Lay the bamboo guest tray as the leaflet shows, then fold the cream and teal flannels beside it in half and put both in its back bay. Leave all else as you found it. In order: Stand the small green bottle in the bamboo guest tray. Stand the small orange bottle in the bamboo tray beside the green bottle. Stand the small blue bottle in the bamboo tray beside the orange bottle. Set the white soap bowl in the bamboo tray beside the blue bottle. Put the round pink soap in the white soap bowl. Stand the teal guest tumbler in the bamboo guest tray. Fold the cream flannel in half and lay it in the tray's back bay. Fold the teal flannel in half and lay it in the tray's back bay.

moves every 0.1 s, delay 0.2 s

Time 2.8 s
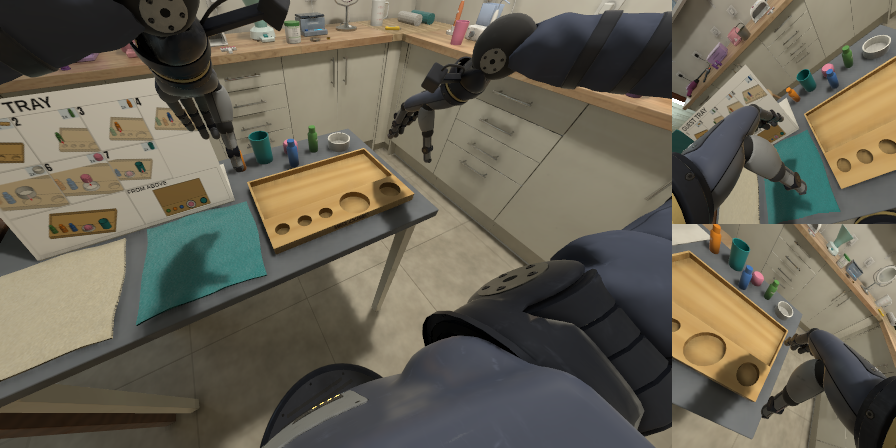C550 R543568367500600500450500587096t515488623i521606624m504606625r487607622l472604602e615515293 L456549333500600500550500413096t515512623i521394624m504394625r487393622l472396602e404514264

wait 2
Ri501500500r500489501l500498501
Ri502500500m501500500r500458494l502476507
Ri502500500m502500500r502437467l506446496
Rm502500500r503451448l507440468
Rl505463455
Rl501490466
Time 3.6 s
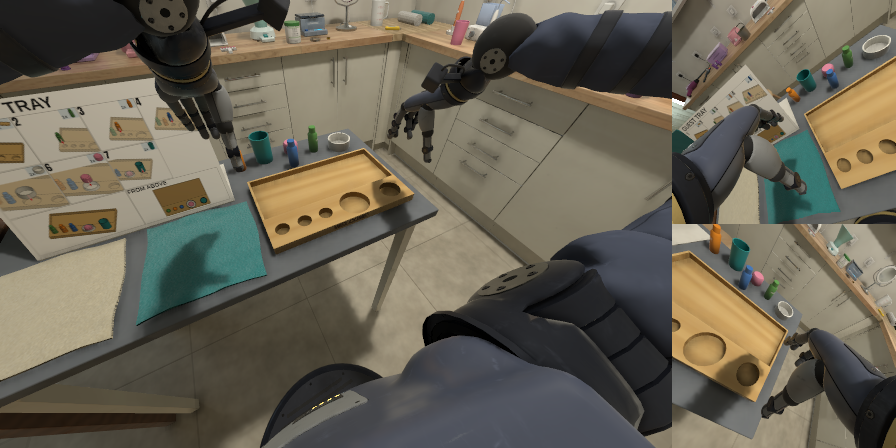C550 R543568367500600500450500587096t515488623i523605624m505606625r489549601l476561605e615515293 L456549333500600500550500413096t515512623i521394624m504394625r487393622l472396602e404514264

Rl500500486
Rr500500495l500501494
Lm500502500
Li498500500m500519499r500511501l500502501
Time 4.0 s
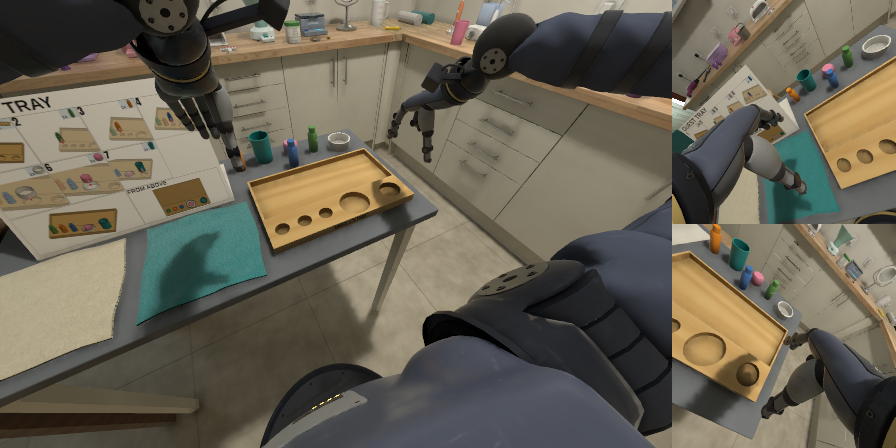C550 R543568367500600500450500587096t515488623i523606624m506606625r490540570l478538563e615515293 L456549333500600500550500413096t515512623i521394624m504394625r487393622l472396602e404514264

Li496500500m500544485r500542494l502524507
Li495500500m502554462r502563467l506554496
Lm502540457r503550448l507560468
Li498500500m502516470l505537455
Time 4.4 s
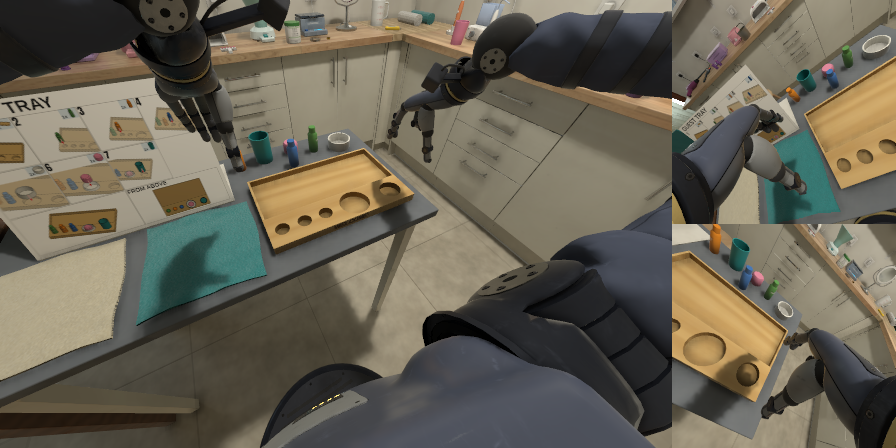C550 R543568367500600500450500587096t515488623i523606624m506606625r490540566l479539560e615515293 L456549333500600500550500413085t515512623i518395624m504429617r487424619l473412608e404514264

Ll501510466
Lm500501494l500500486
Lm500500496r500499495l500499494
Lm500500497 B497500505
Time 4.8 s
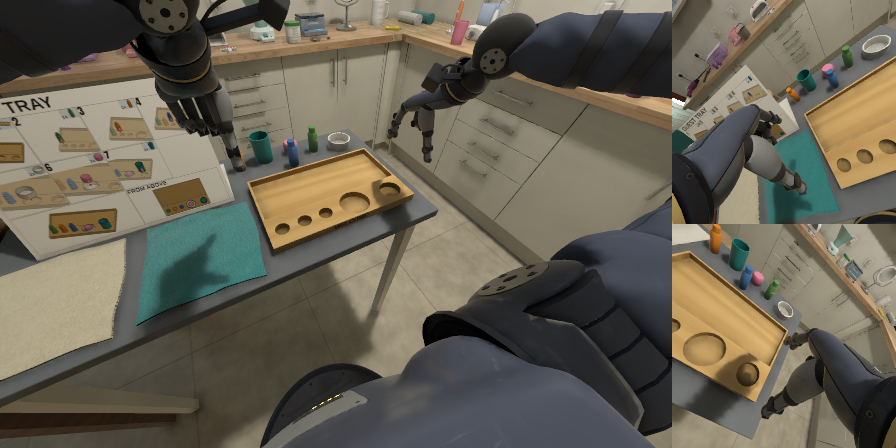C550 R543568367500600500450500587096t515488623i523606624m506606625r490540566l479539560e615515293 L456549333500600500550500413072t515512623i515395624m506456578r490461571l478462564e404514264

Lr500500498 B490500517
Lr500500499 B480499533
R499498498 L499499497 B471499548
L499498496 B465498559
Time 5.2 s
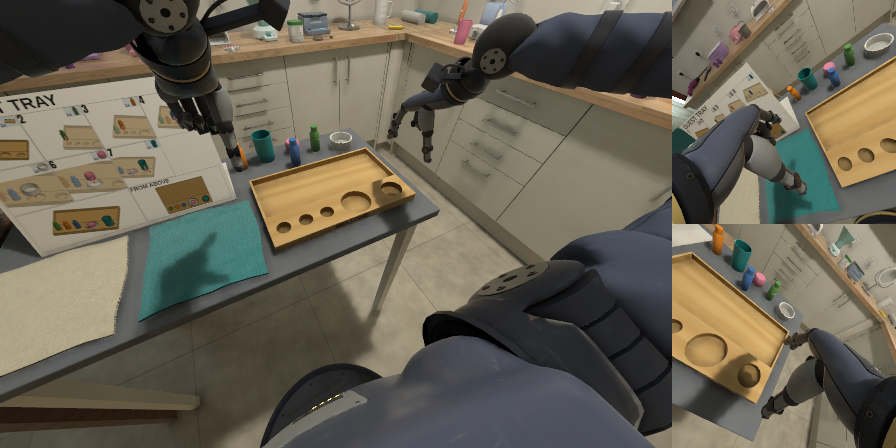C550 R543569367500600499450500587096t515488623i523606624m506606625r490540566l479539560e614515293 L456550333500600500550500413072t515512623i515394624m506456575r490460567l479461560e404514260

R499499498 B460498567
B458497569
L500500499 B459497568
B462498562
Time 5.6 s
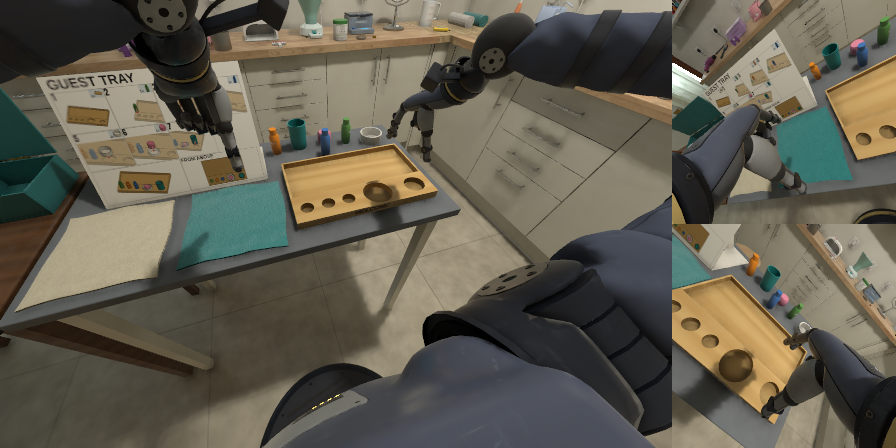C550 R542568367500600500450500587096t515488623i523606624m506606625r490540566l479539560e614515294 L456549333500600500550500413072t515512623i515394624m506456575r490460566l479461560e404514258

B468498551
L501500502 B476499539
R501501502 B485499523
R501501502 L501501503 B496500509
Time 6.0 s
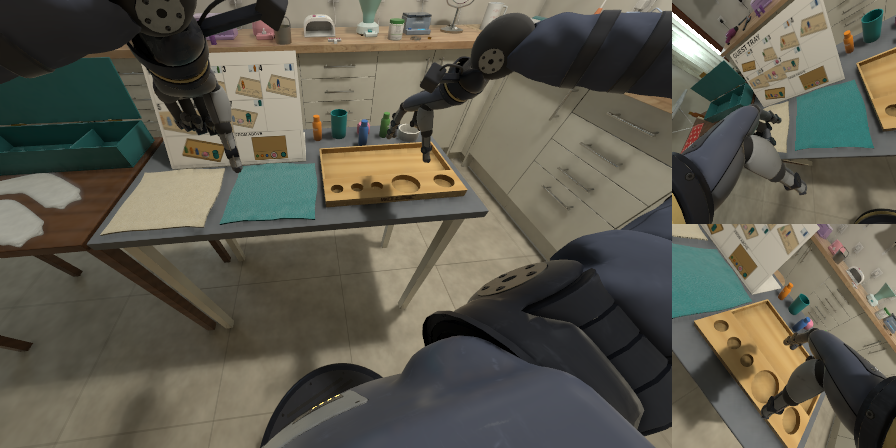C550 R542568368500600500450500587096t515488623i523606624m506606625r490540566l479539560e614515294 L456549333500600500550500413072t515512623i515394624m506456575r490460566l479461560e404514262

R501501501 B510500508
B525500516
B539501527
B549501535
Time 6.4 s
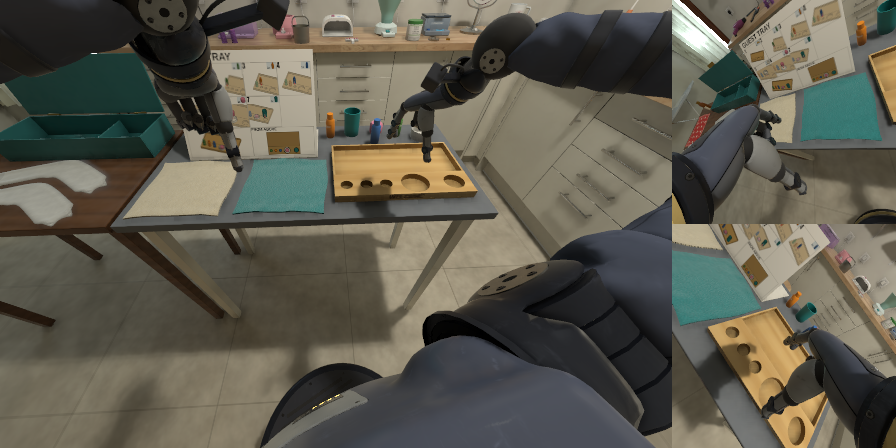C550 R542568368499600500450499587096t515488623i523606624m506606625r490540566l479539560e612515296 L456549333499600500550501413072t515512623i515394624m506456575r490460566l479461560e402514265

B556502539
R499500501 B558502541
L499500499 B556502539
B549502533
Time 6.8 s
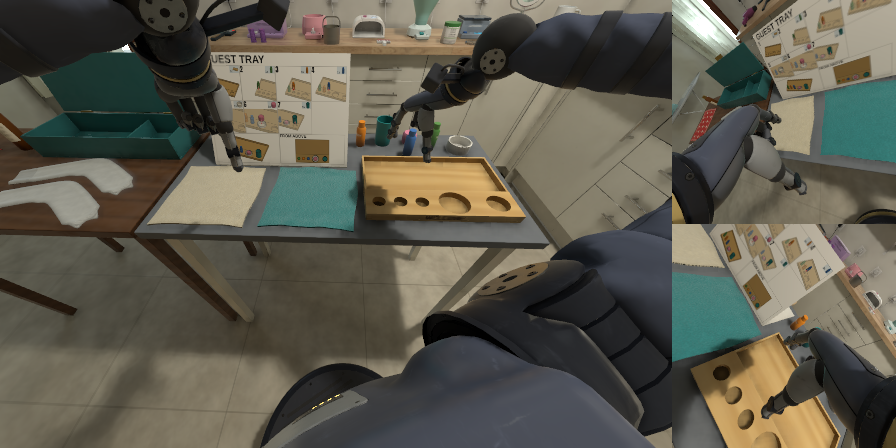C550 R542568367500600500450500587096t515488623i523606624m506606625r490540566l479539560e612515297 L456549333500600500550500413072t515512623i515394624m506456575r490460566l479461560e402514265

L501499498 B539501526
B526500516
R503498497 B511500506
B502500495
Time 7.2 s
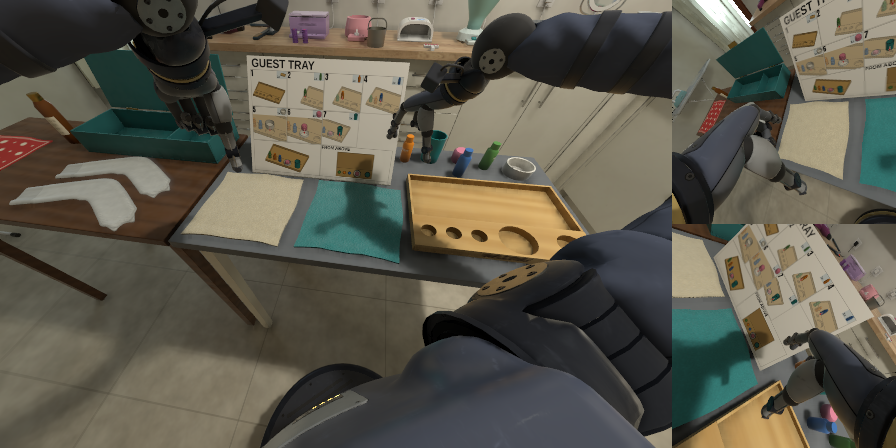C550 R543569367500600499450501587096t515488623i523606624m506606625r490540566l479539560e615515294 L456550333500600500550500413072t515512623i515394624m506456575r490460566l479461560e404514263

B500500481
B502500468
R501501501 L501501503 B503500457
B503500447
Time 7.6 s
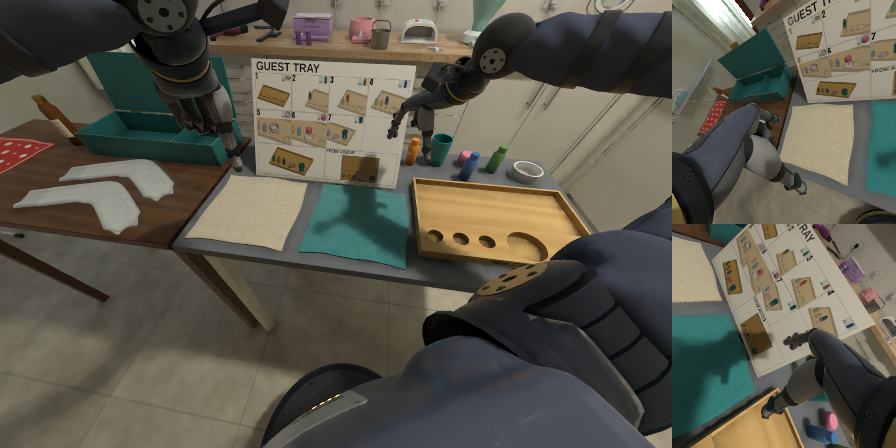C550 R542568368500600500450500587096t515488623i523606624m506606625r490540566l479539560e616515292 L456549333500600500550500413072t515512623i515394624m506456575r490460566l479461560e404514266

R502500499 B503500438
L502499498 B504500431
B505500426
B505500424
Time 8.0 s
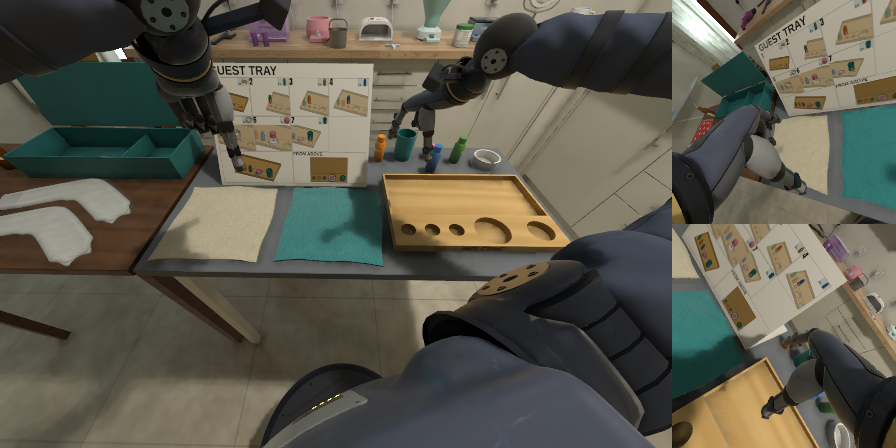C550 R543568367500600500450500587096t515488623i523606624m506606625r490540566l479539560e617515290 L456549333500600500550500413072t515512623i515394624m506456575r490460566l479461560e406514267

B505500424
B504500425
B504500429
B504500435
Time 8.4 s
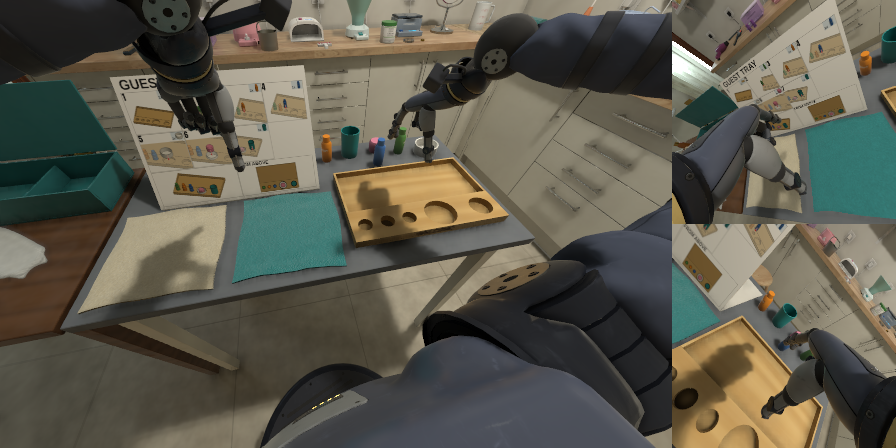C550 R543568367500600500450500587096t515488623i523606624m506606625r490540566l479539560e617515289 L456549333500600500550500413072t515512623i515394624m506456575r490460566l479461560e406514267

B504500444
B503500453
B502500465
R499499500 L499500499 B501500477
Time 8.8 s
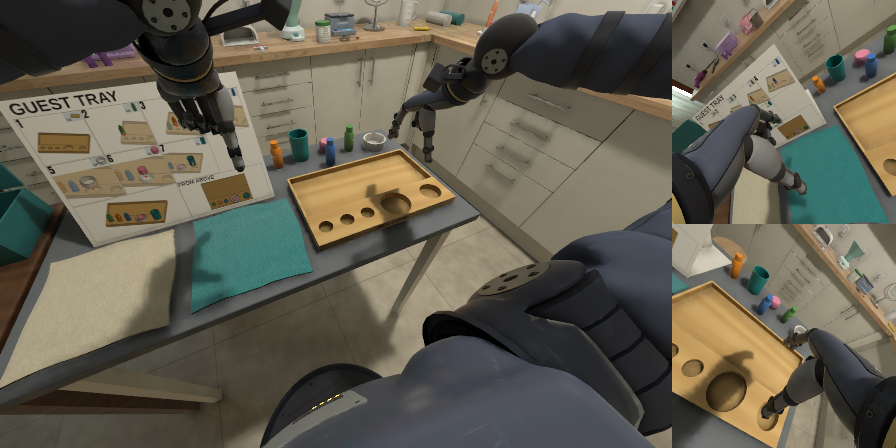C550 R543568367500600500450500587096t515488623i523606624m506606625r490540566l479539560e616515291 L456549333500600500550500413072t515512623i515394624m506456575r490460566l479461560e405514265

L498500499 B501500489
R498500500
R498500500
hold
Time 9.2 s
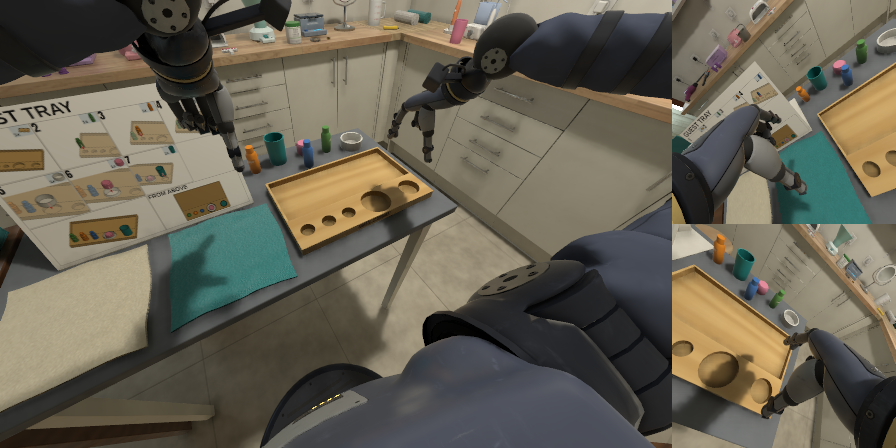C550 R543568367499600500450500587096t515488623i523606624m506606625r490540566l479539560e615515293 L456549333500600500550500413072t515512623i515394624m506456575r490460566l479461560e404514264

hold
hold
hold
R502500501500500501500
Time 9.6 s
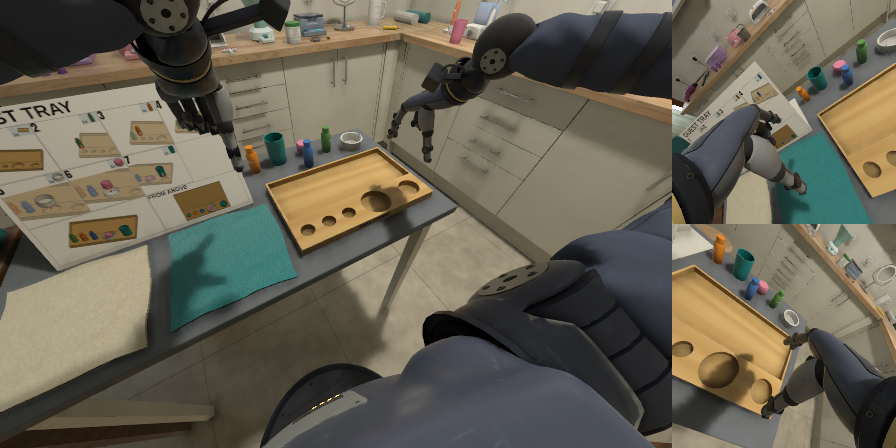C550 R543568367500600500450500587096t515488623i523606624m506606625r490540566l479539560e615515293 L456549333500600500550500413072t515512623i515394624m506456575r490460566l479461560e404514264

R505499503500501502500e504508499
R507499505500502502500e506512500
R509499506500502503500e507516501
R510499507500502504500e509521501
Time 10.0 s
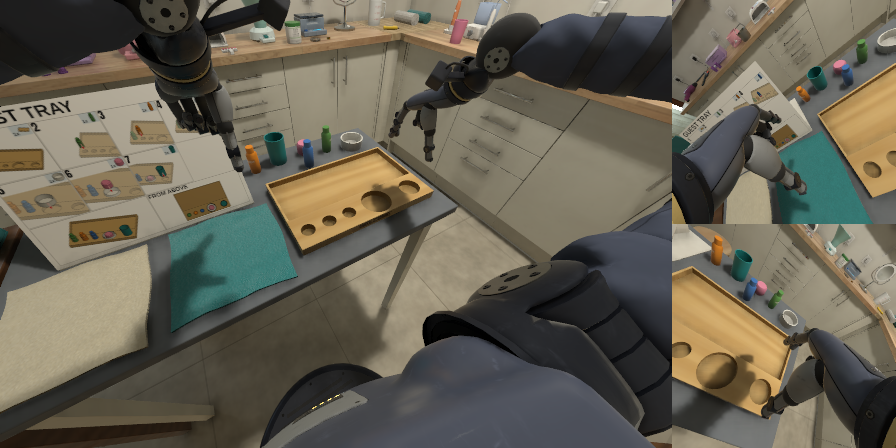C550 R544568369497600500451499587096t515488623i523606624m506606625r490540566l479539560e616518293 L456549333500600500550500413072t515512623i515394624m506456575r490460566l479461560e404514264

R510500508499502504500e508523503
R509502509499502505500e507525504
R508504510499501505500e506529506
R504504510498500505500e504531510
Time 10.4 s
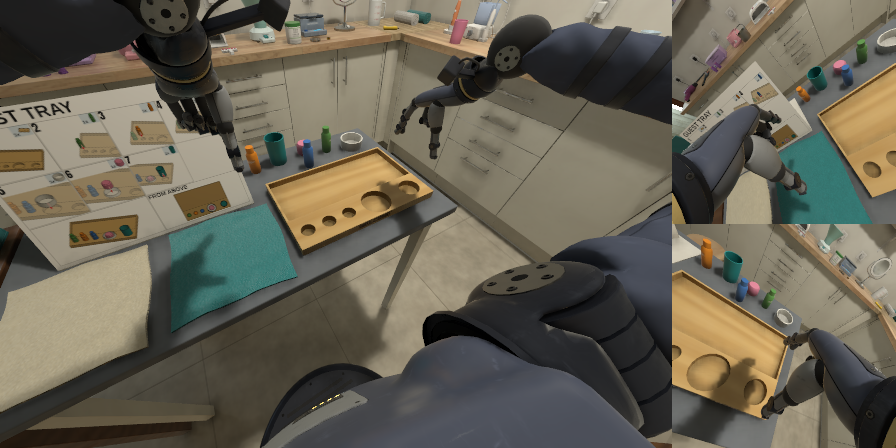C550 R548568372490600499454496589096t515488623i523606624m506606625r490540566l479539560e620528294 L456549333500600500550500413072t515512623i515394624m506456575r490460566l479461560e404514264

R499505510498499505500e501531513
R493505511498497504500e497532518
R488504512498496503500e492530523
R483502512498495503500e490526524
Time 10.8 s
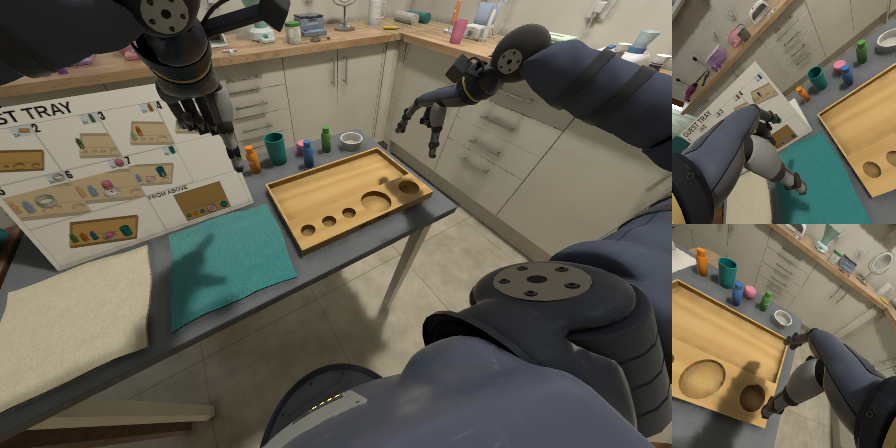C550 R548570377483598496453495588096t515488623i523606624m506606625r490540566l479539560e620542299 L456549333500600500550500413072t515512623i515394624m506456575r490460566l479461560e404514264

R479500511499493502500e485524526
R475496510500492501500e482518528 Le500500500
R472493509500491499500e480510529
R470488509501491498500e477504530
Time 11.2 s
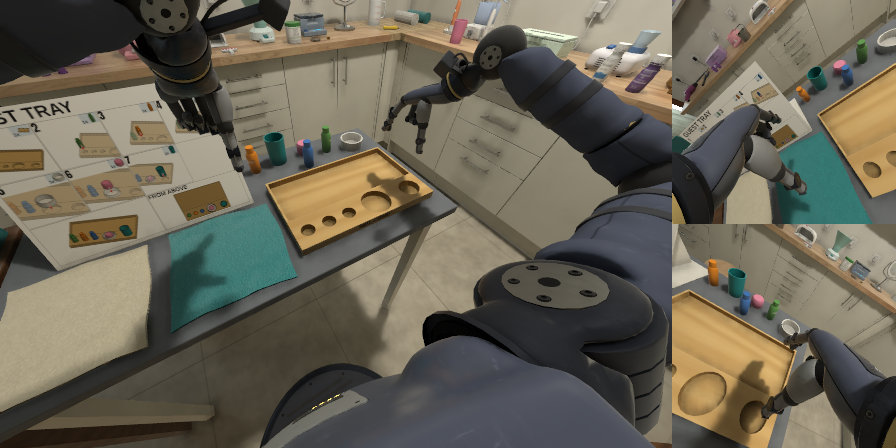C550 R539571381480598492445496583096t515488623i523606624m506606625r490540566l479539560e614552310 L456549333500600500550500413072t515512623i515394624m506456575r490460566l479461560e404514264

R469486507502491497500e476500528
R470484505503491496500e476495525 Le500501499
R472482504504492495500e476491522 Le500500499
R476481502504493495500e478489518
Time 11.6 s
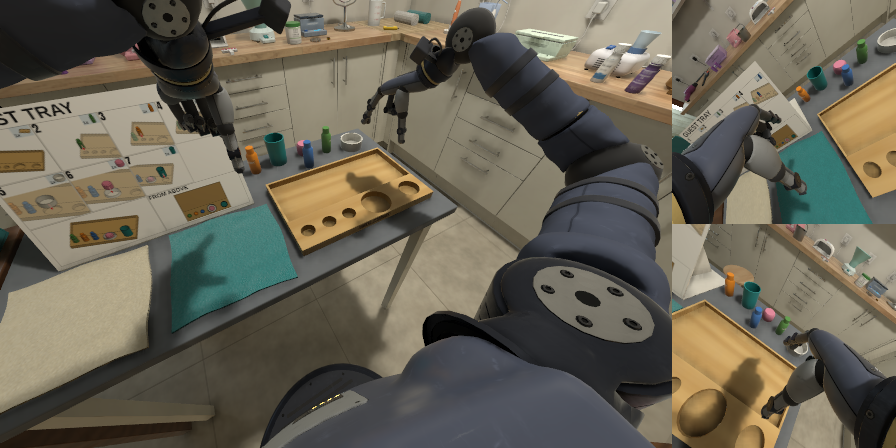C550 R526565384486599492433497574096t515488623i523606624m506606625r490540566l479539560e603552322 L456550333500600500550500413072t515512623i515394624m506456575r490460566l479461560e404514264

R479481501503494495500e480487515
R483482501503495495500e484486511
R486484500504495495500e486488509
R488486499503496496500e488489507
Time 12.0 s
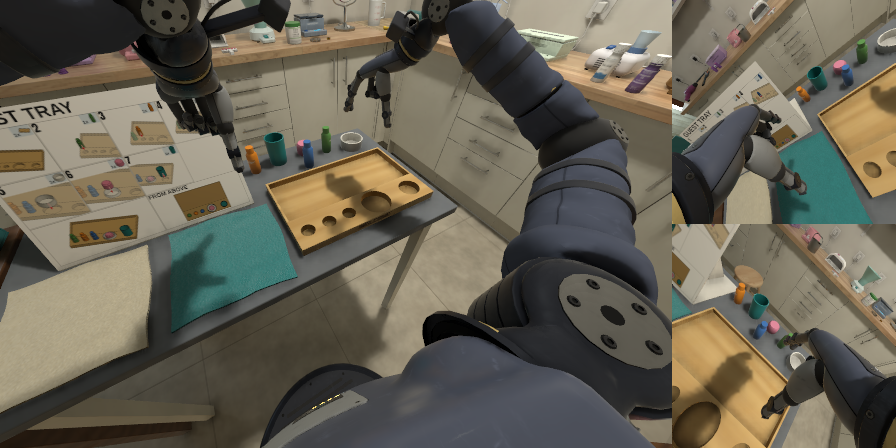C550 R517557385495600496426499568096t515488623i523606624m506606625r490540566l479539560e595546330 L456549333500600500550500413072t515512623i515394624m506456575r490460566l479461560e404513264

R491489500502498497500e492491504
R495493500502499498500
hold
R499499499
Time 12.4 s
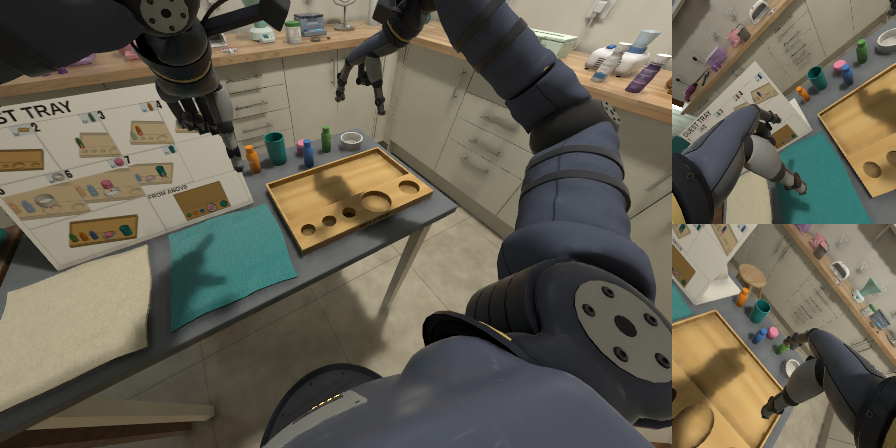C550 R514552386500600500424500565096t515488623i523606624m506606625r490540566l479539560e591542332 L456549333500600500550500413072t515512623i515394624m506456575r490460566l479461560e404513264

hold
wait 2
R495506509t500508501i500489501m500492500 L489501490500501500500
R489512519t500512501i500485501m500488500 L478501480
R483518527t500513501i500487500m500488500 L466502472500502500500
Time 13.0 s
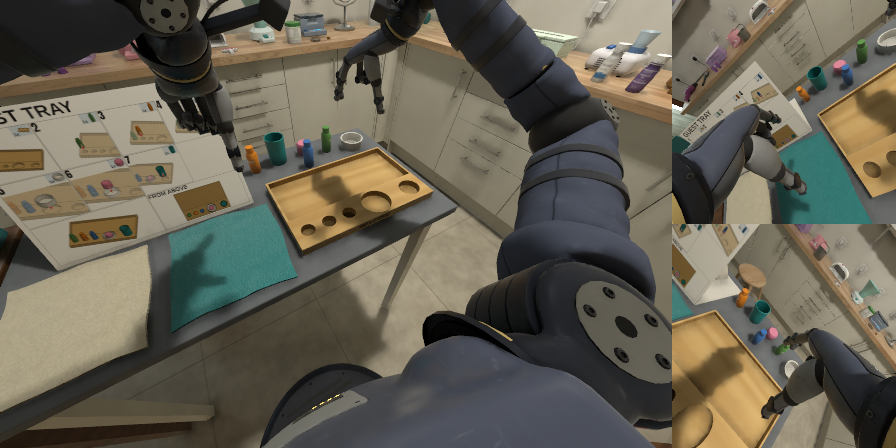C550 R513552386500600500424499564096t515488623i523605624m506606625r490540566l479539560e589543332 L456549333500600500550500413072t515512623i515394624m506456575r490460566l479461560e402514262

R480521532500500499500t500512500i501489500m500488500 L460502466500503500500
R480523534t500513500i501488500m500488500 L459502463
R480523535t500512500i500495500m500488500 L459502463499502500500
R482524535t500505500i500495500m500495500 L460502464499503500500
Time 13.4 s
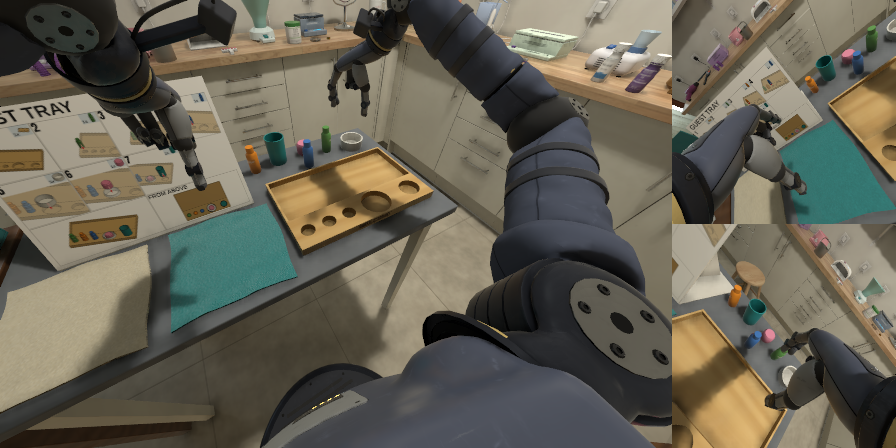C550 R506560398500600499423501564068t515505624i524586625m506590625r490540566l479539560e579545338 L441550320500600501547501412072t515512623i515394624m506456575r490460566l479461560e387517247

R481524534t500503500i500497500m500495500e467503511 L459502464499503500500
R481523533t500502500i500498500m500498500e467502508 L458502463499503500500
R482522530t501516498i499492499m500491498r500501498l500500498 L458502462500503500500
R485520524501500500500t500503500i500498500m500498500r500501500l501500500 L459502463500503500500
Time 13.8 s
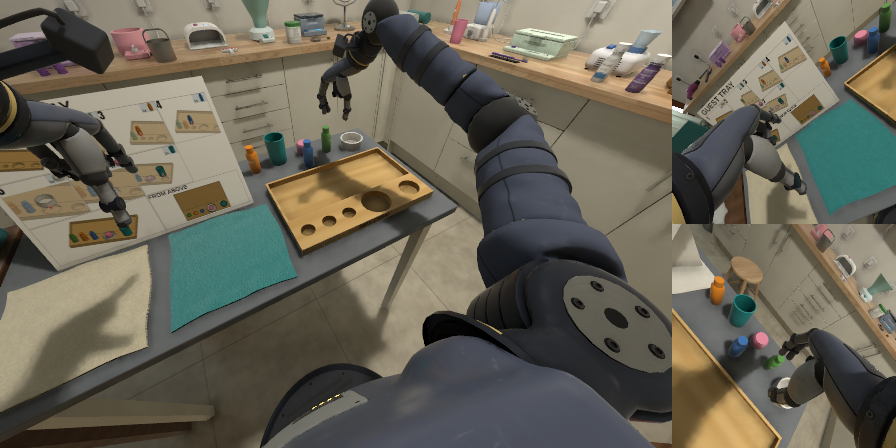C550 R497571413500600499423501564052t515513624i524579625m506580625r490540566l479539560e564546343 L423551304500600500543500410072t515512623i515394624m506456575r490460566l479461560e374524226

R489517518t500498500i500501500m500501500 L459502464
R495513511r500500501l500500501 L459502464499502500500
R498510505 L461504464499503500500
L466505468
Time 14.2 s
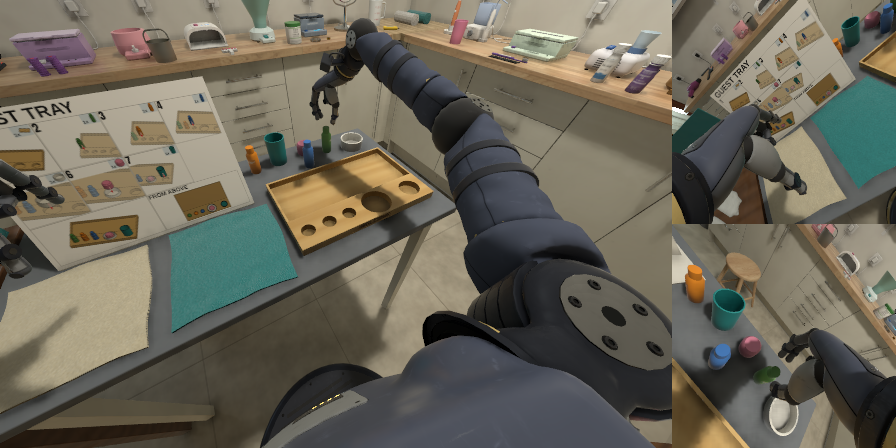C550 R492579423501600499423501564045t515517624i524577625m506578625r490541566l479539560e553548344 L405553288500600500540500408072t515512623i515394624m506456575r490460566l479461560e369534201

R500501500 L472506475500501500500
L481508484
L490509492
L496506497
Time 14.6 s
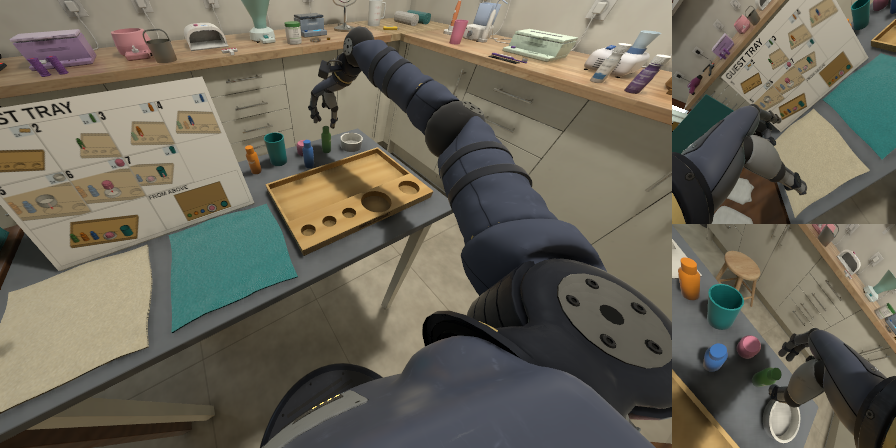C550 R491581423500600500423500564048t515516624i524578625m506579625r490541566l479539560e553549345 L391555275500600500537500407072t515512623i515394624m506456575r490460566l479461560e370542185

L499502499
hold
hold
hold
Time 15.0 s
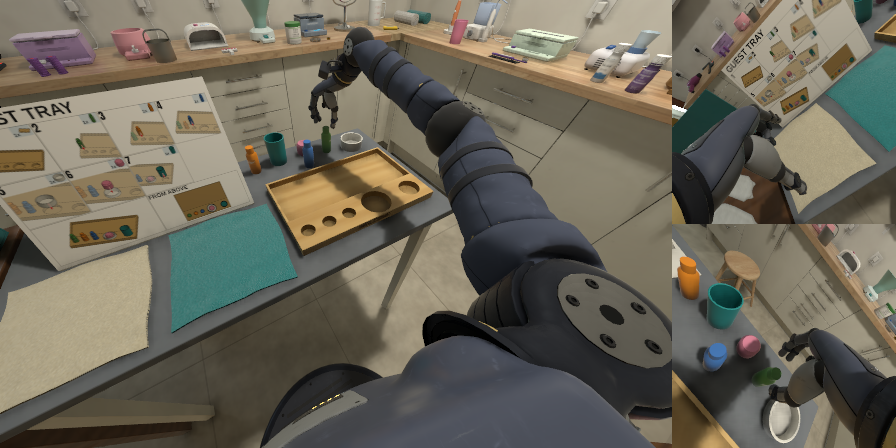C550 R491581423500600500423500564048t515516624i524578625m506579625r490541566l479539560e553549344 L389557274500600500537500407072t515512623i515394624m506456575r490460566l479461560e371543183

hold
R501499500
hold
R501500500
R501500500
hold
R500502500t500505500i500496500m500496500
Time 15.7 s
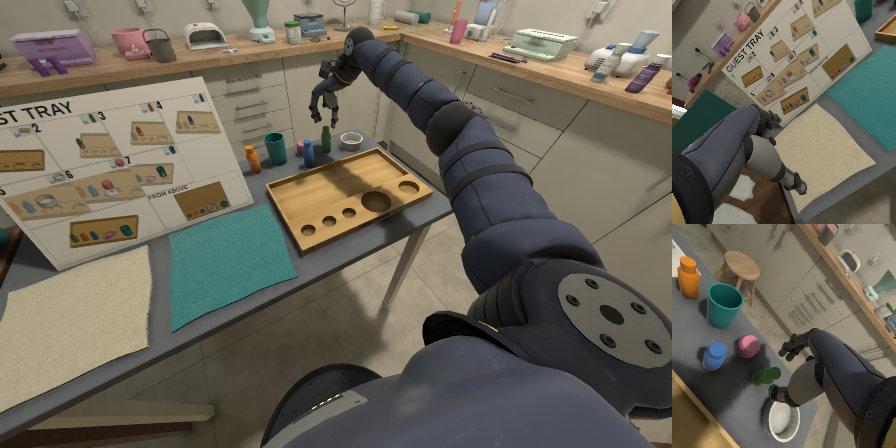C550 R492581423500600500423500564048t515516624i524578625m506579625r490541566l479539560e553549344 L390557274500600500537500407072t515512623i515394624m506456575r490460566l479461560e371543183

R500511500t500506500i500495500
R501522500m500496500
R501528500t500504500i500495500m500496500
R501527500t500503500i500495500m500496500
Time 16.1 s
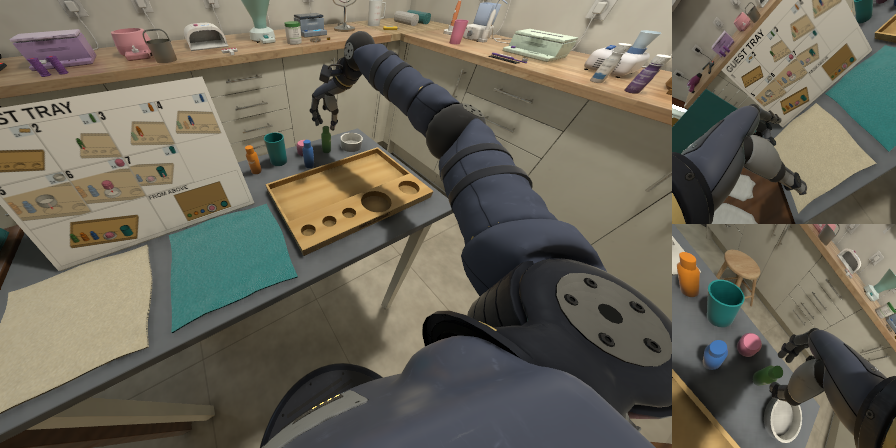C550 R492586424500600500423500564039t515521624i524574625m506575625r490541566l479539560e554551344 L390557274500600500537500407072t515512623i515394624m506456575r490460566l479461560e371543183

R500521500t500503500m500496500
R499513500t500503500i500495500m500496500
R499506500t500504500i500496500m500496500
Rt500504500i500495500m500496500
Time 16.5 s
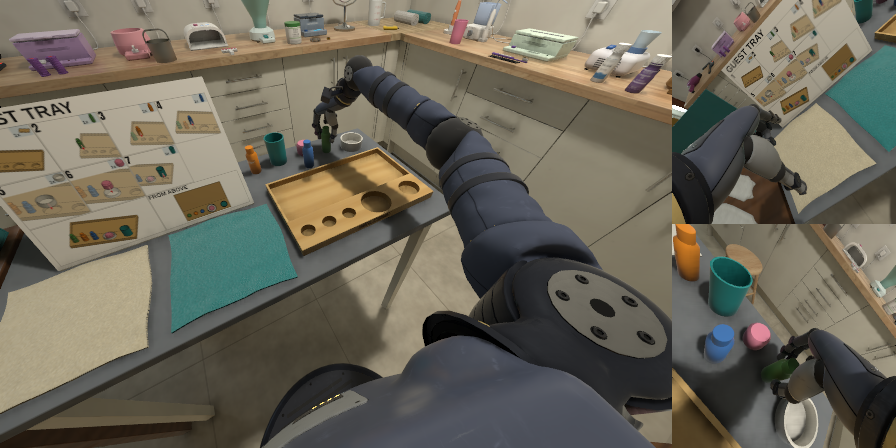C550 R492595424500600500423500564030t515524624i524568625m506570625r490541566l479539560e555556344 L390557274500600500537500407072t515512623i515394624m506456575r490460566l479461560e371543183

Rt500499500i500501500m500496500
Rt500501500i500499500m501500500
Rt500507498i499496499m500499499r500500499l500500499
R501499500t501513497i499494498m500496498r500500497l501500497
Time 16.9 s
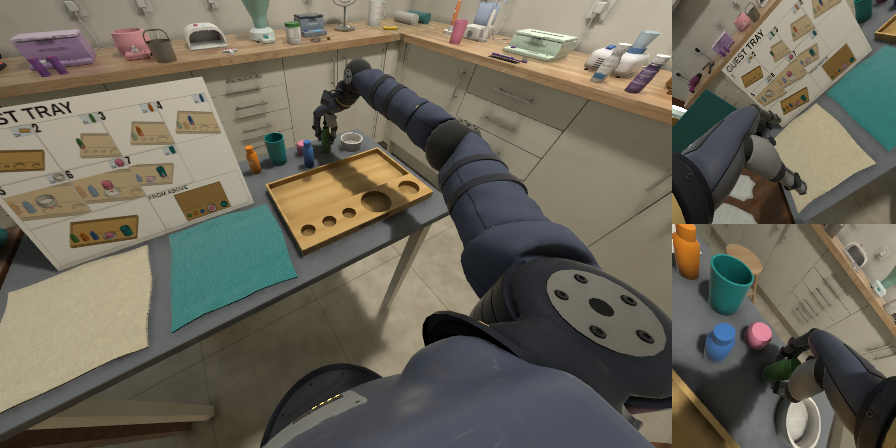C550 R492595424500600500423500564028t515524625i524567626m506567625r490541566l479539560e555556344 L390557274500600500537500407072t515512623i515394624m506456575r490460566l479461560e371543183

R501492500t501511498i499495499
R500482500r500500497l501501497
R499469499t501510498i499494499r500500497l501500497
R499459496500499500500l500500498e498478500 Le500500499
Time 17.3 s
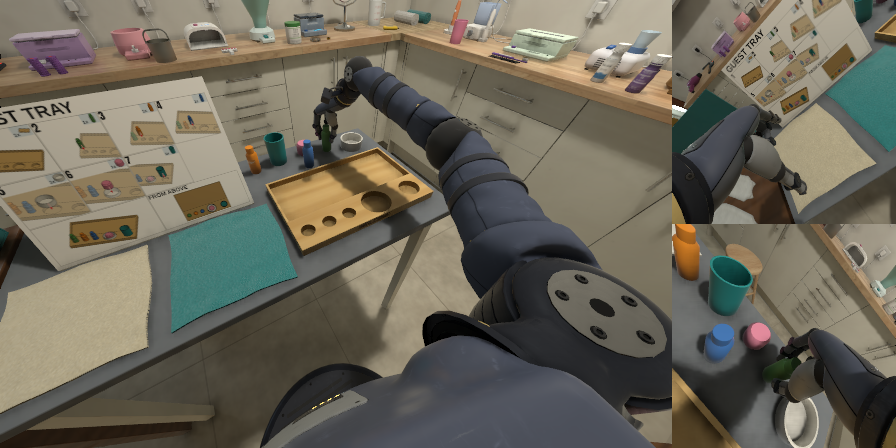C550 R492592423500600500423500564026t515526624i524567626m506567625r490540563l479539557e555555344 L389557274500600500537500407072t515512623i515394624m506456575r490460566l479461560e371543183

R499453488500497500500r500500497l500500498e505475499
R498453479500495500500t501511497l500500498
R497464465500494500500r500500497l500501498
R496479454500494500500t501512497i499493498m500494498l500501498
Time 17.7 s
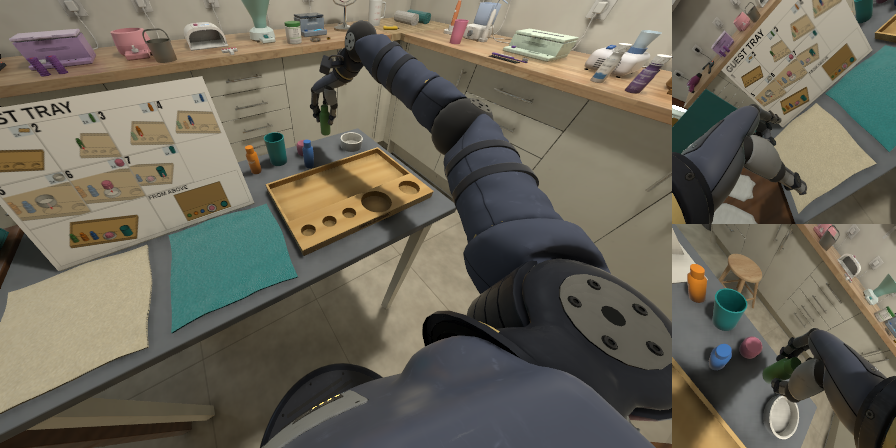C550 R491573419500600500421500561026t515526624i523567626m506567625r491540560l479539554e557546344 L390557274500600500537500407072t515512623i515394624m506456575r490460566l479461560e371543183

R497495448499494500500t501513497i499492498r499501498 L501500500
R496505445499494500500l500501499
R495510445499494500500l500501499
R495512445499494500500r500501499e526506491
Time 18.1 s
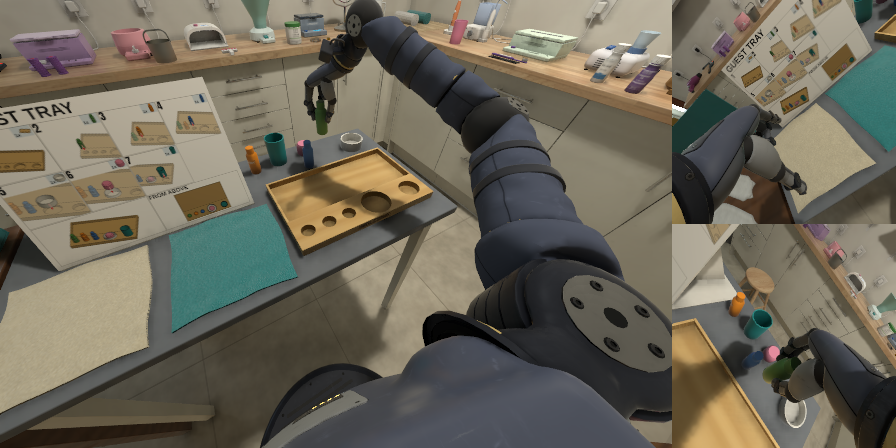C550 R490569397501600501416500554025t515526624i523566626m506567625r490541557l479541552e571547341 L390557274500600500537500407072t515512623i515394624m506456575r490460566l479461560e371543183

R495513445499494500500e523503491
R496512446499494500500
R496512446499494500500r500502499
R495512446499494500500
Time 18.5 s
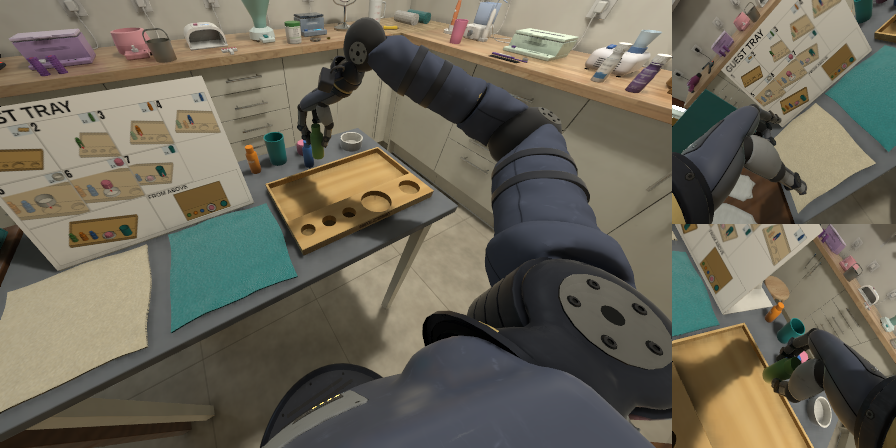C550 R488573374501600501411500546025t515526624i524566626m506567625r490542556l478541551e581549337 L390557274500600500537500407072t515512623i515394624m506456575r490460566l479461560e371542183

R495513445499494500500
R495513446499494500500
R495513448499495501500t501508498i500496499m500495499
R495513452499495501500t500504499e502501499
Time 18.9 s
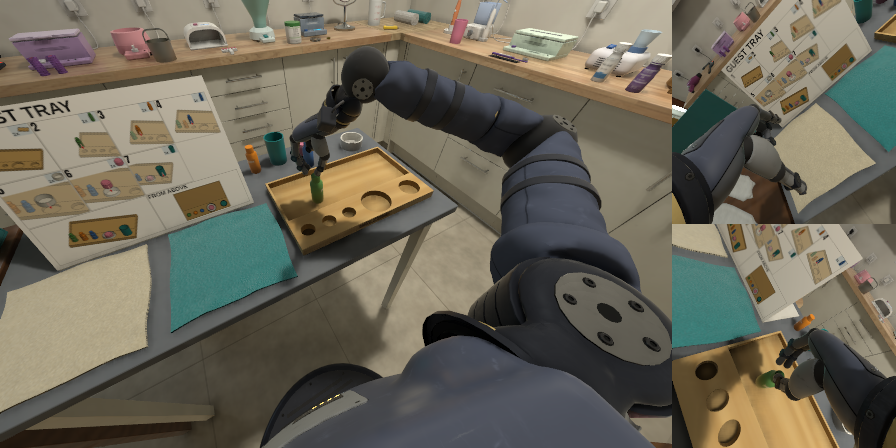C550 R486579350501600501408500538008t516538622i523559624m506562623r490543556l478541551e586551335 L390557274500600500537500407072t515512623i515394624m506456575r490460566l479461560e371542183

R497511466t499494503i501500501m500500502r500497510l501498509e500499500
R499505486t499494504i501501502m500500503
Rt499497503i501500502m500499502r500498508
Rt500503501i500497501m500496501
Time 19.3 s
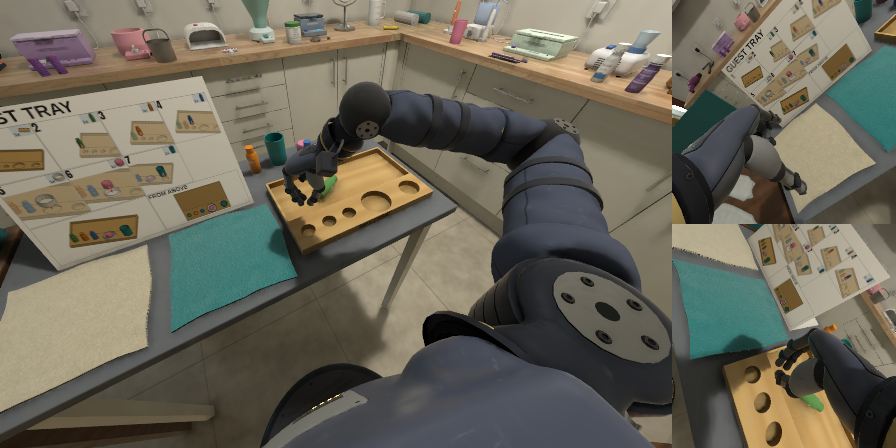C550 R485583336500600501406500534009t515535624i524559625m506560625r490540564l479539558e587551335 L390557274500600500537500407072t515512623i515394624m506456575r490460566l479461560e371543183

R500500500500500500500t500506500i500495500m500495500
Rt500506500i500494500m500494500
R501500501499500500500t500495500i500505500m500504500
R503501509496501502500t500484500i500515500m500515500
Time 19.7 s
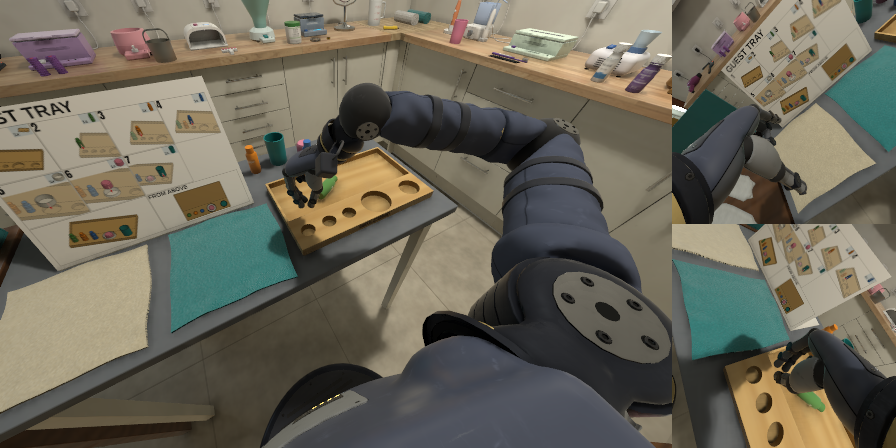C550 R485583336500600501406500535000t515540625i524554626m506555626r490540566l479539560e586551335 L390557274500600500537500407072t515512623i515394624m506456575r490460566l479461560e371543183

R505502517491502504500t500476499i501526500m500523499
R508502525487503506500i500518500m500518500
R510503529484503508500t500490500
R511504531483503508500i499502499m500503500
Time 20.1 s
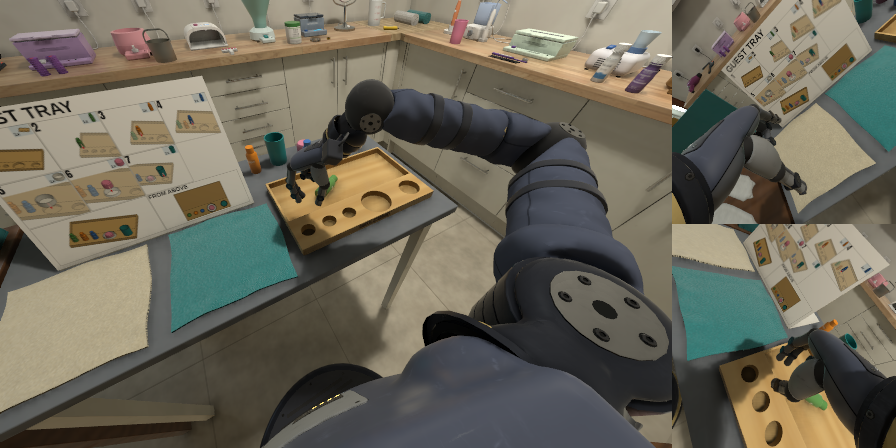C550 R487584342495599488407499537042t515519624i524577626m506576625r490540566l479539560e590553333 L390557274500600500537500407072t515512623i515394624m506456575r490460566l479461560e371543183

R510504532483503508500
R510504531484503508500
R510505531484503508500
R510505531483504508500
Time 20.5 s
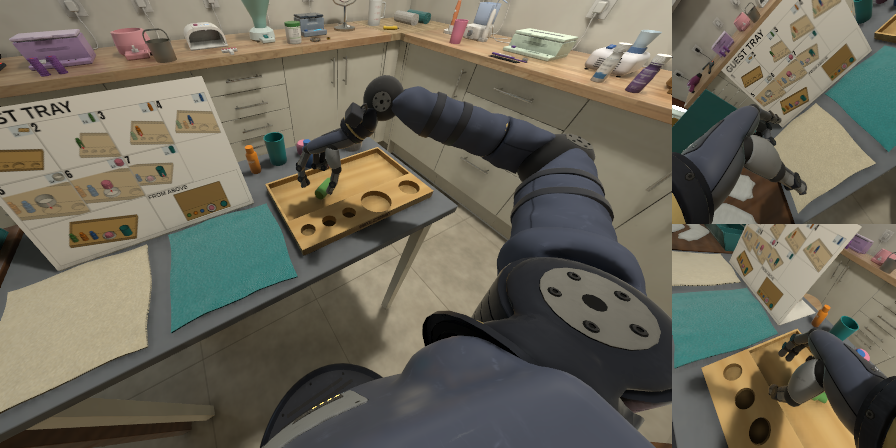C550 R491585354482592464409498541048t515516625i523578625m506578625r490540566l479539560e593557330 L390557274500600500537500407072t515512623i515394624m506456575r490460566l479461560e371543183

R509506530483504507500
R509507528484503507500
R509507526486503507500
R508507523489502505500
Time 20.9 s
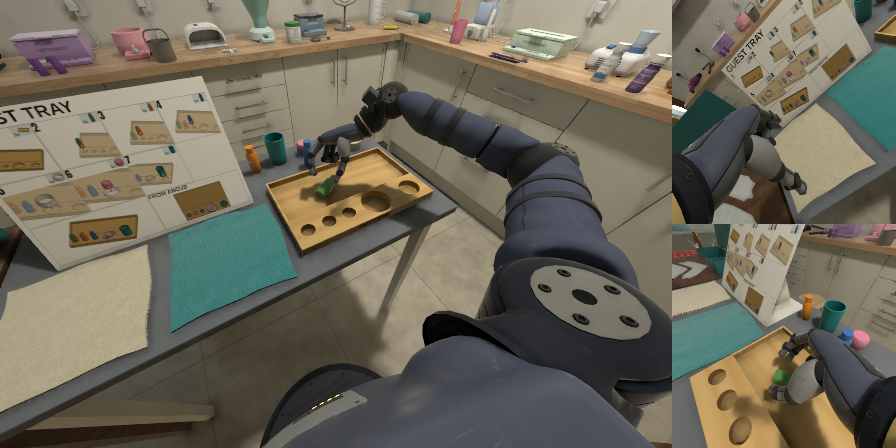C550 R494587367470577444411499546048t515516625i523578625m506578625r490540566l479539560e590561332 L390557274500600500537500407072t515512623i515394624m506456575r490460566l479461560e371543183

R506507518492501504500
R503508511496501502500
R501509505
hold
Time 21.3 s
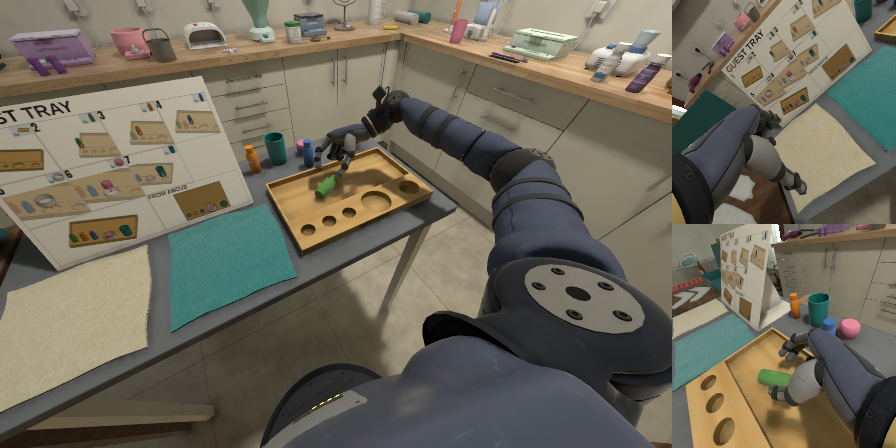C550 R497590374464567435412500548048t515516625i523578625m506578625r490540566l479539560e586565334 L390557274500600500537500407072t515512623i515394624m506456575r490460566l479461560e371543183

hold
R500500500
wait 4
R498507497t500506500i500495500m500495500e501499500
R496514494
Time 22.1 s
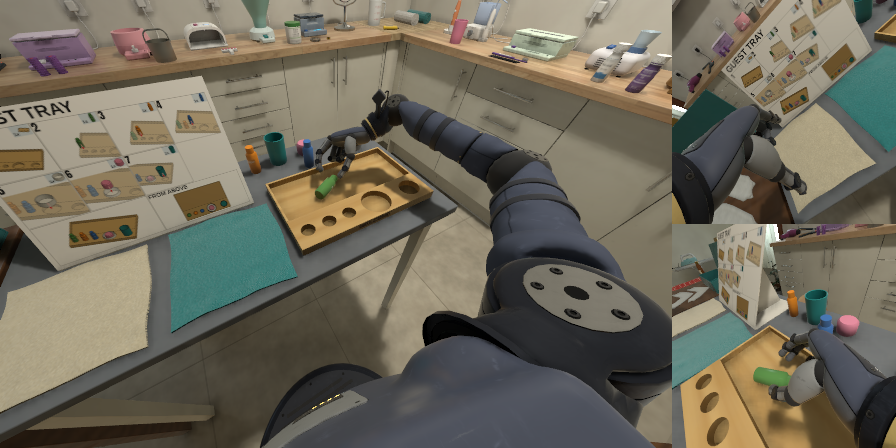C550 R497591375464568436413500549048t515516625i523578625m506578625r490540566l479539560e585565334 L390557274500600500537500407072t515512623i515394624m506456575r490460566l479461560e371543183

R496517492t500506500m500495500
R497517493t500505500i500496500m500495500
R498514495t500505500i500496500m500495500
R498509496t500505500i500496500m500495500
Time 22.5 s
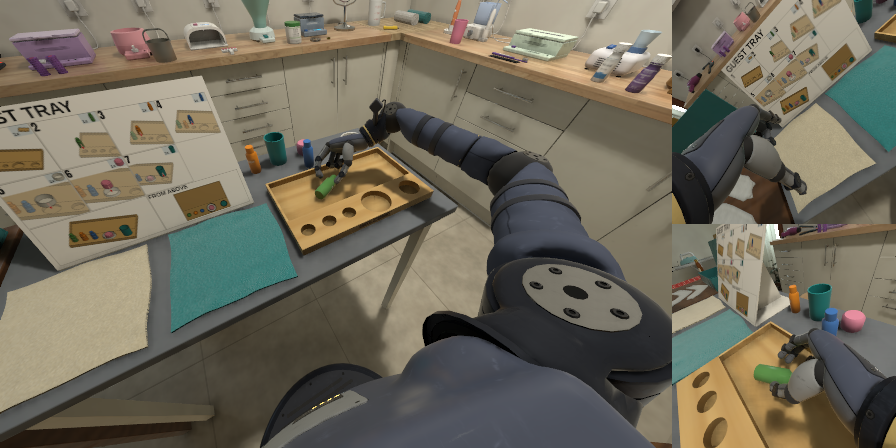C550 R495597372464568436413500548037t515522625i523574625m506573625r490540566l479539560e586567333 L390557274500600500537500407072t515512623i515394624m506456575r490460566l479461560e371543183

Rt500505499i500496500m500495500
Rt499500499i500496500m499500500
Rt499502499i500501500m500499499
Rt500508499i500499500m500497499r500500499l500500499
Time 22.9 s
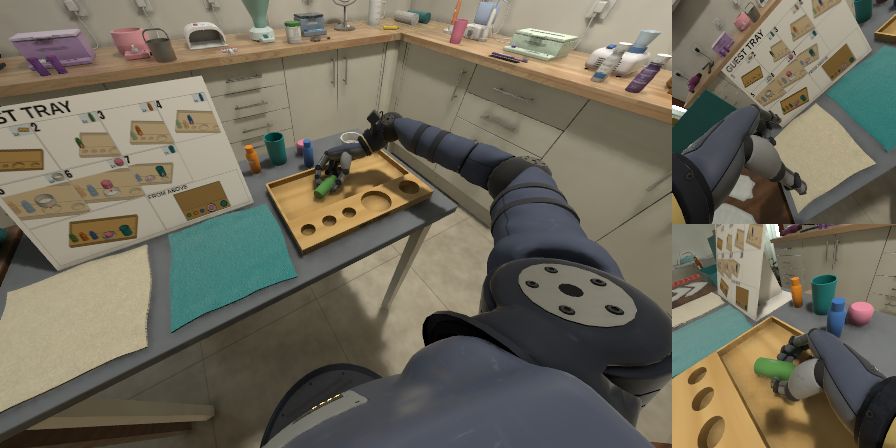C550 R494600371464568436413500549028t516526625i524569625m506568626r490540566l479539560e587568333 L390557274500600500537500407072t515512623i515394624m506456575r490460566l479461560e371543183

Rt501514497i500496499m500494498r500500497l500500497
Rt501515496i499493498m500492497
R499497497502501498500r500500497l501500497
R498494494504502496500m500491497r500500497
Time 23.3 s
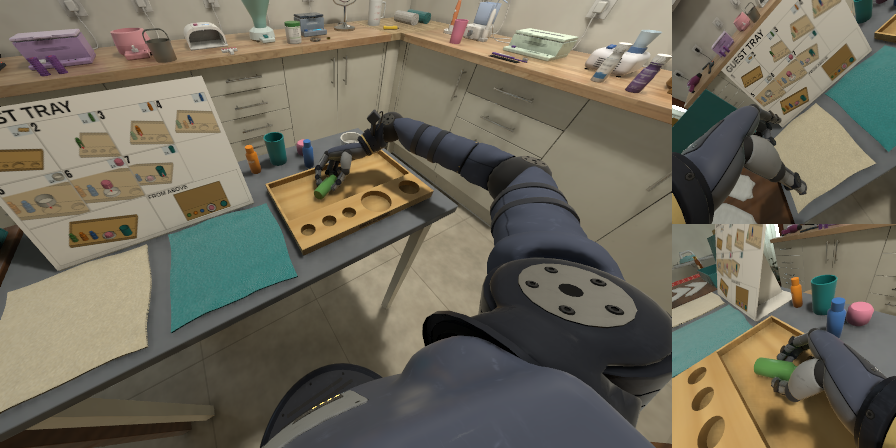C550 R495600371464568436413500549027t515528624i524569625m506569625r490540564l479539558e587568333 L390557274500600500537500407072t515512623i515394624m506456575r490460566l479461560e371543183

R497489489507502493500r500500497l501500498
R496486486509503491500r500500497l500500498
R495483483511504489500
R494482482513505488500m499493498r500501497l500500498
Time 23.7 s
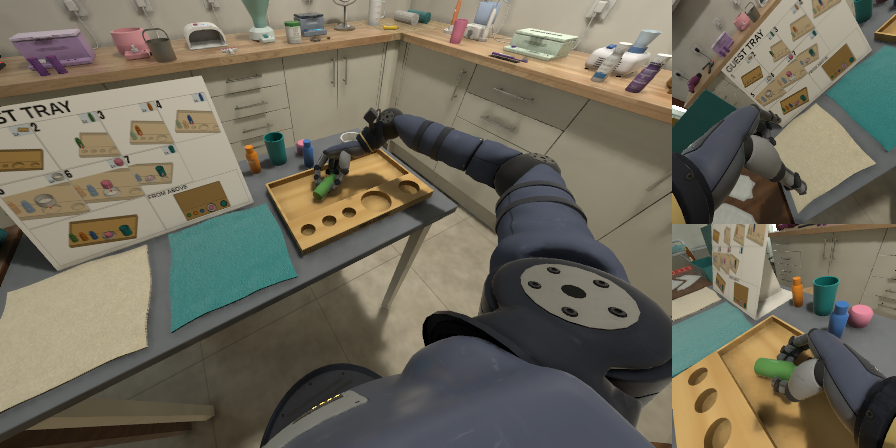C550 R494598368468575442414503551026t515527624i523568625m507568625r490540561l479539555e590563331 L390557274500600500537500407072t515512623i515394624m506456575r490460566l479461560e371542183

R494482481514505487500
R494482481513504487500t502514497l500501498
R494482481513504487500
R493482481513505487500m500492498r499501499e491482507
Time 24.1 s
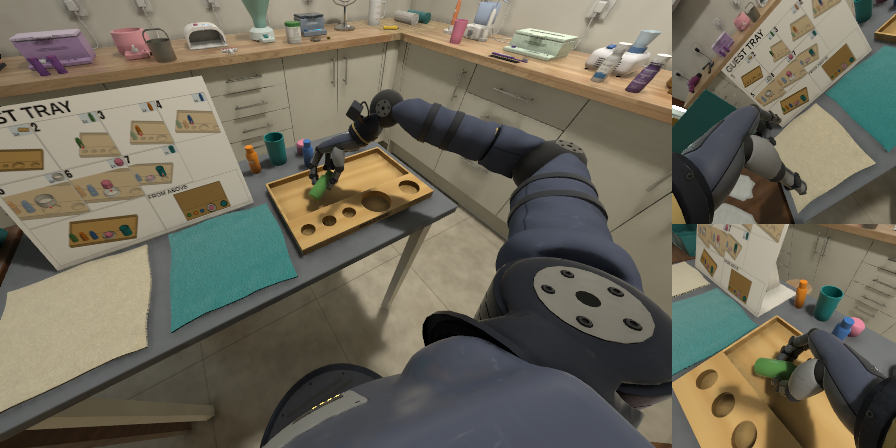C550 R492591361480589460419508558026t515527624i523568625m506568625r491541558l479540553e592556331 L390557274500600500537500407072t515512623i515394624m506456575r490460566l479461560e371543183

R493482480513505487500
R494482480513504487500t500514496r500501499l500501499
R494483481513505487500
R493484482513505487500
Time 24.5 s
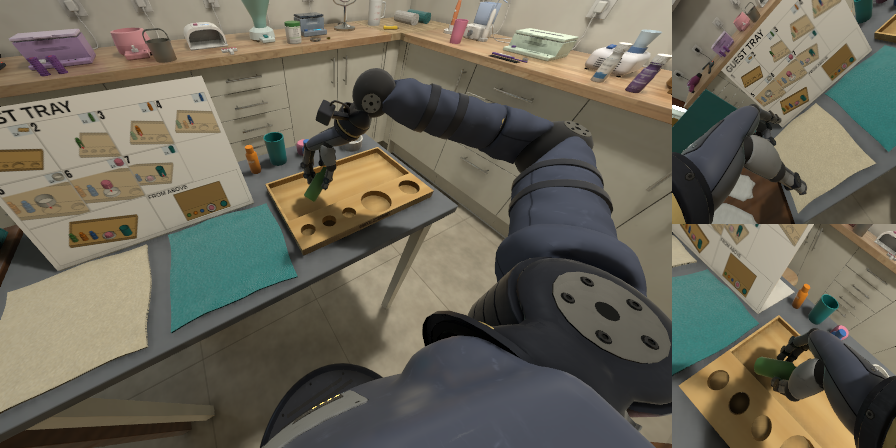C550 R490583353496598480425510565026t516527624i523569625m506568625r490541557l479541552e587549334 L390557274500600500537500407072t515512623i515394624m506456575r490460566l479461560e371543183

R493484481513504487500r499501499
R493484480513504487500
R493485479513505487500
R493487478513505487500e459472507
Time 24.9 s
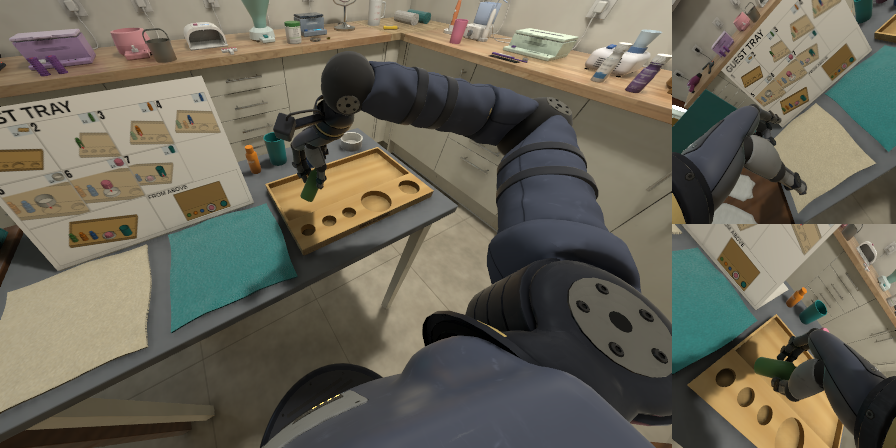C550 R488576346514599500432510573026t516527624i523569625m506568625r490542556l478541551e575541339 L390557274500600500537500407072t515512623i515394624m506456575r490460566l479461560e371543183

R492491477513504487500e456465502
R492495477513504487500e455460497
R492504479512505487500e453460492
R493513482512505487500e452465489
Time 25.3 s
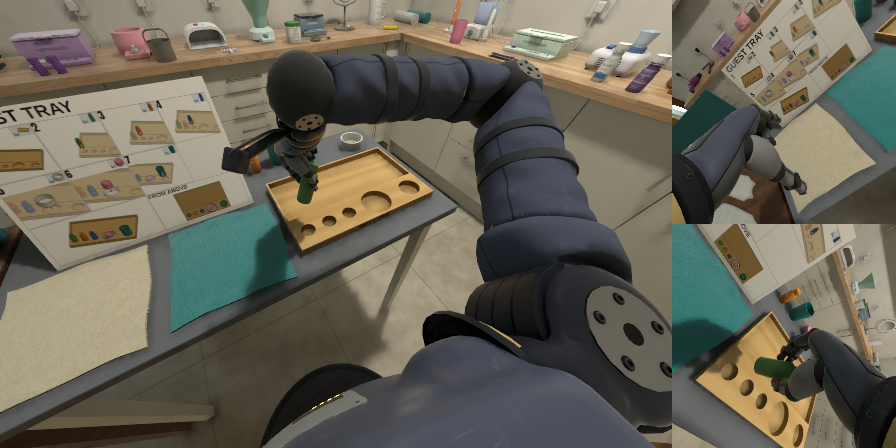C550 R485572337533593517439507579026t516527624i523569625m506568625r490542556l478542551e556527341 L390557274500600500537500407072t515512623i515394624m506456575r490460566l479461560e371542183

R496519488512505487500e453474488
R497521493511504488500e456482488
R498522497508503492500e465487489
R499520499506502495500e475490491
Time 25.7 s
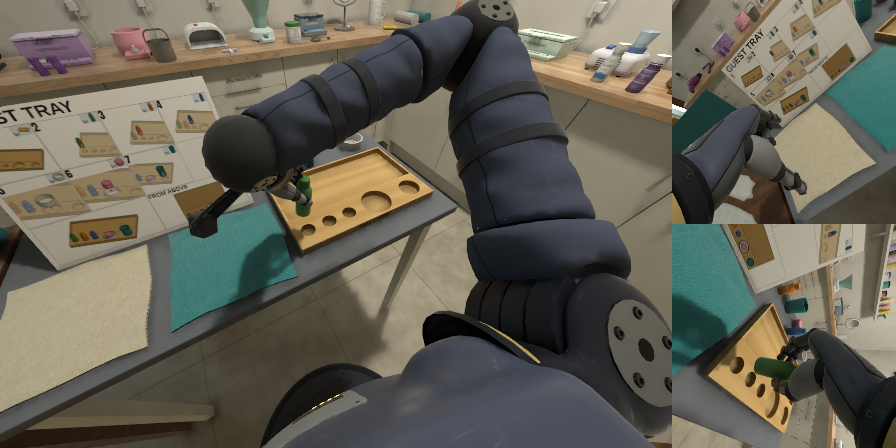C550 R484577331552580530446503584026t516527624i523569625m506568625r490542556l478542551e537515336 L390557274500600500537500407072t515512623i515394624m506456575r490460566l479461560e371543183

R500516500e484494493
R500512500e492497496
R501506500e497499498
R501502499
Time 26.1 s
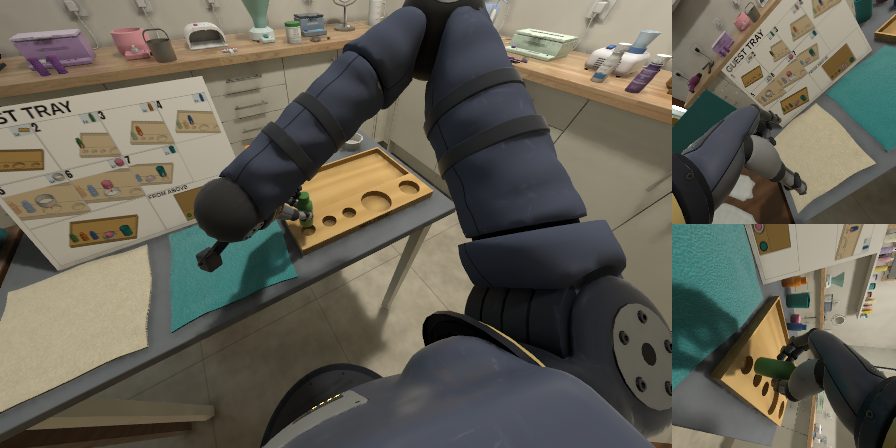C550 R484585331558574535449500586026t516527624i523569625m506568625r490542556l478542551e529512333 L390557274500600500537500407072t515512623i515394624m506456575r490460566l479461560e371543183

hold
hold
R500500500
R500502499
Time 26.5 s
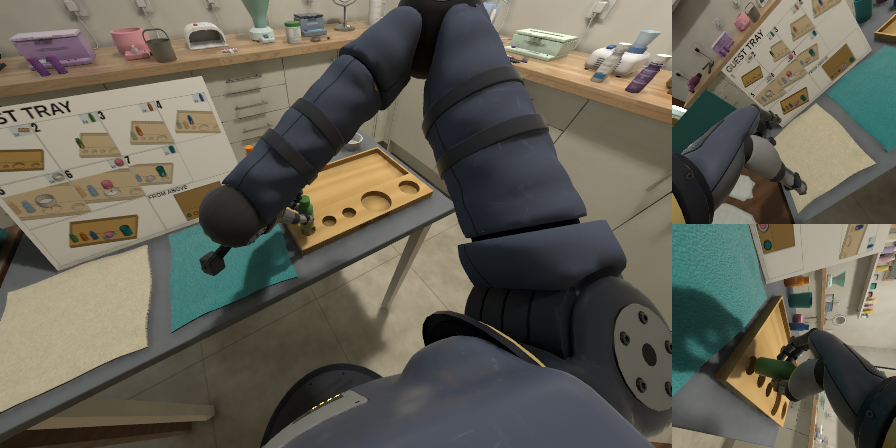C550 R484586330558574535449500586026t516527624i523569625m506568625r490542556l478542551e528512332 L390557274500600500537500407072t515512623i515394624m506456575r490460566l479461560e371543183

R501504498e496498497
R501504497e495496496
R501504497e496497497
R501505498e496499498
R501506500e496499498
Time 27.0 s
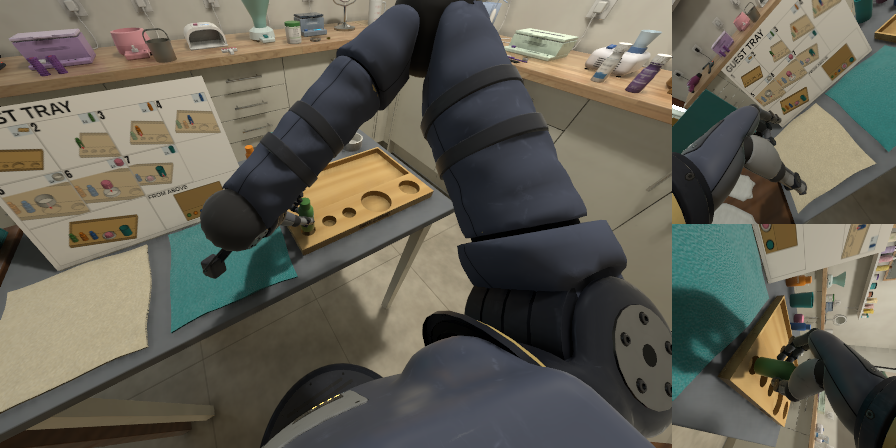C550 R484588329558574535449500586026t516527624i523569625m506568625r490542556l478542551e527511331 L390557274500600500537500407072t515512623i515394624m506456575r490460566l479461560e371543183

R500506500e496499498
R500505500e496500498
R500505500
R500505500
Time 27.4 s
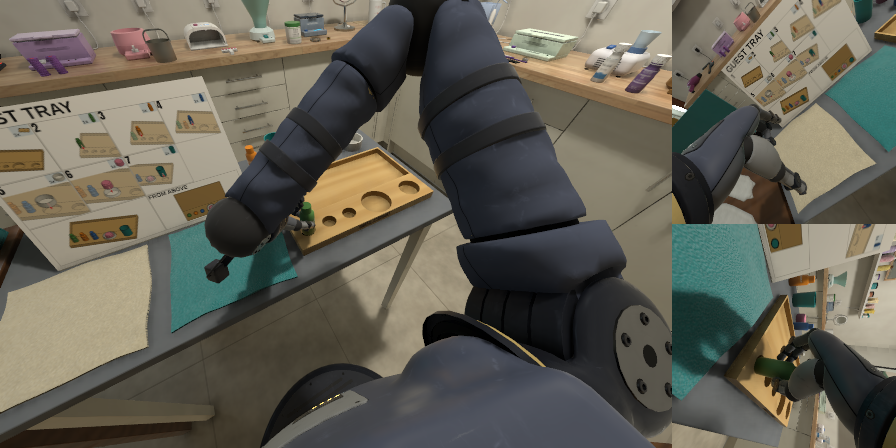C550 R484590329558574535449500586026t516527624i523569625m506568625r490542556l478542551e525511331 L390557274500600500537500407072t515512623i515394624m506456575r490460566l479461560e371543183

R500506500
R500506500
R500505500t499514497i500494499m500492497r500501500
hold
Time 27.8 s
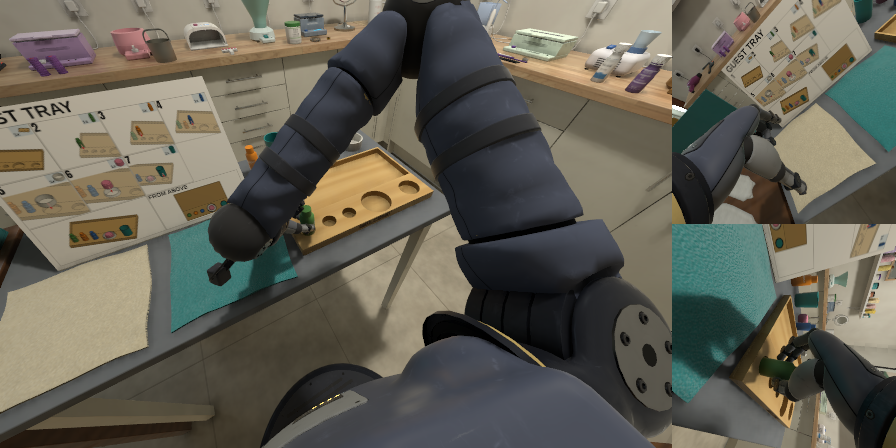C550 R484593329558574535449500586026t516527624i523569625m506568625r490542556l478542551e524513331 L390557274500600500537500407072t515512623i515394624m506456575r490460566l479461560e371543183

hold
hold
R501499500t500509498i499496499m500494498
R501498500t500502500i500499500m500499500
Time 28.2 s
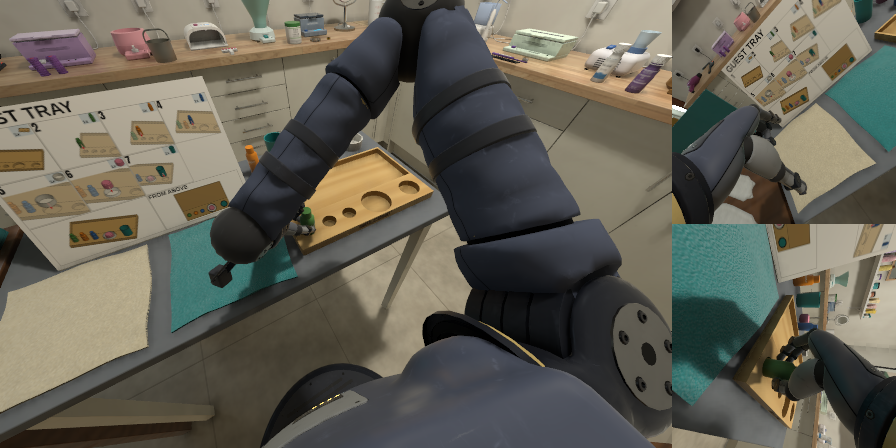C550 R484594329558574535449500586026t515527625i524568625m506568625r490543556l478542551e524513331 L390557274500600500537500407072t515512623i515394624m506456575r490460566l479461560e371543183

R501497500t500499500i500501500m500501500
R500494500t500498500i500503500m500502500
R500484500t500497500i500504500m500503500e505486493
R499473502t500494500i500505500m500505500r500499501l500500501e510472486
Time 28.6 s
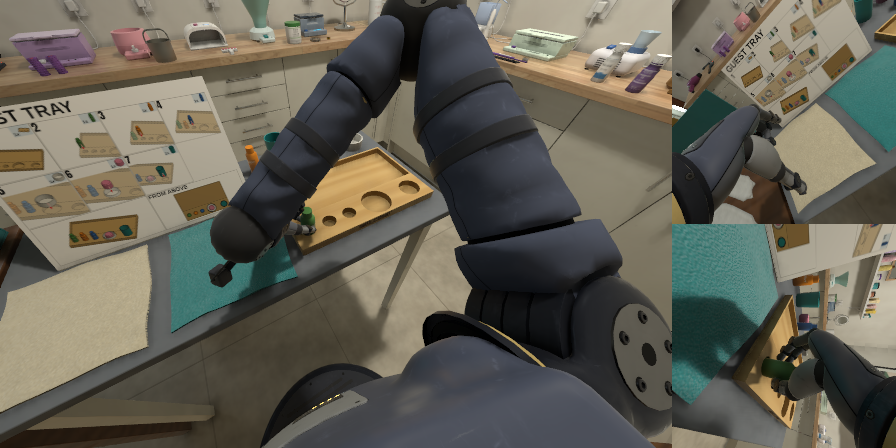C550 R484593329558574535449500586029t515525625i524570625m506569626r490543556l478542551e525512331 L390557274500600500537500407072t515512623i515394624m506456575r490460566l479461560e371543183

R493465509497498503500t500490499i500508500m500509499r500498504l500500503e524473489
R487462519494496507500i500505500m500506499r500499503l500499503e537484497
R481470531492495510500r500499506l501498505e538499507
R476481539491494511500t500499500m500501500l501499503e531514514
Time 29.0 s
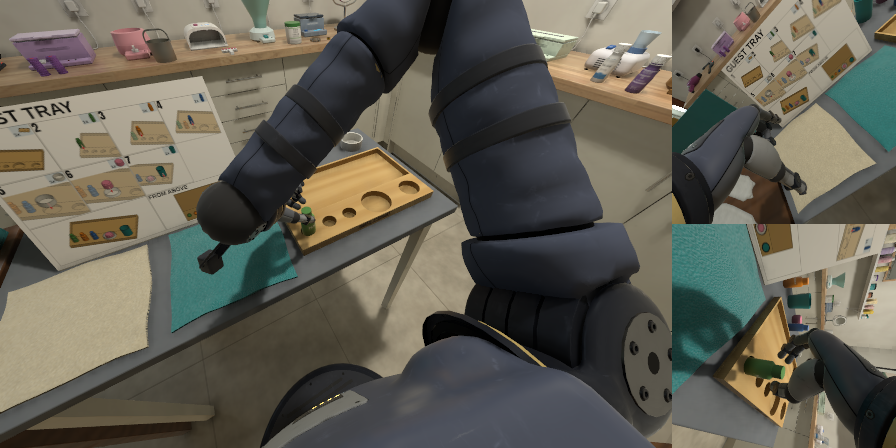C550 R482580332555577534447501585044t515518625i524577625m506577625r490542558l478541553e534503328 L390557274500600500537500407072t515512623i515394624m506456575r490460566l479461560e371543184

R472492543491494511500r500500504e522521516
R471498544491494511500r500500502l500500502e515521514
R472501544491493511500r500500502e510521513
R472503544491493512500e506522512
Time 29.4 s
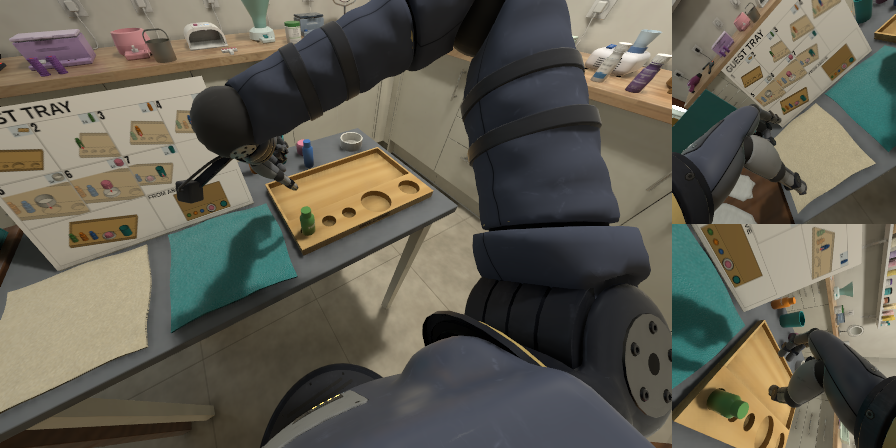C550 R470573348539588526440503580048t515515624i524578625m506578625r490541563l478540557e544509333 L390557274500600500537500407072t515512623i515394624m506456575r490460566l479461560e371542183

R472504544491494512500r500500501l501500501e501523511
R472504544491494512500r500499501e496524511
R471504543491494512500e491525510
R471505543491494512500l500499501e485526509
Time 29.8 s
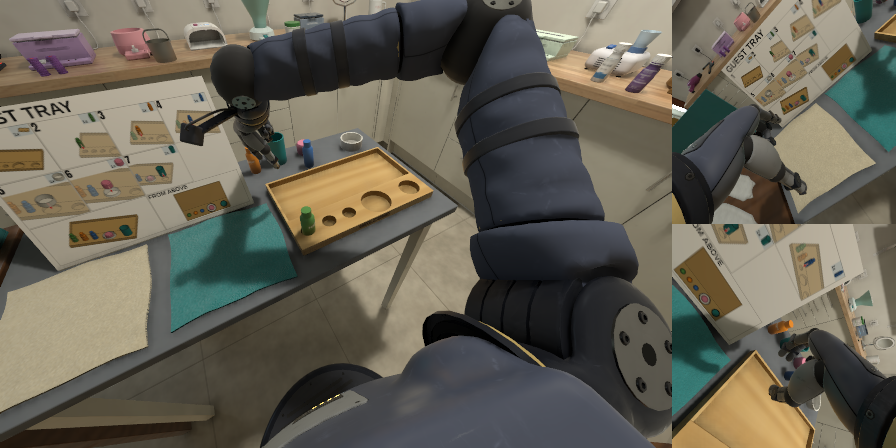C550 R457574367522596516432504573048t515515624i524578625m506578625r490541565l479540559e544519338 L390557274500600500537500407072t515512623i515394624m506456575r490460566l479461560e371542183

R472506542491494512500e481526507
R474507539492494511500
R477508532495496507500
R481509524
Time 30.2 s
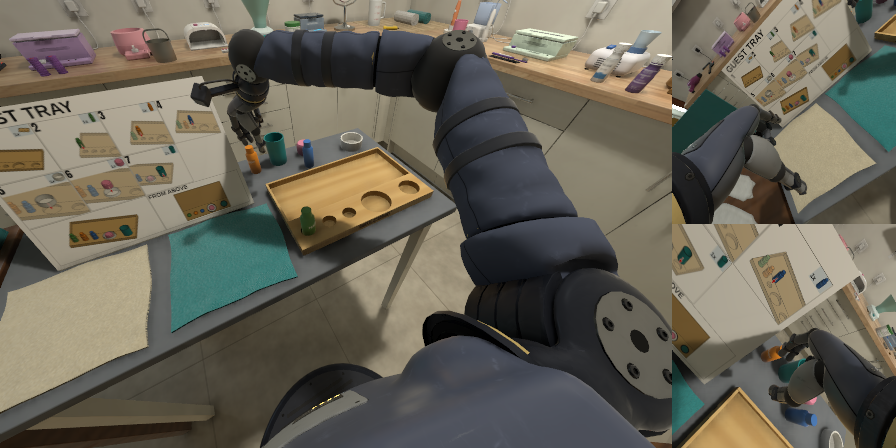C550 R445576385504600503425501566048t515515624i524578625m506578625r490540566l478539560e536530341 L390557274500600500537500407072t515512623i515394624m506456575r490460566l479461560e371543183

R488509513
R494509505
R498506501
R500503500
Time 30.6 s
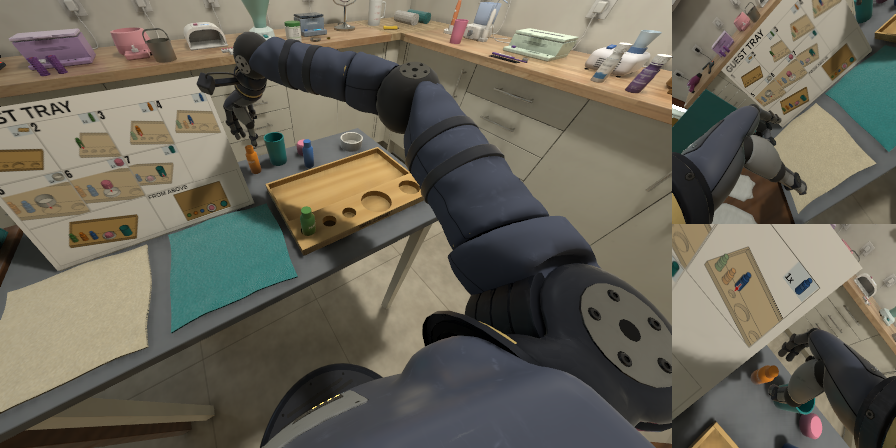C550 R438579394501600500423501564048t515515624i524578625m506578625r490540566l478539560e527535341 L390557274500600500537500407072t515512623i515394624m506456575r490460566l479461560e371543183

hold
hold
hold
hold
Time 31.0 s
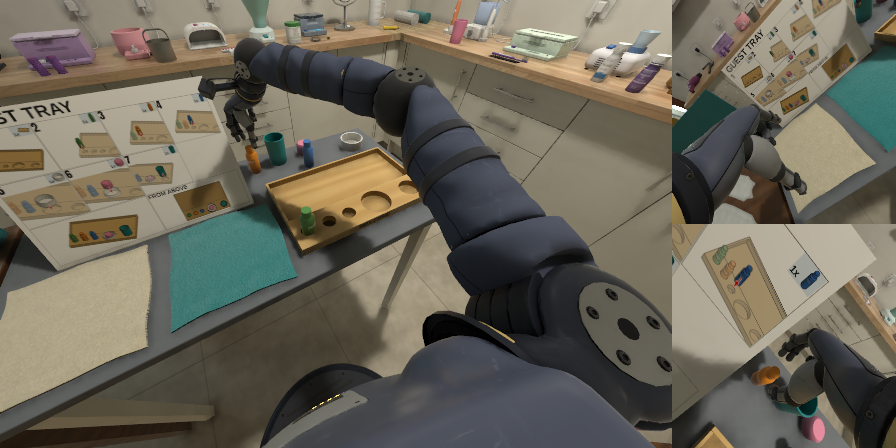C550 R438581394500600500424500564048t515515624i524578625m506578625r490540566l478539560e527536341 L390557274500600500537500407072t515512623i515394624m506456575r490460566l479461560e371543183

R500511500t500505500i500495500m500496500
R500523500
R500529500t500505500i500495500m500496500
R500527500t500504500i500495500m500496500
R501521499t500504500i500495500m500496500e502506501
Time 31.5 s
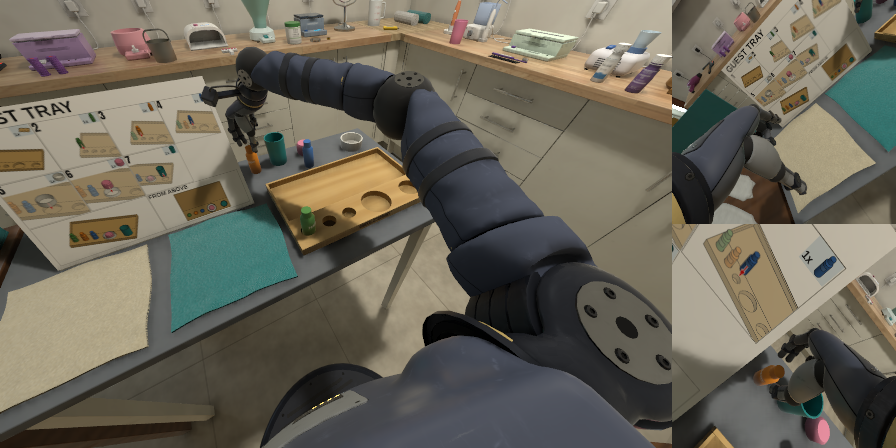C550 R438587394500600500424500564040t515519624i524574625m506575625r490540566l478539560e528540341 L390557274500600500537500407072t515512623i515394624m506456575r490460566l479461560e371543183

R500513499t500504500i500495500m500496500
R500506500t500504500i500495500m500496500
Rt500504500i500495500m500496500
Rt500499500i499500500m500496500
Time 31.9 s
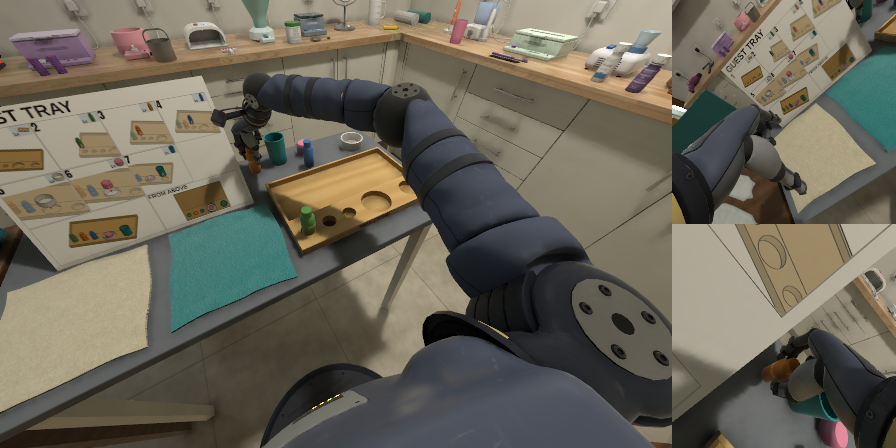C550 R438595394500600500424500565030t515524624i524568625m506570625r490540566l478539560e528542342 L390557274500600500537500407072t515512623i515394624m506456575r490460566l479461560e371543183

Rt500499500i500501500m500496501
Rt500501499i500499499m500501500
R500499500t500508498i500495499m500499499l500500499
R501492499t501513498i499493499m500497498r500500497l501500497
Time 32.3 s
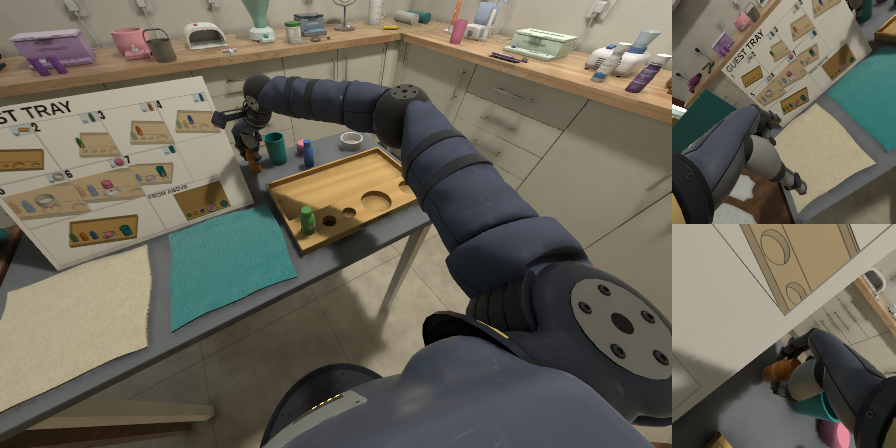C550 R438595394500600500424500565029t515523625i524567626m506566626r490540566l478539560e528542342 L390557274500600500537500407072t515512623i515394624m506456575r490460566l479461560e371543183

R503484497t501511498m500496498
R512480488500499501500m500495498r500500497l501501497
R522480478500498501500r500500497l501501497
R532484471500497500500t501511498i499493498e546483502
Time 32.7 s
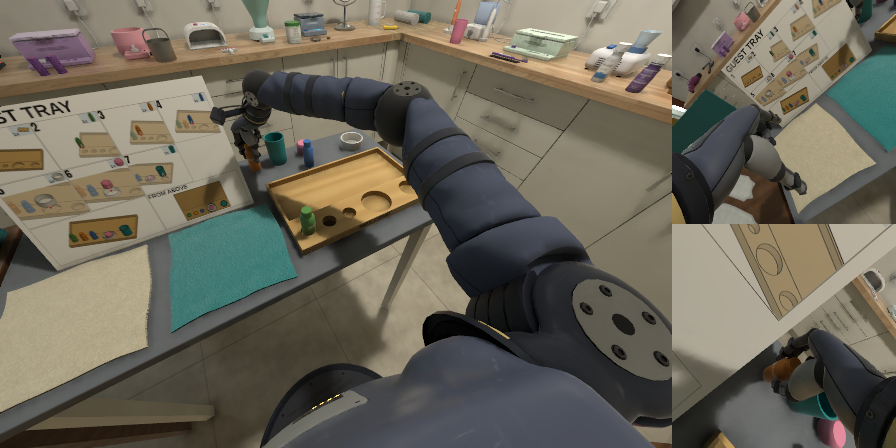C550 R439591393500600500423500564026t515526624i524566626m506567625r490540563l479539557e532539342 L390557274500600500537500407072t515512623i515394624m506456575r490460566l479461560e371542183

R536488466499495500500t501512497i499492498r500500497l500500498e548485500
R538492463499494500500t502514496m500494498r500501497l500500498e551489497
R538494462499494500500l500500498
R538495462499495499500r500501498l500501498
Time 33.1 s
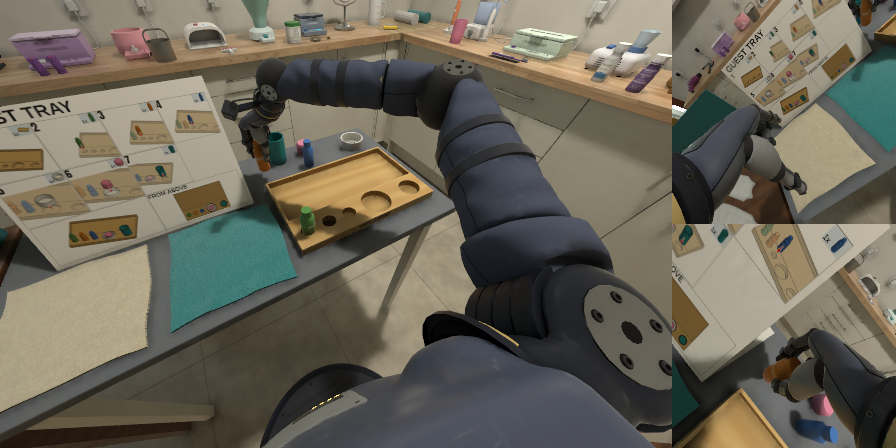C550 R452585380499600500420499560025t515526624i524566626m506567625r490540560l479540554e553533342 L390557274500600500537500407072t515512623i515394624m506456575r490460566l479461560e371543183

R538495463499495499500t501513497i498491497r500501498
R538496463499494499500
R538496463499494500500e543502486
R539496462499494500500t502514497i499492498r499501499l500501499e542502483
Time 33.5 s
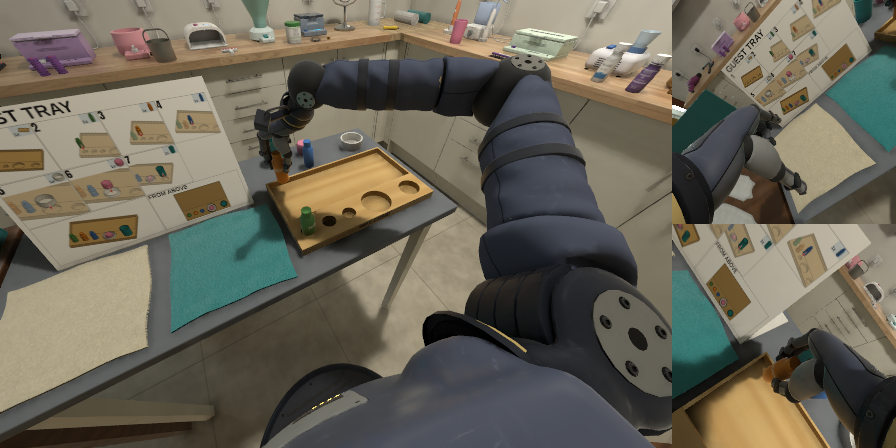C550 R469583364500600500416500553025t515526624i524566625m506566625r490541557l478541552e572533339 L390557274500600500537500407072t515512623i515394624m506456575r490460566l479461560e371543183

R538496462499494500500e541504481
R537499464499495499500
R534502467499495499500
R527508474
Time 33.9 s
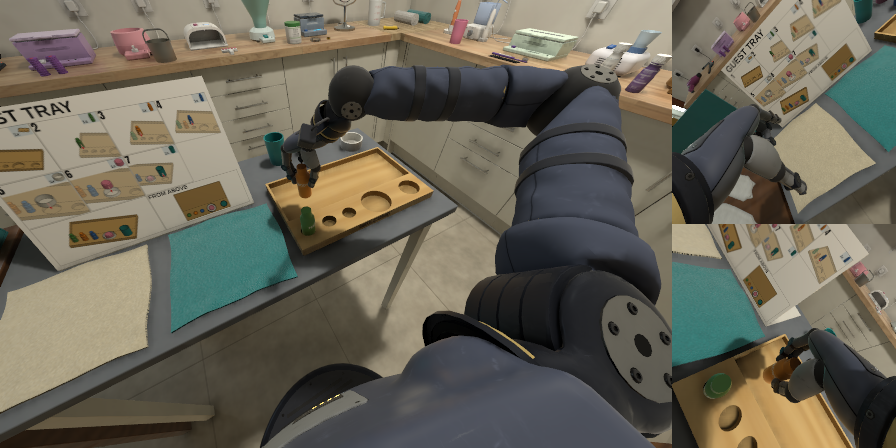C550 R485581348499600500411499546025t515526624i524566625m506566625r490542556l478542551e590535331 L390557274500600500537500407072t515512623i515394624m506456575r490460566l479461560e371543183

R519512481
R510513490
R503511496500499500500
hold
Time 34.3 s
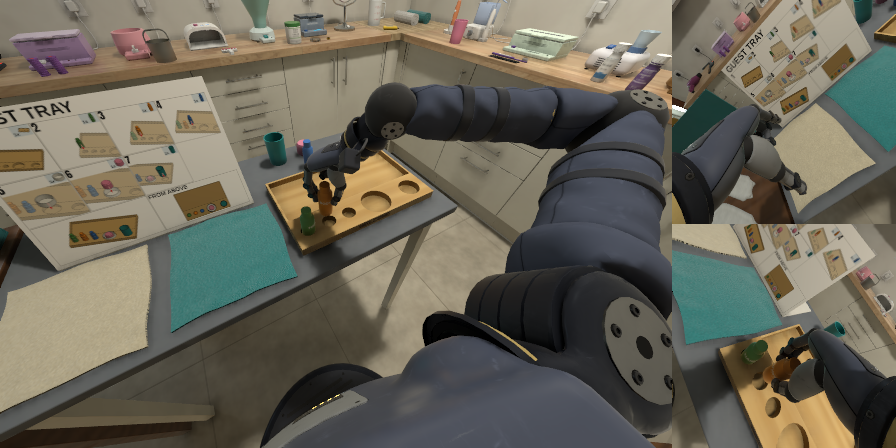C550 R496585338500600500410500543025t515526624i524566625m506566625r490542556l478542551e599540325 L390557274500600500537500407072t515512623i515394624m506456575r490460566l479461560e371543183

R500502500
hold
hold
hold
R501501499
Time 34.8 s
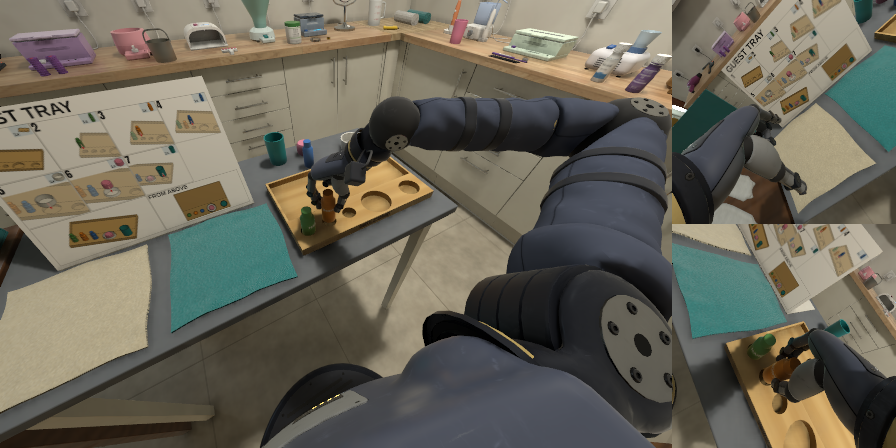C550 R496587337500600500409500542025t515526624i524566625m506566625r490542556l478542551e599540325 L390557274500600500537500407072t515512623i515394624m506456575r490460566l479461560e371543183

R501503499
R501505499
R500505500
R500505500
R500505500
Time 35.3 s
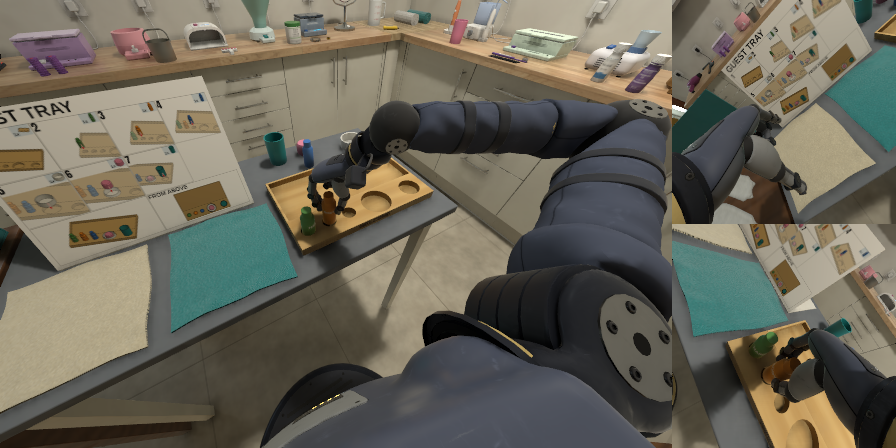C550 R497589337500600500409500542025t515526624i524566625m506566625r490542556l478542551e600541325 L390557274500600500537500407072t515512623i515394624m506456575r490460566l479461560e371543183

R500505499
R500506499
R500506500
R500505500
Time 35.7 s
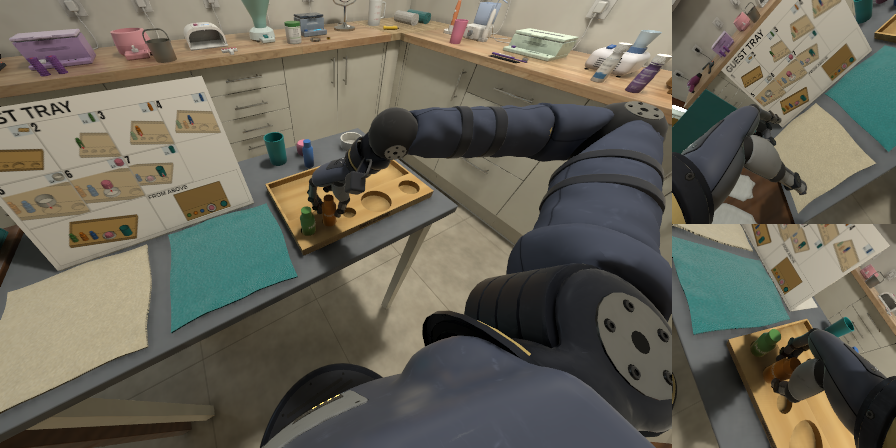C550 R497592337500600500409500542025t515526624i524566625m506566625r490542556l478542551e600542325 L390557274500600500537500407072t515512623i515394624m506456575r490460566l479461560e371543183

R500505500
hold
hold
hold
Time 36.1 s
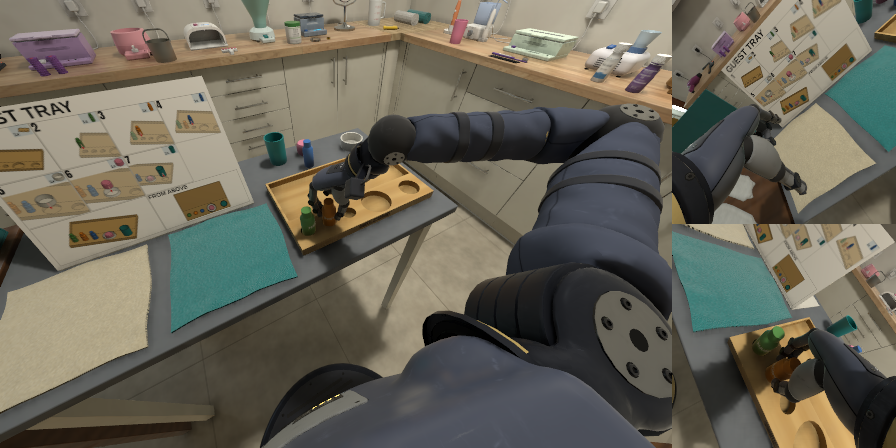C550 R496594337500600500409500542025t515526624i524566625m506566625r490542556l478542551e600542325 L390557274500600500537500407072t515512623i515394624m506456575r490460566l479461560e371543183

Rt501508498i499495498m500497499r500501500
R500499500t500501500i500499500m500499500r500501500
R500497500t500499500i500501500m500501500r500499500
R500494500t500498500i500503500m500503500r500499500
R500484500t500497500i500504500m500504500
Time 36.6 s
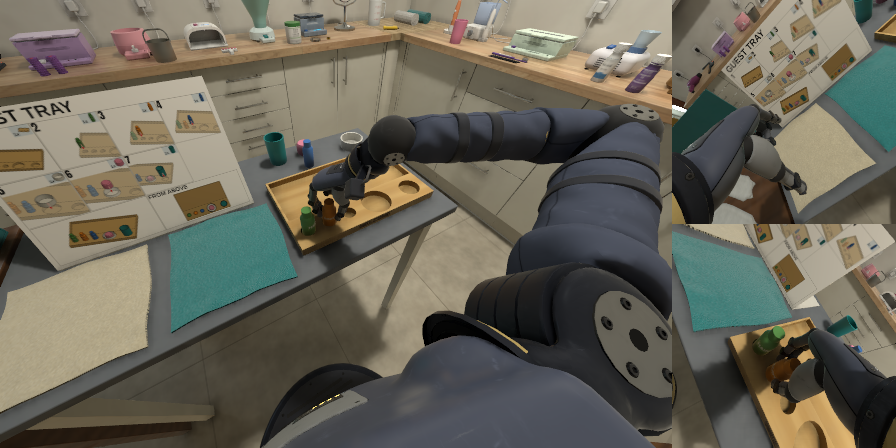C550 R496593337500600500409500542028t515524625i524567626m506567625r490542556l478542551e600542325 L390557274500600500537500407072t515512623i515394624m506456575r490460566l479461560e371543183

R500471501t500494500i500507500m500506500r500500501l500499501e498489499
R499459506500501500500t500492500i500510500m500508500r500498503e496482499
R497454513m500507500r500499506l500499504e491482502
R492463528500502499500i500504500l501499503
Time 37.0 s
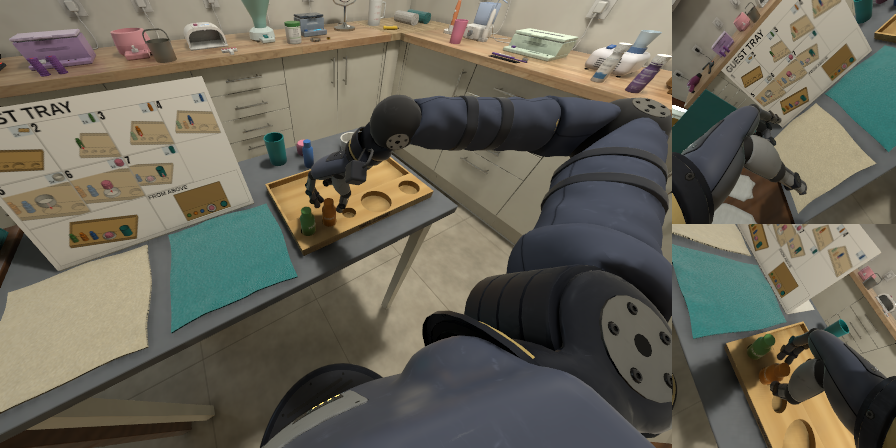C550 R496582338499600500410499543041t515518625i524574626m506574625r490541557l478541551e599538325 L390557274500600500537500407072t515512623i515394624m506456575r490460566l479461560e371543183

R488479542r500500503l501499506
R486494550500502500500r500500502
R486503552500502500500r500500502l500499504
R486506553500502500500r500500502l500500502e476497514
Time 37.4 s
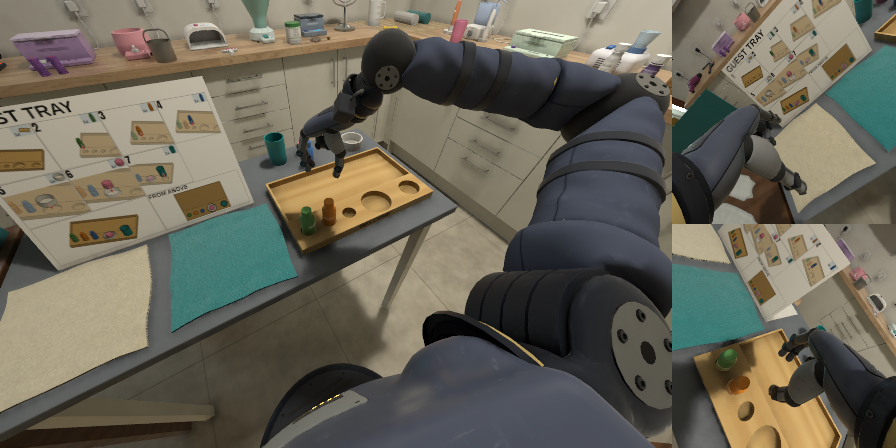C550 R492571354500600500411500545048t515515624i524578626m506578625r490540563l479539558e592534329 L390557274500600500537500407072t515512623i515394624m506456575r490460566l479461560e371543183

R486507553500502501500r500500502e473497514
R486508553501502500500r500500502e472500514
R486508553501503500500e469502514
R486508551e468503513
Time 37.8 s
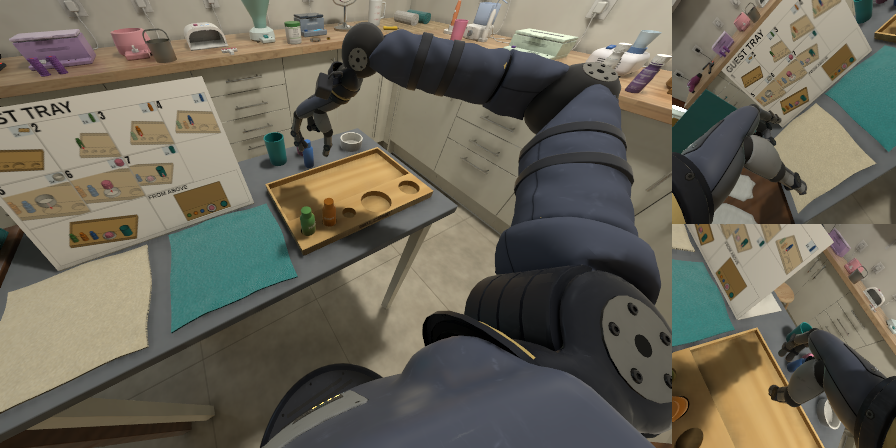C550 R485574377500600499412501547048t515515624i524578626m506578625r490540565l478539559e580533336 L390557274500600500537500407072t515512623i515394624m506456575r490460566l479461560e371543183

R487508548501502500500
R490509540
R493510530
R496510518
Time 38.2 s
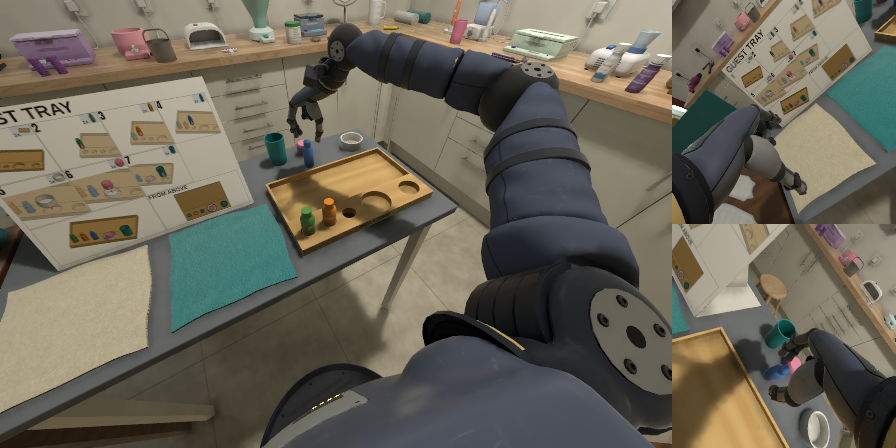C550 R480577397500600499413501550048t515515624i524578626m506578625r490540566l478539560e566535341 L390557274500600500537500407072t515512623i515394624m506456575r490460566l479461560e371543183

R498509507
R499506502
hold
hold
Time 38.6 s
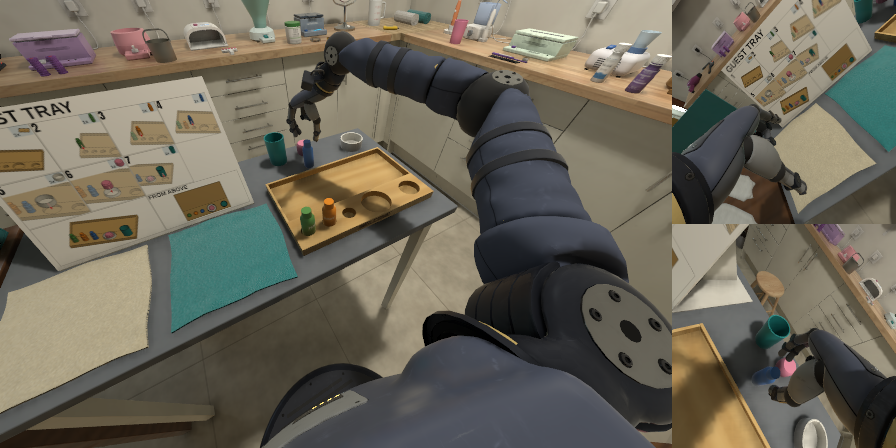C550 R478581402500600499413500550048t515515624i524578626m506578625r490540566l478539560e562538342 L390557274500600500537500407072t515512623i515394624m506456575r490460566l479461560e371543183

hold
R501511499t500505500i500495500m500496500
R502523499
R501529499t500505500i500495500m500496500
R501526500t500505500i500494500m500496501e503508500
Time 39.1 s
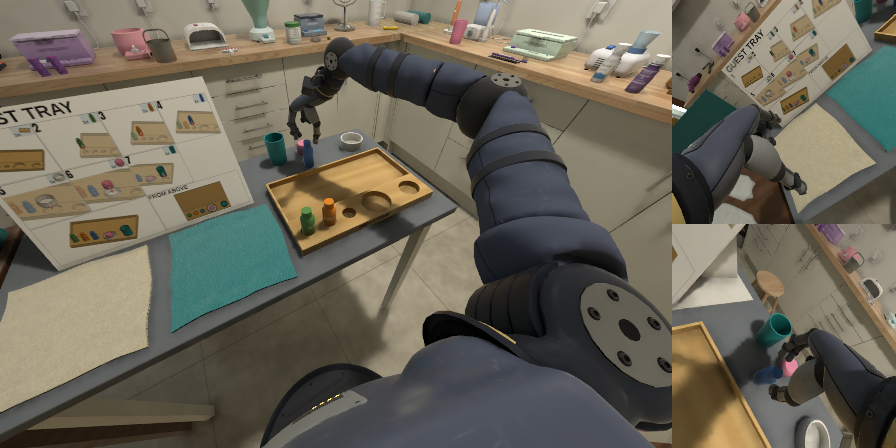C550 R479586402500600500413500550042t515518625i524575626m506575625r490540566l478539560e563540342 L390557274500600500537500407072t515512623i515394624m506456575r490460566l479461560e371543183

R500520500t500504500i500494500m500496501e501505500
R500512500t500504500i500494500m500495500e502504499
R500507500t500505500i500494500m500494500
Rt500505500i500494500m500494500
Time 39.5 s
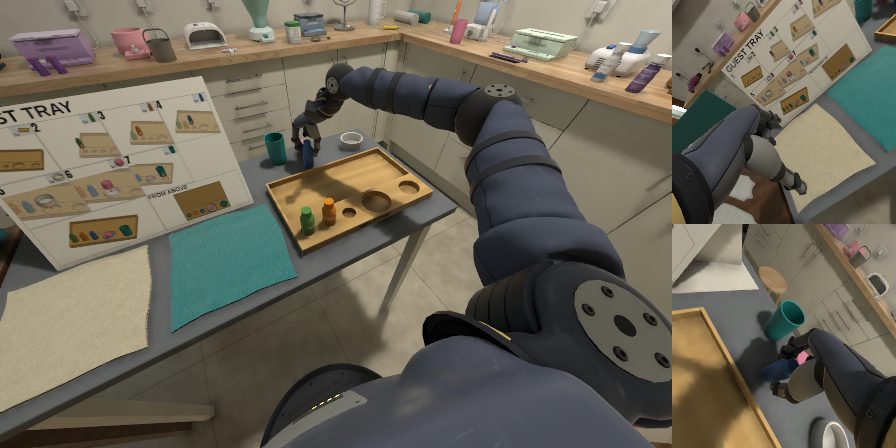C550 R479594402500600500413500550031t515523625i524568626m506570626r490540566l478539560e563542343 L390557274500600500537500407072t515512623i515394624m506456575r490460566l479461560e371543183

R500500500t500500499i500499500m500494500
Rt500505499i499497499m500498499
Rt501512497i499495498m500497498r500500497l501500498
R500499500
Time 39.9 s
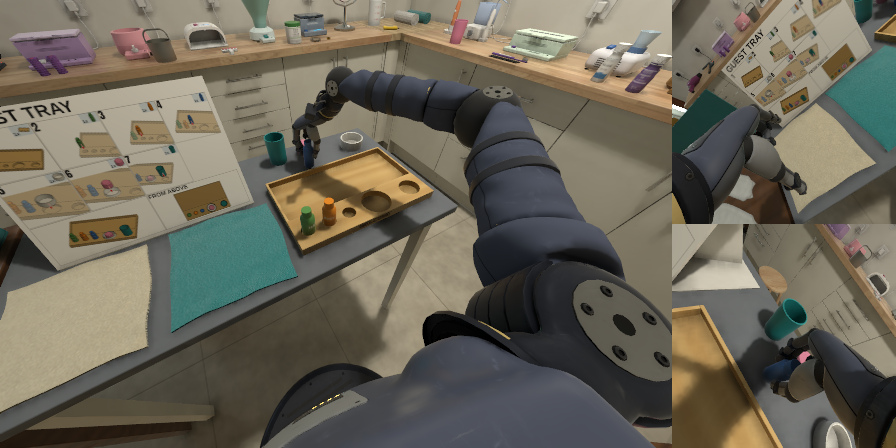C550 R479595402500600500413500550027t515523624i524565626m506566626r490540566l478539560e563543343 L390557274500600500537500407072t515512623i515394624m506456575r490460566l479461560e371543183

R500492500r500500497l501501497
R500483499i499494499m500496498r500500497
R503474493m500495498l501500498
R508469485r500500497l500500498
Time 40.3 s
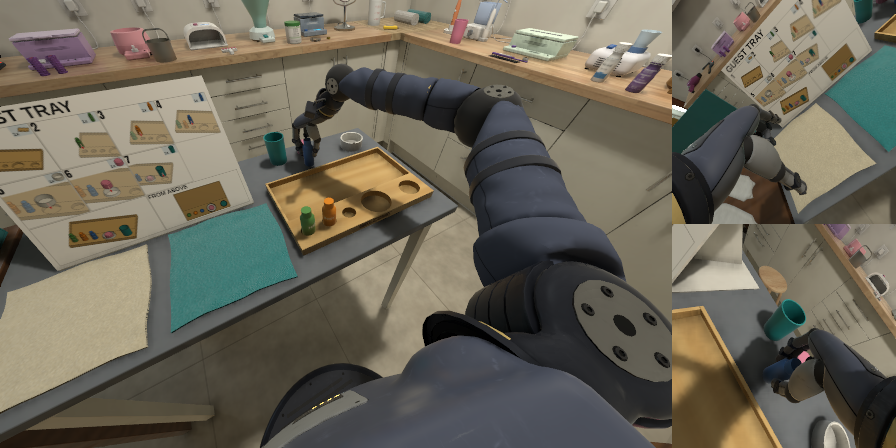C550 R479592402500600500413500550026t515526624i524566626m506567625r490540562l479540556e563541342 L390557274500600500537500407072t515512623i515394624m506456575r490460566l479461560e371543183

R515473472t501511498i499494498l500500498e528485490
R520482461t501512497i499493498r500501497l500500498e538488486
R523492456500500500500t501513497m500494498r500501497l500501498e541495484
R524498455t501514497i499493498l500501498e539500483
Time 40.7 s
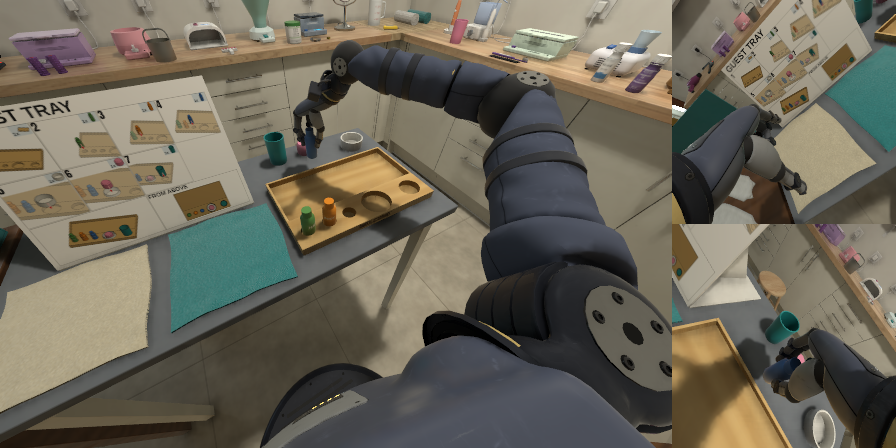C550 R485581391500600500413500550026t515526624i524565626m506567625r490540559l479540554e575536339 L390557274500600500537500407072t515512623i515394624m506456575r490460566l479461560e371543183

R524502454r500501498l500501498e537504482
R523503454t502514497i498492498e535506481
R523504454r500501499l500501499e533507480
R524504454e531509479
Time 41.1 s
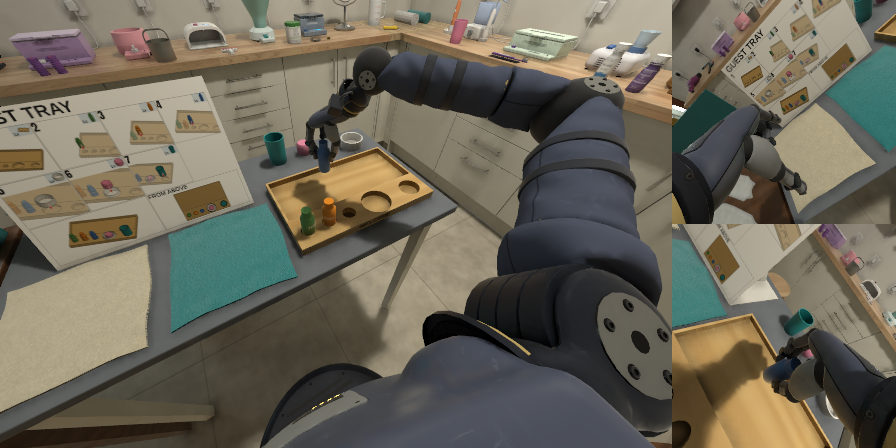C550 R495581371500600501414499550025t515526624i524565626m507567625r490542556l478541551e591537331 L390557274500600500537500407072t515512623i515394624m506456575r490460566l479461560e371543183

R523505456e529512479
R521506459e526511479
R517507466
R513507474
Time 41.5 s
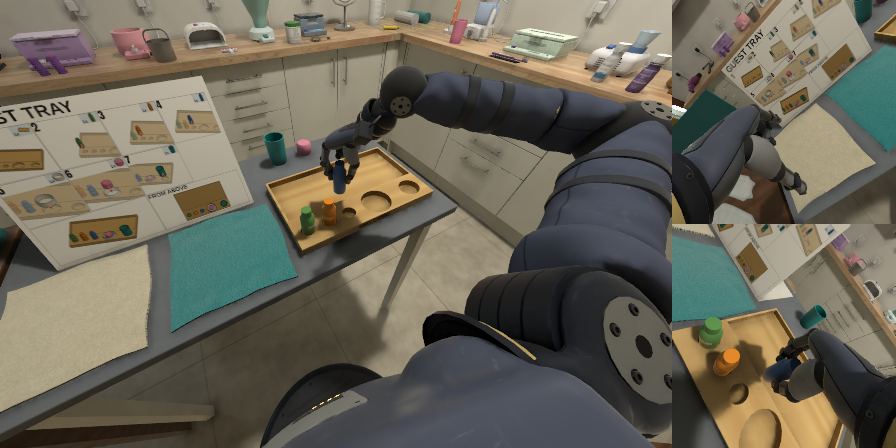C550 R505583352500600501414499550025t515526624i524565626m507567625r490542556l478542551e604542321 L390557274500600500537500407072t515512623i515394624m506456575r490460566l479461560e371543183

R508508484
R504508493
R501505498
hold
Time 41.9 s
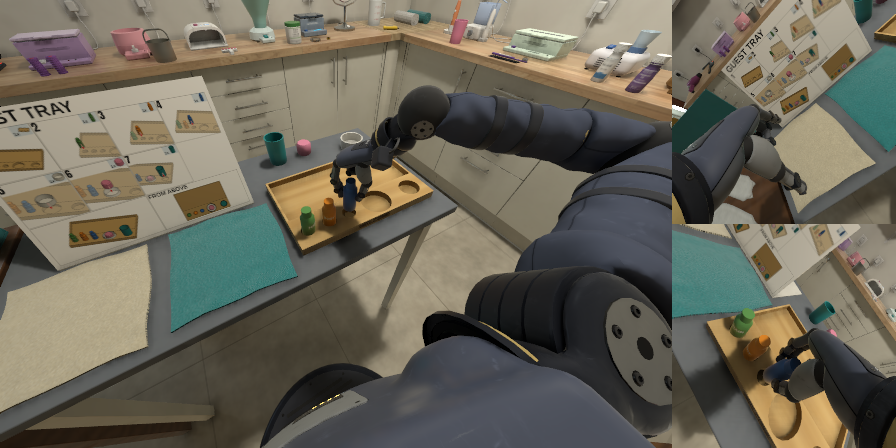C550 R509586344500600500414500550025t515526624i524565626m507567625r490542556l478542551e609545317 L390557274500600500537500407072t515512623i515394624m506456575r490460566l479461560e371543183

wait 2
R500500500
R499502500
R499503499
R499504499
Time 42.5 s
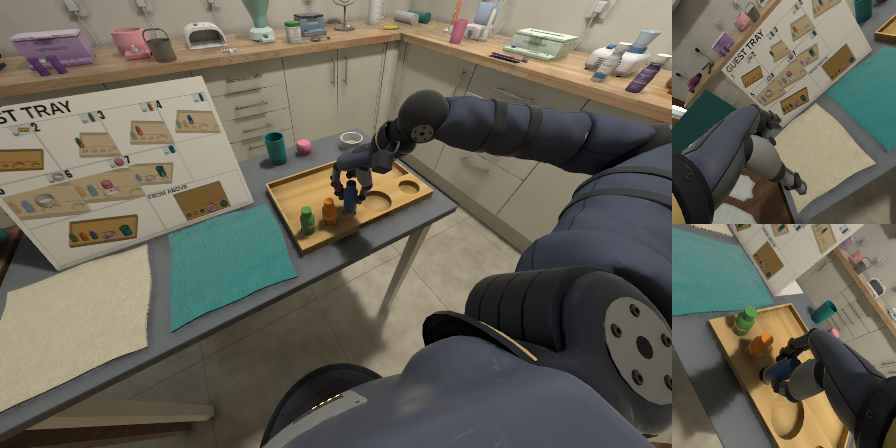C550 R509587344500600500413500550025t515526624i524565626m507567625r490542556l478542551e609545317 L390557274500600500537500407072t515512623i515394624m506456575r490460566l479461560e371543183

R500505499
R500506500
R500506500
R500505500
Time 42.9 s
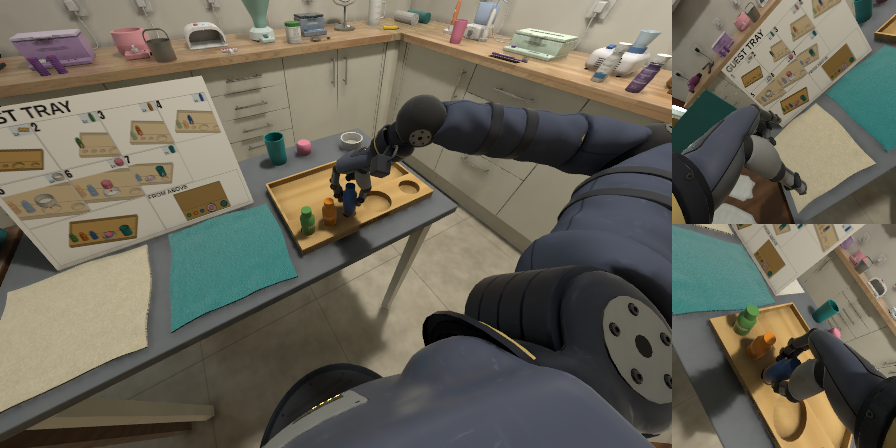C550 R508589344500600500413500550025t515526624i524565626m507567625r490542556l478542551e609545317 L390557274500600500537500407072t515512623i515394624m506456575r490460566l479461560e371543183

R500505499
R500505500
R500506500
R500506500
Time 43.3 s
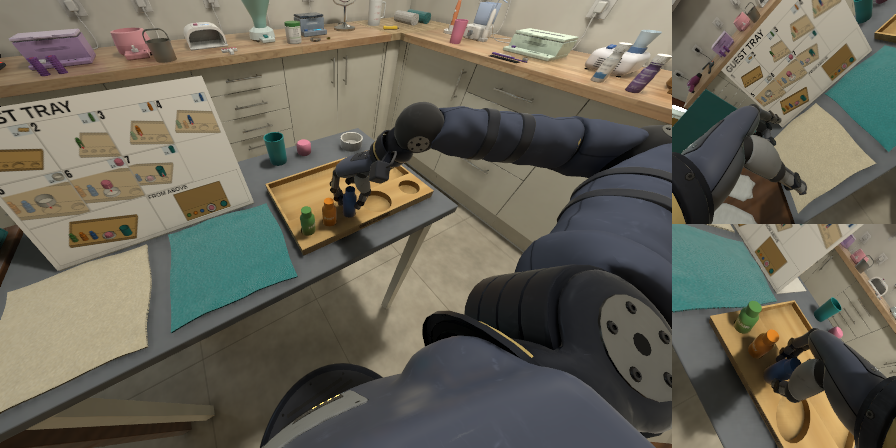C550 R508592344500600500413500550025t515526624i524565626m507567625r490542556l478542551e609546317 L390557274500600500537500407072t515512623i515394624m506456575r490460566l479461560e371543183

hold
hold
hold
Rt501508498i500495499m499496499r500501500
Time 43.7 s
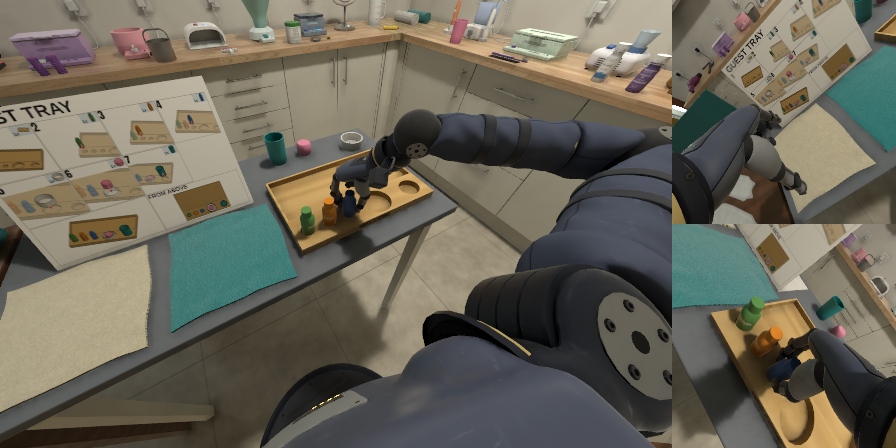C550 R508593344500600500413500550025t515526624i524565626m507567625r490542556l478542551e609546317 L390557274500600500537500407072t515512623i515394624m506456575r490460566l479461560e371543183

R500498500t500501500i500499500m500499500r500501500
R500497500t500499500i500501500m500501500r500499500
R500494500t500498500i499503500m501503500r500499500
R500483500t500497500i500504500m500504500
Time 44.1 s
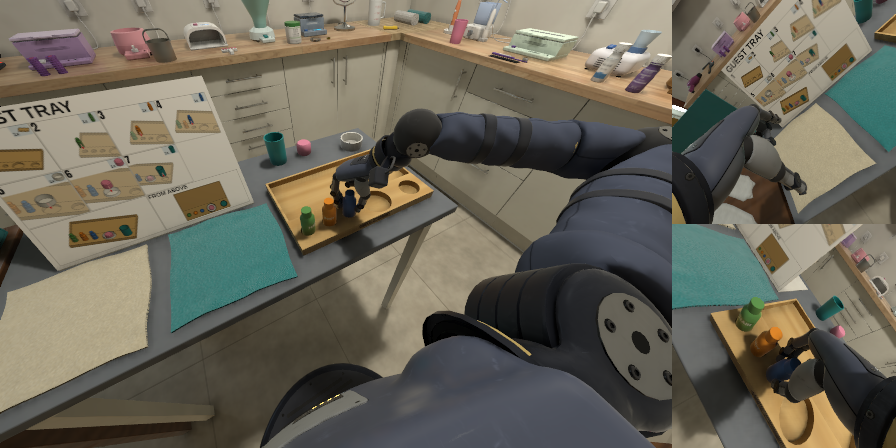C550 R508593344500600500413500550028t515524625i524566626m506568626r490542556l478542551e609546317 L390557274500600500537500407072t515512623i515394624m506456575r490460566l479461560e371543183

R500471501t500494500i500508500m500506500r500500501l500499501
R500458503500501500500t500487500i500514500m500513500r500498503l500500503
R501451507500503500500t500481500i500520500m500520500r500499506l500499504
R502459522500504500500t500476500i500524500m500524500r500499504l501497504e492485506
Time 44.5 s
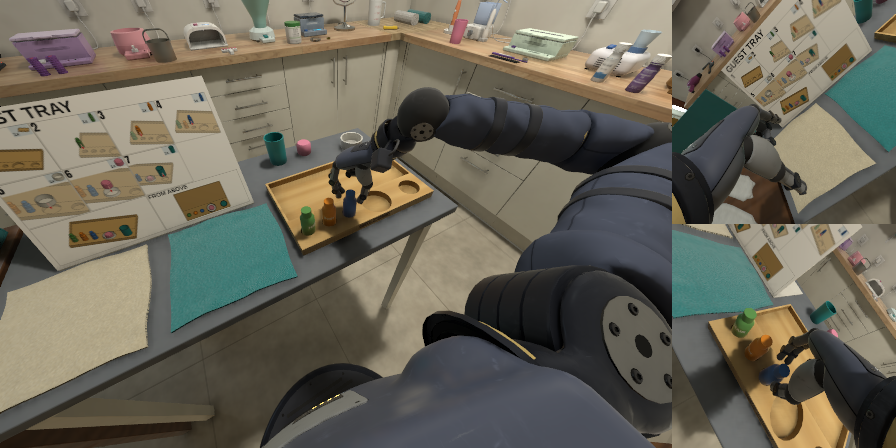C550 R508581345500600500414500551043t515517625i524576626m507576626r491541557l478541552e608544318 L390557274500600500537500407072t515512623i515394624m506456575r490460566l479461560e371543183

R502475539500504500500t500481499i500518499m500519499r500500503l501498505
R503494550500505500500t500490499i500510499m500510499r500500502
R504509553499505500500r500500502
R504515554500504500500r500500502l500500502
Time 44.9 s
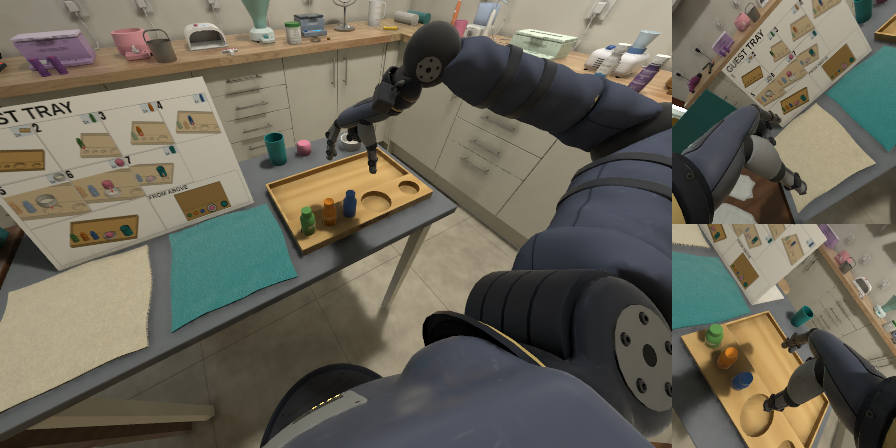C550 R509569359500600500417500556092t515493624i524600626m507601625r491540562l479539558e604539321 L390557274500600500537500407072t515512623i515394624m506456575r490460566l479461560e371543183

R504516554501504500500r500500502
R504517554501505500500r500500502e483496513
R504517554501505500500
R503516554501505500500
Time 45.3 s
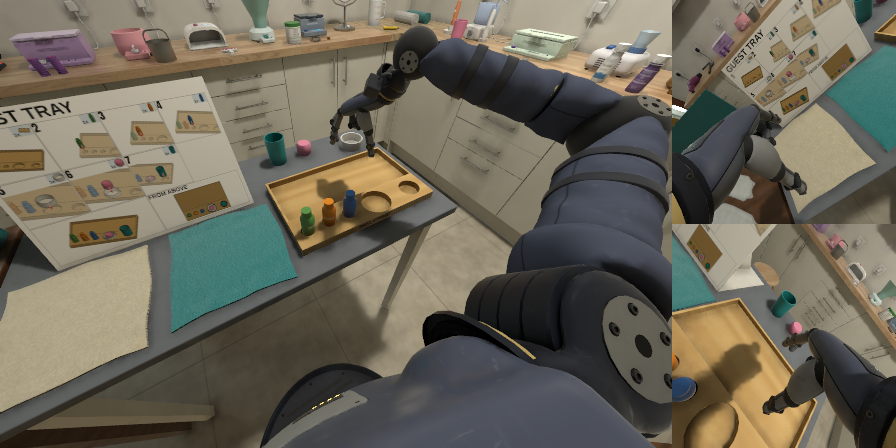C550 R511576382500600499421501561094t515492624i524601626m507601625r491540565l478539560e597539327 L390557274500600500537500407072t515512623i515394624m506456575r490460566l479461560e371543183

R503517554501505500500
R504517554501505500500
R504516554501505500500
R504516552501505500500
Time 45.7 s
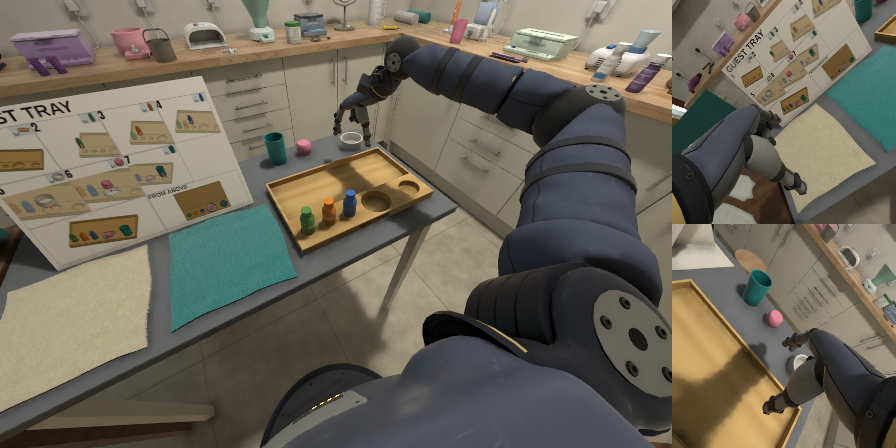C550 R512583406500600499426501567094t515492624i524601626m507601625r491540566l478539560e586539334 L390557274500600500537500407072t515512623i515394624m506456575r490460566l479461560e371543183

R503516548501504500500
R502516540
R502515530
R502514518
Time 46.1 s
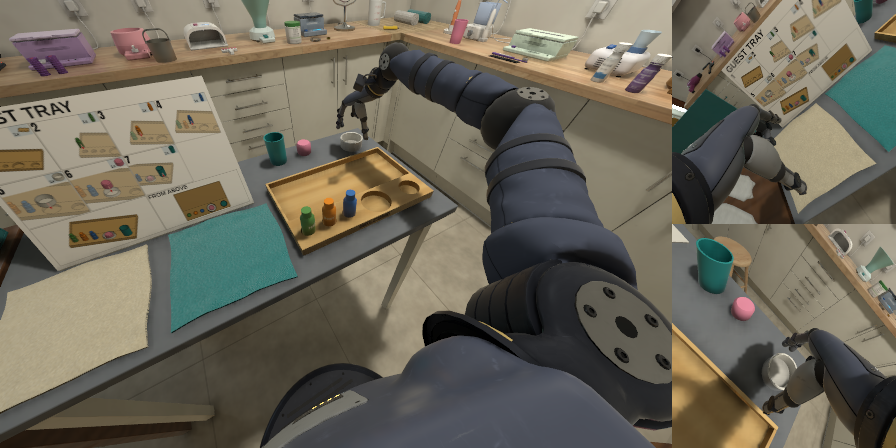C550 R513589426499600499429500570094t515492624i524601626m507601625r491540566l478539560e569543341 L390557274500600500537500407072t515512623i515394624m506456575r490460566l479461560e371543183

R501511508
R500506502
hold
R501500500
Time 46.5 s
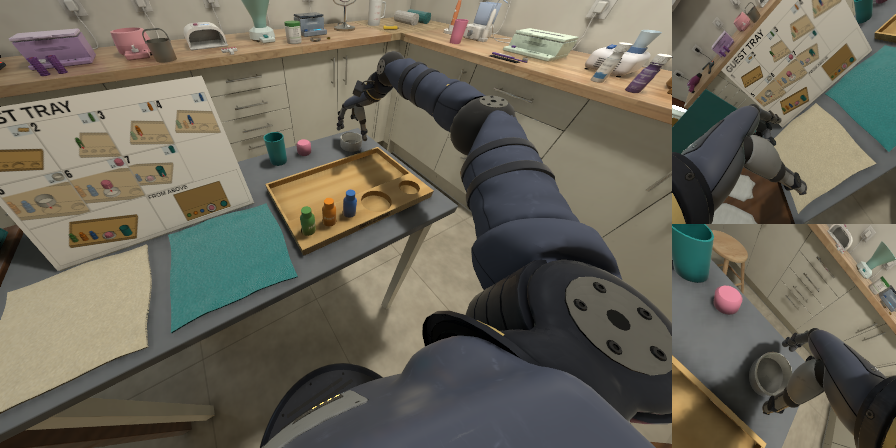C550 R514594431499600499429500571094t515492624i524601626m507601625r491540566l479539560e563547343 L390557274500600500537500407072t515512623i515394624m506456575r490460566l479461560e371543183

hold
R500501500t500505500i500496500m500495500
R500507500t500506500i500495500m500494500e500500500
R500513499t500505500m500494500e502500499
R500512499t500505500i500496500m500494500e501503501
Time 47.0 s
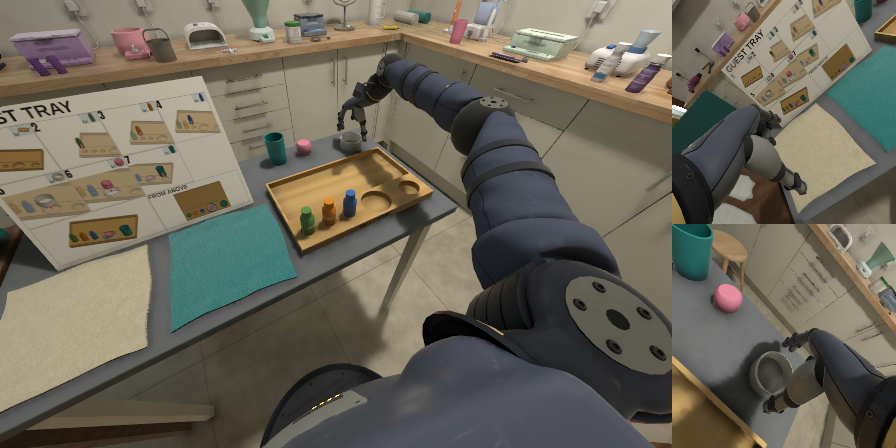C550 R514595431499600500429500571085t515497624i524597626m507597625r491540566l479539560e563547343 L390557274500600500537500407072t515512623i515394624m506456575r490460566l479461560e371543183

R500509500t500506500i500496500m500495500
Rt500506500i500496500m500495500
Rt500505500i500496500m500495500
Rt500501500i500496500m500500501
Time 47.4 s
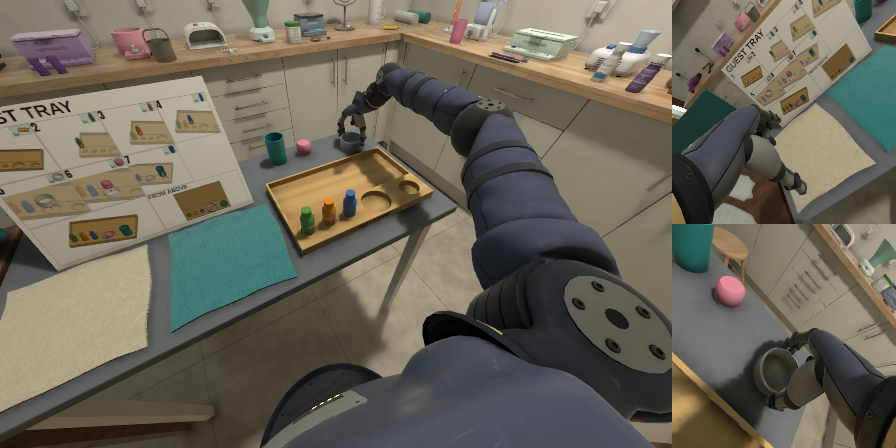C550 R514599431499600500429500571074t515503624i524593626m507591625r491540566l478539560e563548343 L390557274500600500537500407072t515512623i515394624m506456575r490460566l479461560e371543183

Ri500496500
Rt500502500i500501500m500499500
Rt501508500i500498500m500496499r499500499l500500499
Rt501514500i499495500m500493499r500500497l501500497
Rt501516500i499493500m500492499r500500497
Rr500500497l501501497
R500498500t500516499i500492500m500491499r500500497l501500497
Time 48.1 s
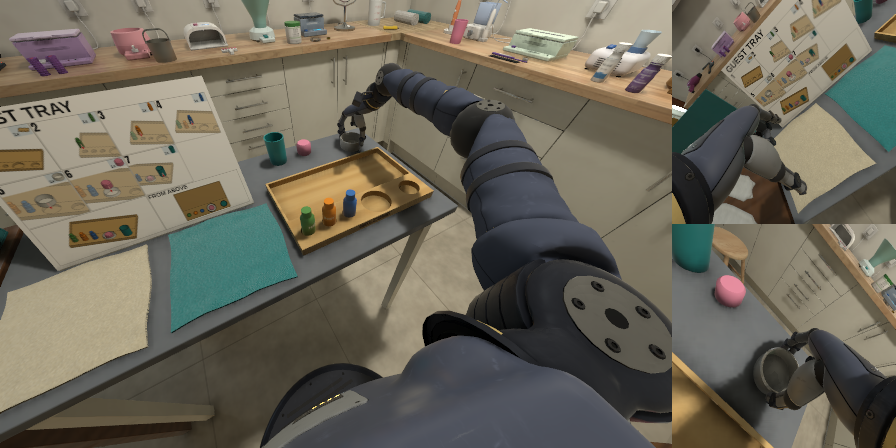C550 R514599431499600500429500571070t515505624i524590625m506590625r490540563l479539558e563548343 L390557274500600500537500407072t515512623i515394624m506456575r490460566l479461560e371543183

R500492500r500500497l500500498
R500484499r500500497l500500498
R501474492
R503467482t501516500r500501498l500501498
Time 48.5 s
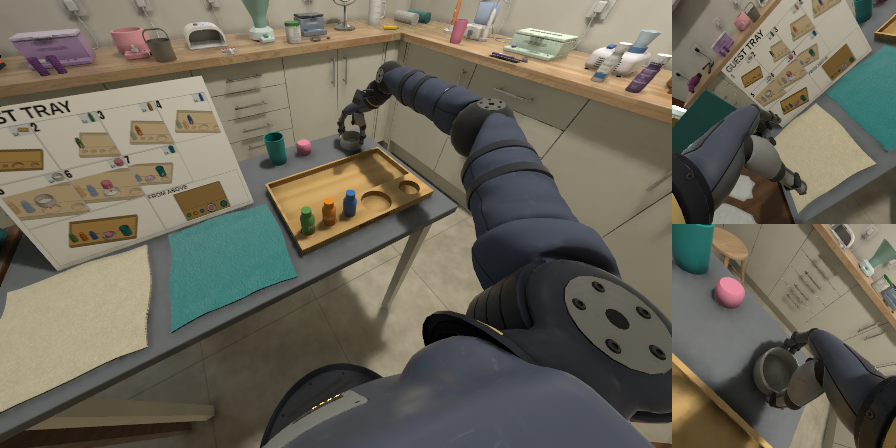C550 R514596431500600499429500571069t515505624i524589625m506590625r490540560l479540555e564547343 L390557274500600500537500407072t515512623i515394624m506456575r490460566l479461560e371543183

R506472468
R508481457
R509491450r499501499l500501498e549492477
R508497448e544495476
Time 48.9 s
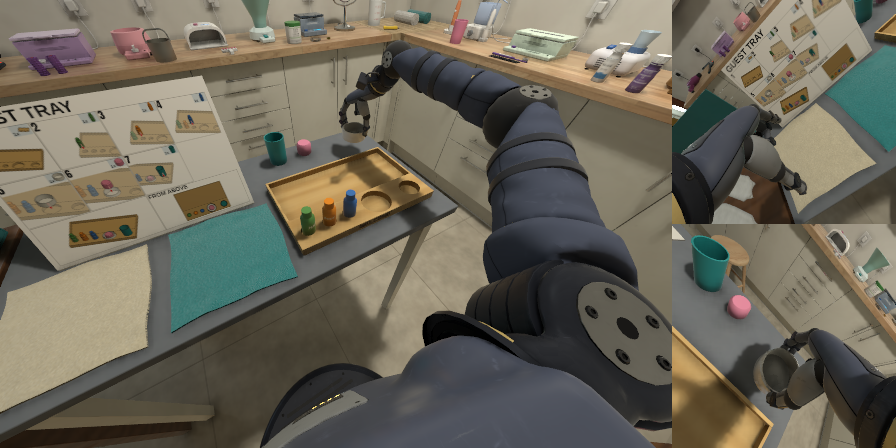C550 R516585418500600500429500571069t515505624i524589625m507590625r491541558l479541553e580541337 L390557274500600500537500407072t515512623i515394624m506456575r490460566l479461560e371543183

R508501448
R508503448i499493500r500501499
R509503448
R509503449
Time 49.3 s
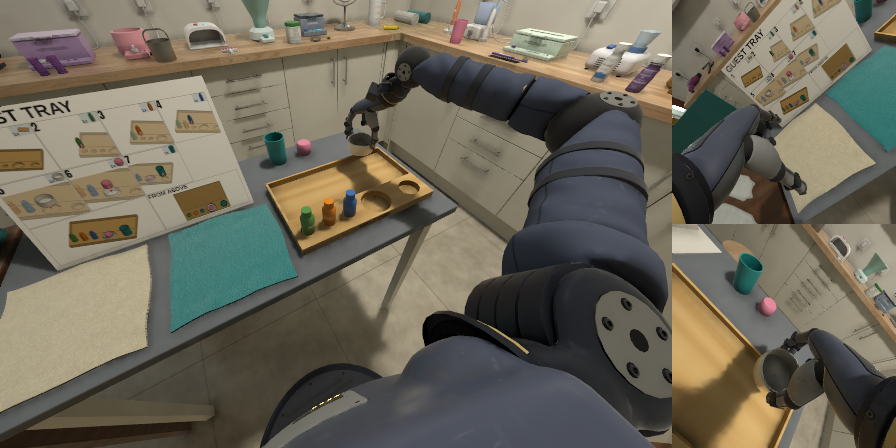C550 R520585396500600500429499571069t515505624i524589625m507590625r490542557l478542551e598541327 L390557274500600500537500407072t515512623i515394624m506456575r490460566l479461560e371543183

R509503449
R508503449
R508504450
R508505454
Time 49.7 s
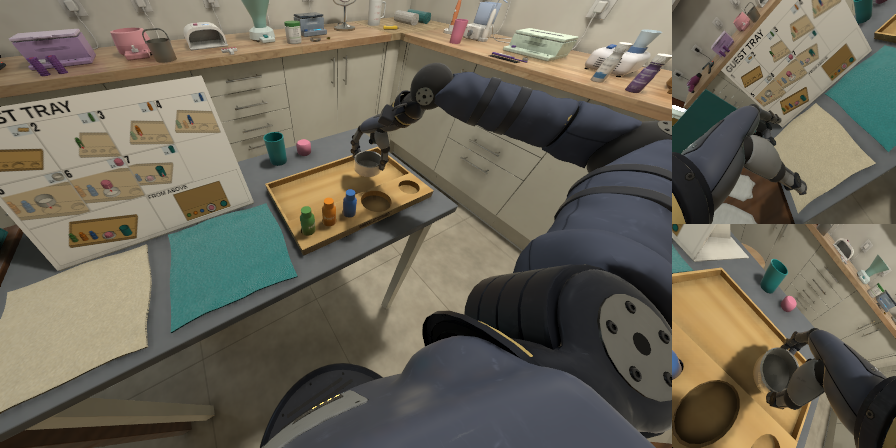C550 R523586374499600500429499571069t515505624i524589625m506590625r490542556l478542551e610546316 L390557274500600500537500407072t515512623i515394624m506456575r490460566l479461560e371543183

R506506462
R504507471
R503508483
R502507492
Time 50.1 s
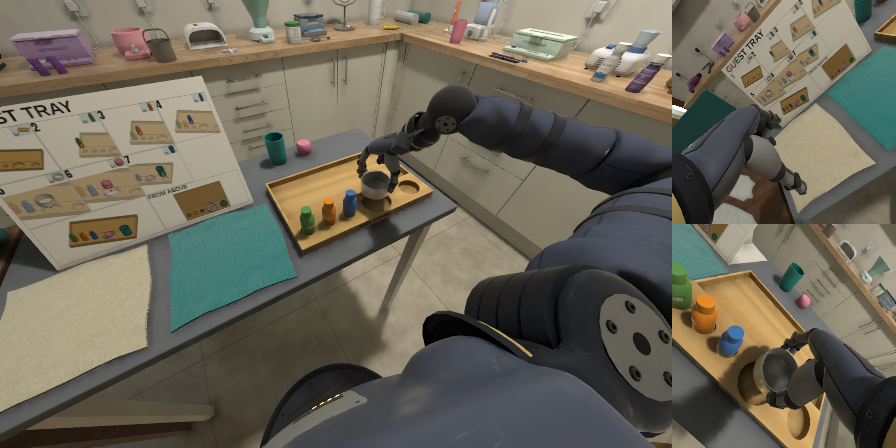C550 R526589357499600500429499571069t515505624i524589625m506590625r490542556l478542551e617551307 L390557274500600500537500407072t515512623i515394624m506456575r490460566l479461560e371543183

R501505497
hold
hold
hold
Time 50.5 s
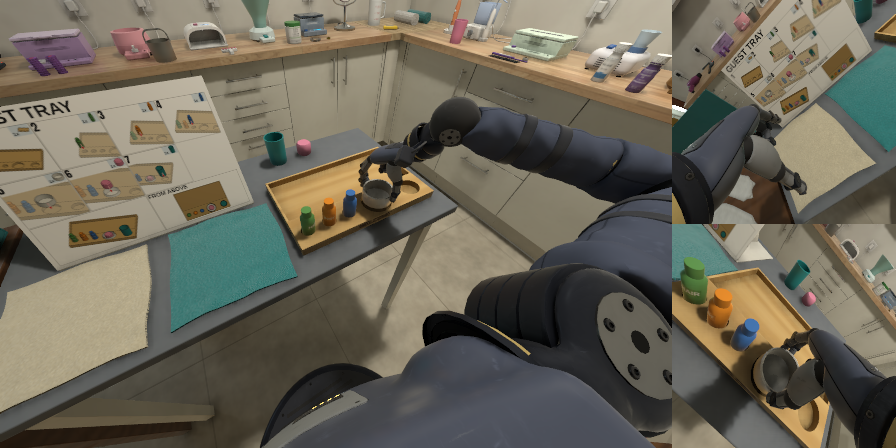C550 R527591354500600500429500571069t515505624i524589625m506590625r490542556l478542551e618552305 L390557274500600500537500407072t515512623i515394624m506456575r490460566l479461560e371542183

R500500501
R500502501
R500504501
R500505500
R500505500
R500505499
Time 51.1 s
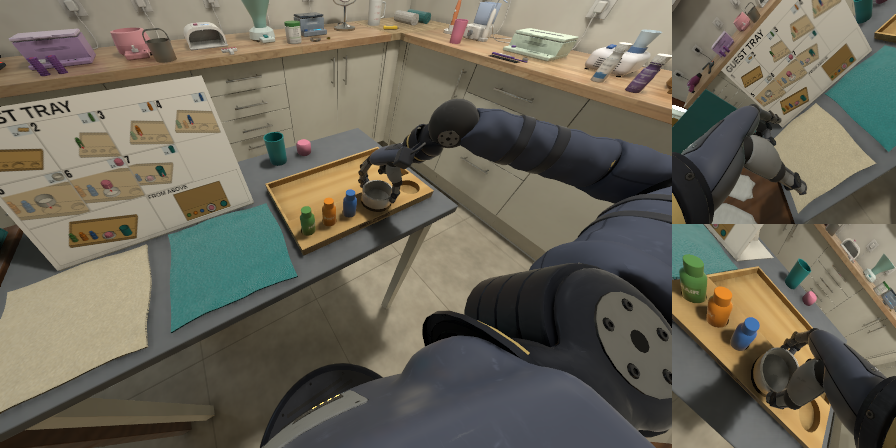C550 R527592355500600499429500571069t515505624i524589625m506590625r490542556l478542551e618552305 L390557274500600500537500407072t515512623i515394624m506456575r490460566l479461560e371543183

R500505500
R500505500
R500505500
R500505499
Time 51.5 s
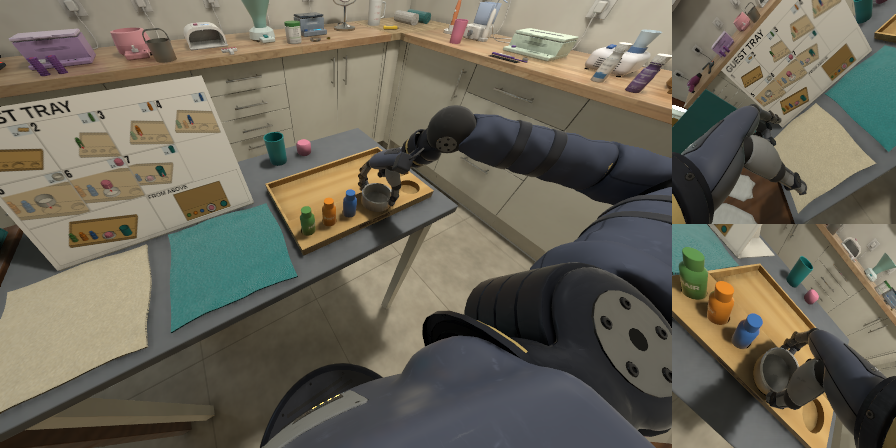C550 R527595355500600500429500571069t515505624i524589625m506590625r490542556l478542551e618552305 L390557274500600500537500407072t515512623i515394624m506456575r490460566l479461560e371543183

R500505499
R500505500
hold
hold
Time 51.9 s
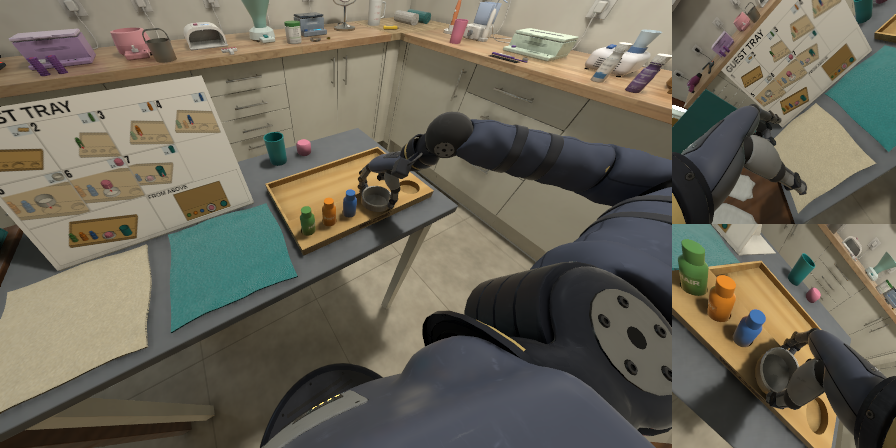C550 R527597355500600500429500571069t515505624i524589625m506590625r490542556l478542551e618552305 L390557274500600500537500407072t515512623i515394624m506456575r490460566l479461560e371543183

R500499500t502514499i499494500m500493500r500501499
R500498500t501506500i500497500m500497500r500501500
R500497500t500499500i500501500m500501500r500499500
R500494500t499498500i500502500m500502500r500499500
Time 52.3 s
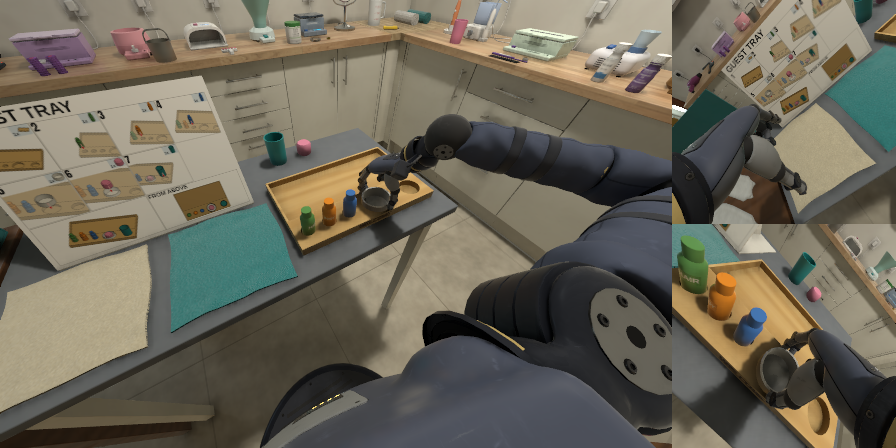C550 R527597355500600500429500571070t515505624i524590625m506590625r490543556l478542551e618552305 L390557274500600500537500407072t515512623i515394624m506456575r490460566l479461560e371543183

R498486503t499497500i500503500m500503500
R494478508t500496500i500504500m500504500
R484479520t500494500i500505500m500505500r500499502l500499503
R474486532t500496500r500499506e475482532
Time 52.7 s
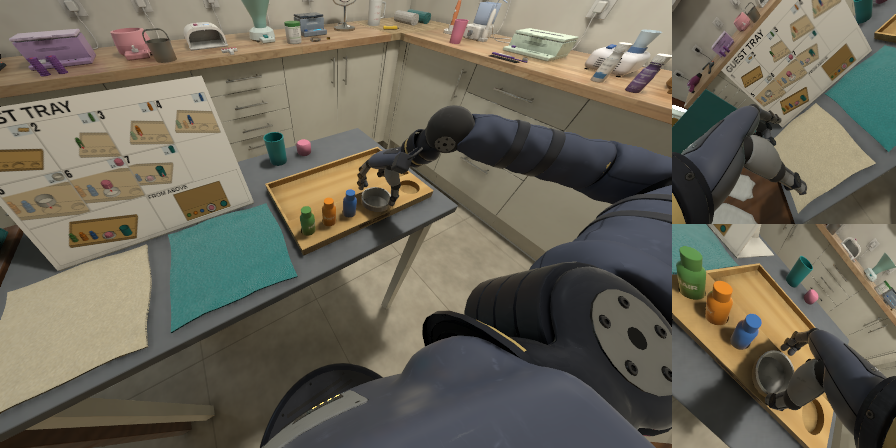C550 R526591356500600500429500571077t515501624i524593625m507593625r490542556l478542551e616551307 L390557274500600500537500407072t515512623i515394624m506456575r490460566l479461560e371543183

R468493538r500499505l501498504e469479536
R468497539l501499504e467480533
R468500538r500500502l500500503
R468500539501501500500r500500502l500500503
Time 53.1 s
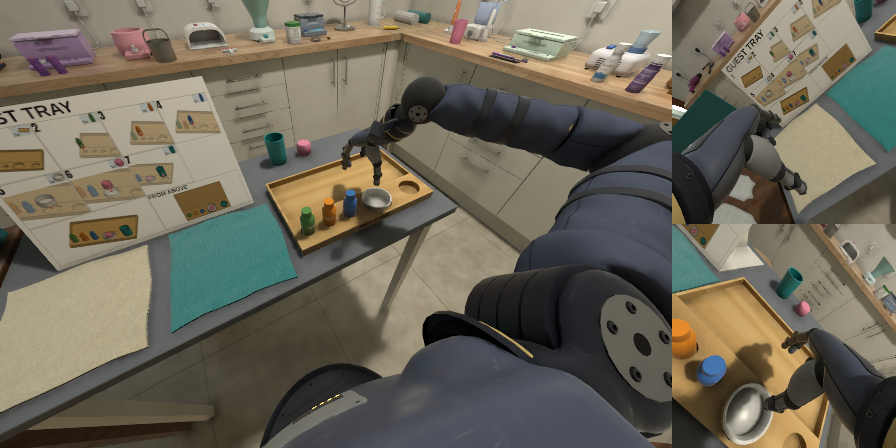C550 R513588371500600499429501571085t515497624i524597625m507597625r490540561l479539556e604543321 L390557274500600500537500407072t515512623i515394624m506456575r490460566l479461560e371543183

R468501539r500500502
R468501540r500500502
R468501540r500500502l500500501e458494522
R468501539r500500502e457494519
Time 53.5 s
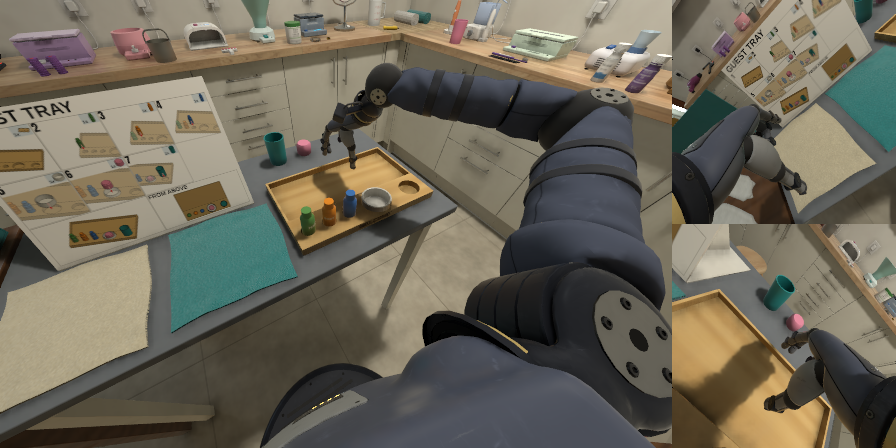C550 R499588388500600499430501571085t515497624i524597625m507597625r490540564l479539558e587539333 L390557274500600500537500407072t515512623i515394624m506456575r490460566l479461560e371543183

R468501539e455498517
R469501539e453503515
R470502538e450505513
R472503536
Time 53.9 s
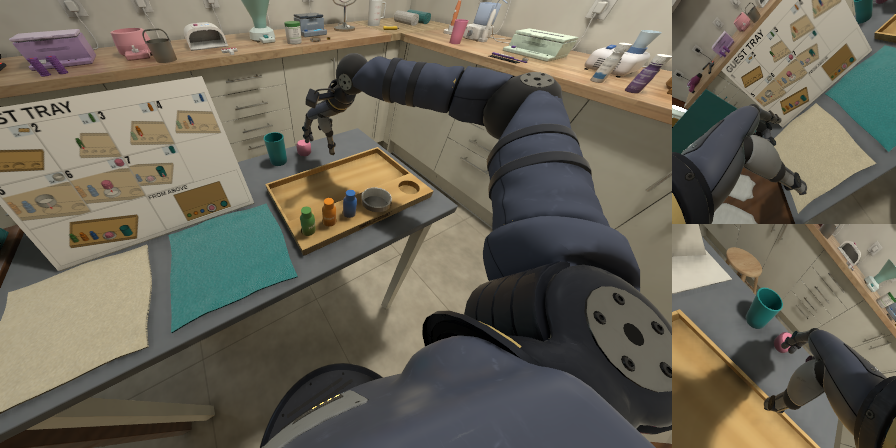C550 R485588405500600499430501571085t515497624i524597625m507597625r490540566l478539559e567538341 L390557274500600500537500407072t515512623i515394624m506456575r490460566l479461560e371543183

R476505530
R482507523
R490508514
R497509506
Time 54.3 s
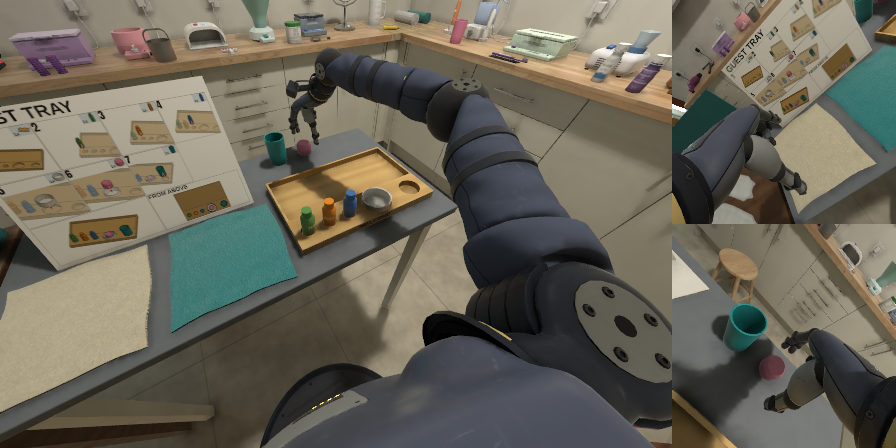C550 R474589418500600499430501571085t515497624i524597625m507597625r490540566l478539559e547541344 L390557274500600500537500407072t515512623i515394624m506456575r490460566l479461560e371543183

R500506502
hold
hold
hold
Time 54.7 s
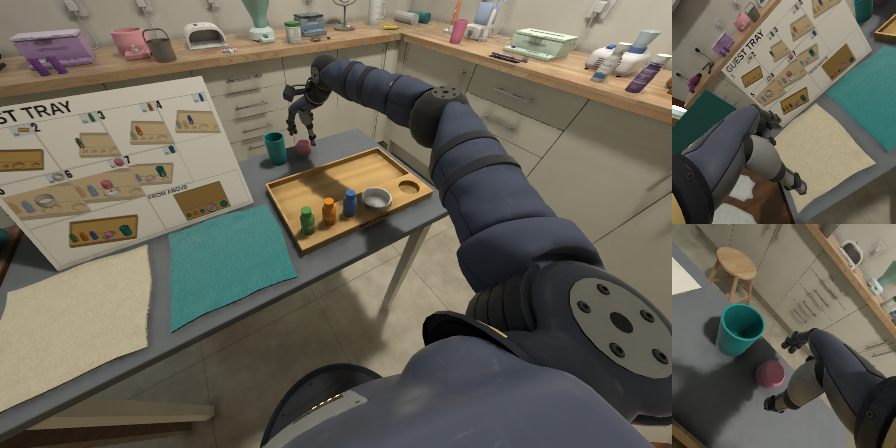C550 R473592420500600500430500571085t515497624i524597625m507597625r490540566l478539559e544543344 L390557274500600500537500407072t515512623i515394624m506456575r490460566l479461560e371543183

R501508500t500506500i500494500m500495500
R501516500
R501516500t500505500i500494500m500495500
R500510500t500505500i500494500m500495500
R500504499t500505500i500494500m500495500
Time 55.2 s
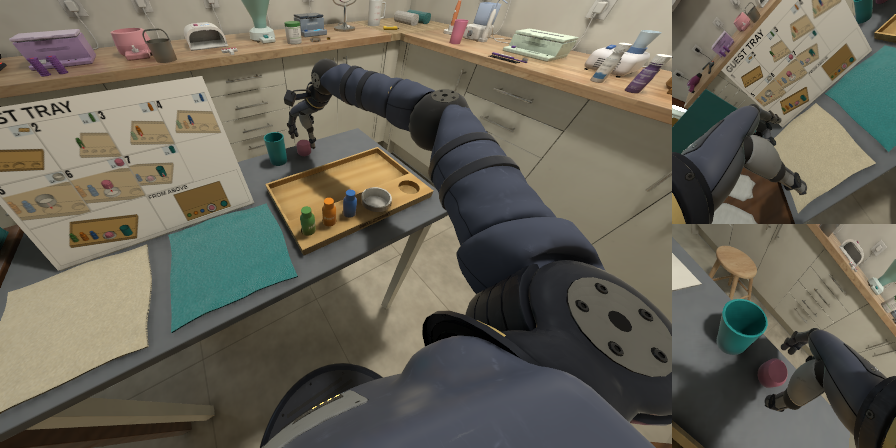C550 R473596420500600500430500571074t515502624i524591625m506592625r490540566l478539559e544546344 L390557274500600500537500407072t515512623i515394624m506456575r490460566l479461560e371543183

Rt500505500i500494500m500495500
Rt500505500i500494500m500495500
Rt500505500i500495500m500495500
Rt500505500i500495500m500495500
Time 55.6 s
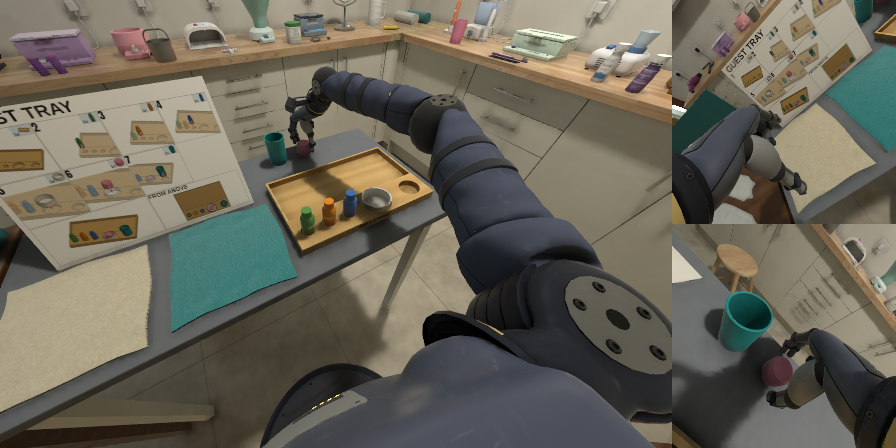C550 R473598420500600500430500571062t515508624i524584625m506586625r490540566l478539559e545546344 L390557274500600500537500407072t515512623i515394624m506456575r490460566l479461560e371543183

Rt500504500i500495500m500495500
R500500500t500504500i500495500m500495500
Rt500504500i500495500m500495500
Rt500504500i499500500m500495500
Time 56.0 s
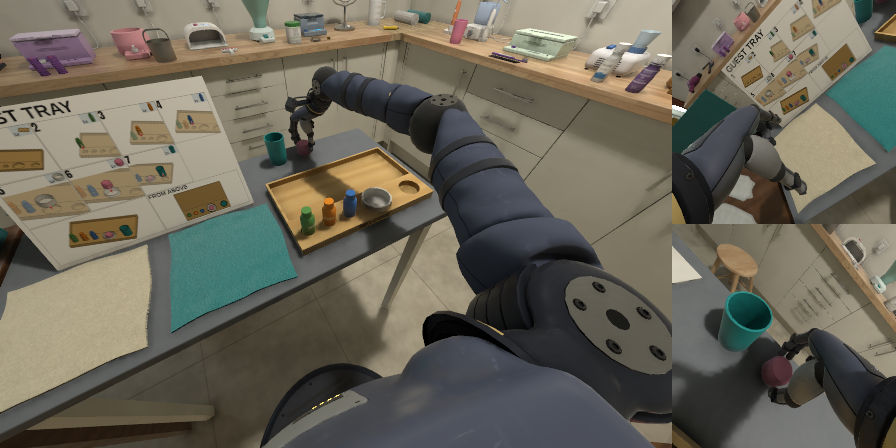C550 R473598420500600500430500571050t515513624i524577625m506580625r490540566l478539559e545546344 L390557274500600500537500407072t515512623i515394624m506456575r490460566l479461560e371543183

Rt500504500i500501500m500495500
Rt500499500m500495500
Rt501503500i500498500m500499500
Rt501508499i499495500m500497499r500500498l501500499
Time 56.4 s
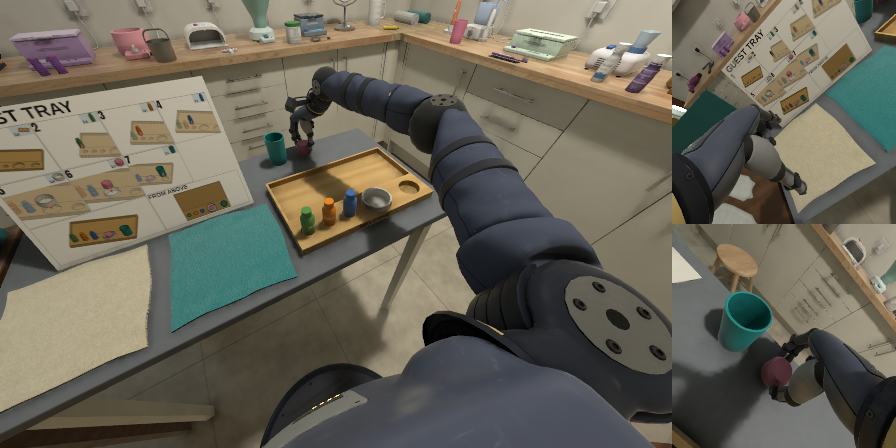C550 R473598420500600500430500571044t515516624i524575625m506575626r490540566l478539559e545546344 L390557274500600500537500407072t515512623i515394624m506456575r490460566l479461560e371543183

R500499500t501513498i499494499m500496498r500500497l501500497
R501492499
R503484497t500512498i500493499m500494498r500500497l501500497
R511479487r500500497e524484498
R520479475r500500497l500500498e540479496
R529482466
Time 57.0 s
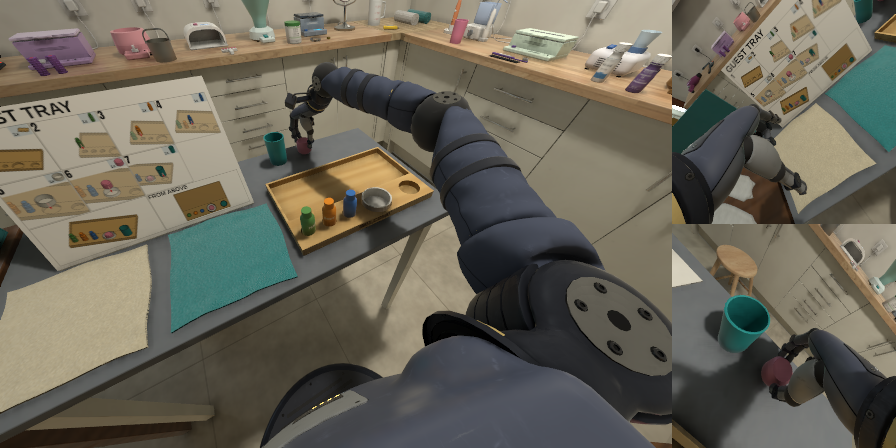C550 R474594418500600500430500571042t515518624i524575625m506575625r490540562l479540556e549543344 L390557274500600500537500407072t515512623i515394624m506456575r490460566l479461560e371543183

R533486460i499494499r500500497l500500498
R534490457
R534492457
R535493457t501512499r499501498l500501499e548497479
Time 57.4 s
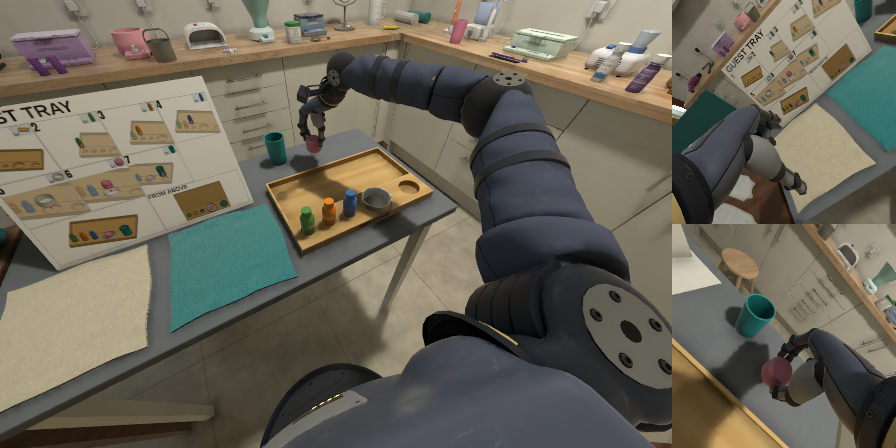C550 R487586404500600501430499571042t514518624i524574625m507575625r491540559l479540553e573537339 L390557274500600500537500407072t515512623i515394624m506456575r490460566l479461560e371543183

R535493457
R535493457
R535493457t502512498r500502499l500501499
R535493458
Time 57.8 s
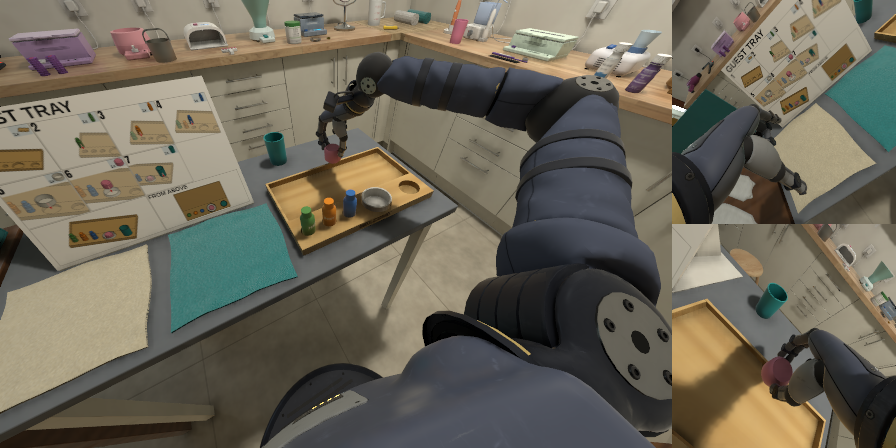C550 R502583385500600501430499571042t514518625i524574625m507574625r490541557l479541552e593538329 L390557274500600500537500407072t515512623i515394624m506456575r490460566l479461560e371543183

R534495458
R533497459
R531500462
R525505469
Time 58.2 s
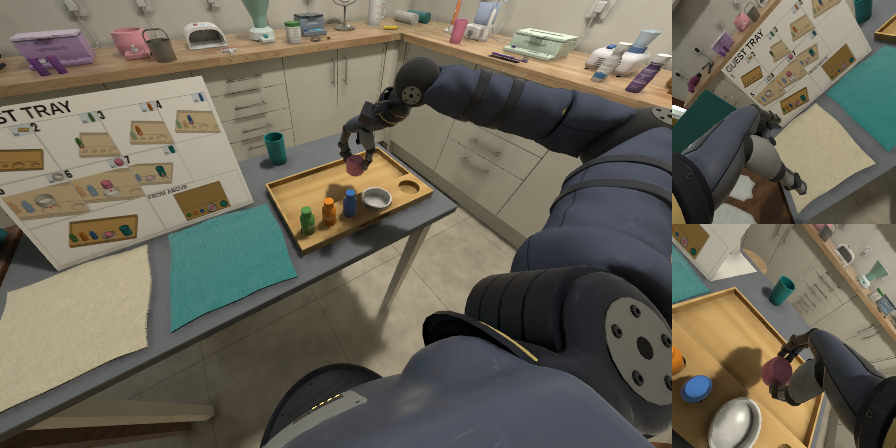C550 R517581367499600501430499571042t515518624i524574625m507574625r490542556l478541551e609545316 L390557274500600500537500407072t515512623i515394624m506456575r490460566l479461560e371543183

R518510478
R510512488
R503511496
hold
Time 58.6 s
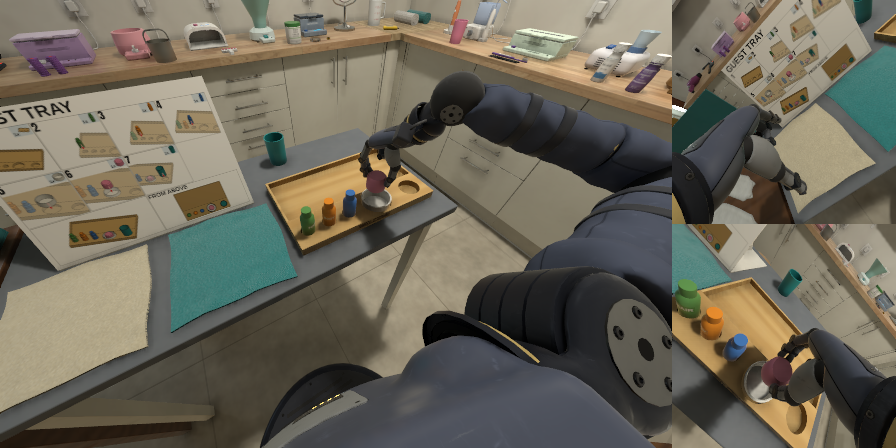C550 R526584355500600500430500571042t515518624i524574625m507574625r490542556l478541551e617551306 L390557274500600500537500407072t515512623i515394624m506456575r490460566l479461560e371543183

R500502500
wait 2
R500500501
R500500502
R500501502
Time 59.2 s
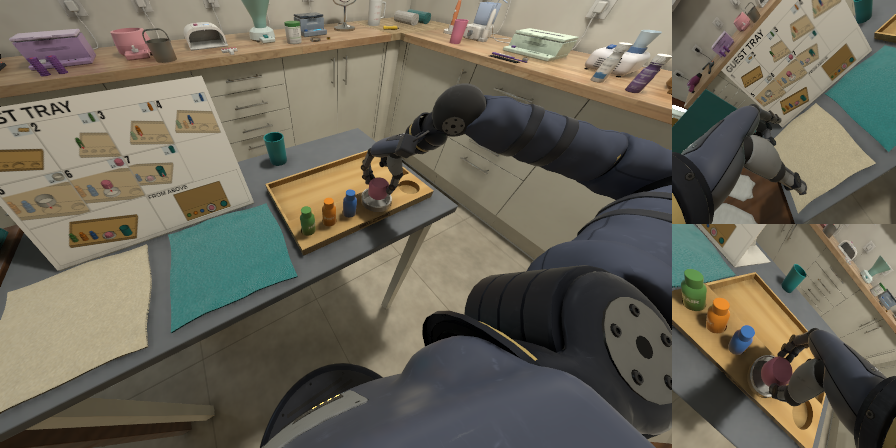C550 R527586355500600500430500571042t515518624i524574625m507574625r490542556l478541551e617551306 L390557274500600500537500407072t515512623i515394624m506456575r490460566l479461560e371543183

R500503501
R500505500
R500505500
R500505500
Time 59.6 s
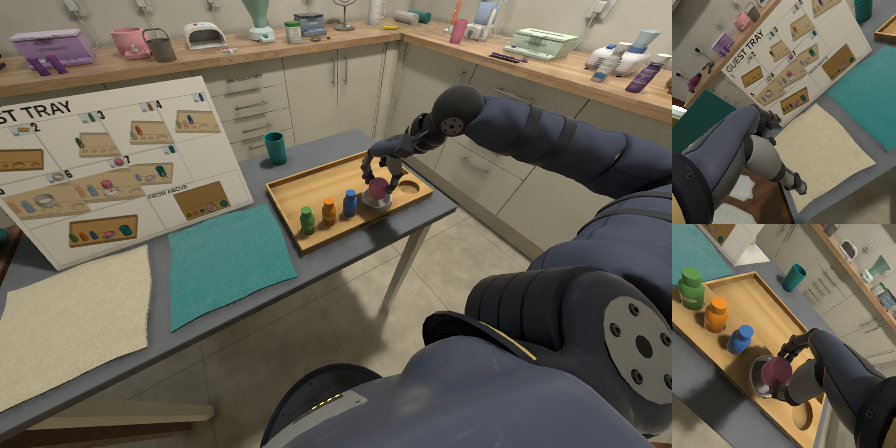C550 R527587355500600500430500571042t515518624i524574625m507574625r490542556l478541551e617551306 L390557274500600500537500407072t515512623i515394624m506456575r490460566l479461560e371543183

R500505500
R500506500
R500506500
R500505499t500512498m500494499
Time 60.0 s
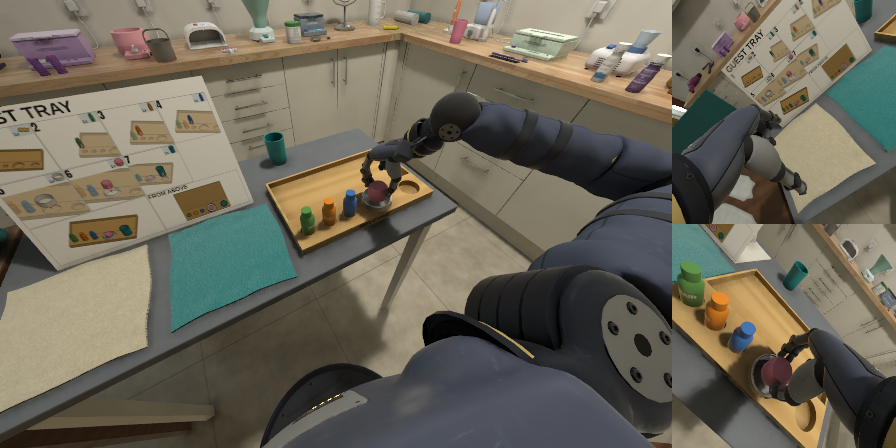C550 R527590355500600500430500571042t515518624i524574625m507574625r490542556l478541551e617551306 L390557274500600500537500407072t515512623i515394624m506456575r490460566l479461560e371543183

R500505499
R500505500
R500505500
R500505500
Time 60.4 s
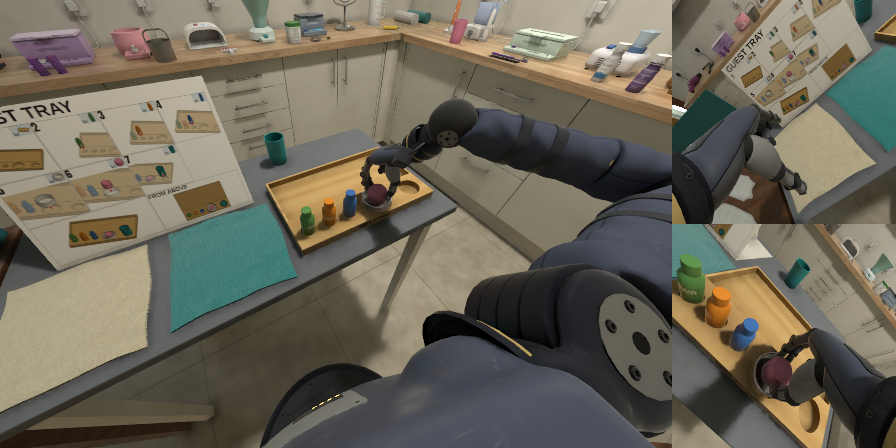C550 R527592355500600500430500571042t515518624i524574625m507574625r490542556l478541551e617552306 L390557274500600500537500407072t515512623i515394624m506456575r490460566l479461560e371543183

hold
hold
hold
R500497500t501508499i499496499m500496499
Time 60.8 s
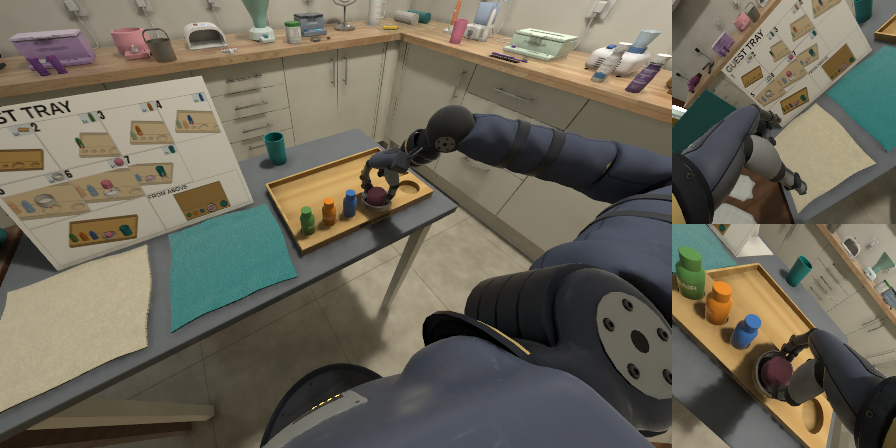C550 R527594355500600500430500571042t514518624i524574625m507574625r490542556l478541551e617552306 L390557274500600500537500407072t515512623i515394624m506456575r490460566l479461560e371543183

R500495500t500502500i500499500m500499500
R500494500t500499500i500501500m500501500
R499492501t500498500i500503500m500503500
R493487505t500497500i500504500m500504500
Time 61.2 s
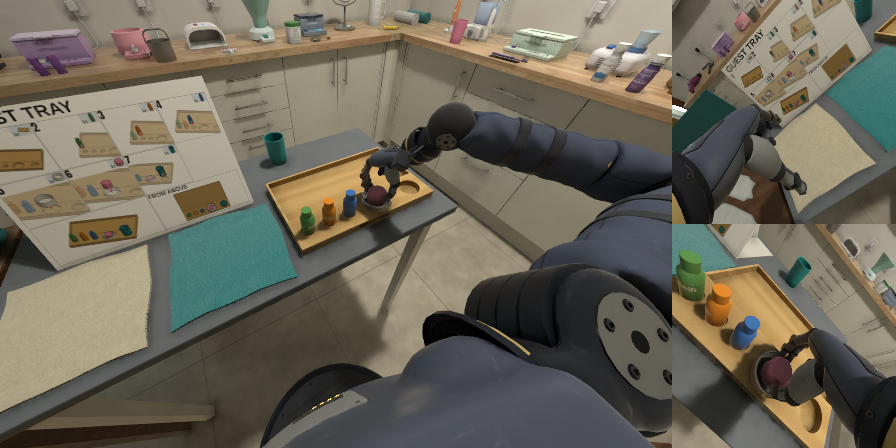C550 R527592355500600500430500571044t514516625i524575625m507575625r490542556l478541551e617552306 L390557274500600500537500407072t515512623i515394624m506456575r490460566l479461560e371543183

R484482511t500495500i500505500m500505500r500500501l500500501
R472483520t500488500i500512500m500512500r500500503l500500503e477480529
R462486527t501488500i500513500m500513500r500499503l500499503e468473536
R458489531r500498506l501498505e463473536
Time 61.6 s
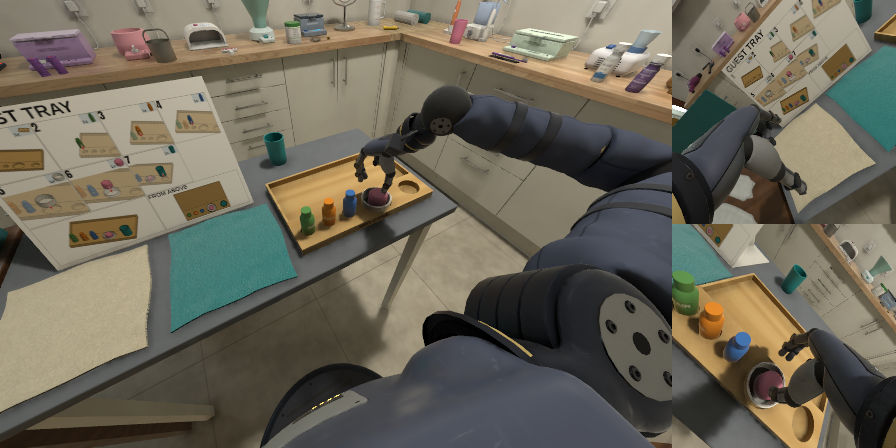C550 R520586360500600500430500571058t514510625i524583626m507583625r490542557l478541552e611547314 L390557274500600500537500407072t515512623i515394624m506456575r490460566l479461560e371543183

R457491531l500499503e459478534
R457492531r500500504l500500503
R457492530r500500502l500500502
R457493531r500500502
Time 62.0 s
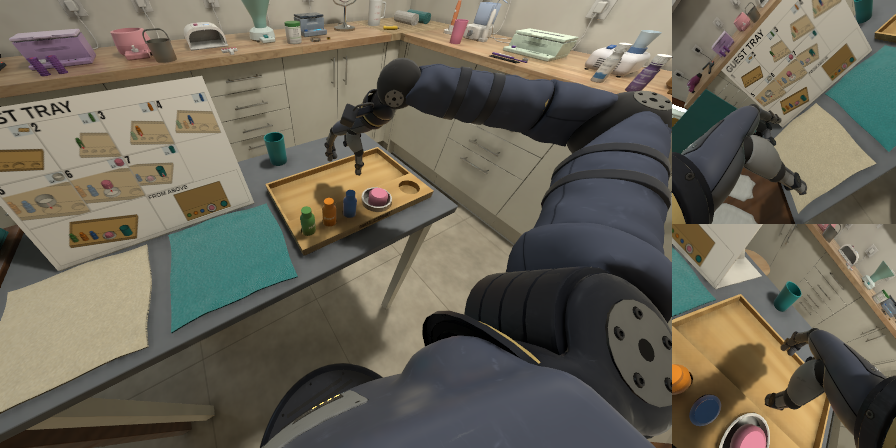C550 R501582373500600499430501571076t515501625i524592625m507592625r490541563l478540557e594537328 L390557274500600500537500407072t515512623i515394624m506456575r490460566l479461560e371543183

R457493531r500500502
R457493531l501500501e451490518
R457492531r500500501e450492515
R457492531e449496512
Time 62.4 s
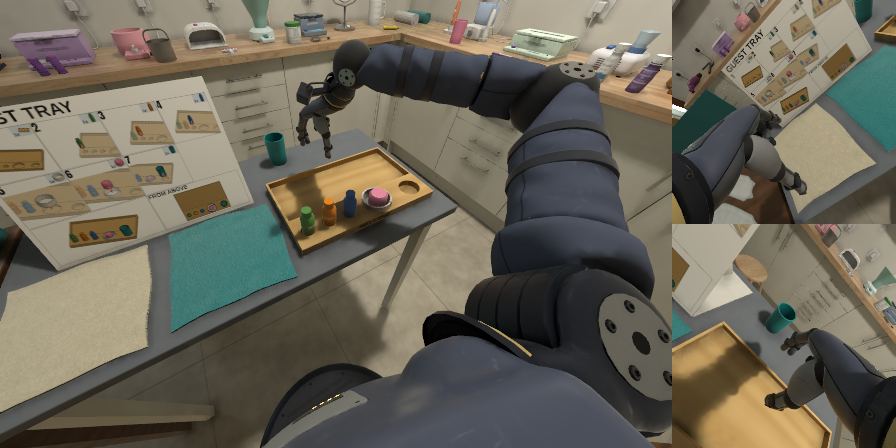C550 R482578387500600499430501571076t515501625i524592625m507592625r490541566l478540559e573532338 L390557274500600500537500407072t515512623i515394624m506456575r490460566l479461560e371543183

R457494531l500499501e446501510
R458497531e444505507
R461501529e445507503
R469506523e454509500
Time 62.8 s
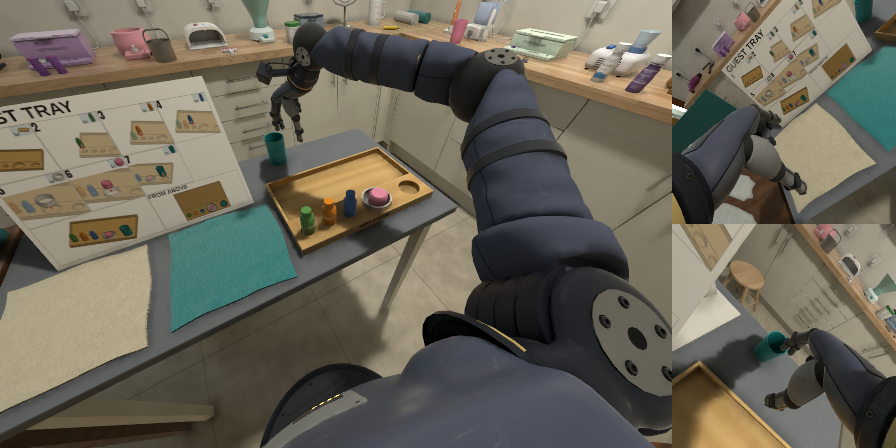C550 R464575400500600499430501571076t515501625i524592625m507592625r490540566l479539560e550531342 L390557274500600500537500407072t515512623i515394624m506456575r490460566l479461560e371543183

R479511516
R489512509
R497511504
R501507501
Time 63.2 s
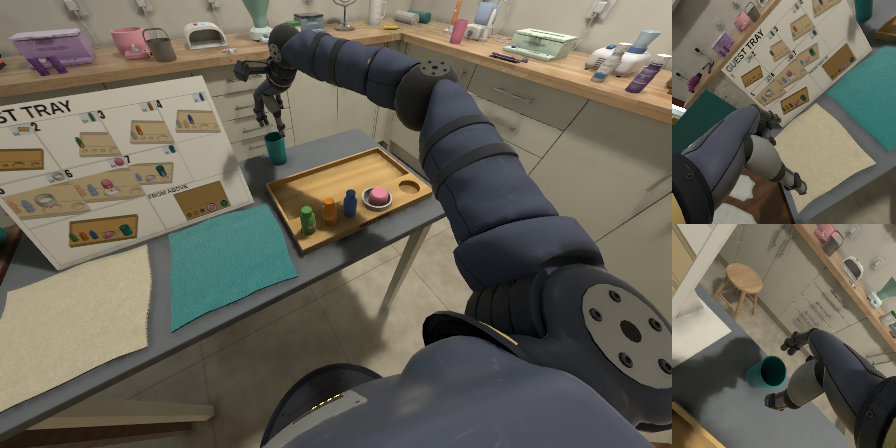C550 R453578407500600499430501571076t515501625i524592625m507592625r490540566l479539560e534535342 L390557274500600500537500407072t515512623i515394624m506456575r490460566l479461560e371543183

hold
R500500500
hold
R500502500t500504500i500496500m500496500
R500513500i500495500m500495500
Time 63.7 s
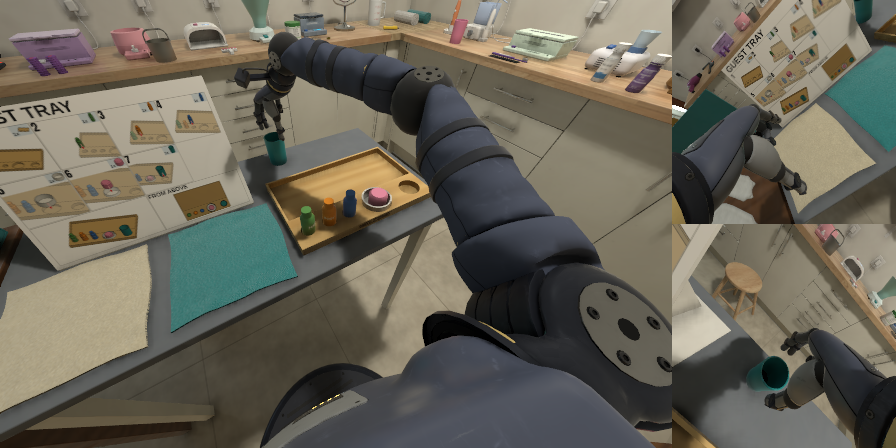C550 R453580407500600500430500571076t515501625i524592625m507592625r490540566l479539560e534536342 L390557274500600500537500407072t515512623i515394624m506456575r490460566l479461560e371543183

R501523501t500504500i500495500m500495500
R501523501t500504500i500495500m500495500
R500515500t500504500i500495500m500495500
R500507499t500504500i500495500m500495500
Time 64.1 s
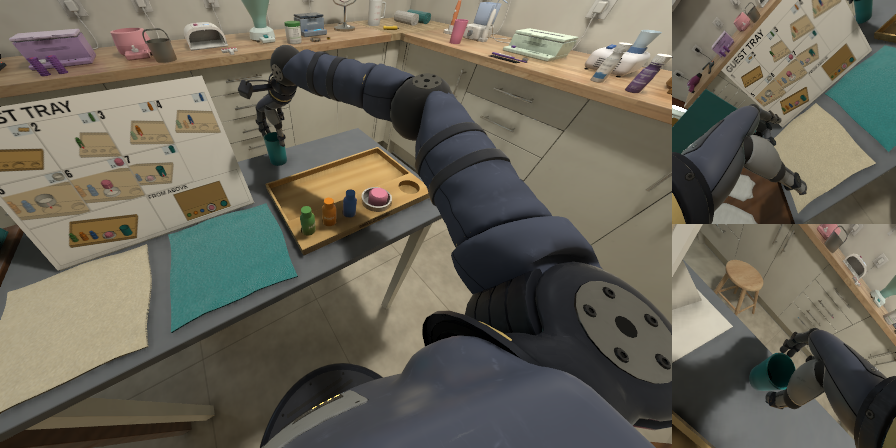C550 R453588408500600500430500571065t515506625i524586625m507586625r490540566l479539560e535540343 L390557274500600500537500407072t515512623i515394624m506456575r490460566l479461560e371542183

Rt500504500i500495500m500495500
Rt500504500i500495500m500495500
Rt500504500i500495500m500495500
Rt499500500i500499500m500499500
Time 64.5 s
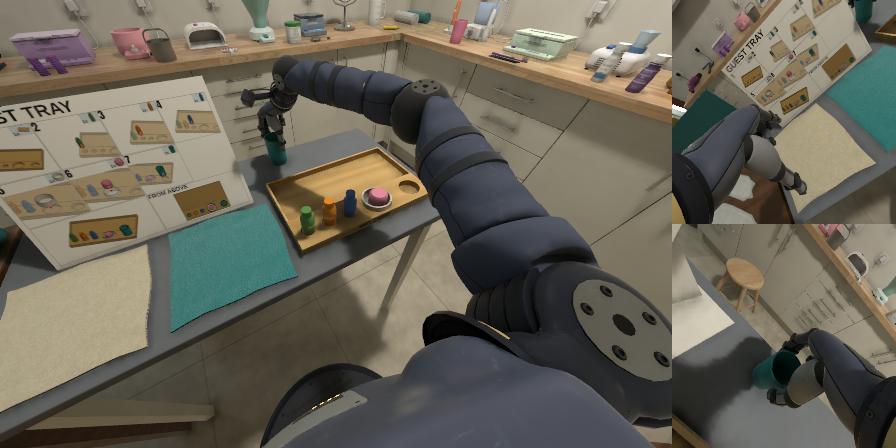C550 R453590408500600500430500571055t515510625i524580625m507580625r490540566l479539560e535541343 L390557274500600500537500407072t515512623i515394624m506456575r490460566l479461560e371543183

Rt500506500i499498500m500498499r500500499l500500499
Rt500512499i499496500m499495499r500500497l501500497
R500498500t501516498i499494499m499493498
R501492500i500493499r500500497l501501497
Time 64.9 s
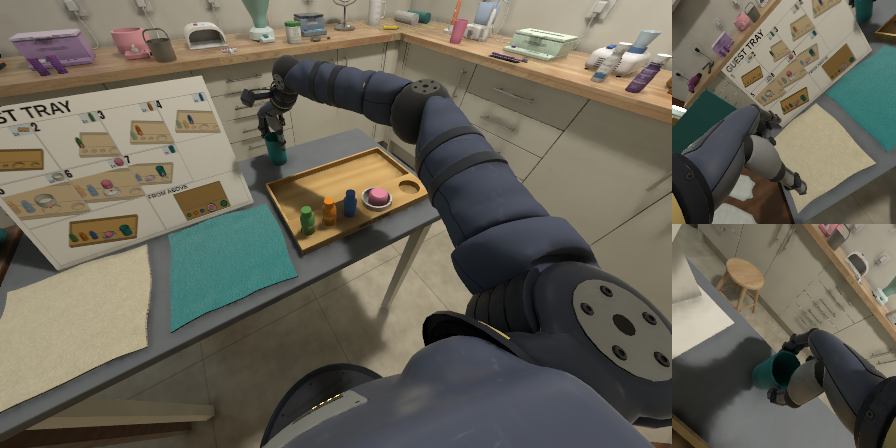C550 R453590408500600500430500571053t515512625i524579626m506579625r490540565l479539559e535541343 L390557274500600500537500407072t515512623i515394624m506456575r490460566l479461560e371543183

R502483499t501515498i500491499m500491498r500500497l501501497
R510475496r500500497e512484499
R521471492r500500497l500500498
R535478486i499492499r500500497l500500498
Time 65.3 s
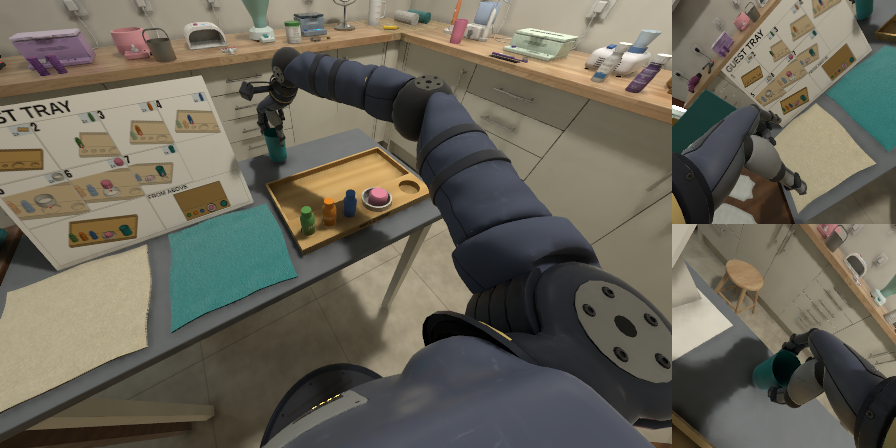C550 R455584407500600500430500571051t515512624i524578625m506579625r490540561l480540555e537537343 L390557274500600500537500407072t515512623i515394624m506456575r490460566l479461560e371543183

R545489482
R550496480r500501498l500501498
R551499480e557498490
R550501479e554499486
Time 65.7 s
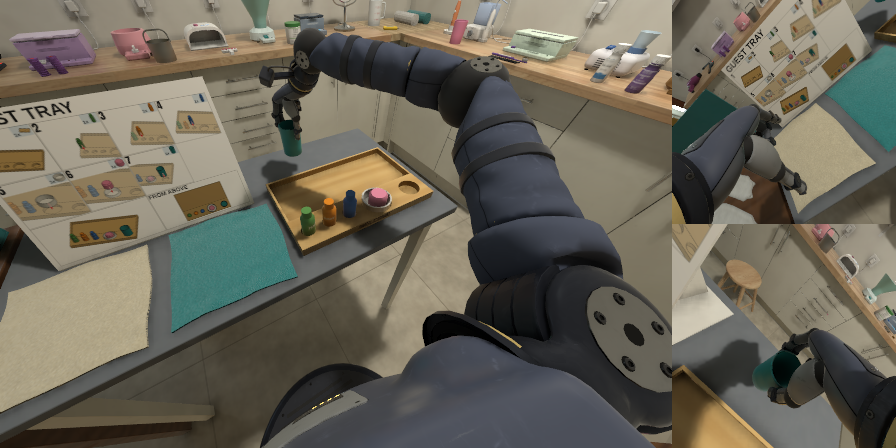C550 R473577400500600500430499571051t515512624i524578625m506578625r491541558l479540553e559533342 L390557274500600500537500407072t515512623i515394624m506456575r490460566l479461560e371543183

R550500479r499501499l500501499e551503484
R550500480e549507482
R550500480e547509479
R551501480r500501499e545510476
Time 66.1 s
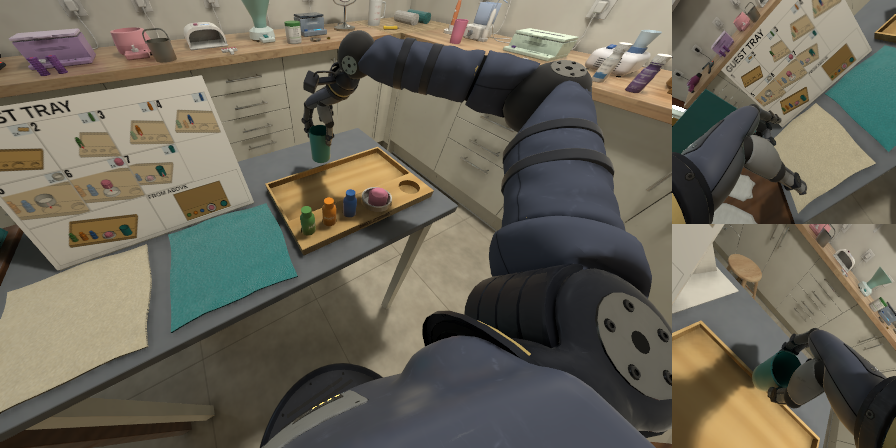C550 R494577391500600500430499571051t515512624i524578625m506578625r490542557l478541551e582534335 L390557274500600500537500407072t515512623i515394624m506456575r490460566l479461560e371543183

R551501480
R550500480
R550500480
R550500480
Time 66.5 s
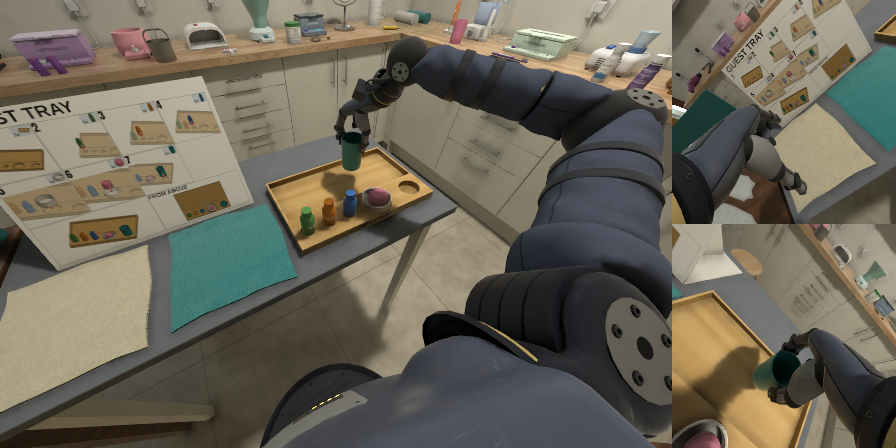C550 R516578382500600500430499571051t515512624i524578625m506578625r490542556l478542551e601540323 L390557274500600500537500407072t515512623i515394624m506456575r490460566l479461560e371543183

R550501480
R549501481
R546501482
R538504485
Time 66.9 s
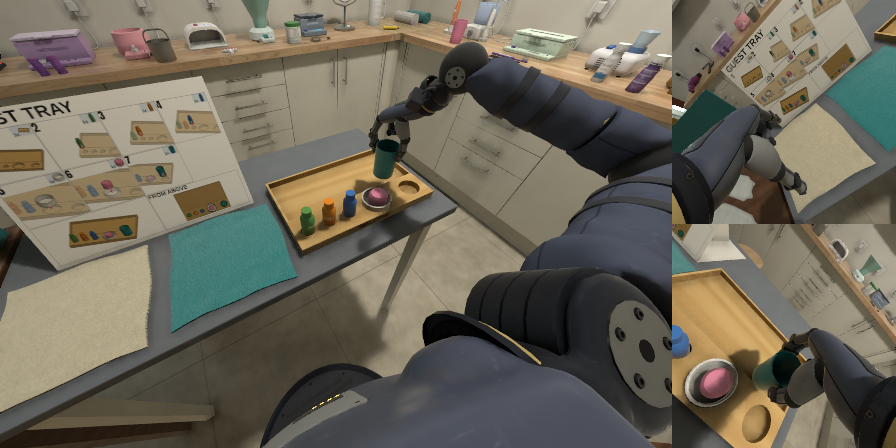C550 R538578374499600500430499571051t515512624i524578625m506578625r490543556l478542551e616549308 L390557274500600500537500407072t515512623i515394624m506456575r490460566l479461560e371543183

R528506489
R517508494
R508508497
R502505499
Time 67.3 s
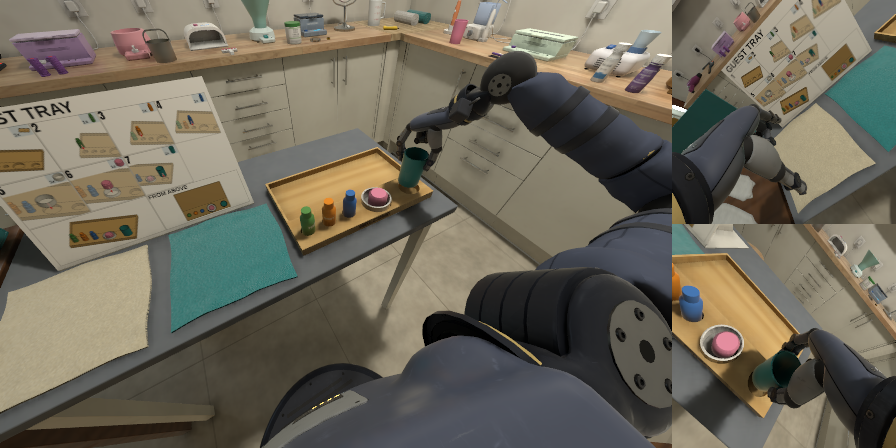C550 R550580369500600500430500571051t515512624i524578625m506578625r490543556l478542551e621555298 L390557274500600500537500407072t515512623i515394624m506456575r490460566l479461560e371543183

hold
hold
hold
R500501500
R500502501
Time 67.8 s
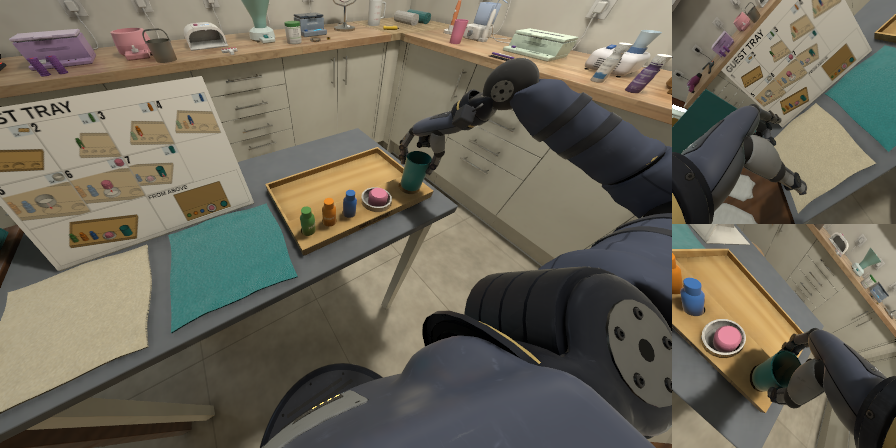C550 R551582369500600500430500571051t515512624i524578625m506578625r490543556l478542551e622556297 L390557274500600500537500407072t515512623i515394624m506456575r490460566l479461560e371543183

R499504501
R499505500
R500505499
R500505500
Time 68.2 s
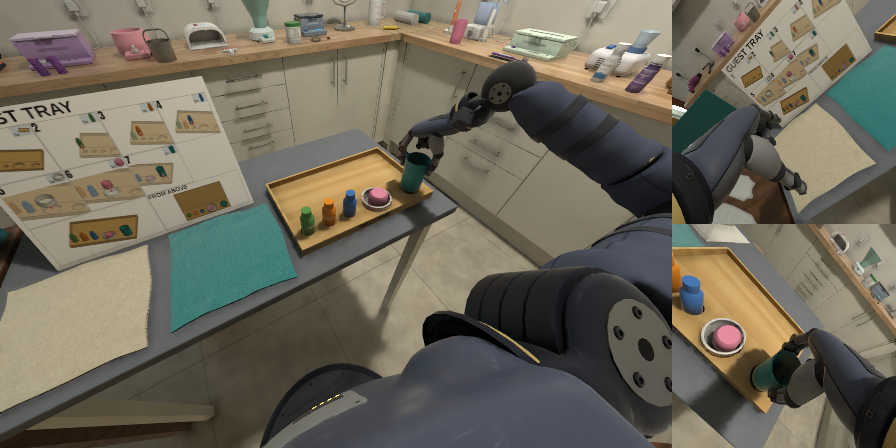C550 R551583369500600500430500571051t515512624i524578625m506578625r490543556l478542551e622556297 L390557274500600500537500407072t515512623i515394624m506456575r490460566l479461560e371543183

R500506500
R500506500
R500505500e500505499
R500505500
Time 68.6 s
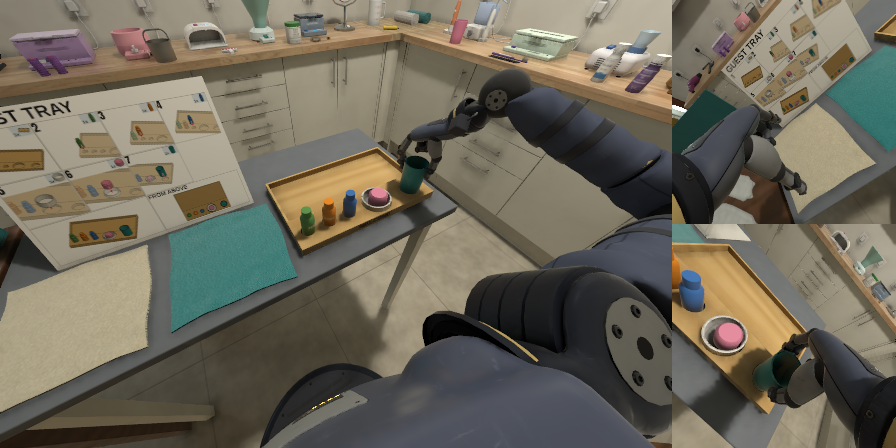C550 R551586369500600500430500571051t515512624i524578625m506578625r490543556l478542551e622556297 L390557274500600500537500407072t515512623i515394624m506456575r490460566l479461560e371543183

R500505500
R500505499
hold
hold
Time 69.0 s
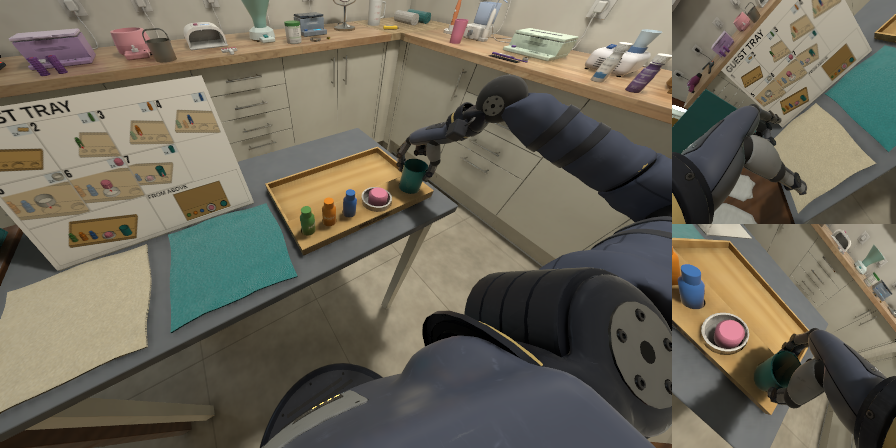C550 R551588369500600500430500571051t515512624i524578625m506578625r490543556l478542551e622557296 L390557274500600500537500407072t515512623i515394624m506456575r490460566l479461560e371542183

R500499500t500513499i499493499m500494499
R500498501t500505500i499497500m500497500
R500497501t500499500i500501500m500501500
R500494500t500498500i500502500m500502500
R500483499t500498500i500503500m500503500
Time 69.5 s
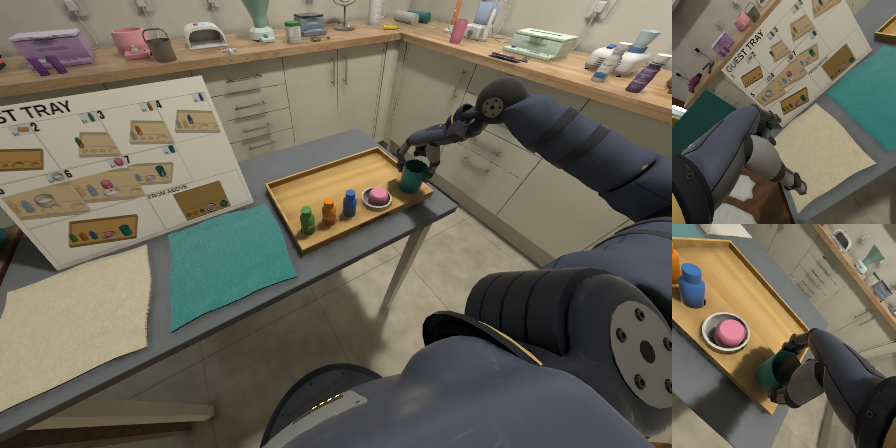C550 R551588369500600500430500571053t515511624i524578626m506579625r490543556l478542551e622557296 L390557274500600500537500407072t515512623i515394624m506456575r490460566l479461560e371542183

R497471498t500497500i500504500m500504500
R485464493500501500500t500496500i500506500m500505500r500499502l500500502
R473464487500502500500t500498500r500498506l500499503
R470478485m500503500l501498506
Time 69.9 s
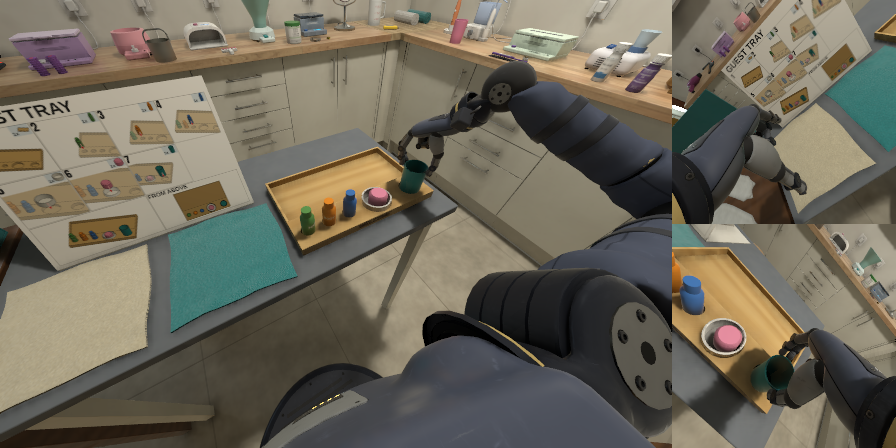C550 R550579368500600500430500571060t515508624i524582626m506583625r490542556l478542551e621555300 L390557274500600500537500407072t515512623i515394624m506456575r490460566l479461560e371542183

R473494486500501500500t500501500
R484502492r500500502l500500503
Rr500500502l500500502
Rr500500502l500500502
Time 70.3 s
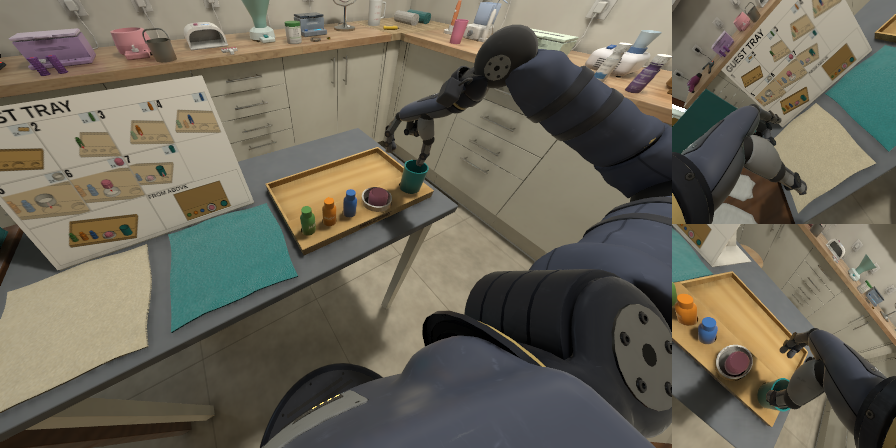C550 R538571362500600500431500573064t515507624i524586625m506586625r490540562l479540557e618551305 L390557274500600500537500407072t515512623i515394624m506456575r490460566l479461560e371542183

Rr500500502
Rr500500502
Rt500498500i499503500m500495499
Rt500492501i497510501m499478490
Rt500485500i494515500m499464472
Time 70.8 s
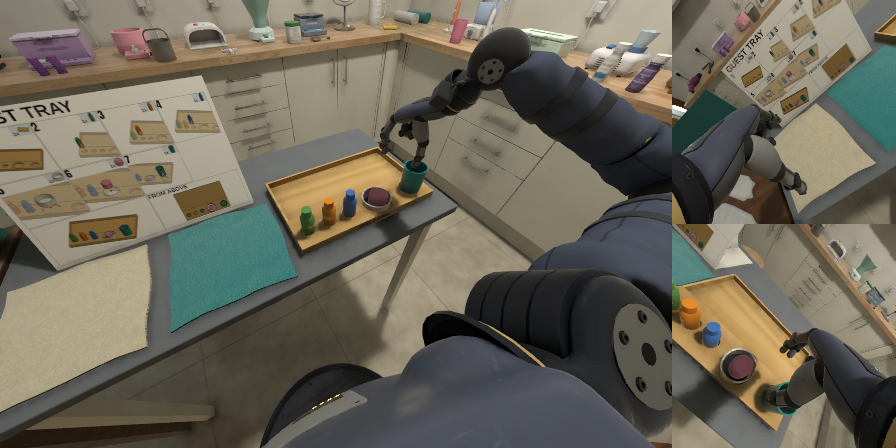C550 R537572362500600500431500573064t515507624i524586625m506586625r490540565l479540559e618551305 L390557274500600500537500407072t515512623i515394624m506456575r490460566l479461560e371542183

Rt500484498i493515498m500466460
Rt500489498m502481463
Rl500499501
hold
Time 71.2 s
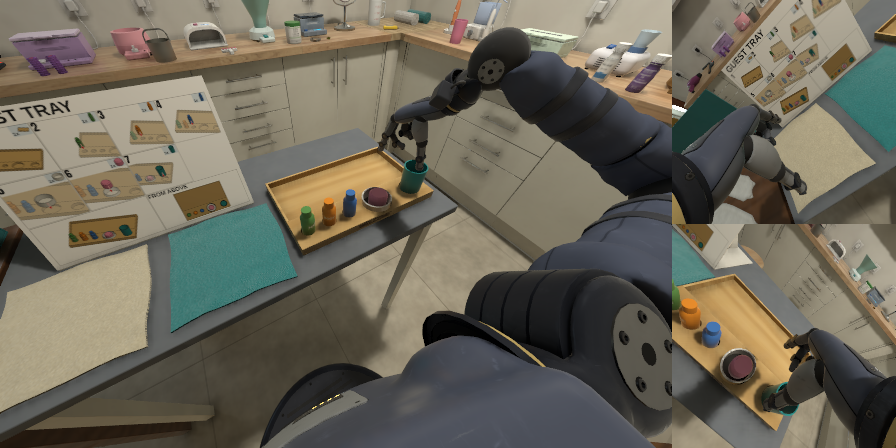C550 R537572362500600500431500573069t515491624i517604625m506546590r490540566l479540559e618551305 L390557274500600500537500407072t515512623i515394624m506456575r490460566l479461560e371542183

Rm500500497
hold
hold
hold
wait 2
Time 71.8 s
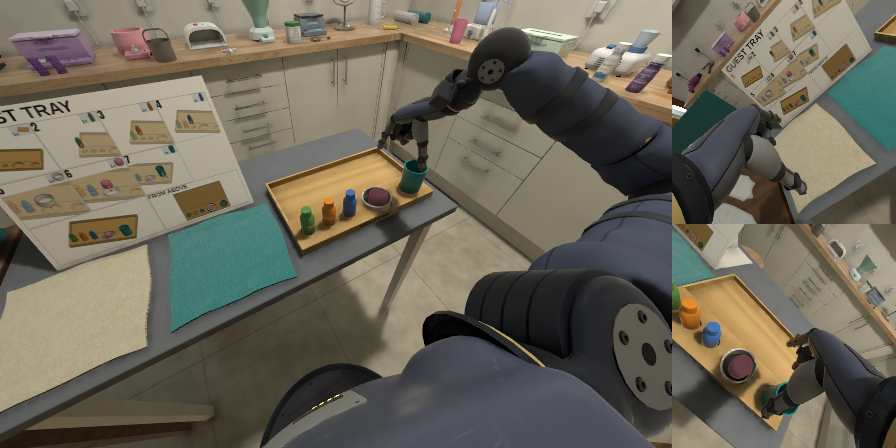C550 R537572362500600500431500573072t515488623i516606624m506544575r490540566l478539560e618551305 L390557274500600500537500407072t515512623i515394624m506456575r490460566l479461560e371542183

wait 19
R491493495t500510502i499490502 L497504500t500495501i500504501
R479488489t500517502i499483502 L494508499t500488502i500511502
R464492482t500515501i500485501 L491512498t500488501i500512501
R454499477t500510500i500489500 L489514498t500488500i500513500
R450503475500501500500t500503500i500497500e478476525 L489515499t500490500i500511500
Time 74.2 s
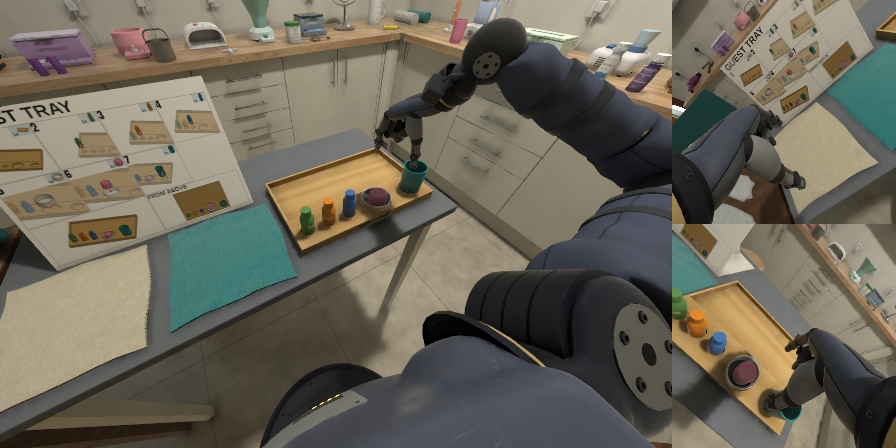C550 R529568358500600500432500573049t515503625i515590626m506544575r490540566l478539560e615548309 L387560274500600500537500407056t515502625i515405626m506456575r490460566l479461560e371544181

R450505475t500504500i500497500e473474527 L489515499t500496500i500505500
R450506475500501500500t500504500i500497500m500500499l501500499 L489515499t501481499i501519499m500500497r500499498l500500498
R449508474499501500500t500501500i500498500l501500500 L489515498t500496500i500504500m500500499r500499500l501500500
R449507474t500501500i500498500 L489515498500501500500t501482498i501516498m500500498r500500498l501500498
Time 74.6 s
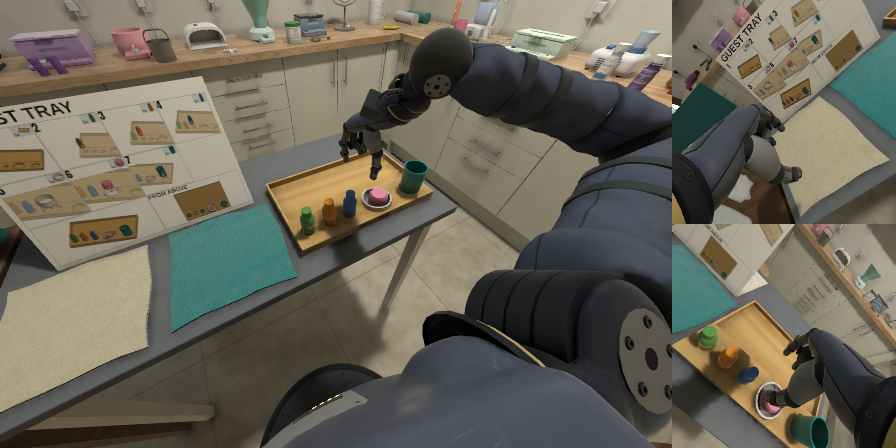C550 R507571347500600500433500574041t515508625i515585626m506544575r490540566l479539560e603538321 L383567273500600500537500407038t515490625i516419626m506456574r490460566l478461559e372547177

R450506475500502501500t500507500i500492500m500500498r500500498l500501498e451474526 L488515498t499507500i499491500m500500502r500500501l500500501
R450506475t500500499i500499500m500500501r500499500l500501500e446474522 L489515499
R450506475500501500500t500499500i500503500m500500501r500500501 L489515498
R450507475500501500500t500497500l500500501 L489514499
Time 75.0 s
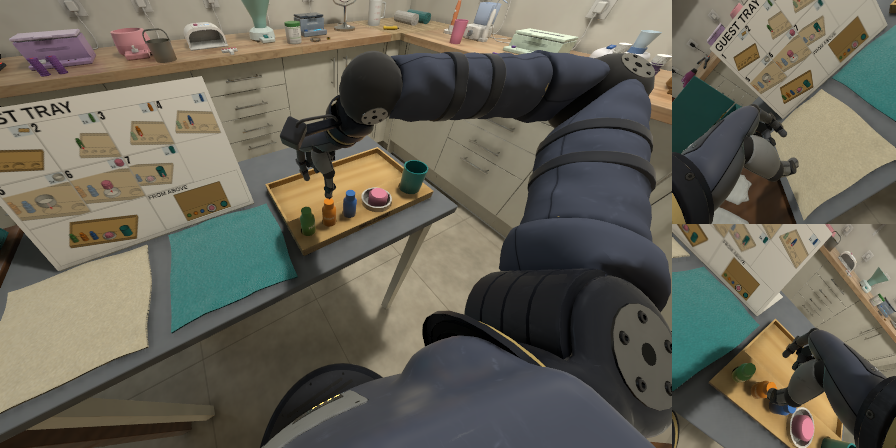C550 R485574336500600500434500575034t515512625i515579626m506544573r490540565l479539559e581527333 L378573272500600500537500407034t515487624i515419625m506456574r490460566l479461559e374548174

R450506475500502501500t500499500 L489514499
R450506475e436486505 L489515498
R450506474500501500500e437487500 L489515498
R450506474500501500500e437492496 L489515499
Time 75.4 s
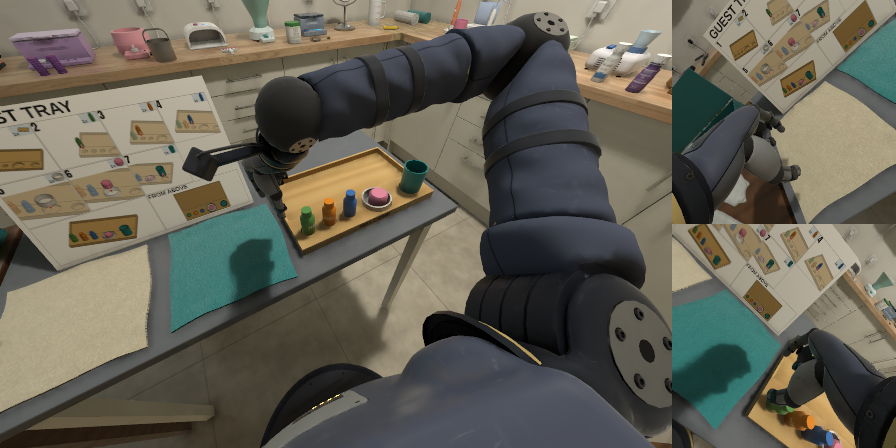C550 R463576325500600500436500577040t515509625i515584626m506544574r490540566l479539560e554520338 L373580272500600500537500407040t515491624i515416625m506456575r490460566l478461560e375550171

R450507475e439497492 L489515499
R451507476500501501500e442499488 L490515498
R451506475500502501500e444501484 L490514498
R450506474e445503480 L490515498
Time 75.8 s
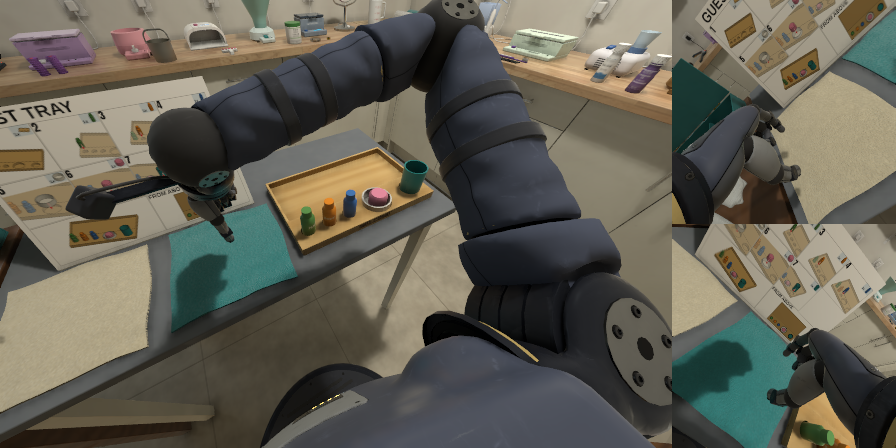C550 R441579314501600500437501578040t515509624i515584626m506544574r490540566l479539560e527517334 L368586271500600500536500407040t515491624i515416625m506456575r490460566l478461560e376550169

R450507475500501500500e447506477 L489515499500501500500
R450508476e450516478 L490515499
R451511476500501501500e452532481 L490515499
R455519477500502501500e455546482 L491515499
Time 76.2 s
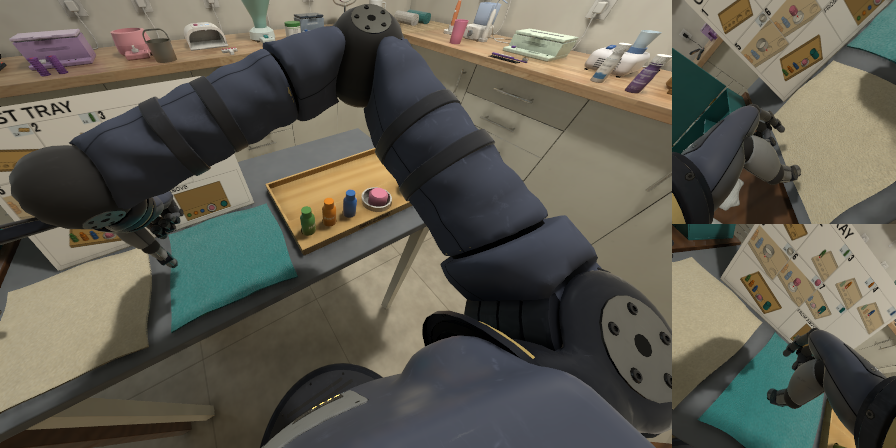C550 R419583302501600499439501579040t515509624i515584626m506544574r490540566l479539560e503521325 L364593271501600500536499407040t515491624i515416625m506456575r490460566l478461560e376551168

R460527480e461546480 L491516499
R472532487e475543486 L493514499
R486532494e486537493 L495511499
R496527499e495529499 L498508499
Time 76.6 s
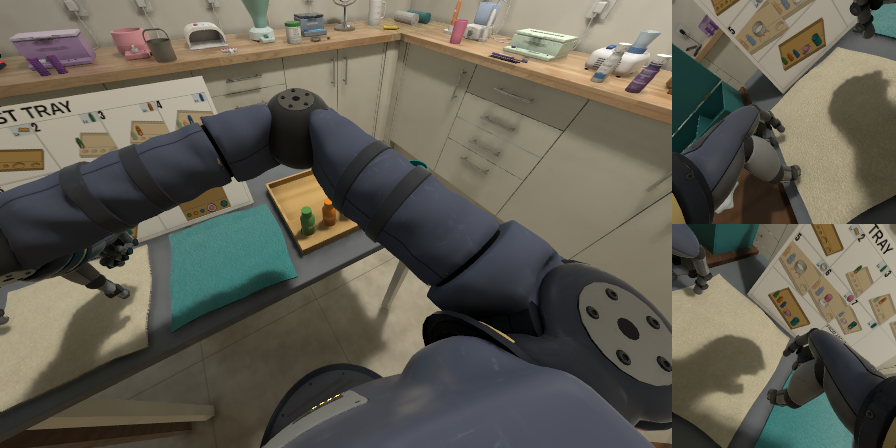C550 R403593294501600499440501580040t515509624i515584626m506544574r490540566l479539560e487540317 L360600270501600500536500407040t515491624i515416625m506456575r490460566l478461560e377551168

R500520500e499522501 L500506500
R500513500e500516501 L500506500
R500508500 L500506500
hold
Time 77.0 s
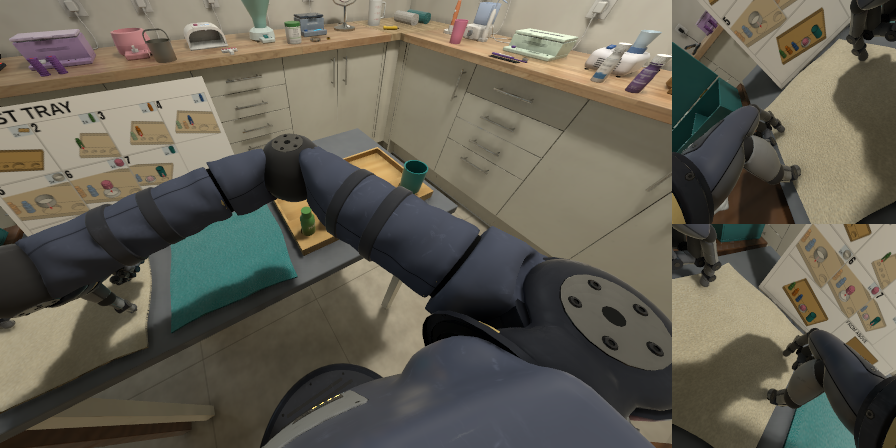C550 R401603293500600499440501580040t515509624i515584626m506544574r490540566l479539560e485550317 L359603270500600500536500407040t515491624i515416625m506456575r490460566l478461560e377552167

Lt500499500
R500502501 L500503500
hold
Rt500504500i500497500 Lt500495500i500505500
Rt500505500i500496500
Li500505500
Ri500496500 Li500505500
Ri500496500
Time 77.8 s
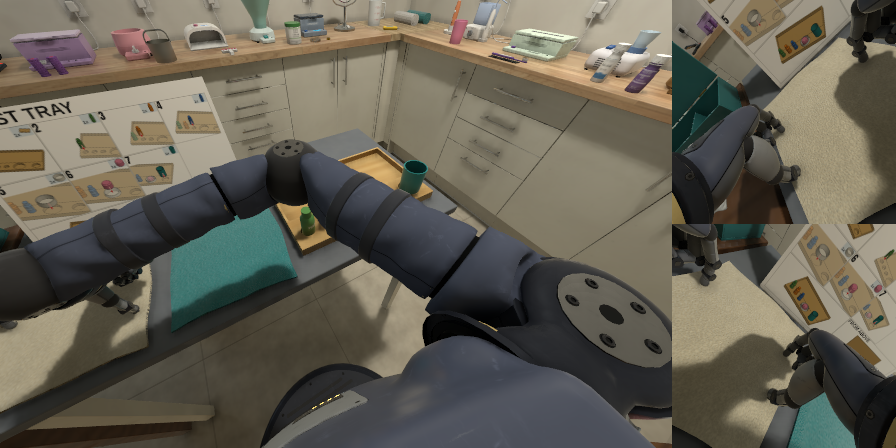C550 R401603293500600499440500580038t515510624i515583626m506544574r490540566l479539560e485551317 L359603270500600500536500407039t514491624i515418625m506456575r490460566l478461560e376552168

Ri500496500 Li501505500
Rt500499500i500496500 Lt501500500
Ri500496500 Li501505500
Ri500496500 Li500505500
Ri500495500 Lt500497500i500502500
Lt501490500i501508499m500500498r500500499l501500498
Ri500495500 Lt501484499i501514498m500500497r500500497l501500497
Ri500494500 Lt501482499i501516498m500500497
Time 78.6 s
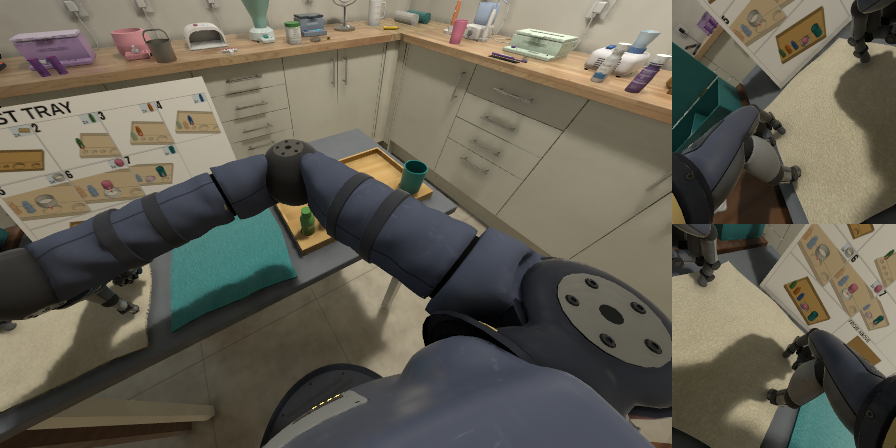C550 R401603293500600500440500580038t515509624i515580626m506544574r490540566l479539560e485551317 L359603270500600500536500407039t514492624i515420625m506456575r490460566l478461560e376552168

Lt501482498i501514498m500500497r500500497l501500497
Ri500494499 Lt501483498i501511498m500500497r500500497
Ri500493499 Lt501484497i501509498m500500497l500500498
Lt501486497i501508498m500500497r500500497l500500498
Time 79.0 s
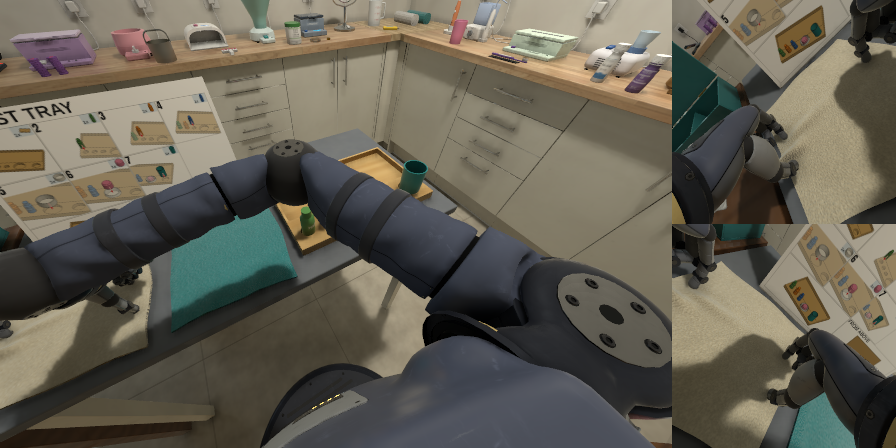C550 R401603293500600500440500580036t515509624i515578626m506544574r490540566l479539560e485551317 L359603270500600500536499407019t515480624i516436623m506456570r490460562l479461556e376552168

Ri500495500 Lt501488498i500507499m500500497l500500498
Ri500495500 Lt501491498i500505499m500500497r500499497l500499498
Ri500495500 Lt500492499i500505500m500500497l500499498
Ri500494500 Lt501492498i501505499r499499498
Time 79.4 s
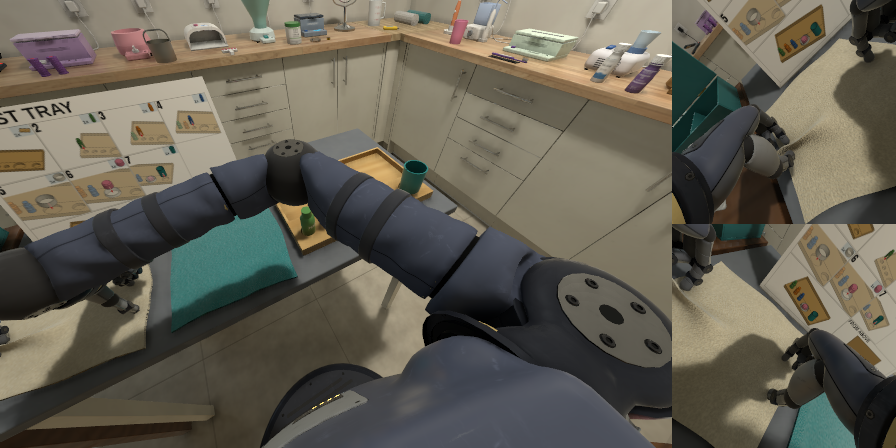C550 R401603293500600500440500580034t515509624i514574626m506544574r490540566l479539560e485551317 L359604270500600500536500407002t516467622i517445622m506456566r491460559l479461553e376552168

Ri501493500 Lt501491498i501506499m500499498r499499498l500499499
Ri501492500 Lt501490498i501507498
Ri501491499 Li501507498r500499499l500499499
Rt500506500i501492498r500500499 Lt501489497i501508497r500498499
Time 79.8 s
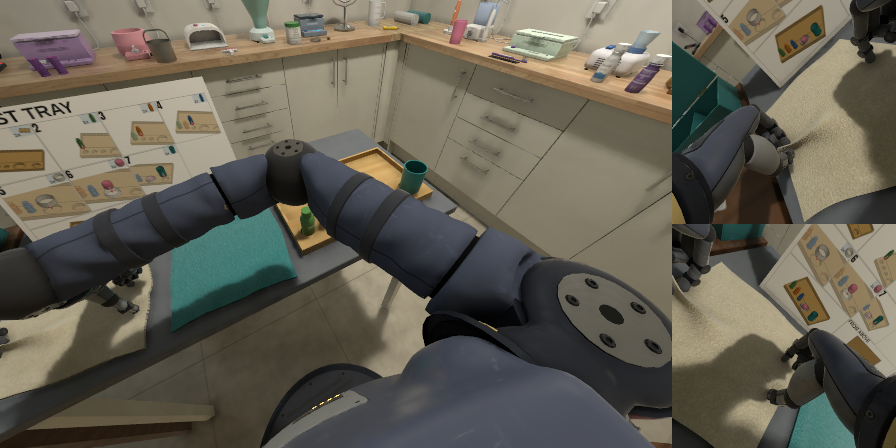C550 R401603293500600500440500580033t515509624i515571626m506544574r490540566l479539560e485551317 L359604270500600500536500407000t516466623i517447623m506455563r490458556l478459551e376552168

Rt500513499i501487496m500500497r500500497l500500498
Rt501519498i502484495 Lt501488496i502509497
Rt501518498i502486496m500500497r500500497l501500497
Rt501514498i502491498m500500497r500500497
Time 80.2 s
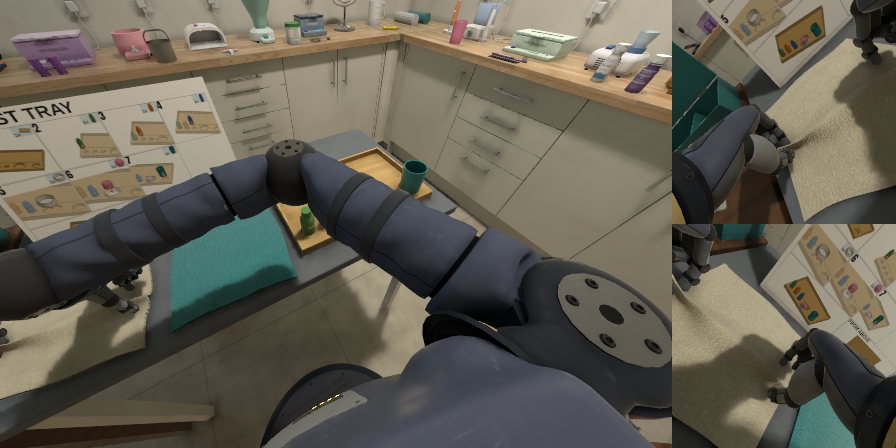C550 R401603293500600499440501580018t515518624i516557623m506544572r490540564l478540558e485551317 L359603270500600500536500407000t516465623i517447623m506455563r490457556l478459551e376552168

Rt501510498i501494499m500500497r500500497l501501498
Rt500509498i500495499m500500497r500500497l500500498 Li501509497
Rt499500502i498508505m500500505r500500505l500499504
Rt499495502i498508505
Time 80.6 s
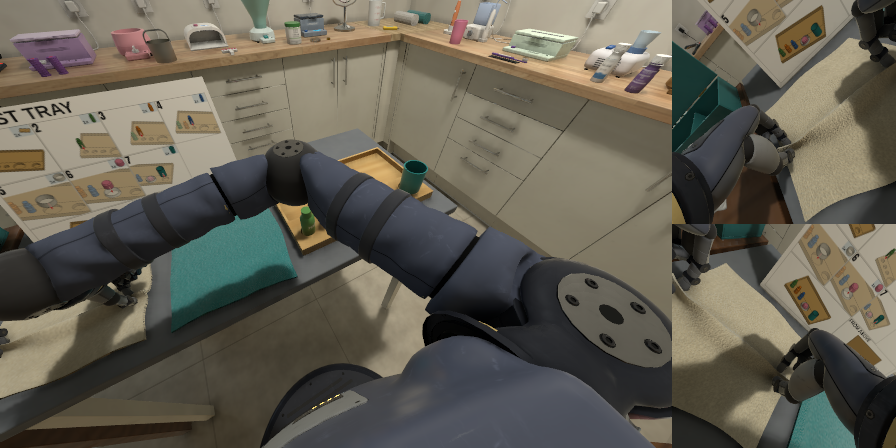C550 R401603293500600499440501580002t516529622i518548621m506544568r490540561l479540555e485551317 L359603270500600500536500407000t516465623i518447623m506455563r490457556l478459551e376552168

Ri499504503 Lt501487496i501510496
Ri500498501
Ri500497500
R500502500i500497499
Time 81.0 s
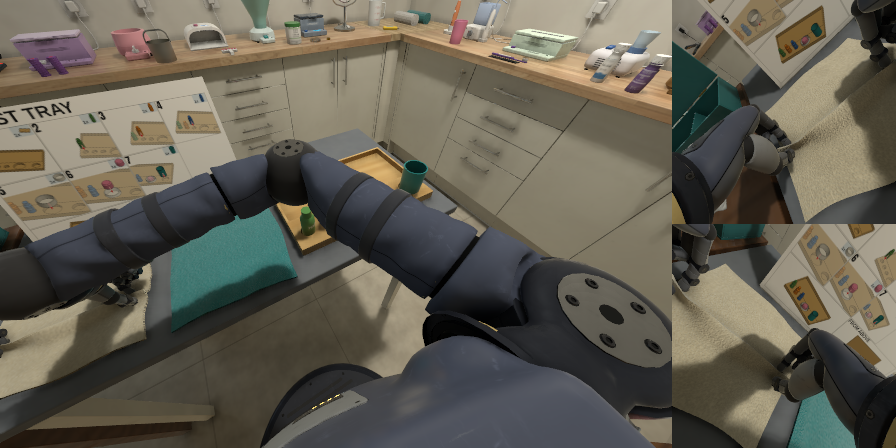C550 R401603293500600499440501580005t516527624i517552625m506544574r490540566l479539560e485551317 L359603270500600500536500407000t516466623i517448624m506455563r490457556l478459551e376552168

Rt499503500i500499500 Lt501486496
Rt500509499i501494498m500500499r500500498l500500499
Rt500515496i502488495m500500497r500500497l500500497
Rt501517496i503485494l501500497
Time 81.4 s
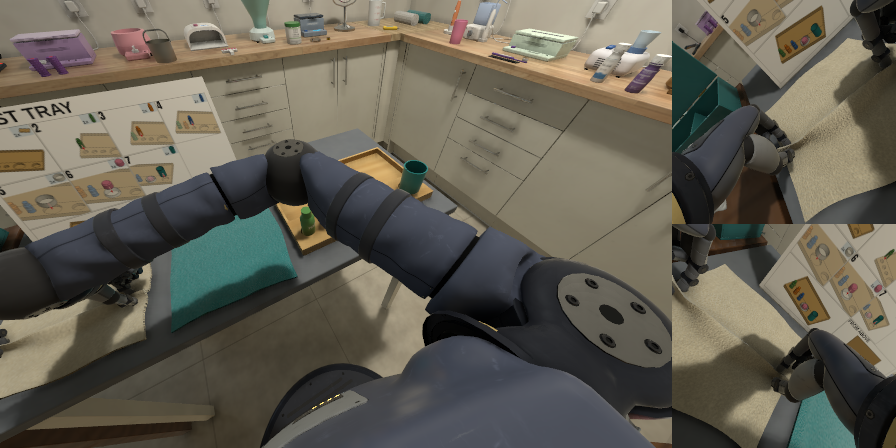C550 R401603293500600499440500580003t516528624i517550625m506544574r490540566l479539560e485551317 L359603270500600500536500407000t516465623i517448624m506455563r490457556l478459551e376552168

Rm500500497r500500497 Li502511496
Rm500500497r500500497l501501497
Rt501518495i503485493m500500497r500500497
R500501501m500500497r500500497l500500498 L500502501
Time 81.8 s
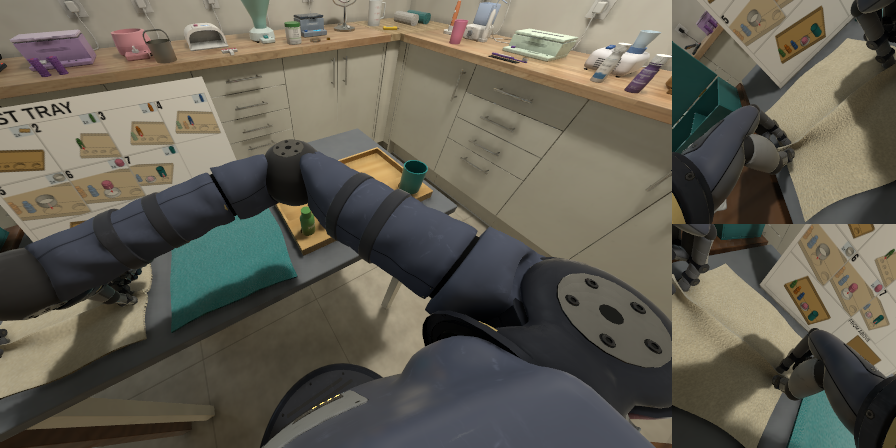C550 R401603293500600499440501580000t516530624i517547624m506544570r490540562l479539556e485551317 L359603270500600500536500407000t516465624i518448624m506455563r490457556l478459551e376552168

R500495501m500500497r500500497l500500498 L500496501
R499487501t501516496i503486494m500500497l500500498 L500488501t500487496i500510496
R498475503m500500497r500501498l500501498 L499475503
R498464504m500500497 L498463504i501509496
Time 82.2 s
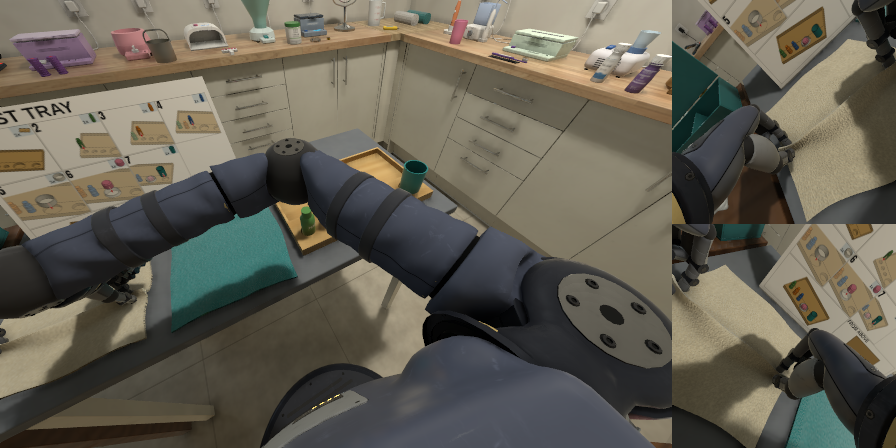C550 R401601293500600499440501580000t516532624i517548625m506544566r491540559l479540553e486549317 L359601270500600500536500407000t516465624i517448624m506455563r490457556l478459551e377551168

R497456507m500501498r499501499l500501499e501474498 L497456507
R495453510r499501499l500501499e501464495 L495453510
R493452512e502463493 L493452512
R494454511r500501499l500501499e503463491 L494454512
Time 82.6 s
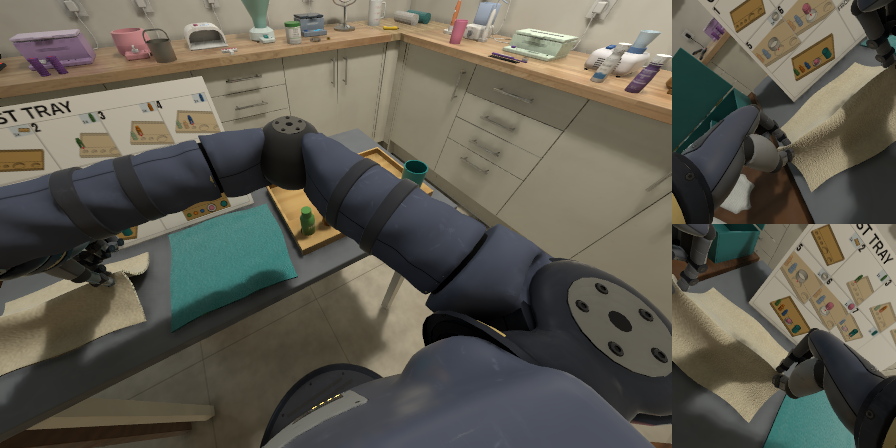C550 R399583296500600499440501580000t516532625i517548624m506545563r490541557l479541552e486538316 L357583273500600500536500407000t515464624i517447624m506455563r490457556l478459551e374550172

R495460510r500502499e502470491 L495460510
R496468508e501480493 L496468508
R498482504 L498482505
R499494501 L499494502
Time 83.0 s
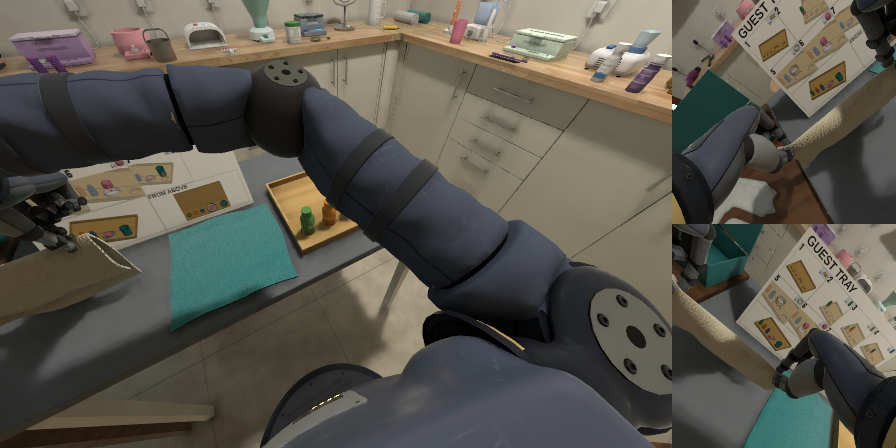C550 R397566301500600499440501580000t516531625i517548624m506545563r490543556l478542551e487526312 L355566277500600500536500407000t515464624i517447624m506455563r490457556l478459551e371547181

hold
R500500500 Lt501489497
hold
hold
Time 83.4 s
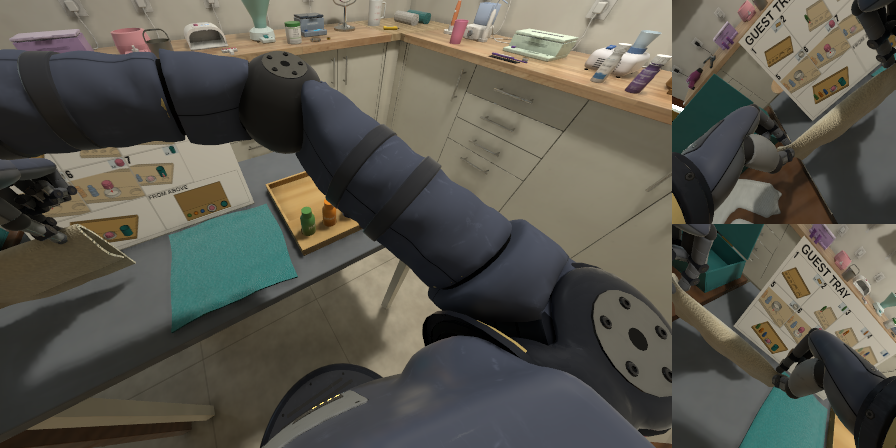C550 R397564301500600499440501580000t516531625i517548624m506545563r490543556l478542551e487525312 L355564278500600500536500407000t515464624i517447624m506455563r490457556l478459551e371546182

Lt501489496
hold
hold
hold
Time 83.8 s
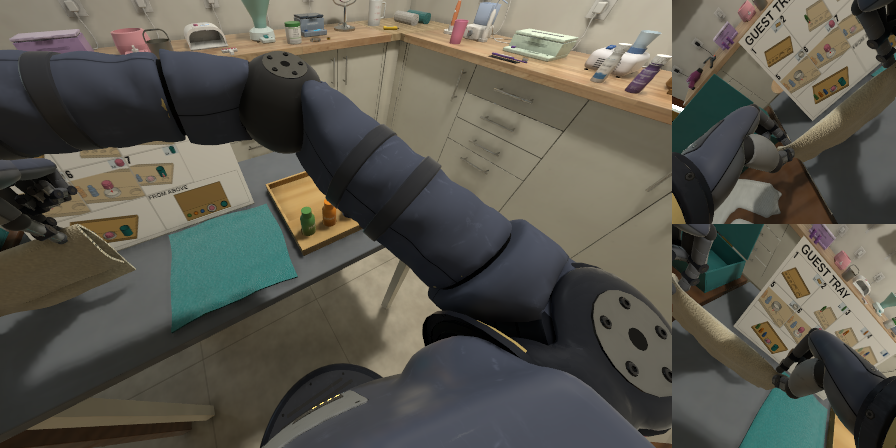C550 R397564301500600499440501580000t516531625i517548624m506545563r490543556l478542551e487525312 L355564278500600500536500407000t515464624i517447624m506455563r490457556l478459551e371546182

hold
hold
hold
hold
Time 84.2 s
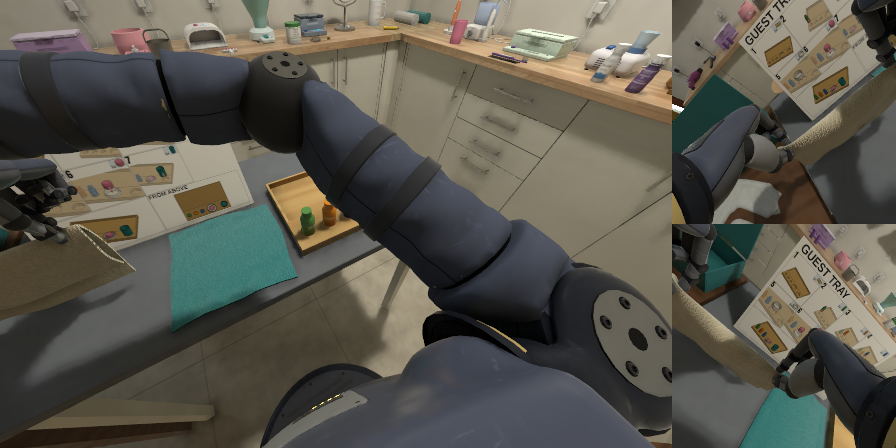C550 R397564301500600499440501580000t516531625i517548624m506545563r490543556l478542551e487525312 L355565278500600500536500407000t515464624i517447624m506455563r490457556l478459551e371546182

hold
hold
hold
hold
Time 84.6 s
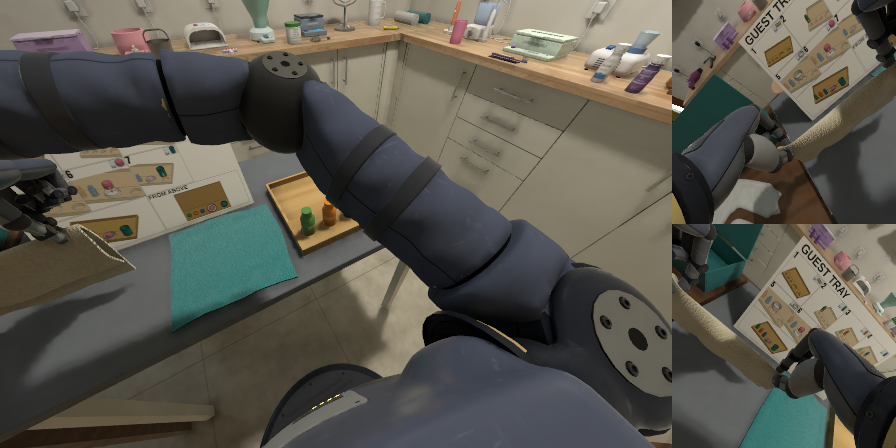C550 R397564301500600499440501580000t516531625i517548624m506545563r490543556l478542551e487525312 L355565278500600500536500407000t515464624i517447624m506455563r490457556l478459551e371546182

hold
hold
hold
hold
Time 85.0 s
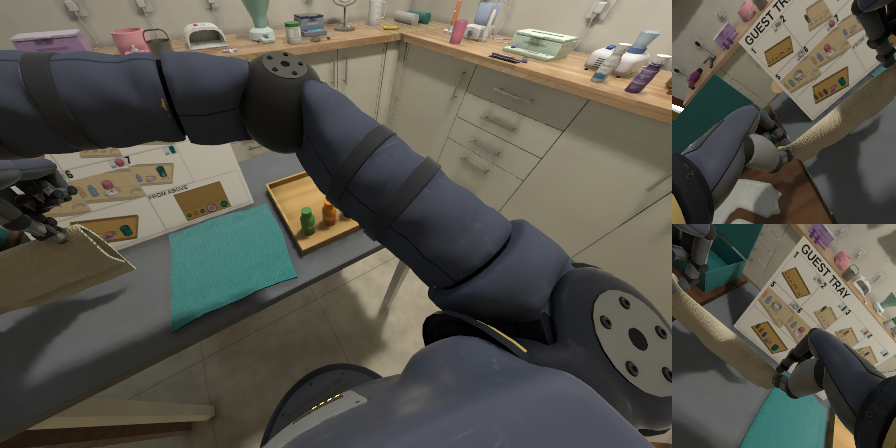C550 R397564301500600499440501580000t516531625i517548624m506545563r490543556l478542551e487525312 L355565278500600500536500407000t515464624i517447624m506455563r490457556l478459551e371546182

hold
hold
hold
hold
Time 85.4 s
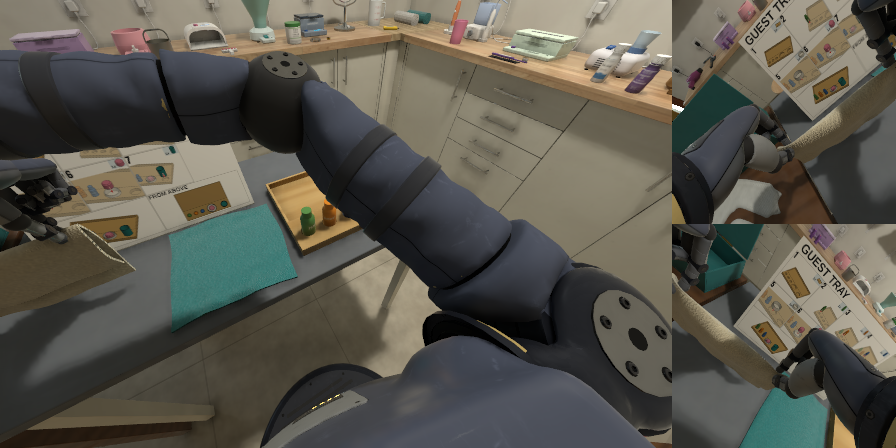C550 R397564301500600499440501580000t516531625i517548624m506545563r490543556l478542551e487525312 L355565278500600500536500407000t516464624i517447624m506455563r490457556l478459551e371546182

hold
hold
hold
hold
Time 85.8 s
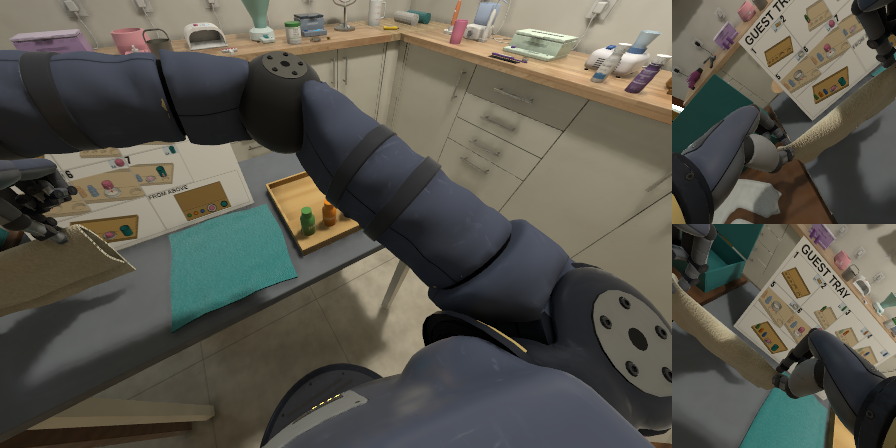C550 R397564301500600499440501580000t516531625i517548624m506545563r490543556l478542551e487525312 L355565278500600500536500407000t516464624i517447624m506455563r490457556l478459551e371546182

hold
hold
hold
hold
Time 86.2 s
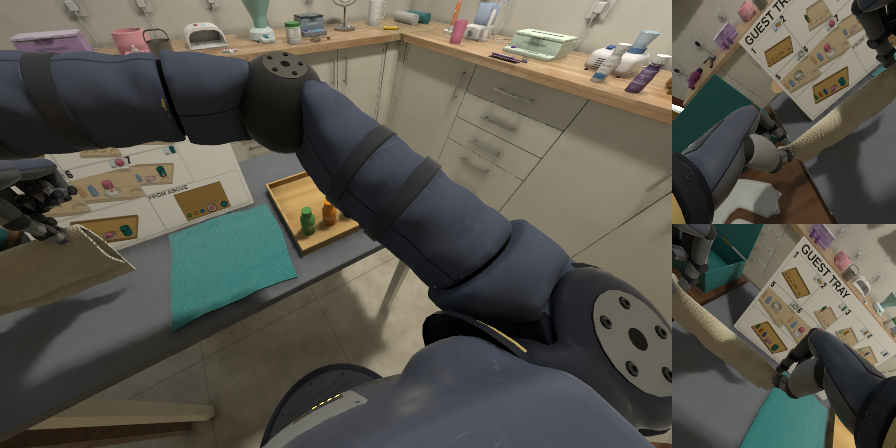C550 R397564301500600499440501580000t516531625i517548624m506545563r490543556l478542551e487525312 L355565278500600500536500407000t516464624i517447624m506455563r490457556l478459551e371546182

hold
R507500504 L508500504
R516500509 L516500509
R527499516e525488520 L527499515
R536499521e533485524 L536499520
R543499524e539497531 L543499524e496491522
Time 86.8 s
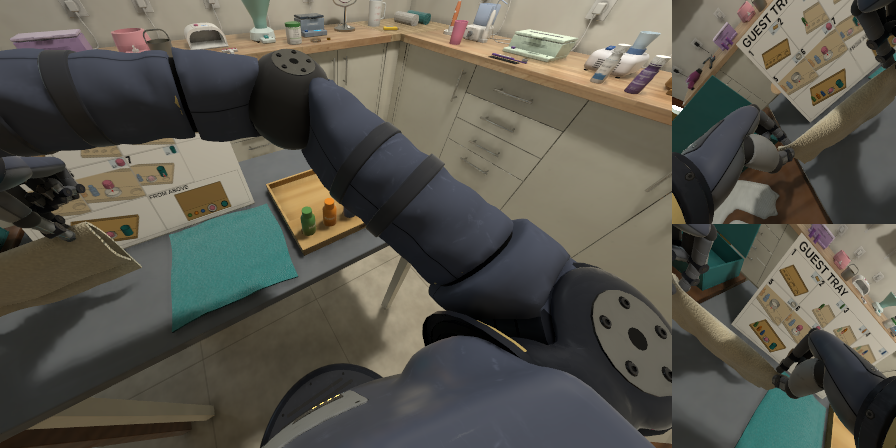C550 R401564303500600499440501580000t516531625i517548624m506545563r490543556l478542551e493523318 L359565280501600500536500407000t516464624i517447624m506455563r490457556l478459551e370546184

R546500526 L546499526
R547500528 L548499527
R548500527 L548500527
R548500527 L548500527
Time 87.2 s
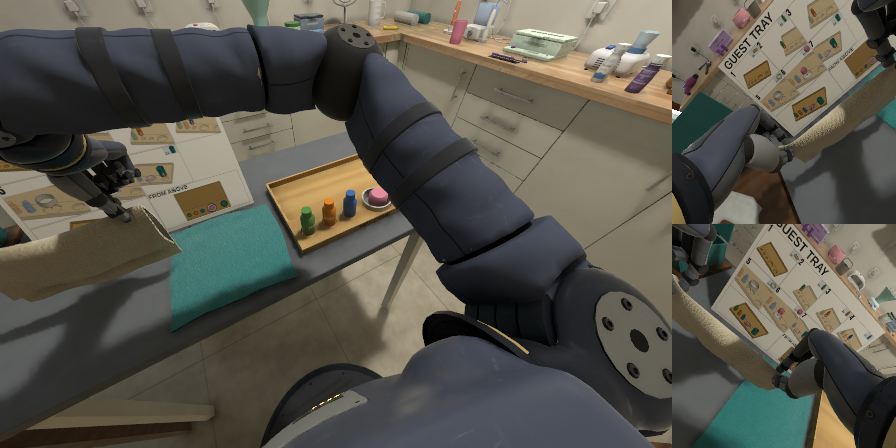C550 R420564314500600500440500580000t516531625i517548624m506545563r490543556l478542551e511523331 L378564291500600500536500407000t516464624i517447624m506455563r490457556l478459551e368542196

R547499527e550503518 L548500527
R547499527e552503514 L548500527
R548500527e553506511 L547499527e508485546
R548500527e553509508 L547499526500499500500e512484547
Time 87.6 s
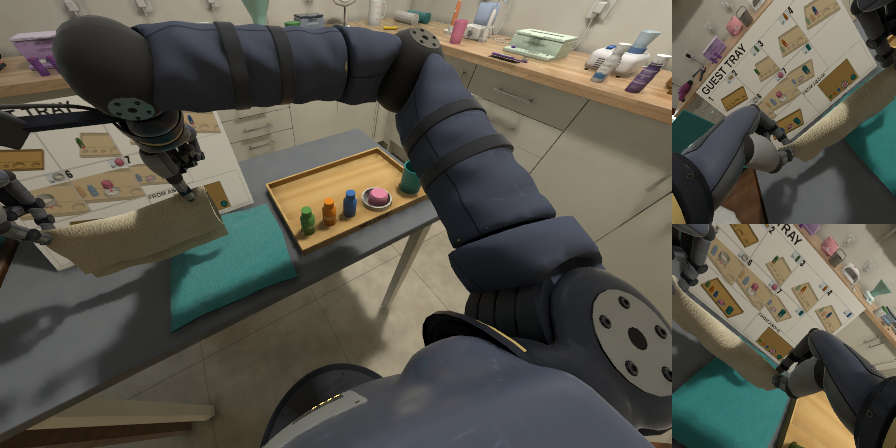C550 R440564326500600500440500580000t516531625i517548624m506545563r490543556l478542551e533525339 L398564303500600500536500407000t516464624i517447624m506455563r490457556l478459551e369537214

R547499527e553509504 L548499527e515486548
R547500527500499499500e553510500 L548500527500501499500e518489547
R547500527 L547500527501502498500
R547500527 L546500526501502497500
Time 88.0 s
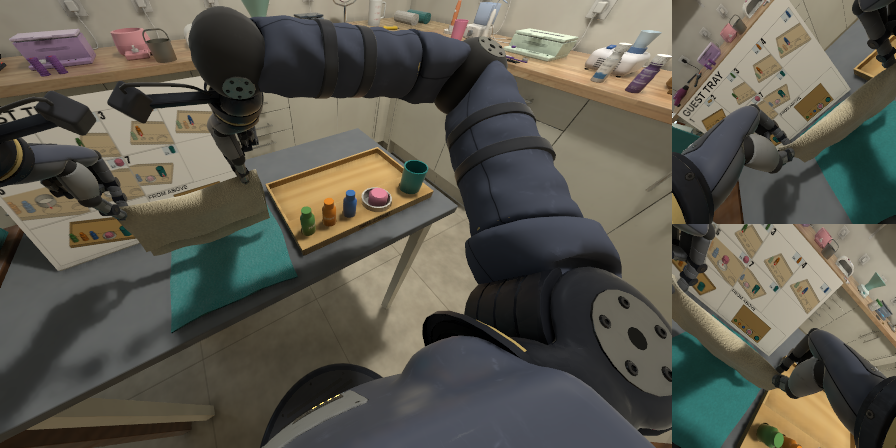C550 R461564338500600499440500580000t516531625i517548624m506545563r490543556l478542551e556529341 L419564315500600500537500407000t516464624i517447624m506455563r490457556l478459551e375531235

R547499527500500500500 L547499526501503496500
R547499527 L547499526502503496500
R548500526 L547500526502503496500
R548500526e541510481 L546500526502503496500
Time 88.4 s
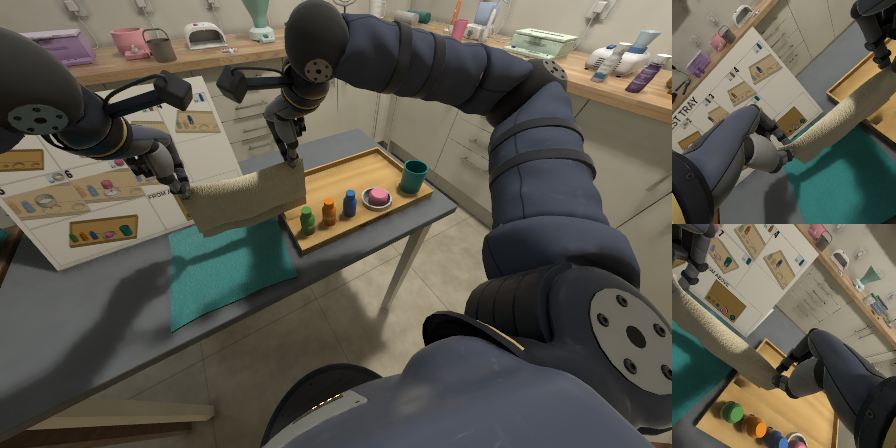C550 R481564350500600499439500579000t516531625i517548624m506545563r490543556l478542551e578536337 L440564326505600501533499406000t516464624i517447624m506455563r490457556l478459551e385529253

R547500527e539509479 L546500526502503496500
R547499527 L547499526502503495500
R547500527 L547500527502503495500
R547502527 L546502527502504496500
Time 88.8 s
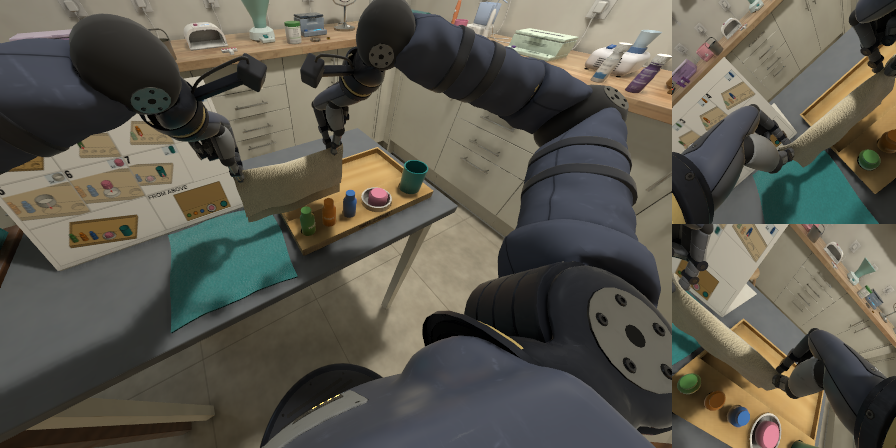C550 R502564362500600499439500579000t516531625i517548624m506545563r490543556l478542551e595540328 L460564338511599502529499404000t516464624i517447624m506455563r490457556l478459551e399529267

R544506526 L544506525501503496500i501510497
R533518520 L532518520501502497500
R519529514 L518529514
R504531512 L504531512t501488496i502510496
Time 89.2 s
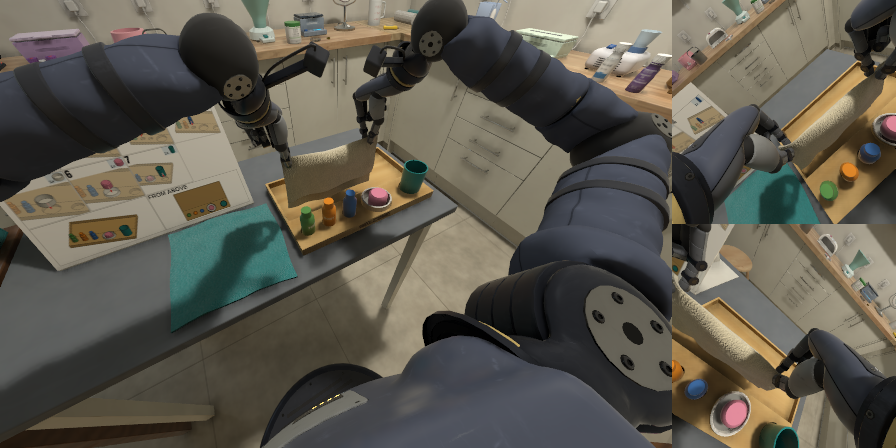C550 R521566373500600499439500579000t516531625i517548624m506545563r490543556l478542551e605545320 L480566349517599503524499403000t516464624i517448624m506455563r490457556l478459551e413531277

R495527512 L495527512t501487496
R491524513 L491524513
R491522515 L490523515
R491521516 L490521517
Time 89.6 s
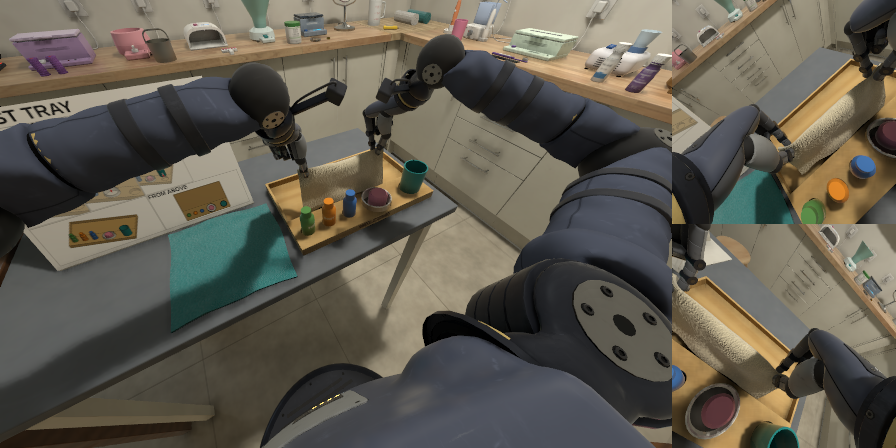C550 R523579379500600499439501579000t516531625i517548624m506545563r490543556l478542551e605548320 L482578355517598503524499403000t516465624i517448625m506455563r490457556l478459551e415538279

R490520517e488498510 L490520517
R490520517e489499510 L490520517
R490519517 L490520517
R490520516 L490521516
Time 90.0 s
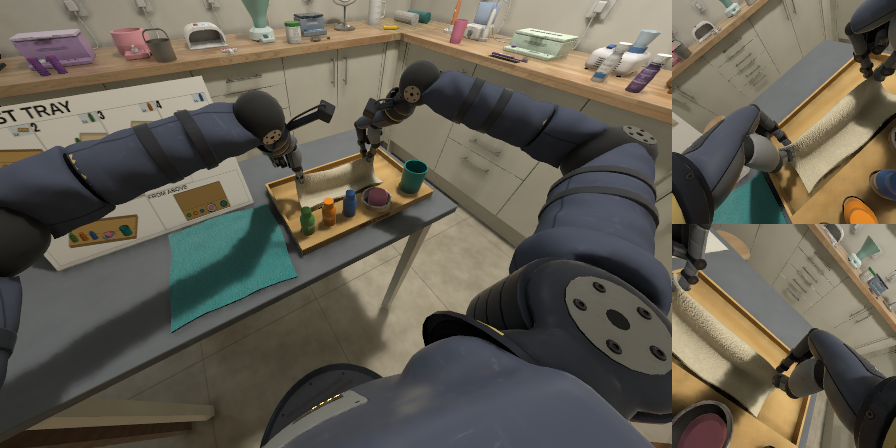C550 R519588386500600499439501579000t516531625i517547624m506545563r490543556l478542551e601548325 L477588362517598503524499403000t516465624i517448625m506455563r490457556l478459551e416543281

R491520515 L491520515
R492517513 L492517513
R494513510 L494512510
R497507505t501516495 L497507505
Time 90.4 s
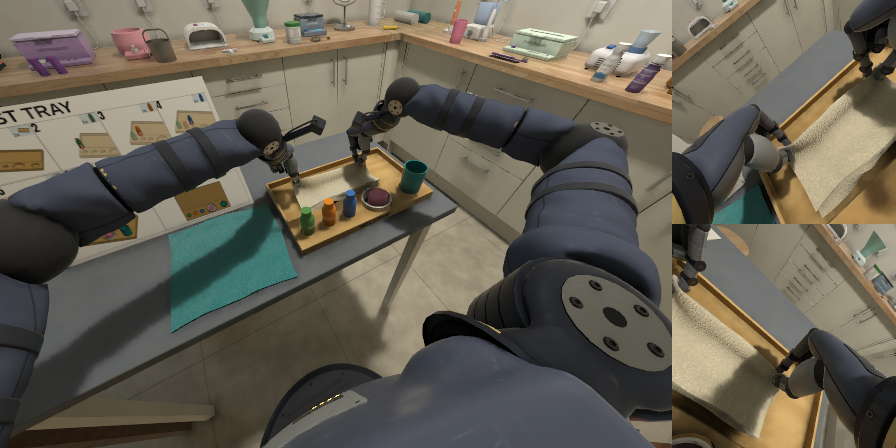C550 R515597393500600499439501579000t516531625i517547624m506545563r490543556l478542551e596550329 L473597369517598503524499403000t516465624i517448625m506455563r490457556l478459551e418549282

hold
hold
hold
R503491495 L502491495
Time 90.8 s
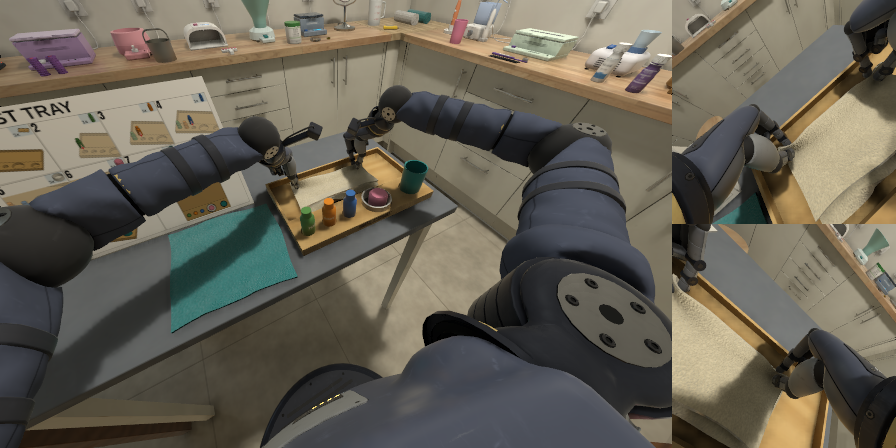C550 R514599395500600499439501579000t516531625i517547624m506545563r490543556l478542551e595551330 L472599371517598503523499403000t516465624i517448625m506455563r490457556l478459551e418550282

R506482490 L505482490
R509471483 L510471483
R512465478 L513466478
R514463475 L514463475
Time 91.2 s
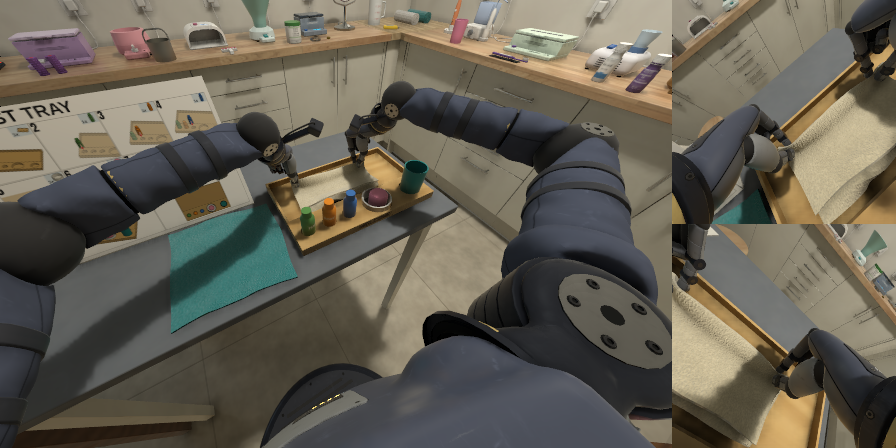C550 R516594392500600500439500579000t516531625i517547624m506545563r490543556l478542551e598550327 L474594368517598504524499403000t516465624i517448625m506455563r490457556l478459551e417546281

R514464475 L514463474
R514467475 L514466475
R513470477 L512471478
R510476482 L510477482
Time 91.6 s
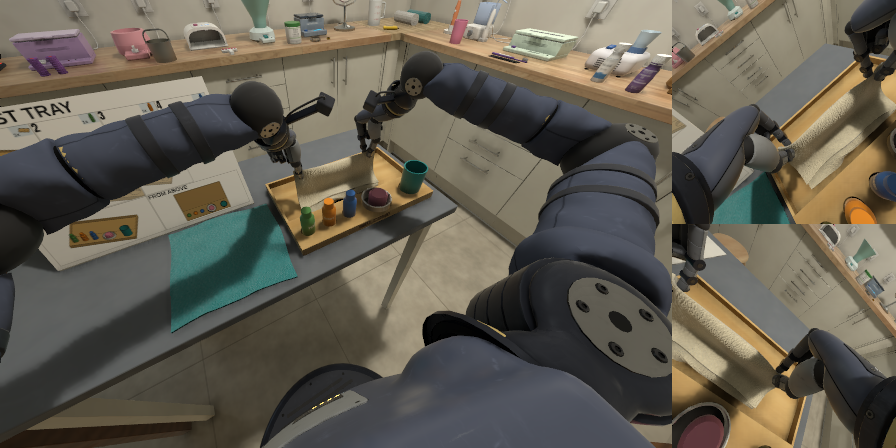C550 R521579382500600500439500579000t516531625i517547624m506545563r490543556l478542551e605547321 L480578358517598504524500403000t516465624i517448625m506455563r490457556l478459551e415536279

R507484487 L508484486
R503497494 L503497494
R499508502 L498509502
R494515510 L494515510
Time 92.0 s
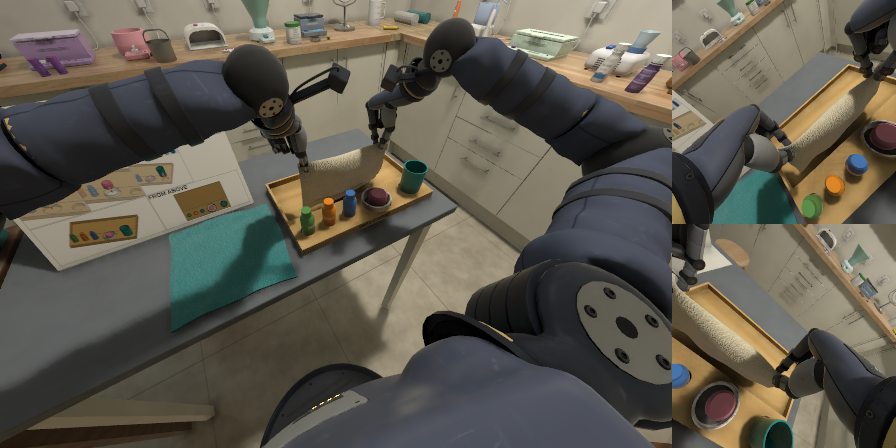C550 R526570375500600500439500579000t516531625i517547624m506545563r490543556l478542551e608547318 L484570351517598504524500403000t516465624i517448625m506455563r490457556l478459551e415532278

R491517515 L492516515
R490516517e490497509 L490516518
R490515518 L489515518
R490514517 L490516517
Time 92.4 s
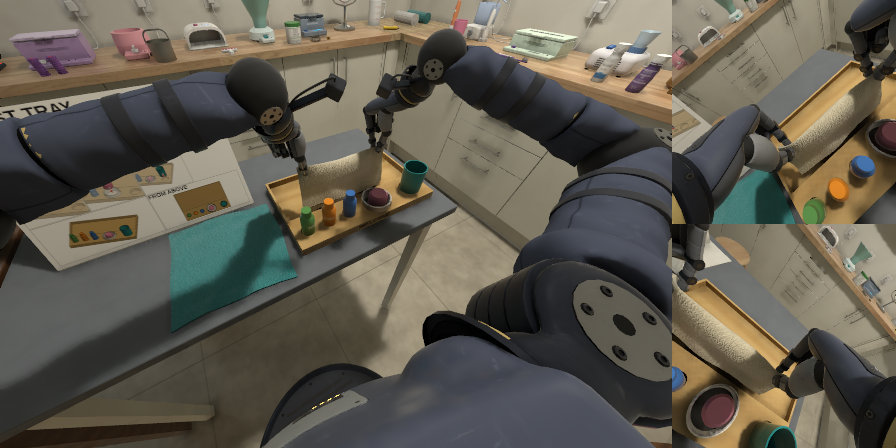C550 R523576379500600499439501579000t516531625i517547624m506545563r490543556l478542551e605547321 L481576355517598503524499403000t516465624i517448625m506455563r490457556l478459551e415536279

R491518516 L491517516
R491519515 L492519515
R492520514 L492519514
R492519513 L492520513
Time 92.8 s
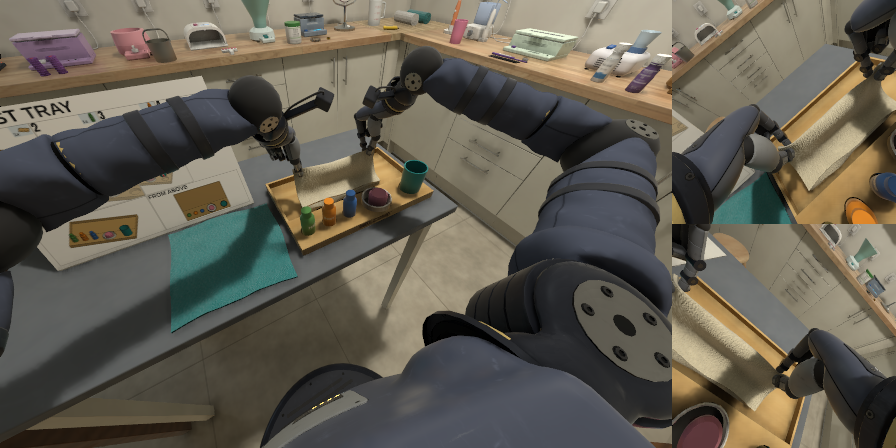C550 R519583387500600499439501579000t516531625i517547624m506545563r490543556l478542551e600547325 L477583363517598503524499403000t516465624i517448625m506455563r490457556l478459551e416541281

R493520512 L492520512
R493521511 L493521511
R494520511 L494520511
R494517509 L495517509
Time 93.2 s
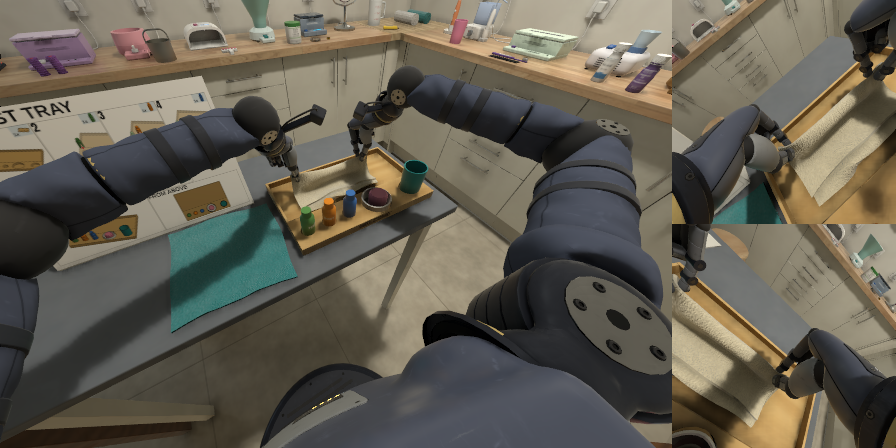C550 R516592392500600499439501579000t516531625i517547624m506545563r490543556l478542551e596549328 L474592368517598503523499403000t516465624i517448625m506455563r490457556l478459551e417546282

R496513507 L496513507
R498507503 L498508504
hold
hold
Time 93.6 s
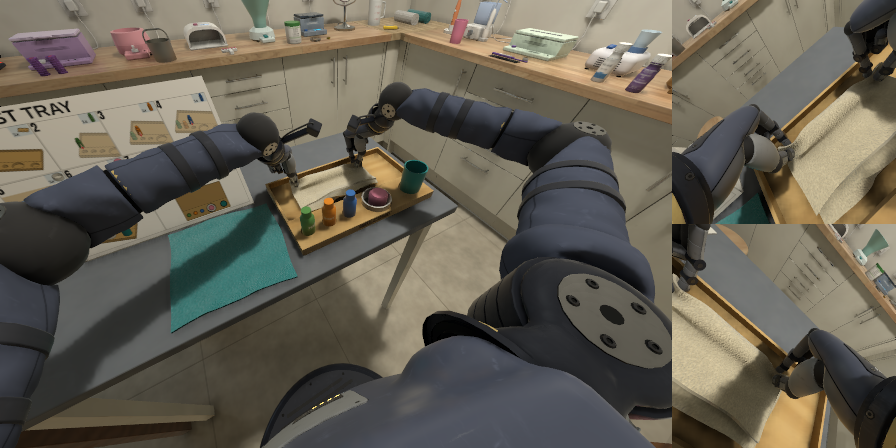C550 R513599396500600499439501579000t516531625i517547624m506545563r490543556l478542551e594551330 L472599372517598503524499403000t516465624i517448625m506455563r490457556l478459551e419549282

R500500500
hold
R500500500500499500500
R501497498 L500497498
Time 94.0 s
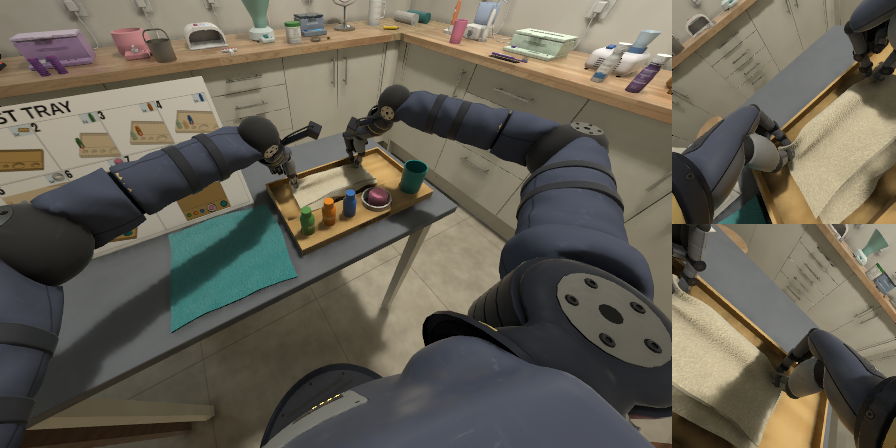C550 R513599396500600499439500579000t516531625i517547624m506545563r490543556l478542551e594551330 L472599372517598504524499403000t516465624i517448625m506455563r490457556l478459551e419549282

R504489493 L503488493
R506478488 L507478488
R510467482 L511468481
R513461477 L513462477
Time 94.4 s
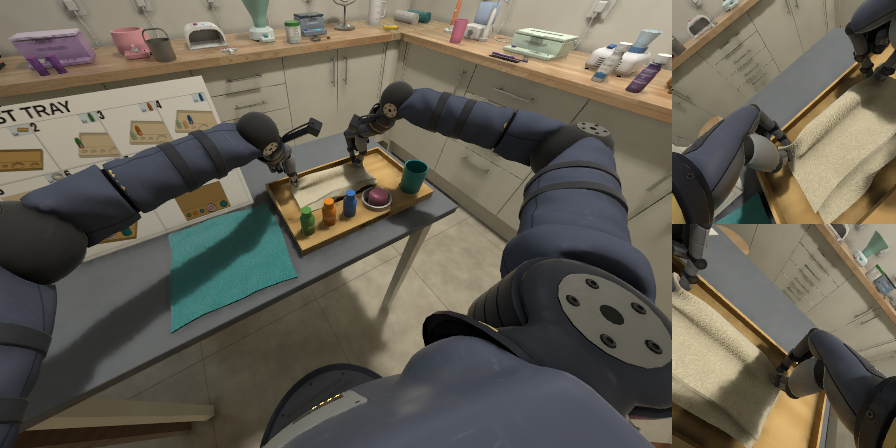C550 R515595393500600499438500579000t516531625i517547624m506545563r490543556l478542551e596550328 L473594370518598504524499403000t516465624i517448625m506455563r490457556l478459551e417546282

R514459474 L514459475
R514460474 L514459474
R514462475 L514462475
R513466477 L513467477e500483496
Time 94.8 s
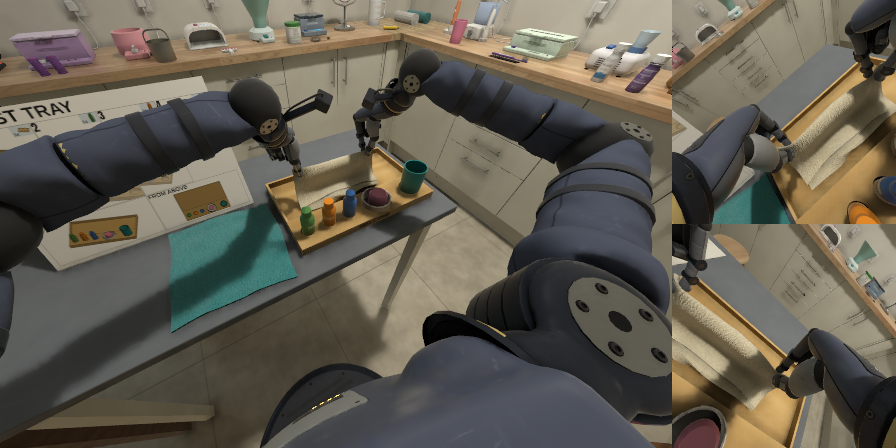C550 R521578383500600500439500579000t516531625i517547624m506545563r490543556l478542551e603547323 L479577359517598504524500403000t516465624i517448625m506455563r490457556l478459551e415536279

R511472481 L511473481
R508480487 L508480486
R504490493 L504490493
hold
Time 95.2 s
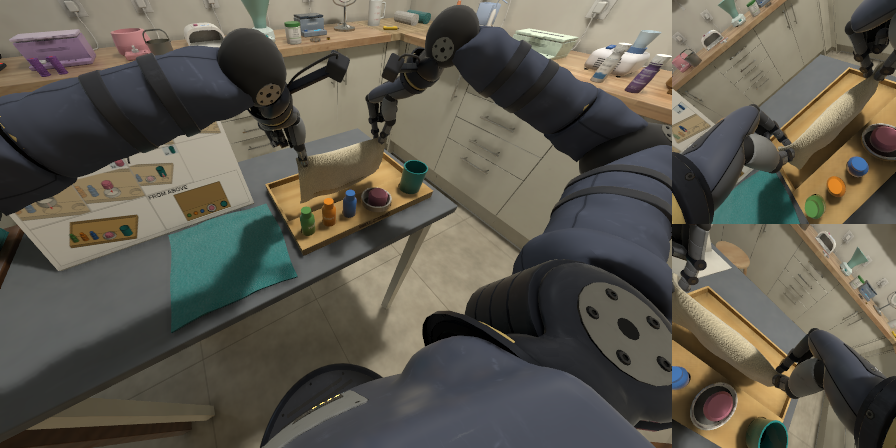C550 R526566375500600500438500579000t516531625i517547624m506545563r490543556l478542551e607546319 L484565351517598504524500403000t516465624i517448625m506455563r490457556l478459551e415530278

hold
L499500501
hold
hold
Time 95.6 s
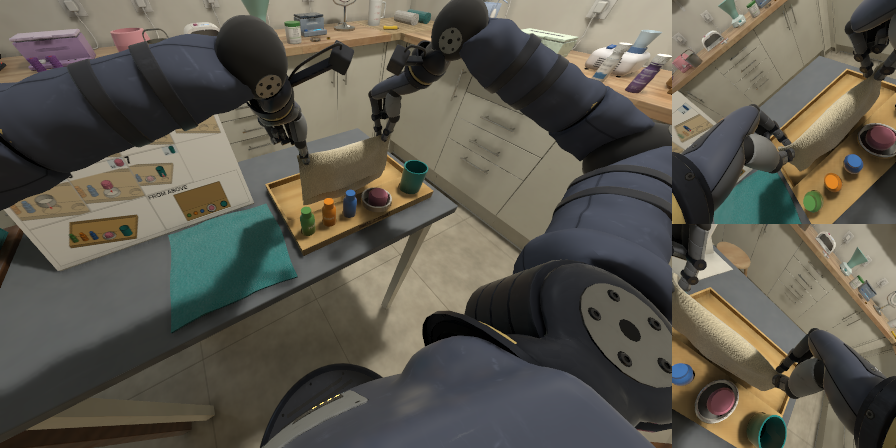C550 R526565374500600499438500579000t516531625i517547624m506545563r490543556l478542551e607546319 L484565351517598504524499403000t516465624i517448625m506455563r490457556l478459551e416529278

hold
hold
hold
hold
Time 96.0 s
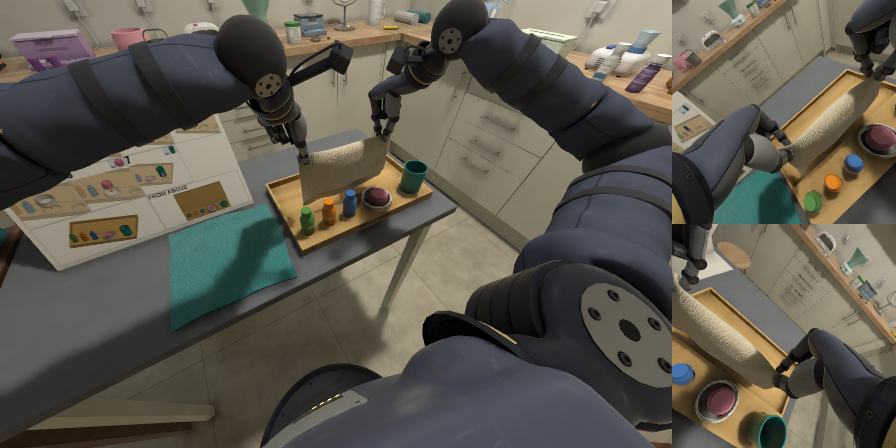C550 R526565374500600499438500579000t516531625i517547624m506545563r490543556l478542551e607546319 L484565351517598504524499403000t516465624i517448625m506455563r490457556l478459551e416529278

hold
hold
hold
hold
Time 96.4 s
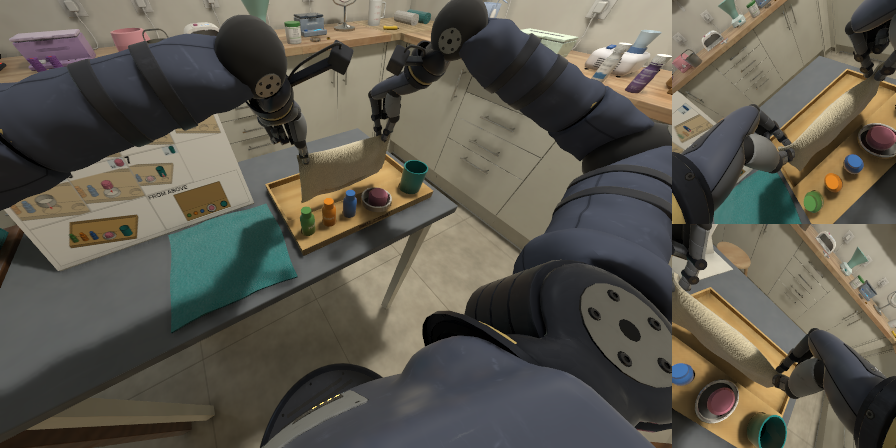C550 R526565374500600499438500579000t516531625i517547624m506545563r490543556l478542551e607546319 L484565351517598504524499403000t516465624i517448625m506455563r490457556l478459551e416529278

hold
hold
hold
hold
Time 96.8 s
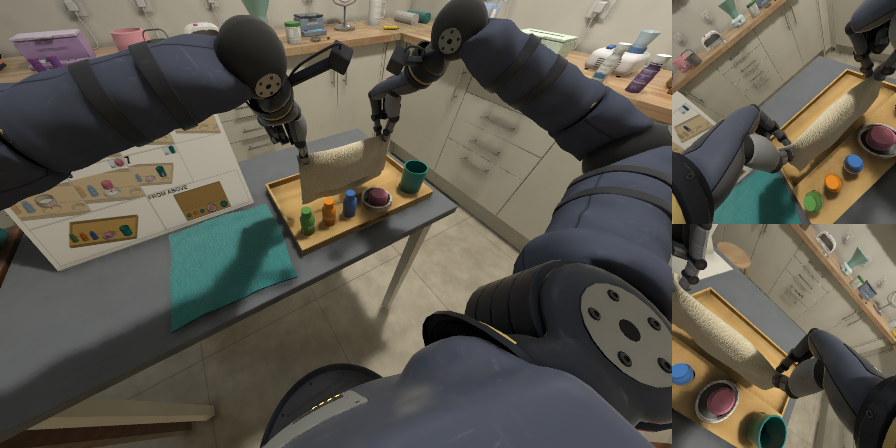C550 R526565374500600499438500579000t516531625i517547624m506545563r490543556l478542551e607546319 L484565351517598504524499403000t516465624i517448625m506455563r490457556l478459551e416529278

hold
hold
hold
hold
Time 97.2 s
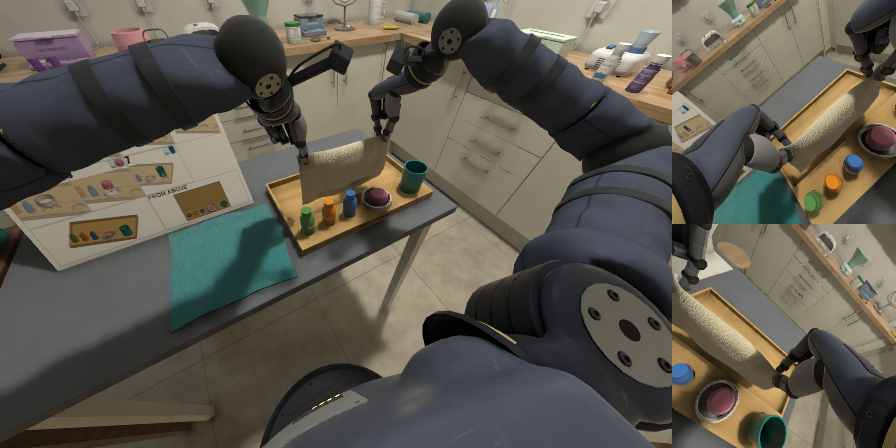C550 R526565374500600499438500579000t516531625i517547624m506545563r490543556l478542551e607546319 L484565351517598504524499403000t516465624i517448625m506455563r490457556l478459551e416529278

hold
hold
R501508497 L502508496
R503516494 L503516494
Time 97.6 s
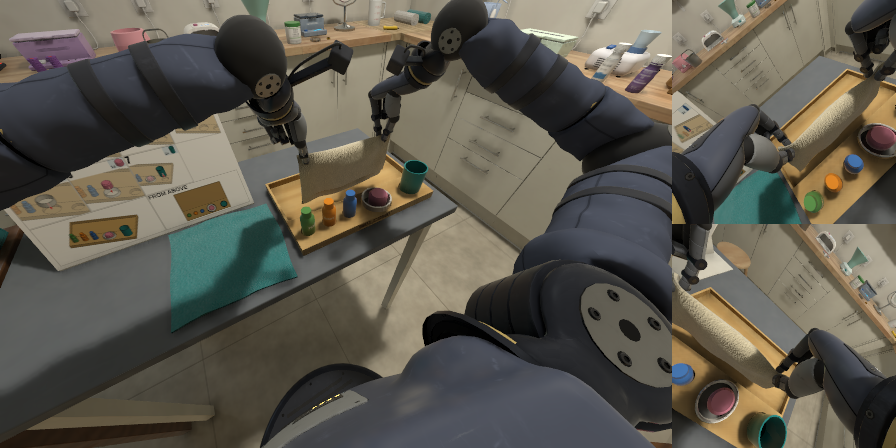C550 R526565374500600499438500579000t516531625i517547624m506545563r490543556l478542551e607546319 L484565351517598504524499403000t516465624i517448625m506455563r490457556l478459551e416529278

R503519494 L504520494
R503518495 L503518495
R500514499 L500513499
R497507505 L497507505
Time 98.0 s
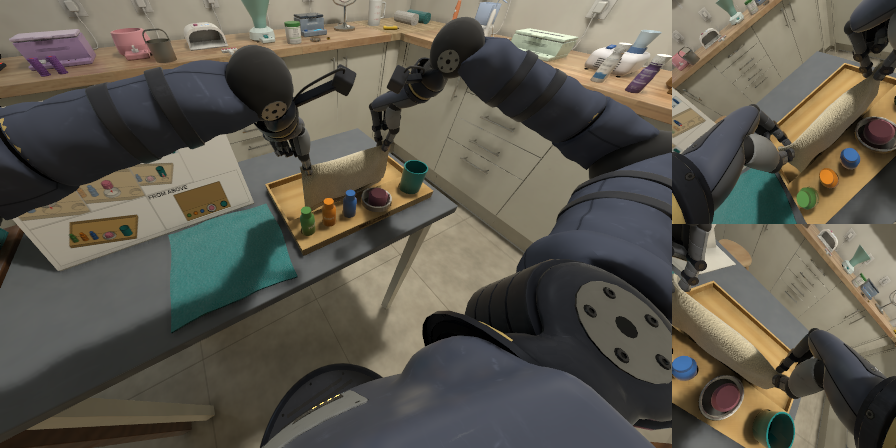C550 R527572372500600499438500579000t516531625i517547624m506545563r490543556l478542551e609548316 L485572348517598504524499403000t516465624i517448625m506455563r490457556l478459551e414532278

R493503512 L492503512
R490502518e487493512 L489502518
R487502521e486493514 L488502521
R487502522 L488503522
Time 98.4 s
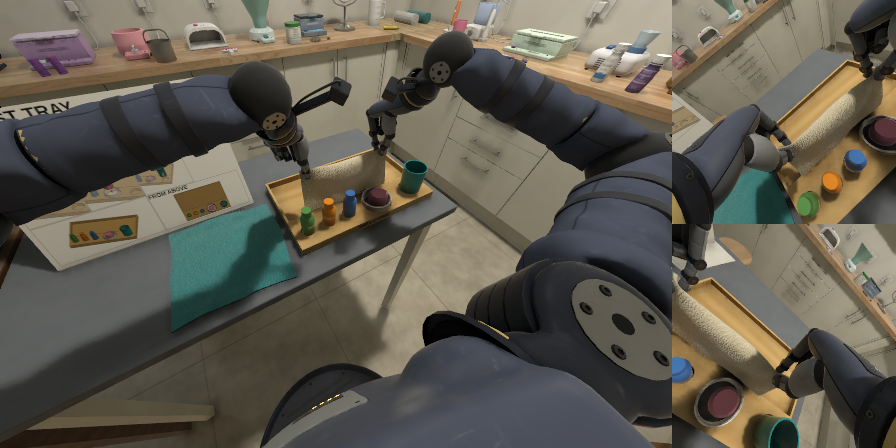C550 R524575377500600499438501579000t516531625i517547624m506545563r490543556l478542551e607547319 L482574353517598504524499403000t516465624i517448625m506455563r490457556l478459551e414534279

R488508521 L487508521
R489513520 L488513520
R490518518 L490518518
R490522517 L491521517
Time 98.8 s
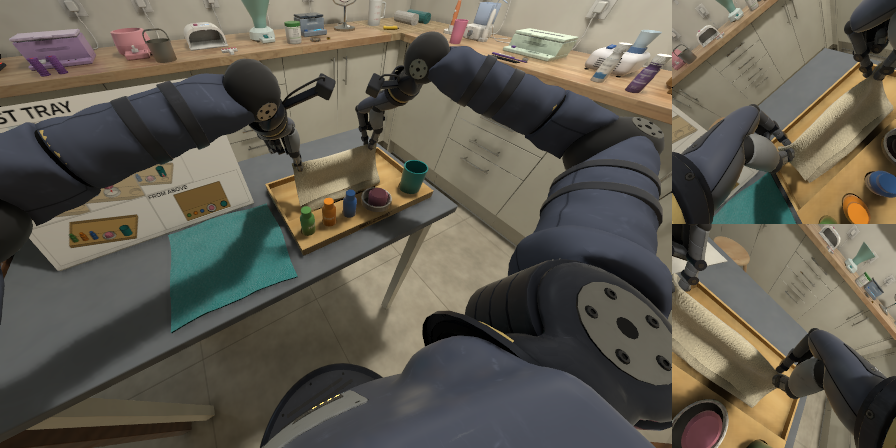C550 R519578386500600499438501579000t516531625i517547624m506545563r490543556l478542551e601546325 L477578362517598503524499403000t516465624i517448625m506455563r490457556l478459551e416537280

R491525515 L491525515
R492526513 L491527514
R493526511 L493527512
R495526509 L495525509
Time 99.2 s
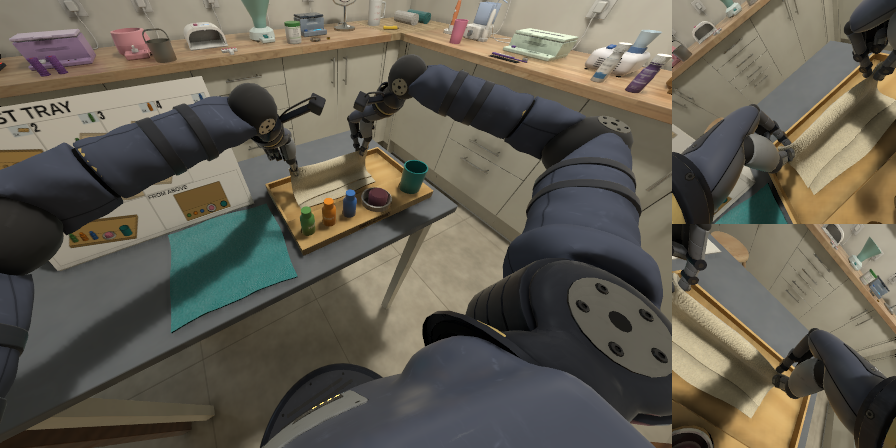C550 R515588393500600499438501579000t516531625i517547624m506545563r490543556l478542551e596548328 L473588369517598503524499403000t516465624i517448625m506455563r490457556l478459551e417544282

R496523507 L496522506
R497518505 L497518505
R498510503 L498510503
L499504501
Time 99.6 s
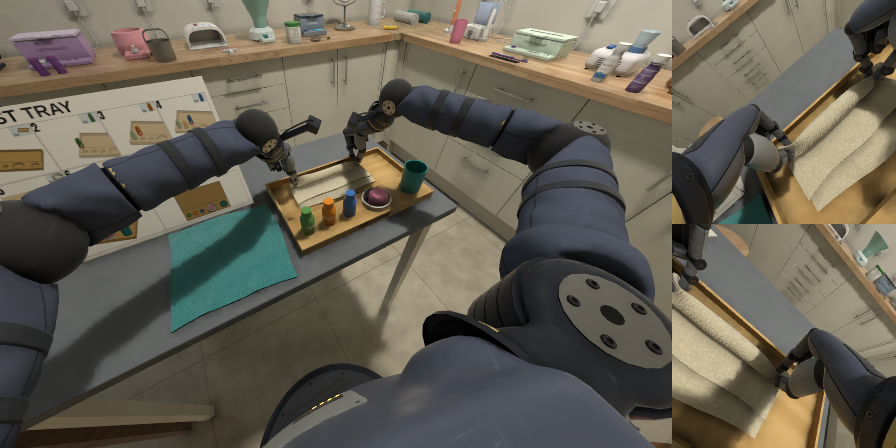C550 R513598396500600499438501579000t516531625i517547624m506545563r490543556l478542551e594551330 L472598372518598503523499403000t516465624i517448625m506455563r490457556l478459551e419549282

hold
hold
R504490493 L503489493
R508478486 L507478487
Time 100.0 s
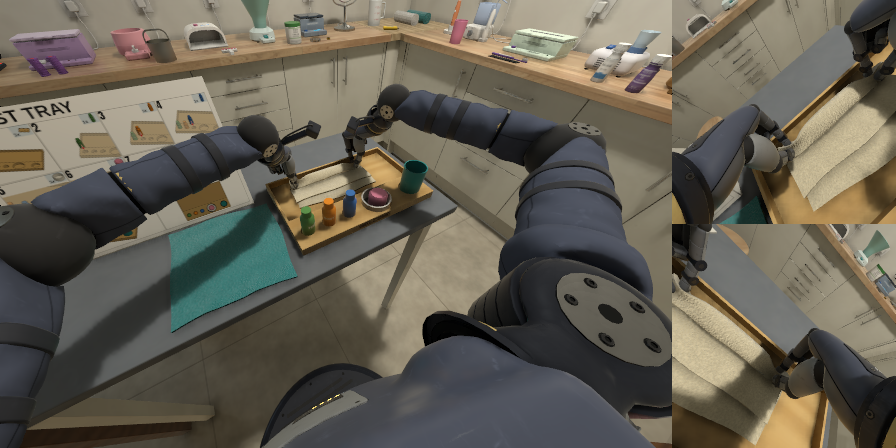C550 R513599397500600499438500579000t516531625i517547624m506545563r490543556l478542551e593551331 L471599373517598504524499403000t516465624i517448625m506455563r490457556l478459551e419550283

R511469481 L510470481
R512466478 L512468478
R512467477 L512468479
R512469478e514491487 L511471481
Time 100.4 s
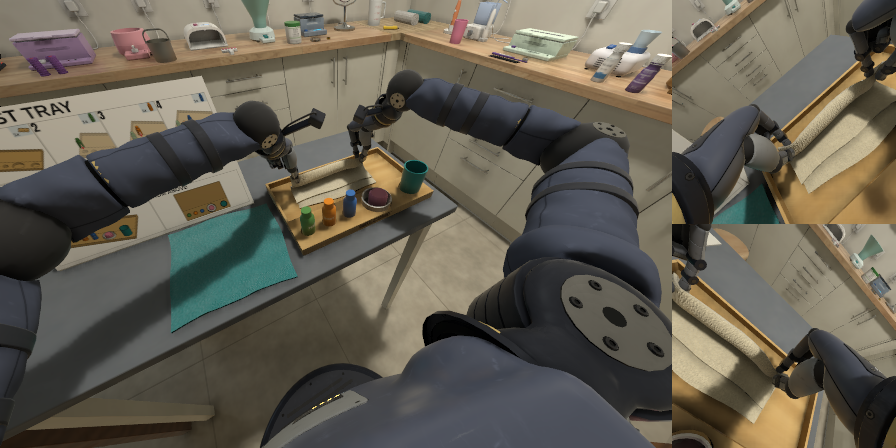C550 R517587389500600500438500579000t516531625i517547624m506545563r490543556l478542551e599549326 L475588366517598504524500403000t516465624i517448625m506455563r490457556l478459551e416543281

R510474482 L510477484
R508482485 L508483486
R506493489 L506493490
R504501494 L504502494
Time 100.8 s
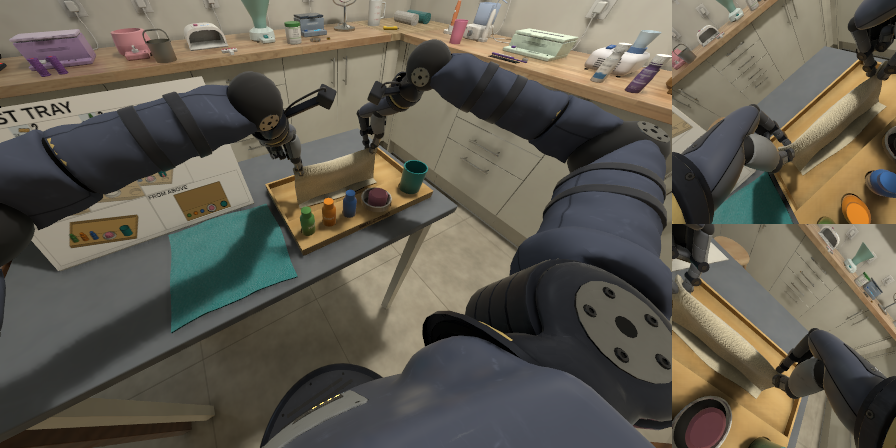C550 R522577381500600500439500579000t516531625i517547624m506545563r490543556l478542551e604547322 L479578358517598504524500403000t516465624i517448625m506455563r490457556l478459551e415536280

R500509500 L501509499
R497515505 L497514504
R493519512 L493517511
R489522518 L490520516
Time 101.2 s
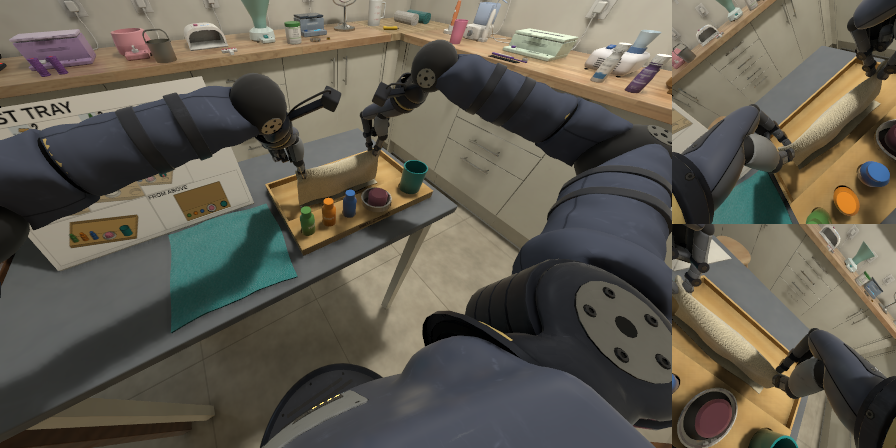C550 R522580380500600499438500579000t516531625i517547624m506545563r490543556l478542551e605547321 L480581357517598504524499403000t516465624i517448625m506455563r490457556l478459551e415537280

R487523521 L489521519
R488522521 L489521520
R489520521 L489520520
R489520520 L489519519
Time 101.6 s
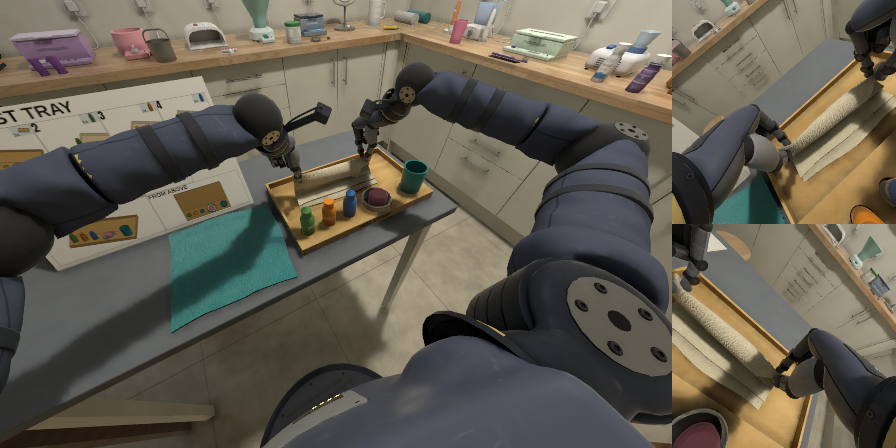C550 R518589389500600499438501579000t516531625i517547624m506545563r490543556l478542551e600549326 L476590365517598503524499403000t516465624i517448625m506455563r490457556l478459551e416543281

R489518517 L489517517
R491515515 L491515515
R494510510 L494510510
R497506505 L497506505
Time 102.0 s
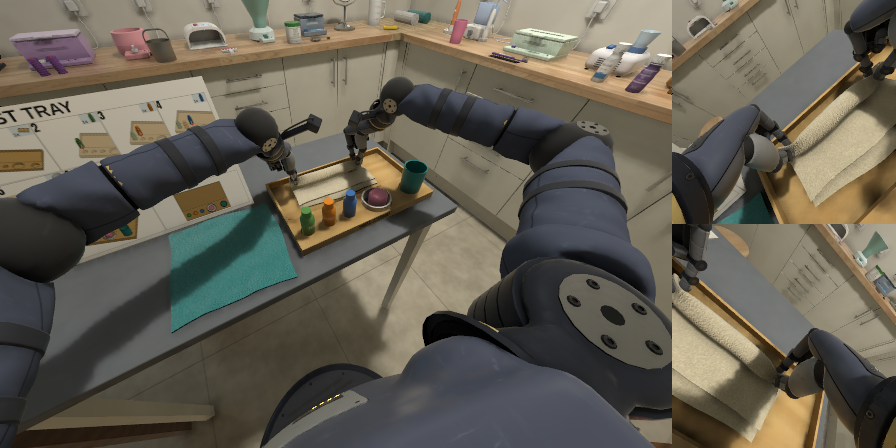C550 R513597397500600499438501579000t516531625i517547624m506545563r490543556l478542551e593551331 L471597373518598503523499403000t516465624i517448625m506455563r490457556l478459551e419548282

L499502502
hold
R500500500
hold
Rt501515496i503487495 Lt500488496
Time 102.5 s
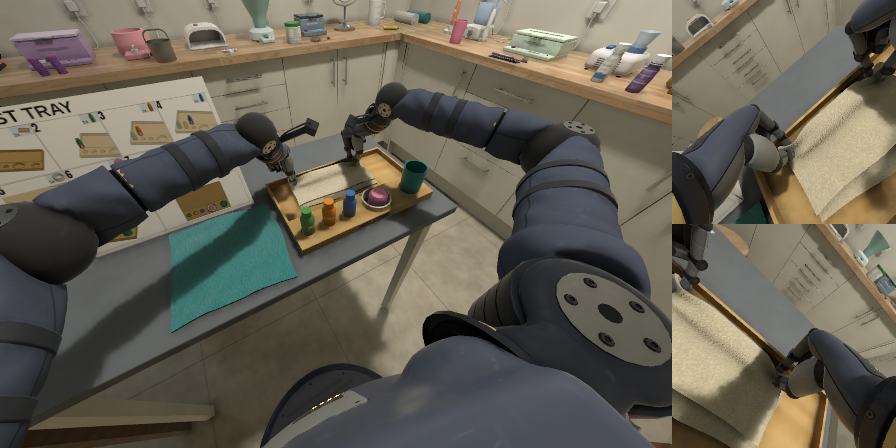C550 R512599398500600499438500579000t516531625i517547624m506545563r490543556l478542551e592551331 L470599374517598504524499403000t516465624i517448625m506455563r490457556l478459551e420549283

R500499501t500507498i500498499m500500502r500499502l500499501 L499499500t500497498i500500499m500500502r500501502l500501501
R499497501t499491500i498520503m500499507r500499504l501498505 L499497501t499513501i498482502m500500504r500503506l501501503
R499495501t500480500i498533502m500499507r500497507l501497506 L499496501t499525501i498470501m500502508r500502508l501502507
R499493502t500477500i499532500m500500506r500498507l501498506 L499493501t499524501i498472501m500501508r500501507l500501505
R499487502t500485499i499520498m500500502r500499505e497493501 L499486502i499482499m500500506
R497481502t500494499i499513498m500500504r500500502l500500503 L498480502m500499504r500500502l500500502
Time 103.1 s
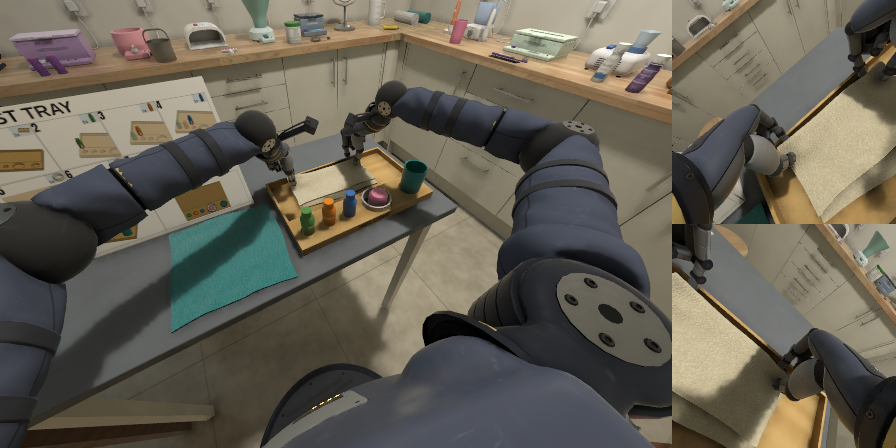C550 R512597399500600499438501579022t515519625i516568627m506544570r490541562l479539556e591551332 L470597375517598504523499403024t515481625i516429626m506457569r490459563l479461556e420548283

R494477495t500499500i500504500r500500502 L494478495m500500502
R489477484i500501500 L488478485
R480480471i500499500 L480481472500499501500l501500501e469490485
R473484462500501500500i500499500 L473484463499499502500e460493478
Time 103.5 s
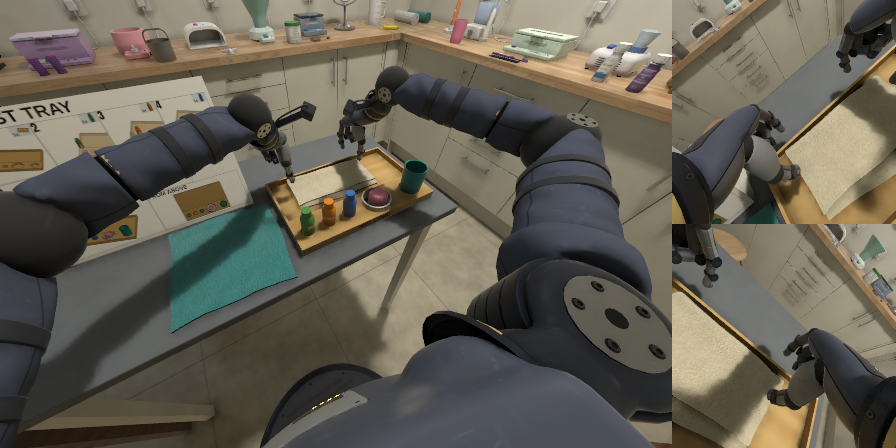C550 R510589397500600499438500579041t515509624i515586625m506544574r490540566l479539560e590548332 L468589373517598504524499403040t514491625i515415625m506456574r490459565l478461558e416543281

R470488457 L470488458499499502500e459490474
R470489456 L469490457499499503500e461489471
R471490456500501499500 L470491457498499503500
R471490457e483489508 L470490458498499503500
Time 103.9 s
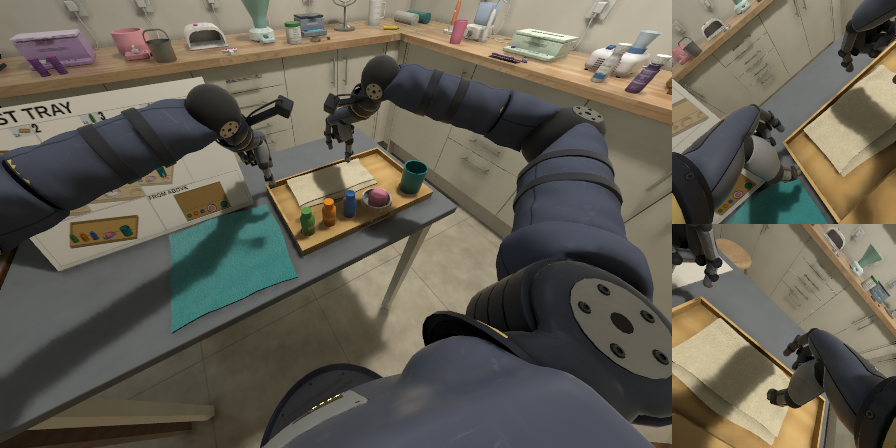C550 R499583381500600500439500579040t515509625i515585625m506544574r490540566l479539560e588545333 L457583358514599504525500403040t515491625i515415625m506456574r490459566l479461559e399539270

R470491456499501500500e480488509 L470490457498498503500
R470491456e475490510 L470491457498498502500
R470491456e472488510 L470491457498499503500
R470491456500501500500 L469492457498499503500
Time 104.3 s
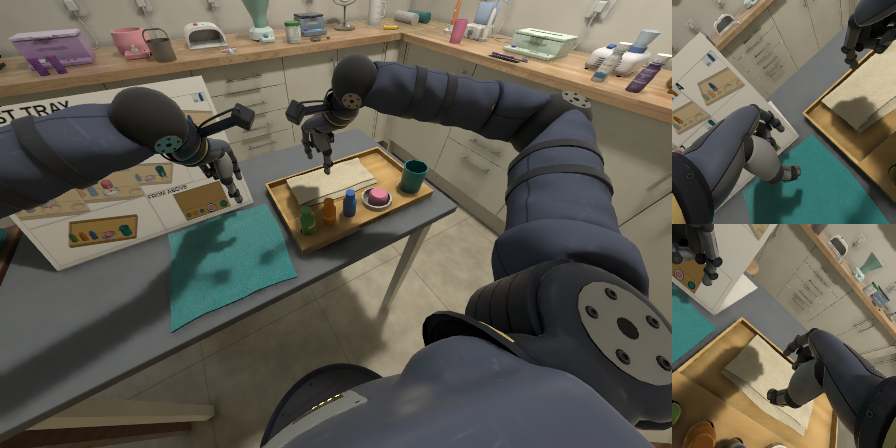C550 R486579362500600500441500580040t515509625i515585625m506544574r490540566l479539560e580541337 L444578339510599503528500404040t515491625i515415625m506456574r490459566l479461559e386536256

R470493456 L469494457499499503500
R470497457 L470499457499499503500
R471508459499501500500 L471509459498498503500
R474521462e461498506 L474521464498498503500
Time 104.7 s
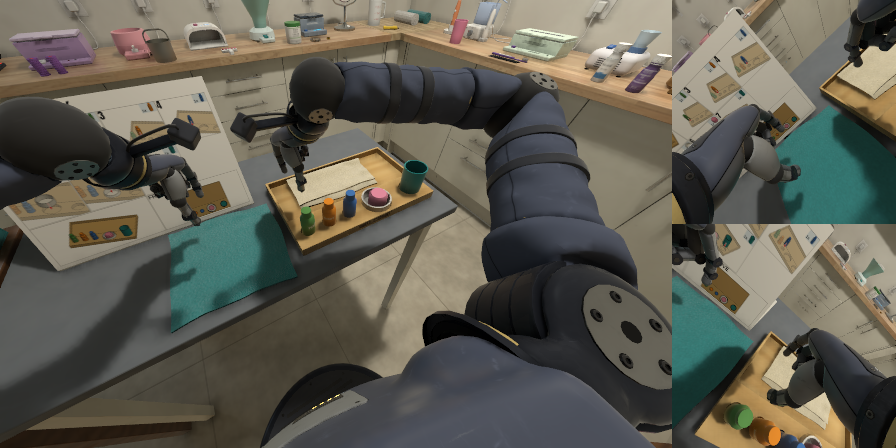C550 R473576343500600500441500581040t515509625i515585625m506544574r490540566l479539560e565536341 L430576321506600502530500404040t515491625i515415625m506456574r490459566l479461559e375535237

R481535472 L481535474498499503500
R488544482500501500500 L489544483498499502500
R495544492 L495543492499499502500
R499537498 L499537498
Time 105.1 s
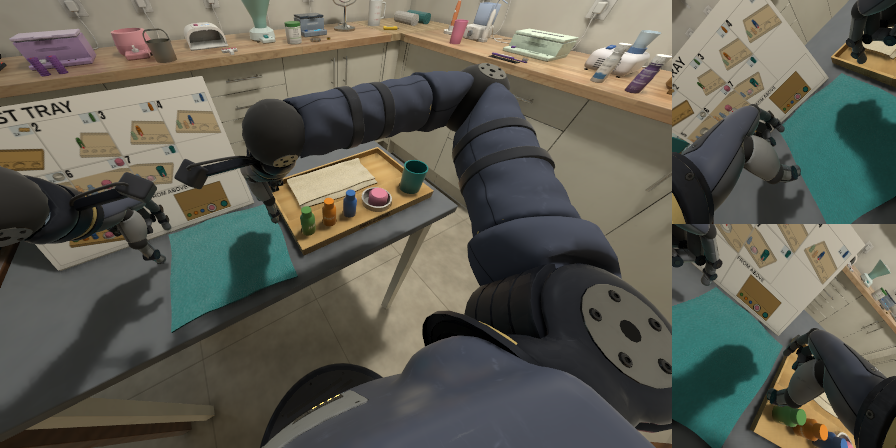C550 R463586329500600500442501582040t515509625i515585625m506544574r490540566l479539560e551539344 L421587307502600500532500405040t515491625i515415625m506456574r490459566l479461559e370542225

R500527499 L500527499
R500519499e499509501 L500519499
R500512499e501503501 L500512500
R501508500 L500507501
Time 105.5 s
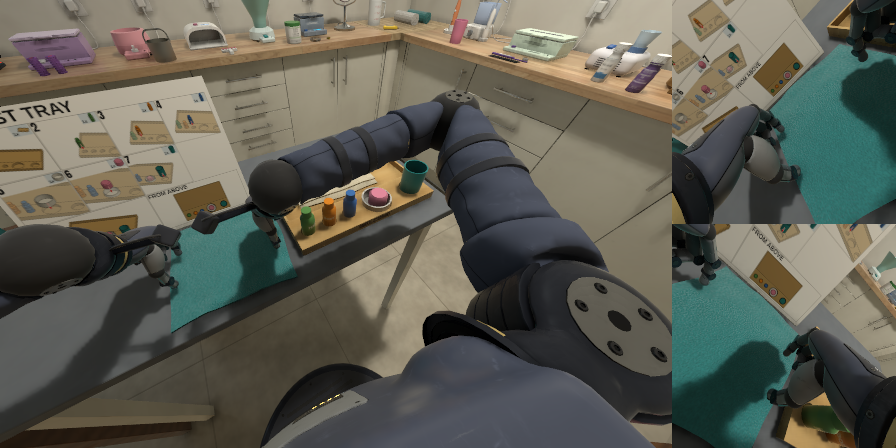C550 R462601327500600499443501582040t515509625i515585625m506544574r490540566l479539560e548546344 L420601305500600500532500405040t515491625i515415625m506456574r490459566l479461559e369549225

L500504500
Lt501499500i501500501
Ri500499500
Rt500499500
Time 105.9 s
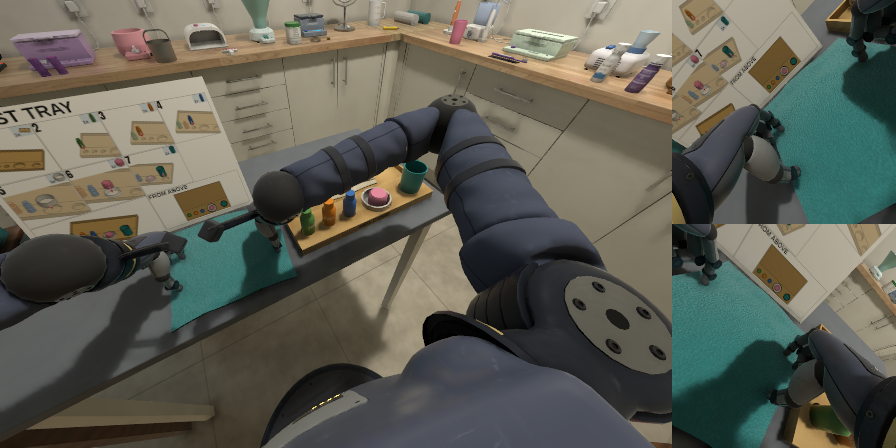C550 R462603327500600499443500582039t515510624i515585625m506544574r490540566l479539560e548546345 L419603306500600500532500405040t514491624i515416626m506456574r490459566l479461559e369549225

Rt500503500i500495500 Lt501497500i501504500
Rt500504500 Lt500496500i500504500
Ri500495500
Ri500495500
Rt500504500i500495500 Lt501496500
Ri500495500
Rt500499500i500495500 Lt501501500
hold
Ri501499500 Lt501499500i501500500
Rt500506500i501494500m500500499r500500499l500500499 Lt501493500i501505500m500500499
Rt500513499i501488499m500500497r500500497l501500497 Lt501486499i501512499m500500497r500500497l500500498
Rt501518498i502483498 Lt502482499i502516499
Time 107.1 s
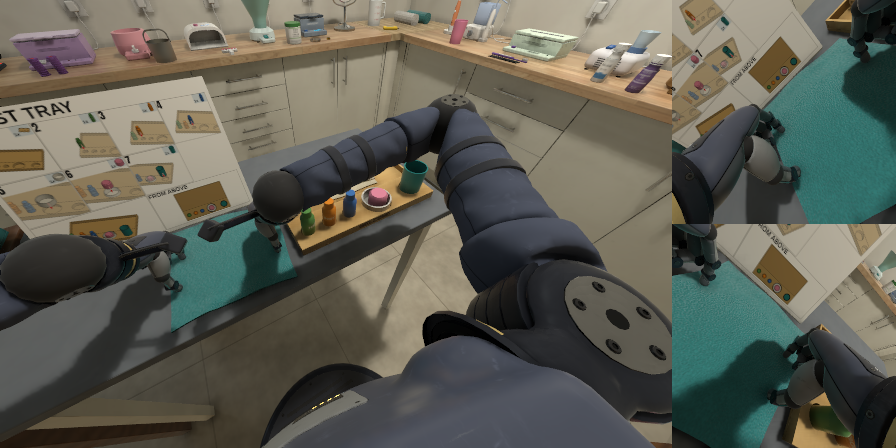C550 R462603327500600500443500582038t515510624i515581625m506544574r490540566l479539560e548546345 L419603306500600500532500405040t514491624i515416626m506456574r490459566l479461559e369549225

Rt501517498i502484498m500500497r500500497l501501497 Lt502482498i502516498m500500497r500500497l501500497
Rt501516498i501486498m500500497r500500497l501500497 Lt501483498i501515498m500500497r500500497
Rt501514498i501489498m500500497r500500497l500500498 Lt501484497i501513497m500500497l501499498
Rt501513498i501491498m500500497r500500497l500500498 Lt501486498i500510498m500500497r500500497l500500498
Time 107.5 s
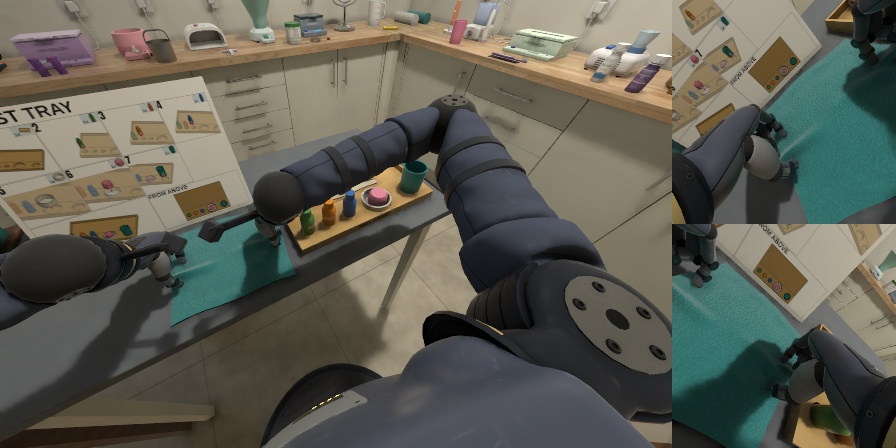C550 R462603327500600499443501582016t515524623i517565624m506544570r490540562l479539556e548546345 L420603305500600500532500405019t515478623i516432624m506456570r490459562l479461556e369550225

Rt501511498i501492498m500500497r500500497l500500498 Lt501488498i501509498m500500497l500500498
Rt500510498i500494499m500500497l500501498 Lt501490498m500500497r500499497l500500498
Rt500509498i500494499m500500497r500501498l500501498 Lt501489498i501507499m500500497l500499498
Rt500509498i500494499m500500497 Lt501491498i500506499m500500497r500499498
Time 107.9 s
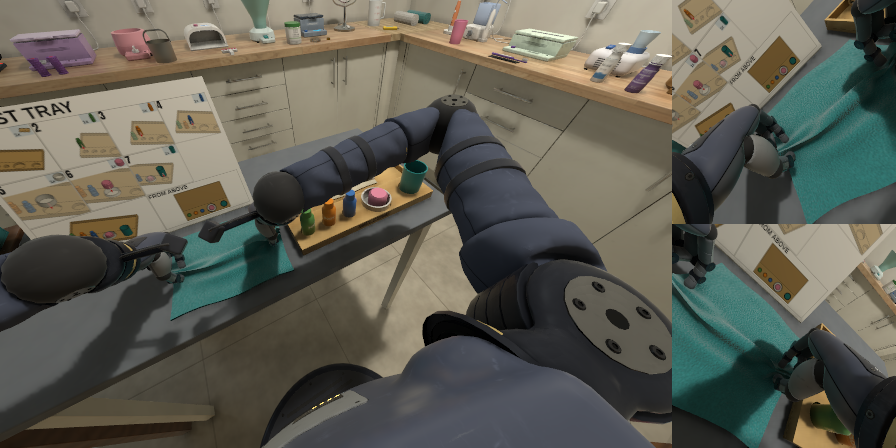C550 R462603327500600499443501582002t516533622i517556622m507544566r490540559l479539553e548547345 L420603305500600500532500405004t516467622i517441622m506456566r490459559l479460553e369550225

Rt501510497i501493498m500501498r500501499l500501499 Lt500492498i500506499m500499498r500499498l500499499
Rt501511497i501492497r499501499 Lt501491498i501507498l500499499
Rl500501499 Lt501491498i501507498m500499499r499499499
Rr500501499l500501499 Lt501490497i501508498l500499499
Rr500501499
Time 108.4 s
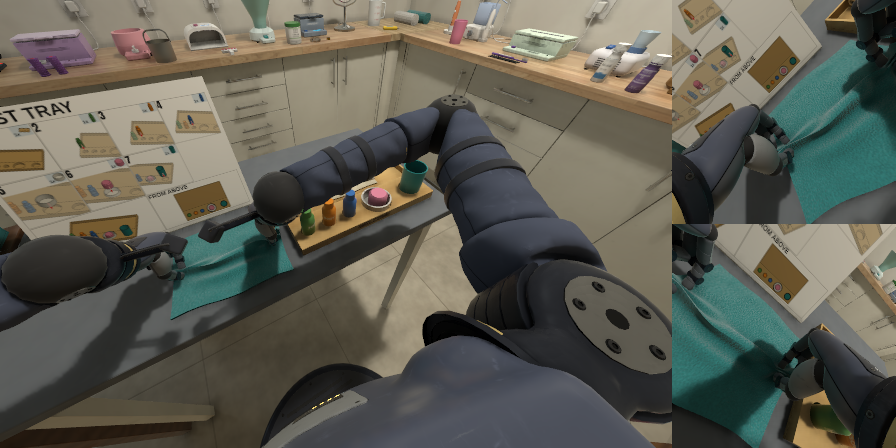C550 R462603327500600499443501582001t516534623i517555623m507545563r490541557l478541551e548547345 L420603306500600500532500405000t515464623i517443623m506455563r490458556l478459551e369550225

R500500502r500502499 L499501501t501490497
R500493502i501493498 L499494500
R499483502t500509498 L499484501
R498470503 L498470503
R497460506500499500500 L497459506500499500500t501491498e501477500
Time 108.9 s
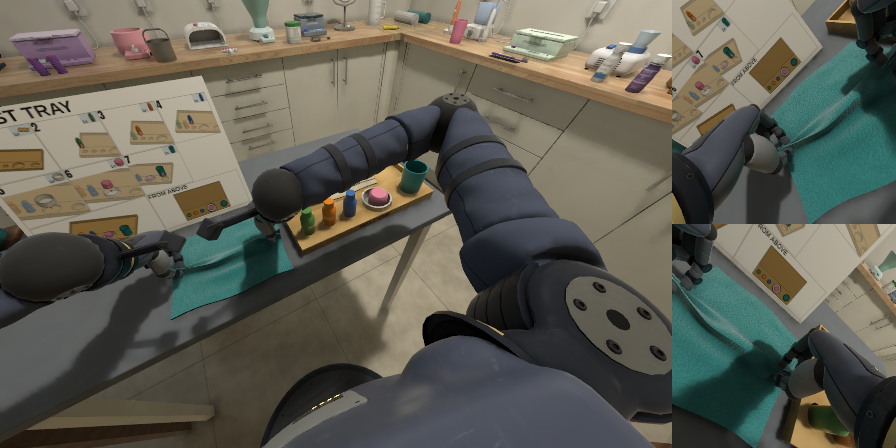C550 R462600327500600499443501582000t516535623i517556623m507545563r490543556l478542551e549545344 L420600305500600500532500405000t515463623i517444623m506455562r490457556l478458551e369548225

R496453510e503475496 L495452509
R495449513t500509497e502473495 L495449512
R499449516e507476495 L499449515
R506453519e513481495 L506453519i501508498
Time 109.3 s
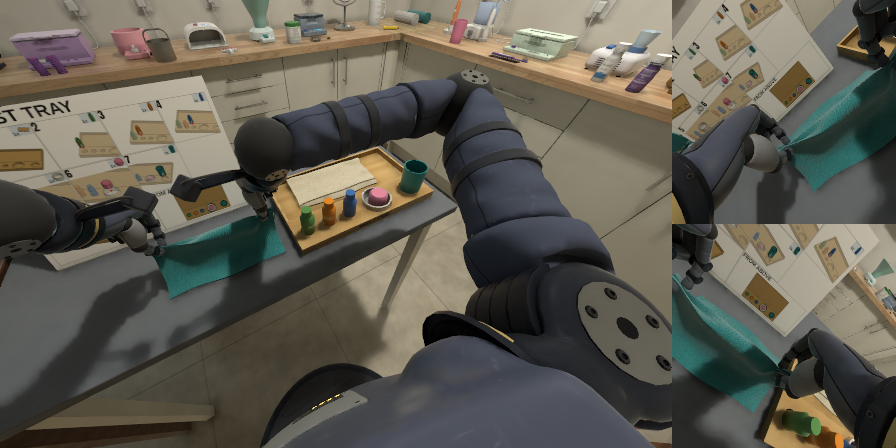C550 R460580331500600499442501582000t516536623i517556624m507545563r490543556l478542551e550535343 L418581309500600500533500406000t515463623i517444624m506455562r490457556l478458551e371538226

R521464525 L521464524
R535478529 L535477527500501499500t501491497i501509497
R544490530500499500500 L544489528501501497500t501490497
R546497528 L546496527502502496500i501509497
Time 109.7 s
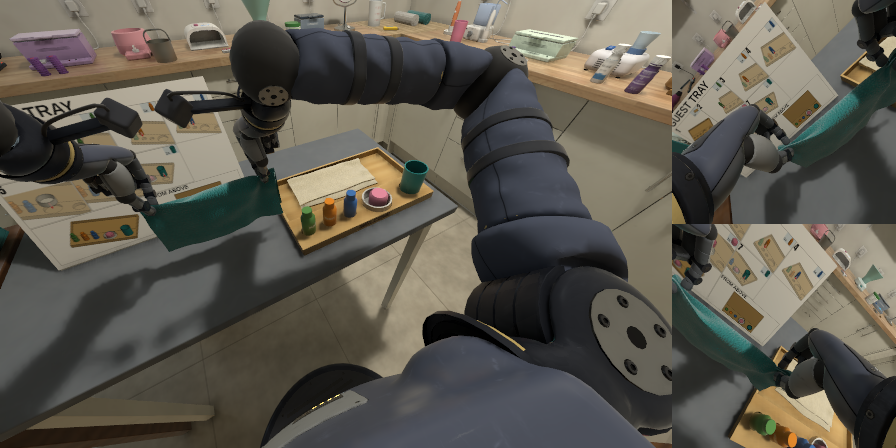C550 R469565341500600499442501582000t516536623i517556624m507545563r490543556l478542551e561530341 L426565319501600500533499405000t515463623i517444624m506455562r490457556l478458551e377529239

R546499527501499500500e550511486 L546500525502502496500
R546499527 L546500525501502496500
R547499527500499500500 L547500525501503496500
R548500527 L547500526502503496500
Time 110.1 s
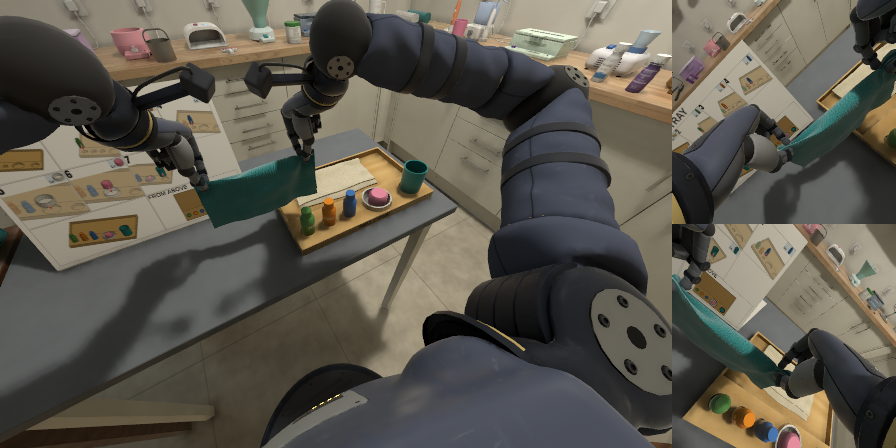C550 R488564353500600500441500581000t516536623i517556624m507545563r490543556l478542551e582536335 L446563331507600501530499405000t515463624i516444624m507455562r490457556l478458551e388527255

R547500527500499499500 L546501526502502496500
R546500527500499499500 L546501526502502496500
R546501527 L546501526502502495500
R545506526500499500500 L544505525502502496500
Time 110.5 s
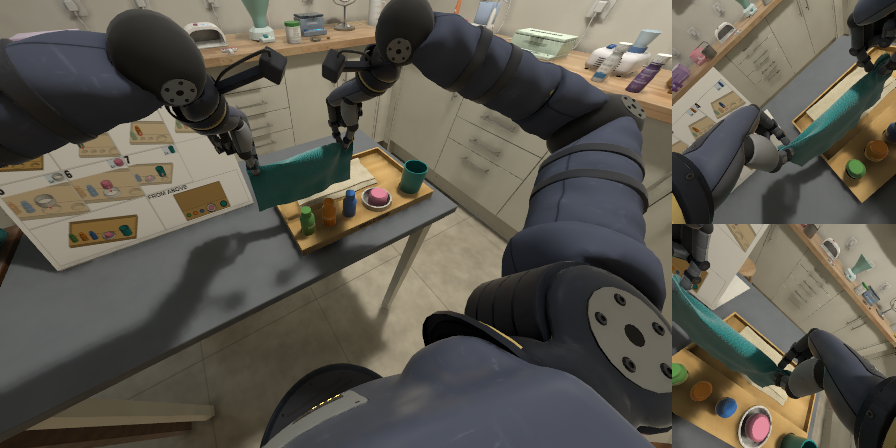C550 R509564365500600499440501580000t516536623i517556624m507545563r490543556l478542551e598542327 L467564342512599502526499403000t515463624i516444624m507455562r490457556l478458551e402526269

R536517521 L536517520501501497500
R525527516 L525528515
R510529513 L509531512501500499500
R497526512 L497528512t501489497
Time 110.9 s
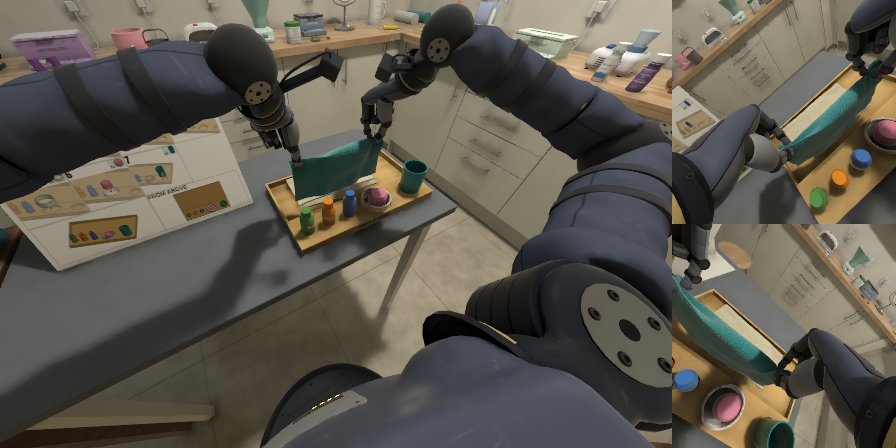C550 R524570375500600499439501579000t516536623i517556624m507545563r490543556l478542551e606547319 L483570351517599503524499403000t515463624i516444624m507455562r490457556l478458551e415530278

R490522514e494500506 L489523515
R489519517e491498509 L488520518
R490518519 L488519519t501489496i502510497
R490520518 L489519518
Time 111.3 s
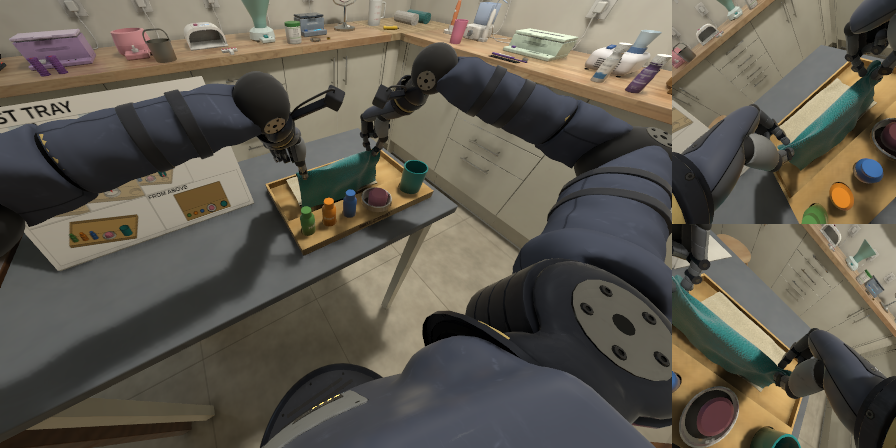C550 R522581381500600499439501579000t516536623i517556624m507545563r490543556l478542551e605547321 L480581358517598503524499403000t515463624i516444624m507455562r490457556l478458551e416536280

R490520517 L489520517
R490519517 L490520516i501511496
R490519516 L490520516t501488496
R491520515 L491519515
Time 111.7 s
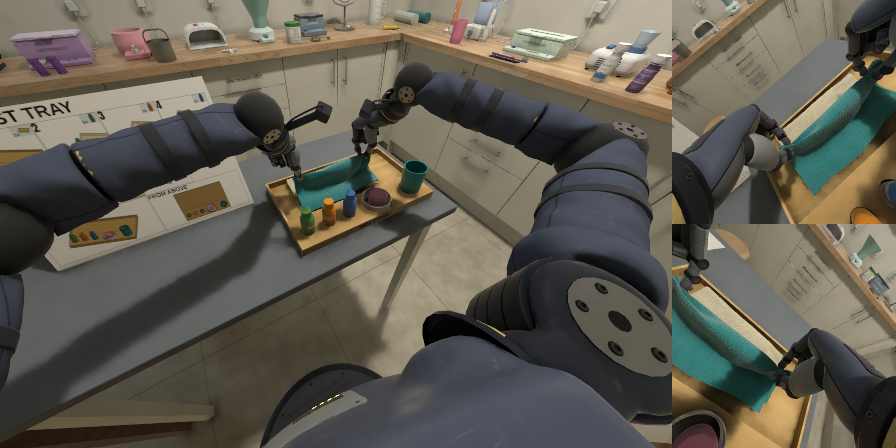C550 R518589389500600499439501579000t516536623i517556624m507545563r490543556l478542551e599549326 L476589365517598503524499403000t515463624i517445625m507455562r490457556l478458551e417542281

R493517513 L492517513
R495512510 L494512510
R497506504 L497506504
L499502501
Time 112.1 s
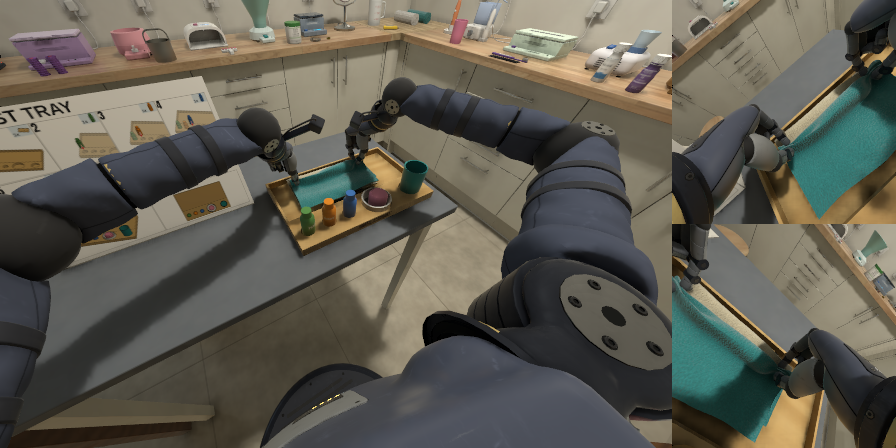C550 R514597395500600499439501579000t516536623i517556624m507545563r490543556l478542551e595550329 L473597371517598503524499403000t515463624i516445625m507455562r490457556l478458551e419547282

hold
hold
R500499501t500508498 L499499500t501489496i502510496
R500498501t500501500i500500499m500500502r500499502l500499501 L499497500t501497498i501502499m500500502r500500502l501501502
R499495501t499489501i499512501m500499507r500498507l501499503 L499495501t500511500i499488501m500501507r500502507l501501503
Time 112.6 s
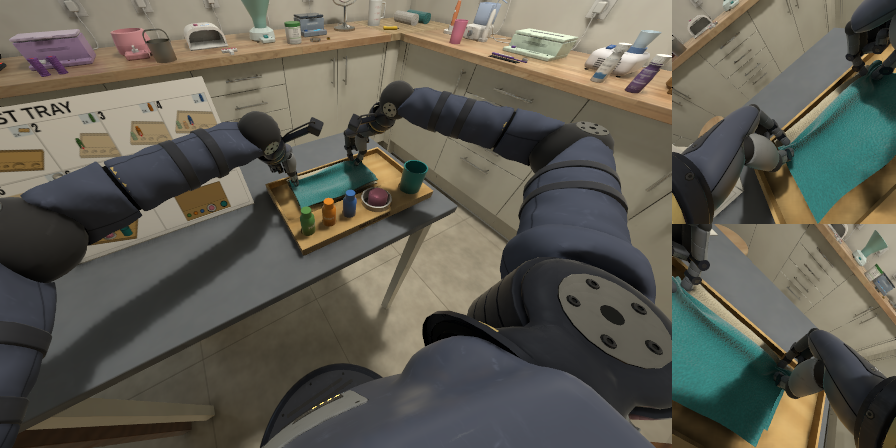C550 R514597395500600499439501579000t516536623i517556624m507545563r490543556l478542551e595551330 L472597371517598503524499403000t515463624i516445625m507455562r490457556l478458551e419547282

R499493502t499482501i498519502m500500507l501498508 L499493502t500519501i499480501m500503508r500502508l501502505
R498486503t500482501i499518502m500500504r500499504l501499505 L499486502t499519501i498479501m500501508r500501506
R498478502t500490500m500500502r500500502 L499477502t499511500i499489500r500501503
R500465500i500503500m500499505r500500502l500500502 L499465501t500504500m500499504r500500502l500500502
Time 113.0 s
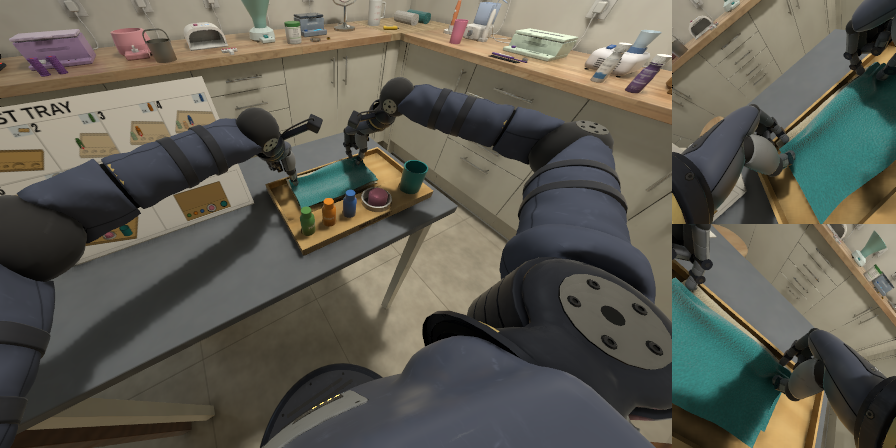C550 R514595396500600499439501579020t515523624i515571625m507544570r490541562l479540556e594550330 L472595372517598503524499403018t515476625i516430626m507458570r490460563l479460555e419545282

R502455498e497485501 L501455497
R506450490r500500502e501484498 L506451489l500500502
R510451481e508487493 L511452481
R516458471r500499501l500499501 L516458472l500500501
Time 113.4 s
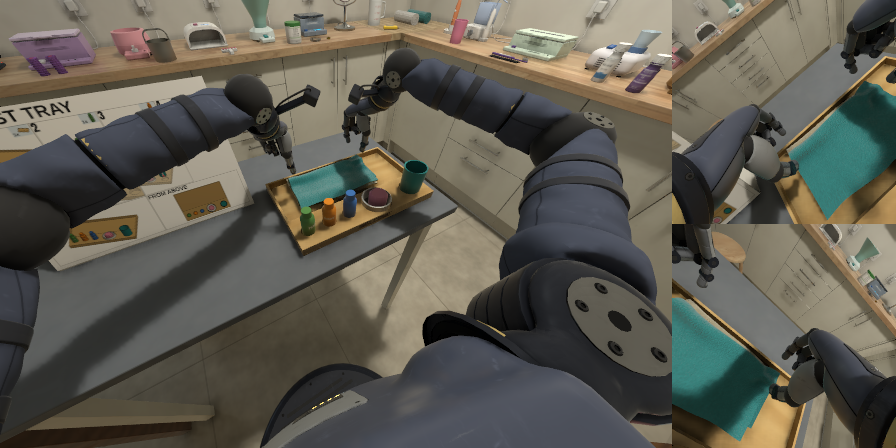C550 R514578395500600499439501579029t515517624i515577626m507543574r490541564l479540559e594544330 L472578371517598504524499403029t515484625i515423625m507457575r490460566l478460558e420536281

R520467464r500499501 L521465464e495470489
R522476462 L522475462l500501501e496468487
R521482464 L521483464
R516488470 L516489470
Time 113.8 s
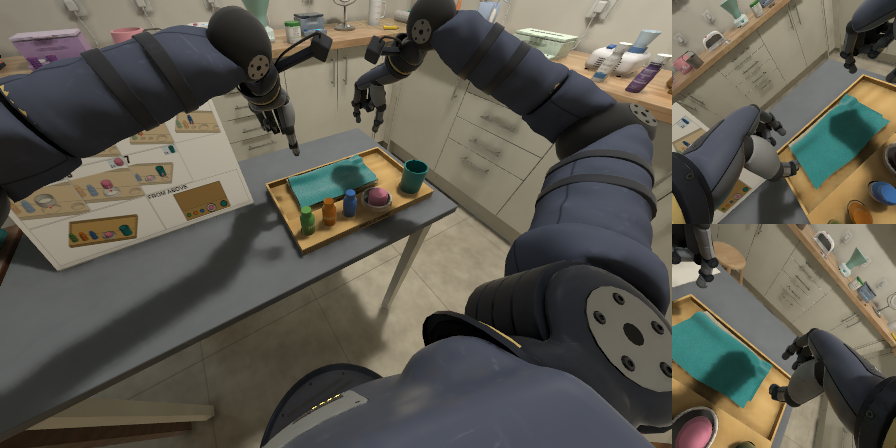C550 R521562383500600500439500579029t515516624i515577626m507543575r490540566l478539560e602542323 L480561359517598504524500403029t515484625i515423625m507457575r490460566l478460559e418523277

R511492478 L512492478l501500500
R506496488 L506496489
hold
L500500500
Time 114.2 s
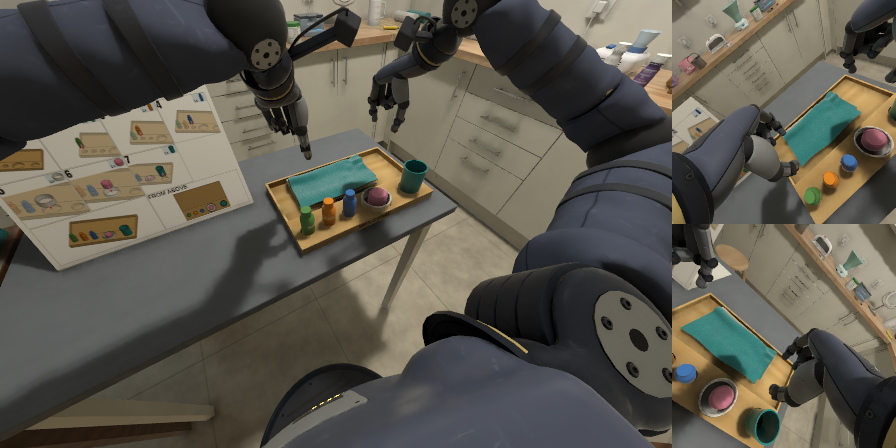C550 R528557371500600500439500579029t515516624i515577626m507543575r490540566l478539560e607544318 L486557347517598504524500403029t515484625i515423625m507457575r490460566l479461559e417518275

hold
hold
hold
hold
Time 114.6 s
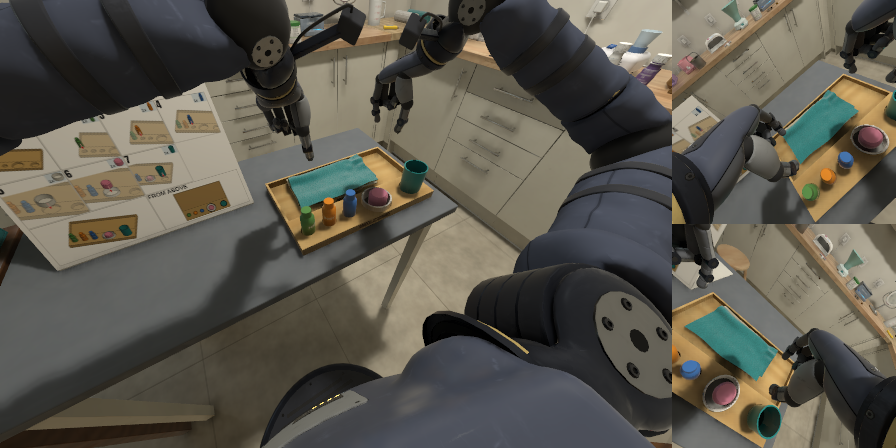C550 R528556371500600499439501579029t515516624i515577626m507543575r490540566l478539560e607543318 L486556347517598504524499403029t515484625i515423625m507457575r490460566l479461559e418518274

hold
R500500500
hold
hold
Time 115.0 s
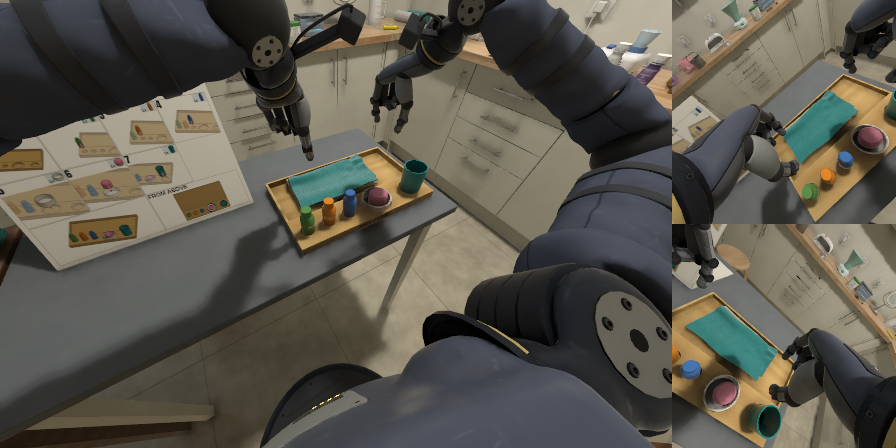C550 R528557371500600499439501579029t515516624i515577626m507543575r490540566l478539560e607543318 L486556347517598504524499403029t515484625i515423625m507457575r490460566l479461559e418519275

hold
hold
hold
hold
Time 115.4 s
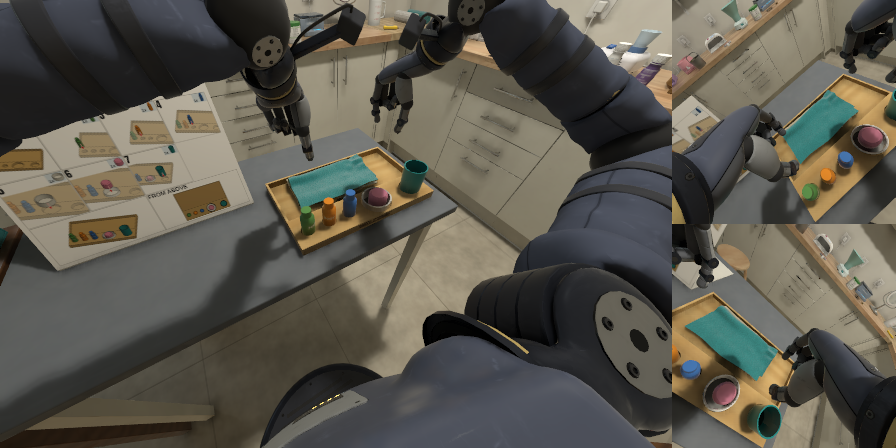C550 R528557371500600499439501579029t515516624i515577626m507543575r490540566l478539560e607543318 L486556347517598504524499403029t515484625i515423625m507457575r490460566l479461559e418519275

done
